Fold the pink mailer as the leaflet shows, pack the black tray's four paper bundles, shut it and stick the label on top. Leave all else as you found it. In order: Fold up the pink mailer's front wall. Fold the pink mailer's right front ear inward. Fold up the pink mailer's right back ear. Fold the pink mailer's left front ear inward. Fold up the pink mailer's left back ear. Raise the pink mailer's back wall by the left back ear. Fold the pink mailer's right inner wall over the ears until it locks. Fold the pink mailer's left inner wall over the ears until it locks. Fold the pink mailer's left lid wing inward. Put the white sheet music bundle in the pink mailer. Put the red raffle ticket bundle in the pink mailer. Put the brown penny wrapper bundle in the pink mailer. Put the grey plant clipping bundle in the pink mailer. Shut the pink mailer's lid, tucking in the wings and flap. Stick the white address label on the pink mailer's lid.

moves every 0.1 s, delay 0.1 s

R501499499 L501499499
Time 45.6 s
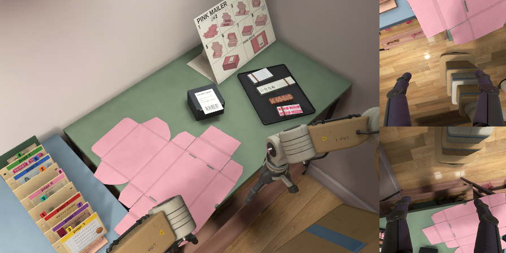C552 R562749389500600500412500452126t500426646i500574647e616667384 L491753343500600500587500548126t500575646i500426647e464669297

B502497504
B508488515
B515476529
B523465542
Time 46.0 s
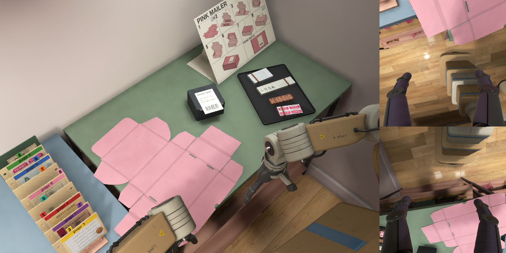C552 R561749391500600500414500449126t500426646i500574647e615667387 L491754343500600500586500551126t500575646i500426647e465669298

B529456553
B533451560
B535448564
B535450562
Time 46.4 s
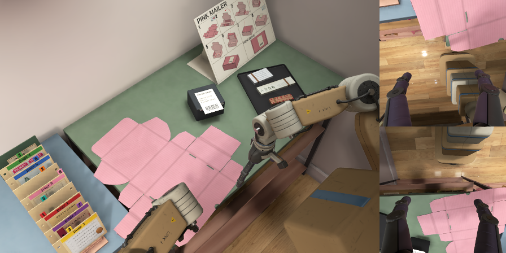C552 R555749408500600500423500436126t500426646i500574647e609667410 L493754350500600500577500564126t500575646i500426647e474669300

B532453558
B528459551
B521468539
B514479525
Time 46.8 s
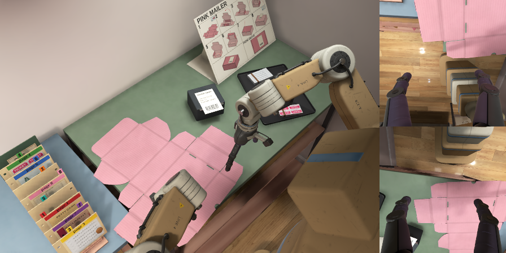C552 R545749424500600500434500425126t500426646i500574647e598667436 L494754357500600500566500575126t500575646i500426647e483669304

B506490512
hold
hold
hold
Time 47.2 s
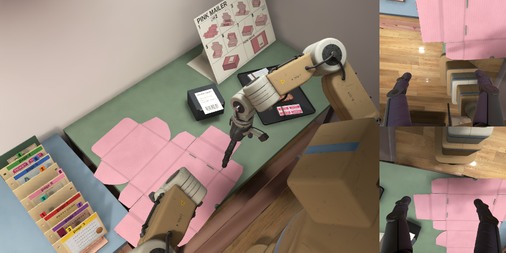C552 R543749426500600500437500422126t500426646i500574647e594666442 L494753357500600500563500578126t500575646i500426647e486669305

hold
R501499501 L501498501
R501493499e496504504 L501493499e496502502
R501485499e494504508 L501485499e492501502
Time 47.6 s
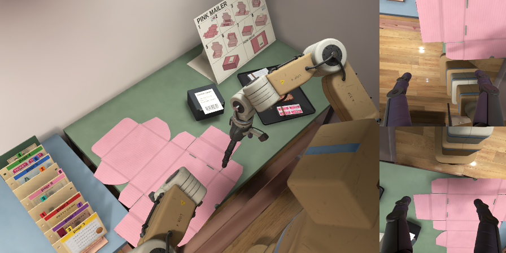C552 R543749427500600500437500423126t500426646i500574647e594667442 L494753357500600500563500578126t500575646i500426647e486669305

R501478499e493500508 L501478499e492497503
R502474499e495491503 L501474500e494493504
R502474499e497484499 L502474499e496490504
R501477499e498481498 L502477499e498487503
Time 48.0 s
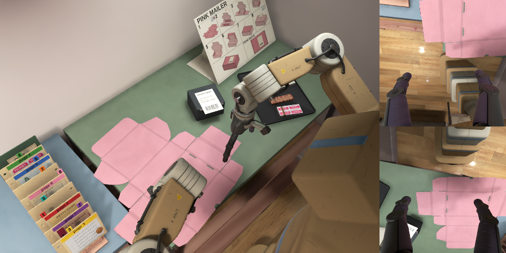C552 R543739426500600500437500423126t500426646i500574647e593665445 L494744357500600500563500578126t500575646i500426647e483667305

R501480499e498481498 L501481500e499484503
R501485500e498483500 L501485500e499484503
R501494500
hold
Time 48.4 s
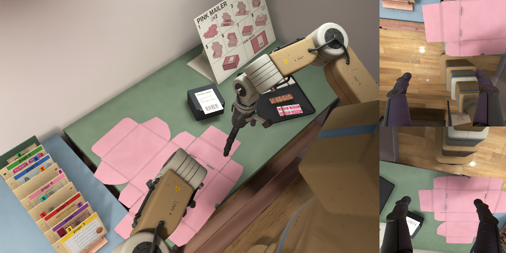C552 R543732426500600500437500423126t500426646i500574647e593657445 L494737357500600500563500578126t500575646i500426647e482661306

hold
hold
hold
R501501497499500501500t500507500i500493500 L501500503501491498500t500493500i500507500e501498500
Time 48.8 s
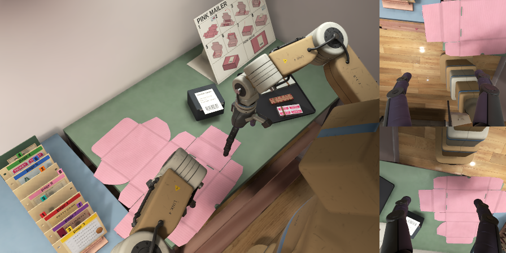C552 R543733426500600500437500423126t500426646i500574647e592657445 L494737357500600500563500578126t500575646i500426647e482660306

R501504495498499502500t500512500i500488500e503501503 L500503508502482496500t500488500i500512500e502495499
R501506494498499503500t500511500i500489500e505501505 L499504511503476495500t500489500i500511500e504493499
R501506493497499504500t500509499i500490499e505502506 L499504513503473494500t500491500i500511500e504493499
R501508492496499504500t500507500i500489500e505504507 L500504514503470492500t500493500i500511500e501499500
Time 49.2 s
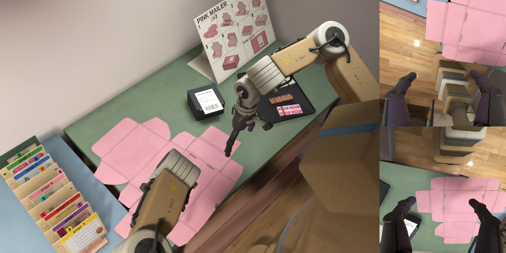C552 R543735424497600497438496422108t500437646i500562647e594657446 L493739361506600503540495591108t500563646i500438647e483658306

R501509492496499504500t500506500i500489500e506505508 L499505515503466491500t500495500i500511500
R501509491495499505500t500506500i500488500e507505508 L499506516502464490500t500495500i500511500
R500509490495499505500t500506500i500489500 L499506517501462489500t500494500i500511500
R501510490495500505500t500507500i500489500 L499507517499461488500t500493500i500511500
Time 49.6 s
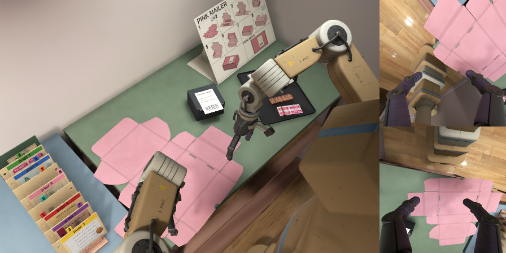C552 R542739421491599491439487422086t500446646i500549647e597659449 L493742368516598512490490599088t500555646i500451647e482661306

R501511490494501506500t500508500i500488500 L499507518499459487500t500492500i500511500
R500511489493501506500t500508500i500488500 L499507519498458486500t500492500i500512500
R500511489494501506500t500508500i500488500 L499507519497458485500t500492500i500512500
R501511489494502506500t500508500i500488500 L499508519496457483500t500492500i500512500
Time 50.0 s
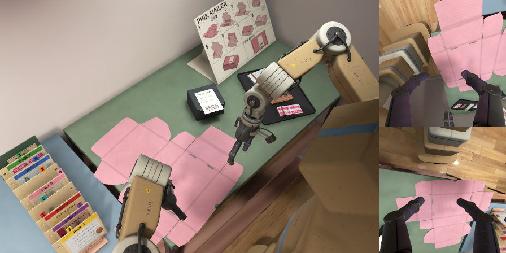C552 R542744416483597483440476424063t500455646i500535647e600664454 L492745376525595521435500576065t500546646i500464647e478669307

R501511489493502506500t500508500i500488500 L499508519495457483500t500492500i500513500
R501511490493503506500t500512500i500487500 L499508519494458482500t500489500i500513500
R500511490493503506500t500512500i500494500 L500508519494460482500t500488500i500506500
R500511490493503506500t500512500i500494500 L500508518494461482500t500487500i500506500
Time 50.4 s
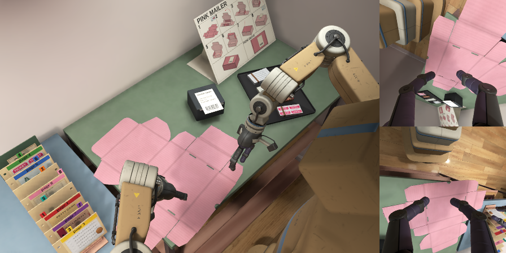C552 R541750412474593475440464429038t500467646i500521647e603671459 L492749385533589531406526524039t500534647i500478647e476679308

R501511490493504506500t500513500 L499507517494462482500t500487500
R501510491494504505500t500503499i500493498 L499506516494465482500t500497499i500506498
R501509491494504504500t500509497i500484494 L500506515493466482500t500491496i500516494
R500508492494503504500t500503499i500496499 L500505514494470484500t500496499i500504499
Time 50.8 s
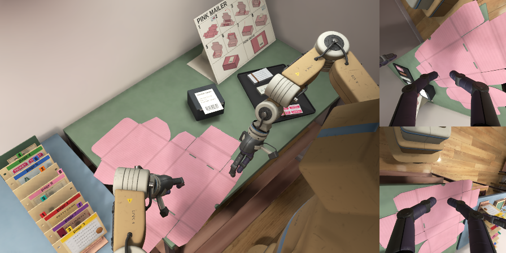C552 R541754408466588468439453436020t500478646i500515646e606679463 L491752393536584542418549471022t500523646i500484646e475688309

R500508492495503504500t500509498i500492497 L500505513494473485500t500490498i500509497
R501506493496503503500t500500502i500509503 L500504511495477486500t500488497i500512495
R501505494496503503500 L501503509496480488500t500501501i500493502
R501502496497502502500 L500501505498488493500t500505503
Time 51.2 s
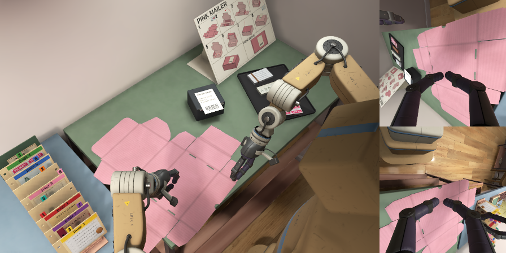C552 R541758405460584463439446442010t500484645i500511645e609685465 L491754399537580548447560440000t500511643i500496642e475695311

hold
L501499499500499500500i500494502
hold
hold
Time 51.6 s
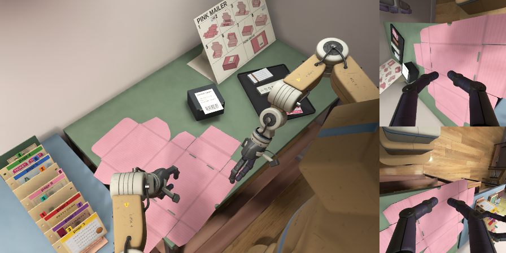C552 R541758404459583462439444444018t500482646i500517646e610687465 L491755400536579550454561436017t500518646i500484646e475697311

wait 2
L502498498
R501498498 L502497497
hold
L501498499
hold
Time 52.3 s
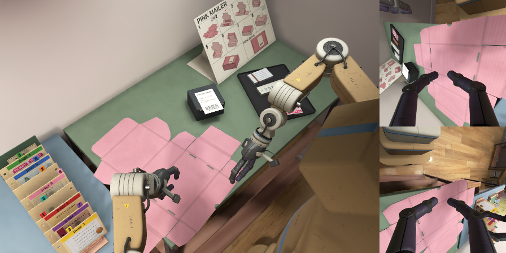C552 R541758404459583462439444444018t500482646i500517646e610687465 L491754399536579550454561436018t500518646i500484647e475697310

hold
R496511494 L505510514501501501500
R491524489 L509521529502501502500
R488530487500501500500 L511526536502501503500
R488530487 L512525537502501504500
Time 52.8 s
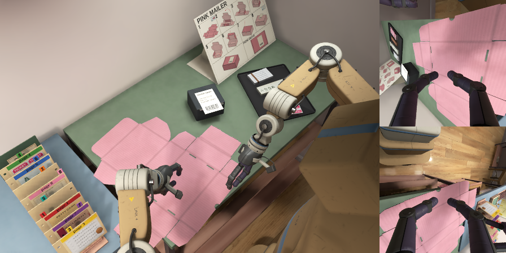C552 R538765401459583462439444444018t500482646i500517646e606690464 L493760407536579550453562437018t500518646i500484647e477699316

R489529486 L512526535502501504500
R490527487 L511525532502501503500
R494517491 L509525525502500502500
L508524517502500502500
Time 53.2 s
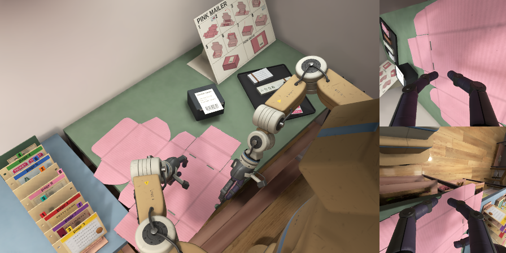C552 R533777396459583462438444444018t500482646i500517646e598700461 L497772422534579551449561440018t500518646i500483647e487703331

L506522509
L505521504
L503517501
L502513499
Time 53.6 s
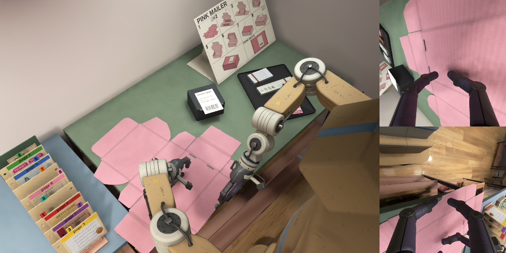C552 R533778396458583463438444445018t500482646i500517646e598701460 L499782426533579552448561440018t500518646i500483647e494709338

L501506498
hold
R500499499 Lt500505501
Lt500506502
R500500499 Lt500507502
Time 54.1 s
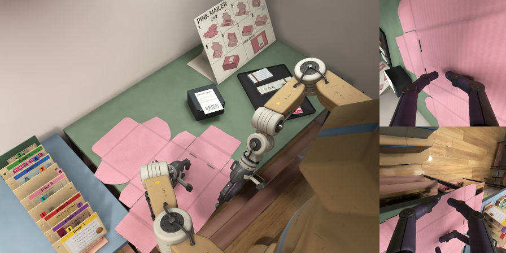C552 R533778396458583463438444445018t500482646i500517646e598701460 L499784426532579552448561440013t500513644i500483647e495710339

R500509500 L501502498t500508502
R499517501 L501503498t500508503
R498516502 L502504498t500510503
R496509504 L502504497t500511504
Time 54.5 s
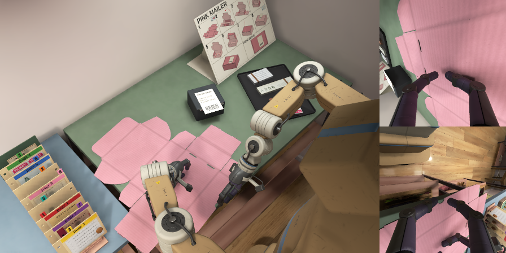C552 R532783397458583463438444445018t500482646i500517646e598704460 L499785426532579553448561440013t500513644i500483647e496711340

R494503505 L502504497t500513505
R494500504501500501500 Lt500514505
R497497502504500505500 Lt500516506
R498495502509500511500e503499502 Lt500517506
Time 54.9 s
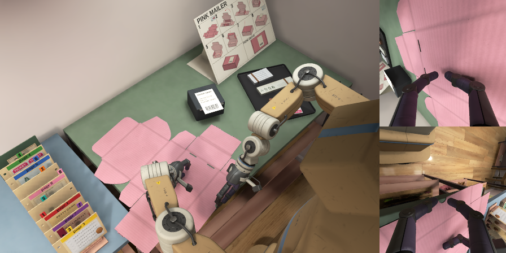C552 R531784398458583463439444444019t500482646i500517646e597706459 L499785426532578553448561441012t500512644i500483647e496711340

R499493502511501514500t500501499 Lt500518506
R498490503512501516500t500502499 Lt500519506
R497489504513501516500 Lt500520505
R499489501512500515500t500502499 Lt500521505
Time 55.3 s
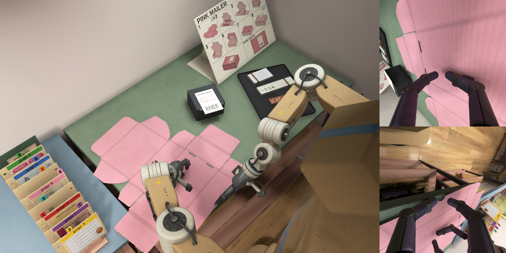C552 R531782398442578475450442436019t500481646i500517646e599707460 L498784427532578553448562441013t500513644i500483647e496711340

R496486503508500510500
R493484505 Lt500522505
R492484504 Lt500523505
R493485504t500500501
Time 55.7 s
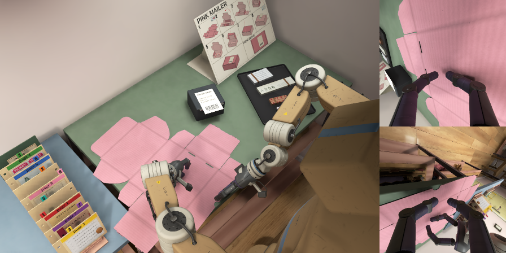C552 R528777400434573482456443430017t500483645i500517646e601708460 L499784427532578553448562441014t500514644i500483647e496711340

R495490503 Lt500523506
hold
Lt500523506
hold
R501499498 Lt500523505
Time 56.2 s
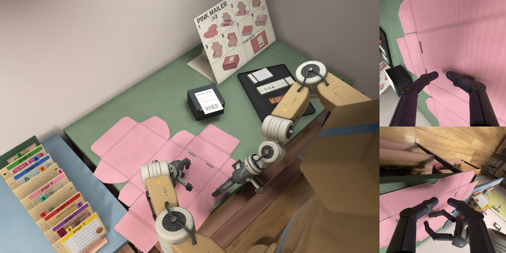C552 R527774401434573482456443430017t500483646i500517646e600705461 L499784427532578553448562441015t500515645i500483647e496711340

R505500494 L503507494
R510502490 L505506492t500524505
R513504488e499505499 L507506489
R513504488e499505499 L509505487
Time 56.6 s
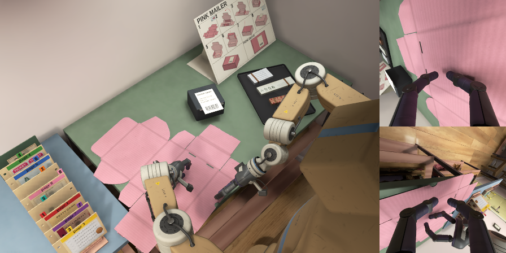C552 R529775399434573482456443430017t500483646i500517646e600706460 L500784426532578553448562441016t500515645i500483647e495711339

R512504488e499507498 L510505485
R512503488e499508498 L511506484
R512503488500499501500e501508498 L511506485t500522505
R512504488 L510506486
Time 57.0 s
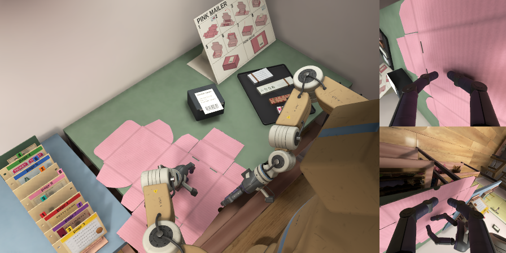C552 R534777394434573482456443430017t500483646i500517646e599709459 L503784422532578553448562441017t500517645i500483647e490712333

R512504489 L508506489t500521505
R512503489 L506506491
R508501492
Lt500520505
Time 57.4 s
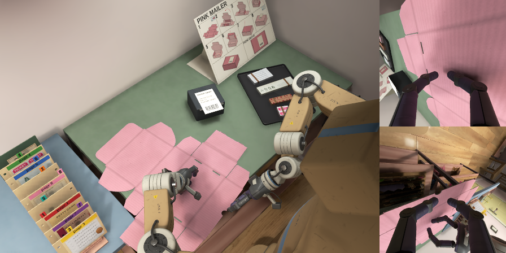C552 R539779390433572482457443430017t500483646i500517646e599713458 L505784419532578553448562441017t500517645i500483647e487714328

hold
Lt500519505
R500501500
R500509499
R500518499 Lt500519505
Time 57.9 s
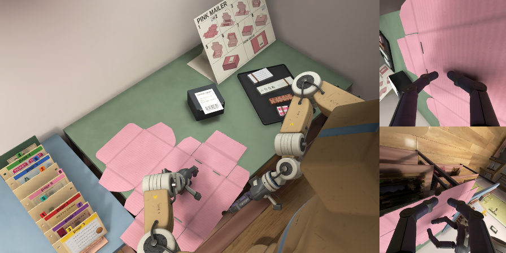C552 R539780389433572481457443430017t500483646i500517646e600714458 L505784419532578553448562441017t500517645i500483647e487714328

R499521499 Lt500518505
R497518501
R494512504
R492504505500500500500
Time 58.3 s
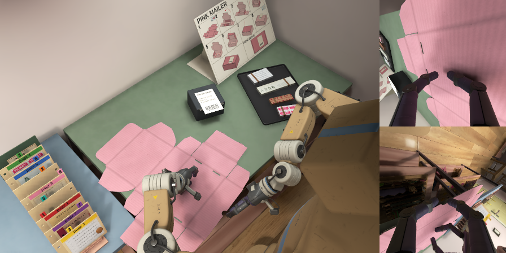C552 R538788390434572482457443430017t500483646i500517646e604722457 L505784419532578553448562441016t500516645i500483647e487714328

R495493504e493488502 Lt500518505
R498484502e491483503
R497480502t500499500
R496480503 Lt500518504
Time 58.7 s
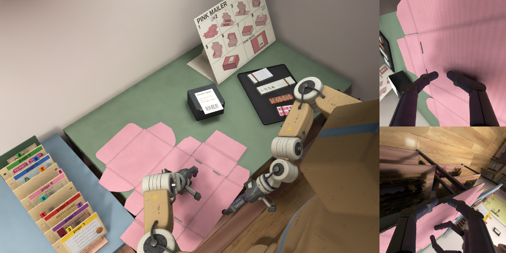C552 R536785391434573481457443430018t500482647i500517646e603719458 L505784419532578553448562441016t500516646i500483647e487714328

R494480504t500501499
R493480505 Lt500517504
R492480506
R490481508t500503499
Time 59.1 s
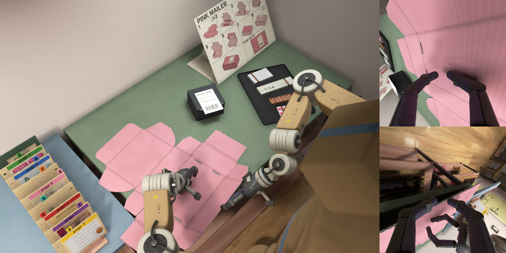C552 R534778393434573481457443430019t500481646i500517646e600712459 L505784419532578553448562441016t500516645i500483647e487714328

R486482512
R483482518
R482487523e506484505
R482493527e510490506
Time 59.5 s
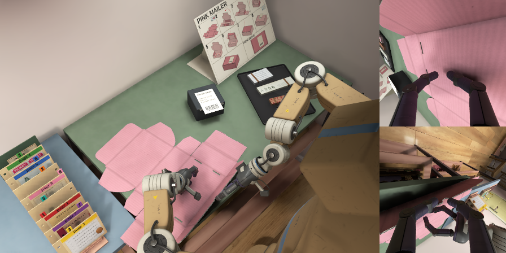C552 R528771398434573481457443430017t500483646i500517646e599705460 L505784419532578553448562441016t500516645i500483647e487714328

R482500528e511498506 L502506496t500517504
R483504528e509501504
R484508527t500497501
R486511524t500495502
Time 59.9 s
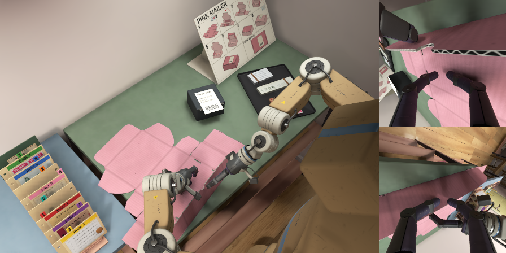C552 R521772409434573481457443430013t500487644i500517646e603703462 L505784419532578553448562441015t500515645i500483647e487714328

R490513519t500494502
R492513515t500493502 Lt500518504
R495509509t500491503
R498506505t500488505
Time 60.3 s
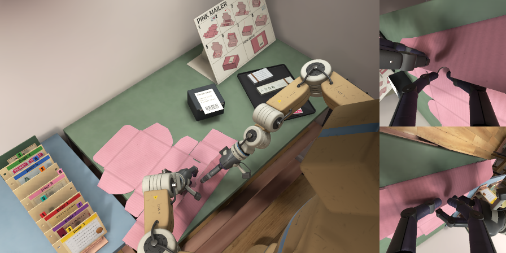C552 R517777416434572481457442430010t500491642i500517646e604705463 L505784419532578553448562441016t500516645i500483647e487714328

Rt500485506
Rt500483507
Rt500481507
Rt500480507
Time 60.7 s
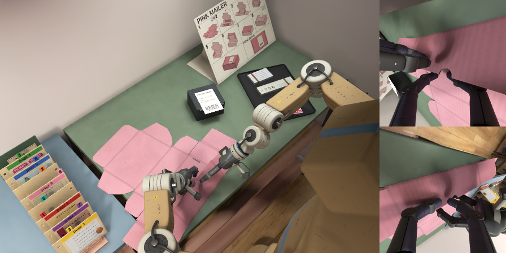C552 R517777416433572481458442430010t500490643i500517646e605706463 L505784419532578553448562441016t500516645i500483647e487714328

Rt500479506
Rt500478506
Rt500477506
Rt500476506
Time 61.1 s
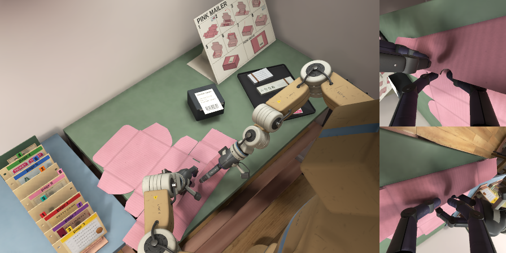C552 R517777416433572481458442430013t500488644i500517646e604706463 L505784419532578553448562441016t500516645i500483647e487714328

Rt500476505
Rt500475505 Lt500518505
Rt500475505
Rt500475505
R501505504
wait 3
Rt500475505
hold
hold
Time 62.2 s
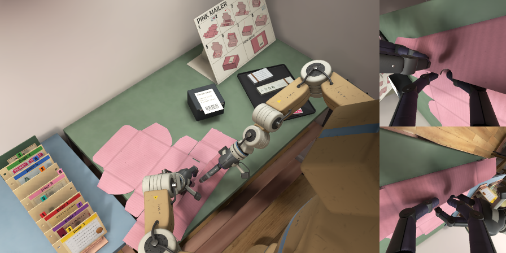C552 R517776416433572481458442430016t500485645i500517646e604706463 L505784419532578554448562441016t500516645i500483647e487714329

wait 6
Lt500519505
hold
hold
hold
Rt500476504
hold
hold
hold
Rt500477505
hold
hold
Rt500478505
hold
hold
hold
Rt500478506
hold
Rt500479506
hold
hold
hold
hold
Rt500478505
hold
hold
hold
Rt500478504
hold
hold
hold
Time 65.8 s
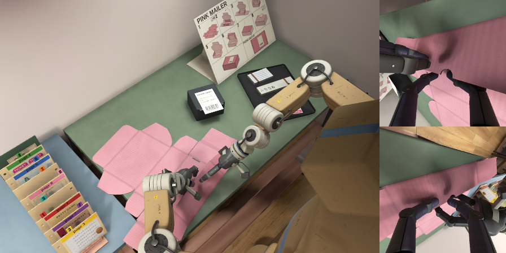C552 R517776416433572481458442430016t500484645i500517646e604706463 L505784419532578553448562441016t500516645i500483647e487714329

Rt500479505 Lt500518504
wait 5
Lt500519504
hold
hold
Lt500519505
hold
hold
hold
R502504502
R506497495
R511489487
R515487479500501499500
R516488477499502499500t500493501
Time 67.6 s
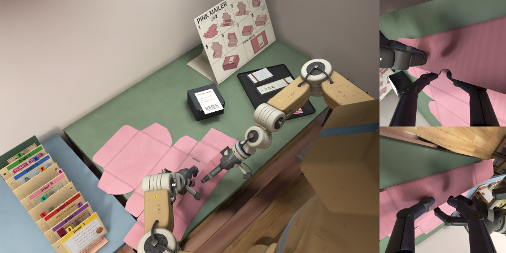C552 R519774414433572482457443430028t500472648i500517646e604704463 L505784419532578553448562441016t500516645i500483647e487714328

R517493485494506496500t500501500e497491500
R517497497490511492500t500507499e502491503
R517500505488514491500t500510499e506493503
R517501507487515490500t500512498e509497504
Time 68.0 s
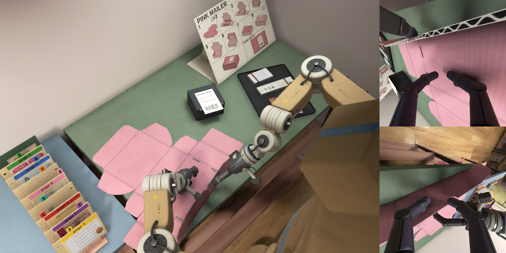C552 R526771408436575482448440439032t500468649i500517646e604701463 L506784419532578553448562441016t500516645i500483647e487714328

R517501507487515490500t500510498e510498504
R517502508489514490500t500507498e509496504 Lt500518505
R516503511496507490500
R517505513504499490500t500502499
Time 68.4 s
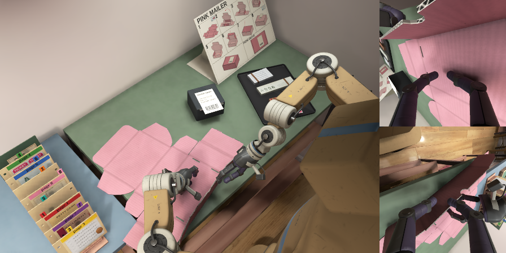C552 R533773412443580481429440464020t500481647i500517646e608700465 L506784419532578553448562441016t500516645i500483647e487714328

R517507514510493491500
R518508515514489491500
R518509517517487491500
R517509516517487491500
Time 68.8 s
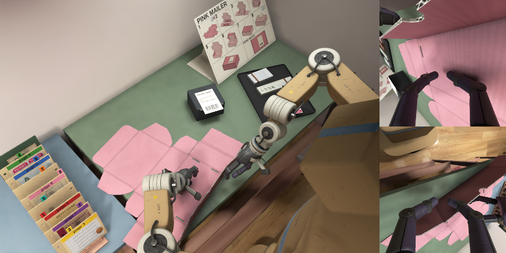C552 R541776418455588487425455452018t500482646i500517646e607695465 L505784419532578553448562441016t500516645i500483647e487714328

R518509516517487490500
R518508516517487490500
R518508516517487491500e482490490
R517508515515488492500
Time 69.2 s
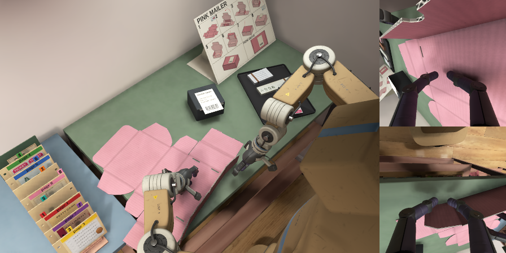C552 R548780426469595502432479430018t500482646i500517646e601691462 L505784419532578553448562441016t500516645i500483647e487714328

R511505509510492494500
R505501503
hold
hold
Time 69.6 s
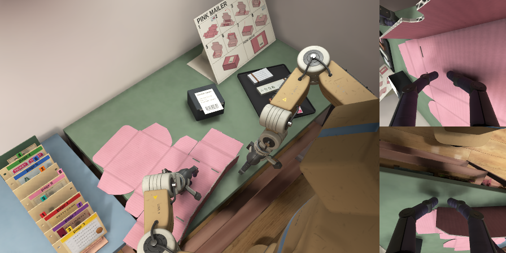C552 R553783431476596513440495420018t500482646i500517646e597689460 L505784419532578553448562441016t500516645i500483647e487714328

R492499510502495502500
R484500522504490503500
R481500527504488504500
R481499524503487506500
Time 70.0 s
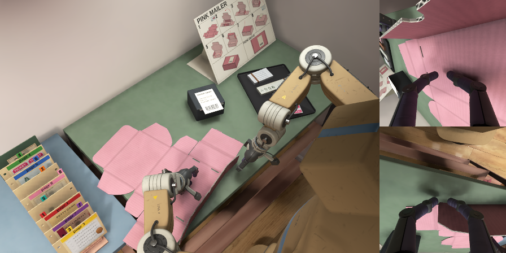C552 R549783437472595513447497415018t500482646i500517646e601690462 L505784419532578553448562441016t500516645i500483647e487714328

R478499518499486510500
R476498513495485514500
R475497509489488514500
R476496504483492511500i500499500e521511506
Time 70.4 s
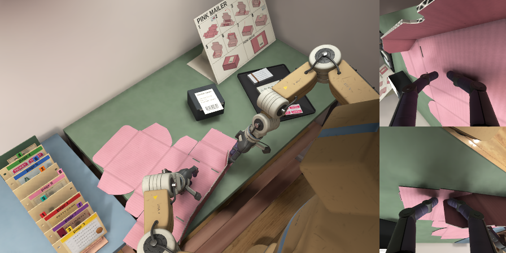C552 R539783444457590503467487407018t500482646i500517647e613695467 L506784419532578553448562441016t500516645i500483647e487714328

R477495499478495506500e508509502
R479495495477498501500e494508498 Le502500502
R482497491477501497500
R483497489477503493500
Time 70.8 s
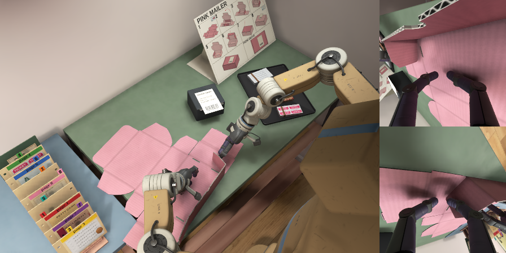C552 R531782444451584477473460412017t500482646i500516646e614698467 L505784419532578553448561441016t500516645i500483647e487714328

R486498484479506490500i500502500
R487498479483508488500
R490499473494506486500i500502501
R492499469504502485500i500502501
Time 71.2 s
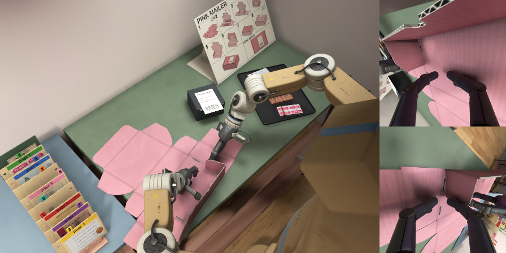C552 R524781437459580455460440430017t500482646i500516646e604701463 L505784419532578553448561441016t500516645i500483647e487713328

R498497467511498486500i500502501
R505497467513497487500
R510498472513497490500
R511499479511497493500
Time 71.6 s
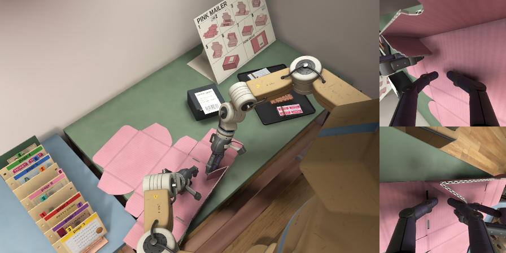C552 R524781424477591465450458425018t500482646i500517647e591696456 L505784419532578553448562441016t500516645i500483647e487713328

R508499488506498496500
hold
hold
Ri500501500
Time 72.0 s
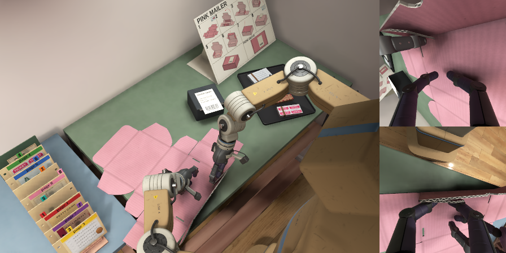C552 R527781419483595474450469419018t500482646i500517647e586694453 L505784419532578553448562441016t500516645i500483647e487713328

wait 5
R501499499501500500500
hold
R499499501499500501500
R494500510495501503500e505504504
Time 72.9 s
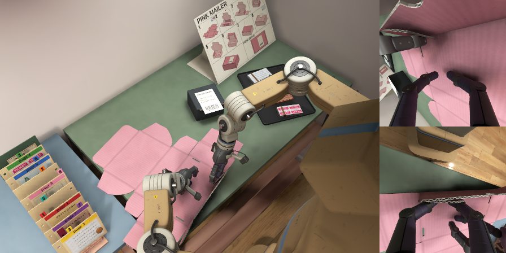C552 R527781419484595474450469419018t500482646i500517647e586693453 L505784419532578553448562441016t500516645i500483647e487713328

R489501521490502506500e512507508
R491500529487504510500
R495498531487504513500i500499500
R503498530491501514500
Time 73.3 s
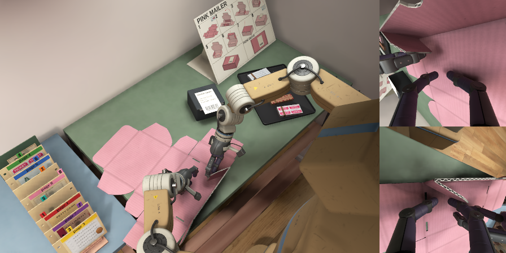C552 R523782426475590463450456425019t500482646i500518647e592696456 L505784419533578553448562441016t500516645i500483647e487713328

R507496528497499514500
R507488524499503509500
R504479518499510501500
R500472512498517495500 Lt500518504
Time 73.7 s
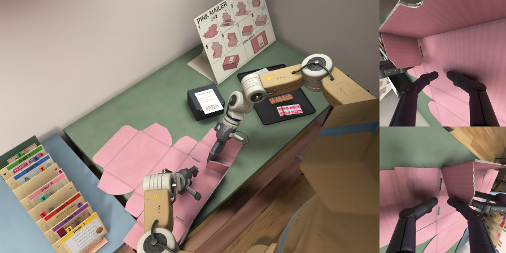C552 R524779438459581457458442431018t500482646i500517647e604700463 L505784419532578553448561441016t500516645i500483647e487713328

R497471510497522492500
R494480511498524493500
R492488513500525495500
R491495513501525497500
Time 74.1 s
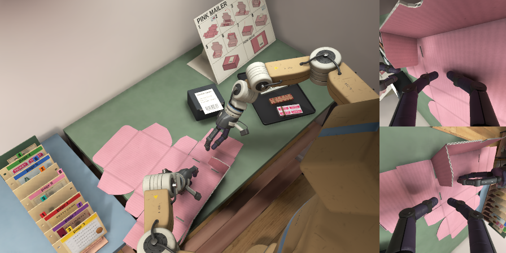C552 R523769444455583467435444449018t500482646i500517647e608695465 L505784419532578553448562441016t500516645i500483647e487713328

R490499513502525498500e495498498
R490500513503525498500
R489499514503525498500 Lt500518505
R489499514503525498500
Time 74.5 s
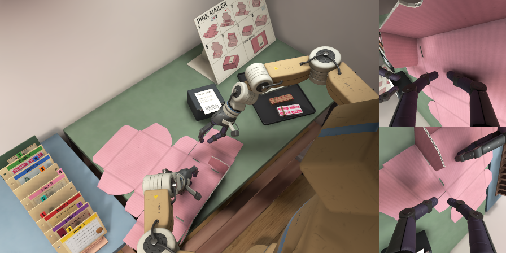C552 R518769451450586487418448475018t500482646i500517647e606694465 L505784419532578553448562441016t500516645i500483647e487713328

R490500513503525498500
R490501514503526499500
R491503514502526499500
R492509515500526501500
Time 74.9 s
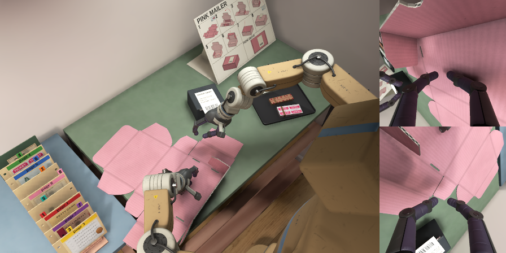C552 R514769458451587509413451505018t500482646i500517647e600695462 L505784419532578553448562441016t500516645i500483647e487713328

R493514515499525503500
R495517515498525505500
R495516514498524505500e488513491
R498510509499515503500
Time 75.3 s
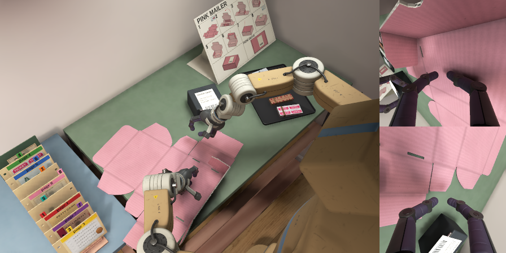C552 R511775465455586525422449537018t500482646i500517647e594700458 L505784419532578553448562441016t500516645i500483647e487713328

hold
R501499499
hold
R500500499500500500500
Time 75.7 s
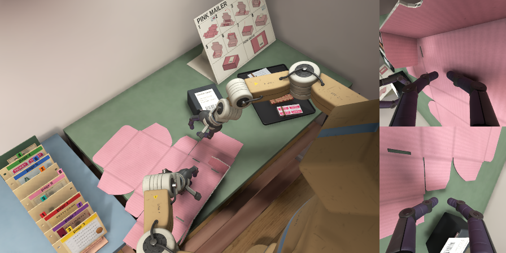C552 R510778468456585530429447547018t500482646i500517647e592701456 L505784419532578553448562441016t500516645i500483647e487713328

R501504498
R502509497
R503511497
R503510498
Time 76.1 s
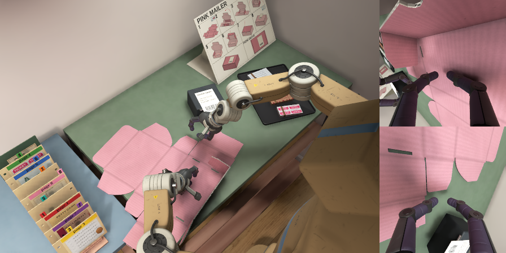C552 R510780468456585530429447547018t500482646i500517647e592703456 L505784419532578553448562441016t500516645i500483647e487714328

R506507497500502500500
R508502496500503500500
R509498495500504501500
R510498495500504501500
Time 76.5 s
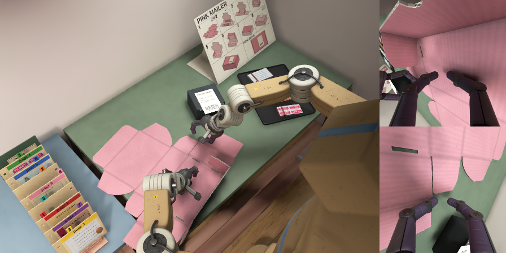C552 R512784467457585530430447549018t500482646i500517647e593705456 L505784419532578553448562441016t500516645i500483647e487713328

R510499495500504500500
R509498496500504499500 L501503497
R504491499 L501492497
R499484502501500500500 L499480496498499500500t500518505
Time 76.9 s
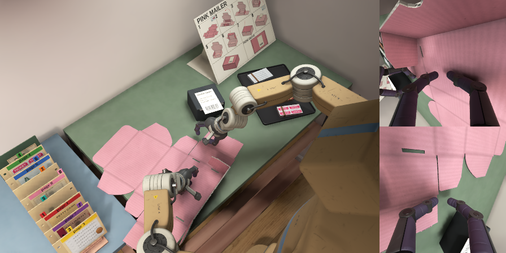C552 R516783465459585533434447553017t500483646i500517647e594706457 L506784419532578553448562441016t500516645i500483647e487713328

R497482502502495499500 L488481493494496500500
R497486501504490498500 L477489491490493501500t500497500
R498493500506482497500e503490503 L472496493490494506500t500487497
R498497500508475496500 L472498496492498512500t500486496
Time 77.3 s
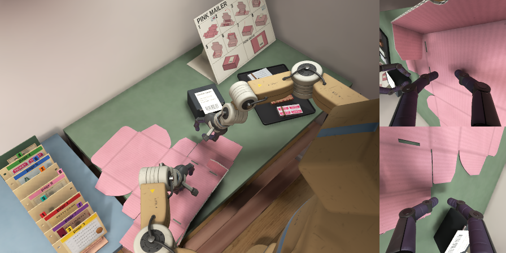C552 R515778466458585533430447547017t500483646i500517647e595702458 L500778416530583548451556433032t500532650i500483647e486708329

R499500499509471496500 L476499500496504520500t500491497
R499500498509471496500 L479499504499509526500t500496499
R499500499509471495500 L480500505500512529500
R498500499509471495500 L480501506500512529500t500499500
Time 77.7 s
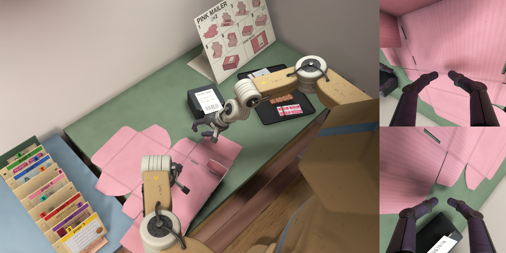C552 R514778466451584525415448509017t500483646i500517647e598699461 L489779417508591541436537432019t500519646i500483647e489702335

R497500499509470496500 L480502505500512528500
R498500498509470496500e497492499 L480503505501511526500
R498500498509471495500 L485510505501508517500
R497500498510471495500 L490516504501504509500
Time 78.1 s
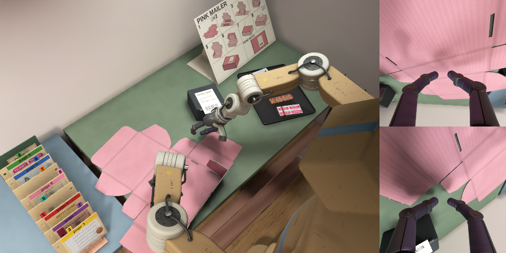C552 R513779466448584514417455466017t500483646i500517647e599697461 L479780420480588543416507446018t500518646i500483647e492699338

R497501498510472496500 L494516501500501504500
R497499498509473496500 L498512500
R499499499506483497500 L500507498
R500499499502494499500
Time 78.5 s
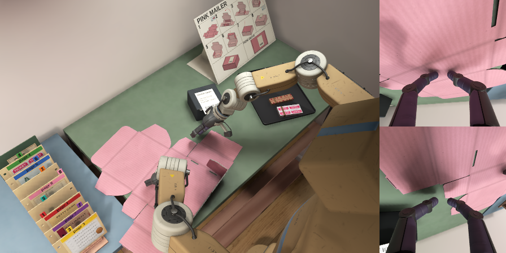C552 R511779465450586505436467430017t500483646i500517647e597694460 L476785422473586544414500449017t500517646i500483646e494703340

R500499499500499500500
hold
R499500499
R495505497500498500500 Li500499501
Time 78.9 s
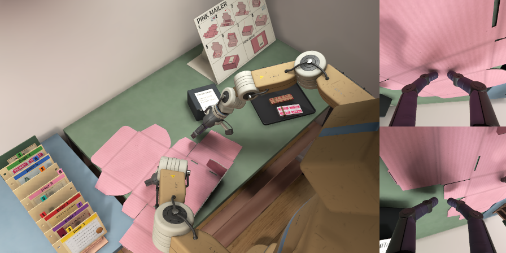C552 R511779465451587504440469426017t500483646i500517647e596694459 L476785422473586544414499449018t500517646i500483646e494703340

R490510495500496500500
R488512494500496500500
R488510495500496500500
R492506494 Lt500501501
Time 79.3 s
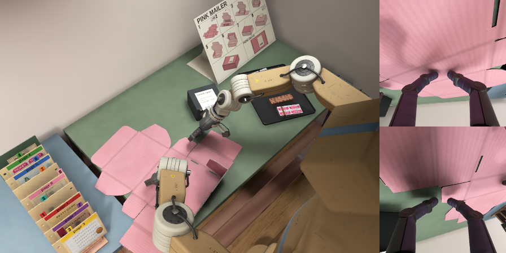C552 R508783464451587501443469424017t500483646i500517647e592697457 L476785422473586544414499449018t500517646i500483646e494703340

R495502493
R497501493
R497501493499500501500t500499501
R499498495495500504500t500498501
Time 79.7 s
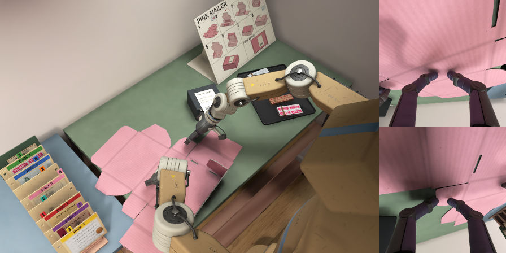C552 R505785462450587500445469422017t500484645i500517647e589699454 L476785422473585544414499449018t500517646i500483646e494703340

R500496497489500507500
R501494499485500510500
R502491500484500511500
R501489499484500512500t500503499
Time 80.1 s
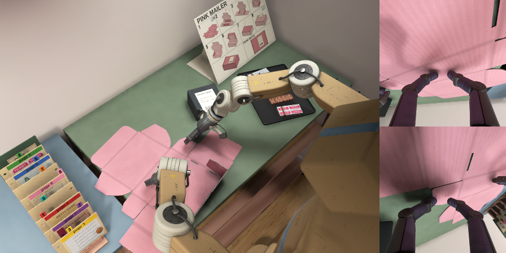C552 R504784461443582490448455427021t500479647i500517647e594702458 L476785422473586544414499449018t500517646i500483646e494703340

R500488498485500511500t500505499
R498486495491499507500t500507499 Lt500501501i500498502
R496484492t500508498
R494483489t500509498 Li500497502
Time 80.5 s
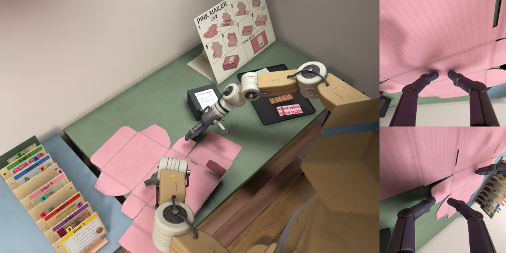C552 R504779462433570476456436438023t500477647i500517647e601706461 L475785421472586544414499448017t500518646i500485646e494703340

R492484487499500501500t500509497
R491485485t500509497 L504506499t500498500i500495501
R492487485 Li500494502
R501493497e498494501 Lt500496499i500494501
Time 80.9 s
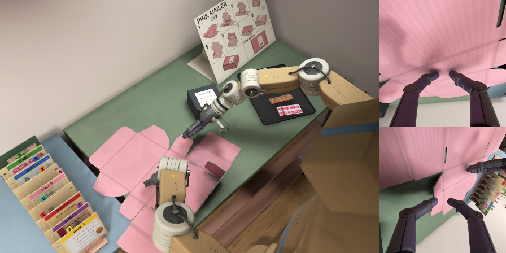C552 R502772459432569475456435438016t500484645i500517647e601703461 L475785421472586543414498448019t500521647i500486647e494703340

R511501513 Lt500495499i500494501
R514509518t500498501 Li500494501
R511516513t500495502 Lt500496500
R506524506 Lt500497500i500496502
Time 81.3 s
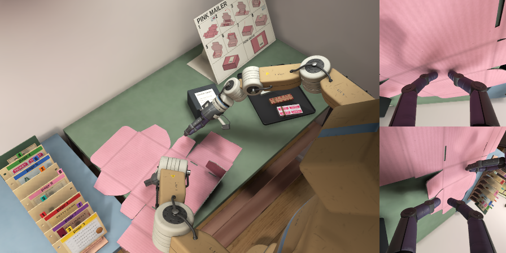C552 R504773462432569474457434438013t500488644i500517647e603702462 L475785422472585544414499448020t500518646i500482646e494703340

R503528502 Li500498501
R501518500 Lt500496498i500506498
Rt500499500 Lt500495498i500508498
hold
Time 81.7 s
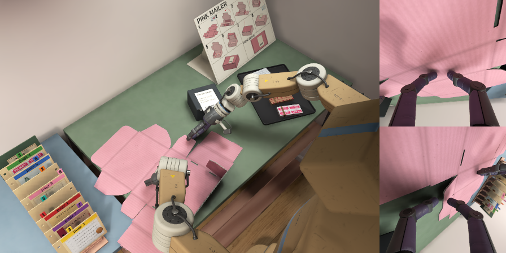C552 R506783464432569474457434438017t500483646i500517647e601708461 L475785422473585544414499448019t500517646i500481646e494703340

Lt500496499i500507498
Lt500498500i500504499
Lt500501501i500501500
Lt500503502i500498501
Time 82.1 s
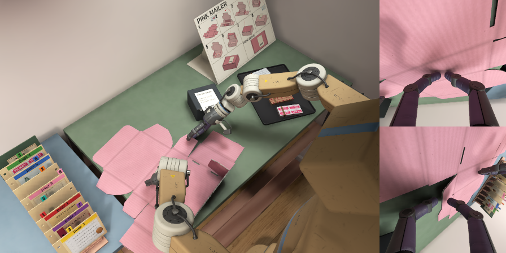C552 R506783464432569474457434438018t500482646i500517647e602708461 L475786422473586544414499449005t500511643i500490644e494704340

Lt500504502i500497502
R500498498 Li500496502
Lt500505502i500496502
Li500495502
hold
R499497493
R496494484500501500500 Lt500505502i500494502
R492487478
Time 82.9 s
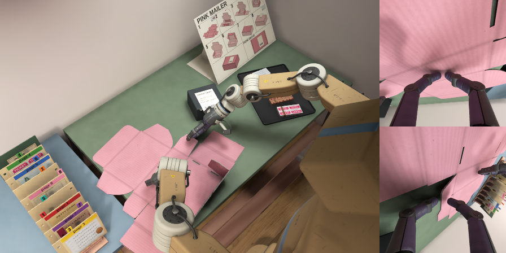C552 R506782463432569474457434438018t500482646i500517647e602708461 L476786422473586544414499449006t500512644i500490644e494704340

R489479478 L502504497500500499500
R486475478
R483477475
R481485472
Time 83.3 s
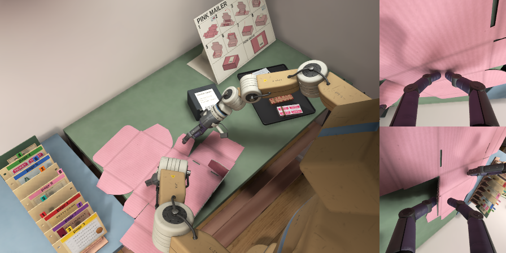C552 R501776454432569475456434439019t500481646i500517647e601704461 L476786422473585544414499449007t500512644i500489644e494704340

R480495470t500502500
R480505471e477504485
R482514474
R486519479t500502499
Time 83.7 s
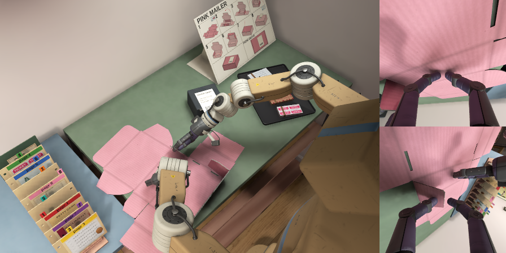C552 R493773443432569475456434439019t500482646i500517647e593704457 L476786422473585544414499449007t500512644i500489644e494704340

R491522485500501500500
R496517491
R499507495
hold
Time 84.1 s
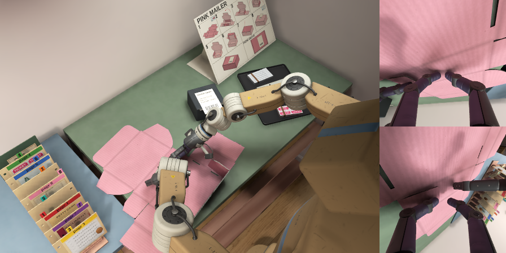C552 R488782437432569475456434439015t500485645i500517647e588709452 L476786422473585544414499449007t500512644i500489644e494704340

Rt500497502
R503494502t500496502
R507482507
R511475515t500496501
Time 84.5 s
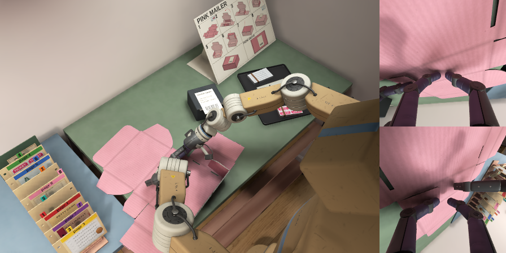C552 R488781437432569475456434439016t500485646i500517647e588709452 L476786422473585544414499449007t500513644i500489644e494704340

R516476520
R517483521t500499500
R516490520t500501500
R514492518499500498500 L501497497
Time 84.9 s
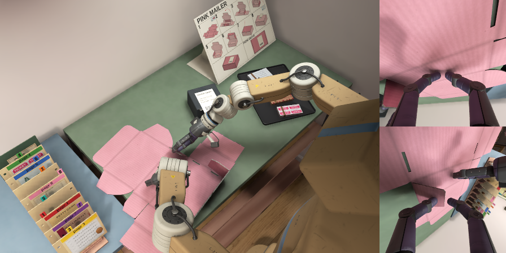C552 R494773445432569476455434439019t500481646i500517647e595703458 L476786422473585544414499449007t500513644i500489644e494704340

R514488517498502494500 L501484497e498488499
R518485516496507489500 L506477494500499496500e494483496
R523486512493513485500 L517483488501498491500i500498501
R527491511490519483500 L525489485501496483500t500501501
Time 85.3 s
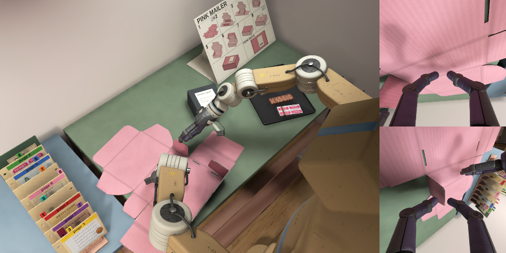C552 R500769453436573476448436443018t500482646i500517647e599699461 L477781421475586544414501448016t500517645i500484646e493700339

R529498509489521483500e502487502 L526491487501494476500
R532502509489523483500e504491503 L527490488502493471500
R532503509490523483500e502493502 L527490488502493469500
R532504508490523483500 L526491488502493469500
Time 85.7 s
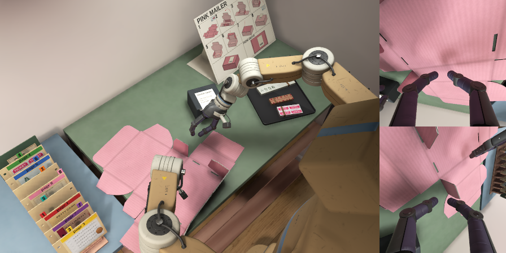C552 R513768458449584481421445473018t500482646i500517647e602693463 L488777416498589545423527442018t500518646i500483647e487699332

R531503509489523484500 L526492488502493469500
R531503509490523484500 L523497491502495474500
R532503510490524483500 L518505495501496481500
R530505509491523484500 L512514499501498490500
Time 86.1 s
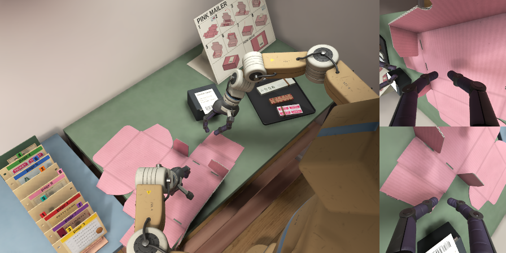C552 R526770462464591483407465510018t500482646i500517647e605692464 L499775412530582548447557437018t500518646i500483647e482705324

R529510509492523484500 L508520502
R527516508494523484500 L504521502500500499500
R525522508497523484500 L502517500
R518520505499518487500 L501511499
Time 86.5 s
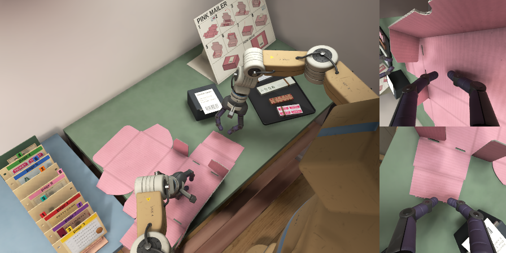C552 R539775466479596481411489545018t500482646i500517647e604693463 L502782413537579549453561436018t500518646i500483647e484711325

R509510502501509493500 L501505498
Lt500506502
Lt500508503
Lt500510503
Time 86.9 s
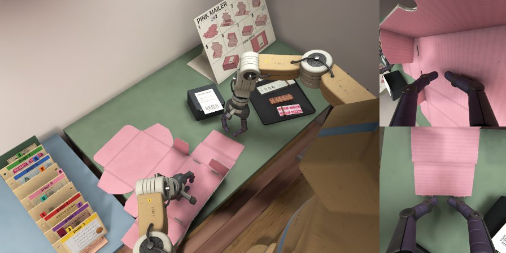C552 R544780468488598483419500559018t500482646i500517647e601695462 L503785413537579550454562436012t500511644i500483647e485713326

R502503499 L501502498t500511504
R503512501 L501503498t500512504
R502515501 L501504498t500513504
R499511499 L501505498t500514504
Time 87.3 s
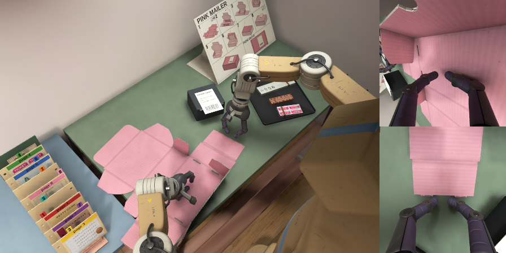C552 R544784469488598484419500559018t500482646i500517647e601697462 L503785413536579550454562436012t500512644i500483647e485713326

R497504496 L500506497t500516505
R496500493 Lt500517505
R497499493497499502500 Lt500519506
R498496495492499505500 Lt500520506
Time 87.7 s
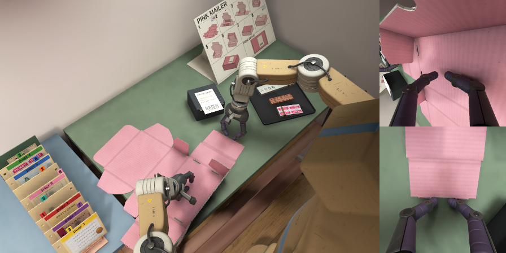C552 R543786468488598483419500559017t500483646i500517647e599699461 L502785413536579550453562436012t500512643i500483647e485713326

R498494497489500508500 Lt500521506
R499493497487500510500 Lt500522507
R498491496486500511500 Lt500522507
R497489495486500510500i500501500 Lt500523507
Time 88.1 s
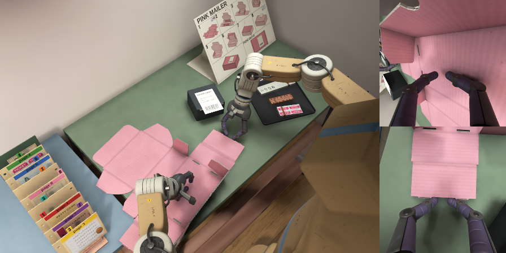C552 R543784468477592468419500558017t500483646i500517647e603700463 L502784413536579550453561436014t500513644i500483647e485713326

R496487493489500508500 Lt500523506
R494485491494500505500 Lt500524506
R493483489t500499500
R492483487
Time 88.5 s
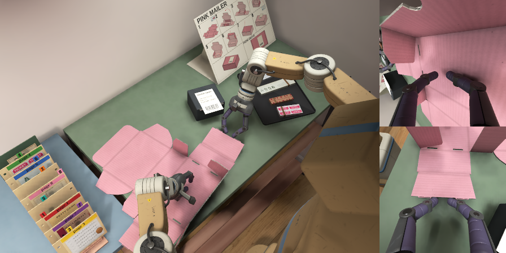C552 R542779467469585458419500558017t500483646i500517646e605701463 L502784413536579550453561436015t500515644i500483647e485712326

R490483485t500499500
R489484483 Lt500524506
R493489489498500501500
R502497501497500502500e500498500
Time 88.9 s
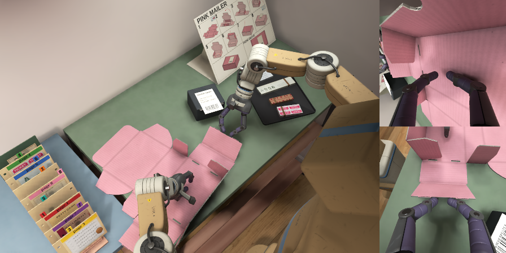C552 R539772462469585457419500558018t500482646i500517646e606698464 L502784413536579550453561436015t500515644i500483647e485712326

R510502512496500503500
R514502517495500504500 L503508498
R512502514496500503500 Lt500525506
hold
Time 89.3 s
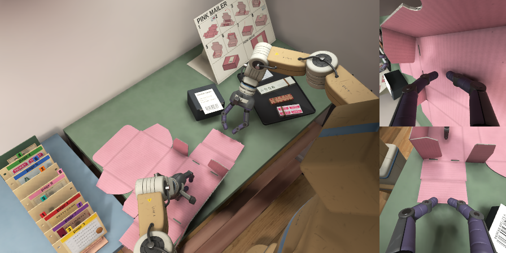C552 R543773467465581452419500559019t500482646i500517647e606698464 L502784414536579550453562436015t500515644i500483647e485712326

hold
R501498498500500500500
hold
hold
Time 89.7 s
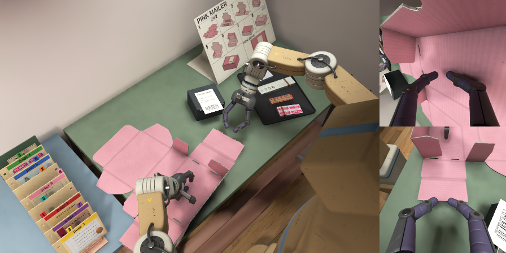C552 R543773468465580451419500558019t500482646i500517647e605698464 L502784414536579550453562437015t500515645i500483647e485712326

R497490493505490506500
R493480488509480513500 L502506497
R490477485511475515500 L502493497t500525506
R489479483511475515500 L500479495
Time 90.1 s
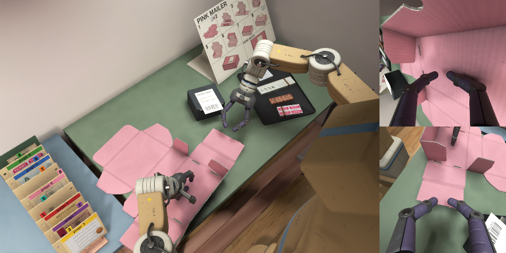C552 R541768466464580451410486542019t500482646i500517647e608696465 L502784414536579550453562436017t500516645i500483647e485712326

R486481477512474515500 L490471486498497501500
R484483474512475515500 L483469477497495502500t500506500
R482485471512475514500 L485469466496493503500t500485497e482481471
R481486471512475514500 L492470459495492503500t500480496e482479468
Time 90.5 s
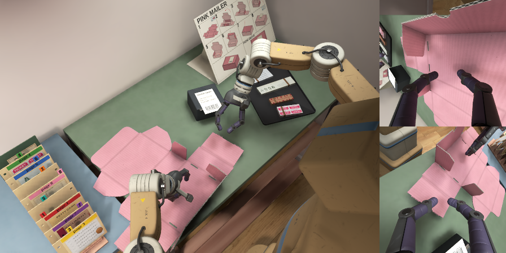C552 R535761457465581452408462502019t500482646i500517647e609691465 L498772407532581549456558432038t500538650i500483647e481707320

R480488469512475514500 L497470454494491503500t500483497e485482464
R478490467511476513500 L500473453493492505500t500492498e489482470
R474493463510478511500e475489489 L504482452492495510500
R472496459510480509500e470491485 L508493451490499514500
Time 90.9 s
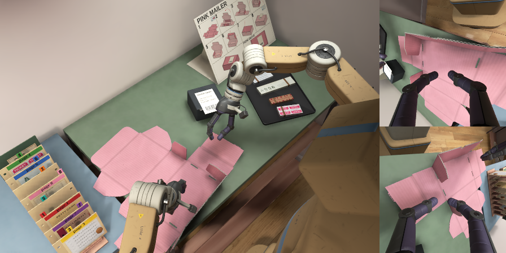C552 R525757444467582454423448463019t500482646i500517647e604688463 L496761388520587545461549422019t500518646i500483647e474699305

R471499457510483508500 L513502450488503519500e500473502
R471505457509486507500 L515508450486506522500e505464515
R473513462506492506500 L515512453486507521500e511461527
R476521466504497504500 L512516458487506519500e515465534
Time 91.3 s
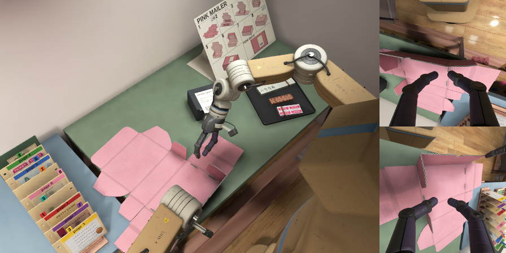C552 R513759426469585458440448439019t500482646i500517647e592685456 L500763368496595530447523419018t500518646i500483647e474688304

R478528468503501504500 L505523470491504514500e513481530
R479531470502504503500 L498530484495502507500e507502519
R483530476501504502500 L495535494
R488528482 L494535498499500501500
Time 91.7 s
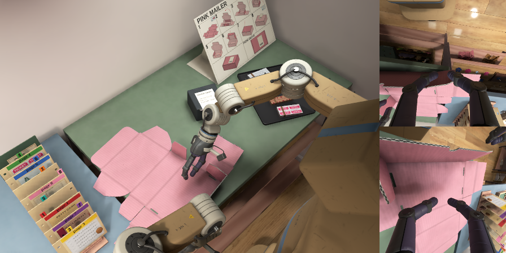C552 R503771413465585461442447438019t500482646i500517647e582692449 L501775357481596520441506420018t500518646i500483647e478680315

R493526489 L496522499
R497525493501501501500 L499508499
R500520497 L502499500500500500500
R501515499
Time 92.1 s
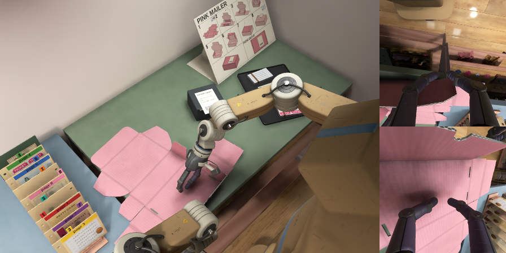C552 R499782409463585462441447439019t500482646i500517647e577701443 L499783357481596520441505420018t500518646i500483647e477688315

R501507499
R502503499
Rt500494503
Rt500493503
Rt500492504 L501499499
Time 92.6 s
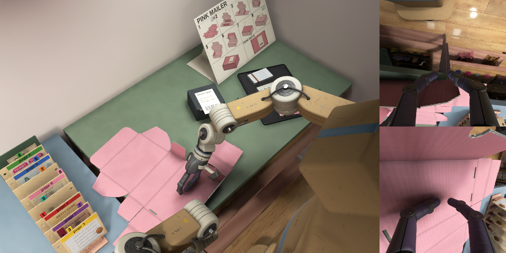C552 R499785409463585463441447439013t500487644i500517647e577703442 L499783357481596520441505420018t500518646i500483647e477688315

Rt500491504
R503502500t500490504
R504504502t500489504
R506505505t500488504
R509505508t500486504
R511504509t500484505
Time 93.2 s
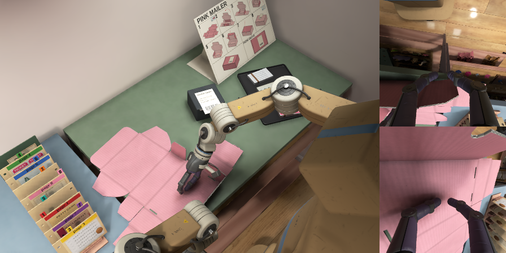C552 R500785410463585462442447439012t500489644i500517647e578703443 L499783356481596520441505420018t500518646i500483647e477688315

R512504510t500482505
R511504509t500481506
R509504507t500479506
Rt500478506
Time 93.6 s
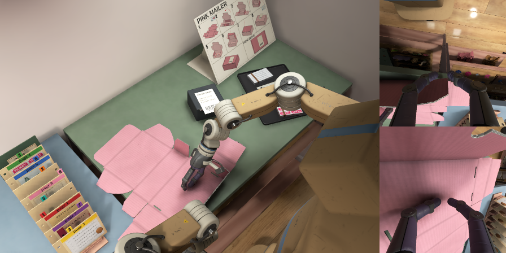C552 R503785413462585462442447439012t500489644i500517647e581703447 L499783357481596520441505420018t500518646i500483647e477688315

R505504502t500477506
Rt500476506
Rt500476506
Rt500475506
R504506501 L494499503501502501500
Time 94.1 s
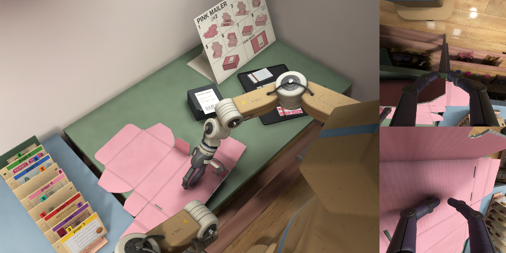C552 R503784414462585462442447439014t500486644i500517647e581703447 L499783356481596520441505420018t500518646i500483647e477688315

Rt500475505 L481499507502506504500
Rt500474505 L473499511503510505500
L472499514505512505500
L474498517510514503500
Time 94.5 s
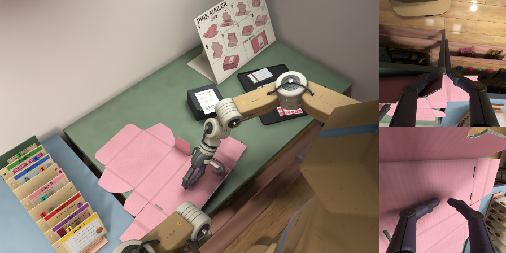C552 R503784414462585462442447439015t500485644i500517647e581703447 L493783359479595523434504425018t500518646i500483647e475689311

L478498519514515500500e491511455
L483497521516512494500
L488496522516508487500
L493495522514505482500
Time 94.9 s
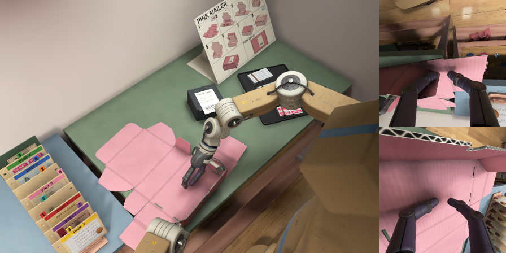C552 R503784414462585462442447439017t500484645i500517647e581703447 L483783368486590542422516440018t500518646i500483647e472693295

L498495521509502478500
L503495521504499476500
L506496520501497476500
L510498519498495478500i500499500
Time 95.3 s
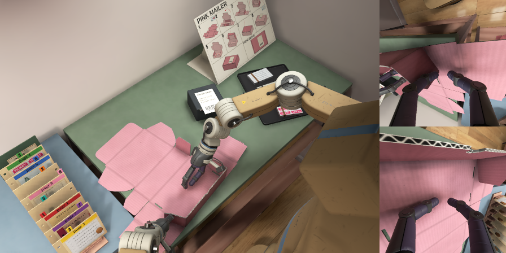C552 R503784414462585462442447439017t500484645i500517647e581703447 L482781377513583554429546446018t500518646i500484647e472698289

L514498519494492480500
L521499518489493487500
Rt500477506 L527499517485498498500i500498500
L531497513484502505500
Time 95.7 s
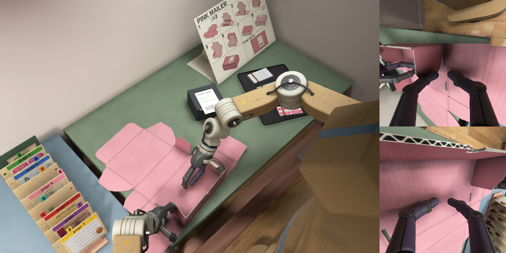C552 R503784414462585463442447439017t500484645i500517647e581703447 L488781384531581549449558436017t500518646i500484646e473701299

L532495506485503509500i500498500e512479542
L530496499487503509500
L526498495489503508500
L519500495493502506500
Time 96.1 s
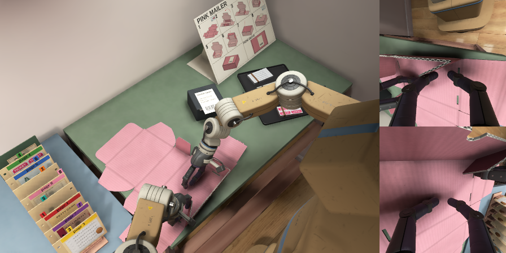C552 R503784414462585462442447439016t500485645i500517647e581703447 L500780387524592530443539428018t500518646i500483646e477693316

hold
hold
Rt500476505
hold
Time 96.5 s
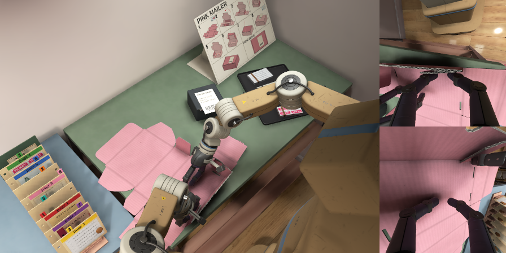C552 R503784414462585462442447439016t500485645i500517647e581703447 L504781386520595524440531427019t500518646i500483646e479692320

Li500499501
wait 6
L495500501502499498500
L482501505506498495500
L472502505510498492500
L469501500514497491500i500501500
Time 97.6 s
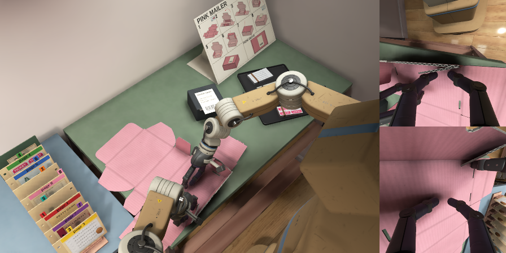C552 R503784414462585462442447439016t500485645i500517647e581703447 L501781387523593528442536427019t500518646i500482647e478693317

L469499493516498494500
L471498486516500499500
L480497482512498502500
L492496479507492502500
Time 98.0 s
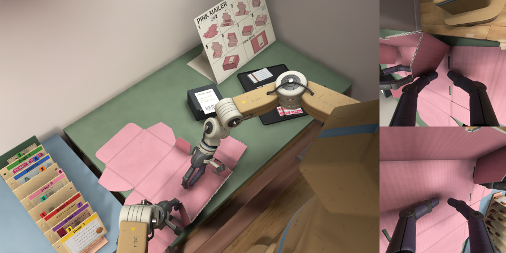C552 R503784414462585462442447439016t500484645i500517647e581703447 L488781385530583547447555436018t500518646i500483647e473699301

L505495479500485499500
Rt500477505 L513494478495479497500e499497477
L518494478494478495500e500496484
L521494478494479495500e500496486
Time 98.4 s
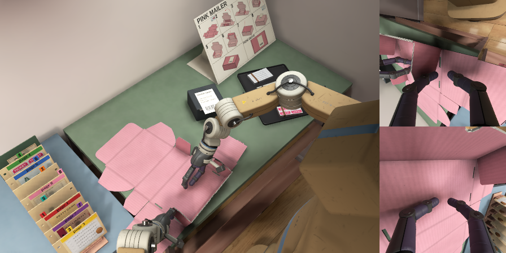C552 R503784414462585463442447439016t500484645i500517647e581703447 L488780376520582554461557428018t500518646i500483647e472700287

L526495477495484496500
L533496475497491498500
L534496484
L533497499
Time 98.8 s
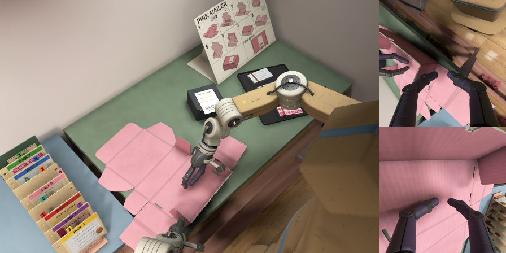C552 R503784414462585462442447439016t500485645i500517647e581703447 L498778366512584552482553418018t500518646i500483647e472699281

L524498512
L510499518
L498499519
L490499518
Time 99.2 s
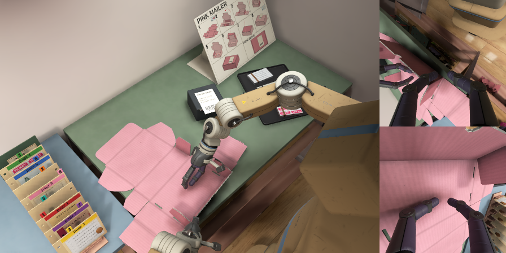C552 R503784414462585462442447439016t500485645i500517647e581703447 L507777369512585552482553417018t500518646i500483647e472700288

L490498512
L498498501e500496501
R504503500 L501499491
R504495500 L495499483
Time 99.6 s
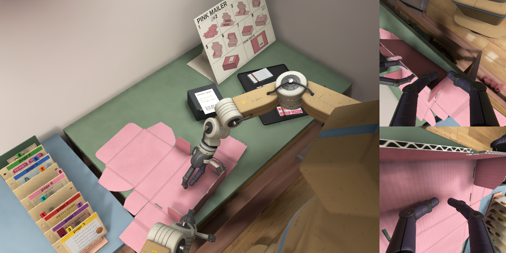C552 R503784414462585462442447439016t500484645i500517647e581703447 L504777373512585552482553417018t500518646i500483647e472699291

R504487500 L485499482499501501500
R504483500t500484503 L476497488499502504500
R497484504501500499500t500493501 L467494500499504508500
R485490510503501499500t500510498 L462492514499506512500
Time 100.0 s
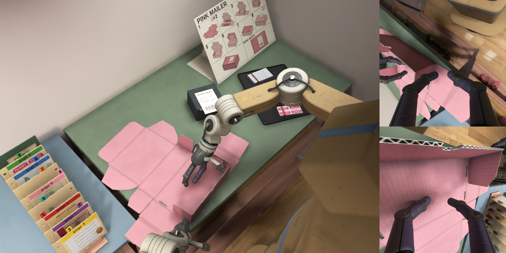C552 R504780414463585463441448439036t500465650i500517647e582700448 L498777367511585551479552417018t500518646i500483647e472698283

R480496515508499500500t500517497 L459491523498508514500
R483499517515495502500t500516497 L458490527498508515500e500487529
R489499516520492505500 L459490526498508515500e501485529
R492500516523491506500t500504499e491488487 L460490526498508515500
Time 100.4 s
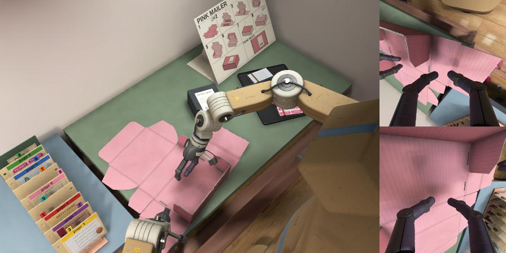C552 R497778420464589472443455431022t500478647i500517647e576696441 L480774375500587549462545419018t500518646i500483647e472694290

R492500516524490506500 L461493525498507514500
R491500516524489507500 L462499523499506513500
R492502516524489507500 L465510519499504509500
R492502516523490506500 L470520515500502505500
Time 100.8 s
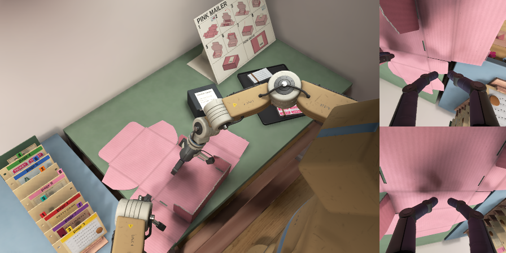C552 R492779428458591496458477412019t500482646i500517647e572692437 L463772386489587547445534424018t500518646i500483647e473690301

R493506513518492505500 L480520510500501503500
R493513510511495503500 L492511504
R495516507506498502500e495523492 L499502500
R499515503e498520495
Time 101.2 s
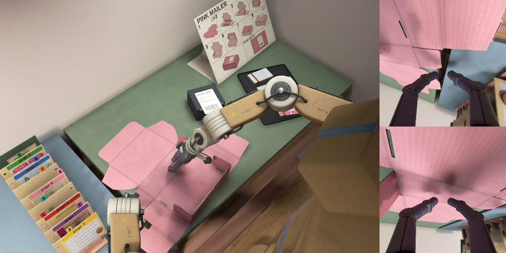C552 R488782434452586514470499405019t500482646i500517647e570693433 L453779390486587547442531425018t500518646i500483647e474695308

R502510501
R502504500 L502499500
Ri500499500
hold
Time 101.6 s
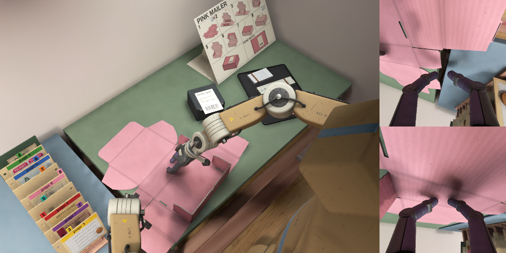C552 R487785435450585516470501405018t500483646i500518646e570698432 L453779390485587547442531425018t500518646i500483647e474695308

hold
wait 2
L501499501
Ri500499501
L502498501
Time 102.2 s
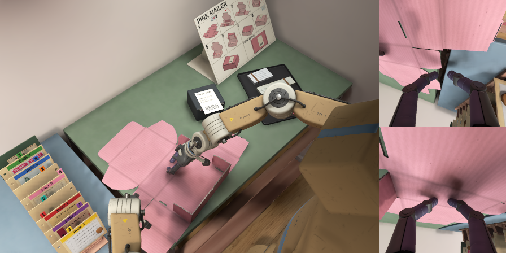C552 R487785435450585516470501405018t500482646i500518646e570698432 L453779390485587547442531425018t500518646i500483647e474695308

hold
hold
L507507504500499500500
L512514508500498500500
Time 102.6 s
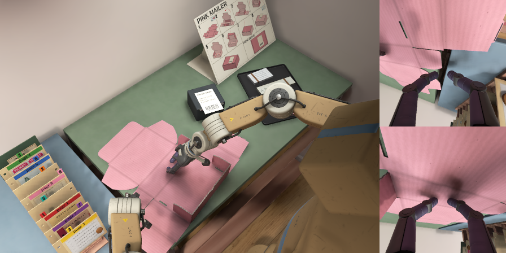C552 R487785435450585516470500405018t500482646i500517647e570698432 L453779391485587547442531425018t500518646i500483647e474695308

L513514509
L511509509500499500500
L509504508
L507500507501500500500
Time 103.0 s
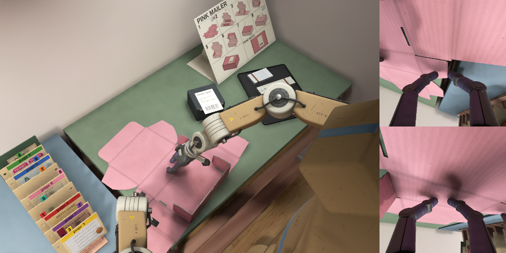C552 R487785435450585516470500405018t500482646i500517647e570698432 L458785394485587547444531423018t500518646i500483647e476699312

L504497504506500496500
L503494501511500492500
L501492498514500490500t500497499
Rt500502500 L501490498515500489500t500496499
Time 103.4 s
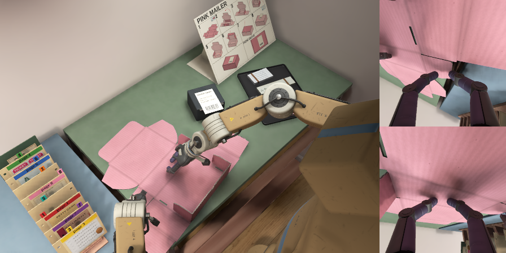C552 R487785435450585516470501405018t500481646i500516647e570698432 L459784396490583555447542427020t500520647i500483647e475701309

L500489499516500489500
L501488501516501489500t500495499
Ri500502501 L504487503510501493500
Rt500503500 L506485506t500494498
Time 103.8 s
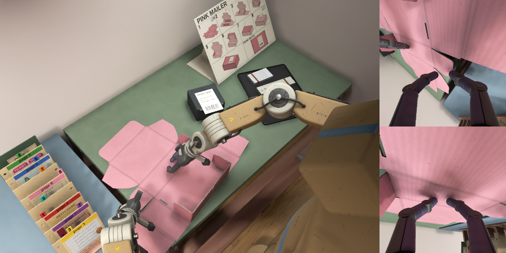C552 R487785436450585517470501405017t500481646i500515646e570698432 L459780395502570571455564438021t500521647i500483647e473706297

Ri500503501 L508483509t500493498
Rt500504500i500504501 L510484511e500491507
Rt500504499 L511485513t500493498e500491511
Rt500505499i500504501 L510487512
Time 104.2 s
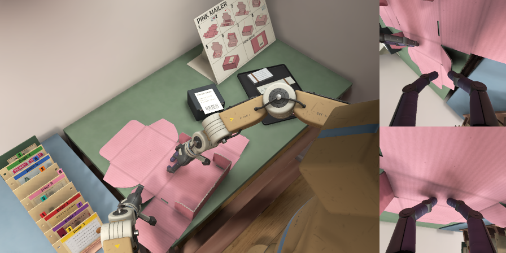C552 R487785436451585517470502405018t500481647i500516647e570698432 L461773398503569572455565439017t500517646i500483647e473704297

L501493499
L491500485
Rt500504499 L487509481t500502501
Rt500503499 L491517486t500504502
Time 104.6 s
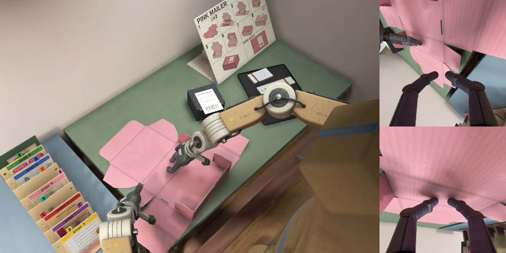C552 R487785436450585517470501405017t500483646i500517647e569698432 L459772396503569572455566439013t500513645i500483647e472702296

Rt500502499 L495525492
Rt500501499 L498527496t500503501
L500518498
hold
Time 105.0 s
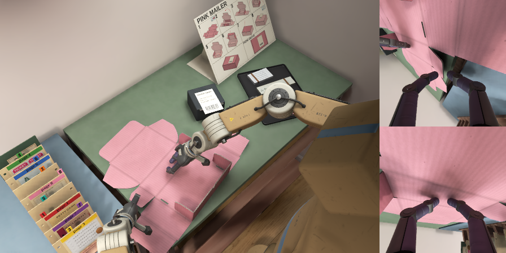C552 R487785435450585516470500405015t500485645i500517646e570698432 L457783393503569572455566439017t500517646i500483647e473708295

Rt500499500 L502499500
hold
Rt500498501 L503499502
Ri500504502 L507498509
Rt500498501 L513497516500499500500
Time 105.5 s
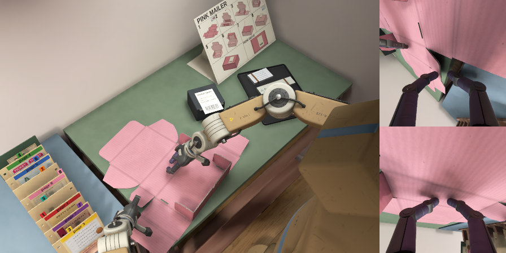C552 R487785435450585516470500405015t500484645i500516646e570698432 L457783393503569572455566439018t500518646i500483647e473709295

Rt500497501 L515491518
L515483518
L514477518e500487514
Rt500496501i500505502 L515476520
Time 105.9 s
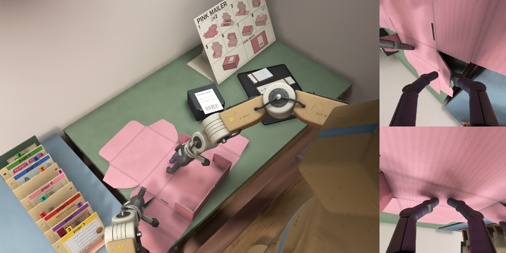C552 R487785435450585516470500405015t500484645i500516646e570698432 L462780400503569572456566439018t500518646i500483647e474708300

L517481522t500499499
Rt500496502 L519487525
Rt500496502 L520495527t500498499
Ri500506503 L521504526
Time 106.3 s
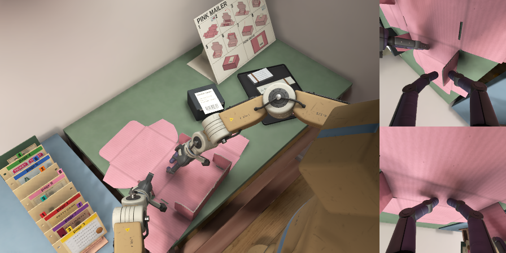C552 R487785435450585516470500405016t500484645i500516646e570698432 L469772409503569572456566439019t500519646i500483647e475704307

Rt500495502 L519512523t500498500
L516517520
Rt500495502 L511520514t500498500
Ri500507502 L508518508
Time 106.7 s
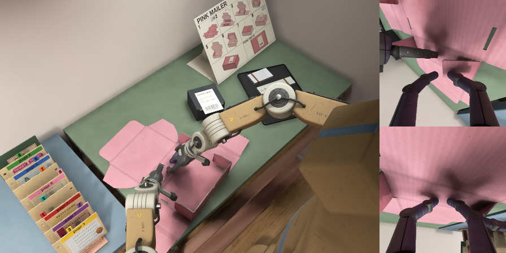C552 R487785435450585516470500405016t500483646i500516647e570698432 L476777419503569572456566439017t500517646i500483647e479708317

Rt500495502 L505510504
hold
Rt500494501 L502501500t500503501
Ri500508502 L501499499t500504501
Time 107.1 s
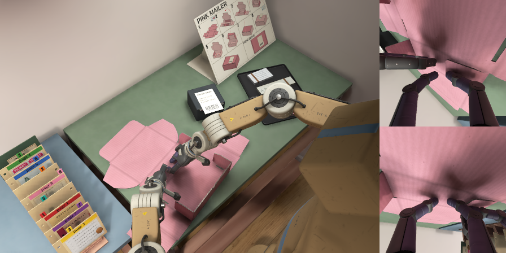C552 R487785435450585516470501405016t500483646i500516647e570698432 L478782422503569572456566439014t500514645i500483647e481711319

L497489494t500505501
L492478487t500505501e490482488
R503504499t500495502 L488474482t500504501e488480483
L486479479
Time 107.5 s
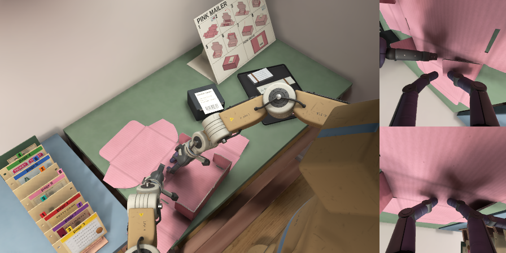C552 R487785435450585516470500405018t500482646i500516646e570698432 L475776418502569572456566439018t500518646i500483647e479708317

L486487479t500500501
R503503499 L487492480t500498500
R503497499i500508503 L490496484497500503500
R503491499 L492495488493500507500
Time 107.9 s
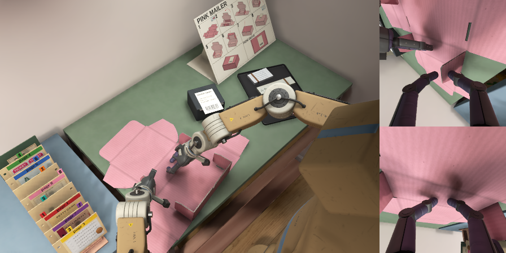C552 R487785435450585516470501405019t500482646i500517647e570698432 L469772410502569572456565439018t500518647i500483647e475704308

R502485499t500499501 L498490495486499512500
R504482499499501500500t500503499i500497499 L502486499481498517500
R511486492494502498500t500504499i500494498 L504486502478498520500
R516490485489504497500 L503489503477499521500
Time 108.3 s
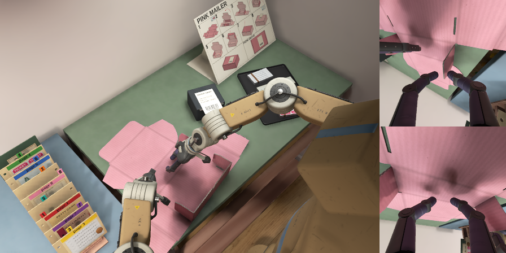C552 R488780434451586515469499405026t500480647i500522649e570694434 L467769407487582556446542427018t500518646i500483647e476695313

R516492482482508495500t500502499 L502492506478498521500
R514491480476510493500i500498499 L503494508480498521500e545486558
R512491481473511493500 L503496505487499514500
R512491480472511493500 L502497502
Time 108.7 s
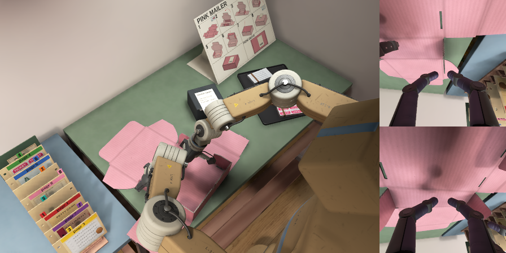C552 R494777426459591495458476413019t500482646i500518647e573692438 L467766410462587531441503419018t500517646i500483647e489686335

R511492480474511492500
R510494481476510493500
R506503485483507495500
R503513490490504497500
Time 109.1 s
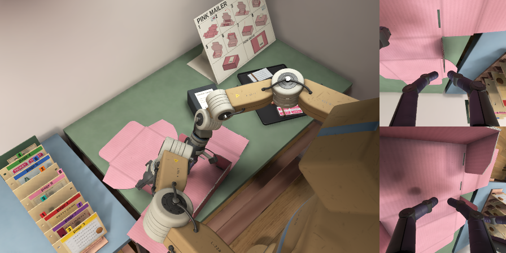C552 R498775418465588469442453433018t500482646i500517647e576695442 L467766410460587529441500419018t500517646i500483647e493685339

R500519492495501499500
R499520494
R499518495
R501513498
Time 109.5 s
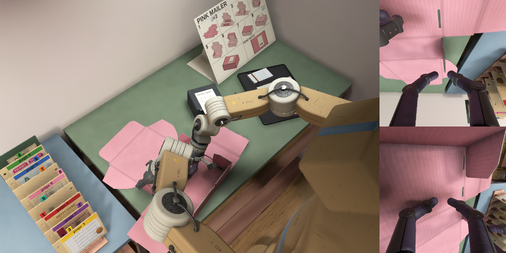C552 R497783415466587463440450438018t500482646i500517647e575702439 L467766410460587529441500419018t500517646i500483647e493685339

R502507499
hold
Rt500492504
Rt500490504
Rt500489505
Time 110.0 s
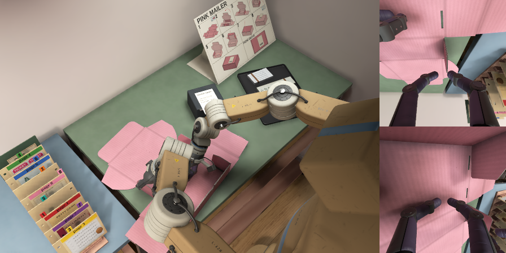C552 R497785415465586464440450438011t500489643i500517647e574704438 L467766410460587529441500419018t500517646i500483647e493685339

Rt500487505
R502502499t500486505 L501498498
Rt500485505
Rt500484505 L500498498
Rt500483505
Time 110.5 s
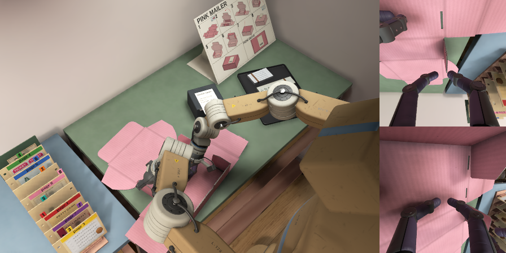C552 R497785415465586463440450438012t500488644i500517647e574704438 L467766409460587529441500419018t500517646i500483647e493685339

Rt500482505
Rt500481506
Rt500480506 L499500497t500494500i500506500
Rt500480506 L494501493
Rt500479505 L491508493t500494500i500506500
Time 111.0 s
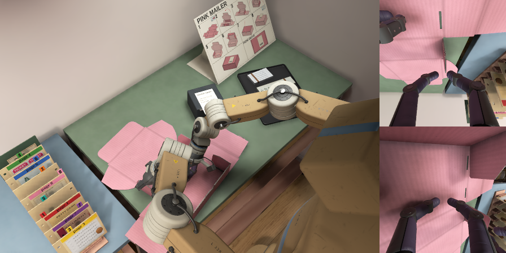C552 R497784415465586463440449438014t500486645i500517647e574704438 L466766409460587529441500419013t500515646i500486647e492685338

Rt500479505 L492519498t500494500i500506500
Rt500478505 L495521502t500494500i500506500
Rt500478505 L498510501t500494500i500506500
Lt500495497i500508496
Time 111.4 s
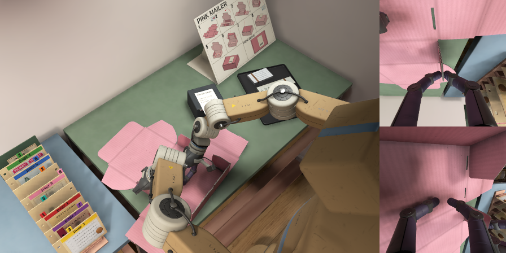C552 R496784415465586463440449438015t500485645i500517647e574704438 L463773408460587529441500419000t500508647i500491647e492690338

Rt500478505 L501499499t500487493i500520489
Lt500479487i500531480
Lt500478487i500532479
Rt500478505 L505496498t500478487i500532479
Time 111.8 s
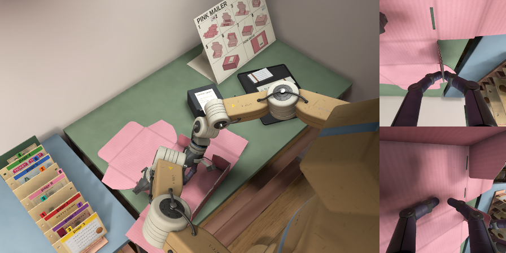C552 R496784415465586463440449438016t500485645i500517647e574703438 L463773408460587529441500419000t500507646i500493646e492690338

L512492497
L517490495
L518490492
L518491489
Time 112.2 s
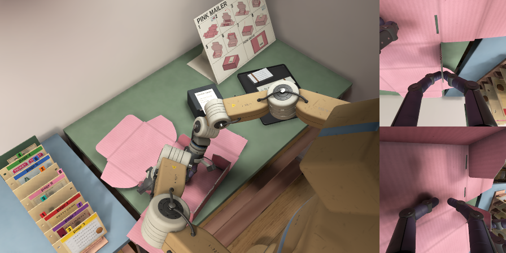C552 R497784415465586463440450438016t500484645i500517647e574703438 L468771407460587529441500419000t500506645i500493646e491689337

L518492489
L519494488
L519497488
L519499488e499497498
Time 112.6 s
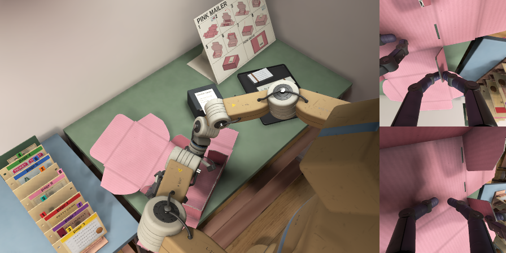C552 R497784415466586463440450438017t500483645i500517647e574703438 L474770402459586529441500419000t500506645i500493647e489687335

Rt500480505 L520502488e500498500
Rt500481505 L519507488e500502500
L519512488
Rt500482505 L517516488
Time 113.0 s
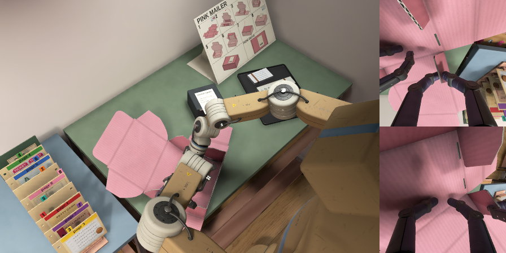C552 R497784415466587464440450438018t500483645i500517647e574703438 L481770398458586530442500419000t500505644i500492647e489686334

L513519490
L509520492
Rt500483504 L507521492
L503520493
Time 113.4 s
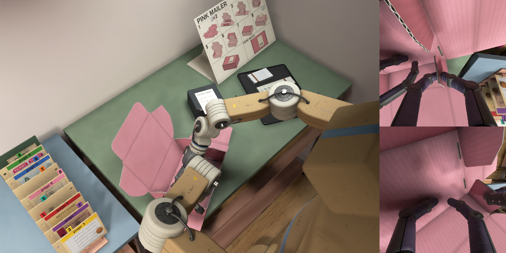C552 R497784415465586464440450438017t500483645i500517647e574704438 L486773395459586531441501419000t500502642i500490646e489687335

L499515495
Rt500482505 L498510497
hold
hold
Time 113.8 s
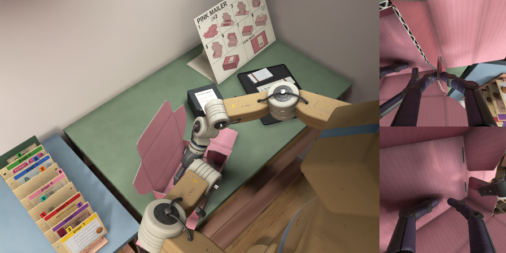C552 R496784415465586464440449438016t500485644i500517647e574704438 L487776394460586531441501419000t500502642i500490647e489689335

hold
L497504498
R503505498 L497503498
R502505498 L496503498
R501505497 L495505498499501500500
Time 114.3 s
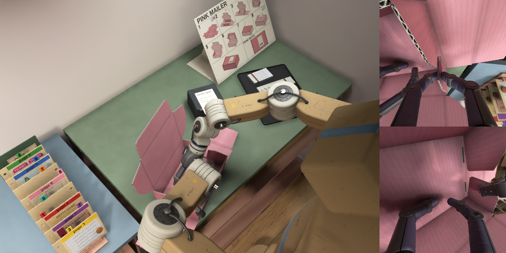C552 R496784415465586464440449438016t500485645i500517647e574704438 L487775394460586530441501419000t500502642i500490647e489689335

R501505496 L493506498
R500505495 L492507498498501499500
R500505495 L492507498498501499500
R500505495t500482505 L493507498
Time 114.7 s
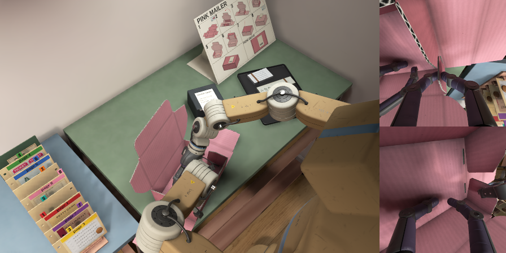C552 R496784414465586464440450438017t500484645i500517647e573704436 L485775394460586531440501420000t500502642i500490647e488689333

R500505496 L494507498499501500500
R501505496 L494507498
R502506496 L494507498
R502506497
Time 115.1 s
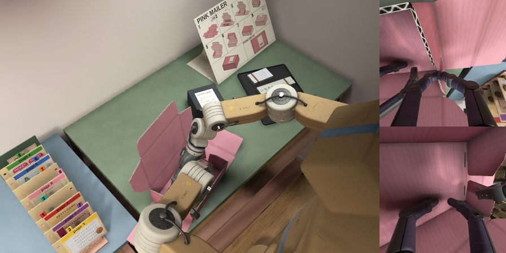C552 R494784413465586464440450438017t500483645i500517647e572704435 L483776394461586532438501421000t500502642i500490647e487690332

hold
Rt500483505 L498505498
hold
hold
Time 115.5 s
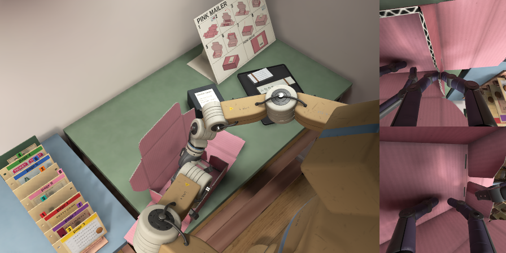C552 R494784413465586464440450438017t500484645i500517647e571704434 L482776394461586532438501421000t500503643i500490647e486690332

R504505497t500483504
R505505496
R506505496
R507503496t500484504
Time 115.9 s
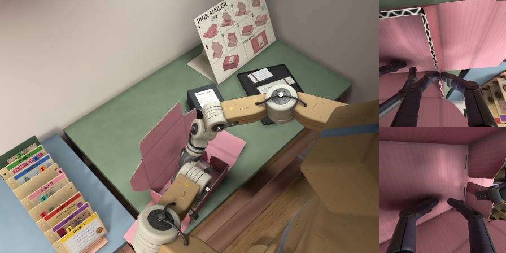C552 R494784413465586464440450438017t500484646i500517647e572704435 L482777394461586532438501421000t500503643i500490647e486690332

R506496497 L500505499
R504487499 L501506498
R502481500 L502507498
R502476501t500498500e502482505 L502506498
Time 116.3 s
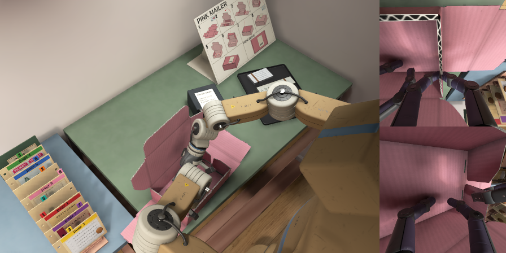C552 R496782412465587464440450438027t500473649i500517647e573702437 L482777394461586532438501421000t500503643i500490647e486690332

R511471508499500501500t500510498e512481518 L502504498
R522469516497499501500t500513497
R529471525494501499500
R533474532493503496500t500505498
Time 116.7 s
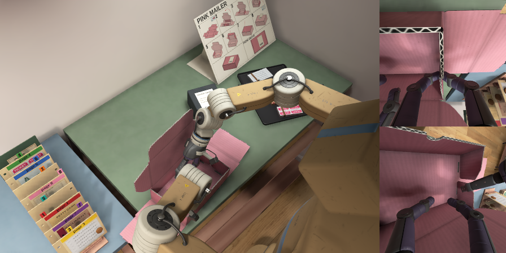C552 R499771415464586462441448438023t500477648i500517647e578695445 L483778393460586531439501421000t500503643i500490647e486691332

R534478535492506493500
R533482534492508492500
R531488533490513491500
R531493532489518490500
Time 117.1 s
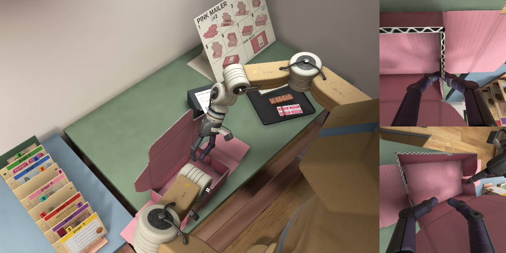C552 R513761430467584456432447449018t500482646i500517647e591691456 L483778393460586531439500421000t500503643i500490647e486691332

R531498532488521488500
R531500531487522488500
R530502529487522488500e521504510
R529505529488522488500e519504507
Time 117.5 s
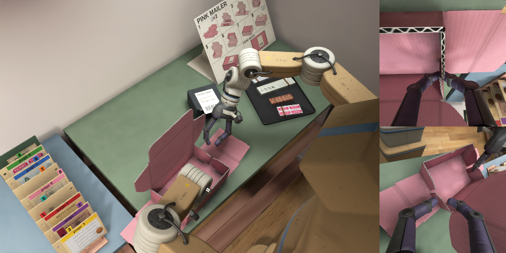C552 R526760444467581451414453481018t500482646i500517647e602693463 L483778393460586531439500421000t500503643i500490647e486691332

R528511530488523487500 Lt500481489i500534480
R527517528487522487500
R527521527487521487500
R527523528488521487500
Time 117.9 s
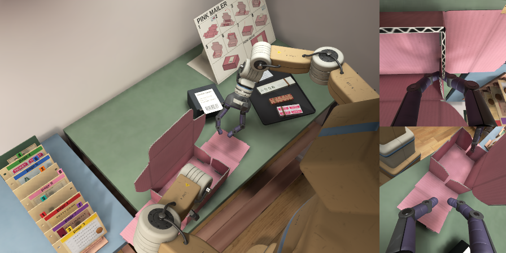C552 R537765456464577448407469518018t500482646i500517647e610696466 L483778393460586531439500421000t500503643i500490647e486691332

R527524528488522486500
R525522525489520487500
R516513515493513492500
R506504505
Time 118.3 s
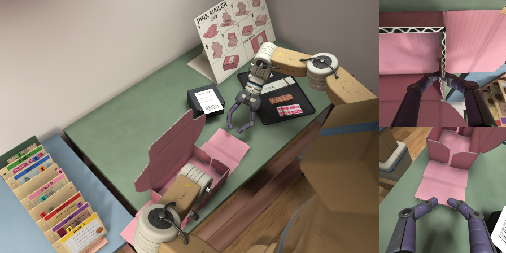C552 R548775469462574445414493550018t500482646i500517647e607701464 L483778393460586531439500421000t500503643i500490647e486691332

hold
hold
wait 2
R501498497
R501498496
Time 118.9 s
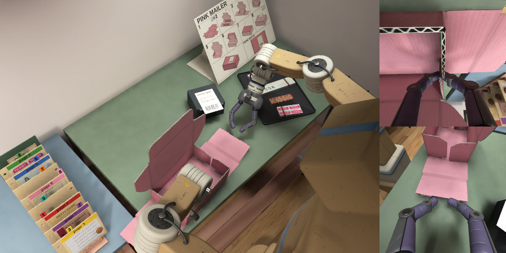C552 R550776471462574445416496554018t500482646i500517647e605702464 L483778393460586531439500421000t500503643i500490647e486691332

hold
hold
hold
R501507496498503500500t500492500i500508500
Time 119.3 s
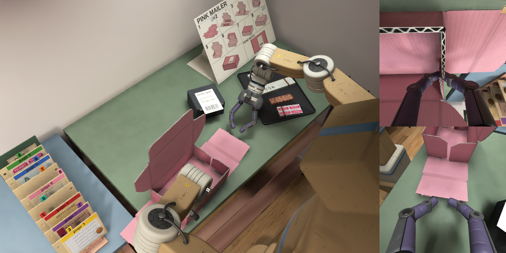C552 R550776470462574445416496554018t500482646i500517647e606702464 L483778393460586531439500421000t500503643i500490647e486691332

R502517494497507500500 L501504498
R502521494496509500500e510520500
R501519494496508500500e508518499
R494511487497505501500
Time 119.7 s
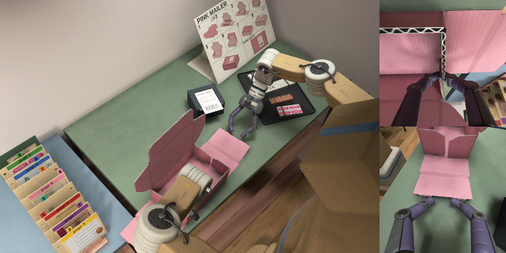C552 R550782469458572445420499560032t500475646i500524647e608707464 L483778394460586531439500421000t500503643i500490647e486691332

R488500480498502501500
R485487479499500501500
R486479479500499501500
R486479479502497503500
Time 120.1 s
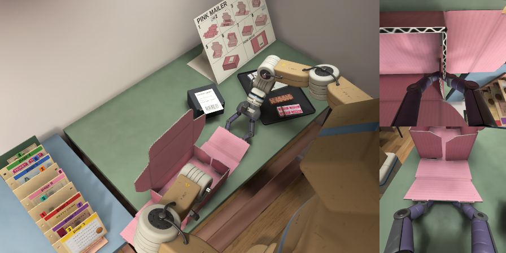C552 R546784463455570444423501564034t500474646i500525647e612711464 L483778394460586531439500421000t500503643i500490647e486691332

R487484480505493506500t500500501
R489489482508488511500
R491491485511483515500
R493490488513481517500
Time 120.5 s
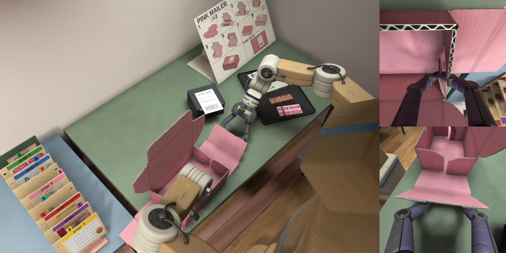C552 R540777456454570445417489555034t500474646i500525647e616711465 L483778393460586531439500421000t500503643i500490647e486691332

R493489491514481518500t500500499
R492489492514482517500
R491490492514482517500 Lt500480488i500533481
R490491492514482517500
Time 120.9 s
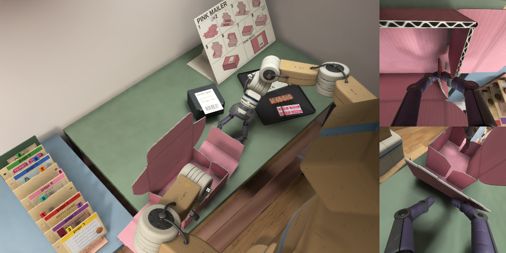C552 R537774453452569446413459527033t500474646i500524646e619710466 L483778393460586531439500421000t500503643i500490647e486691332

R490491492514482517500
R489492492514482517500i500502501
R488493491514482517500
R488494491515482517500
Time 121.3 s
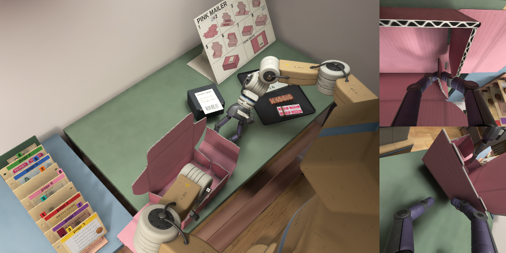C552 R532770450449567447423436494033t500474646i500524646e618709467 L483778393460586531439500421000t500503643i500490647e486691332

R487494490515483517500
R484493487515484516500i500502500
R482494484515486514500e489495499
R482495480514490508500
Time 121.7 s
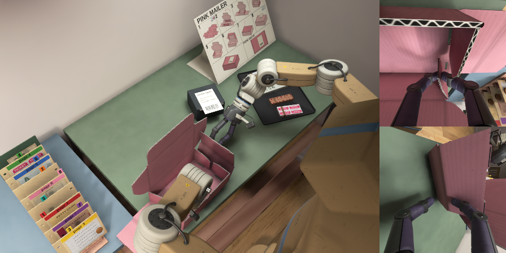C552 R526768446446566448446425462034t500474646i500525647e617708466 L483778393460586531439500421000t500503643i500490647e486691332

R484497478514496501500
R487500480517501494500i500502501
R492505485521504490500
R495509489524506490500 L501504498499501499500
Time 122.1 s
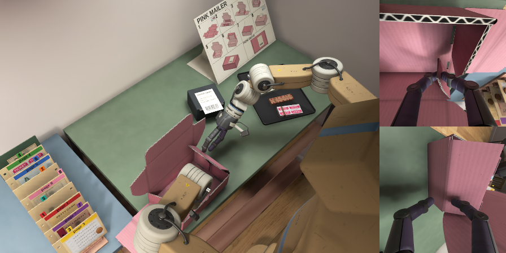C552 R519767439448574458453434442034t500474646i500525646e611704465 L483778393460586531439500421000t500503643i500490647e486691332

R497512491527506491500
R498513493528506492500
R499512494527506494500
R500508497517504497500i500496500
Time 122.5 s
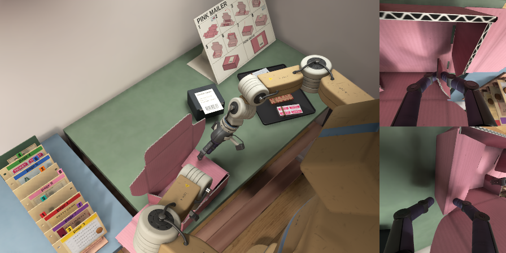C552 R518771436455589492442464427039t500474646i500530647e598699460 L483778393460586531439500421000t500503643i500490647e486691332

R502504499507502498500i500494500
Ri500494500
Ri500493500
R502501501
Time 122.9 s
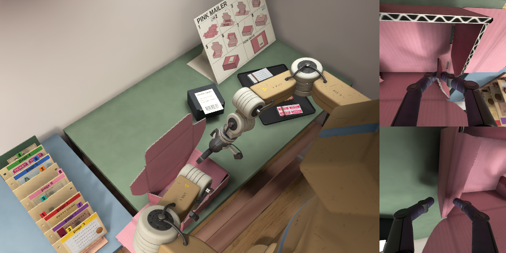C552 R517773435457590507439477424038t500474646i500529647e592698457 L483778393460586532438500421000t500503643i500490647e486691332

Ri500493499
hold
R501503500502501499500t500504500i500495499
R497513495508500495500i500499499
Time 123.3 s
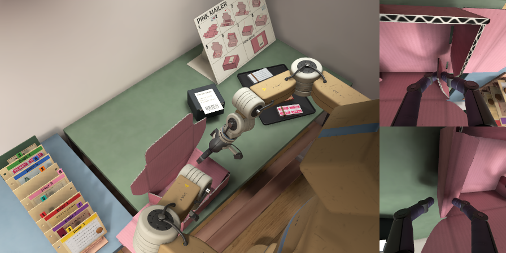C552 R517773436457590507439477424034t500474646i500525647e592698457 L483778393460586532438501421000t500503643i500490647e486691332

R493522491514499490500
R493522495515497492500t500504500
R496515503511495497500t500504500i500501500e485503485
R501506506505495502500t500508497i500489497 L500503498
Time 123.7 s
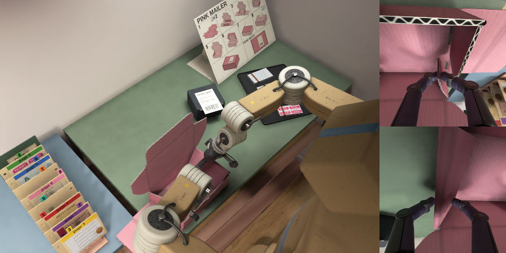C552 R515780434465591520440494421032t500477646i500526646e581699448 L483778393461586532438501421000t500502643i500490647e486691332

R504500505499497505500t500516494i500475492 L500502498
R506496504497498507500t500521491i500465485 L499501497
R506494503496499508500t500518492i500470486 L498500496
R506494502494500509500t500518492i500476489 L498499496
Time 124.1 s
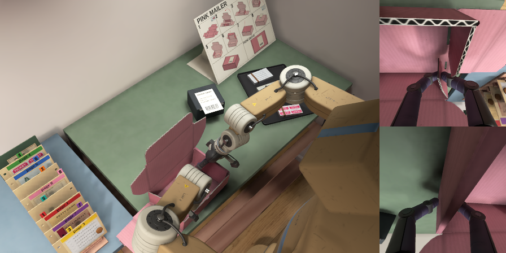C552 R515781436459589520444493417009t500487643i500513643e585700451 L482778393461586531438500421000t500503643i500490647e486691331

R505496502492500510500t500511497i500487496 L499498497
R505496503491500511500t500504500i500495500 L499498498
R505497503491501511500t500504499i500490497 L500499498
R503497502494501507500t500507497i500485493
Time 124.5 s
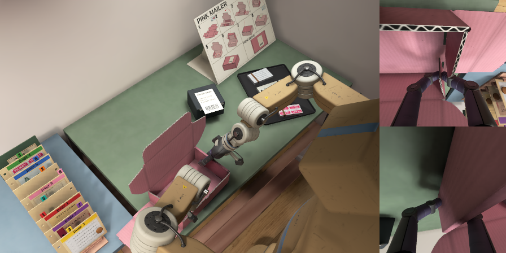C552 R517779437446584511447477419005t500491643i500513644e597703459 L481778392461587531438500421000t500503643i500490647e485690330

R502498501498500503500t500509496i500481491
Rt500508497i500483492
Rt500502499i500492496
hold
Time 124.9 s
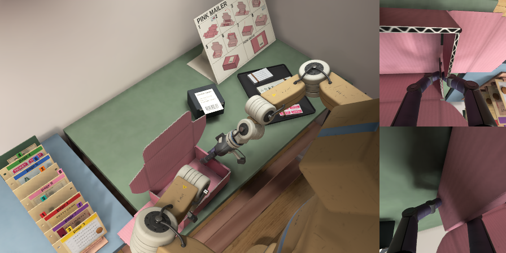C552 R517779438441581508448469420005t500491643i500512645e602705462 L482778392461587531438500421000t500503643i500490647e485690330

R501499499501500500500t500501500i500493497
R500501497510499498500t500501500i500495498
R499503496519499497500t500499500i500497498
R497502495524499496500t500503500i500494498e461497477
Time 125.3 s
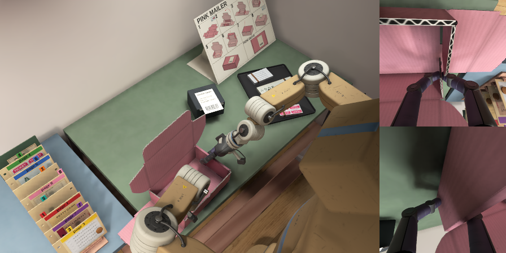C552 R517780438442581511448474419007t500489644i500513645e600705461 L482777392461587531438500421000t500503643i500490647e485690330

R498502495525499496500e459499472
R498501496525498497500t500505499i500494498e461501468
R499501496524497496500t500506498i500493498e464505465
R500499496524496496500t500507497i500492497e464501460
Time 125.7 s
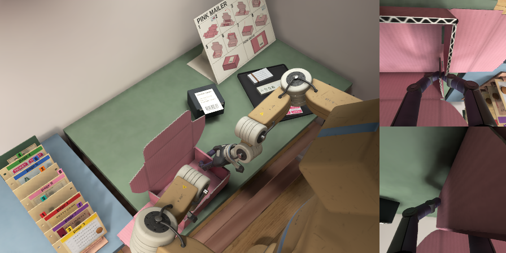C552 R517781437445575537450506414006t500489645i500512645e585704450 L481777392461587531438500421000t500503643i500490647e485690330

R501498496524496496500t500508497i500491497e464496457
R500498497521497497500e470497457
R500499498517498497500t500507497i500492497e475494459 Lt500479487
R501500499511498498500
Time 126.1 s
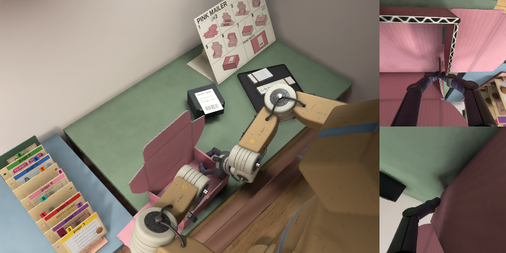C552 R516781436446563556456536418006t500489645i500511644e571704434 L481777392461587531438500421000t500503643i500490647e485690330

R501501500
R501503500
R502504500
R502505500
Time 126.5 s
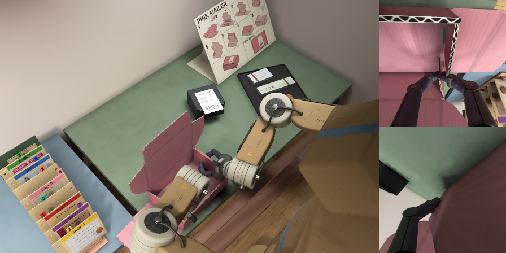C552 R516781436446559560458544420007t500489645i500512645e568703427 L481777391461587531438500421000t500503643i500490647e485690330

R502507500
Ri500492498
hold
hold
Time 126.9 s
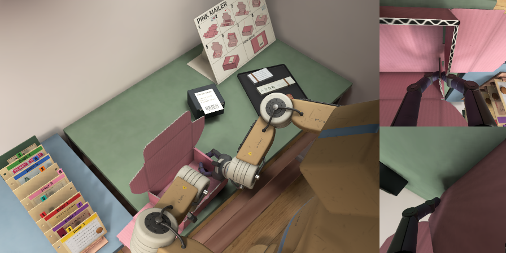C552 R516782436447560560458544420007t500488646i500512644e568703428 L481777391461587531438500421000t500503643i500490647e485690330

R502506501
Rt500507498i500493498
R502507501t500503499i500497499
R502509501t500499500i500501500
R502510501t500498500i500502500
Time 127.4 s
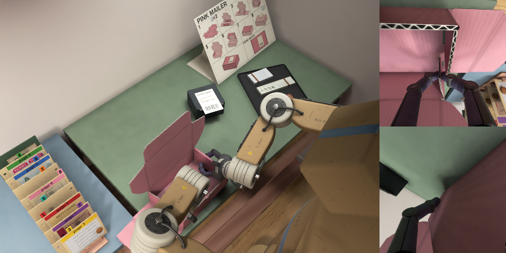C552 R516782436447560560459543420007t500487646i500511644e568703428 L481778391461587531438500421000t500503643i500490647e485690330

R502510501
R502510501
R502510502
Re498510492
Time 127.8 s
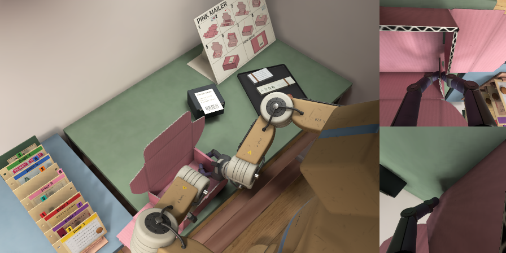C552 R516783436448562559460543419012t500485646i500513645e568703428 L481778391461587531438500421000t500503643i500490647e485690330

R502509502t500501499
hold
Rt500502499
hold
hold
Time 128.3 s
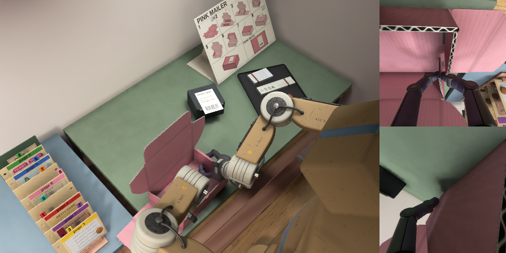C552 R516783435449563559460543419012t500485646i500513645e568702428 L481778391461587531438500421000t500503643i500490647e485690330

R503497501500502506500i500501500 Lt500488493i500519491
R505486500496504507500e500490502 Lt500499500i500502500
R507477497492507508500e498475502 Lt500502500i500498500
R510473492486509506500t500499500e501463505 Lt500504500i500497500
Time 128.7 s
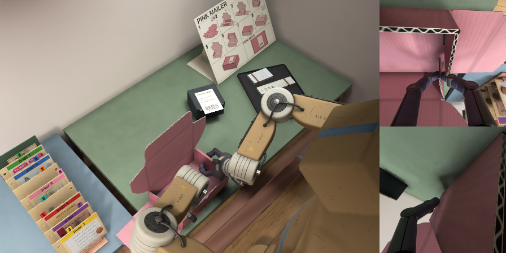C552 R517780436448564557455536418012t500486645i500515645e568700429 L481778392461587531438500421000t500504644i500488648e485690330

R513474488480512505500i500499500e506458509 Lt500509500i500493499
R515473488475515504500t500498500i500498500e513453514 L501496500t500512502
R512468492474514500500t500498501i500500501e523455523 L500481501500503497500i500496499
R506462493474512496500t500498501i500502502 L498467501500505493500i500499500
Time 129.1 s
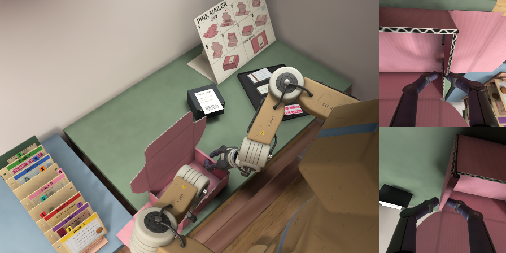C552 R522770431453576545438509422012t500485645i500514645e571683433 L481777392462587531438500422015t500514645i500482647e485690330

R495469490472508495500 L495465497500502490500t500502501i500501500
R486480484470506496500t500499500i500502501 L492472492502496487500e489483476
R480489481468506498500e518515525 L488484486503487483500e487493472
R477494479468505499500i500501500 L485491480504480480500
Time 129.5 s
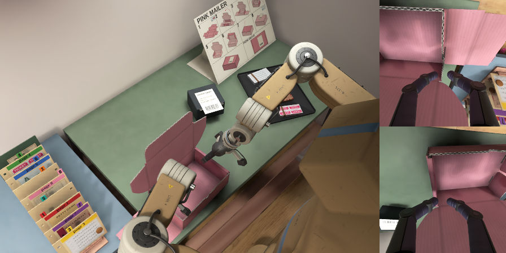C552 R519759426462591516429483432016t500483646i500516647e582673444 L479764390475591532440512421018t500517646i500483647e481682321

R477501479469504500500 L484495478505477478500
R478506478472502501500 L484496478505477478500
R481519480480496502500 L484497477504477478500
R485531482489491503500 L485497478504477479500
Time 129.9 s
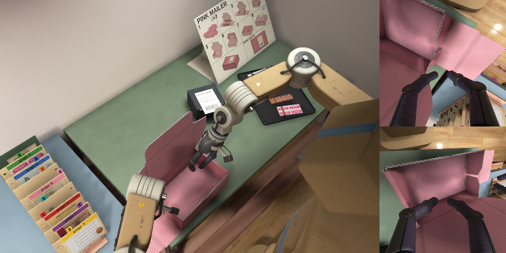C552 R509761416463591479426458448018t500482646i500517647e585683450 L472763381494594534476531408018t500517646i500483647e475684307

R488537485494491504500 L485500477503477478500
R491537487496493504500 L485503476502478477500
R494531491499496503500 L486508477499479477500
R497527494500498501500 L485512476497479476500
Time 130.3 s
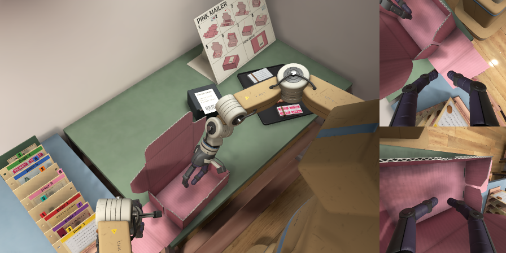C552 R504777410463587467434450444018t500482646i500517647e581696448 L466763372513591538518536408018t500517646i500483647e472689294

R499521497e493512491 L485514476497480475500
R500515499 L486515477498481476500
R501508500 L487517477497481476500
L488520477497481477500
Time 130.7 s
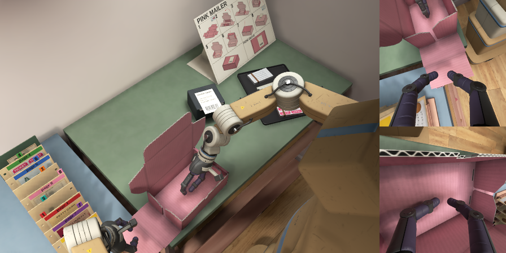C552 R503785408463587467435450443012t500488644i500517647e579701445 L459770361534584542554519418018t500517646i500483647e472695292

Rt500493503 L489524480499484480500e504519526
Rt500491504 L490528483501488483500e507523529
Rt500490504 L494517490502493491500e506519522
Rt500489504 Le503510510
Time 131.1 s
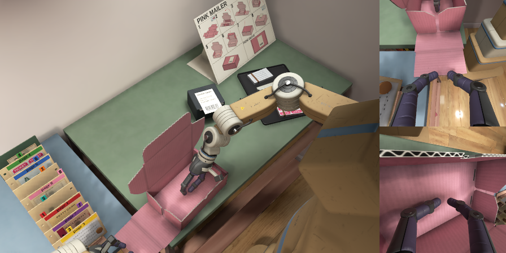C552 R503785408462587467435450443011t500489644i500517647e579702445 L455781354547573549572500431018t500517646i500483647e473703300

Rt500487505
Rt500486505 L503498500
R503502500t500485505 L502501500500500500500t500506500i500494500
R503503500t500485505 L501513500501500499500t500508500i500492500
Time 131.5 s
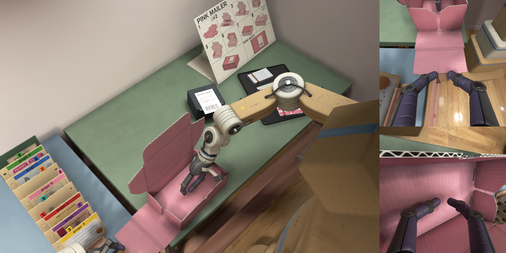C552 R503785408462587467435450443013t500487644i500517647e579702445 L454781354547573550573500432018t500518646i500483647e474705302

R503505500t500484505 L501525501502500498500
R503506500t500483505 L506527505
R503506500t500482505 L511521510
R503506500t500480505 L510502512501499500500
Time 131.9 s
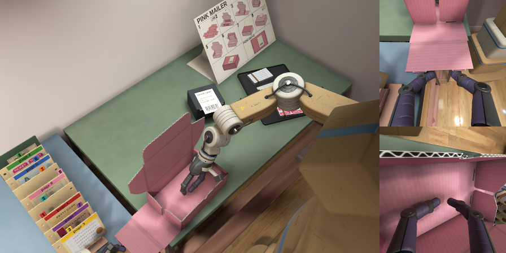C552 R503785408462587467435450443013t500487644i500517647e579702445 L455790355548571552573500432029t500525646i500480646e477713307

Rt500480505 L511489513501500498500t500501500i500493501
Rt500479505 L510478516i500492502
Rt500478506 L512472517i500494501
Rt500477506 L516473517501501500500i500496501
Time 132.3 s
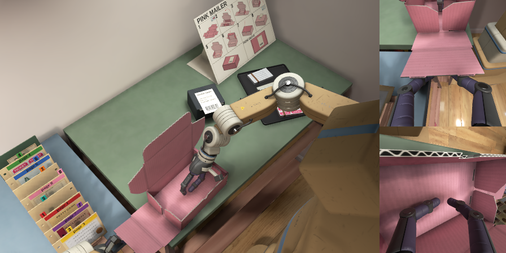C552 R503785408462587467435450443014t500486644i500517647e579702445 L458785361549569553573500432035t500526646i500475646e476711307

L519478517502503502500
Rt500477506 L519485515506510507500t500498499i500504499e496495486
Rt500477506 L517490512511516512500t500494499i500511498
Rt500476506 L513490509514519515500t500492498i500514496
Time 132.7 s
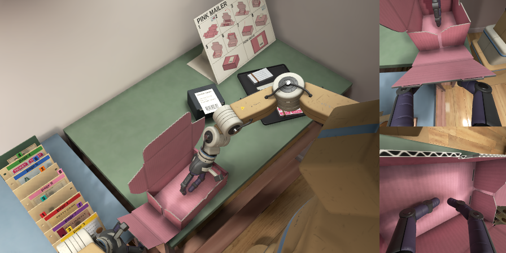C552 R502784408462587467435450443014t500486644i500517647e579702445 L464777367549569553566510426035t500525645i500474647e474707303

L509489508516519516500t500502501i500499501
L507488509516519516500
L506489509516519516500i500491502
Rt500476506 L506490510516518516500i500493501
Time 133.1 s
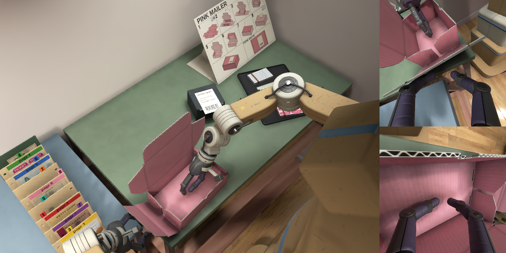C552 R502784408462587467435450443015t500485644i500517647e579702445 L467774371548568555538540417031t500525646i500477647e473706296

L507490512516519517500
Rt500475506 L507491512515518517500
L506492513516518517500
L506493514516518517500
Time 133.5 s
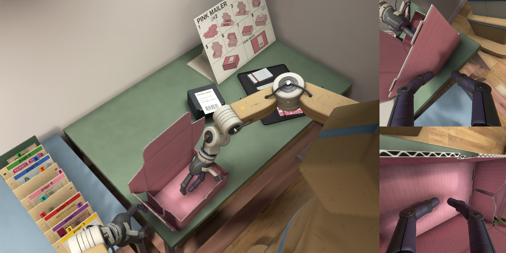C552 R502784408462587467435450443015t500485645i500517647e579702445 L469770376547567558503564423036t500526646i500473647e473704295

L508493515515518518500i500499500
L511493518515517518500
L513493520514516518500
L516495521507511516500i500499500
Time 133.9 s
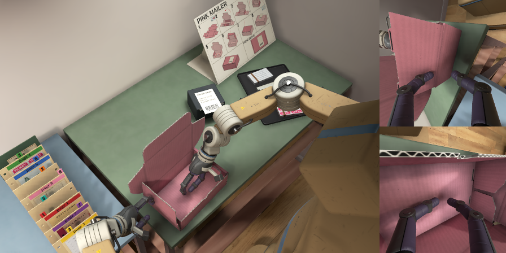C552 R502784408462587467435450443015t500485645i500517647e579702445 L472768383545566561467575443036t500526646i500474647e473703295

L519496520500505514500i500500501
L519499517493500516500i500499501
L516504512488496519500i500495502e501484519
Rt500476505 L513508508487494523500i500492503e502482523
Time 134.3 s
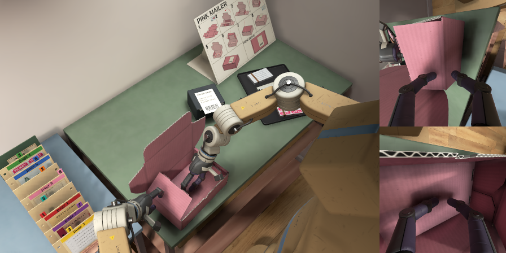C552 R503784409462587467435450443016t500484645i500517647e579701445 L478767390532576556447564444029t500526646i500480645e473701298

L510511505487494525500i500492503
L508512503488493527500i500493502
Rt500477505 L506511502490493527500
L503507501494496518500i500499500
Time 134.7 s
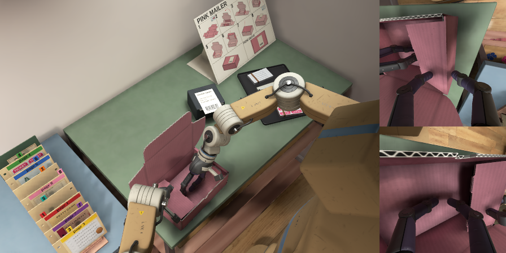C552 R503784409462587467435450443016t500484645i500517647e579702445 L481772392498590544435532431038t500526646i500471648e474694308

L501502500i500502500
Li500504500
Li500505500
L499503500499500501500t500495500i500502499
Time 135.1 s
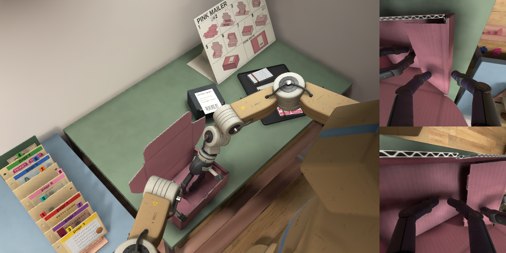C552 R503784409462587467435450443016t500484645i500517647e579702445 L481773392487590541433523429041t500526646i500469648e476693314

Rt500478505 L495512505494502507500
L491522509489505514500t500495500i500502499
L491521509491507514500t500499499i500503499
Rt500478506 L493515506496507510500t500495498i500511498
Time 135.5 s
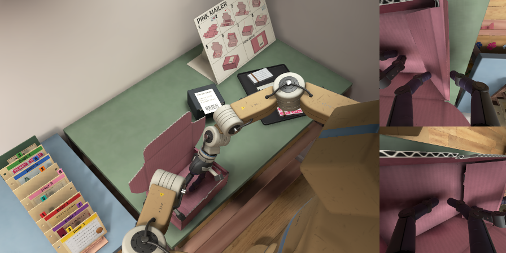C552 R503784409462587467435450443016t500484644i500517647e579702445 L479779395478592534427507432036t500522646i500469647e480694322

R503508499 L495506501502505504500t500494498i500511498
Rt500478506 L497499497506503500500t500493498i500511498
L497496495507502498500t500493498i500510498
L498494496508501497500t500492498i500511497
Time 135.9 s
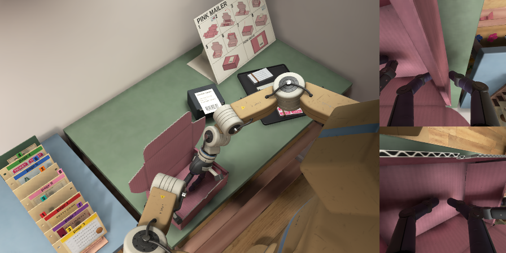C552 R503784409462587467435450443015t500485645i500517647e579702445 L477781395476589538422506437027t500519645i500475646e480696322

L499495496509500495500t500492498i500513497
L499496496511500493500t500491497i500513496
L498496496512500492500t500490497i500514496
L498496496512500492500t500489496i500514495e492508470
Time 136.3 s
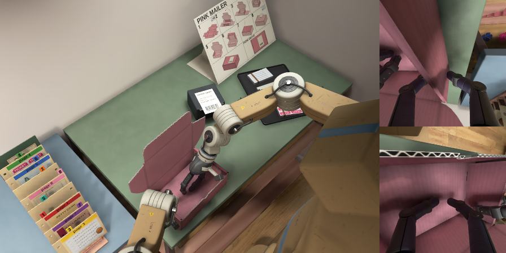C552 R503784409462587467435450443015t500485645i500517647e579702445 L476780394483585550423521439019t500515645i500480645e476698312

L499496497508500495500t500489496i500515495
Lt500488495i500517494
Lt500488495i500519493
Lt500487495i500521492
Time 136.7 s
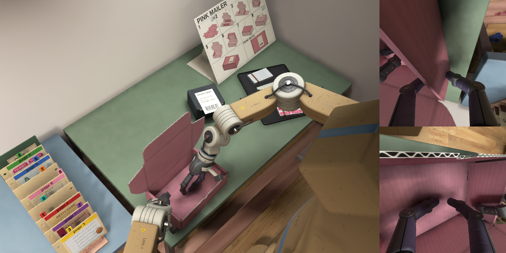C552 R502784408462587467435450443015t500485645i500517647e579702445 L476780394488581557425530442017t500513645i500480646e474700304

Lt500486494i500522491
L501495500t500484493i500523490
Lt500483493i500524490
L501495500t500483492i500525489
Lt500481491i500527488
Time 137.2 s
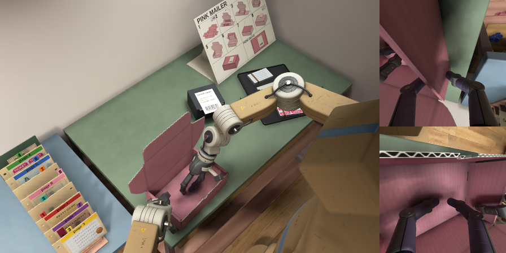C552 R502784408462587467435450443015t500485645i500517647e579702445 L476779394488581557425530441016t500513645i500481646e474700304

L501495500t500480491i500528487
Rt500477506 Lt500479490i500529486
Lt500478489i500528486
Lt500476488i500528486
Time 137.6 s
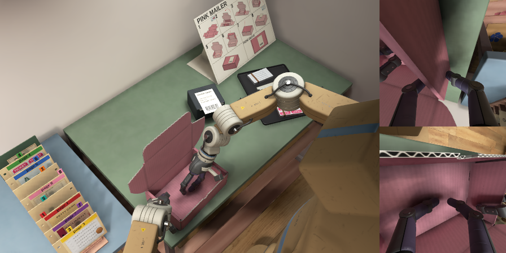C552 R502784408462587467435450443015t500485645i500517647e579702445 L475779394488581557425530441011t500513645i500485645e474700304

Lt500475487
hold
hold
L502495500
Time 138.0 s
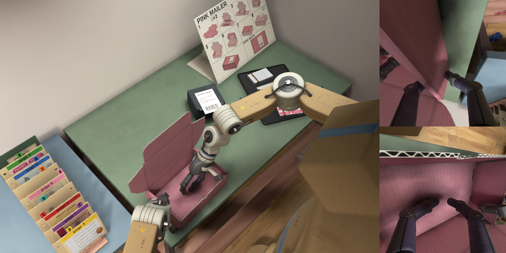C552 R502784409462587467435450443015t500485645i500517647e579701445 L475779394488581557425530441005t500510645i500489644e474700303

L502494500
hold
Rt500476506
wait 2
L503498501498501509500t500479489i500521490
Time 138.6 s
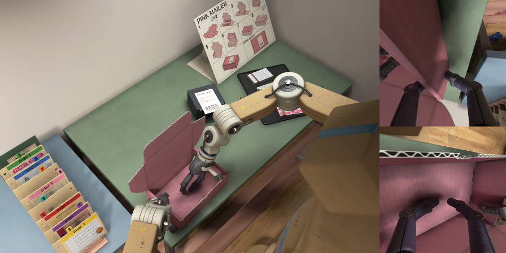C552 R502784409462587467435450443015t500485645i500517647e579701445 L475779394488581557425530441005t500510645i500489644e473700303

L504501501496502519500t500483492i500516493
L504503501495502524500t500485493i500512495
L503504501494502524500t500487494i500509497
Rt500477505 L503504500494503524500t500488494i500507497
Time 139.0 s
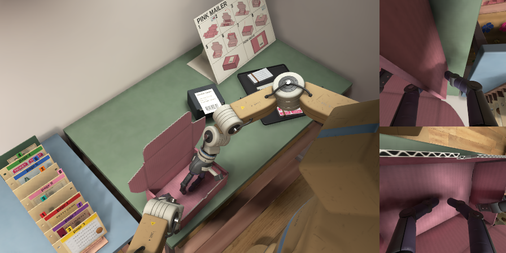C552 R502784409462587468435450443016t500484645i500517647e579701445 L475780394471579554419511442005t500510645i500489644e475699310

L503504500494503524500t500489495i500506498
L503503500493504524500i500505498e518506535
L503502499493504523500t500490496i500505499
L503502499494504521500
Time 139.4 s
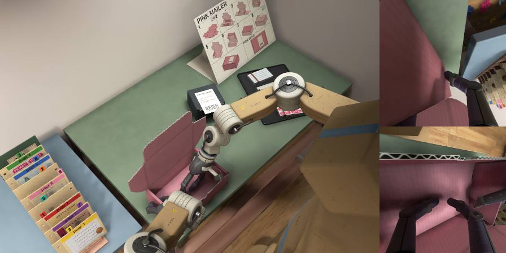C552 R503784409462587468435450443016t500484645i500517647e579701445 L475780395449570550419479446005t500510645i500488645e481701323

L503502499495503517500t500490496i500505499
L502503499497502511500i500505499
Rt500478505 L501504499
L501505499t500490495i500504499
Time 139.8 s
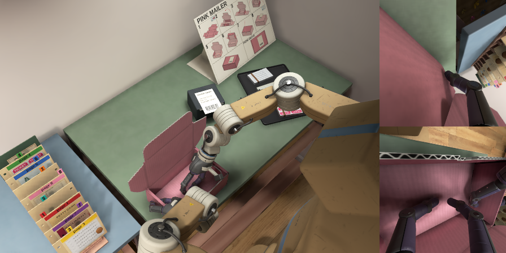C552 R503784409462587468435450443016t500484645i500517647e579701445 L476780395436559549424458451007t500511646i500488645e487706331

L501507499
L501508498
L501509498i500503500
hold
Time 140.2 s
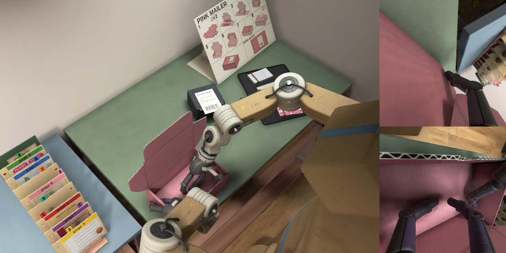C552 R503784409462587468435450443016t500484645i500517647e579702445 L476781395435558549424457451007t500511646i500488645e487706331

Lt500491496i500508497
hold
hold
Rt500479506 L501508497t500492497i500505498
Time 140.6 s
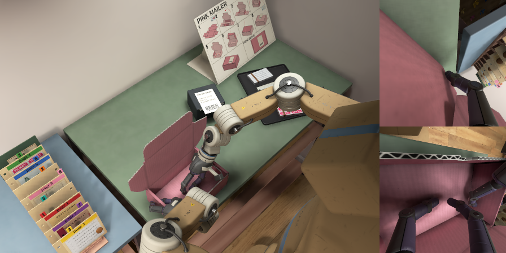C552 R503784409462587468435450443016t500484645i500517647e579702445 L476782395436559549424457451007t500512646i500489644e487706331

L501509497t500497499i500502499
L501510497t500501500i500499500
L501510497t500501500i500497501
L500510497
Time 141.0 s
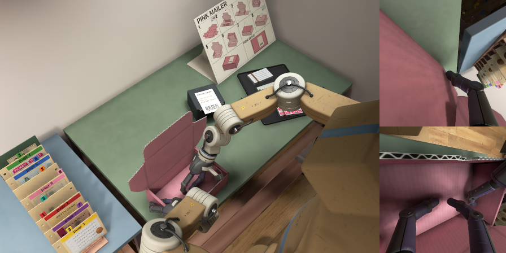C552 R503784409462587468435450443015t500485645i500517647e579702445 L476782395436560549423457452010t500514646i500488644e487706331

L500510497
Li500501500
Lt500499499
hold
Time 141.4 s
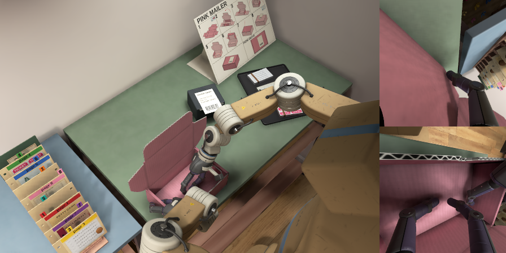C552 R503784409462587468435450443015t500485645i500517647e579702445 L476783395437561548423458453012t500515646i500487645e487706331

Lt500498499
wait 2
Rt500478505 L500497498503500501500t500506500i500494501
L501487498505499497500t500508499i500492501
L504479496506496492500t500508499i500492501e491490490
L507476492506493487500t500503500i500495501e491486489
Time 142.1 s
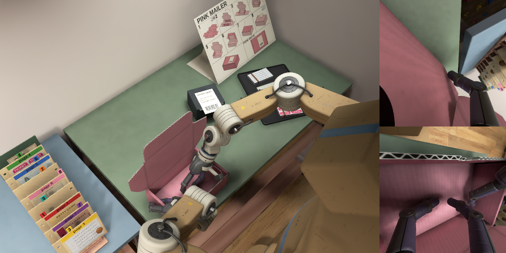C552 R503784409462587467435450443015t500485644i500517647e579702445 L477781395439563549422462451020t500520646i500484646e486704330

L511477488505489481500e490485488
L512477486505487476500e490475485
L508472487502487473500i500499500e488460481
L503467489500490472500e486462471
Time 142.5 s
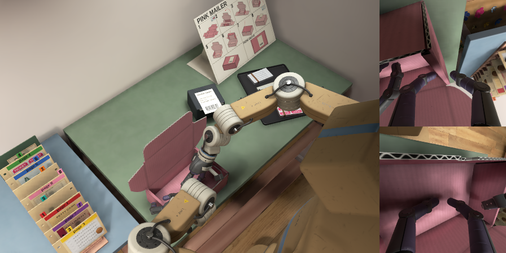C552 R503784409462587467435450443015t500485644i500517647e579702445 L481772391451574546423487438028t500523646i500479646e481697324

L499464491499493470500e485473461
L494466492501495469500
Rt500479506 L487473492505495470500
L481481491508493470500
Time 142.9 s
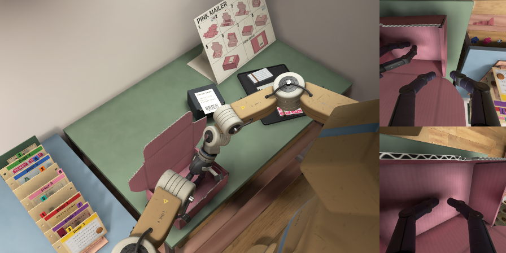C552 R503784409462587467435450443016t500484644i500517647e579701445 L481758387479588542432518429028t500523646i500478646e476685310

L478486490510493471500
L478488490511492471500
L477489491511492471500
L476490493510493472500
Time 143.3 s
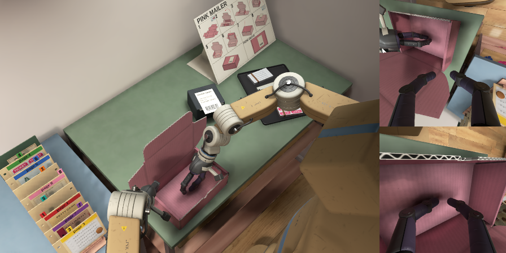C552 R503784409462587468435450443016t500484645i500517647e579701445 L473752384512584554455553428028t500523646i500478646e472690293

L471493498509493472500
L468497502507494472500
L470501508505496475500e505501548
L473502514504495478500e511503560
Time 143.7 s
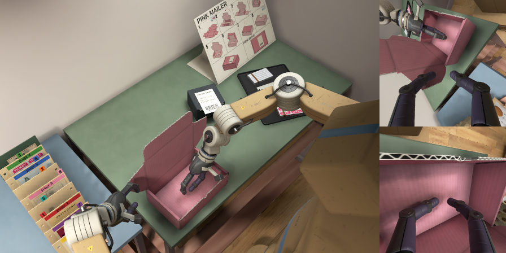C552 R503784409462587468435450443016t500484645i500517647e579701445 L462749383537566566489573433028t500523646i500478646e472695293

Rt500479506 L478500517503495484500e517513560
L487501521501496490500e518521552
L495502526500497493500e521531541
L506503528500498495500e516525526
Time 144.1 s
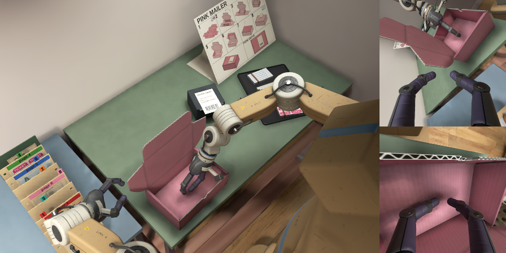C552 R503784409462587467435450443015t500485645i500517647e579702445 L452750390548552570511576436028t500523646i500478646e478699317

L515503527500498497500e508512512
L513501520e502503503
Rt500478505 L507499508
hold
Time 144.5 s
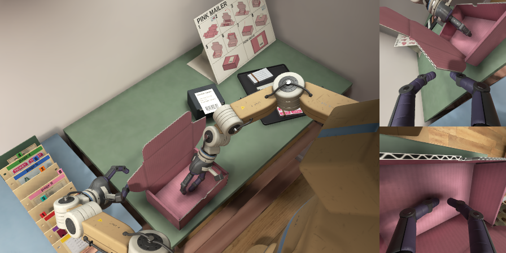C552 R503784409462587467435450443015t500485645i500517647e579701445 L455751401550550571516575436028t500523646i500478646e482704323

L502498499
hold
hold
L508501489501498499500e488489478
L515502479e478484454
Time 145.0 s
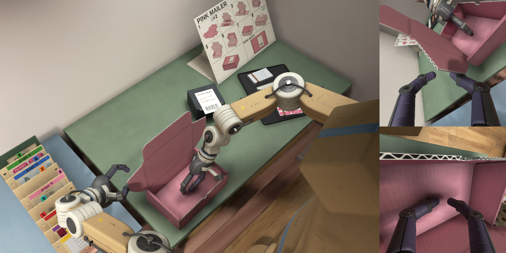C552 R503784409462587467435450443015t500485645i500517647e579702445 L455751401549550571517575436028t500523646i500478646e481704323

L523501475502499499500e479493444
L526501480503499500500e487506450
L528501485506501503500t500500501
L529501488508503507500
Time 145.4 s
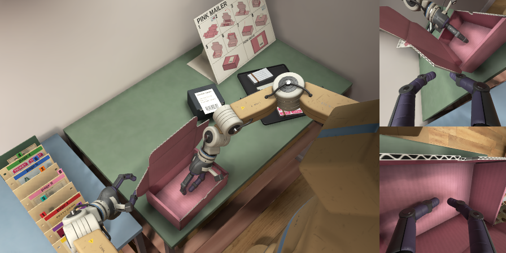C552 R503784408462587467435450443015t500485644i500517647e579702445 L462752394547547575520577439027t500522646i500478646e473701301

Rt500478506 L528501488510504510500
L527501489511506512500
L525502498511507514500t500502500
L523502510511506515500
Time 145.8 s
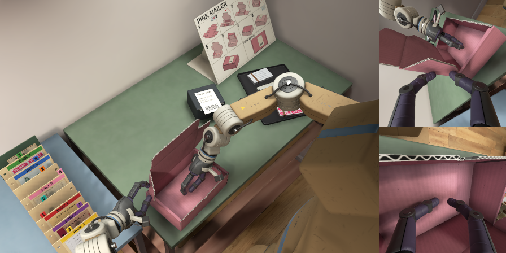C552 R503784408462587467435450443015t500485644i500517647e579702445 L473753388545543579505586450026t500522646i500479646e473706285

L522502519509505514500i500497502
L520502524507503511500i500496502
L513501528504501507500i500495502
L507501528502499503500
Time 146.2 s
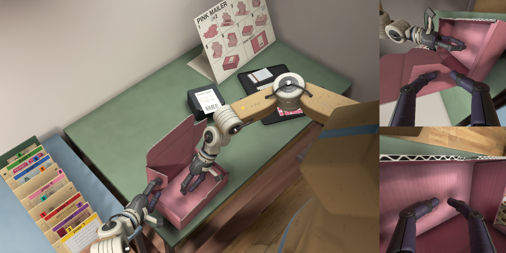C552 R503784408462587467435450443015t500485645i500517647e579702445 L480754394542541581485591462026t500523646i500481646e473709286

Rt500477506 L501501526501497501500i500495502
L498501521
L498500513500498500500
hold
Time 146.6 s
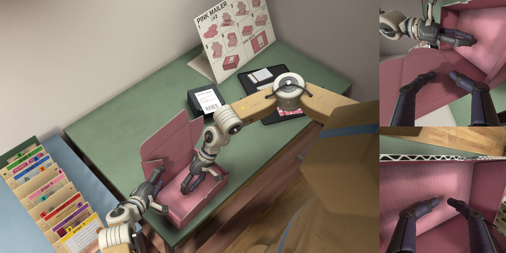C552 R503784408462587467435450443015t500485645i500517647e579702445 L481755405539540583483592463029t500523646i500477647e474711294

Li500498500
hold
hold
Li500499500
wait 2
Rt500478505 Li500500499
hold
Li500501499
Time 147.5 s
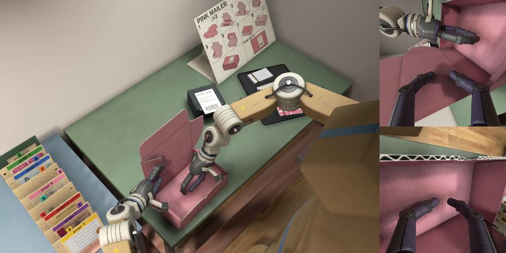C552 R503784408462587467435450443015t500485645i500517647e579702445 L481755406538540583484591463030t500523646i500477647e474711295

Li500501500
hold
Rt500477506
Li500501500
hold
Li500502500
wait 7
Li500500501
hold
hold
Li500499500
hold
L503499499
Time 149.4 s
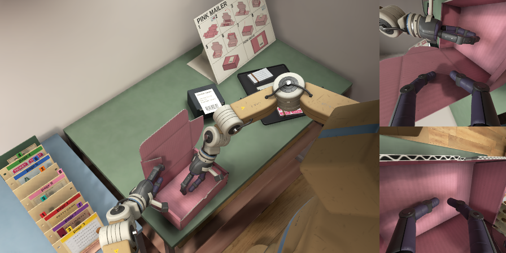C552 R503784408462587467435450443015t500485644i500517647e579702445 L481755406538540583484591463028t500523646i500479647e474711295

L511497491
L519496480e498497477
L518494469i500499500
L511492462
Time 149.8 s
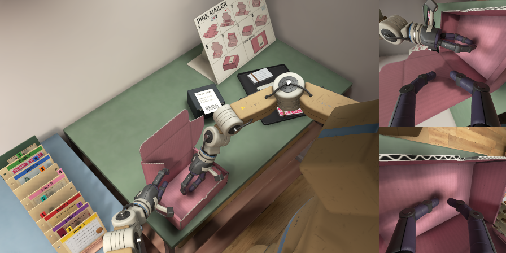C552 R503784408462587467435450443015t500485645i500517647e579702445 L486754400538541583484591463028t500523646i500478647e474710290

Rt500477506 L502493458
R503508501 L494494458
R505508504 L489495462497500499500
R507507509 L488495466493499497500
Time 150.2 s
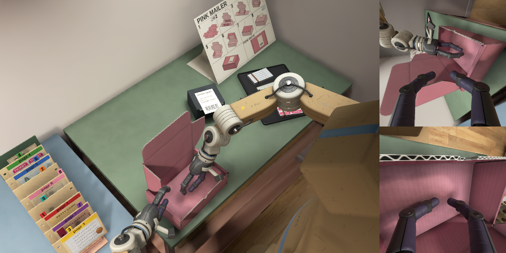C552 R503784408462587467435450443015t500485645i500517647e579702445 L485752383537541583484591463029t500523646i500478647e474708273

R509507516t500476506 L490493473487497495500
R511507521 L495490479482496493500
R514507526 L497488482479496492500
R515506530 L496488482478495492500
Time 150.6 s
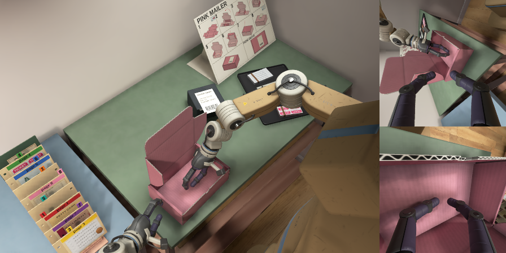C552 R505784415462586467435450443015t500485645i500517647e581701448 L481750372537554576493583445029t500523646i500478647e475702266

R516506533 L496488482477495491500
R516507532 L497489483479495492500e495478515
R515507528t500477505 L499492490486497495500e497485513
R512507522 Le499494508
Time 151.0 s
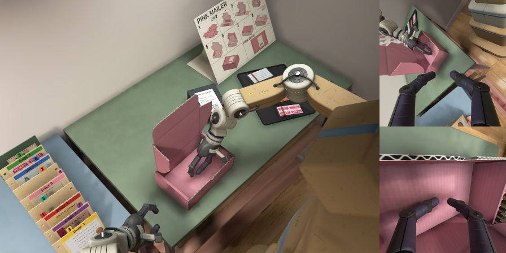C552 R510784427462586467435450443016t500484645i500517647e587701453 L479746364539569560507563423029t500523646i500478647e474693269

R510506517 L501499500
R508505511
R505500505
R503494501t500478504
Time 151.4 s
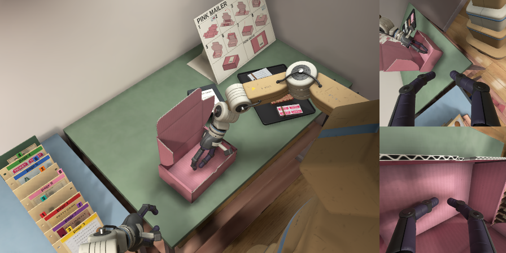C552 R512784433462586467435450443017t500483646i500517647e590700455 L479746363540571559507561421029t500523646i500478647e474692271

R502485499
R503477500t500487502
R510471507501502499500t500501500e508477506
R520469515503503497500t500515498e514475509
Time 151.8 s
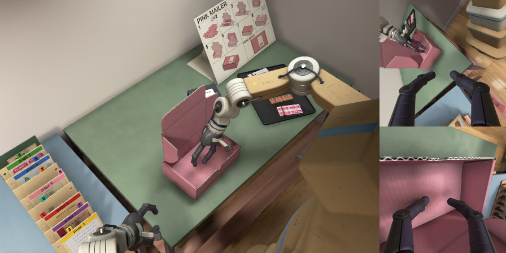C552 R512777433463587468434451443037t500463649i500517647e591696456 L479746364540571558507561421029t500523646i500478647e474692271

R525467516504506494500t500517497e514473507
R525466513505508492500t500513497 L501498500
R525466510507510490500
R524467508507510490500
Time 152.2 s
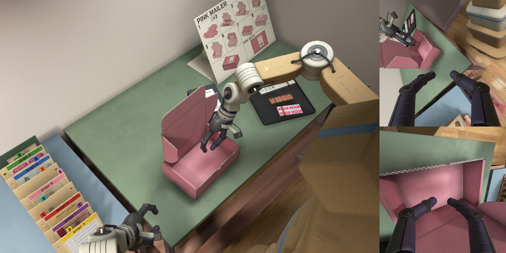C552 R522764440468592477425460447019t500481646i500517647e597685460 L479746364540571559507561421029t500523646i500478647e474692270

R515478505504506493500
R507491502
hold
hold
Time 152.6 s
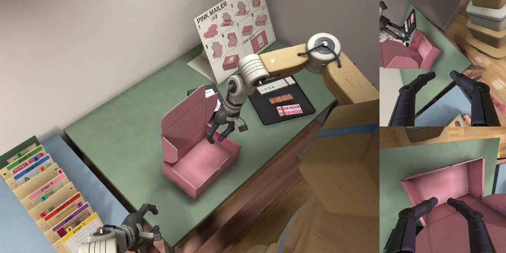C552 R527757442473595484418469451018t500482646i500517647e599677459 L479746363540571559507561421029t500523646i500478647e474692270

hold
hold
L502499500
R502499501 L503499501
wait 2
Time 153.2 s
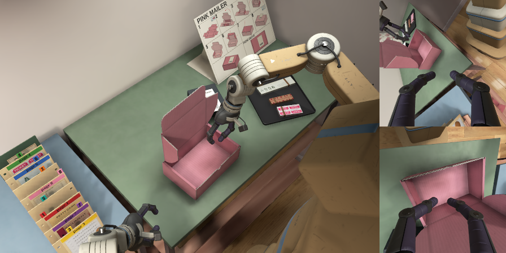C552 R527757442474595484418469451018t500482646i500517647e599677459 L479746364540571558507561421029t500523646i500478647e474692271

L501499500
R501499500
B501497502
B502486507
B505471513
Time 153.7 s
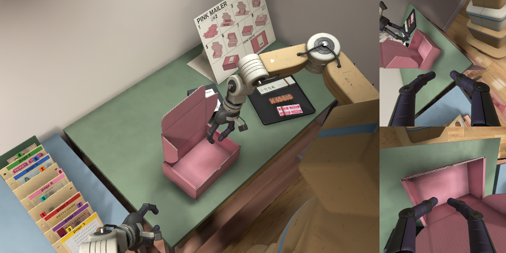C552 R527757442474595484418469451018t500482646i500517647e599677459 L479746364540571559507561421029t500523646i500478647e474692271

B507457519
B509449523
B509447525
B509451523
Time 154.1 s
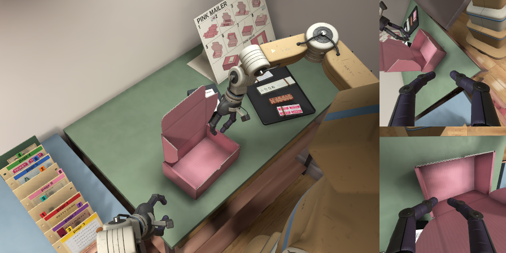C552 R530757454475595483421469447018t500482646i500517647e601677474 L487746373537571560511561422029t500523646i500478647e485692280

B507461518
B504476511
hold
hold
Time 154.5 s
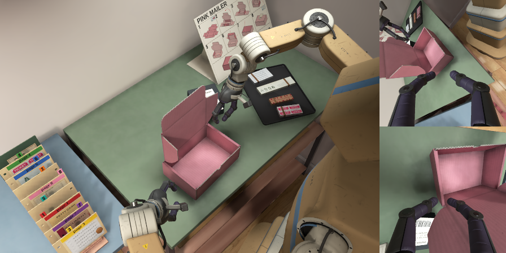C552 R532757465475595481424469443018t500482646i500517647e601677488 L493746382533571562515561422029t500523646i500478647e497692288

hold
hold
hold
R516501519503502501500t500491500i500510500
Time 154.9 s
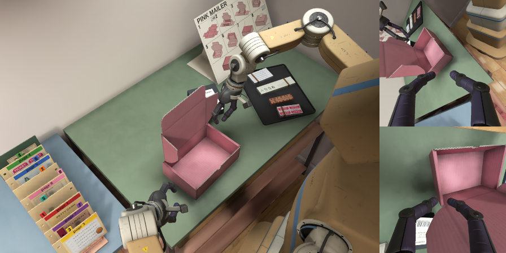C552 R532757464476595481424469442018t500482646i500517647e601677489 L493746381533571563516561423029t500523646i500478647e497692288

R529503536507503501500t500479500i500522500
R536504544509504501500t500469500i500532500
R536504544509504501500t500464500i500538500
R535504544509504501500t500474500e534500514
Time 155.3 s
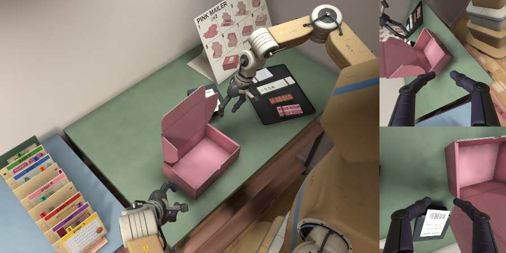C552 R541758476474596490422473443055t500463647i500535647e611677494 L493746381533571562516561422029t500523646i500478647e497692288

R535504543509505501500t500485499e532500511
R535504543509505501500t500494499e533503510
R535504543509504501500e532505508
R535505544509504500500t500499500e533506507
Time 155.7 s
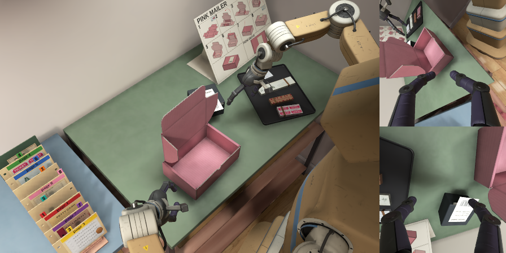C552 R555760495472596504419478445109t500437646i500562647e627678500 L493746381533571562516561422029t500523646i500478647e497692288

R534504543509504500500t500501500e530507505
R534504543509505501500e530507503
R534505542509505501500
R534504542510505501500
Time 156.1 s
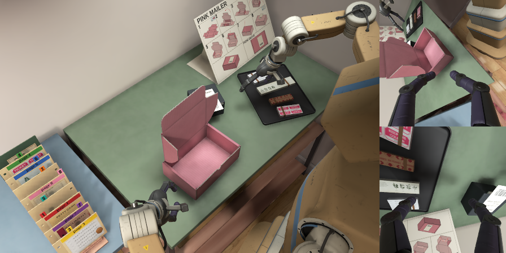C552 R570763515471594518416484448109t500436646i500562647e642681502 L493746381533571562516561422029t500523646i500478647e497692288

R535504544510505501500
R535504544509504501500
R532504540508504501500 L501499499
R521502525506503500500
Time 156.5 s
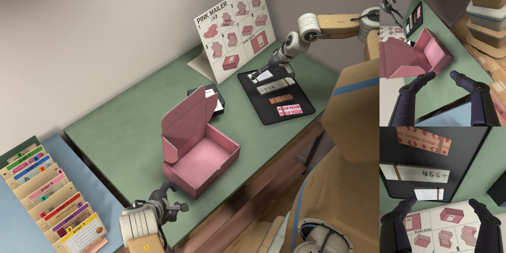C552 R584765534472591531413489452109t500437646i500562647e655686502 L493746381533571562516561422029t500523646i500478647e497692288

hold
hold
hold
hold
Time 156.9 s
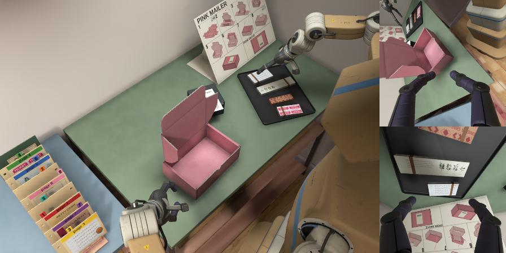C552 R589766540472589537412492453109t500437646i500562647e659688501 L493746381533571562516561422029t500523646i500478647e497692288

hold
R500498499
R499498499
hold
hold
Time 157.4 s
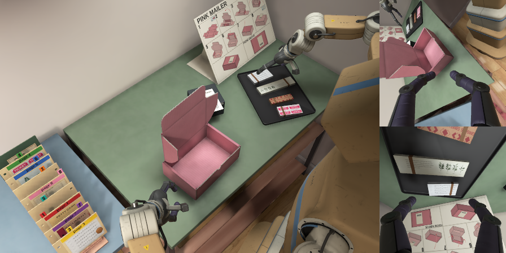C552 R589766540472589537412492453109t500437646i500562647e659688501 L493746381533571562515561422029t500523646i500478647e497692288

hold
R495508506496500496500
R490519512491500491500
R486525515489499488500
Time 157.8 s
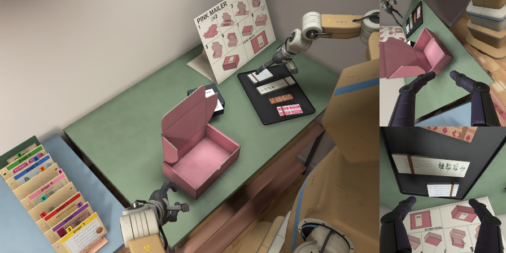C552 R588769542476591533412493454109t500437646i500562647e656687502 L493746381533571562515561422029t500523646i500478647e497692288

R487524514491499489500
R491520510494500493500
R496517506
R499516503
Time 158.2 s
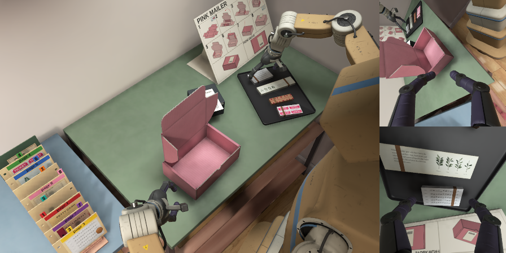C552 R583779547488597521411499454109t500437646i500562647e634689503 L493746382533571562515561422029t500523646i500478647e497692288

R499515502
R500509502
R500501501500500500500
R501498499
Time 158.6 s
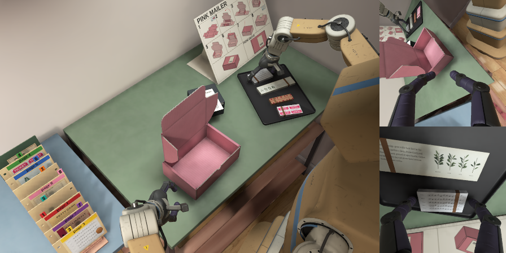C552 R583785548488597521411499454109t500437646i500562647e630693503 L493746381533571562516561422029t500523646i500478647e497692288

hold
hold
hold
Rt500512500i500489500
hold
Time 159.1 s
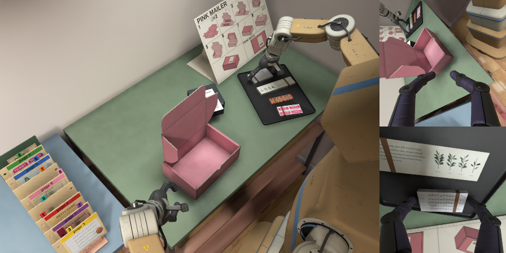C552 R583785548488597521411499454109t500437646i500562647e630693503 L493746381533571562516561422029t500523646i500478647e497692288

Rt500510500i500489500
Rt500499500i500499500
Rt500499501i500492501
Rt500505501i500486501
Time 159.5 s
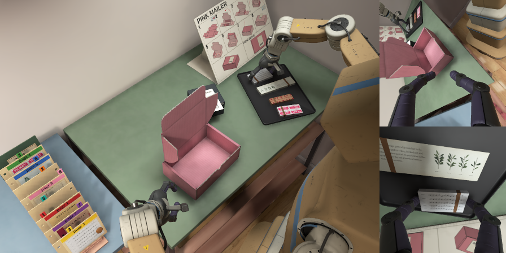C552 R583785548488597521411499454096t500444646i500556647e630693503 L493746381533571562516561422029t500523646i500478647e497692288

Rt500509502i500483501
Rt500510501
Rt500514500i500482499
hold
hold
Ri500482500
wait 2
R500492499
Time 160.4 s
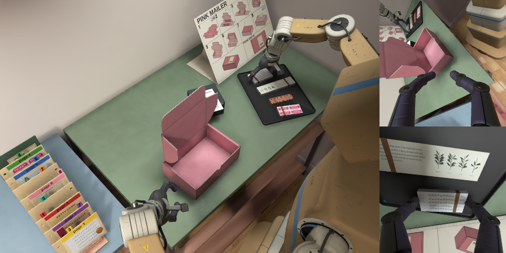C552 R583785548488597521411500454092t500444646i500553647e630693502 L493746381533571562516561422029t500523646i500478647e497692288

R500482499
R499471495
R497462487500499500500
R493458478500498499500
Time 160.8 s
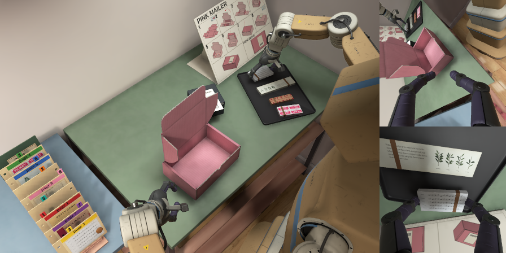C552 R582778548488597521411499454092t500444646i500553647e632689503 L493746382533571562516561422029t500523646i500478647e497692288

R489458471500496500500
R485465463500496500500
R482476455500495500500
R479486448499494499500e486488496
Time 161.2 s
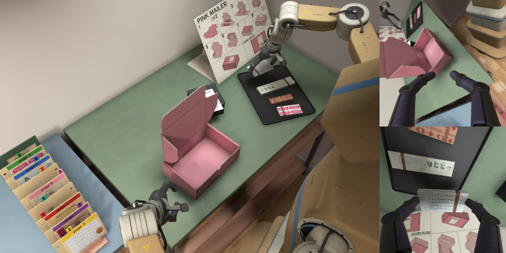C552 R578762537487597521414499450092t500444646i500553647e635681502 L493746381533571562516561422029t500523646i500478647e497692288

R478493445499494499500
R476496442499493500500e478489494
R477498441499493500500e474488492
R477498441499493500500e468488489
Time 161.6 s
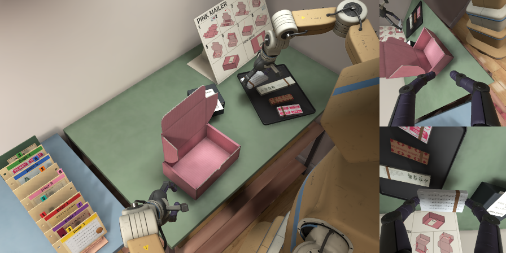C552 R568759515485597520418500442092t500444646i500553647e630677500 L493746381533571562516561422029t500523646i500478647e497692288

R477498442499494500500e465491487
R477498442499494500500e462487482
R478499444499495500500e461488479
R477499444499495500500e460493477
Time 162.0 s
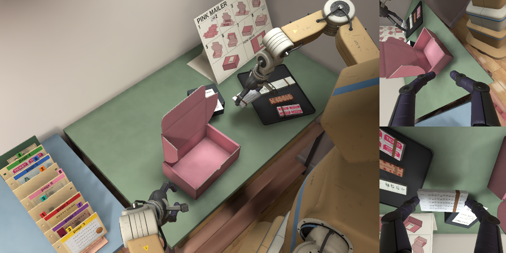C552 R558758490484597519424500435092t500444646i500553647e616671495 L493746381533571562516561422029t500523646i500478647e497692288

R477500445499495500500e459497474
R474500449500495500500
R469500452500496500500
R465501456499497500500
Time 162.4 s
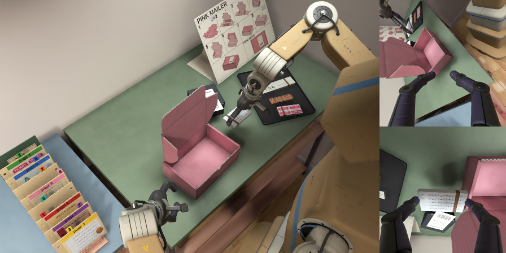C552 R547758468483597518429500430092t500444646i500553647e598669483 L493746381533571562516561422029t500523646i500478647e497692288

R462501459499498501500
R461502461
R461502463500499501500e470507453
R463505466
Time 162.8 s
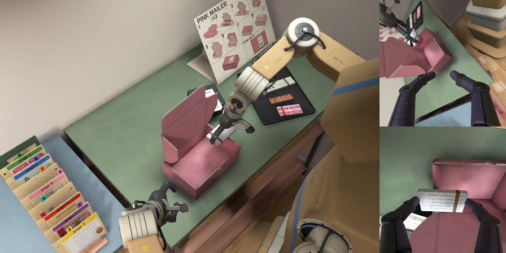C552 R531760450483597517431500428092t500444646i500553647e583671467 L493746381533571562516561422029t500523646i500478647e497692288

R467508470500499501500
R476518478500499501500
R487530488
R496538496
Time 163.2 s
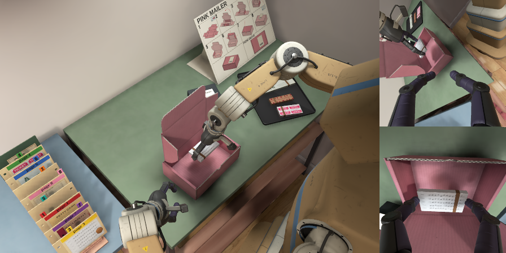C552 R517764437483597517432501427092t500444646i500553647e573677449 L493746381533571562516561422029t500523646i500478647e497692288

R500538501
R502533501
R502525501
R502516501
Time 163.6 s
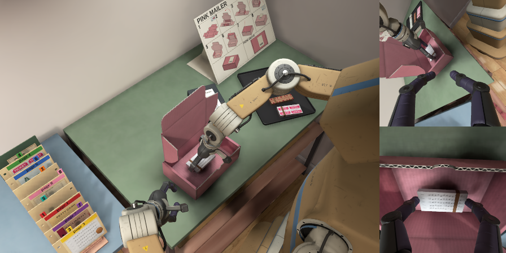C552 R515780435483597517432500427092t500444646i500553647e571688446 L493746381533571562516561422029t500523646i500478647e497692288

hold
hold
hold
hold
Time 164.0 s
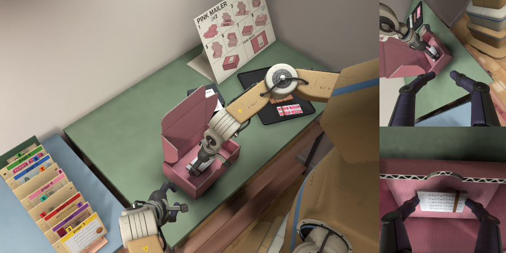C552 R515785436482597517432500427092t500444646i500553647e571692446 L493746381533571562516561422029t500523646i500478647e497692288

hold
R503499501
R504499502
hold
R502498501
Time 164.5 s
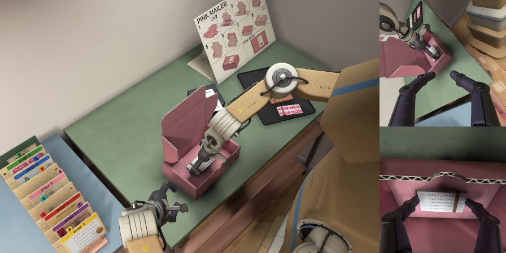C552 R516785436482597517432500427092t500444646i500553647e571692446 L493746381533571562516561422029t500523646i500478647e497692288

hold
Rt500510500i500484500
Rt500504500i500493500
Rt500499500i500501500
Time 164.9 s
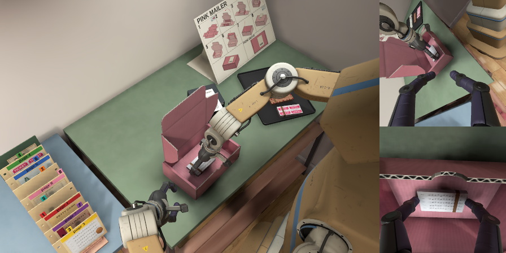C552 R516785436482597517432500427093t500444646i500553647e571691446 L493746381533571562516561422029t500523646i500478647e497692288

Rt500498500i500503500
Rt500496500i500505500
Rt500494500i500507500
Rt500496500
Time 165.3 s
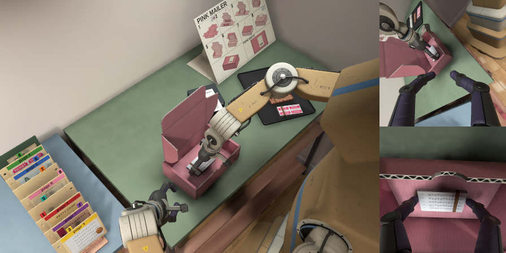C552 R516785436482597517432500427100t500440646i500557647e571691446 L493746381533571562516561422029t500523646i500478647e497692288

hold
Ri500501500
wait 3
R502497500
R502483500
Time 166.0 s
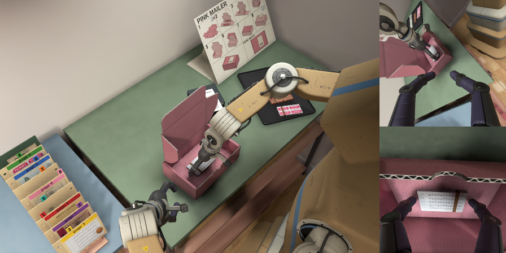C552 R516785436482597517432500427108t500437646i500562647e571691446 L493746381533571562516561422029t500523646i500478647e497692288

R502465500
R502455501
R504454502
R511460509
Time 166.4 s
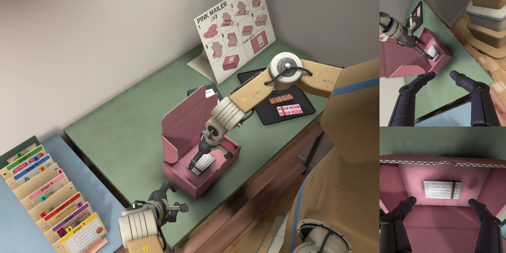C552 R516770436482597517432500427108t500437646i500562647e572684448 L493746381533571562516561422029t500523646i500478647e497692288

R521470517e514474523
R533481529e521474535
R543490538e528480546
R548495542e532488549
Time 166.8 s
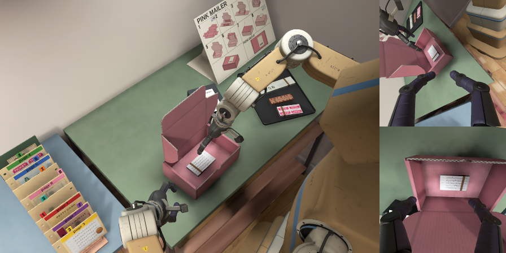C552 R525759445481597517432500427108t500437646i500562647e578672458 L493746381533571562516561423029t500523646i500478647e497692288

R549497543e536492547
R550498540500503499500
R551499537500506499500
R552501533500510499500
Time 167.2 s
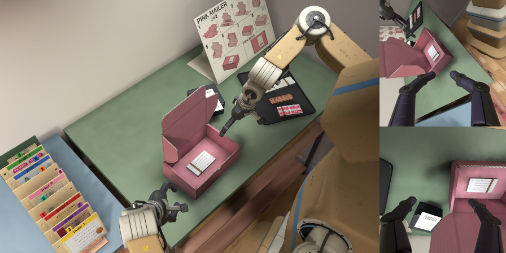C552 R545758462482597517430499429108t500437646i500562647e593668478 L493746381533571562516561422029t500523646i500478647e497692288

R553503530500513499500
R554504528500516499500e537502524
R553504525500516499500e537501520
R554504525500517499500e539497516
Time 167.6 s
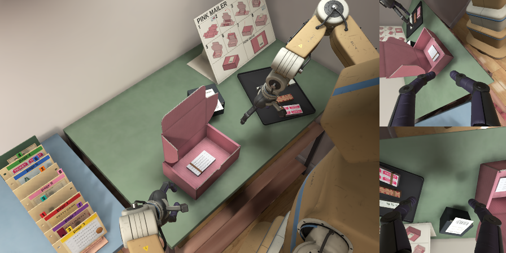C552 R567760474485597520417499444108t500437646i500562647e610668491 L493746381533571562516561423029t500523646i500478647e497692288

R553504525500517499500e541498514
R553504525500517500500e545504513
R554504526500517500500
R553504526500517499500
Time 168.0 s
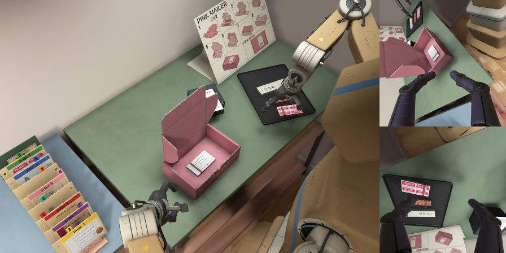C552 R590762485490597523406499465108t500437646i500562647e629668498 L493746381533571562516561422029t500523646i500478647e497692288

R552504525500517499500
R535502516501511499500
R515500506
R502498501501501499500
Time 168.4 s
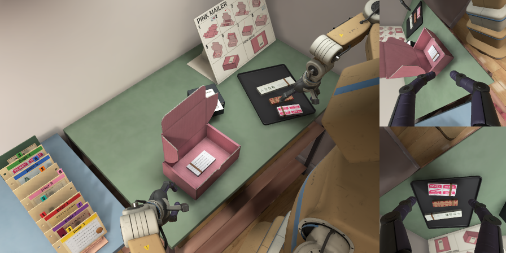C552 R607764493495597524401499483108t500437646i500562647e652676501 L493746381533571562516561422029t500523646i500478647e497692288

hold
hold
R501499499
hold
R500500498
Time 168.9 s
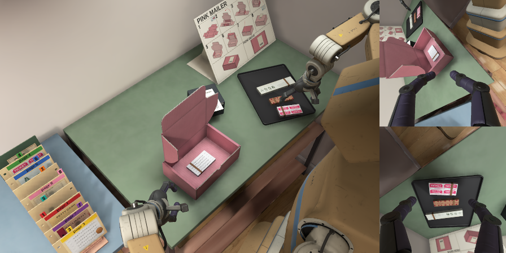C552 R607764494496597524401500484108t500437646i500562647e652676501 L493746381533571562516561422029t500523646i500478647e497692288

hold
hold
hold
R500512502
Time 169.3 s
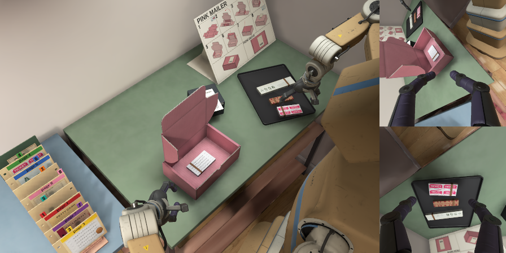C552 R607764493496597524401500484108t500437646i500562647e651676501 L493746381533571562516561422029t500523646i500478647e497692288

R499525506
R499531508
R500529507
R500523505
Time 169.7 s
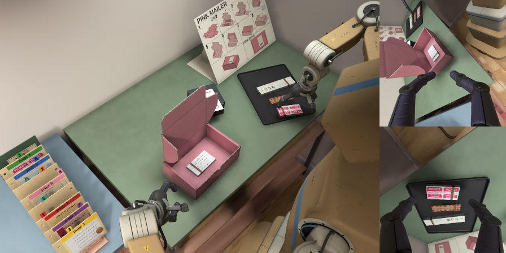C552 R606773495496597524401500484108t500437646i500562647e649681502 L493746381533571562516561422029t500523646i500478647e497692288

R500518504
R500515504e499516502
R500514503e503515501
R501508502e501510501
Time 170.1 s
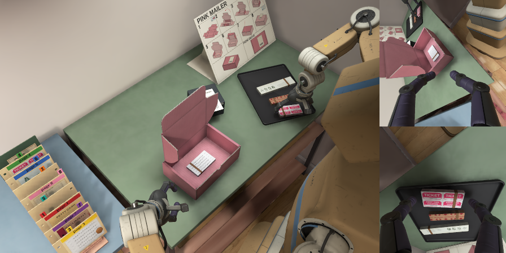C552 R606782498496597524401500484108t500437646i500562647e648687503 L493746381533571562515561422029t500523646i500478647e497692288

hold
hold
hold
hold
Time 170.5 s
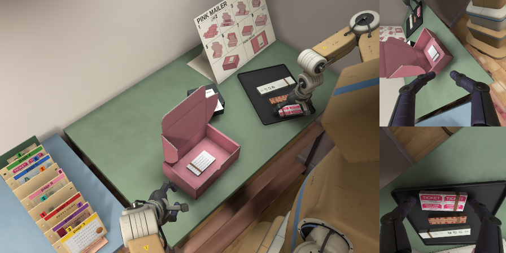C552 R606785498496597524401500484108t500437646i500562647e649689503 L493746381533571562516561422029t500523646i500478647e497692288

hold
R500498499
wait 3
Rt500513500i500488500
hold
Ri500488500
Rt500498500i500499500
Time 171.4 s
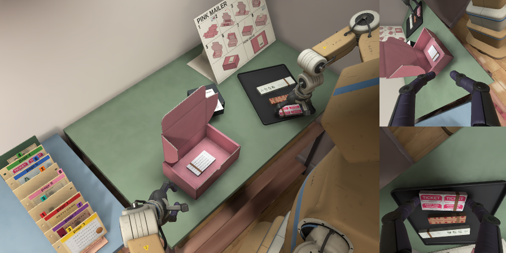C552 R606784498496597524401500484091t500446646i500554647e649689503 L493746381533571562516561422029t500523646i500478647e497692288

Rt500499501i500492501
Rt500504502i500486501
Rt500509501i500483500
Rt500510501
Rt500514500i500482499
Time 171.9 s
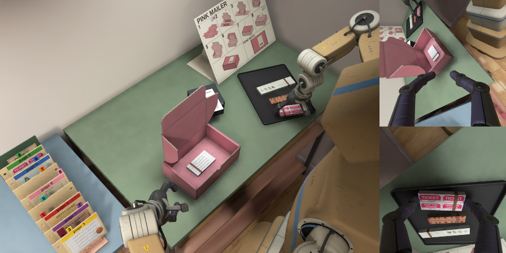C552 R606784498496597524401500484090t500444647i500551647e649689503 L493746381533571562516561422029t500523646i500478647e497692288

hold
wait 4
R501493500
R501482500
R497471497500499500500
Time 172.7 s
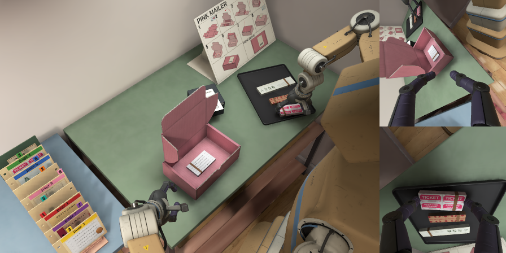C552 R606783498496597524401500484089t500446647i500551647e649689503 L493746381533571562516561422029t500523646i500478647e497692288

R492462494500497500500
R484458490500495500500e486472497
R478458486500493500500e477463494
R469464481500490499500e466459491
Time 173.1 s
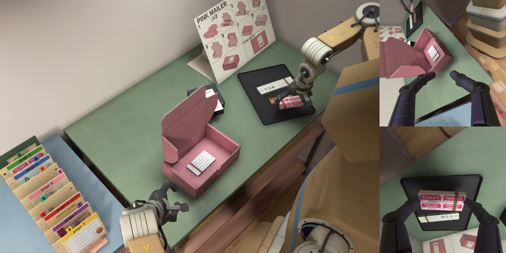C552 R601767496494597524402499478089t500446647i500551647e648681502 L493746381533571562516561422029t500523646i500478647e497692288

R461478476500487499500e455468489
R454488473500485500500e449478487
R450494470500484500500
R450497469500484500500
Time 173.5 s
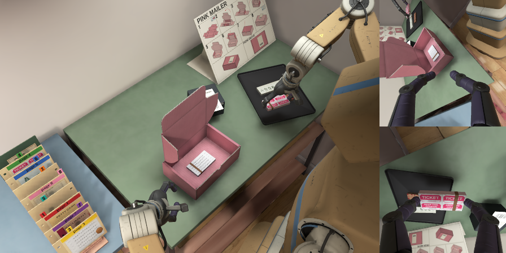C552 R584759486491597523408500460089t500446647i500551647e631667498 L493746381533571562516561422029t500523646i500478647e497692288

R448497468499484501500
R450498470499485501500
R449499469500485501500e457499475
R452499469500488501500e459500472
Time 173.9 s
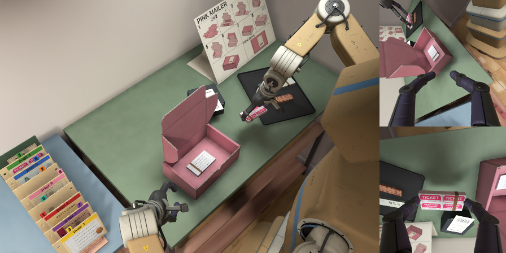C552 R561758472486597520420501440089t500446647i500551647e610665489 L493746381533571562516561422029t500523646i500478647e497692288

R453499468500490501500e461503470
R455500466499492501500e463506468
R456502464500495501500e464507464
R459502464500497501500e466509461
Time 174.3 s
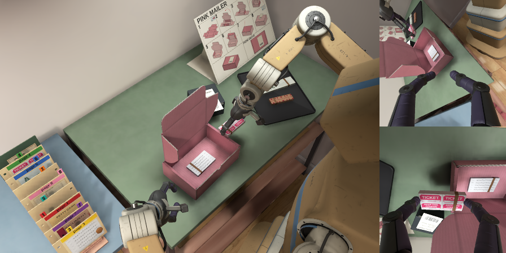C552 R541759458484597517429500430089t500446647i500551647e592666476 L493746381533571562516561422029t500523646i500478647e497692288

R460502463500497501500e468511458
R462503465e473512458
R463505466500498502500e474518456
R470512472
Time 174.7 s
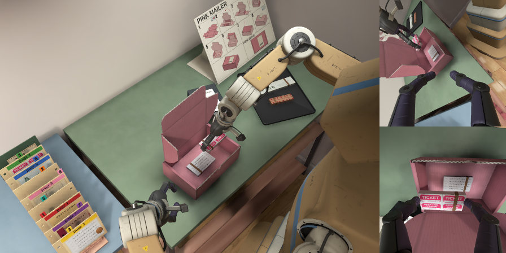C552 R523761443483597517431500428089t500446647i500551647e579670458 L493746381533571562516561422029t500523646i500478647e497692288

R481523482500499501500
R491532493
R498537498
R501533501
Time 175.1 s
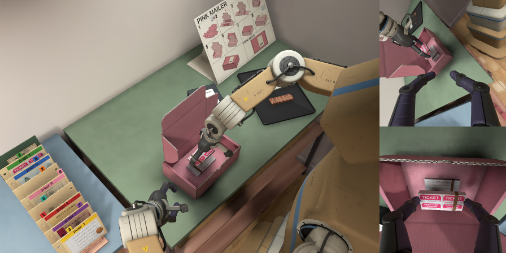C552 R515772435483597516432500427089t500446647i500551647e572680446 L493746381533571562516561422029t500523646i500478647e497692288

R502526501
R502515500
hold
hold
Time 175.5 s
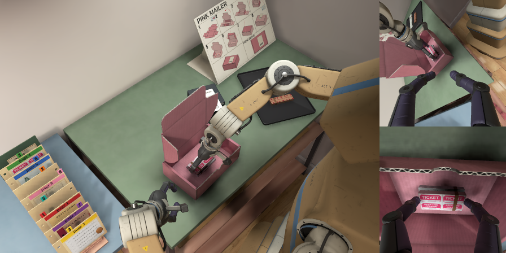C552 R515782435482597517432500427089t500446647i500551647e571688446 L493746381533571562516561422029t500523646i500478647e497692288

R502498501
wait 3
R503499501
hold
R503498501
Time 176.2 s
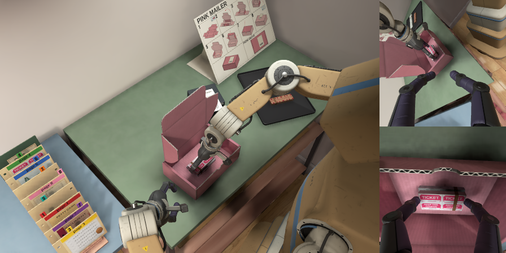C552 R515782436482597517432500427089t500446647i500551647e571688446 L493746381533571562516561422029t500523646i500478647e497692288

hold
hold
Rt500509500i500486500
Rt500503500i500495500
Rt500499500i500501500
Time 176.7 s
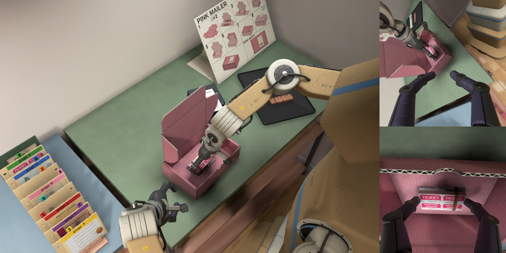C552 R516782436482597517432500427089t500445647i500551647e571688446 L493746381533571562516561422029t500523646i500478647e497692288

Rt500497500i500503500
Rt500495500i500505500
Rt500488500i500513500
Rt500492500i500511500
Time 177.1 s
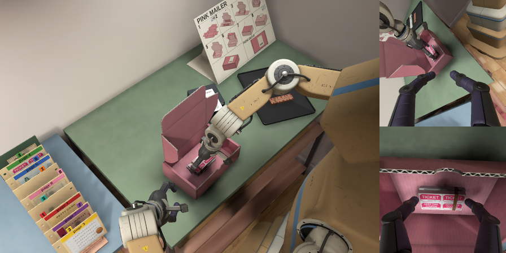C552 R516782436482597517432500427098t500441647i500555647e571688446 L493746381533571562516561422029t500523646i500478647e497692288

Rt500496500i500507500
hold
hold
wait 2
R502496500t500501500
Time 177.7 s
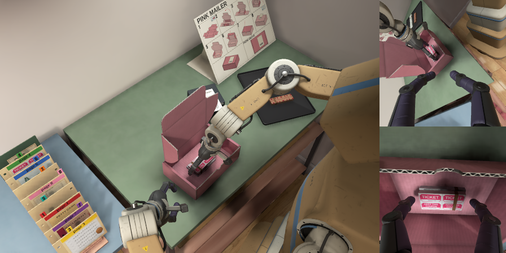C552 R516782436482597517432500427114t500434647i500565647e571688446 L493746381533571562516561422029t500523646i500478647e497692288

R502480500
R502462501
R504455503
R508458506e508472507
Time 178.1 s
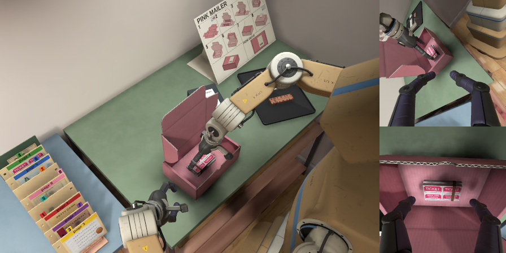C552 R516771436482597517432500427113t500435647i500565647e572683448 L493746381533571562516561422029t500523646i500478647e497692288

R519468516e513473520
R531480527
R541489536
R546494540
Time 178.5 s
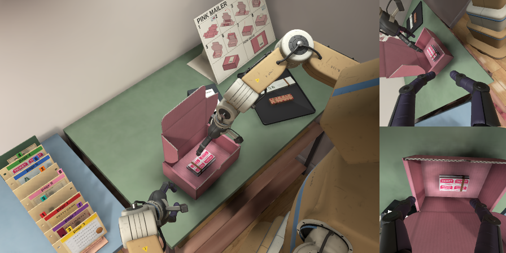C552 R525760444481597517432500427113t500435647i500565647e578671457 L493746381533571562516561423029t500523646i500478647e497692288

R549496542e535492547
R549497542500502499500e538492542
R548499540500504500500
R548501539500507500500
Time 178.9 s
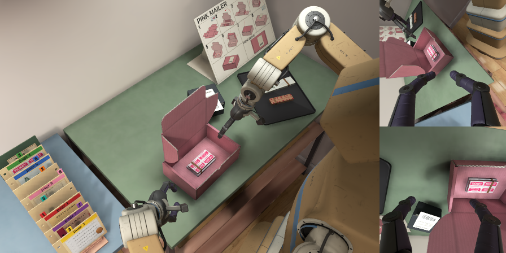C552 R544759461481597517431499428113t500435647i500565647e593667477 L493746381533571562516561422029t500523646i500478647e497692288

R549503537501510501500
R548503535501512501500
R548504535501513501500e542504523
R548504534501513501500
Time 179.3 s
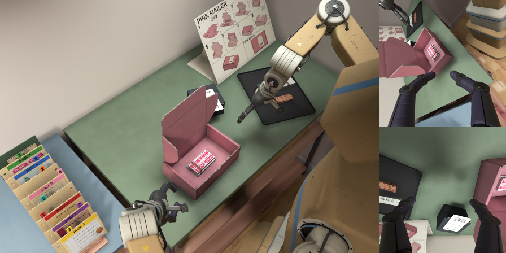C552 R564760477482596520421498439113t500435647i500565647e611668491 L493746381533571562516561422029t500523646i500478647e497692288

R548504534502513501500
R548504535502513501500
R548504535501513502500
R548504535501513502500
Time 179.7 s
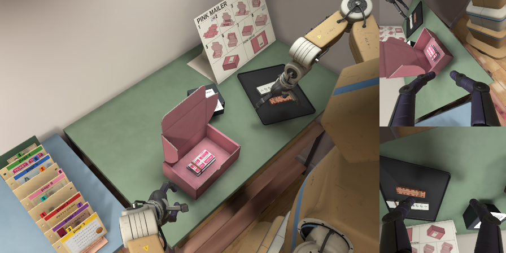C552 R584762492484595525411497454113t500435647i500565647e632672499 L493746381533571562516561422029t500523646i500478647e497692288

R548504535502513501500
R543504532502512501500
R528502520501508501500
hold
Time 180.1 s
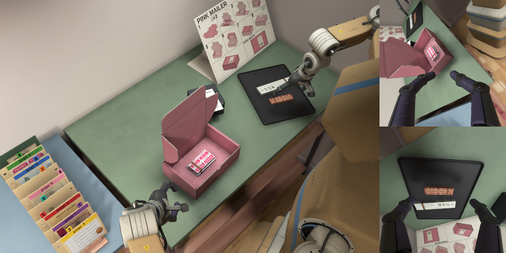C552 R603764506486595529405494470113t500435647i500565647e658682501 L493746381533571562516561422029t500523646i500478647e497692288

R501498500
hold
hold
R501499499
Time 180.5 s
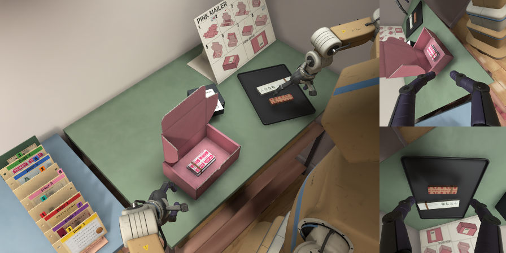C552 R604764506486595529404495471113t500435647i500565647e661684500 L493746381533571562516561422029t500523646i500478647e497692288

hold
R500499498
hold
hold
hold
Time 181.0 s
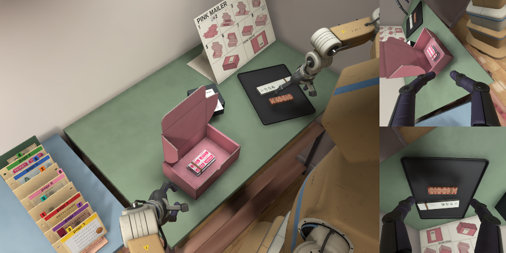C552 R603765506486595529404495471113t500435647i500565647e661684500 L493746381533571562516561422029t500523646i500478647e497692288

R498512504498500498500e491498502
R495524509497500496500e482499504
R494529511496500495500
R495527510496500496500e482509504
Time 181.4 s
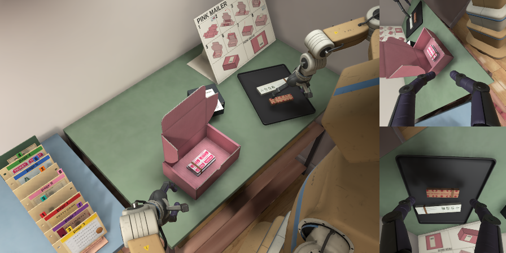C552 R602771509490596526404498472113t500435647i500565647e657683501 L493746381533571562516561422029t500523646i500478647e497692288

R498523507e491513503
R499518505e495516503
R500515504
R500514503
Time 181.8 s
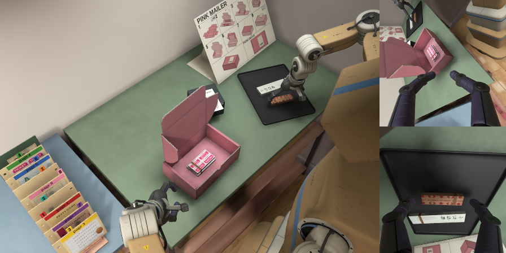C552 R601781512493597523404500472113t500435647i500565647e652688503 L493746381533571562515561422029t500523646i500478647e497692288

R500509501
hold
R501499499500500500500
hold
Rt500505500i500495500
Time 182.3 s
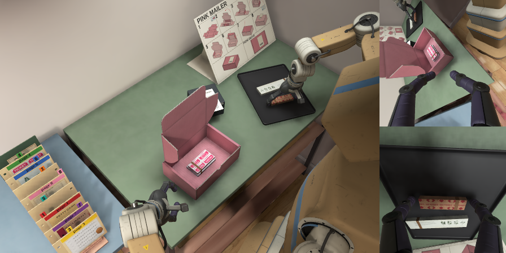C552 R600785513493597523404500472113t500435647i500565647e652690503 L493746381533571562516561422029t500523646i500478647e497692288

Rt500511500i500489500
Ri500489500
Rt500508499i500489499
Rt500496500i500498500
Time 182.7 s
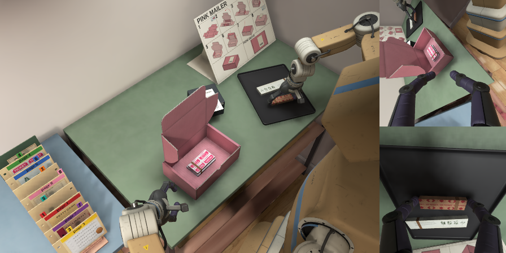C552 R600785513493597523404500472097t500443646i500557647e652690503 L493746381533571562516561422029t500523646i500478647e497692288

Rt500500501i500492501
Rt500507502i500486502
Rt500511501i500485501
Rt500514501i500483500
Rt500514500
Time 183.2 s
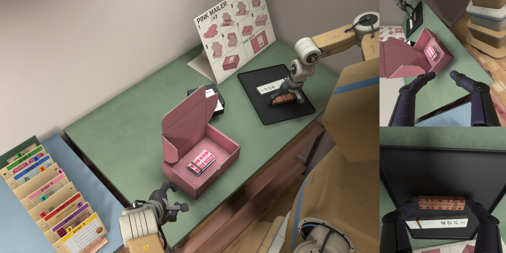C552 R600785513493597523404500472094t500442647i500554647e652690503 L493746381533571562516561422029t500523646i500478647e497692288

hold
Ri500482500
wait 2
R501496499
R501487499
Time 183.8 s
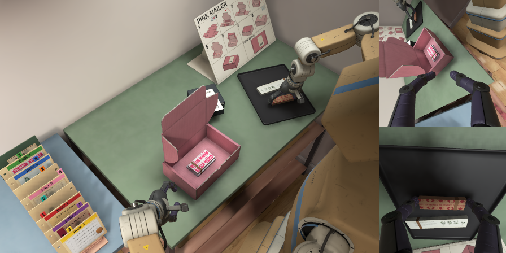C552 R600785513493597523404500472094t500443646i500554647e652690503 L493746381533571562516561422029t500523646i500478647e497692288

R500476499
R495466495500498500500
R489459489500497500500
R482457483500495500500e484477499
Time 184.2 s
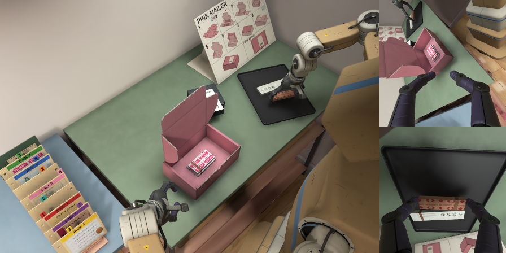C552 R599774511492597523405499470094t500443646i500554647e653686502 L493746381533571562516561422029t500523646i500478647e497692288

R477460478500493500500e476469497
R470470471500491499500e464466495
R464482466500489499500e454473493
R459491461500488500500e448481491
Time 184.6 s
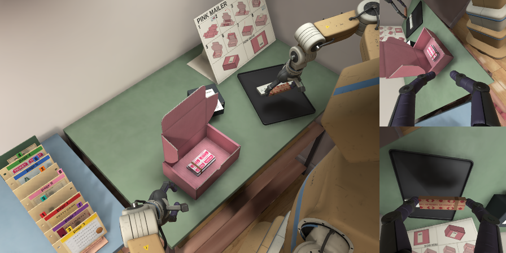C552 R590761503490597523408499462094t500443646i500554647e644676501 L493746381533571562516561422029t500523646i500478647e497692288

R456495459500487500500e446486488
R456497458499488500500e447490485
R456498458499488500500e448494481
R456498458499488501500e451496478
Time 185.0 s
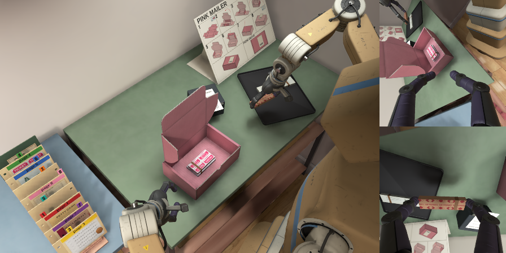C552 R572759487487597521416501446094t500443646i500554647e622669496 L493746381533571562516561422029t500523646i500478647e497692288

R457499459500489501500e453498475
R457499459500491501500e455500472
R458500461499492501500e458502469
R458501461499494501500
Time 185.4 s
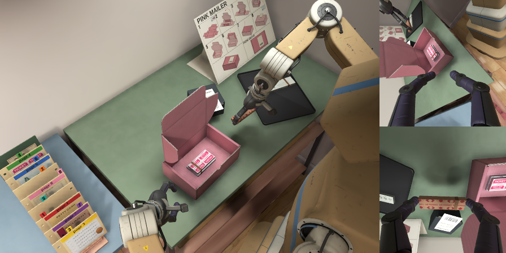C552 R553759469484597519425500434094t500443646i500554647e602668485 L493746381533571562516561422029t500523646i500478647e497692288

R459501462500496501500
R461501463500497501500
R461501463
R460502463500498501500
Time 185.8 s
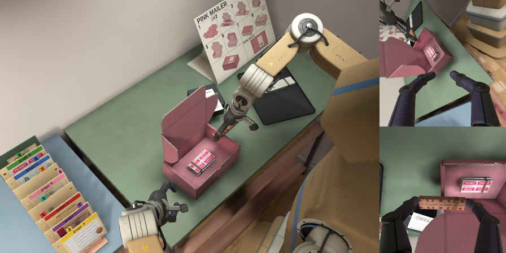C552 R535760453483597517430500429094t500443646i500554647e586670470 L493746381533571562516561422029t500523646i500478647e497692288

R463504466500498501500
R470512472
R480521481500499501500
R490530491
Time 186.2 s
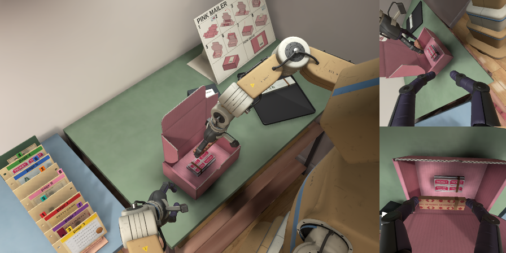C552 R519763438483597516431500427094t500443646i500554647e575675451 L493746381533571562516561422029t500523646i500478647e497692288

R498534498
R501529502
R502521501
R502510500
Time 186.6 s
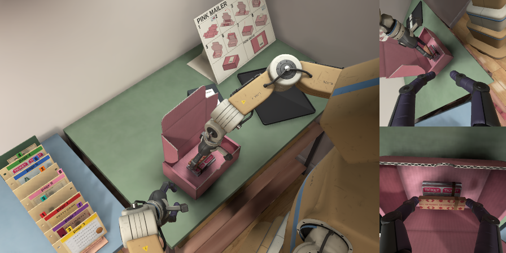C552 R515776436483597516432500427094t500443646i500554647e571685447 L493746381533571562516561422029t500523646i500478647e497692288

hold
hold
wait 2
R502498501
R502498502
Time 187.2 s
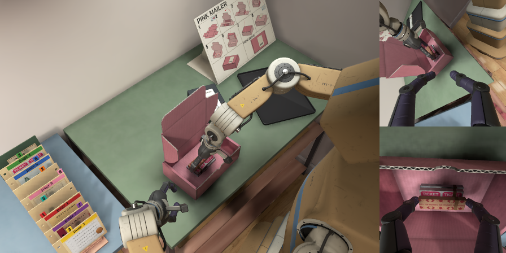C552 R515779436482597516432500427094t500443646i500554647e571687447 L493746381533571562516561422029t500523646i500478647e497692288

hold
R502498501
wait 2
Rt500509501i500486500 Lt500506500i500494500
Rt500503500i500495500 Lt500518500i500482500
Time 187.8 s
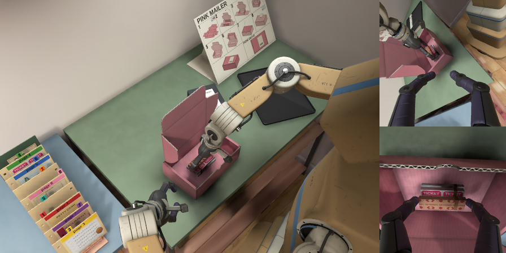C552 R515779436482597516432500427094t500443646i500554647e571687447 L493746381533571562516561422029t500523646i500478647e497692288

Rt500499500i500501500 Lt500528500i500471500
Rt500497500i500503500 Lt500529500i500470500
Rt500495500i500505500 Li500479499
Rt500492500i500509500
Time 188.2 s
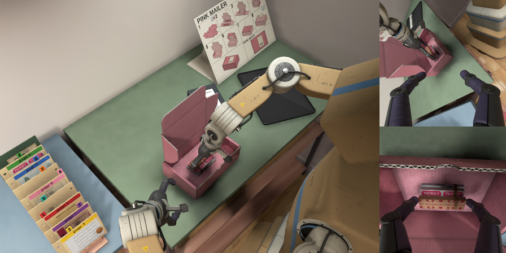C552 R515779436482597516432500427100t500441646i500557647e571687447 L493746381533571562516561422088t500553647i500449648e497692288

Rt500495500i500507500
hold
hold
Rt500501500
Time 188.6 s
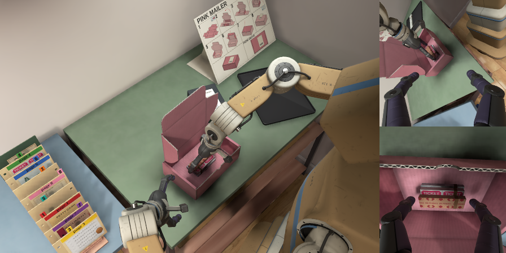C552 R515779436482597516432500427113t500435646i500564647e571687447 L493746381533571562516561422099t500558646i500442646e497692288

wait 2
R502496500
R502481500
R502465500
R502457501
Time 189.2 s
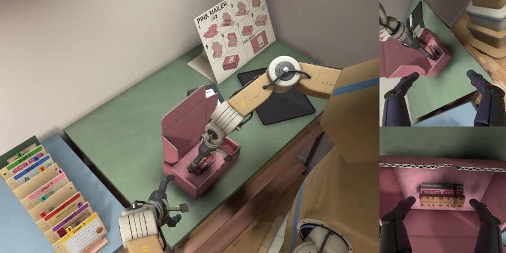C552 R515776436482597516432500427112t500435646i500564647e572685448 L493746381533571562516561422099t500558646i500442646e497692288

R502458501
R502474500
R502489500
hold
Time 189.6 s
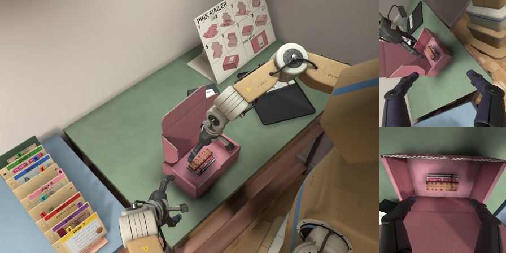C552 R516761436482597516432500427112t500435646i500564647e574676448 L493746381533571562516561422099t500558646i500442646e497692288

hold
hold
hold
R520498517t500512500i500489500e509493523
R538497533e521486546
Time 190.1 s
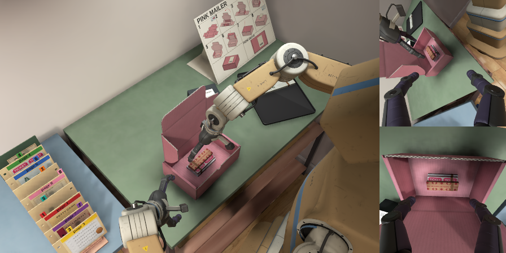C552 R516760436482597516432500427112t500435646i500564647e574676448 L493746381533571562516561422099t500558646i500442646e497692288

R547496542i500489500e529480550
R548496542t500505500i500489500
R547496540500501500500t500503500i500489500
R544496539500503500500t500504500i500489500
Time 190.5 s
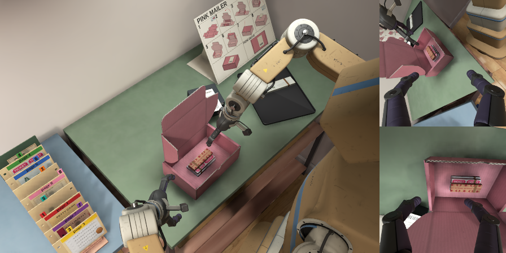C552 R532759451481597516432499427087t500447646i500551647e585668468 L493746381533571562515561422099t500558646i500442646e497692288

R540497538500509500500t500506500i500489500
R536499536499514501500t500508500i500495500e530498526
R531500533499520501500t500509500i500495500
R528501532499525502500t500508500
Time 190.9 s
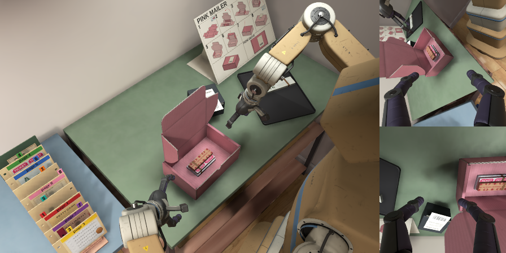C552 R549759467482597518424498435068t500454646i500539647e600667483 L493746381533571562516561422099t500558646i500442646e497692288

R525502531500527503500t500498500i500497500
R525502532500528503500t500502500i500491499
R525502532499529503500t500503500i500499500
R524502530499528503500t500506499i500495499
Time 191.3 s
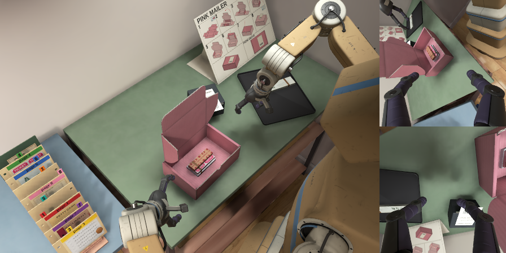C552 R560760481486596523406494468060t500458646i500535647e609669491 L493746381533571562516561422099t500558646i500442646e497692288

R525502531500528503500t500503500i500503500
R525501531500528503500i500503500e519504509
R525501530499528503500e518503507
R524501531499528503500
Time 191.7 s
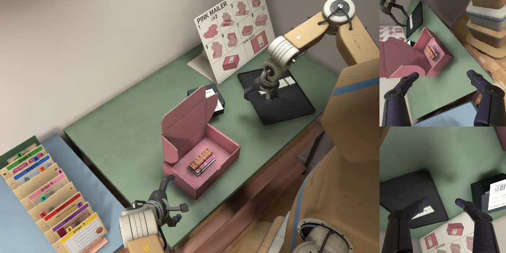C552 R570761494492596527401489508054t500463646i500534646e619671496 L493746381533571562516561422099t500558646i500442646e497692288

R523501530500527503500
R524502531500528503500
R524502531500528503500
R525501531500528503500
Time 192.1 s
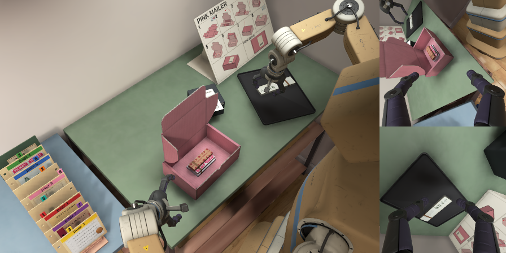C552 R580762507498596527413485547056t500463646i500536647e628674499 L493746381533571562516561422099t500558646i500442646e497692288

R524501530500527503500
R524501530500528504500e513506503
R524501531500528504500e512504502
R522501528500526503500
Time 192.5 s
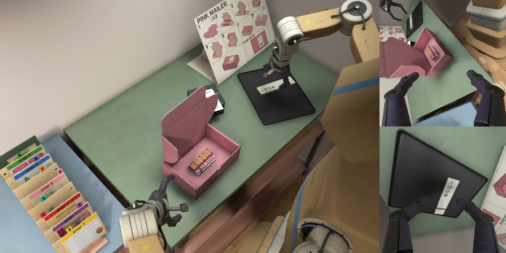C552 R590763520505597525441482578056t500463646i500536647e636677501 L493746381533571562516561422099t500558646i500442646e497692288

R515500518500516502500
R506499506500506500500
hold
hold
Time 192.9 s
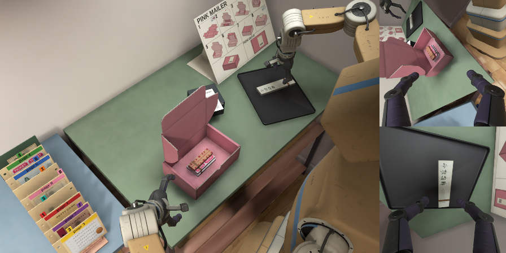C552 R596764528508597523462482591056t500463646i500536647e639678502 L493746381533571562516561422099t500558646i500442646e497692288

R501499499
hold
R502502501498500503500t500503500i500496500
R503508505493499508500t500507499i500491499
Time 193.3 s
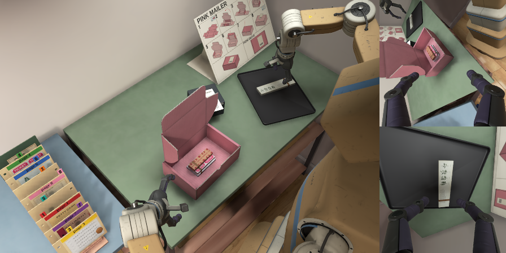C552 R596764528509597523462482591056t500463646i500536647e638678502 L493746381533571562516561422099t500558646i500442646e497692288

R504513508489498511500t500503500i500496500
R505514509489498512500t500499500i500502500
R505514509489498512500
R505513508489498512500
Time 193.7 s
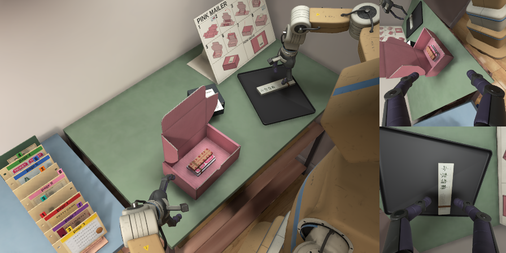C552 R597769531495599510462489592047t500467646i500531646e647683502 L493746381533571562516561422099t500558646i500442646e497692288

R505514508489498512500t500499500
R504515508489498512500
R503515507491499510500
R500514503495499506500
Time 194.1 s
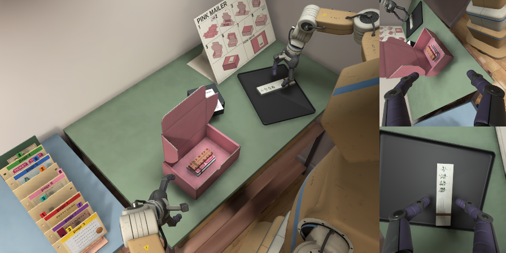C552 R598776534478597493461498592052t500465646i500534646e650688503 L493746381533571562516561422099t500558646i500442646e497692288

R497515499
R495516496500500501500
R496512496
hold
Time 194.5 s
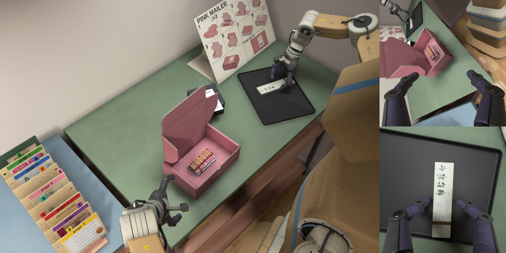C552 R597783535473596488460500592053t500465646i500534646e648692503 L493746381533571562516561422099t500558646i500442646e497692288

hold
hold
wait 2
R500498498
R499498498
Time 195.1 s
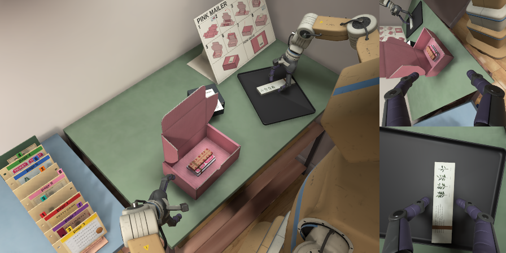C552 R597785535473596488460500592053t500465646i500534646e648693503 L493746381533571562516561422099t500558646i500442646e497692288

hold
hold
hold
Rt500512500i500488500
hold
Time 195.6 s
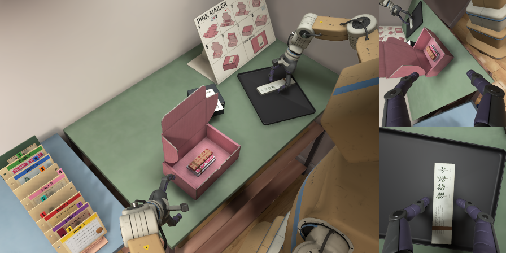C552 R596785535473596488460500592053t500465646i500534646e648693503 L493746381533571562516561422099t500558646i500442646e497692288

Rt500512500i500488500
Rt500501499i500498499
Rt500505498i500491497
Rt500509496i500485495
Rt500511496i500484495
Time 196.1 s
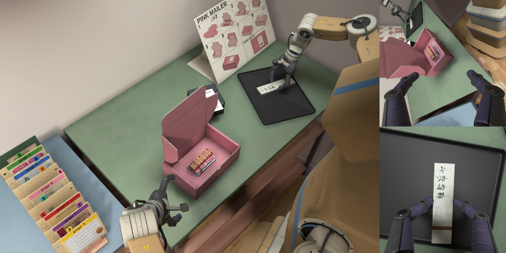C552 R596785534473596489460500592038t500473646i500528647e648693503 L493746381533571562516561422099t500558646i500442646e497692288

Rt500512497i500483496
hold
hold
Ri500483495
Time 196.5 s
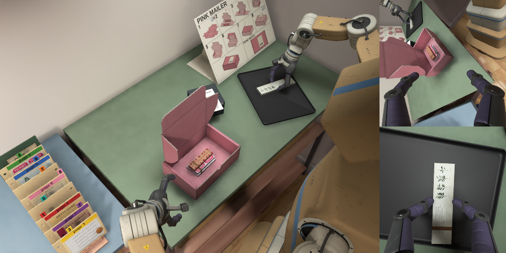C552 R596785534473596489460500592037t500474646i500527647e648693503 L493746381533571562515561422099t500558646i500442646e497692288

hold
R501492499
R501481498
R498469494500499500500
R492459487500498500500
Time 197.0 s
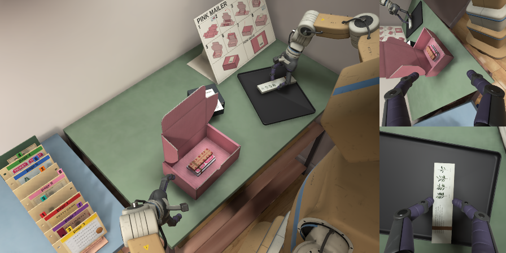C552 R596780534473596489460499592037t500474646i500527647e649692503 L493746382533571562516561422099t500558646i500442646e497692288

R486456479500497500500
R482458473500496499500
R476466465500494499500
R470478457499492500500
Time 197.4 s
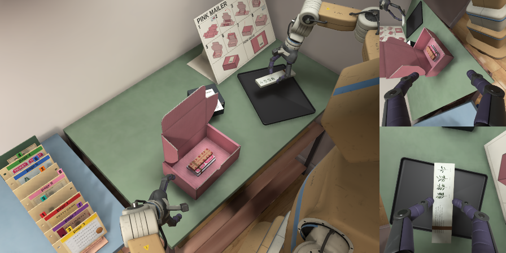C552 R590763526473596488456499590037t500474646i500527647e652686502 L493746381533571562516561422099t500558646i500442646e497692288

R466488450499491500500e483492501
R464494447499491500500e475491500
R463496448499492500500
R463497447499492500500
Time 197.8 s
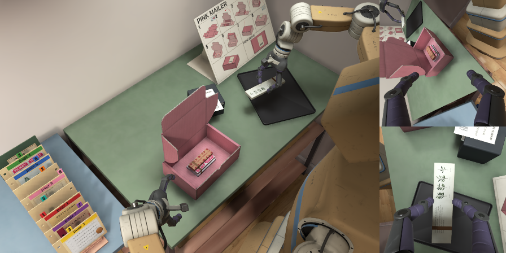C552 R575759505476596485445499583037t500474646i500527647e646682502 L493746381533571562516561422099t500558646i500442646e497692288

R464498447499492501500
R463499446499492501500
R463499447500492501500e455495491
R464498448500493501500e454493487
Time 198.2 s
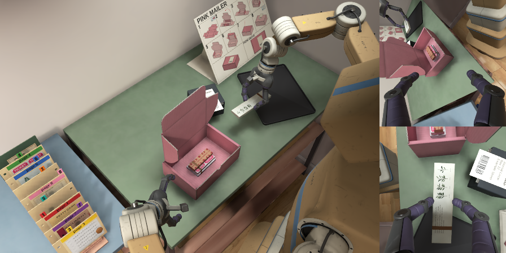C552 R559759483478596482436500577036t500474646i500527647e630680501 L493746381533571562515561422099t500558646i500442646e497692288

R464499451499494500500
R462500452499495500500
R460500455500496501500
R458501457500497501500
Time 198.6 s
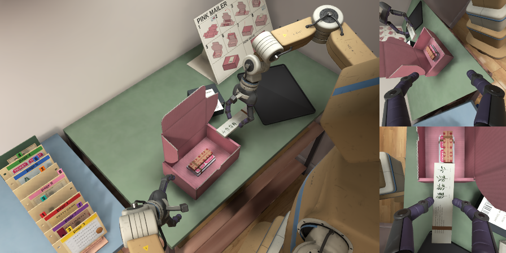C552 R543759462480596480429500571036t500474646i500527647e610678494 L493746381533571562516561422099t500558646i500442646e497692288

R457502460
R457502461500499501500e455513463
R459504463500499501500e459515461
R464508467500499501500e465514461
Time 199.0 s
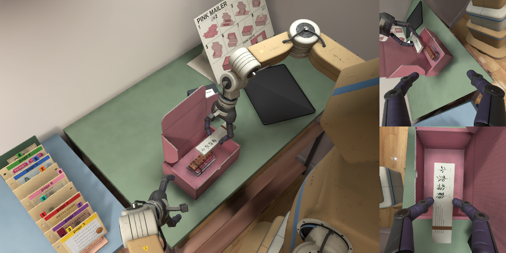C552 R524760445480596479428500569036t500474646i500527647e590681481 L493746381533571562516561422099t500558646i500442646e497692288

R473516476500499501500e473518467
R487528488e485526481
R497531498
R501526501
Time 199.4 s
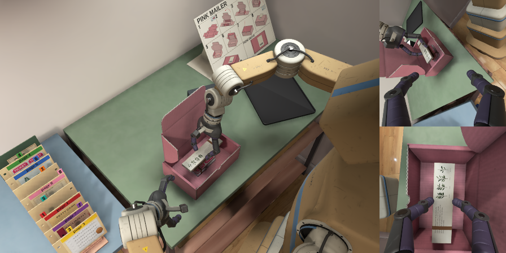C552 R515770436481596479427500568036t500474646i500527647e579689467 L493746381533571562516561422099t500558646i500442646e497692288

R502516501
R502506500
hold
hold
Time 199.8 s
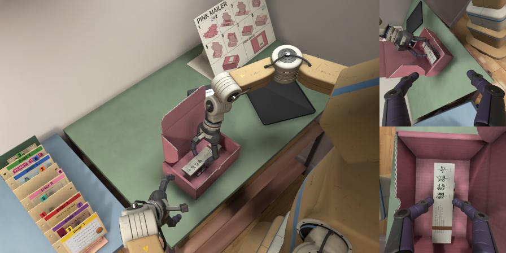C552 R514776436480596479427500568036t500474646i500527647e579694467 L493746381533571562516561422099t500558646i500442646e497692288

hold
hold
R502499501
R503499502
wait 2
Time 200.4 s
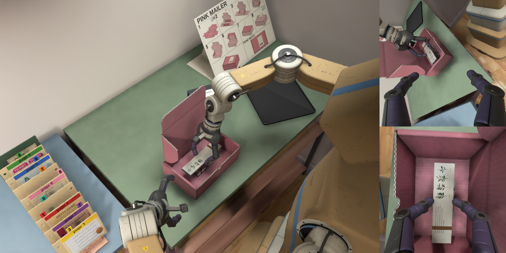C552 R515776437480596479427500568036t500474646i500527647e579694468 L493746381533571562516561422099t500558646i500442646e497692288

hold
Rt500506499i500490498 L501505513494494492500
Rt500501500i500499500 L501511525489489483500
Rt500498500i500502500 L502514532486486479500
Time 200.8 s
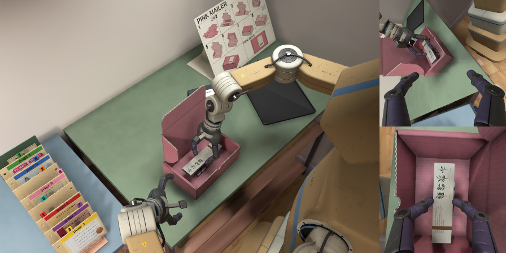C552 R515776437480596479427499568037t500473646i500527647e579694468 L493748384536571561525555420099t500558646i500442646e496692291

R502496501t500496500i500504500 L501514531486486480500
R503479500t500494500i500506500 L501514530486486480500
R504463501i500504500 L501514529486486480500
R511462507 L502513529487487481500
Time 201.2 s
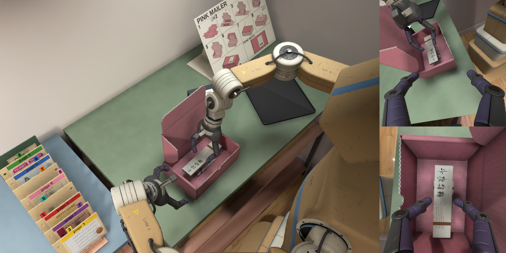C552 R515770437479596479427499568047t500468646i500532647e580693468 L492754397546570554554526420099t500558646i500442646e493695311

R519470515 L502514529488488483500
R530482525e523490529 L503515524492491489500
R539490533e532493536 L504515519496494494500
R544495536 L506515514
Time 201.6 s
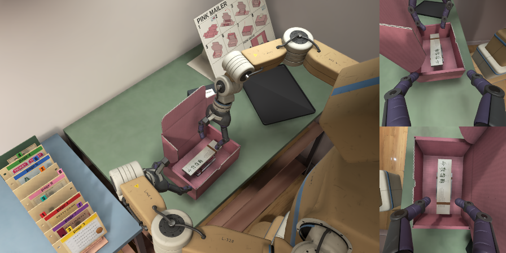C552 R524760445479596479427499568050t500467646i500533647e586686477 L493761408554567551568501427099t500558646i500442646e496697333

R544496536 L507514511
R539495534499498501500 L506510507500500501500
R533492531499497504500 L504507503
R521486526499494510500 L503506501
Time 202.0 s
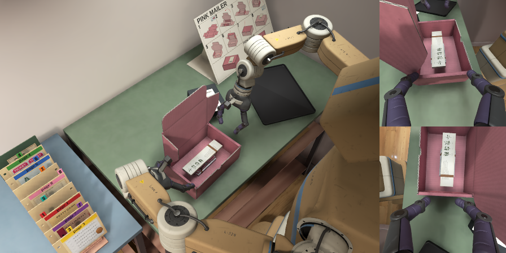C552 R540758460478595478426498567050t500467646i500533647e604685492 L495767413554567551569500427100t500558646i500442646e498701339

R508480519499490515500 L503505499
R496475514499487520500
R488473510498485523500 L502503497
R484472509497484524500
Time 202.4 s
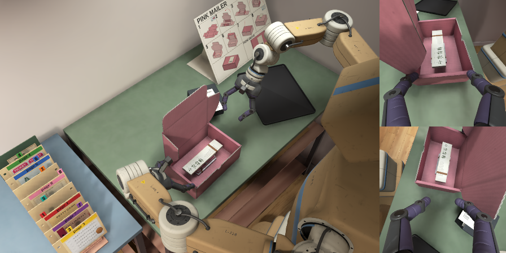C552 R542749468459587472419480556050t500467646i500533647e621686500 L495768413554567552569501427100t500558646i500442646e498702340

R483470509497484525500e524507506
R484470509498485526500e522506504 Li500500501
R483470508498484526500 Li500500501
R483471508497484526500
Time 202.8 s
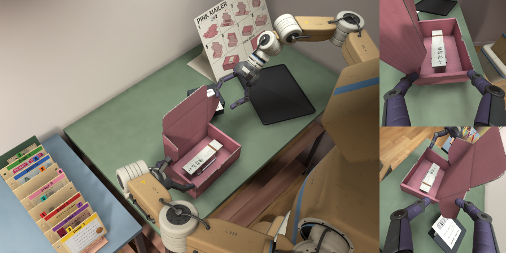C552 R535737472439567458421452538050t500467646i500533647e632689503 L495768414554567552569501427100t500558646i500442646e498702340

R482471509497484526500
R483471509498484527500
R484473507498485524500
R490483504498491516500
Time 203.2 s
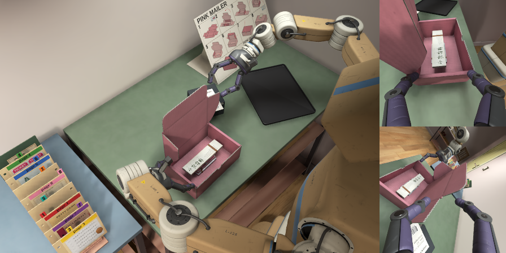C552 R527725475431541440436426523050t500467646i500533647e633693503 L495767414553567552569501428100t500559646i500442647e498702340

R496493501
R500498498500500501500
hold
R499499497
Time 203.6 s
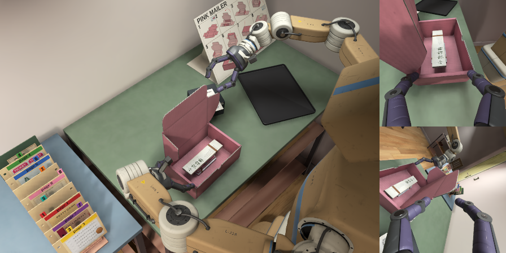C552 R525722476431534436442421520050t500467646i500533647e631695503 L495767414554567552569501427100t500559646i500442647e498702340

R492503491 L503504497
R485507484500501500500
R481509480
R482508481501501501500 L502505497
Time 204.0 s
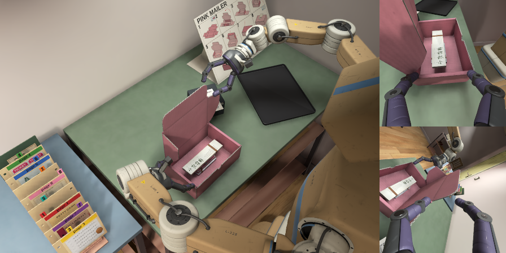C552 R521724472431534436443421521050t500467646i500533647e628696502 L495767414554566552569501427100t500559646i500442647e498702340

R486506486506499505500
R493502491512497511500 Li500499500
R501499493517495515500
R508499492520493517500 Lt500499500
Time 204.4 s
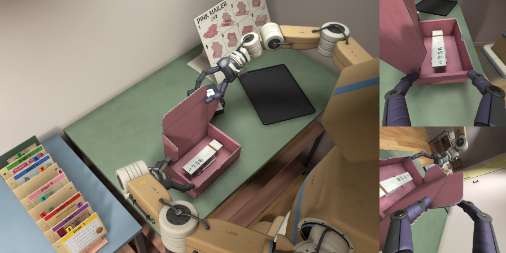C552 R516727467429534438451413509050t500467646i500533647e624698501 L495768414554566552569501427100t500559646i500442647e498702340

R514500488520492517500e514495503
R518501484521491517500
R519501482521491517500
R518502483521491517500
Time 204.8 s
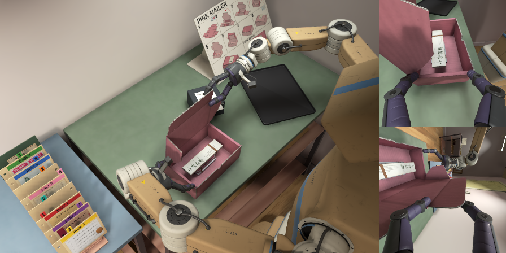C552 R522727462428534440474406478051t500467646i500534647e630697502 L495768414554566552569501427100t500559646i500442646e498702340

R515503486521492517500t500500499
R512504490522493517500t500500499i500499499
R508504493523494517500
R507506495523495517500
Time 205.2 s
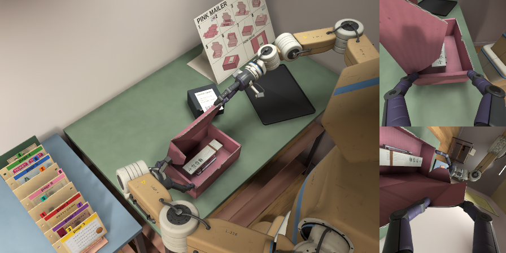C552 R527729457425534443500414448049t500467646i500533647e636697503 L495768414554566552569501428100t500558646i500442646e498702340

R506508496524495517500t500499500 Li500500501
R505510496524496516500
R504514497524497515500e503503500
R502519498521499512500t500498501i500500501
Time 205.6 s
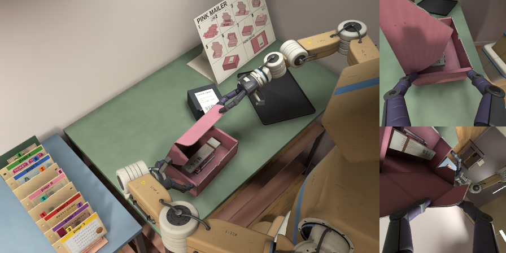C552 R529733456420534450521438424048t500467645i500532646e639698503 L495768414553566553569502428102t500558646i500440646e498702340

R500525500515502508500i500500501 Li500503501
R498524504505504502500 Li500506501
R501509512493504493500t500498500
R505492521484505486500i500498501 L505503497i500508502
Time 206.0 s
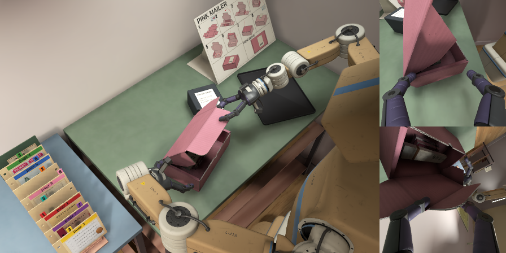C552 R529742457416534457524452415052t500466646i500535646e640702503 L494768414553567553569503428104t500558646i500437646e498702339

R508482526479505483500t500500499 L505503497497500498500i500509502
R509482526478506483500t500501500i500497500 Li500509502
R507486524479508483500 Li500510502
R505491521481509483500i500497499 Li500511502
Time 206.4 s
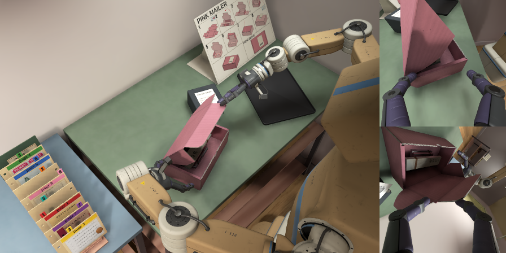C552 R532736468421540453503426433051t500466646i500534647e643698503 L494768414553567553569503428104t500558646i500438646e498702340

R503496519481511482500 Li500512502
R502498519481512482500i500499500e494493501
R501500518482513483500i500501500e493493501 Li500513502
R500501517482513484500
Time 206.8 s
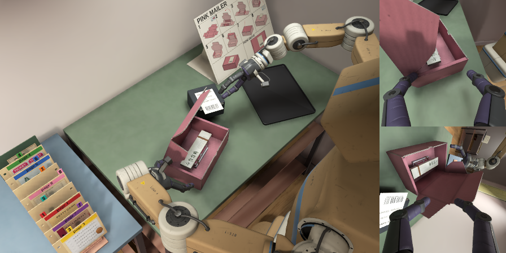C552 R534735477425546453473413458049t500466646i500532647e643695504 L494768414553567553569503428102t500558646i500440646e498702339

R497504516482514484500 Li500512502
R493508515482514485500
R490510514482515486500
R489511513482516486500
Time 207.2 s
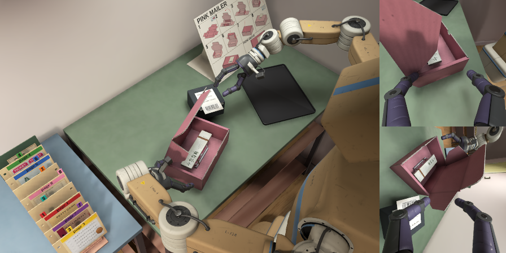C552 R532738485427551455448415490050t500466646i500533647e640694503 L494768414553566553569503428099t500558646i500442646e498702340

R489511513482516486500
R488513511483515487500
R487517503485513490500
R487521495488510492500 Li500509502
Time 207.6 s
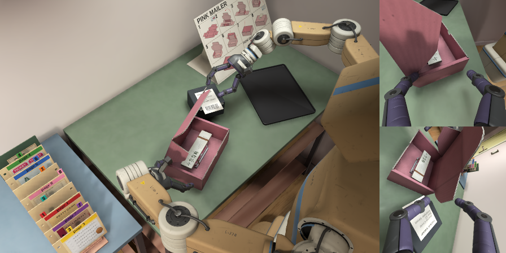C552 R526744490427554457434429524050t500466646i500533647e633697503 L494768414553566553569503428099t500558646i500443647e498702340

R486524490490508494500
R486522488492507495500
R492515491495505497500 Lt500501500
R498504495
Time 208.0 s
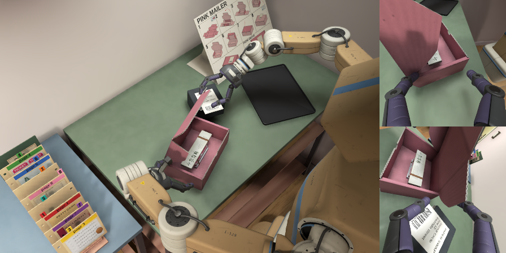C552 R521754487427554458431440541050t500466646i500533647e627703501 L494768414553566553569503428099t500558646i500443647e498702339

Li500508501
hold
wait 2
R500498498
R499498498 Li500508501
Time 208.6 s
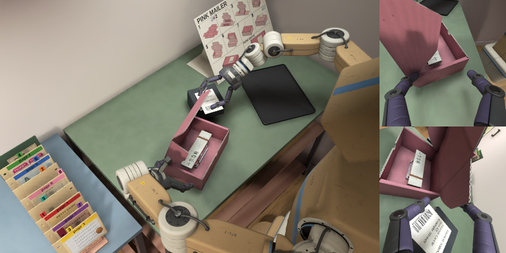C552 R521755486427554458432440542050t500466646i500533647e626704501 L494768414553566553569503428100t500559646i500443647e498702339

hold
R500499498
Li500507502
hold
R501496502 L505502496t500503500i500503502
R501493509 L504499497i500502502
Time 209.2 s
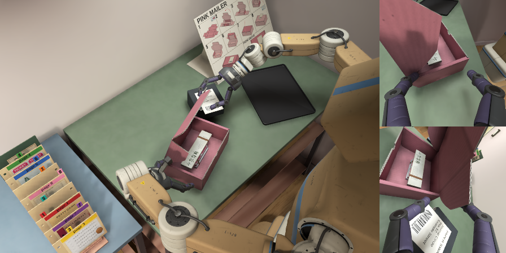C552 R520755486427554458432440542050t500466646i500533647e626704501 L494768414553566553569503428100t500559646i500442647e498702339

R501490514 L504496498t500503500
R502488514 L504494499498499499500i500501501
R505485512 L506494500498494499500i500499500e495501487
R507482509 L510495502499486499500i500497499e490514465
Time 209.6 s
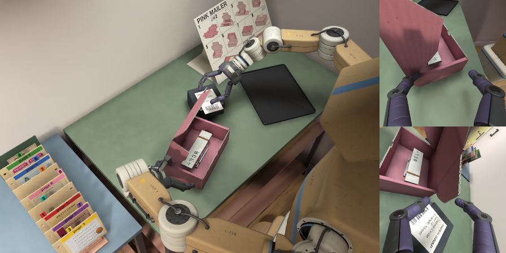C552 R520752491427554458432440542050t500466646i500533647e626702501 L494767414553567552570501428102t500562646i500444648e498701340

R508480508 L512495505500479500500i500496498e492525455
R508480507 L510494506501476500500i500496498e497527459
R507483505 L508495506501480500500i500497499
R504491503 L505499503501488500500
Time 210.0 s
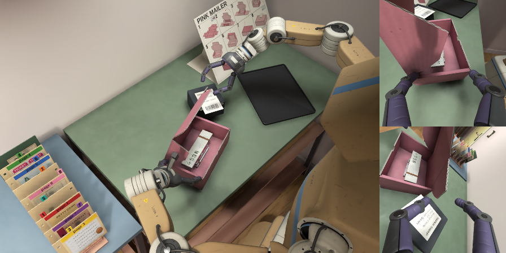C552 R523744495427554458432440542050t500466646i500533647e628698502 L498765417538568563586500449106t500562646i500440647e495710323

L502501501501495500500
hold
hold
L501499499500500500500
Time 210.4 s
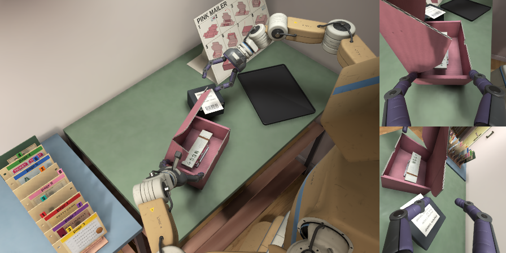C552 R524742497427554458432440542050t500466646i500533647e629697502 L499765418530567568591500459107t500562646i500438647e496713319

hold
hold
R501498498
L501499498
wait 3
L501500499
L502501500
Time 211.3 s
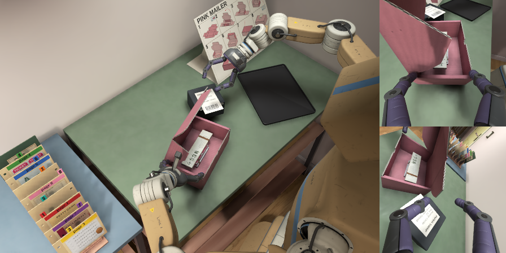C552 R524742496427554458432440542050t500466646i500533647e629697502 L499766418530567568591500459107t500562646i500438647e496713319

L502503500
R502497498501499500500 L502505500
R506491496502496503500 L501505499
R510484494503494506500 L500505498
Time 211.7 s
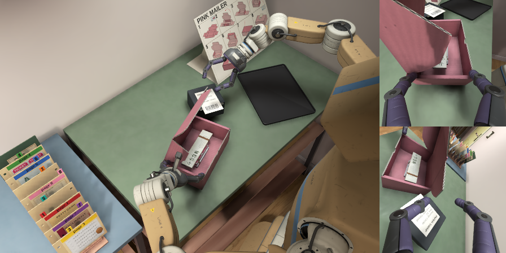C552 R524742496427554458432440542050t500466646i500533647e629696502 L499767419530567568591500459108t500562646i500438647e496714319

R512480494504492508500 L500505497499501500500
R511479493504491509500 L499504495499502499500
R509481489504491509500 L497504493499504499500
R508483484505491509500e509496502 L496504491499506499500
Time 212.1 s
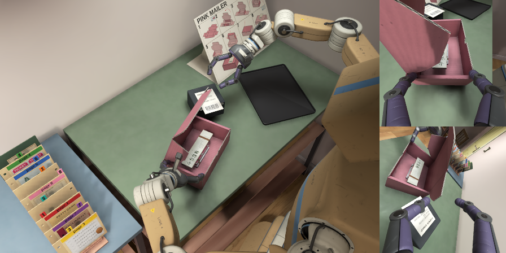C552 R529735494426549453435431531050t500466646i500533647e634695503 L499768419531566568591501457108t500562646i500438646e496714319

R506486478505491509500e508495502 L496505490498508500500
R504488474505491509500e506499500 L495504489498509500500
R502490472505491509500 L495505489498509500500
R501491470505490509500 L495504490499509499500i500501500
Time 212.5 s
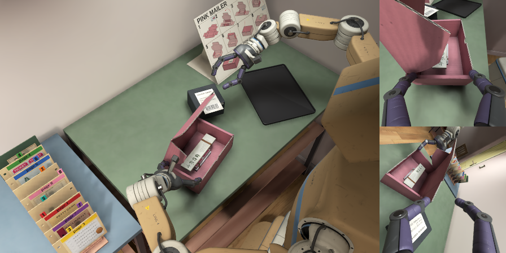C552 R531729486427543447441421518050t500466646i500533647e638694503 L497768416538566564585501448108t500562646i500438646e495711322

R501490469504490509500 L496505490498508500500i500501501
R501490468504490510500 L497504491498507500500
R501491469505490510500 L498504493498504500500i500502501
R501491472505491509500 L499504495499502500500
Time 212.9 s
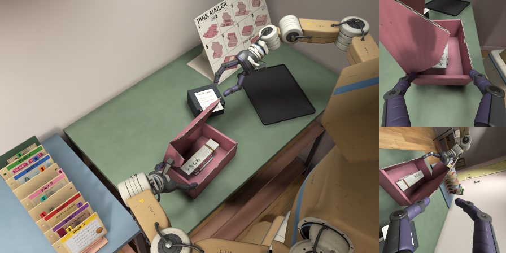C552 R532725473430537439451413504050t500466646i500533647e639695503 L495768413546566559578501438108t500562646i500437646e495707327

R500493482503494505500 L500504495
L501504496498501500500
hold
hold
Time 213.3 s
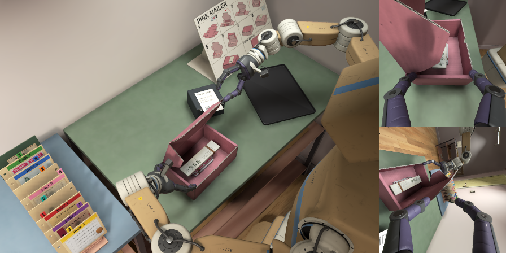C552 R532723466432534435458409496050t500466646i500533647e638695503 L495768412547566558577501436108t500562646i500438647e496706329

R493504490501500501500 Li500503500
R486509481502499502500
R483511476502499503500 Lt500499500
R484510477503499504500 Li500503501
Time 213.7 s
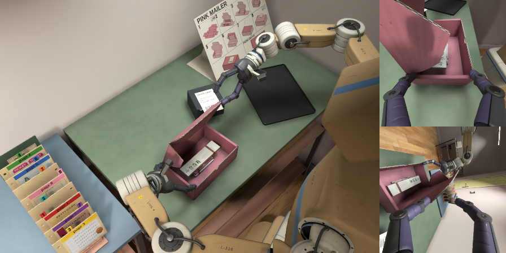C552 R528726461432534435460409494050t500466646i500533647e633698503 L494768412547567558577501436108t500563646i500438646e496706329

R488506485508497507500
R492502492513496512500
R496498499517495516500
R499497501520494518500e499493501 Li500504502
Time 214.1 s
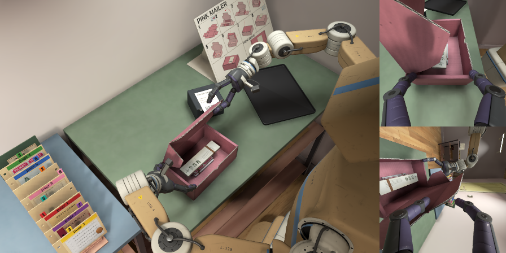C552 R523728456431534436470406483050t500466646i500533647e630699502 L494768412547567558577501436108t500562646i500438646e496706329

R501498501522493519500 Lt500499501
R503500499522494518500
R505503496523495518500
R506505495523495518500
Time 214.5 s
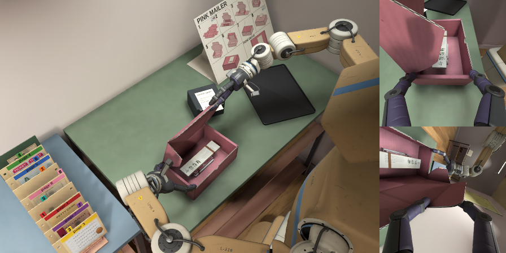C552 R523729457428534439497412453050t500466646i500533647e631697503 L494767412547567558577501436108t500562646i500438647e495706329

R506508495524496518500 Lt500497500i500505501
R505510496524497517500i500501500 Lt500494501i500510502
R504515497524498516500 Lt500492501i500512502
R502520499521499513500 Lt500494501
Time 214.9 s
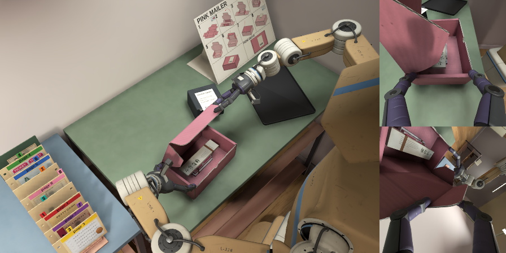C552 R525732455422534447521435427048t500468646i500533647e635698503 L494767412547567558577501436107t500561646i500437647e495706329

R499526501514501508500 Li500511501
R497527503505503503500i500497500e494511498 Lt500499500i500503500
R498518502501503500500t500502499i500495499 Lt500502500i500497499
Rt500506499i500489498 Lt500504499i500494499
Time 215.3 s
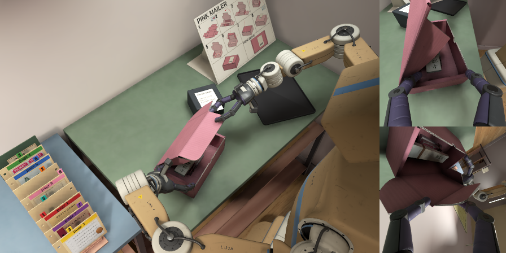C552 R525742456418534455527453416055t500467646i500538647e635702503 L495768412548567557577498437089t500555647i500449648e496706330

Rt500511498i500481497 Lt500506499i500493499
Rt500513497i500475495 Li500493499
Rt500507498i500481496 Li500492499
Rt500492502i500504502 Lt500503500
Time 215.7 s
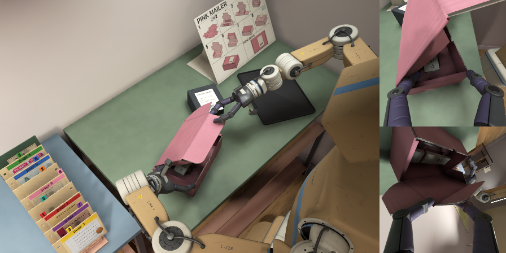C552 R525743456417534456526454415033t500477644i500527645e635702503 L495769412548567557577498437096t500558646i500445648e496706330

Rt500487503i500512503 Li500496499
Rt500486503i500514503 Lt500502500i500495499
Rt500490501i500511501 Li500495499
Rt500494500i500508500
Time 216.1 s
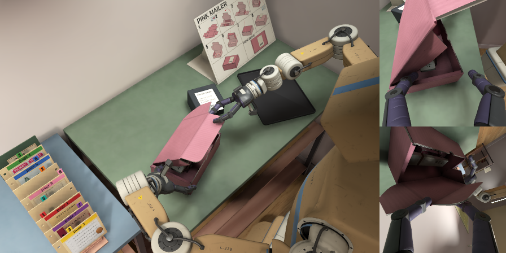C552 R525744456417534456526453415048t500467646i500531647e635702503 L495769412547567557577500436104t500561646i500440647e496706329

Li500497499
hold
Rt500500499i500501500
Rt500501500
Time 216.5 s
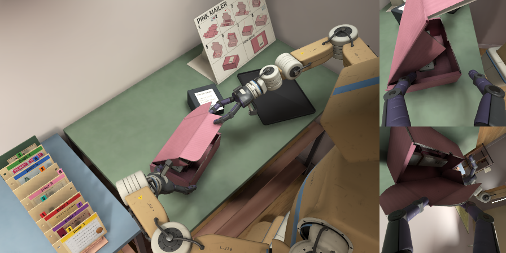C552 R525744456417534456526453415059t500462646i500538647e635702503 L495769412547567557577500436108t500562646i500437646e496706329

R498496500497497498500t500502500i500499500 Lt500497500i500504501
R493492502490492495500i500498500 Lt500490501i500515502
R489488503485489491500t500502500i500497500 L500497498t500483501i500527502
R487486504483488490500t500502500i500496500 L500494497t500479501i500532500
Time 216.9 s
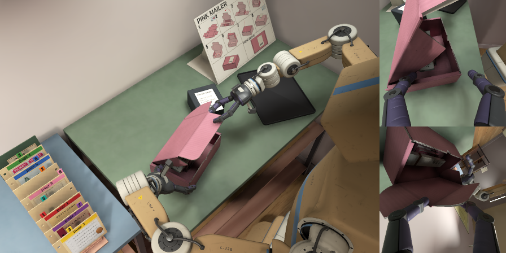C552 R523742457421534450528447420057t500464646i500537647e633702503 L495769412547567557577500436101t500559646i500441647e496706329

R487486505483492489500t500502500 L500492495t500506499i500492499
R486486505484496488500t500502500i500496499 L499491495t500514498i500480498
R486487505486500487500 L497491498500497500500t500515498i500478498
R485488505487502486500i500497499 L493492504501492500500t500505499
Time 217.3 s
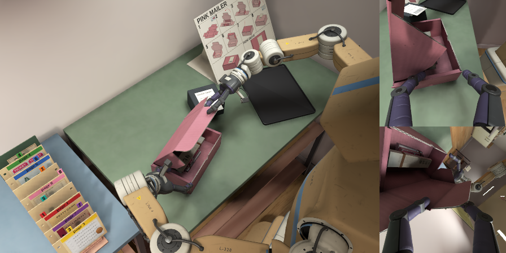C552 R518737459433531432526425440052t500466646i500534647e623701501 L494767411547567557577500436087t500554647i500451648e495705328

R485489505486504485500 L490495508501489500500i500497499
R486489504486505484500i500499500 L488498510500487500500i500499500
R486490504485505484500i500501501 L491499509500489500500i500501500
R486489504485505483500 L496501505500493500500
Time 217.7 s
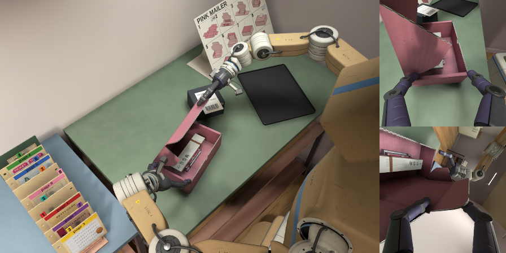C552 R511733461437531429505410456049t500467646i500532646e615700498 L489765414539567563585500448101t500559646i500441646e495707325

R490492502489504487500 L500502500
R496495500494502494500
hold
hold
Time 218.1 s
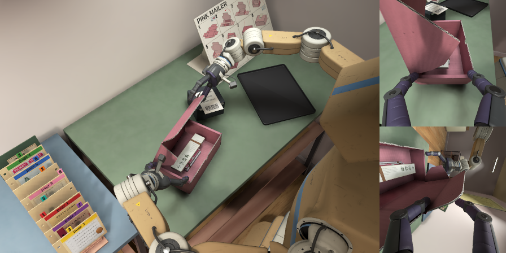C552 R507730462439530427487405472050t500467646i500533647e608699495 L487766415535567565588500453101t500559646i500442646e495708325

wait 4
R502499499
hold
hold
hold
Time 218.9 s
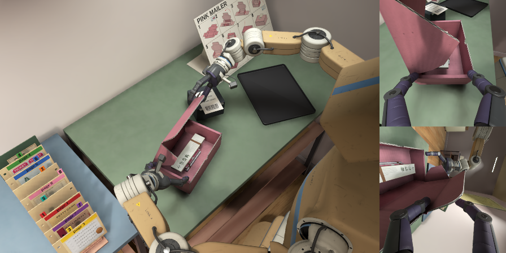C552 R507730462439530427487405472050t500467646i500533647e609699495 L487766415535567565588500453101t500559646i500442646e495708325

R501499497502500501500 L502500500
R500499495503500503500 L503501501500501500500
R500499494504500504500 L503503501
R501499494504500504500 L503504500
R501500494503500504500 L502505499
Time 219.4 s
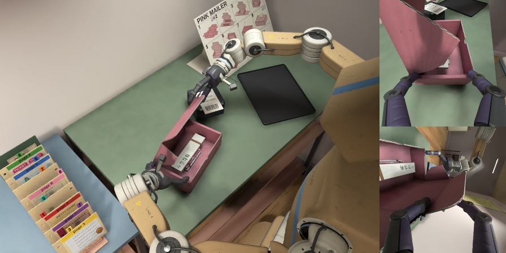C552 R507730461438531428490406468050t500467646i500533647e609699495 L488767416536567565588500452101t500559646i500442646e495708326

R501500493503500504500 L502505499
R502500493503500504500 L502505498500501500500
R503499493503502504500 L503505497499502500500t500499501i500500501
R507499493503503503500 L505505496499504500500
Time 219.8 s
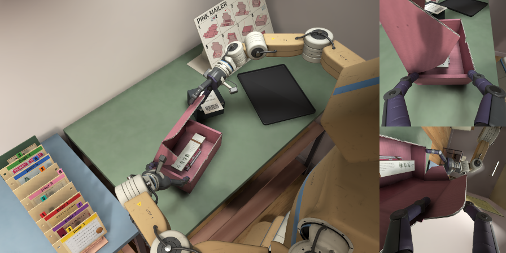C552 R507731459436530430495407464050t500467646i500533647e611700496 L488767416536566566588500452101t500559646i500442646e496709326

R510498492502505502500 L507505494499505500500
R513498491502506501500 L508505493499506501500
R515497490501507501500e519501507 L509505493499507501500
R516496490501507501500e519500506 L509505493499508501500
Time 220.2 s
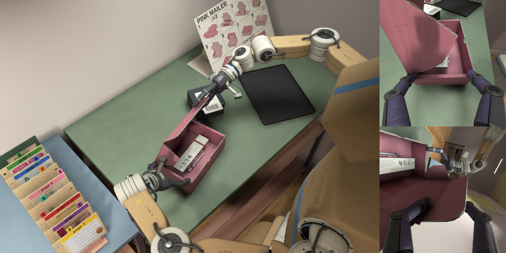C552 R510731456430531435496408461050t500467646i500533647e618702499 L490767415540566563584500446101t500558646i500441647e496708328

R515497490501507501500e518501505 L509505494499508501500i500502501
R513498491501506501500 L508505494499507501500i500503501
R511498493501505501500 L507505494499506501500
R507497495502504501500 L506505495499504501500t500497500i500508501
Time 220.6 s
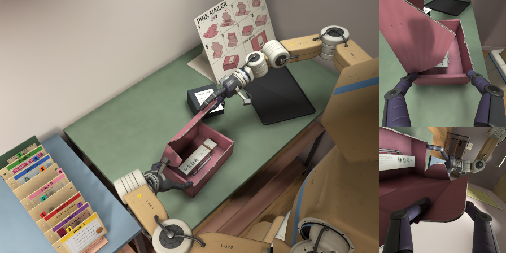C552 R516730452424531443493409460050t500467646i500533647e626702501 L492767413547566559578500438101t500557647i500440647e496706331

R503497497 L505505496499503501500t500493500i500513501
R501498498501501501500
R501498499
R501498499500500500500 Lt500496501i500509501
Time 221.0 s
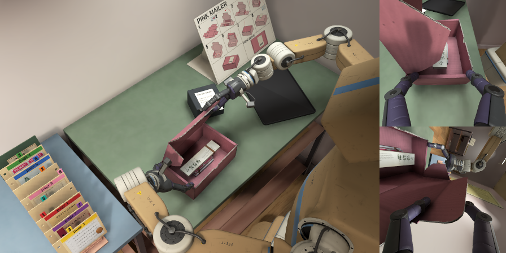C552 R518730451421531447492409459050t500467646i500533647e628702502 L494767413549566557576500434097t500556646i500443647e496705333

Lt500498501i500506501
R499499501 Lt500499500i500503500
R491498508499502499500 Lt500501500i500502501
R483497515499503499500
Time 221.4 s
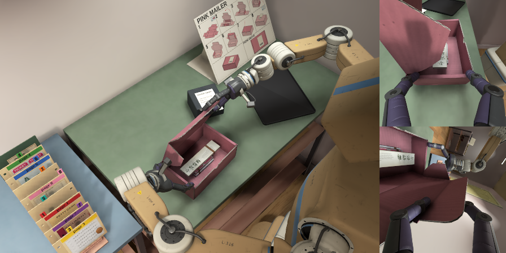C552 R518730452421531447492409459050t500467646i500533647e628702502 L494767413549566556575500434096t500556646i500444647e496705333

R479498517503504501500t500499500 L502505497i500501500
R481502515508504505500
R487504508513503508500
R494505503518502509500t500497500i500499499 Lt500502500i500500501
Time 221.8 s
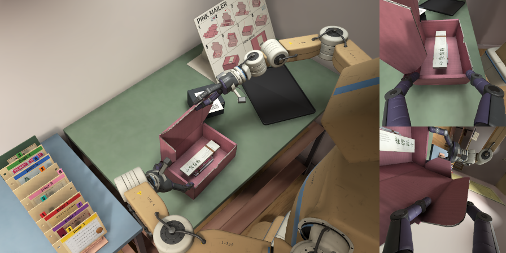C552 R510729458418531452492410456049t500468646i500534647e624702501 L494767413549566557576500435096t500556646i500444646e496705333

R499505498520500510500 Lt500504500i500498500
R502505496521500510500t500495501i500496499
R504508495521500509500t500494501i500495499e500499500 Lt500505499
R504512495520501508500t500493501 Lt500506499
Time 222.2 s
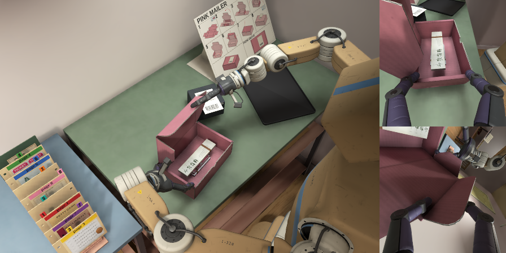C552 R508731458413530460503424435050t500470645i500536647e623703500 L494768413550566556576498435095t500555646i500444647e497705333

R504519495513503505500i500493499 Lt500506499i500497499
R504525495506505501500t500494501i500492499 Lt500506499
R503518496502504500500t500499500i500489499 Lt500506500
Rt500502500i500488499 Li500497500
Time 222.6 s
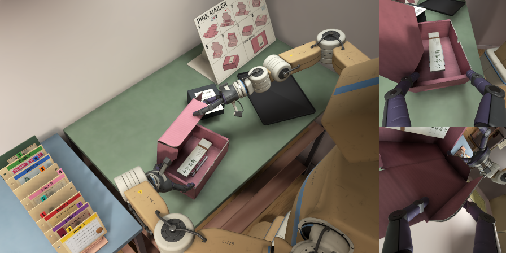C552 R509738457410530469506438422059t500463646i500539646e624706500 L494768413550566556576498435097t500557646i500443646e497704334

Rt500503499i500488499 Lt500506500
R501501499t500503500i500488499 Lt500506499i500496500
Ri500487499 Lt500507499
hold
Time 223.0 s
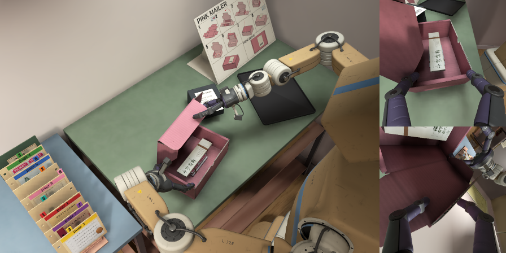C552 R510740457409530470505438422054t500466646i500536647e624707500 L494768413550566556576498435098t500557646i500443647e497704334

Ri500487499
Lt500507499
Ri500488498
hold
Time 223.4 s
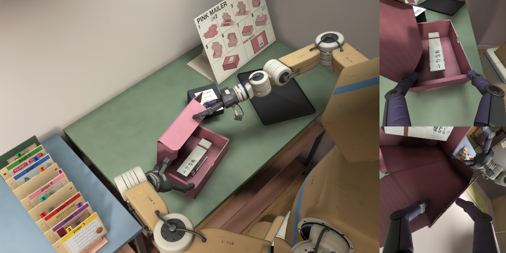C552 R509740456409530470505438422050t500467646i500534647e624707500 L494768413550566556576498435099t500558646i500442647e497704334

Li500497499
R503496500501497500500
R508488502504489501500
R513482504501484499500i500490498 Li500496499
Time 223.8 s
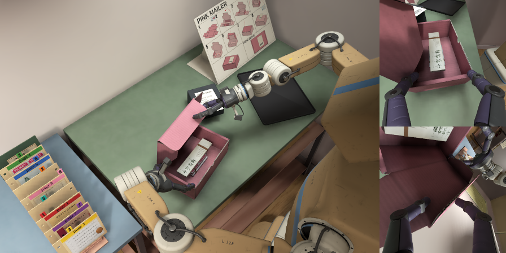C552 R510740456410530469506439421049t500467646i500532647e624707500 L494768413550566556576498435100t500559646i500442647e497704334

R516484506492486495500
R517488507485489491500i500495499 L501502497
R518492511481492487500i500498499 L500499497t500504499
R517495516481495484500i500501500 L499495496t500503499
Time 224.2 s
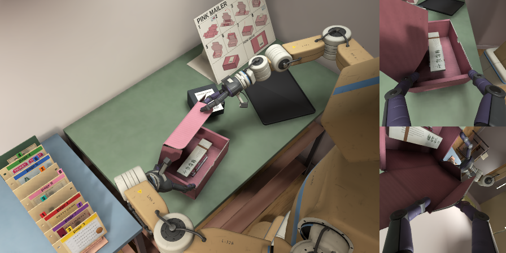C552 R516734459419531450517431430041t500467646i500525646e628702502 L494768412550567555575498434101t500561646i500443647e497704334

R513499521483500482500i500505501 L499491496t500500499
R511502524485503480500i500508501 L500491496501496501500t500496501
R508505526488505479500i500507501 L499493496501489500500t500495501
R505506527490506478500 L498495496501487500500
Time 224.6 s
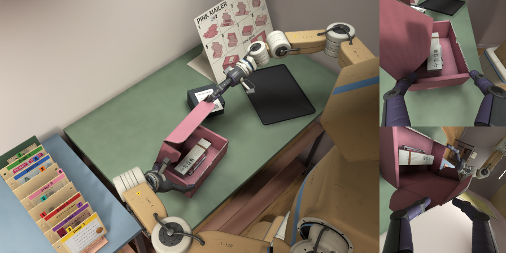C552 R522734467428536440498413450045t500467646i500528646e630699502 L493766411548567556577499436107t500563645i500440646e496704330

R504507527490507477500 L498498497501491501500t500497501i500500501
R504505522492506481500 L500501499
R503502511496503490500i500501500 L501500499t500498500i500501500
Lt500498500i500502500
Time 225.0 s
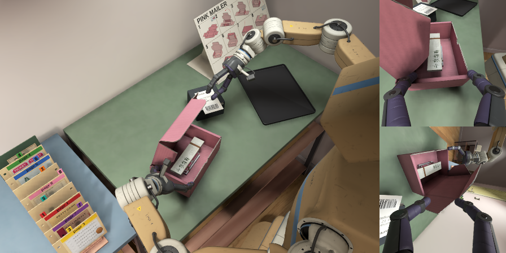C552 R524737479436548440467412465049t500467646i500532646e625695501 L492766411540567562584500446103t500559646i500439647e495709321

hold
L502499499500500500500t500501500i500501500
L501500499i500501500
R499499500 L500499499
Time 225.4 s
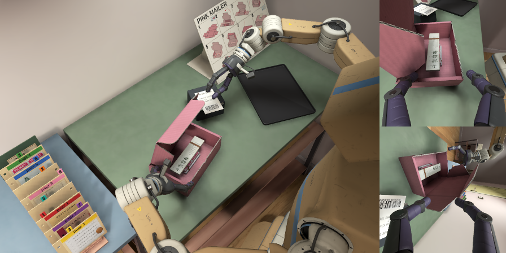C552 R524738479437549440464413466049t500467646i500533646e624694501 L492765411540567563584500446100t500557646i500441647e495709321

R491499504 L495498501500499500500i500501500
R483498509500499499500 L488497503500498500500
R482498509 L488499503
R490498505 L494499501
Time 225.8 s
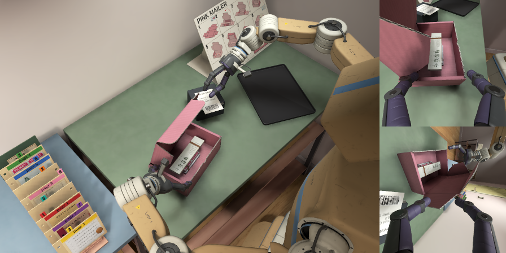C552 R520738482438549440464413466049t500467646i500533646e618694500 L490765412539567563585500447100t500558646i500442647e495708323

L500499500
hold
hold
hold
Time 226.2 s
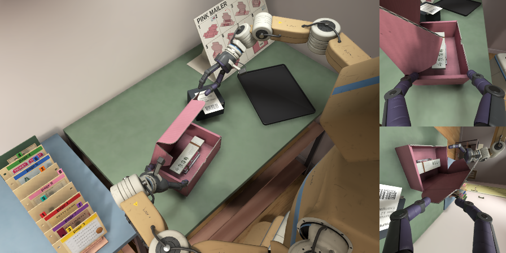C552 R517737483438550439464413466049t500467646i500533646e615693498 L488765413539567563585500448100t500558646i500442647e495707325

R494498503500501499500 L497500502
R488498507498502497500 L494501504
R484500509495506494500 L495503503
R484504510491510490500 L499505500
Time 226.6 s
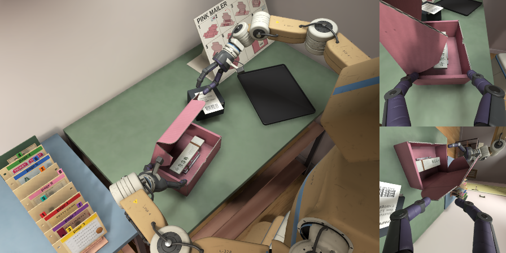C552 R515737485438550440462414467050t500467646i500533646e610692496 L486766414539567563585500448100t500558646i500442646e495706329

R485506510488512486500 L501506499
R486507510487513485500 L502507498
R489506509487514485500 L505507497
R493507507488515485500 L508507495499501500500
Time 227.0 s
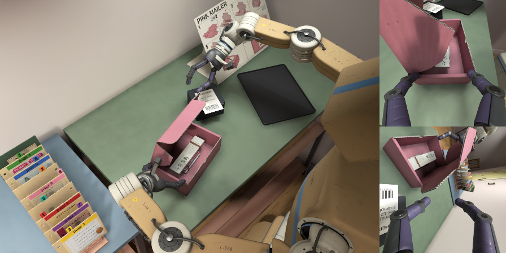C552 R508740490438552441443419489050t500467646i500533646e595693486 L485767414539566564585500448100t500559646i500442646e496706330

R499510502489514487500e495508495 L513507493
R505513495490512489500e509502508 L517506491499501501500
R508515488492510492500 L519506490499501501500t500502500
R509516482494507494500 L518506490499502501500i500502501
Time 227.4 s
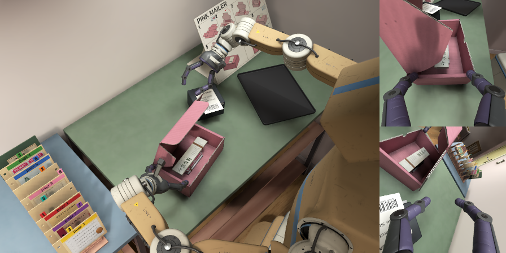C552 R506745492437554444428432514050t500467646i500533646e592696484 L489767413540566564585500447100t500557646i500441646e495709325

R506517482494506495500 L515506492
R502516484495505495500 L511506493
R500510490497503496500 Lt500502500i500502501
R501502495 L504506496t500503500i500503501
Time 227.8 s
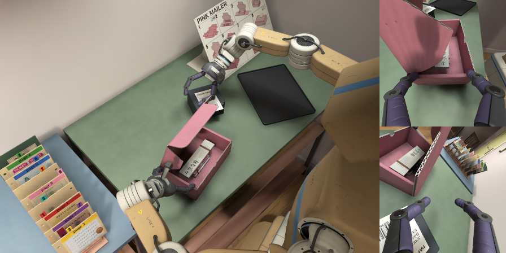C552 R508753485436554445425440527050t500467646i500533646e598700488 L494767410541566563584500446100t500557646i500441646e495711320

hold
R502498498
hold
Li500503501
R502498497
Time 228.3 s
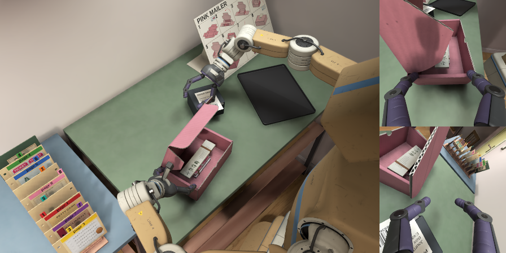C552 R507754485437555445424441528050t500467646i500533646e597701487 L494767410541566563584500446100t500558646i500441647e495711319

hold
R502498497 Lt500503501
hold
Lt500503500
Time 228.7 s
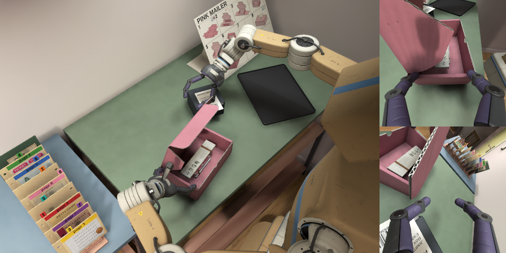C552 R507753484437555445424441528050t500467646i500533646e597701488 L494767410541566563584500446100t500559646i500442647e495711319

L503507498
R506500496
R513502492499501500500 Li500502500
R518502490
R519502491500501501500
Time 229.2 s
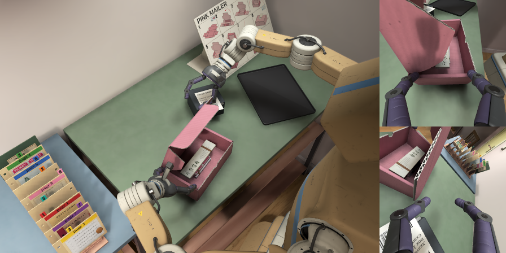C552 R509754483437555445424441529050t500467646i500533646e602703491 L494767410541566563584500446100t500559646i500443647e495711319

R518502489500499500500
R515503486500496500500t500499500 Lt500501500i500501500
R510503483498494498500 Lt500499500
R506503481497493497500 Li500499500
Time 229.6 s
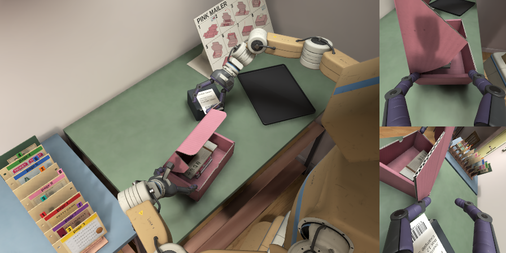C552 R516756479437555445424441527048t500468646i500533646e612708495 L495767410541566563584501445101t500561646i500444647e495711320

R502501479496494496500t500498500 Lt500498500
R499499479495497495500 Lt500498500i500499501
R497497479495500495500
R496496480496502495500
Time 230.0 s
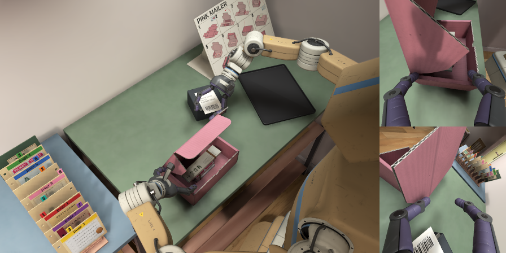C552 R517757471445554437419447525050t500466646i500533646e608708493 L494768410540566564584503445100t500559646i500442646e495712319

R497496484497502496500
hold
Rt500501500
R501499499 Li500502501
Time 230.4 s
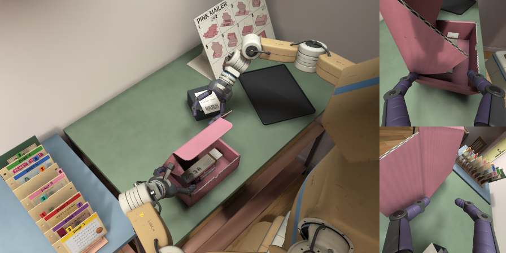C552 R516756465446555436417452529050t500466646i500533646e606709492 L494768410539566564584503445101t500559646i500441646e495712319

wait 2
Li500503502
hold
R500499500
Li500503501
hold
Li500503501
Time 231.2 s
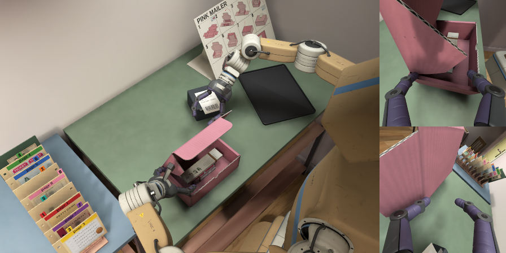C552 R516756465446555436417452529050t500467646i500533646e606709492 L494768410539566564584503445101t500558646i500441647e495712318

R501499500
R497498505 L502504497496502495500i500503501
R492497510 L502502497494503494500
R489497513 L501502497494504493500
R489497514 L501502496494506493500i500504500
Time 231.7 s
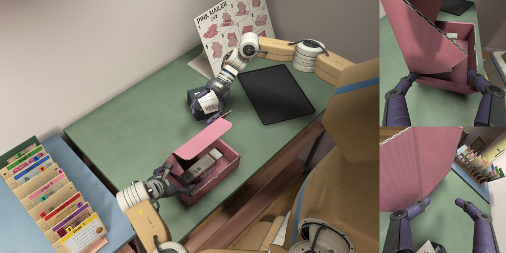C552 R514756468446554436417452529050t500467646i500533646e602706490 L494767410542566562583500444101t500559646i500441647e495710321

R492496515502501502500 L501503495494509494500
R495495516504503503500 L500505494495512496500
R500496517504504504500 L498505494496513498500i500504501
R502497517505504505500 L497504494496514499500i500504502
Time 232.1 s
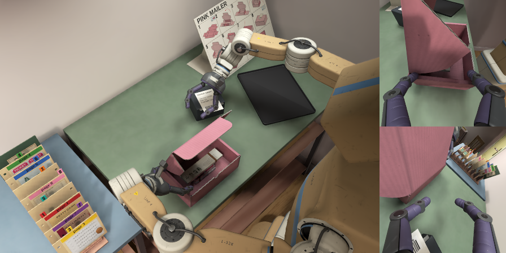C552 R510755475444555438419450529050t500467646i500533646e595702486 L492767409553565554575494434101t500559646i500442646e497703337

R502497517506504505500 L498503493496515499500
R502496516506505505500 L500502491495515499500
R502496509 L503503492495510499500i500500501
R502498502501501502500
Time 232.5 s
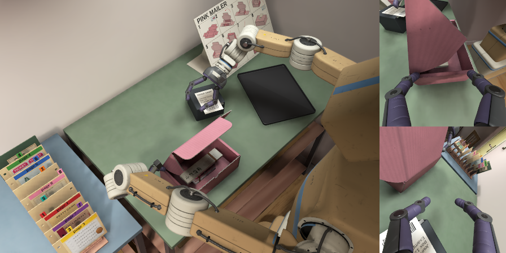C552 R510754483437555445424442530050t500467646i500533646e601703490 L489767407562566542559495420098t500559646i500444647e503702350

L506503495497501498500
hold
hold
hold
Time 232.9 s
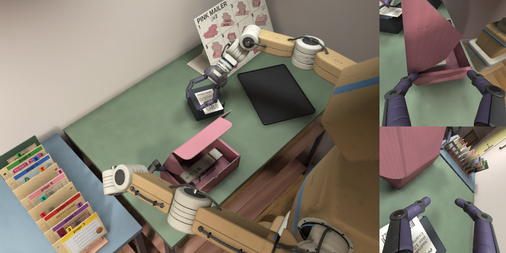C552 R510754484435554447425440530050t500467646i500533646e602704491 L489766407564566539556494417100t500558646i500442647e504704351

hold
R502498497
R502498496
hold
hold
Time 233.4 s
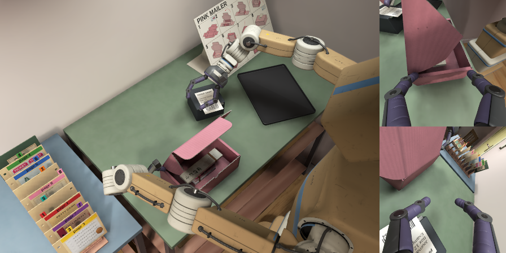C552 R510754483435554447425440530050t500467646i500533646e603704491 L489766407564566539556494417100t500558646i500442647e504704351

hold
L506506497500499500500
L507509496503499502500e494496492
L507510496503499503500i500503501e492495487
L507510495503498503500e493499487
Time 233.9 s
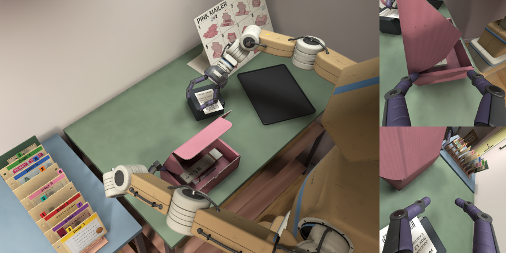C552 R510754483435554446425441530050t500467646i500533646e603704491 L489767407562566542557499418100t500558646i500442647e503702349

L508509497500495501500e494502489
L509507498498493500500e495503488
L510507498496491498500e495506486
L510506498496491498500
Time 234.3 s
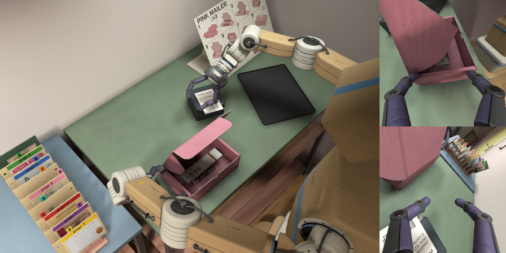C552 R510754483435554446425441530050t500467646i500533646e603704491 L490768407556566550561507421100t500558646i500442646e499701341

L510507498496491498500i500503501
L509506498496491497500
L509506498496491497500
L508506498496491498500
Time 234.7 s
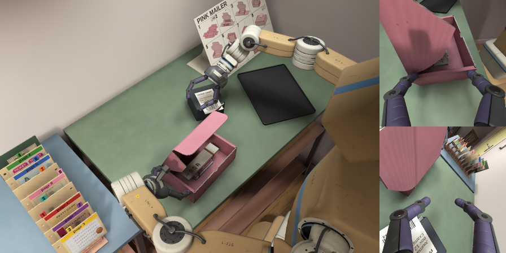C552 R510754483435554446425441530050t500467646i500533646e603704491 L492769409550566556571507429102t500558646i500440646e496704330

L506506497497494498500i500506502
L504505496497497497500
Li500507502
Li500508501
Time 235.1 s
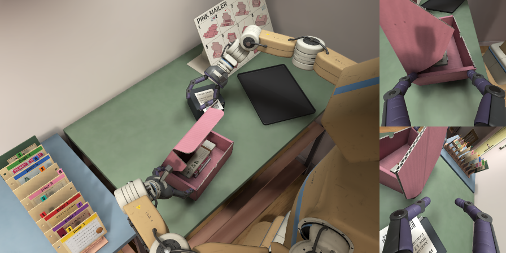C552 R510754483435554446425441530050t500467646i500533646e603704491 L493769409545566560576507435103t500558646i500439646e495708324

R503499498
R509501495 Li500509501
R515502491500501500500 Li500509502
R518502490 Li500510502
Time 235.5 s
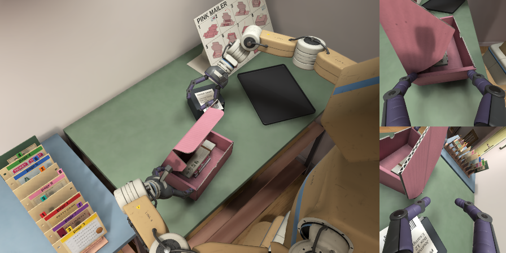C552 R511754483435555447425441530050t500467646i500533646e605705492 L493769409545566560576507435103t500559646i500440646e495708324

R518503489
R515504487500498499500t500499500 Li500511502
R511504484499495499500
R506503482497493498500 L503506497
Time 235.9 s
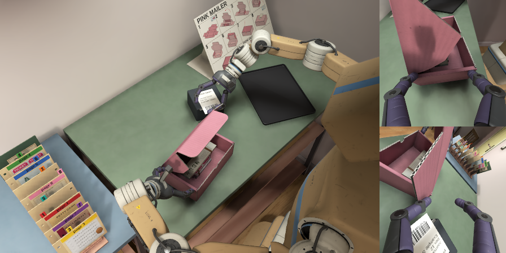C552 R518756479436555447425441530048t500469646i500533646e615711496 L493768409545566560576507435102t500560646i500441646e495708324

R502503480495493496500t500497500 Lt500497501
R499501479495496495500t500496501
R498499478495499495500t500495501 Lt500496501
R497497477495501495500t500494501 Lt500494501i500505501
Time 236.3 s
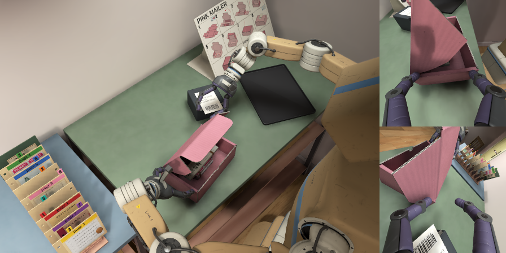C552 R519757471443555439420447527046t500470645i500533646e611710494 L493768408546566559575507434100t500563645i500446647e495707324

R495496478496502496500t500492501 Lt500492502i500502501
R496497484t500491502 Lt500490502i500499500
Rt500490502 Lt500488502i500497500
R500500494t500489502 Lt500487502i500496500
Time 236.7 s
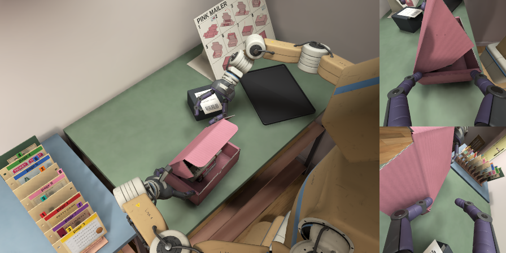C552 R518756466445555438418451530045t500471645i500533646e610711493 L494768408548566558574506433099t500565645i500450648e495706325

Rt500488502 Lt500486502i500494500
R499500496t500482502i500505500 Lt500485503i500494500
R497499502t500467500i500517500 Lt500484503i500493500
R495499508t500460497i500522500 Li500492499
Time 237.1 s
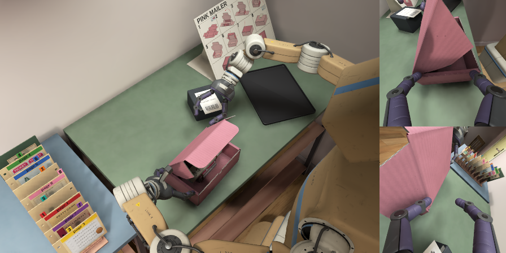C552 R517755466445555437418451530051t500467646i500535647e609711493 L494768408548566558573506432099t500563645i500448647e495706325

R494500514t500461494 Lt500485502i500493499
R493497516t500476494 Li500498499
R495494516t500505502 Lt500506499i500501500
R496493515502499502500t500517504 Lt500510498
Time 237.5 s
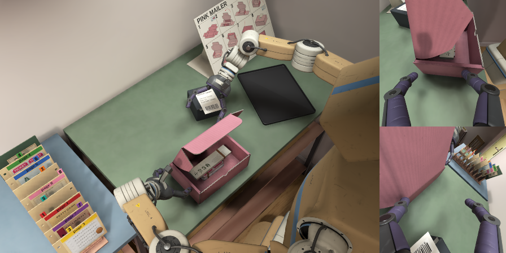C552 R514755472445554437418452530114t500424641i500555647e604707491 L493770408547567558576503435090t500547648i500440646e495708325

R496489514507496507500t500518504 Lt500510498
R497485513511492512500
R500483512514489516500
R502483509516488518500 Lt500501500
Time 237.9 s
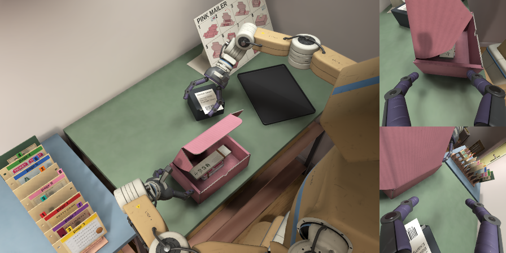C552 R512751478443554438423439517096t500443646i500555647e599700489 L493770408546567558576503436100t500558646i500442647e495708324

R505486505516488518500t500501500
R509488501516488518500
R512491497516488518500
R514493495516488518500
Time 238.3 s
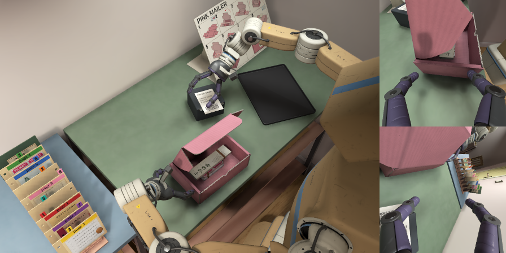C552 R514746481440553441441420488095t500444646i500555647e605698493 L493770408546567558576503436100t500559646i500442647e495708324

R515494495515488518500
R515494495515488518500
R514494495515488518500
R514494495516487518500e518497507
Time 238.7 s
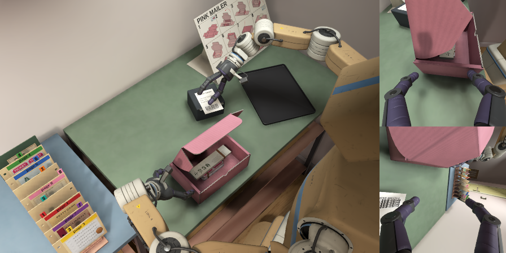C552 R519743479436551442468414460095t500444646i500555647e617701499 L494770408546567558576503436100t500559646i500442647e495708324

R514494495516487518500
R513494495515488517500
R509496496509493511500
R504498498503497504500
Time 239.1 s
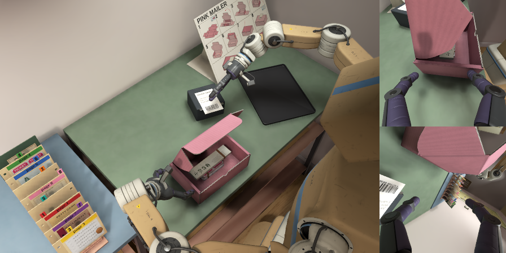C552 R524741478434548442497421439095t500444646i500555647e626700501 L494770408546567558576503436100t500559646i500442647e495708325

hold
hold
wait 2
R500498499
hold
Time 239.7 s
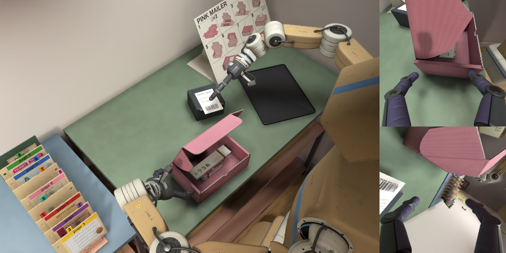C552 R525741478434547441499422438095t500444646i500555647e627700502 L494770408546567558576503436100t500559646i500442647e495708325

hold
hold
L504493500499504499500
L507488501498508498500
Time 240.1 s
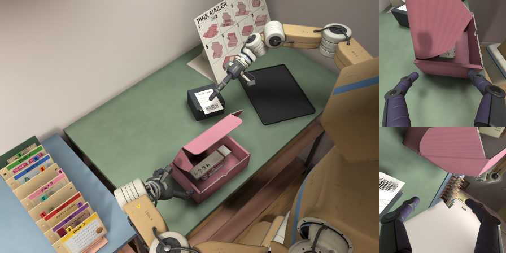C552 R525741478434547441499422438095t500444646i500555647e626700502 L494770408547567558576503435100t500559646i500442647e495708325

L509487502498508499500
L510488503499507499500
R501498499 L510492503500507499500
L510494503500506500500
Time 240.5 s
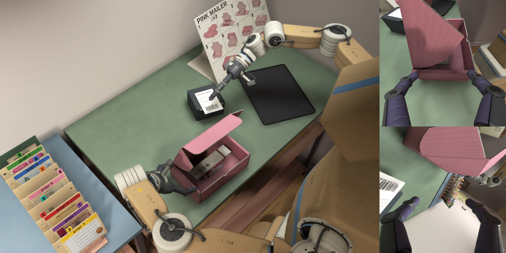C552 R525741478434547441499422438095t500444646i500555647e626700502 L497766410554567551568500427100t500559646i500442647e496703333

L508498503500504500500
L506502501
L503505499
L503507498
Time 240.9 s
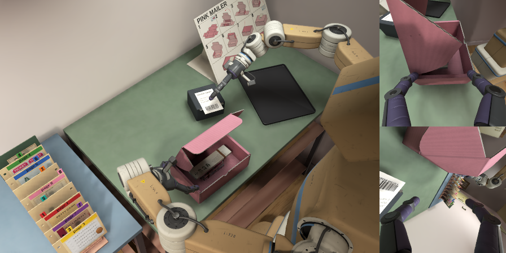C552 R525741478434547441499422438095t500444646i500555647e626700502 L499766411557567548564500424100t500559646i500442647e498701338

L502507498
L502506498
L501506497
L500506497499498501500
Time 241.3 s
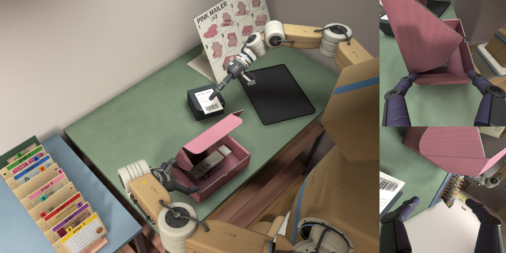C552 R525741478434547441499422438095t500444646i500555647e626700502 L499767411557566549564500424101t500559646i500442646e498702339

L499506496499496501500t500500501
L497506494499494500500t500499501
L496507493499492500500
L495506493499491501500t500498501
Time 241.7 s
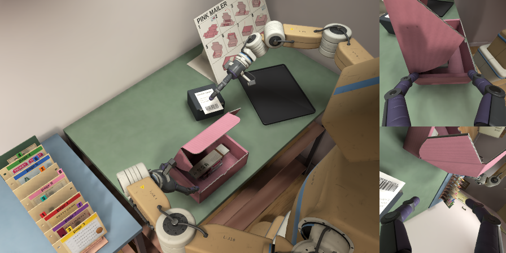C552 R525741478434547441499422438095t500444646i500555647e626700501 L498767411554566552569500427101t500560646i500443646e497703336

L495507493499491501500
L494506494499491501500
L495506495499492501500t500497500
L496506495499493500500
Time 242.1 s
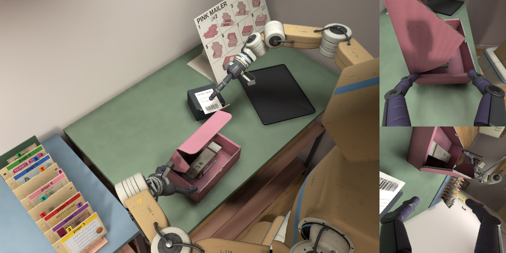C552 R525741478434547441499422438095t500444646i500555647e626700501 L495767410548566558577500436101t500560646i500443647e495707327

L497506496499495500500t500496500i500499500
L498506496499496501500
Li500499500
Lt500496501
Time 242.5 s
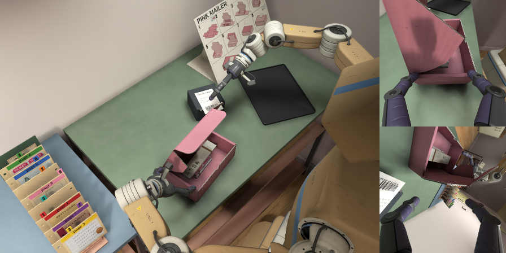C552 R525741478434547441499422438095t500444646i500555647e626700501 L494767409544566561581500441101t500559646i500442646e495709323

hold
hold
R509502492508494505500
R516506485516489508500 Lt500496501i500500501
R515507482519487506500
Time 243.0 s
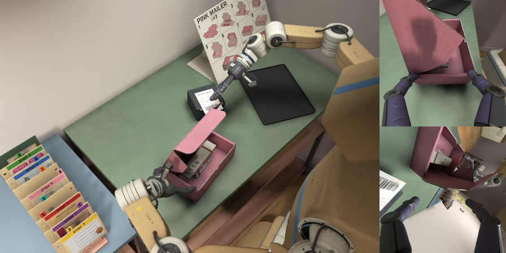C552 R527742476435549441506427432095t500444646i500555647e627700502 L494767409544566560581500441101t500559646i500442646e495709323

R510506483520487501500
R503505483522489497500
R498503482521492493500
R493500481515497490500 Lt500496501
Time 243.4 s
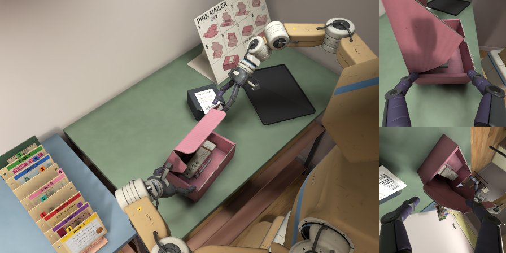C552 R530746470445565448520450416095t500444646i500555646e627695502 L494767409544566561581500441101t500559646i500442647e495709322

R490497482508502488500
R491496490497508491500
R493495497487512495500
R495495502481515498500
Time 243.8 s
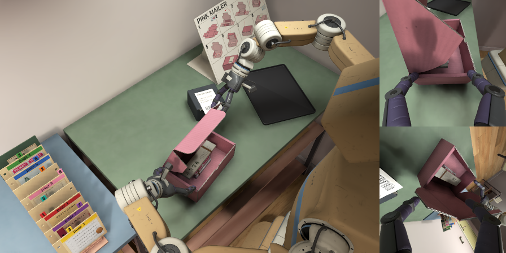C552 R527746465452575454508452413095t500444646i500555647e616689499 L494767409544566561581500441101t500559646i500442647e495709323

R496495504480516498500
R496496503480516497500i500501500
R495498502480516495500
R496500500479515493500 Li500500499
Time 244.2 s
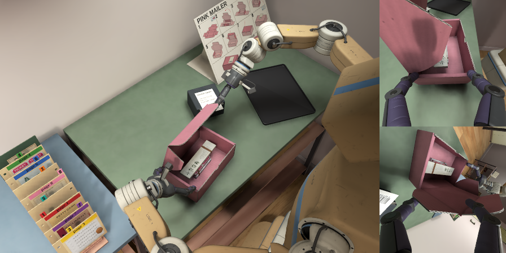C552 R525744466443562446487429431095t500444646i500555647e620696500 L494767409544566561581500441101t500559646i500442647e495709322

R497501498478514494500 Lt500496501
R498502494478513497500
R500503492477513500500
R502503492478513504500t500499501i500501500e525530499 Li500501501
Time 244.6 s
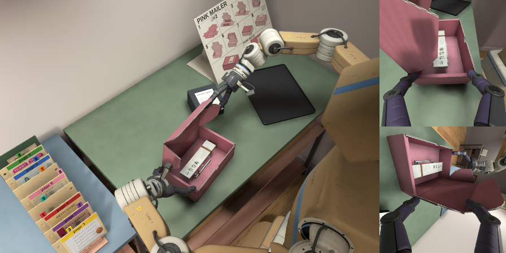C552 R523744465436549441471413460094t500444646i500555647e624704500 L494767409544566560581500441101t500559646i500441646e495709323

R504503495479514509500e530531498
R506502499480514512500
R507502504482514512500i500502500
R503501506483513504500 Lt500496500
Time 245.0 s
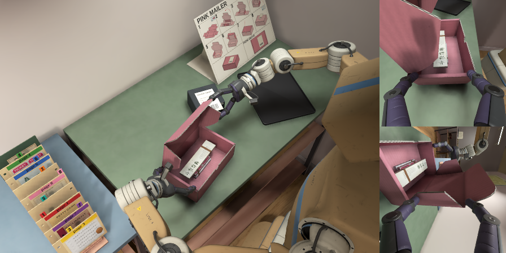C552 R524745465420524444477403492096t500443647i500555647e635716500 L494767409544566560581500441101t500558646i500441646e495709323

R497500506484510493500t500501500i500501500
R493500504485508485500i500499500 Li500502501
R491501502486505482500i500499500
R490502496489498484500
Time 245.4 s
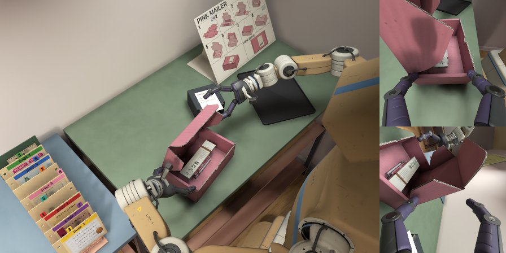C552 R523746468415522452466408518097t500442646i500556647e639720498 L494767409544566561581500441101t500559646i500442646e495709322

R489503490493492487500t500502499
R491502485501488494500
R493500483507486500500
R496499488506491502500 Lt500495501
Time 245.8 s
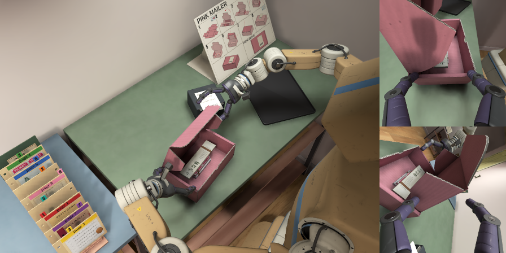C552 R519748464426531441451415517096t500443645i500556647e629718498 L494767409544566561581500441101t500559646i500442647e495709322

Rt500501500
hold
R501498499500500500500t500501501
Li500502500
hold
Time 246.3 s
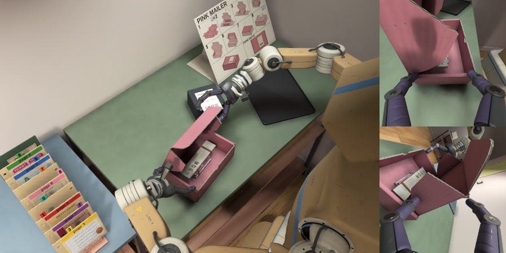C552 R519748462429532438451413511096t500443645i500556647e626716498 L494767409544566561581500441101t500559646i500442647e495709322

R501499497501499501500t500509500i500492500
R503499494504496505500t500504500i500494500 L501506498i500503501
R506498491506493509500t500513500i500482500 L502506499
R508498490507491509500t500522499i500469497
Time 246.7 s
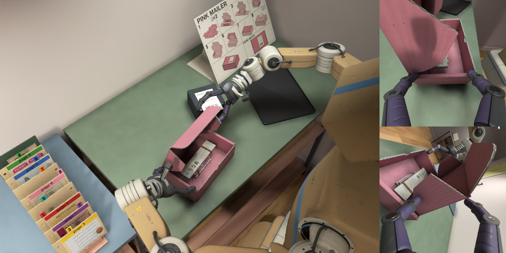C552 R519748461430532437453412507087t500447646i500551647e626716498 L494767409544566560581500441101t500559646i500441646e495709323

R508499489507492507500t500528497i500463493 L502506499
R507500489506493503500t500519498i500476496
R507501489506494499500t500518497i500483496
R507501489505495496500t500512499i500493499
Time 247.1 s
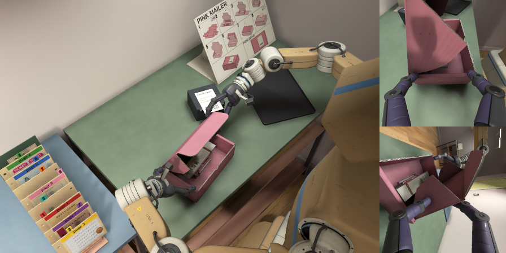C552 R523748458434532432462408493036t500469645i500522644e626715499 L494767409544566560581500441101t500559646i500441647e495709322

R507502489504496495500t500506500i500500501
R507502490504495497500i500502502 Li500504501
R507503491505494499500t500499501i500504502
R507504491505494500500i500504502
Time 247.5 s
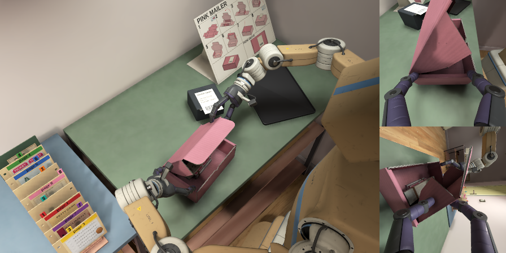C552 R526749454440540430458411485028t500475645i500520644e625712499 L494767409544567560581500441100t500558646i500442647e495709322

R508504492504495498500t500498501i500504501 Lt500500501
R509503493501500493500 Lt500501500
R509501493499506487500t500498500i500502500 L503505498498500498500t500503500
R510500494497510482500t500497500i500501500 Lt500503499
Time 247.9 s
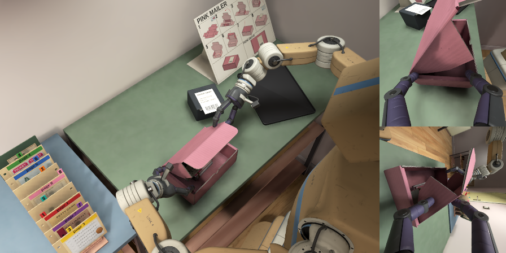C552 R529751452446546429456413478034t500474646i500526646e624710499 L494768410542567562581503442097t500555647i500442646e495710321

R511498494496512479500t500498500i500501500e499490502
R512498495496513477500t500497501i500502501
R512498495496513477500t500486500i500514500
R511497495496513478500t500482500i500520499
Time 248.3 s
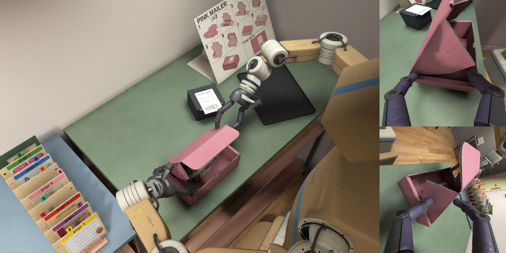C552 R534751450450557435430429492042t500472646i500530647e625707500 L494768410542566562581503442100t500558646i500442646e495710321

R511497494495513478500i500520498
R510496493494513479500t500493500i500515498
R509495492493514479500
R509495491492514480500i500503500
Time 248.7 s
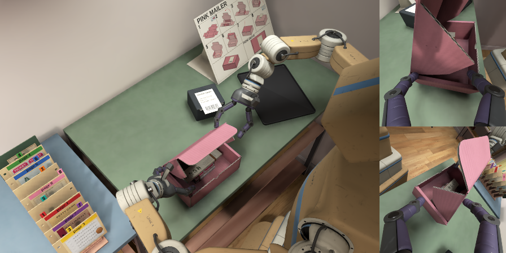C552 R538751448458567440412455512080t500455646i500551646e622704500 L494768410542566562581503441100t500558646i500442646e495710321

R508495490492514481500i500499501
R507495489491515481500i500495501
R503495486491515481500i500492501
R495495480492515484500i500490501
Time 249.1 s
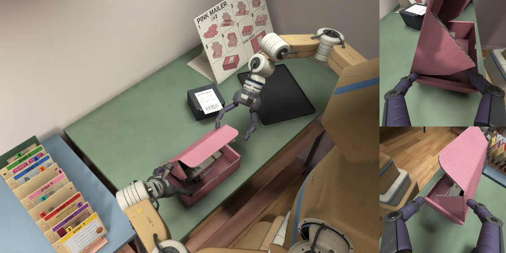C552 R541749444464571440408484535086t500454646i500557645e619703499 L494768410542566562581503441100t500558646i500442646e495710321

R487496474493515487500i500489501
R482498470496511491500i500491501e473500488
R478498468498507495500e470498485
R476498467499504497500i500496501
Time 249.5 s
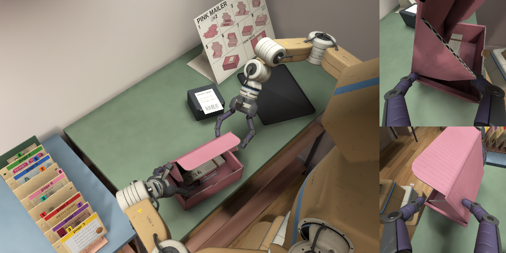C552 R537748434466572439416505553075t500454646i500546646e611703496 L494768410542566562581503442100t500558646i500442646e495710321

R476498467500503499500
R477498467501502499500
R477498467501502499500
R477499467i500500501
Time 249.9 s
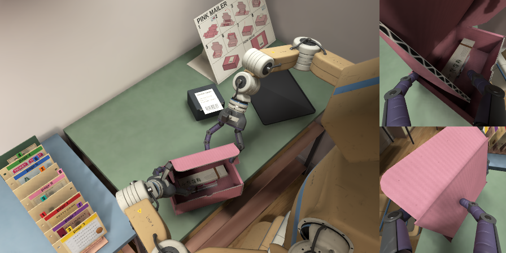C552 R526748421466573441419509558073t500454646i500543647e597702487 L494768410542566562581503442100t500558646i500442646e495710321

R477499468500502500500i500499500 Li500502501
R482499479t500507501
Rt500511502i500493500
Rt500513503i500491501 Li500503501
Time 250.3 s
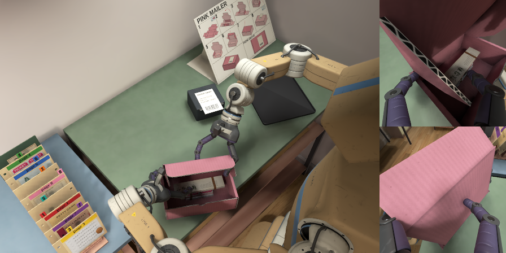C552 R520748411464574443420507559089t500445644i500551646e590703481 L491767407548560564581497442099t500558646i500442647e495710323

Rt500515503i500490501
R493499496t500503504i500501502 L516506507494501508500
R495499496500500498500t500502504i500502502 L513505505495501505500i500501501
R497499497t500501504 L509503502496500502500
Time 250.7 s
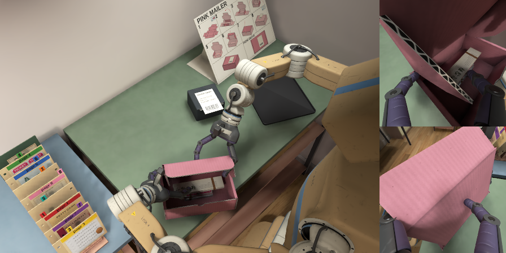C552 R520747410463573442420506559089t500446645i500552646e590703480 L491767407547560565581498442098t500558646i500443647e495710323

R500499498500500498500i500501501 L504502500498500502500
R504498499500500499500i500501500 L499500499499499503500
R509499500500498498500t500504501 L499498499499499502500i500506501
R513499500500497497500t500502500i500502500 L499496498499499501500i500506501
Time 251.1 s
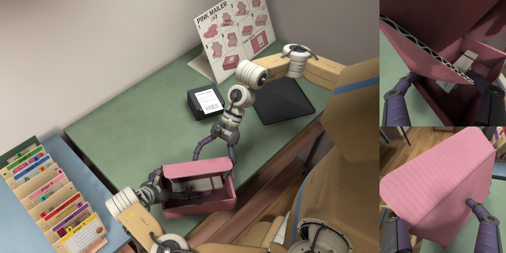C552 R521747409462573443420505560095t500445648i500557647e590703481 L491767407551556565581495441102t500558646i500440647e496710324

R514499501500496498500t500501498i500497500 L498493497
R514499501500496498500t500503498i500492501 L498489496499500500500
R514499501500497498500e503496504 L498488496i500499500
R512499500500497499500t500503499i500492500 L499489496i500497499
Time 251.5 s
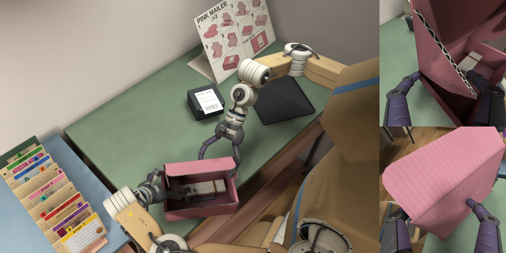C552 R525747409467574441417508556091t500448647i500556647e591703482 L489765406550557565581494442097t500558646i500445648e495708324

R508499500i500496500
R504499500i500499500
Rt500495500i500502500
Rt500494500i500503499 L502498500
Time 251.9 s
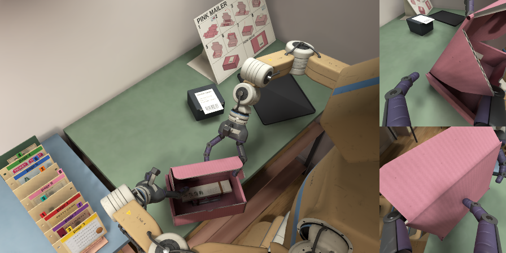C552 R528747410469574440416508554082t500451646i500550648e593702483 L489763405551557565581494442099t500558646i500443647e495706324

Ri500504499
Rt500497500
Rt500497500i500505500
Ri500504500
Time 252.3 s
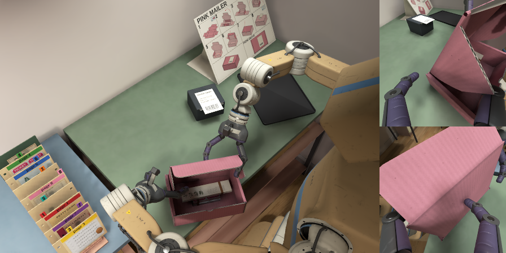C552 R528747410469574440416508554091t500445646i500553647e593702483 L488762405551557565581494442100t500558646i500442647e495706324

R502499501 L504498500
hold
hold
hold
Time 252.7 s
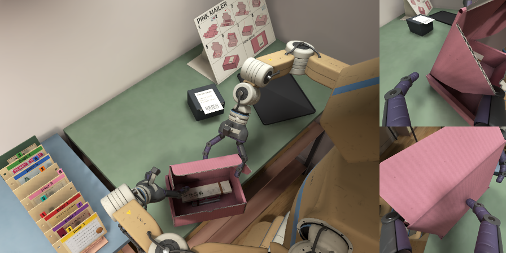C552 R529747410469574440416508554097t500443646i500557647e593702484 L489762405551557565581494442100t500558646i500442647e495706324

R507492501502497504500 L507499489501498503500
R512484502504494508500 L510498478502495506500
R517479502506493511500 L510495471503494508500
R520477504507492512500 L509495471502495509500
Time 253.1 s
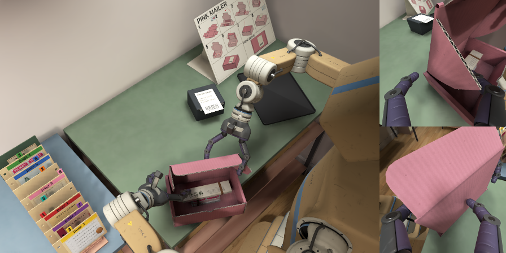C552 R531744410468574441414502550097t500443646i500557647e594701485 L490762401546558567583498445100t500558646i500442647e495711312

R523475507507491513500 L510496474502495508500
R526473509508490515500 L510497476502495507500
R526476512508489516500 L512500479502497504500
R524479516509487518500 L512503481501499502500
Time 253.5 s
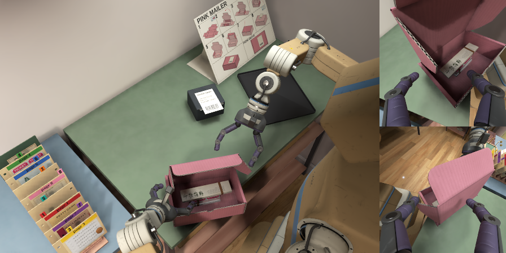C552 R539734413460573445410480538097t500443646i500557647e601696491 L493761390533561572587510452100t500558646i500442647e499714292

R522484522510486519500 L512505485
R520487526511486521500 L512506489
R517490528511486521500 L511506496
R513493530511486521500 L510507501
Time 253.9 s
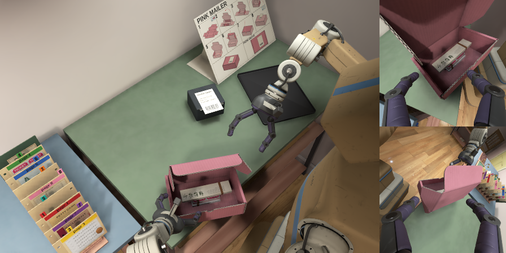C552 R548727422450568447415450516097t500443646i500557647e616694499 L498764383531561573587512453100t500558646i500442647e502715284

R505500534511486520500 L509507504
R498508539511486520500e543515506 L508507504
R491514543511486521500e539514503 L506504502
R487518545511486522500e530516500
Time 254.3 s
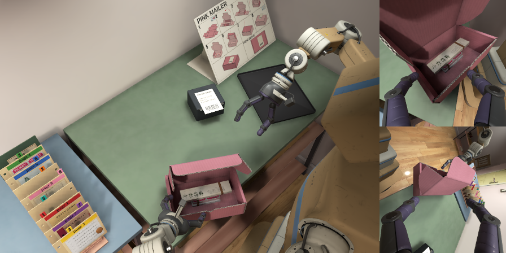C552 R550727436442561446433427490097t500443646i500557647e635699503 L501767384531561573587512453100t500558646i500442647e503717283

R486520546511486522500
R486520546512487521500
R485520546512487521500
R485519545512487521500
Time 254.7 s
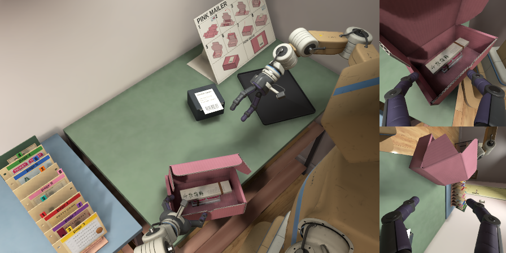C552 R544735456436550442462414467097t500443646i500557647e645705503 L502768384531561573587512453100t500558646i500442647e503718283

R485519546512486522500
R486517542511488520500
R491510527507493513500
R497503510
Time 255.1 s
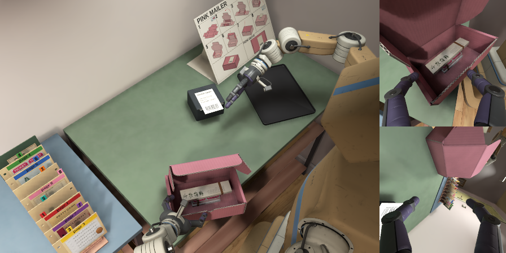C552 R538743475434540436497414449097t500443646i500557647e639708502 L502768385531561573587512453100t500558646i500442647e503718283

L501499499
R501498498501500500500
hold
hold
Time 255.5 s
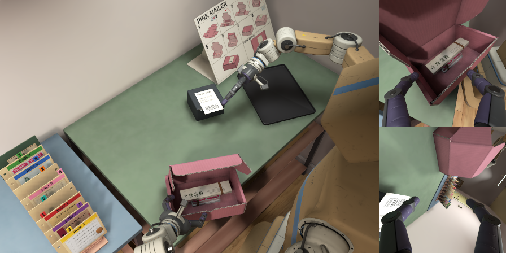C552 R537745477434539436502415447097t500443646i500557647e638708502 L502768384531561573587512453100t500558646i500442647e503718283

R501499499
hold
L500499499
R501499498 L499499499
hold
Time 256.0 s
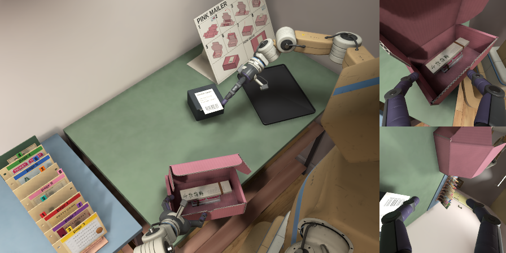C552 R537745477434539436502416446097t500443646i500557647e638708502 L502768384531561573587512453100t500558646i500442647e503718283

hold
hold
L500501500
L498503501
L499503502
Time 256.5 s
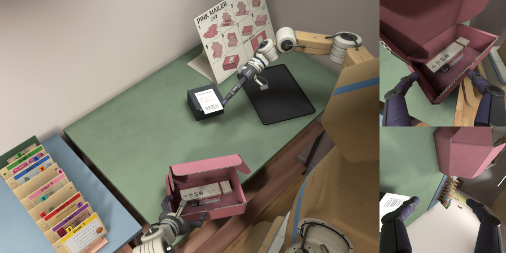C552 R537745477434539436502416446097t500443646i500557647e638708502 L501768385531561573587512453100t500558646i500442647e503718284

L500502501
L502501501500499500500
L503500502500496500500
L506500506500493500500
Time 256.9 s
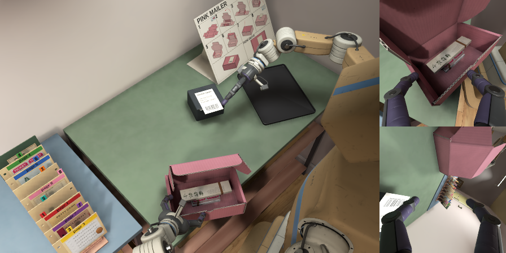C552 R537745477434539436502416446097t500443646i500557647e638708502 L501769386531561573588512454100t500558646i500442646e503719285

L508500509500490500500
L510500512499487500500
L511500515499485500500
L513500518500484499500
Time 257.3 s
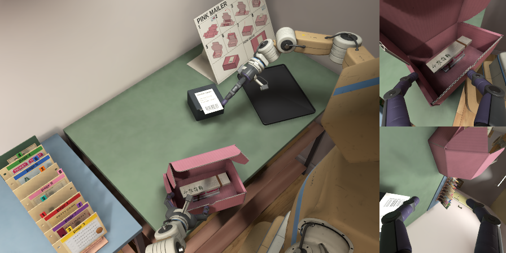C552 R537745477434539436502416446097t500443646i500557647e638708502 L503769390518562577594512468101t500558646i500441646e505721283

L513500519501483499500i500502501
L512500519500482499500i500503501
L511500520500482500500
L510500520500483500500
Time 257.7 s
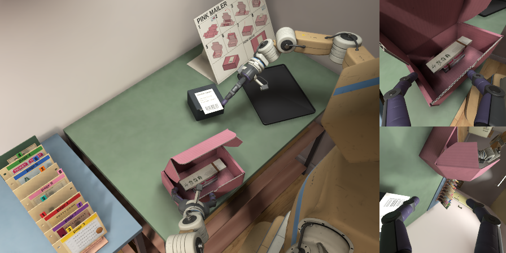C552 R537745477434539436502416446097t500443646i500557647e638708502 L508769398499561579599512492102t500559646i500440646e506727286

L509500520500483499500i500504501
L507500519500484499500
L507500518500486500500i500504501
L505500514500489500500
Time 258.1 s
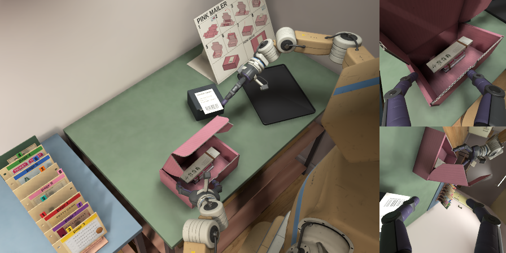C552 R537745477434539436502416446097t500443646i500557647e638708502 L510769407481561577598512515101t500559646i500441647e507734297

L504500510500492499500i500504500
L502500505i500504500
L501500501500498500500
Li500504501
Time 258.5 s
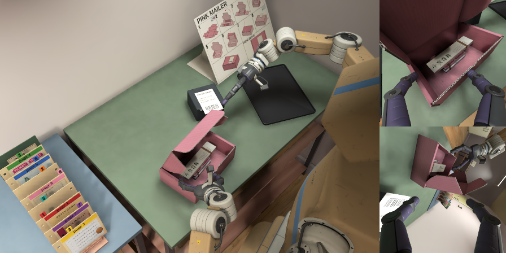C552 R537745477434539436502416447097t500443646i500557647e638708502 L511769411474561574596512524101t500559646i500442646e508738305

L501500499
L501499499t500505500i500498501
L502497499t500515500i500485501
L502493498500501499500i500482500
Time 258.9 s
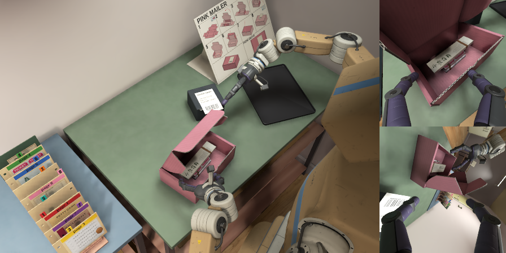C552 R537745477434539436502416447097t500443646i500557647e638708502 L511769411473561574596513524104t500562646i500441647e508738305

R500498499 L499489493500507499500t500508500
L495488486499512498500t500503500i500496499
L492489484498516498500i500501500
L490490486498518498500
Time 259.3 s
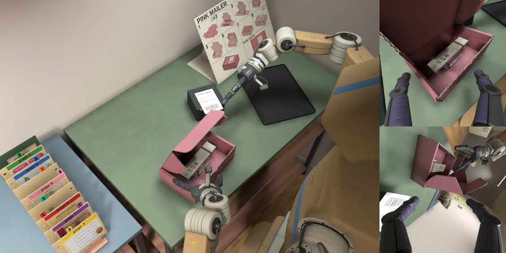C552 R537745477434539436502416447097t500443646i500557647e638708502 L510766407483562576599511513126t500574646i500425647e505734302

L487493489498520497500
L484496491498523497500
L482497494498524497500
L481497496497523497500
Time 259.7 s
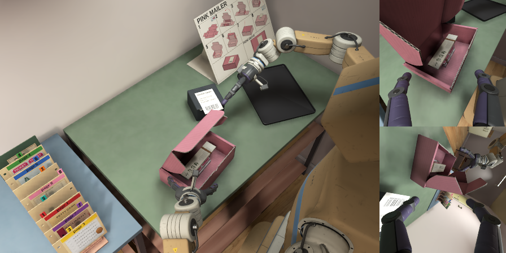C552 R537745477434539436502416446097t500443646i500557647e638708502 L505764403509565575598508482126t500575646i500426647e502725296

L480499502497522497500
L478502507498522497500
L479504510498521497500
L481504509498519497500e492464561
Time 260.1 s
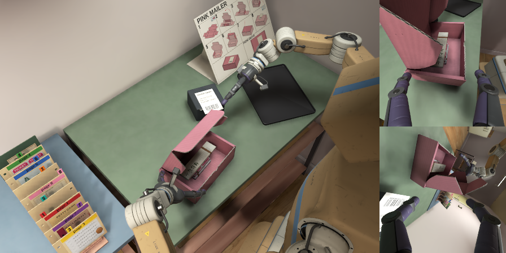C552 R536745477434539436502416446097t500443646i500557647e638708502 L496765405535566566587502451126t500575646i500426647e497718307

L485500506498512499500e496467548
L491497502499504501500
L499499498
hold
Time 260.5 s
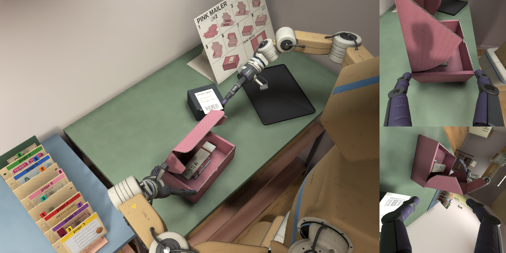C552 R537745477434539436502416447097t500443646i500557647e638708502 L492765407546567559579500439126t500575646i500426647e495707324

hold
hold
hold
Lt500506497i500494497
Lt500515490i500484491
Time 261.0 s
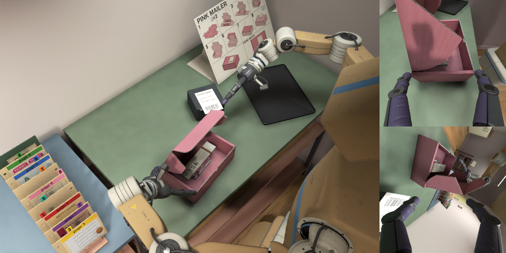C552 R537745477434539436502416447097t500443646i500557647e638708502 L491765407546567559579500439126t500575646i500426647e495707324

Lt500523484i500476485
Lt500522483i500477484
Lt500514489
Lt500505495
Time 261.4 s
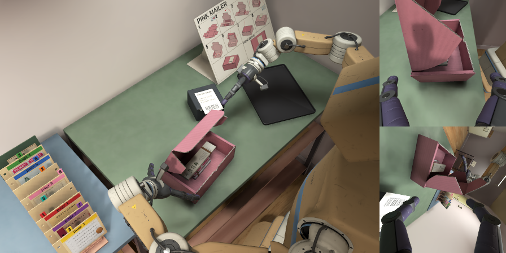C552 R537745477434539436502416447097t500443646i500557647e638708502 L491765407546567559579500439126t500599629i500402633e495707324

hold
hold
L508509509500501501500t500495504i500506504
R500499497 L514519517i500506504
R498501492500501500500 L513518516i500506503
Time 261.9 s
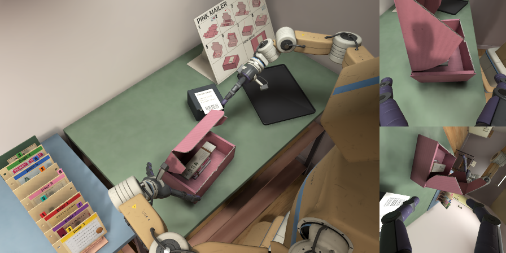C552 R537745477434539436502416446097t500443646i500557647e638708502 L492767408546567558579500438126t500601627i500399629e495708326

R496502485500502500500 L509512510t500493506i500505503
R495502480500502500500 L505504504501500500500i500505503
R495503480500502500500 Lt500494505i500505504
R495503482503501501500 Lt500493505i500505503
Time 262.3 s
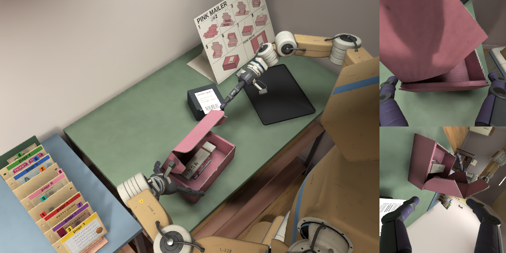C552 R535746472433539437501415447097t500443646i500557647e638710501 L496773414546567558578500438126t500593634i500406634e497711330

R495502484507499501500 Lt500493504
R496502485512496502500 Lt500494504i500507504
R497501487514495502500 Lt500501499i500505503
R499500491509496501500 Lt500501499i500499500
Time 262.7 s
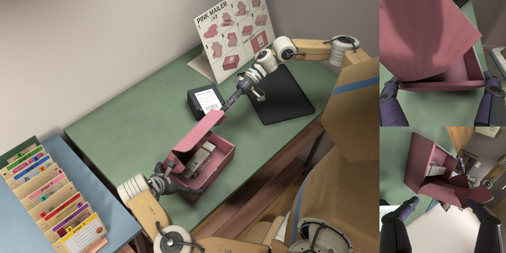C552 R533748466433544440503421439097t500443646i500557647e636711501 L496773414546567558578500438126t500586639i500412637e497712330

R500499496 Lt500493503i500509504
Lt500484507i500523509
Lt500478509i500534511
hold
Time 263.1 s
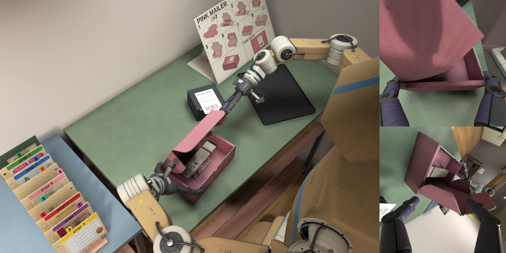C552 R532748464435548441506426433097t500443646i500557647e635710501 L496773414546567559578500438126t500584640i500416639e497712330

hold
hold
R497495493505501494500
R493492488507503487500
R490491490502506486500
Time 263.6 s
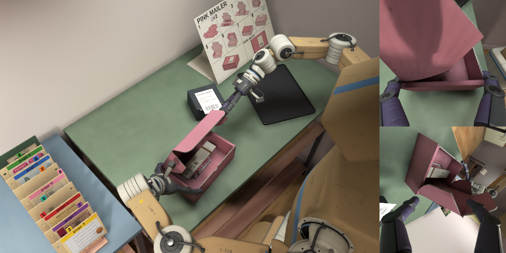C552 R531747463437553444502428430097t500443646i500557647e633709501 L496773414546567558578500438126t500583640i500417640e497711330

R490492496493509489500
R490493501486512491500
R490494504482513492500e493503498
R490495504481513493500
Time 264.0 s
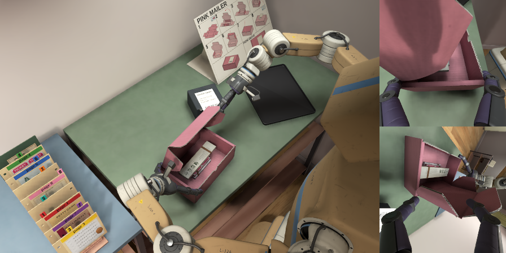C552 R527745462438557446480422441097t500443646i500557647e626706501 L496773414546567558578500438126t500583640i500417640e497711330

R491496502480512494500
R495499497480512499500
R499501495480513504500
R504502498481513510500i500500499
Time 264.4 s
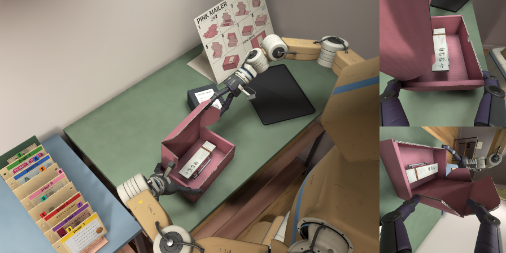C552 R523744462431544442467410471097t500443646i500557647e627711500 L496773414546567559579500438126t500583640i500417640e497711330

R507502502483513513500
R507502505484513511500
R505501506485513507500
R500501506486510498500t500500499i500502500
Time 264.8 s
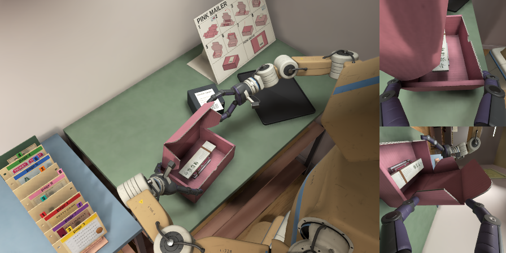C552 R525745464416519449478402499097t500443646i500556646e640723497 L496773414546567559579500438126t500583640i500417640e497711330

R495501505485508488500i500501500
R492501503485506483500
R491501501487503483500 Li500532510
R491501495492497487500
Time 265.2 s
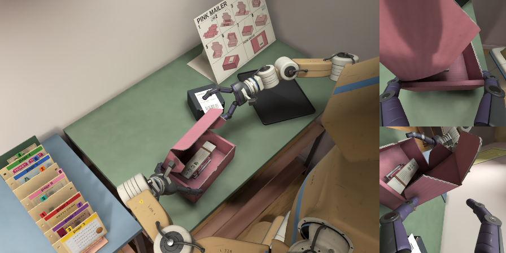C552 R523746466414524454463410522098t500442645i500557646e640725496 L496773414546567559578500438126t500583640i500417640e497711330

R491502490497491491500
R492501487503490495500t500500501
R493499487507490498500
R495498487510491500500
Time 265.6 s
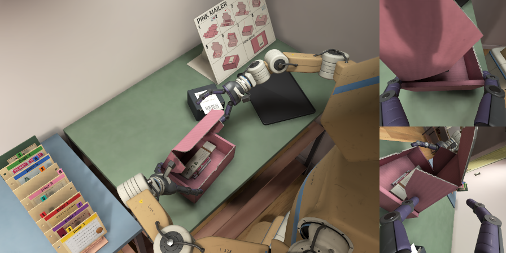C552 R519748463423532445451415519098t500442646i500557646e631722497 L496773414546567558578500438126t500583640i500417640e497711330

R495498488510492501500
R497498491506495500500
R499498496502498500500
hold
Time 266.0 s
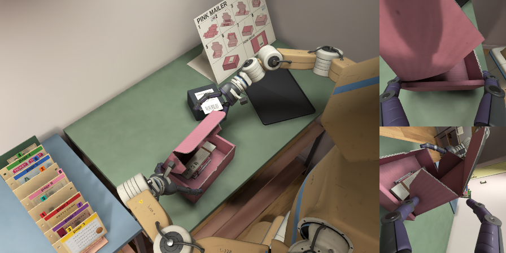C552 R517747459429538441450414505098t500442646i500557646e624719497 L496773414546567559578500438126t500583640i500417640e497711330

hold
R502499494507494501500t500501500
R503500489514488502500
R504500486517486502500
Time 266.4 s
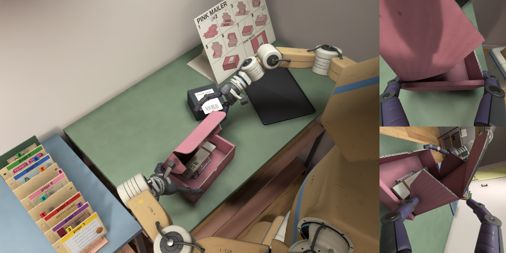C552 R518748458432542440451413496098t500442646i500557646e623717497 L496773414546567558578500438126t500583640i500417640e497711330

R504500486516486502500
R505501488515487503500
R505502490512489503500
R505502492508492504500
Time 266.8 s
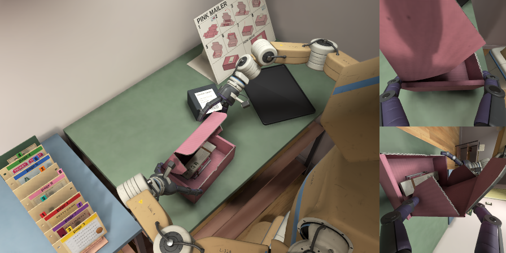C552 R520749453442553438458416467098t500443646i500557646e617711497 L496773413546567558578501438126t500583640i500417640e497711330

R505502494505495505500
R506503495504496505500e503499502
R505503495504496505500
R503502496
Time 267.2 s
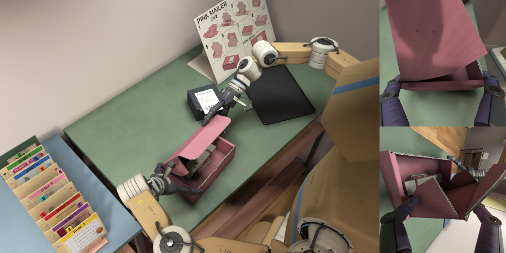C552 R522750451443555438466416457099t500442646i500557646e617710497 L496773413546567558578501438126t500583640i500417640e497711330

Ri500500501
Rt500502500
R501498498
hold
R501499498500499501500i500499500
R503501498502498502500t500502501
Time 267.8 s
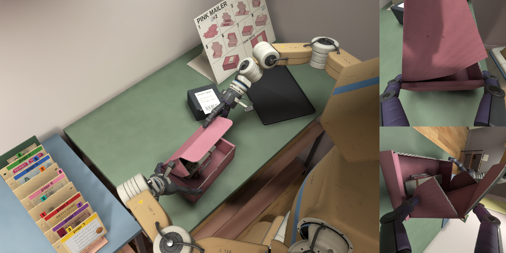C552 R522751451443554438468416456099t500442646i500557647e618710498 L496773413546567558578501438126t500583640i500417640e497712330

R506503497503497504500
R508504497503497504500
R511504497502498501500t500503500
R514503499498501495500
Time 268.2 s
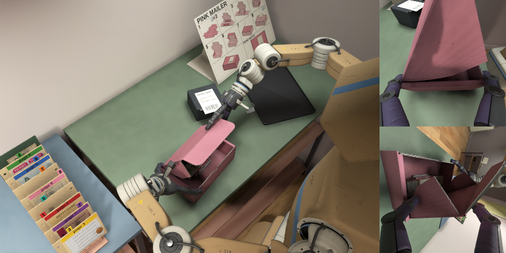C552 R524752450443554438473417452099t500442646i500558647e620711498 L496773413546567558578501438126t500583640i500417640e497712330

R518503501493505489500t500502500i500498500
R519502499489509484500
R519501495487512481500t500499500
R517499493486514480500t500498500i500497500 L501500499
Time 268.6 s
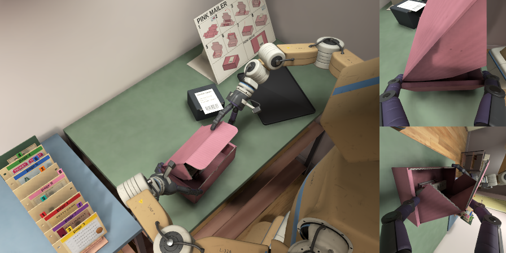C552 R531754450447556437458418462097t500445646i500558647e624711499 L496773414546567558578500437126t500583640i500417640e497711330

R516498492486514479500i500496500
R514497492486514478500
R513496491487515478500
R513496491487515478500i500495501
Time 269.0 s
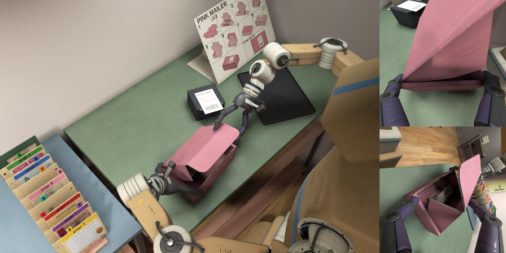C552 R537754447451559436429430490099t500443646i500559646e626712499 L496773414546567558578500437126t500583640i500417640e497711330

R512496491487515478500i500494501
R510495490486516478500
R507494490486515478500i500493501
R505493489486515478500e492496499
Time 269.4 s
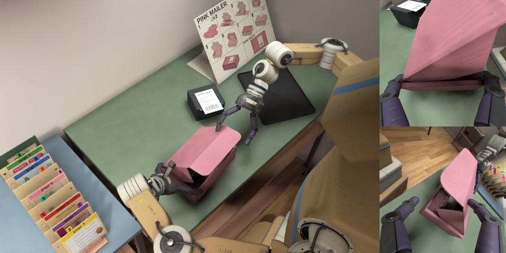C552 R542752443456562435412457520099t500443646i500559646e627713499 L496773414546567558578500437126t500583640i500417640e497711330

R501492488487515479500i500493501e490497498
R496493484489515482500
R491493480490515484500
R487493478491515486500
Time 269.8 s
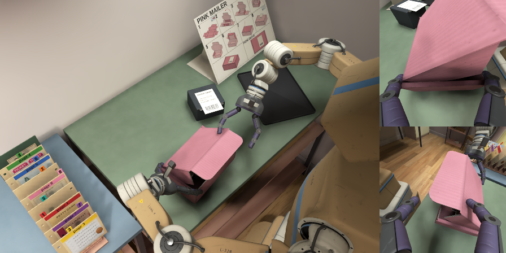C552 R542750439459562433411490544096t500443646i500556647e623712499 L496773414546567558578500437126t500583640i500417640e497711330

R487494479492514487500
R492495486494509492500i500498501
R498497494498503497500
hold
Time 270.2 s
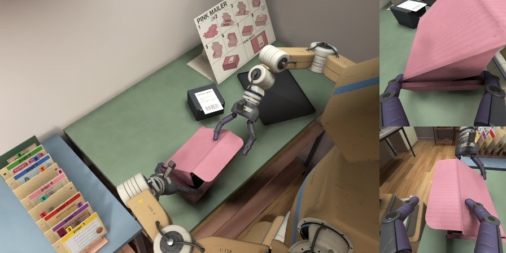C552 R537748431458562434421510560095t500443646i500554647e617714496 L496773413546567558578500437126t500583640i500417640e497711330

Ri500499500
R499499498499500500500i500499500
R491501492497501498500
R483502486496502497500i500499500
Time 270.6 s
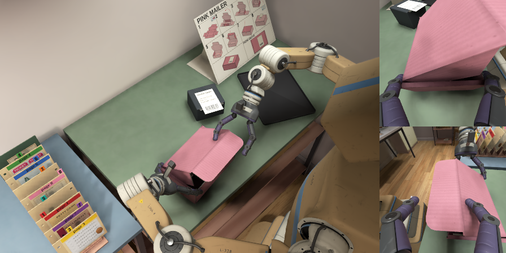C552 R537748431458562434421511561096t500443646i500555647e616714496 L496773413546567558578500437126t500583640i500417640e497711330

R479503483496503496500i500501500
R478503483495504496500
R478504485496504496500
R478505487498503498500
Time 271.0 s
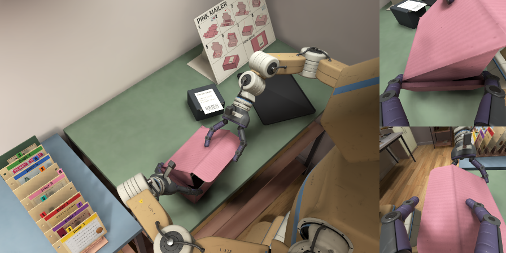C552 R528749425458559431425519563097t500443646i500556647e608716491 L496773413546567558578500437126t500583640i500417640e497711330

R479506489500502500500
R482508491503502503500
R487510495506501506500
R491511499509500509500
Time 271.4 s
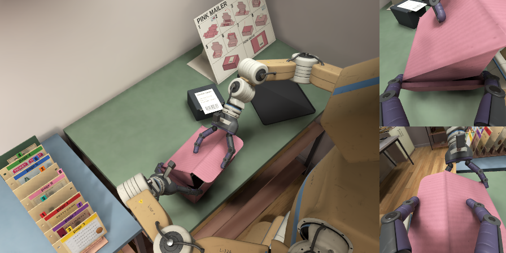C552 R519752420456559433427520565098t500442646i500557647e601717486 L496773413546567558578500438126t500583640i500417640e497711330

R492511504509500508500
R492510506507502505500
R492509508504504503500
R493508509502505501500t500503500
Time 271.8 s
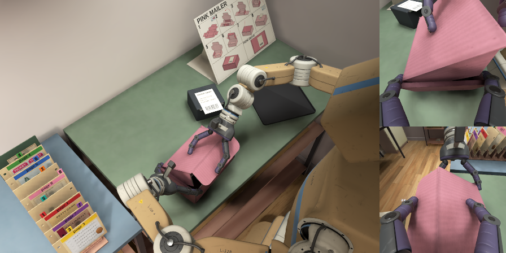C552 R515757422450562440426505567099t500440646i500556647e600718485 L496773413546567558578500438126t500583640i500417640e497711330

R494507509501505499500
R494506509500506499500t500505500i500500499
hold
R499501503t500506501i500501500
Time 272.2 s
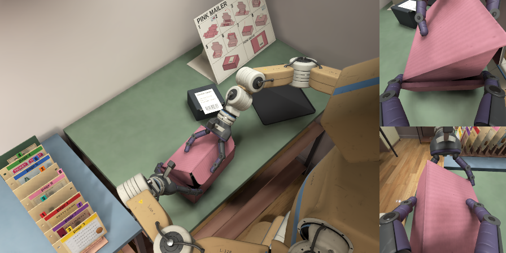C552 R512760425446563444430503572100t500439645i500556647e600720484 L496773414546567559578500438126t500583640i500417640e497711330

Rt500507501i500501500
hold
Rt500507501
hold
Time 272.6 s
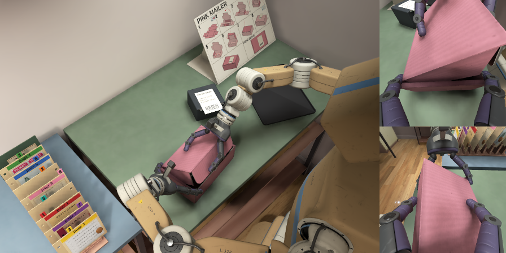C552 R511760426445563445431503573099t500441645i500557646e601720484 L496773414546567559579500438126t500583640i500417640e497711330

Rt500507501
hold
Rt500506501
Ri500500501
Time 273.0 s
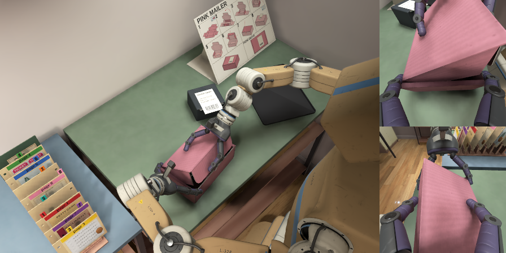C552 R511760426445563445431503573097t500443646i500557646e601720484 L496773414546567559579500438126t500583640i500417640e497711330

R500500501
R498503502
R497507502500499500500
R497509501502497501500
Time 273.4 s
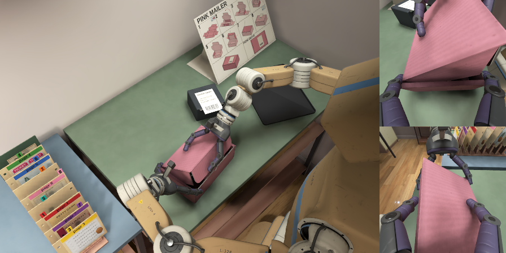C552 R511761426445563445431503573097t500443646i500557647e600720484 L496773414546567559579500438126t500583640i500417640e497711330

R498509499503495503500
R500510498504495503500t500504501
R500510497503496503500 Lt500483506i500533510
Ri500497501
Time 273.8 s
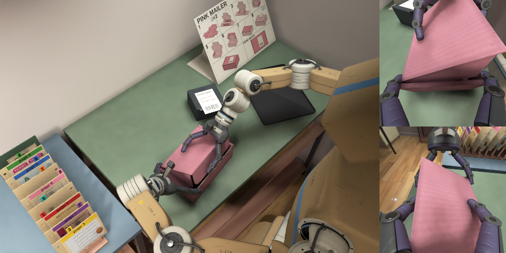C552 R510764426445563445428497569099t500444646i500559646e600721484 L495773414545567559579500439126t500582641i500416639e497712330

R501505498500498499500i500496501
Rt500504500i500495501e495495499
R500503499i500494501
Ri500493502
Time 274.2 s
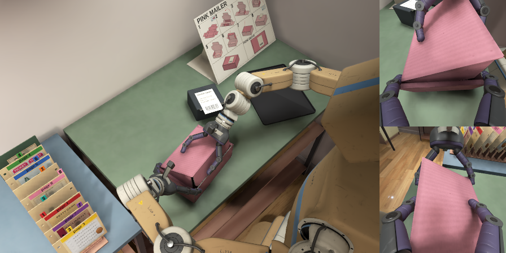C552 R510765426444563446427493567101t500443646i500561646e600721484 L495773413545567559580500439126t500581641i500415639e497712330

Rt500504500i500492502
R501502499499500498500 Lt500485506i500535511
R502502499499501499500i500491502
R503502500498503500500
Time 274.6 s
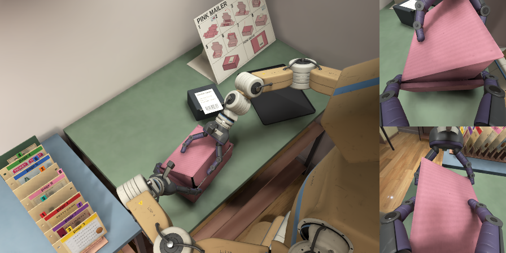C552 R510765426443563446427493568101t500442646i500560646e600721484 L495773413545567559580500439126t500581641i500415639e497712330

R504502500498504501500i500491502 Li500536511
R505502501497505502500i500491502
R506502502495507503500i500491502
R507503502493509504500i500491502
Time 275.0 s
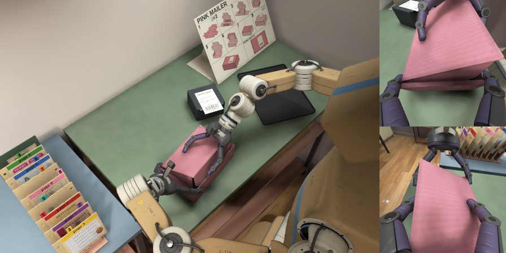C552 R511765426438559449432491572099t500442646i500558647e604724485 L496773414546567559579500439126t500582640i500417640e497712330

R508504503491510505500i500492501
R508504504492510505500
R506504504495507503500t500506501
hold
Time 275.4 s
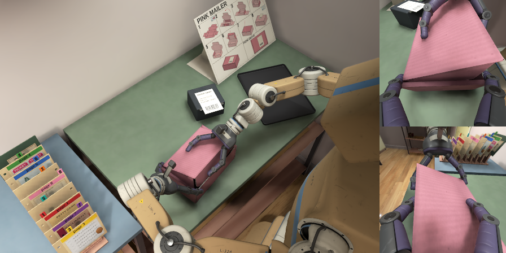C552 R513765427428549451441492580098t500441646i500556648e612731486 L496772414546567558578501438126t500583640i500418640e497712331

Ri500493500 Li500533509
L500500497
hold
Rt500507501i500494499
R503502502t500499502i500502500
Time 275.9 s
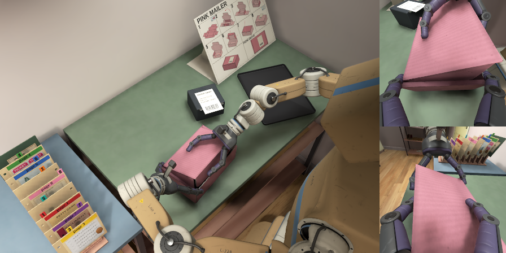C552 R513765427427548452441492581097t500442646i500556647e614732486 L496772414546567558578501437126t500583640i500418640e497712331

R504502500t500498502i500504500
R504501498t500497501i500505500
R504501496t500499500i500505500
R503501495t500499500i500505500
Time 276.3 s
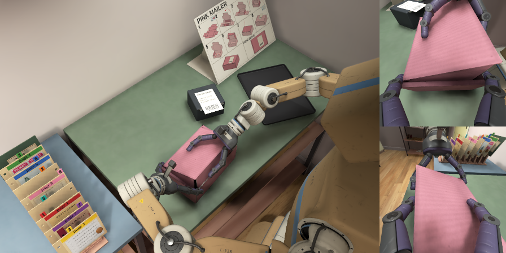C552 R513765427427548452442493581104t500438647i500559647e614733486 L496772414546567558578501437126t500584640i500418640e497712331

R503500495t500498499i500504499
R504499494499500498500t500498499i500503499
R507498491501498497500i500503499
R509497489503495497500i500501500 Li500531509
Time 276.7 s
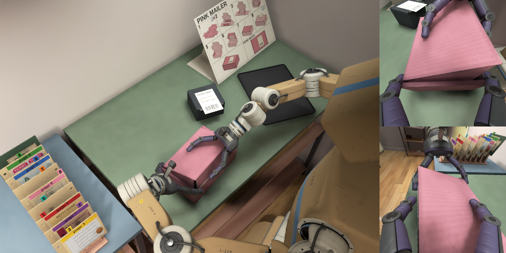C552 R514765425427549452442494581111t500436647i500564646e614733485 L496773414546567558578501437126t500584640i500418641e497712330

R510496488504494497500i500498501
R510495488504494497500i500495502
R511494488504494496500i500493502
R512494488503495496500i500491502
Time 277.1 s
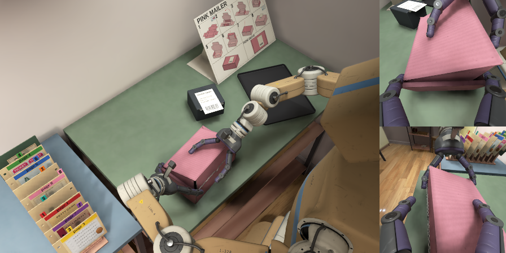C552 R518764420433554450436492576118t500436646i500570645e611730486 L496773414546567558578501437126t500585639i500419641e497712330

R514494488502495495500i500490502
R514493488502494494500i500489503
R514492488502494494500i500489503 Lt500480508i500529509
R513493490502495495500i500489502
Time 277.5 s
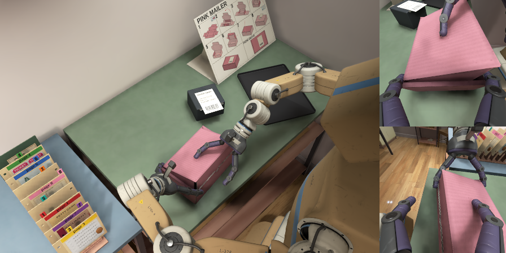C552 R523762416441561447430493571115t500436646i500568646e607726486 L496773413546567558578501437126t500585639i500419641e497712330

R508496494
hold
hold
R501501499 Lt500482507i500526508
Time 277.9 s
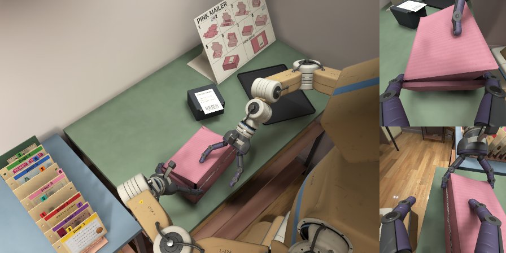C552 R526761413445564446427494568109t500436646i500562647e605724486 L496773413546567558578501437126t500584639i500419641e497712330

R502504498i500496501 Lt500492504i500511505
R502506498 Lt500501500i500499500
R502507498i500497501 Lt500503498i500497498
R502509498 Lt500504497i500496497
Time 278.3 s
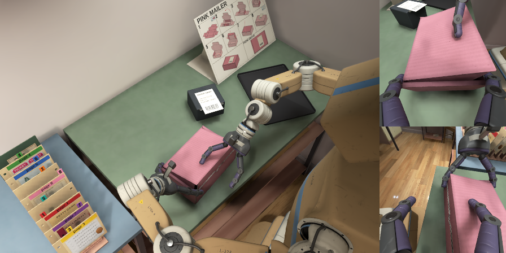C552 R526762413445564446426494567109t500436646i500561647e605725486 L496773413546567558578501437126t500586639i500417640e497712330

R503510498i500498501e501502499 Lt500513489i500484491
R502508499i500499501e501501499 Lt500515486i500480487
R502506500 Lt500512489i500486491
R501505500i500500501 Lt500504497i500495496
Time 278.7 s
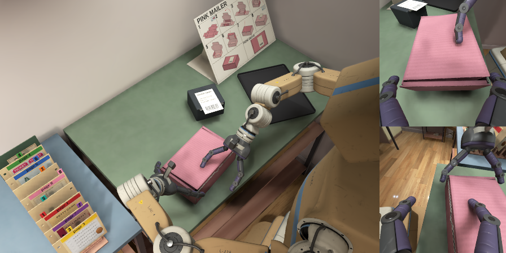C552 R527767412446564446426494567108t500436646i500561647e607726485 L496773413546567559578500438126t500598629i500403633e497712330

R501505499i500501500
Lt500502499
Ri500502499
R501499500
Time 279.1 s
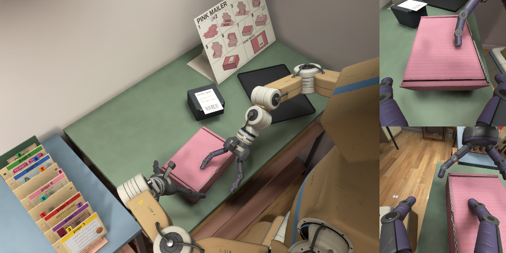C552 R527769412446564446426494568109t500436646i500561648e607727485 L496773413546567559578500438126t500602626i500398629e497712330

Ri500502499
Ri500502499
hold
hold
R501498500
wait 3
R501499500 L501490497
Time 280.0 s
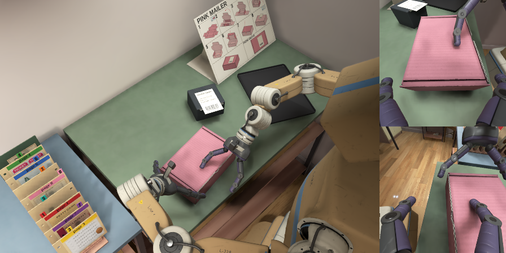C552 R527769412446564446426495568112t500436646i500564646e607727485 L496773413546567559578500438126t500602626i500398629e497712330

L500482496
R501497500 L499479496
R501493500 L499479496
R501491500 L499479496
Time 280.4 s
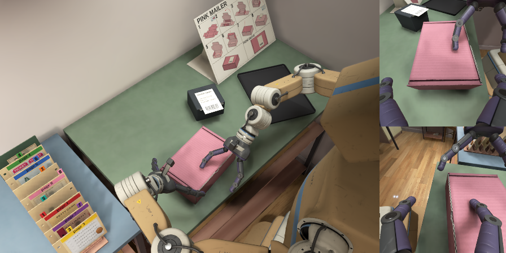C552 R527768413446564446426495568112t500436646i500564646e607727485 L495766412546567559579501438126t500602626i500398629e496709328

R501492499 L499480496
R501495499 L501486497
L502494498
R501498500
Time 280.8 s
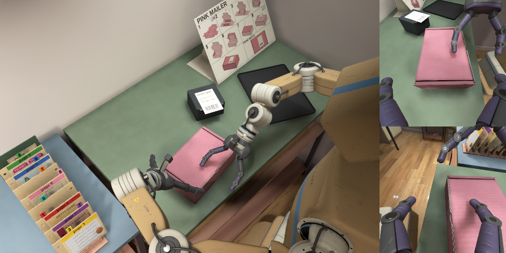C552 R527766412446564446426495568112t500436646i500564646e607726486 L494760411546567559579501438126t500602626i500398629e495706326

hold
R502497501t500506500i500494500 Lt500494505i500507504
R508489506501499500500t500512500i500487500 Lt500488510i500513508
R516481513502499501500 Li500513508
R523482523503498504500t500508500i500488500 Lt500487510i500512508
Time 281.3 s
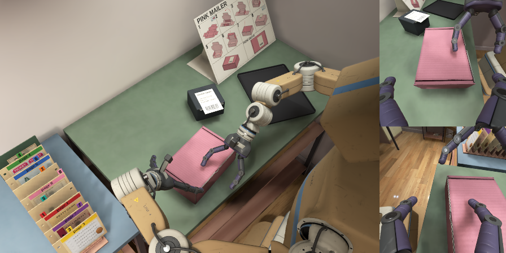C552 R528764413446564446426494567101t500441646i500559646e607725487 L494760411546567559578500438126t500596631i500405633e495706326

R527487530504497506500t500504500i500488500 Lt500487509i500513509
R529492533505496506500t500504500i500487500 Lt500488508i500512508
R529493534505496507500t500505500i500488500 Lt500489506i500512507
R526493534506496507500t500508500i500488500 Lt500490503i500513504
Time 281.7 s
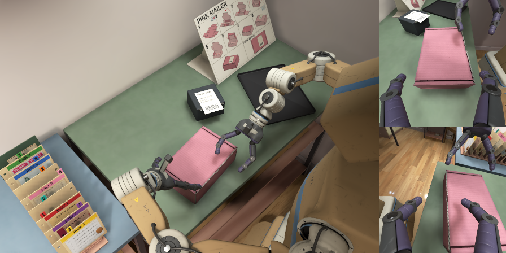C552 R538759425443563448425485564077t500450646i500544646e621721495 L494760411546567559578500438126t500581643i500419643e495706326

R523493534508496507500t500509500i500488500 Lt500492502i500513502
R514495535511498509500t500508500i500488500 Lt500494500i500513500
R503499536515500510500t500511500i500488500 Li500511500
R493501536519501511500t500512500i500495500 Lt500495500i500511500
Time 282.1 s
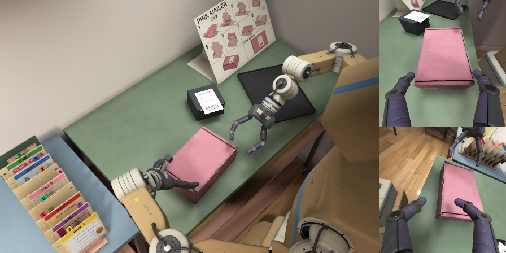C552 R547756440438562452424469558054t500459646i500530647e638716500 L494760411546567559578500438118t500570646i500435647e495706326

R487502536522501512500t500512500i500495500e506496501 Lt500490500i500512500
R484503536523502513500t500512500i500497500e505499500 Lt500490500i500511500
R484503536522503513500t500505499i500490498 Lt500491500i500511500
R486506535523502513500t500504500i500498500 Lt500492500i500512500
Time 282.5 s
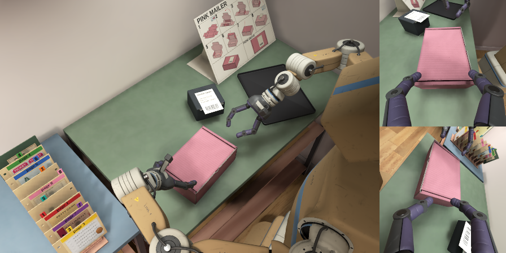C552 R542758456427562472433441545032t500474646i500523647e643715500 L494760411546567559578500438094t500560646i500449647e495706327

R488509532522502512500t500507498i500491498 Lt500493500i500512500
R491514528521503512500t500513496i500485494 Lt500492500i500512500
R494518526521503512500t500500501i500503501 Lt500491500i500512500
R495520524521502512500t500496502 Lt500491500i500512500
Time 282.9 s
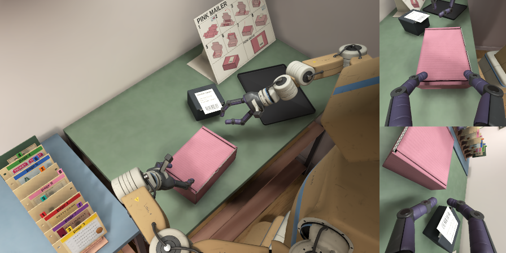C552 R536762471416554493446419525014t500483644i500513644e647719499 L494760411546567559578500438072t500550646i500462647e495706326

R496520522520502511500 Lt500491500i500512500
R498513514513502508500 Lt500491500i500513500
Rt500499500 Lt500488500i500513500
Lt500488500i500506500
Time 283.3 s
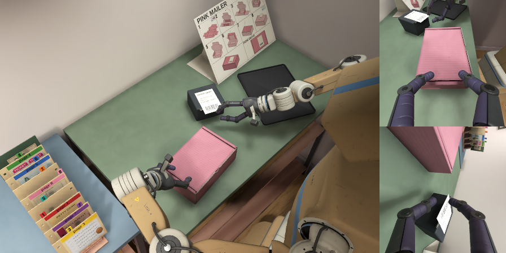C552 R534769480409542507458409504024t500479646i500520647e651728494 L494760411546567558578500438046t500539646i500476647e495706326

Lt500488500i500506500
Lt500488500
Lt500487500
Lt500497499i500506498
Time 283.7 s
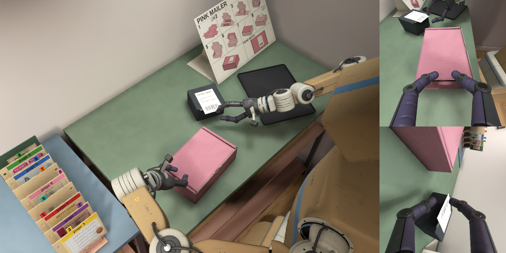C552 R534769480409541508459409503025t500479646i500521647e651728494 L494760411546567559578500438023t500524646i500485647e495706327

R500498498 Lt500492497i500515494
Lt500497499i500504499
Lt500491498i500508497
Lt500499502i500492503
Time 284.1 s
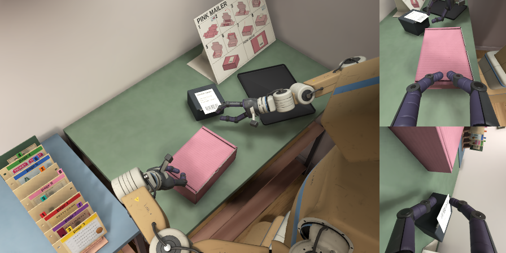C552 R534769480409541508459409503025t500479646i500521647e651728494 L494760411546567559578500438004t500515644i500495644e495706327

hold
R498499502t500505500i500495500
R493500509
R489500514t500505500i500495500
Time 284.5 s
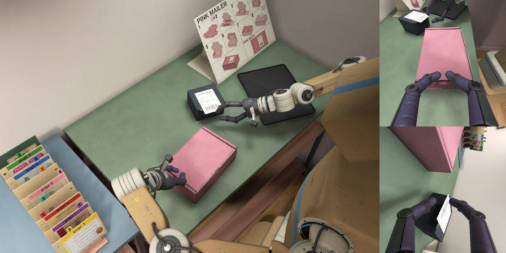C552 R534769481409541508459409503024t500479646i500520647e651728494 L494760411546567559578500438009t500514646i500488646e495706327

R488500515t500505500i500495500
R491500512t500505500i500495500
Rt500505500i500495500
Rt500505500i500495500
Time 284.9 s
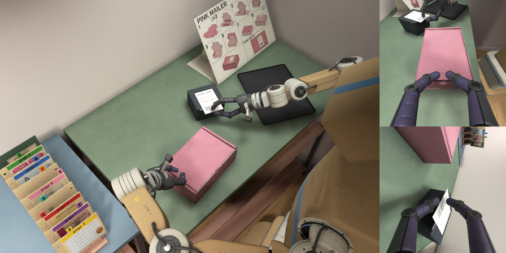C552 R529770487409541508459409503011t500486646i500514647e647728494 L494760411546567558578500438010t500514646i500487647e495706327

R501498499t500505500i500495500
Rt500505500i500495500
Rt500504500i500494500
Rt500506497i500491496
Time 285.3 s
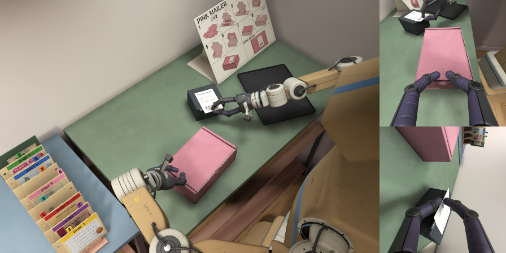C552 R529770487409541508459409503000t500492646i500509647e647728494 L494760411546567559578500438010t500514646i500487647e495706326

Rt500511494i500483491
R501495499t500516491i500477486
R502488498i500478487
R502482498499498501500t500516492i500477488
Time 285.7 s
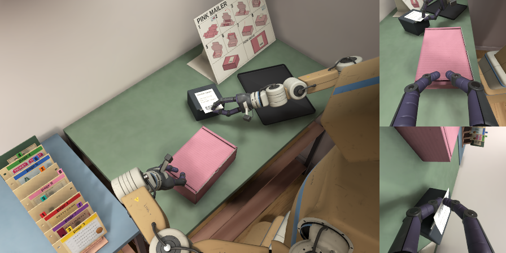C552 R529769487409541508459409503000t500494646i500506646e647728495 L494760411546567558578500438010t500514646i500487647e495706326

R502481499498495502500i500478488
R500483501496491505500t500514493
R499484501493486508500
R498485502491482510500
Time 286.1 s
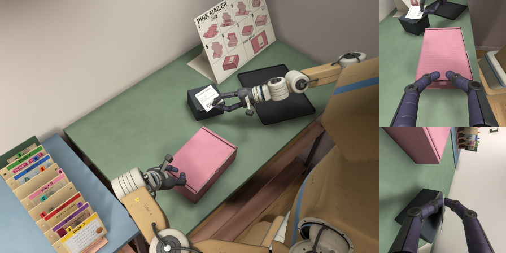C552 R529763487407538500463407504000t500495645i500506646e649725496 L494760411546567559578500438010t500514646i500487647e495706326

R498485502491481511500
R498485502491481511500 L501498503
R498485500491482511500 L501496510
R499486492492484509500 L501494515500501500500
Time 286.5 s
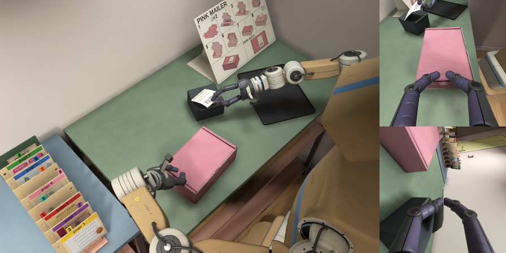C552 R528756487407521471475403508000t500495645i500506646e648724497 L494760412546567559578500438010t500514646i500487647e495706327

R499487479493488506500 L501494517
R499488466495493502500e494501500 L501495517500501500500
R500489456497497499500 L501495517
R500490452498500498500i500477487 L501494516
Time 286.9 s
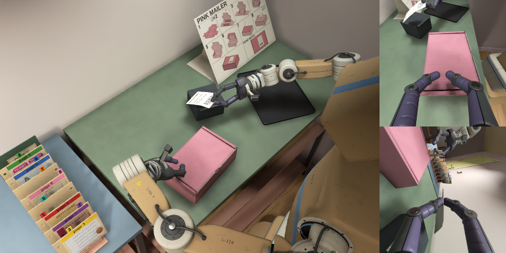C552 R527751480412510454482403514000t500495645i500506646e643725496 L494759419547567558577500437010t500514646i500487647e498702338

R499492449498500498500 L502495516500501501500
R497495452497500497500 L501495512
R495498455497500496500 L501496506
R493501456496500495500
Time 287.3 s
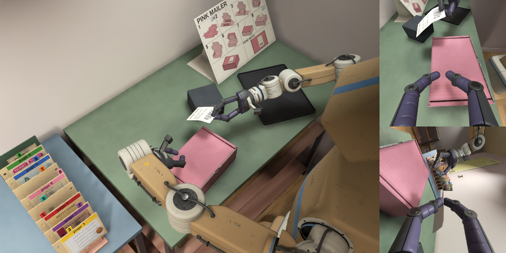C552 R526749460412511453479404518000t500495645i500506646e644727495 L494757426548567557577500436010t500514646i500487647e503697350

R491502457496499495500
R490503459496499495500
R490503459496500495500e477511491
R493502469497500496500
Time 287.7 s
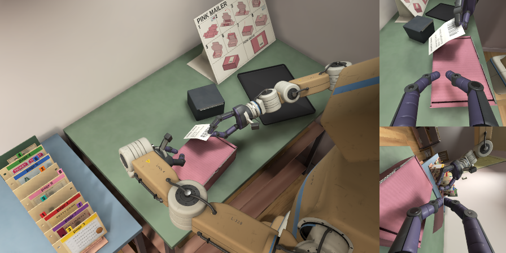C552 R522750442413514452472407523000t500495645i500506646e637733492 L494757427547567557577500436010t500514646i500487647e503697351

R497500484
hold
hold
hold
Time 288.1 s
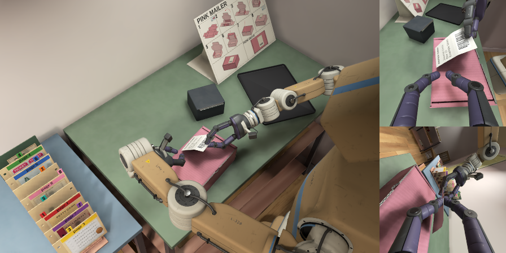C552 R520751434414516452468409526000t500495645i500506646e633735490 L494757427547567557577500436010t500514646i500487647e503697351

hold
hold
R500499500 L503498496
hold
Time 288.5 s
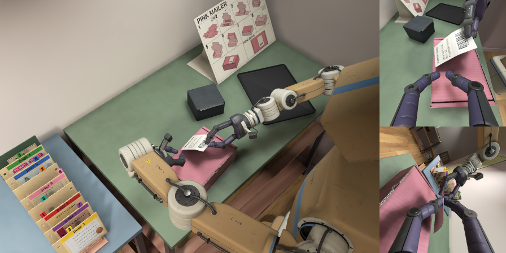C552 R520751434414516452468409526000t500495645i500506646e633735490 L494757427547567557577500436010t500514646i500487647e503697351

hold
hold
R502504498499504498500
R503509497497507496500
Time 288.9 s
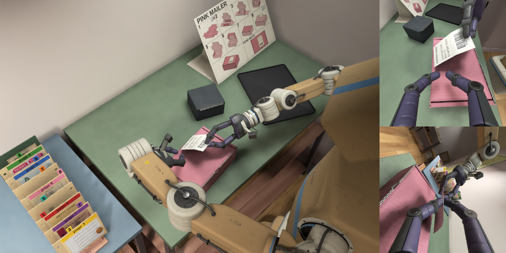C552 R520751434414516452468409526000t500495645i500506646e633735490 L494757427547567557577500436010t500514646i500487647e503697350

R504510495494505494500
R504509496492503492500
R504509496491501491500t500513493i500476486
R504509496491500490500 L504500499
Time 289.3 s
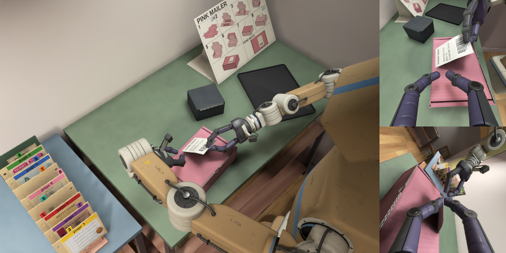C552 R521755433412520456463414535000t500495645i500506646e634737488 L494757427547567557577500436010t500514646i500487647e503697350

R504508496491500490500 L512504507
R504507497491500490500 L522508515
R503508498490500489500 L527510519
R503507498490500489500 L527510519
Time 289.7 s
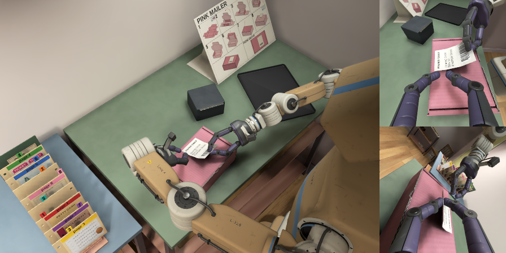C552 R523760432415526453452426546000t500495645i500506646e633737489 L498759430547567557577500436010t500514646i500487647e504699351

R502503498494500494500 L523509517
L521510514
L515510508
L510510503
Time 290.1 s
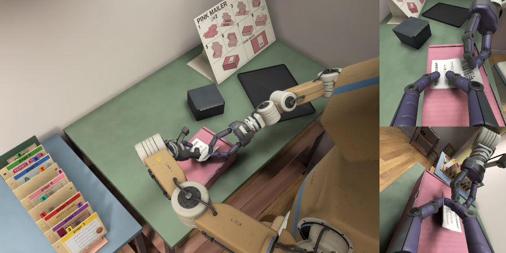C552 R524762432418530451445436553000t500495645i500506646e632737489 L507764438547567557577500436010t500514646i500487647e507704355

L505507500
L503506498
Lt500501500
hold
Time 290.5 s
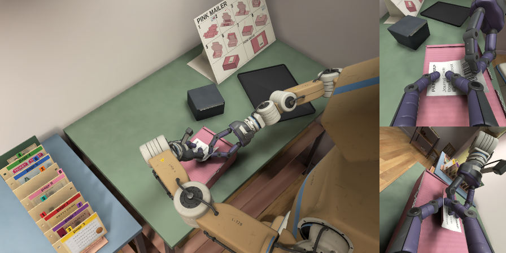C552 R524762432418530451445435553000t500495645i500506646e632737489 L510767440548567557577500436009t500513646i500487647e508706356

hold
Rt500507497i500487494 Lt500502501
Rt500501500i500499500
Rt500498500i500502500 Lt500503501
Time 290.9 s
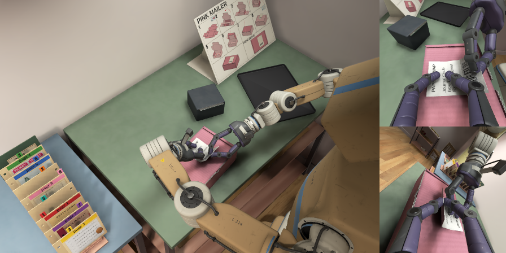C552 R524762432418530451445435553000t500495645i500506646e632737489 L510767440548567557577500436009t500513645i500487647e508706356

Rt500496500i500504500 L501503498
Rt500489499i500510499 Lt500503502
Rt500484500i500513500
Rt500484499
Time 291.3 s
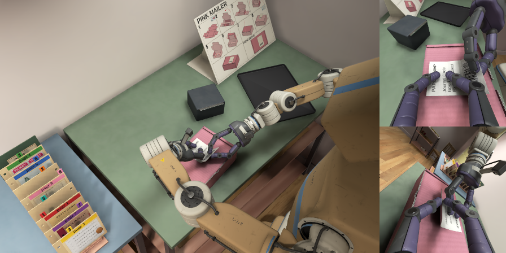C552 R523762432418530451445435553004t500489646i500510646e632737489 L510767440548567557577500436010t500514645i500487647e508706356

Rt500488500
Rt500493500
hold
Rt500499501 Lt500499500
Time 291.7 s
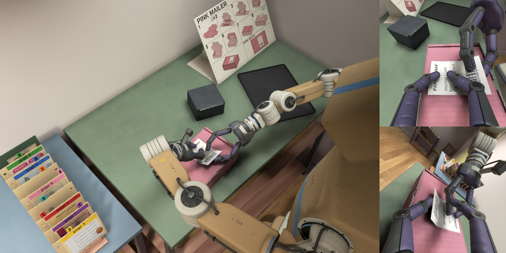C552 R523762432418530451445435553030t500474645i500521647e632737489 L510767440548567557577500436012t500516647i500487647e508706356

Rt500501501
Rt500502501
Rt500502501 Lt500498499
Rt500502500
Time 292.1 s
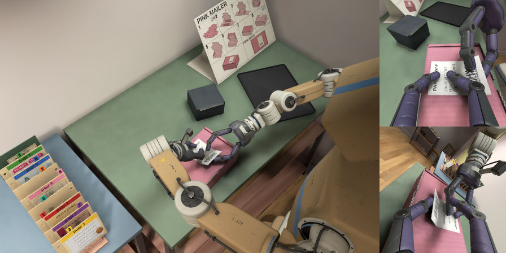C552 R524762432418530451445435553030t500475646i500521647e632737489 L510767440548567557577500436012t500516647i500487647e508706356

Rt500502500 Lt500498499
Li500499500
Rt500501500 Lt500497499
Rt500501500
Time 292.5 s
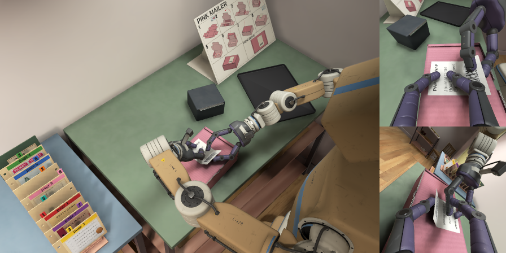C552 R524762432418530451445435553027t500477646i500521647e632737489 L510767440548567557577500436012t500516646i500487646e508706356

Lt500497500
R502498497t500501500 Lt500497500
R505498495 Lt500497500i500499501
R508498492 Li500499501
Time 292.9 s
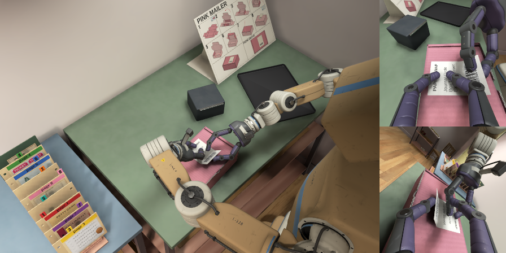C552 R524762432418530451445435553026t500478646i500521647e632737489 L510767440548567557577500436011t500515646i500487646e508706356

R510498490 Lt500497499
R511498490 Lt500497499i500498501
R511497490 L500502497
R510497490 Li500496501
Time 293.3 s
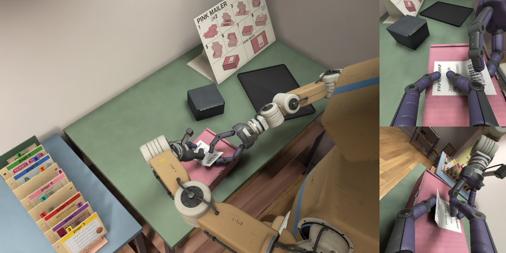C552 R527762429418530452445435553025t500479646i500521647e635738488 L510767440548567557576500436011t500516647i500488646e508706356

R509499493
R506499494
R504499496 Li500496502
hold
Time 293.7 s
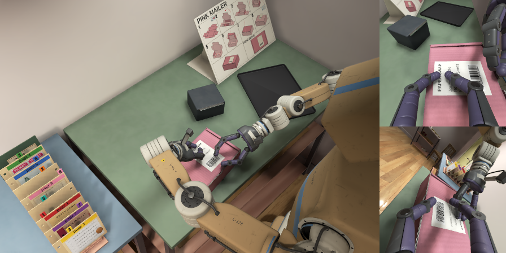C552 R530762426418530451445435553025t500479646i500521647e637738488 L510767440548567557577501436008t500512646i500488646e508707356

Lt500501500
R500499499 Li500495502
R507495503t500488500i500512500 L504500495
R520488511t500478500i500522500 L509495491499500500500
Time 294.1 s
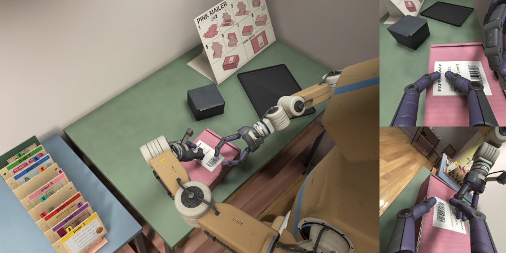C552 R531762426418530451445435553026t500478646i500521647e637738488 L510767440547567557577501436008t500512645i500488646e508707356

R530482518 L515492487t500501501i500495502
R531479523e531470517 L518490485500501500500i500499500
R529478527 L520492482i500503499
R527478530 L522496480e491514474
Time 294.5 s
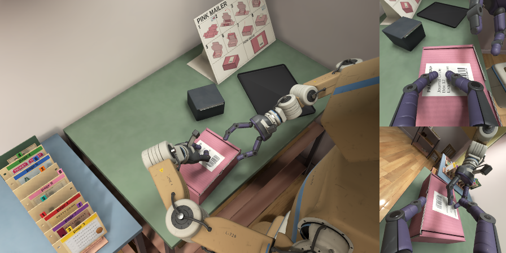C552 R542755435418530451445435553067t500457646i500542647e648730494 L516765436547567557576501436014t500514646i500483648e504711347

R520483523 L520499481
R510491511 L516502484
L511506489
L507509493
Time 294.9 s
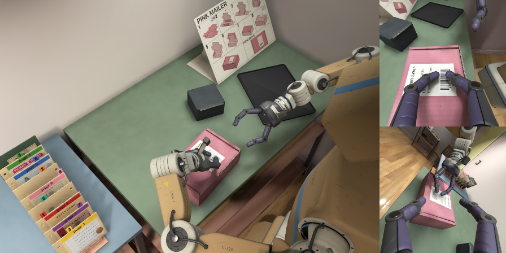C552 R549749443418530451445435553069t500457646i500543647e659719497 L523765429547567557576501436011t500514646i500486647e501717337

L504507496
hold
hold
L500488498t500506500i500495500
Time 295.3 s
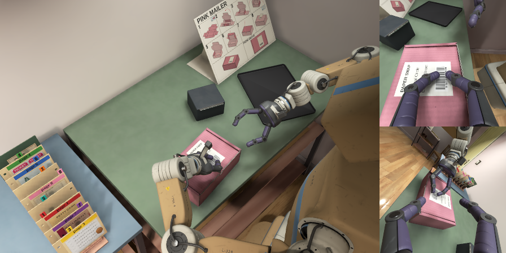C552 R549750443418530451445435553069t500457646i500543647e659719497 L524768428548567557576501435011t500514646i500486647e501720335

L497477497t500518500i500481500
L488475488t500524500i500473500
L479480476t500520500i500479500
L473483470t500511499
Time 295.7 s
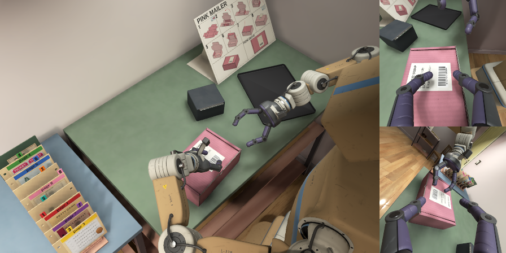C552 R549750443418530451445435553069t500457646i500543647e659719497 L521760425547567557576500435049t500533647i500467647e499716334

L471484468e489480476
L471485468e490477476
L471485468e492476477
L471485468e494477480
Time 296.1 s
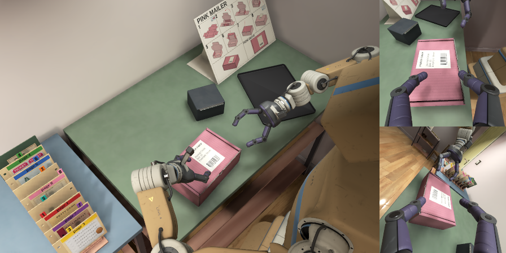C552 R549750443418530451445435553069t500457646i500543647e659719497 L508754412548567557576501435063t500540646i500460647e495709323

L471485468e495475482
L471485468e497476485
L473486470e497476489
L484491482e499482495
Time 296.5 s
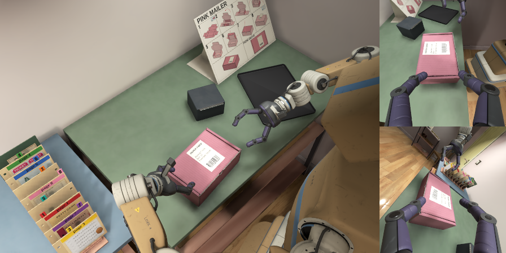C552 R549750443418530451445435553069t500457646i500543647e659719497 L496748399548567557576501435063t500540646i500460647e493700313

L495495493e500491500
Le500499504
hold
hold
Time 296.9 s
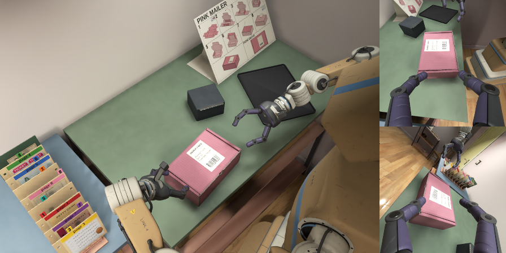C552 R549750443418530451445435553069t500457646i500543647e659719497 L493747396548567557576500435063t500540646i500460647e493695311

hold
hold
L501500500
hold
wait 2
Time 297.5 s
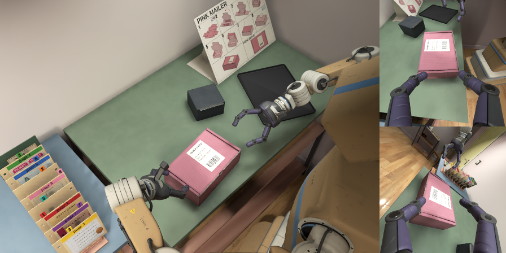C552 R549750443418530451445435553069t500457646i500543647e659719497 L493747396548567557576500435063t500540646i500460647e493696312

L501499499
hold
hold
hold
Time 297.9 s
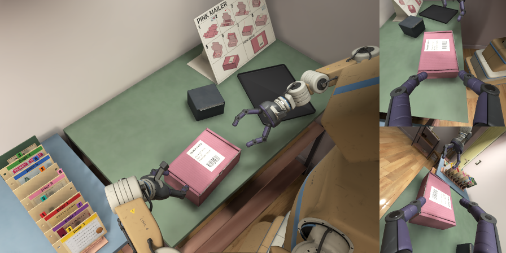C552 R549750443418530451445435553069t500457646i500543647e659719497 L493747396548567557576500435063t500540646i500460647e493696312

hold
hold
hold
hold
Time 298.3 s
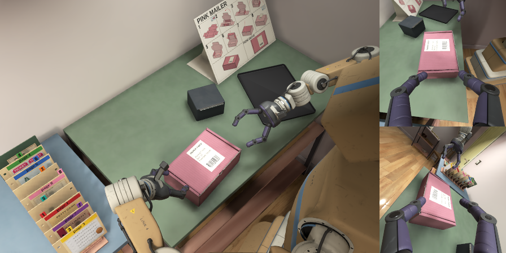C552 R549750443418530451445435553069t500457646i500543647e659719497 L493747396548567557576500435063t500540646i500460647e493696312

done
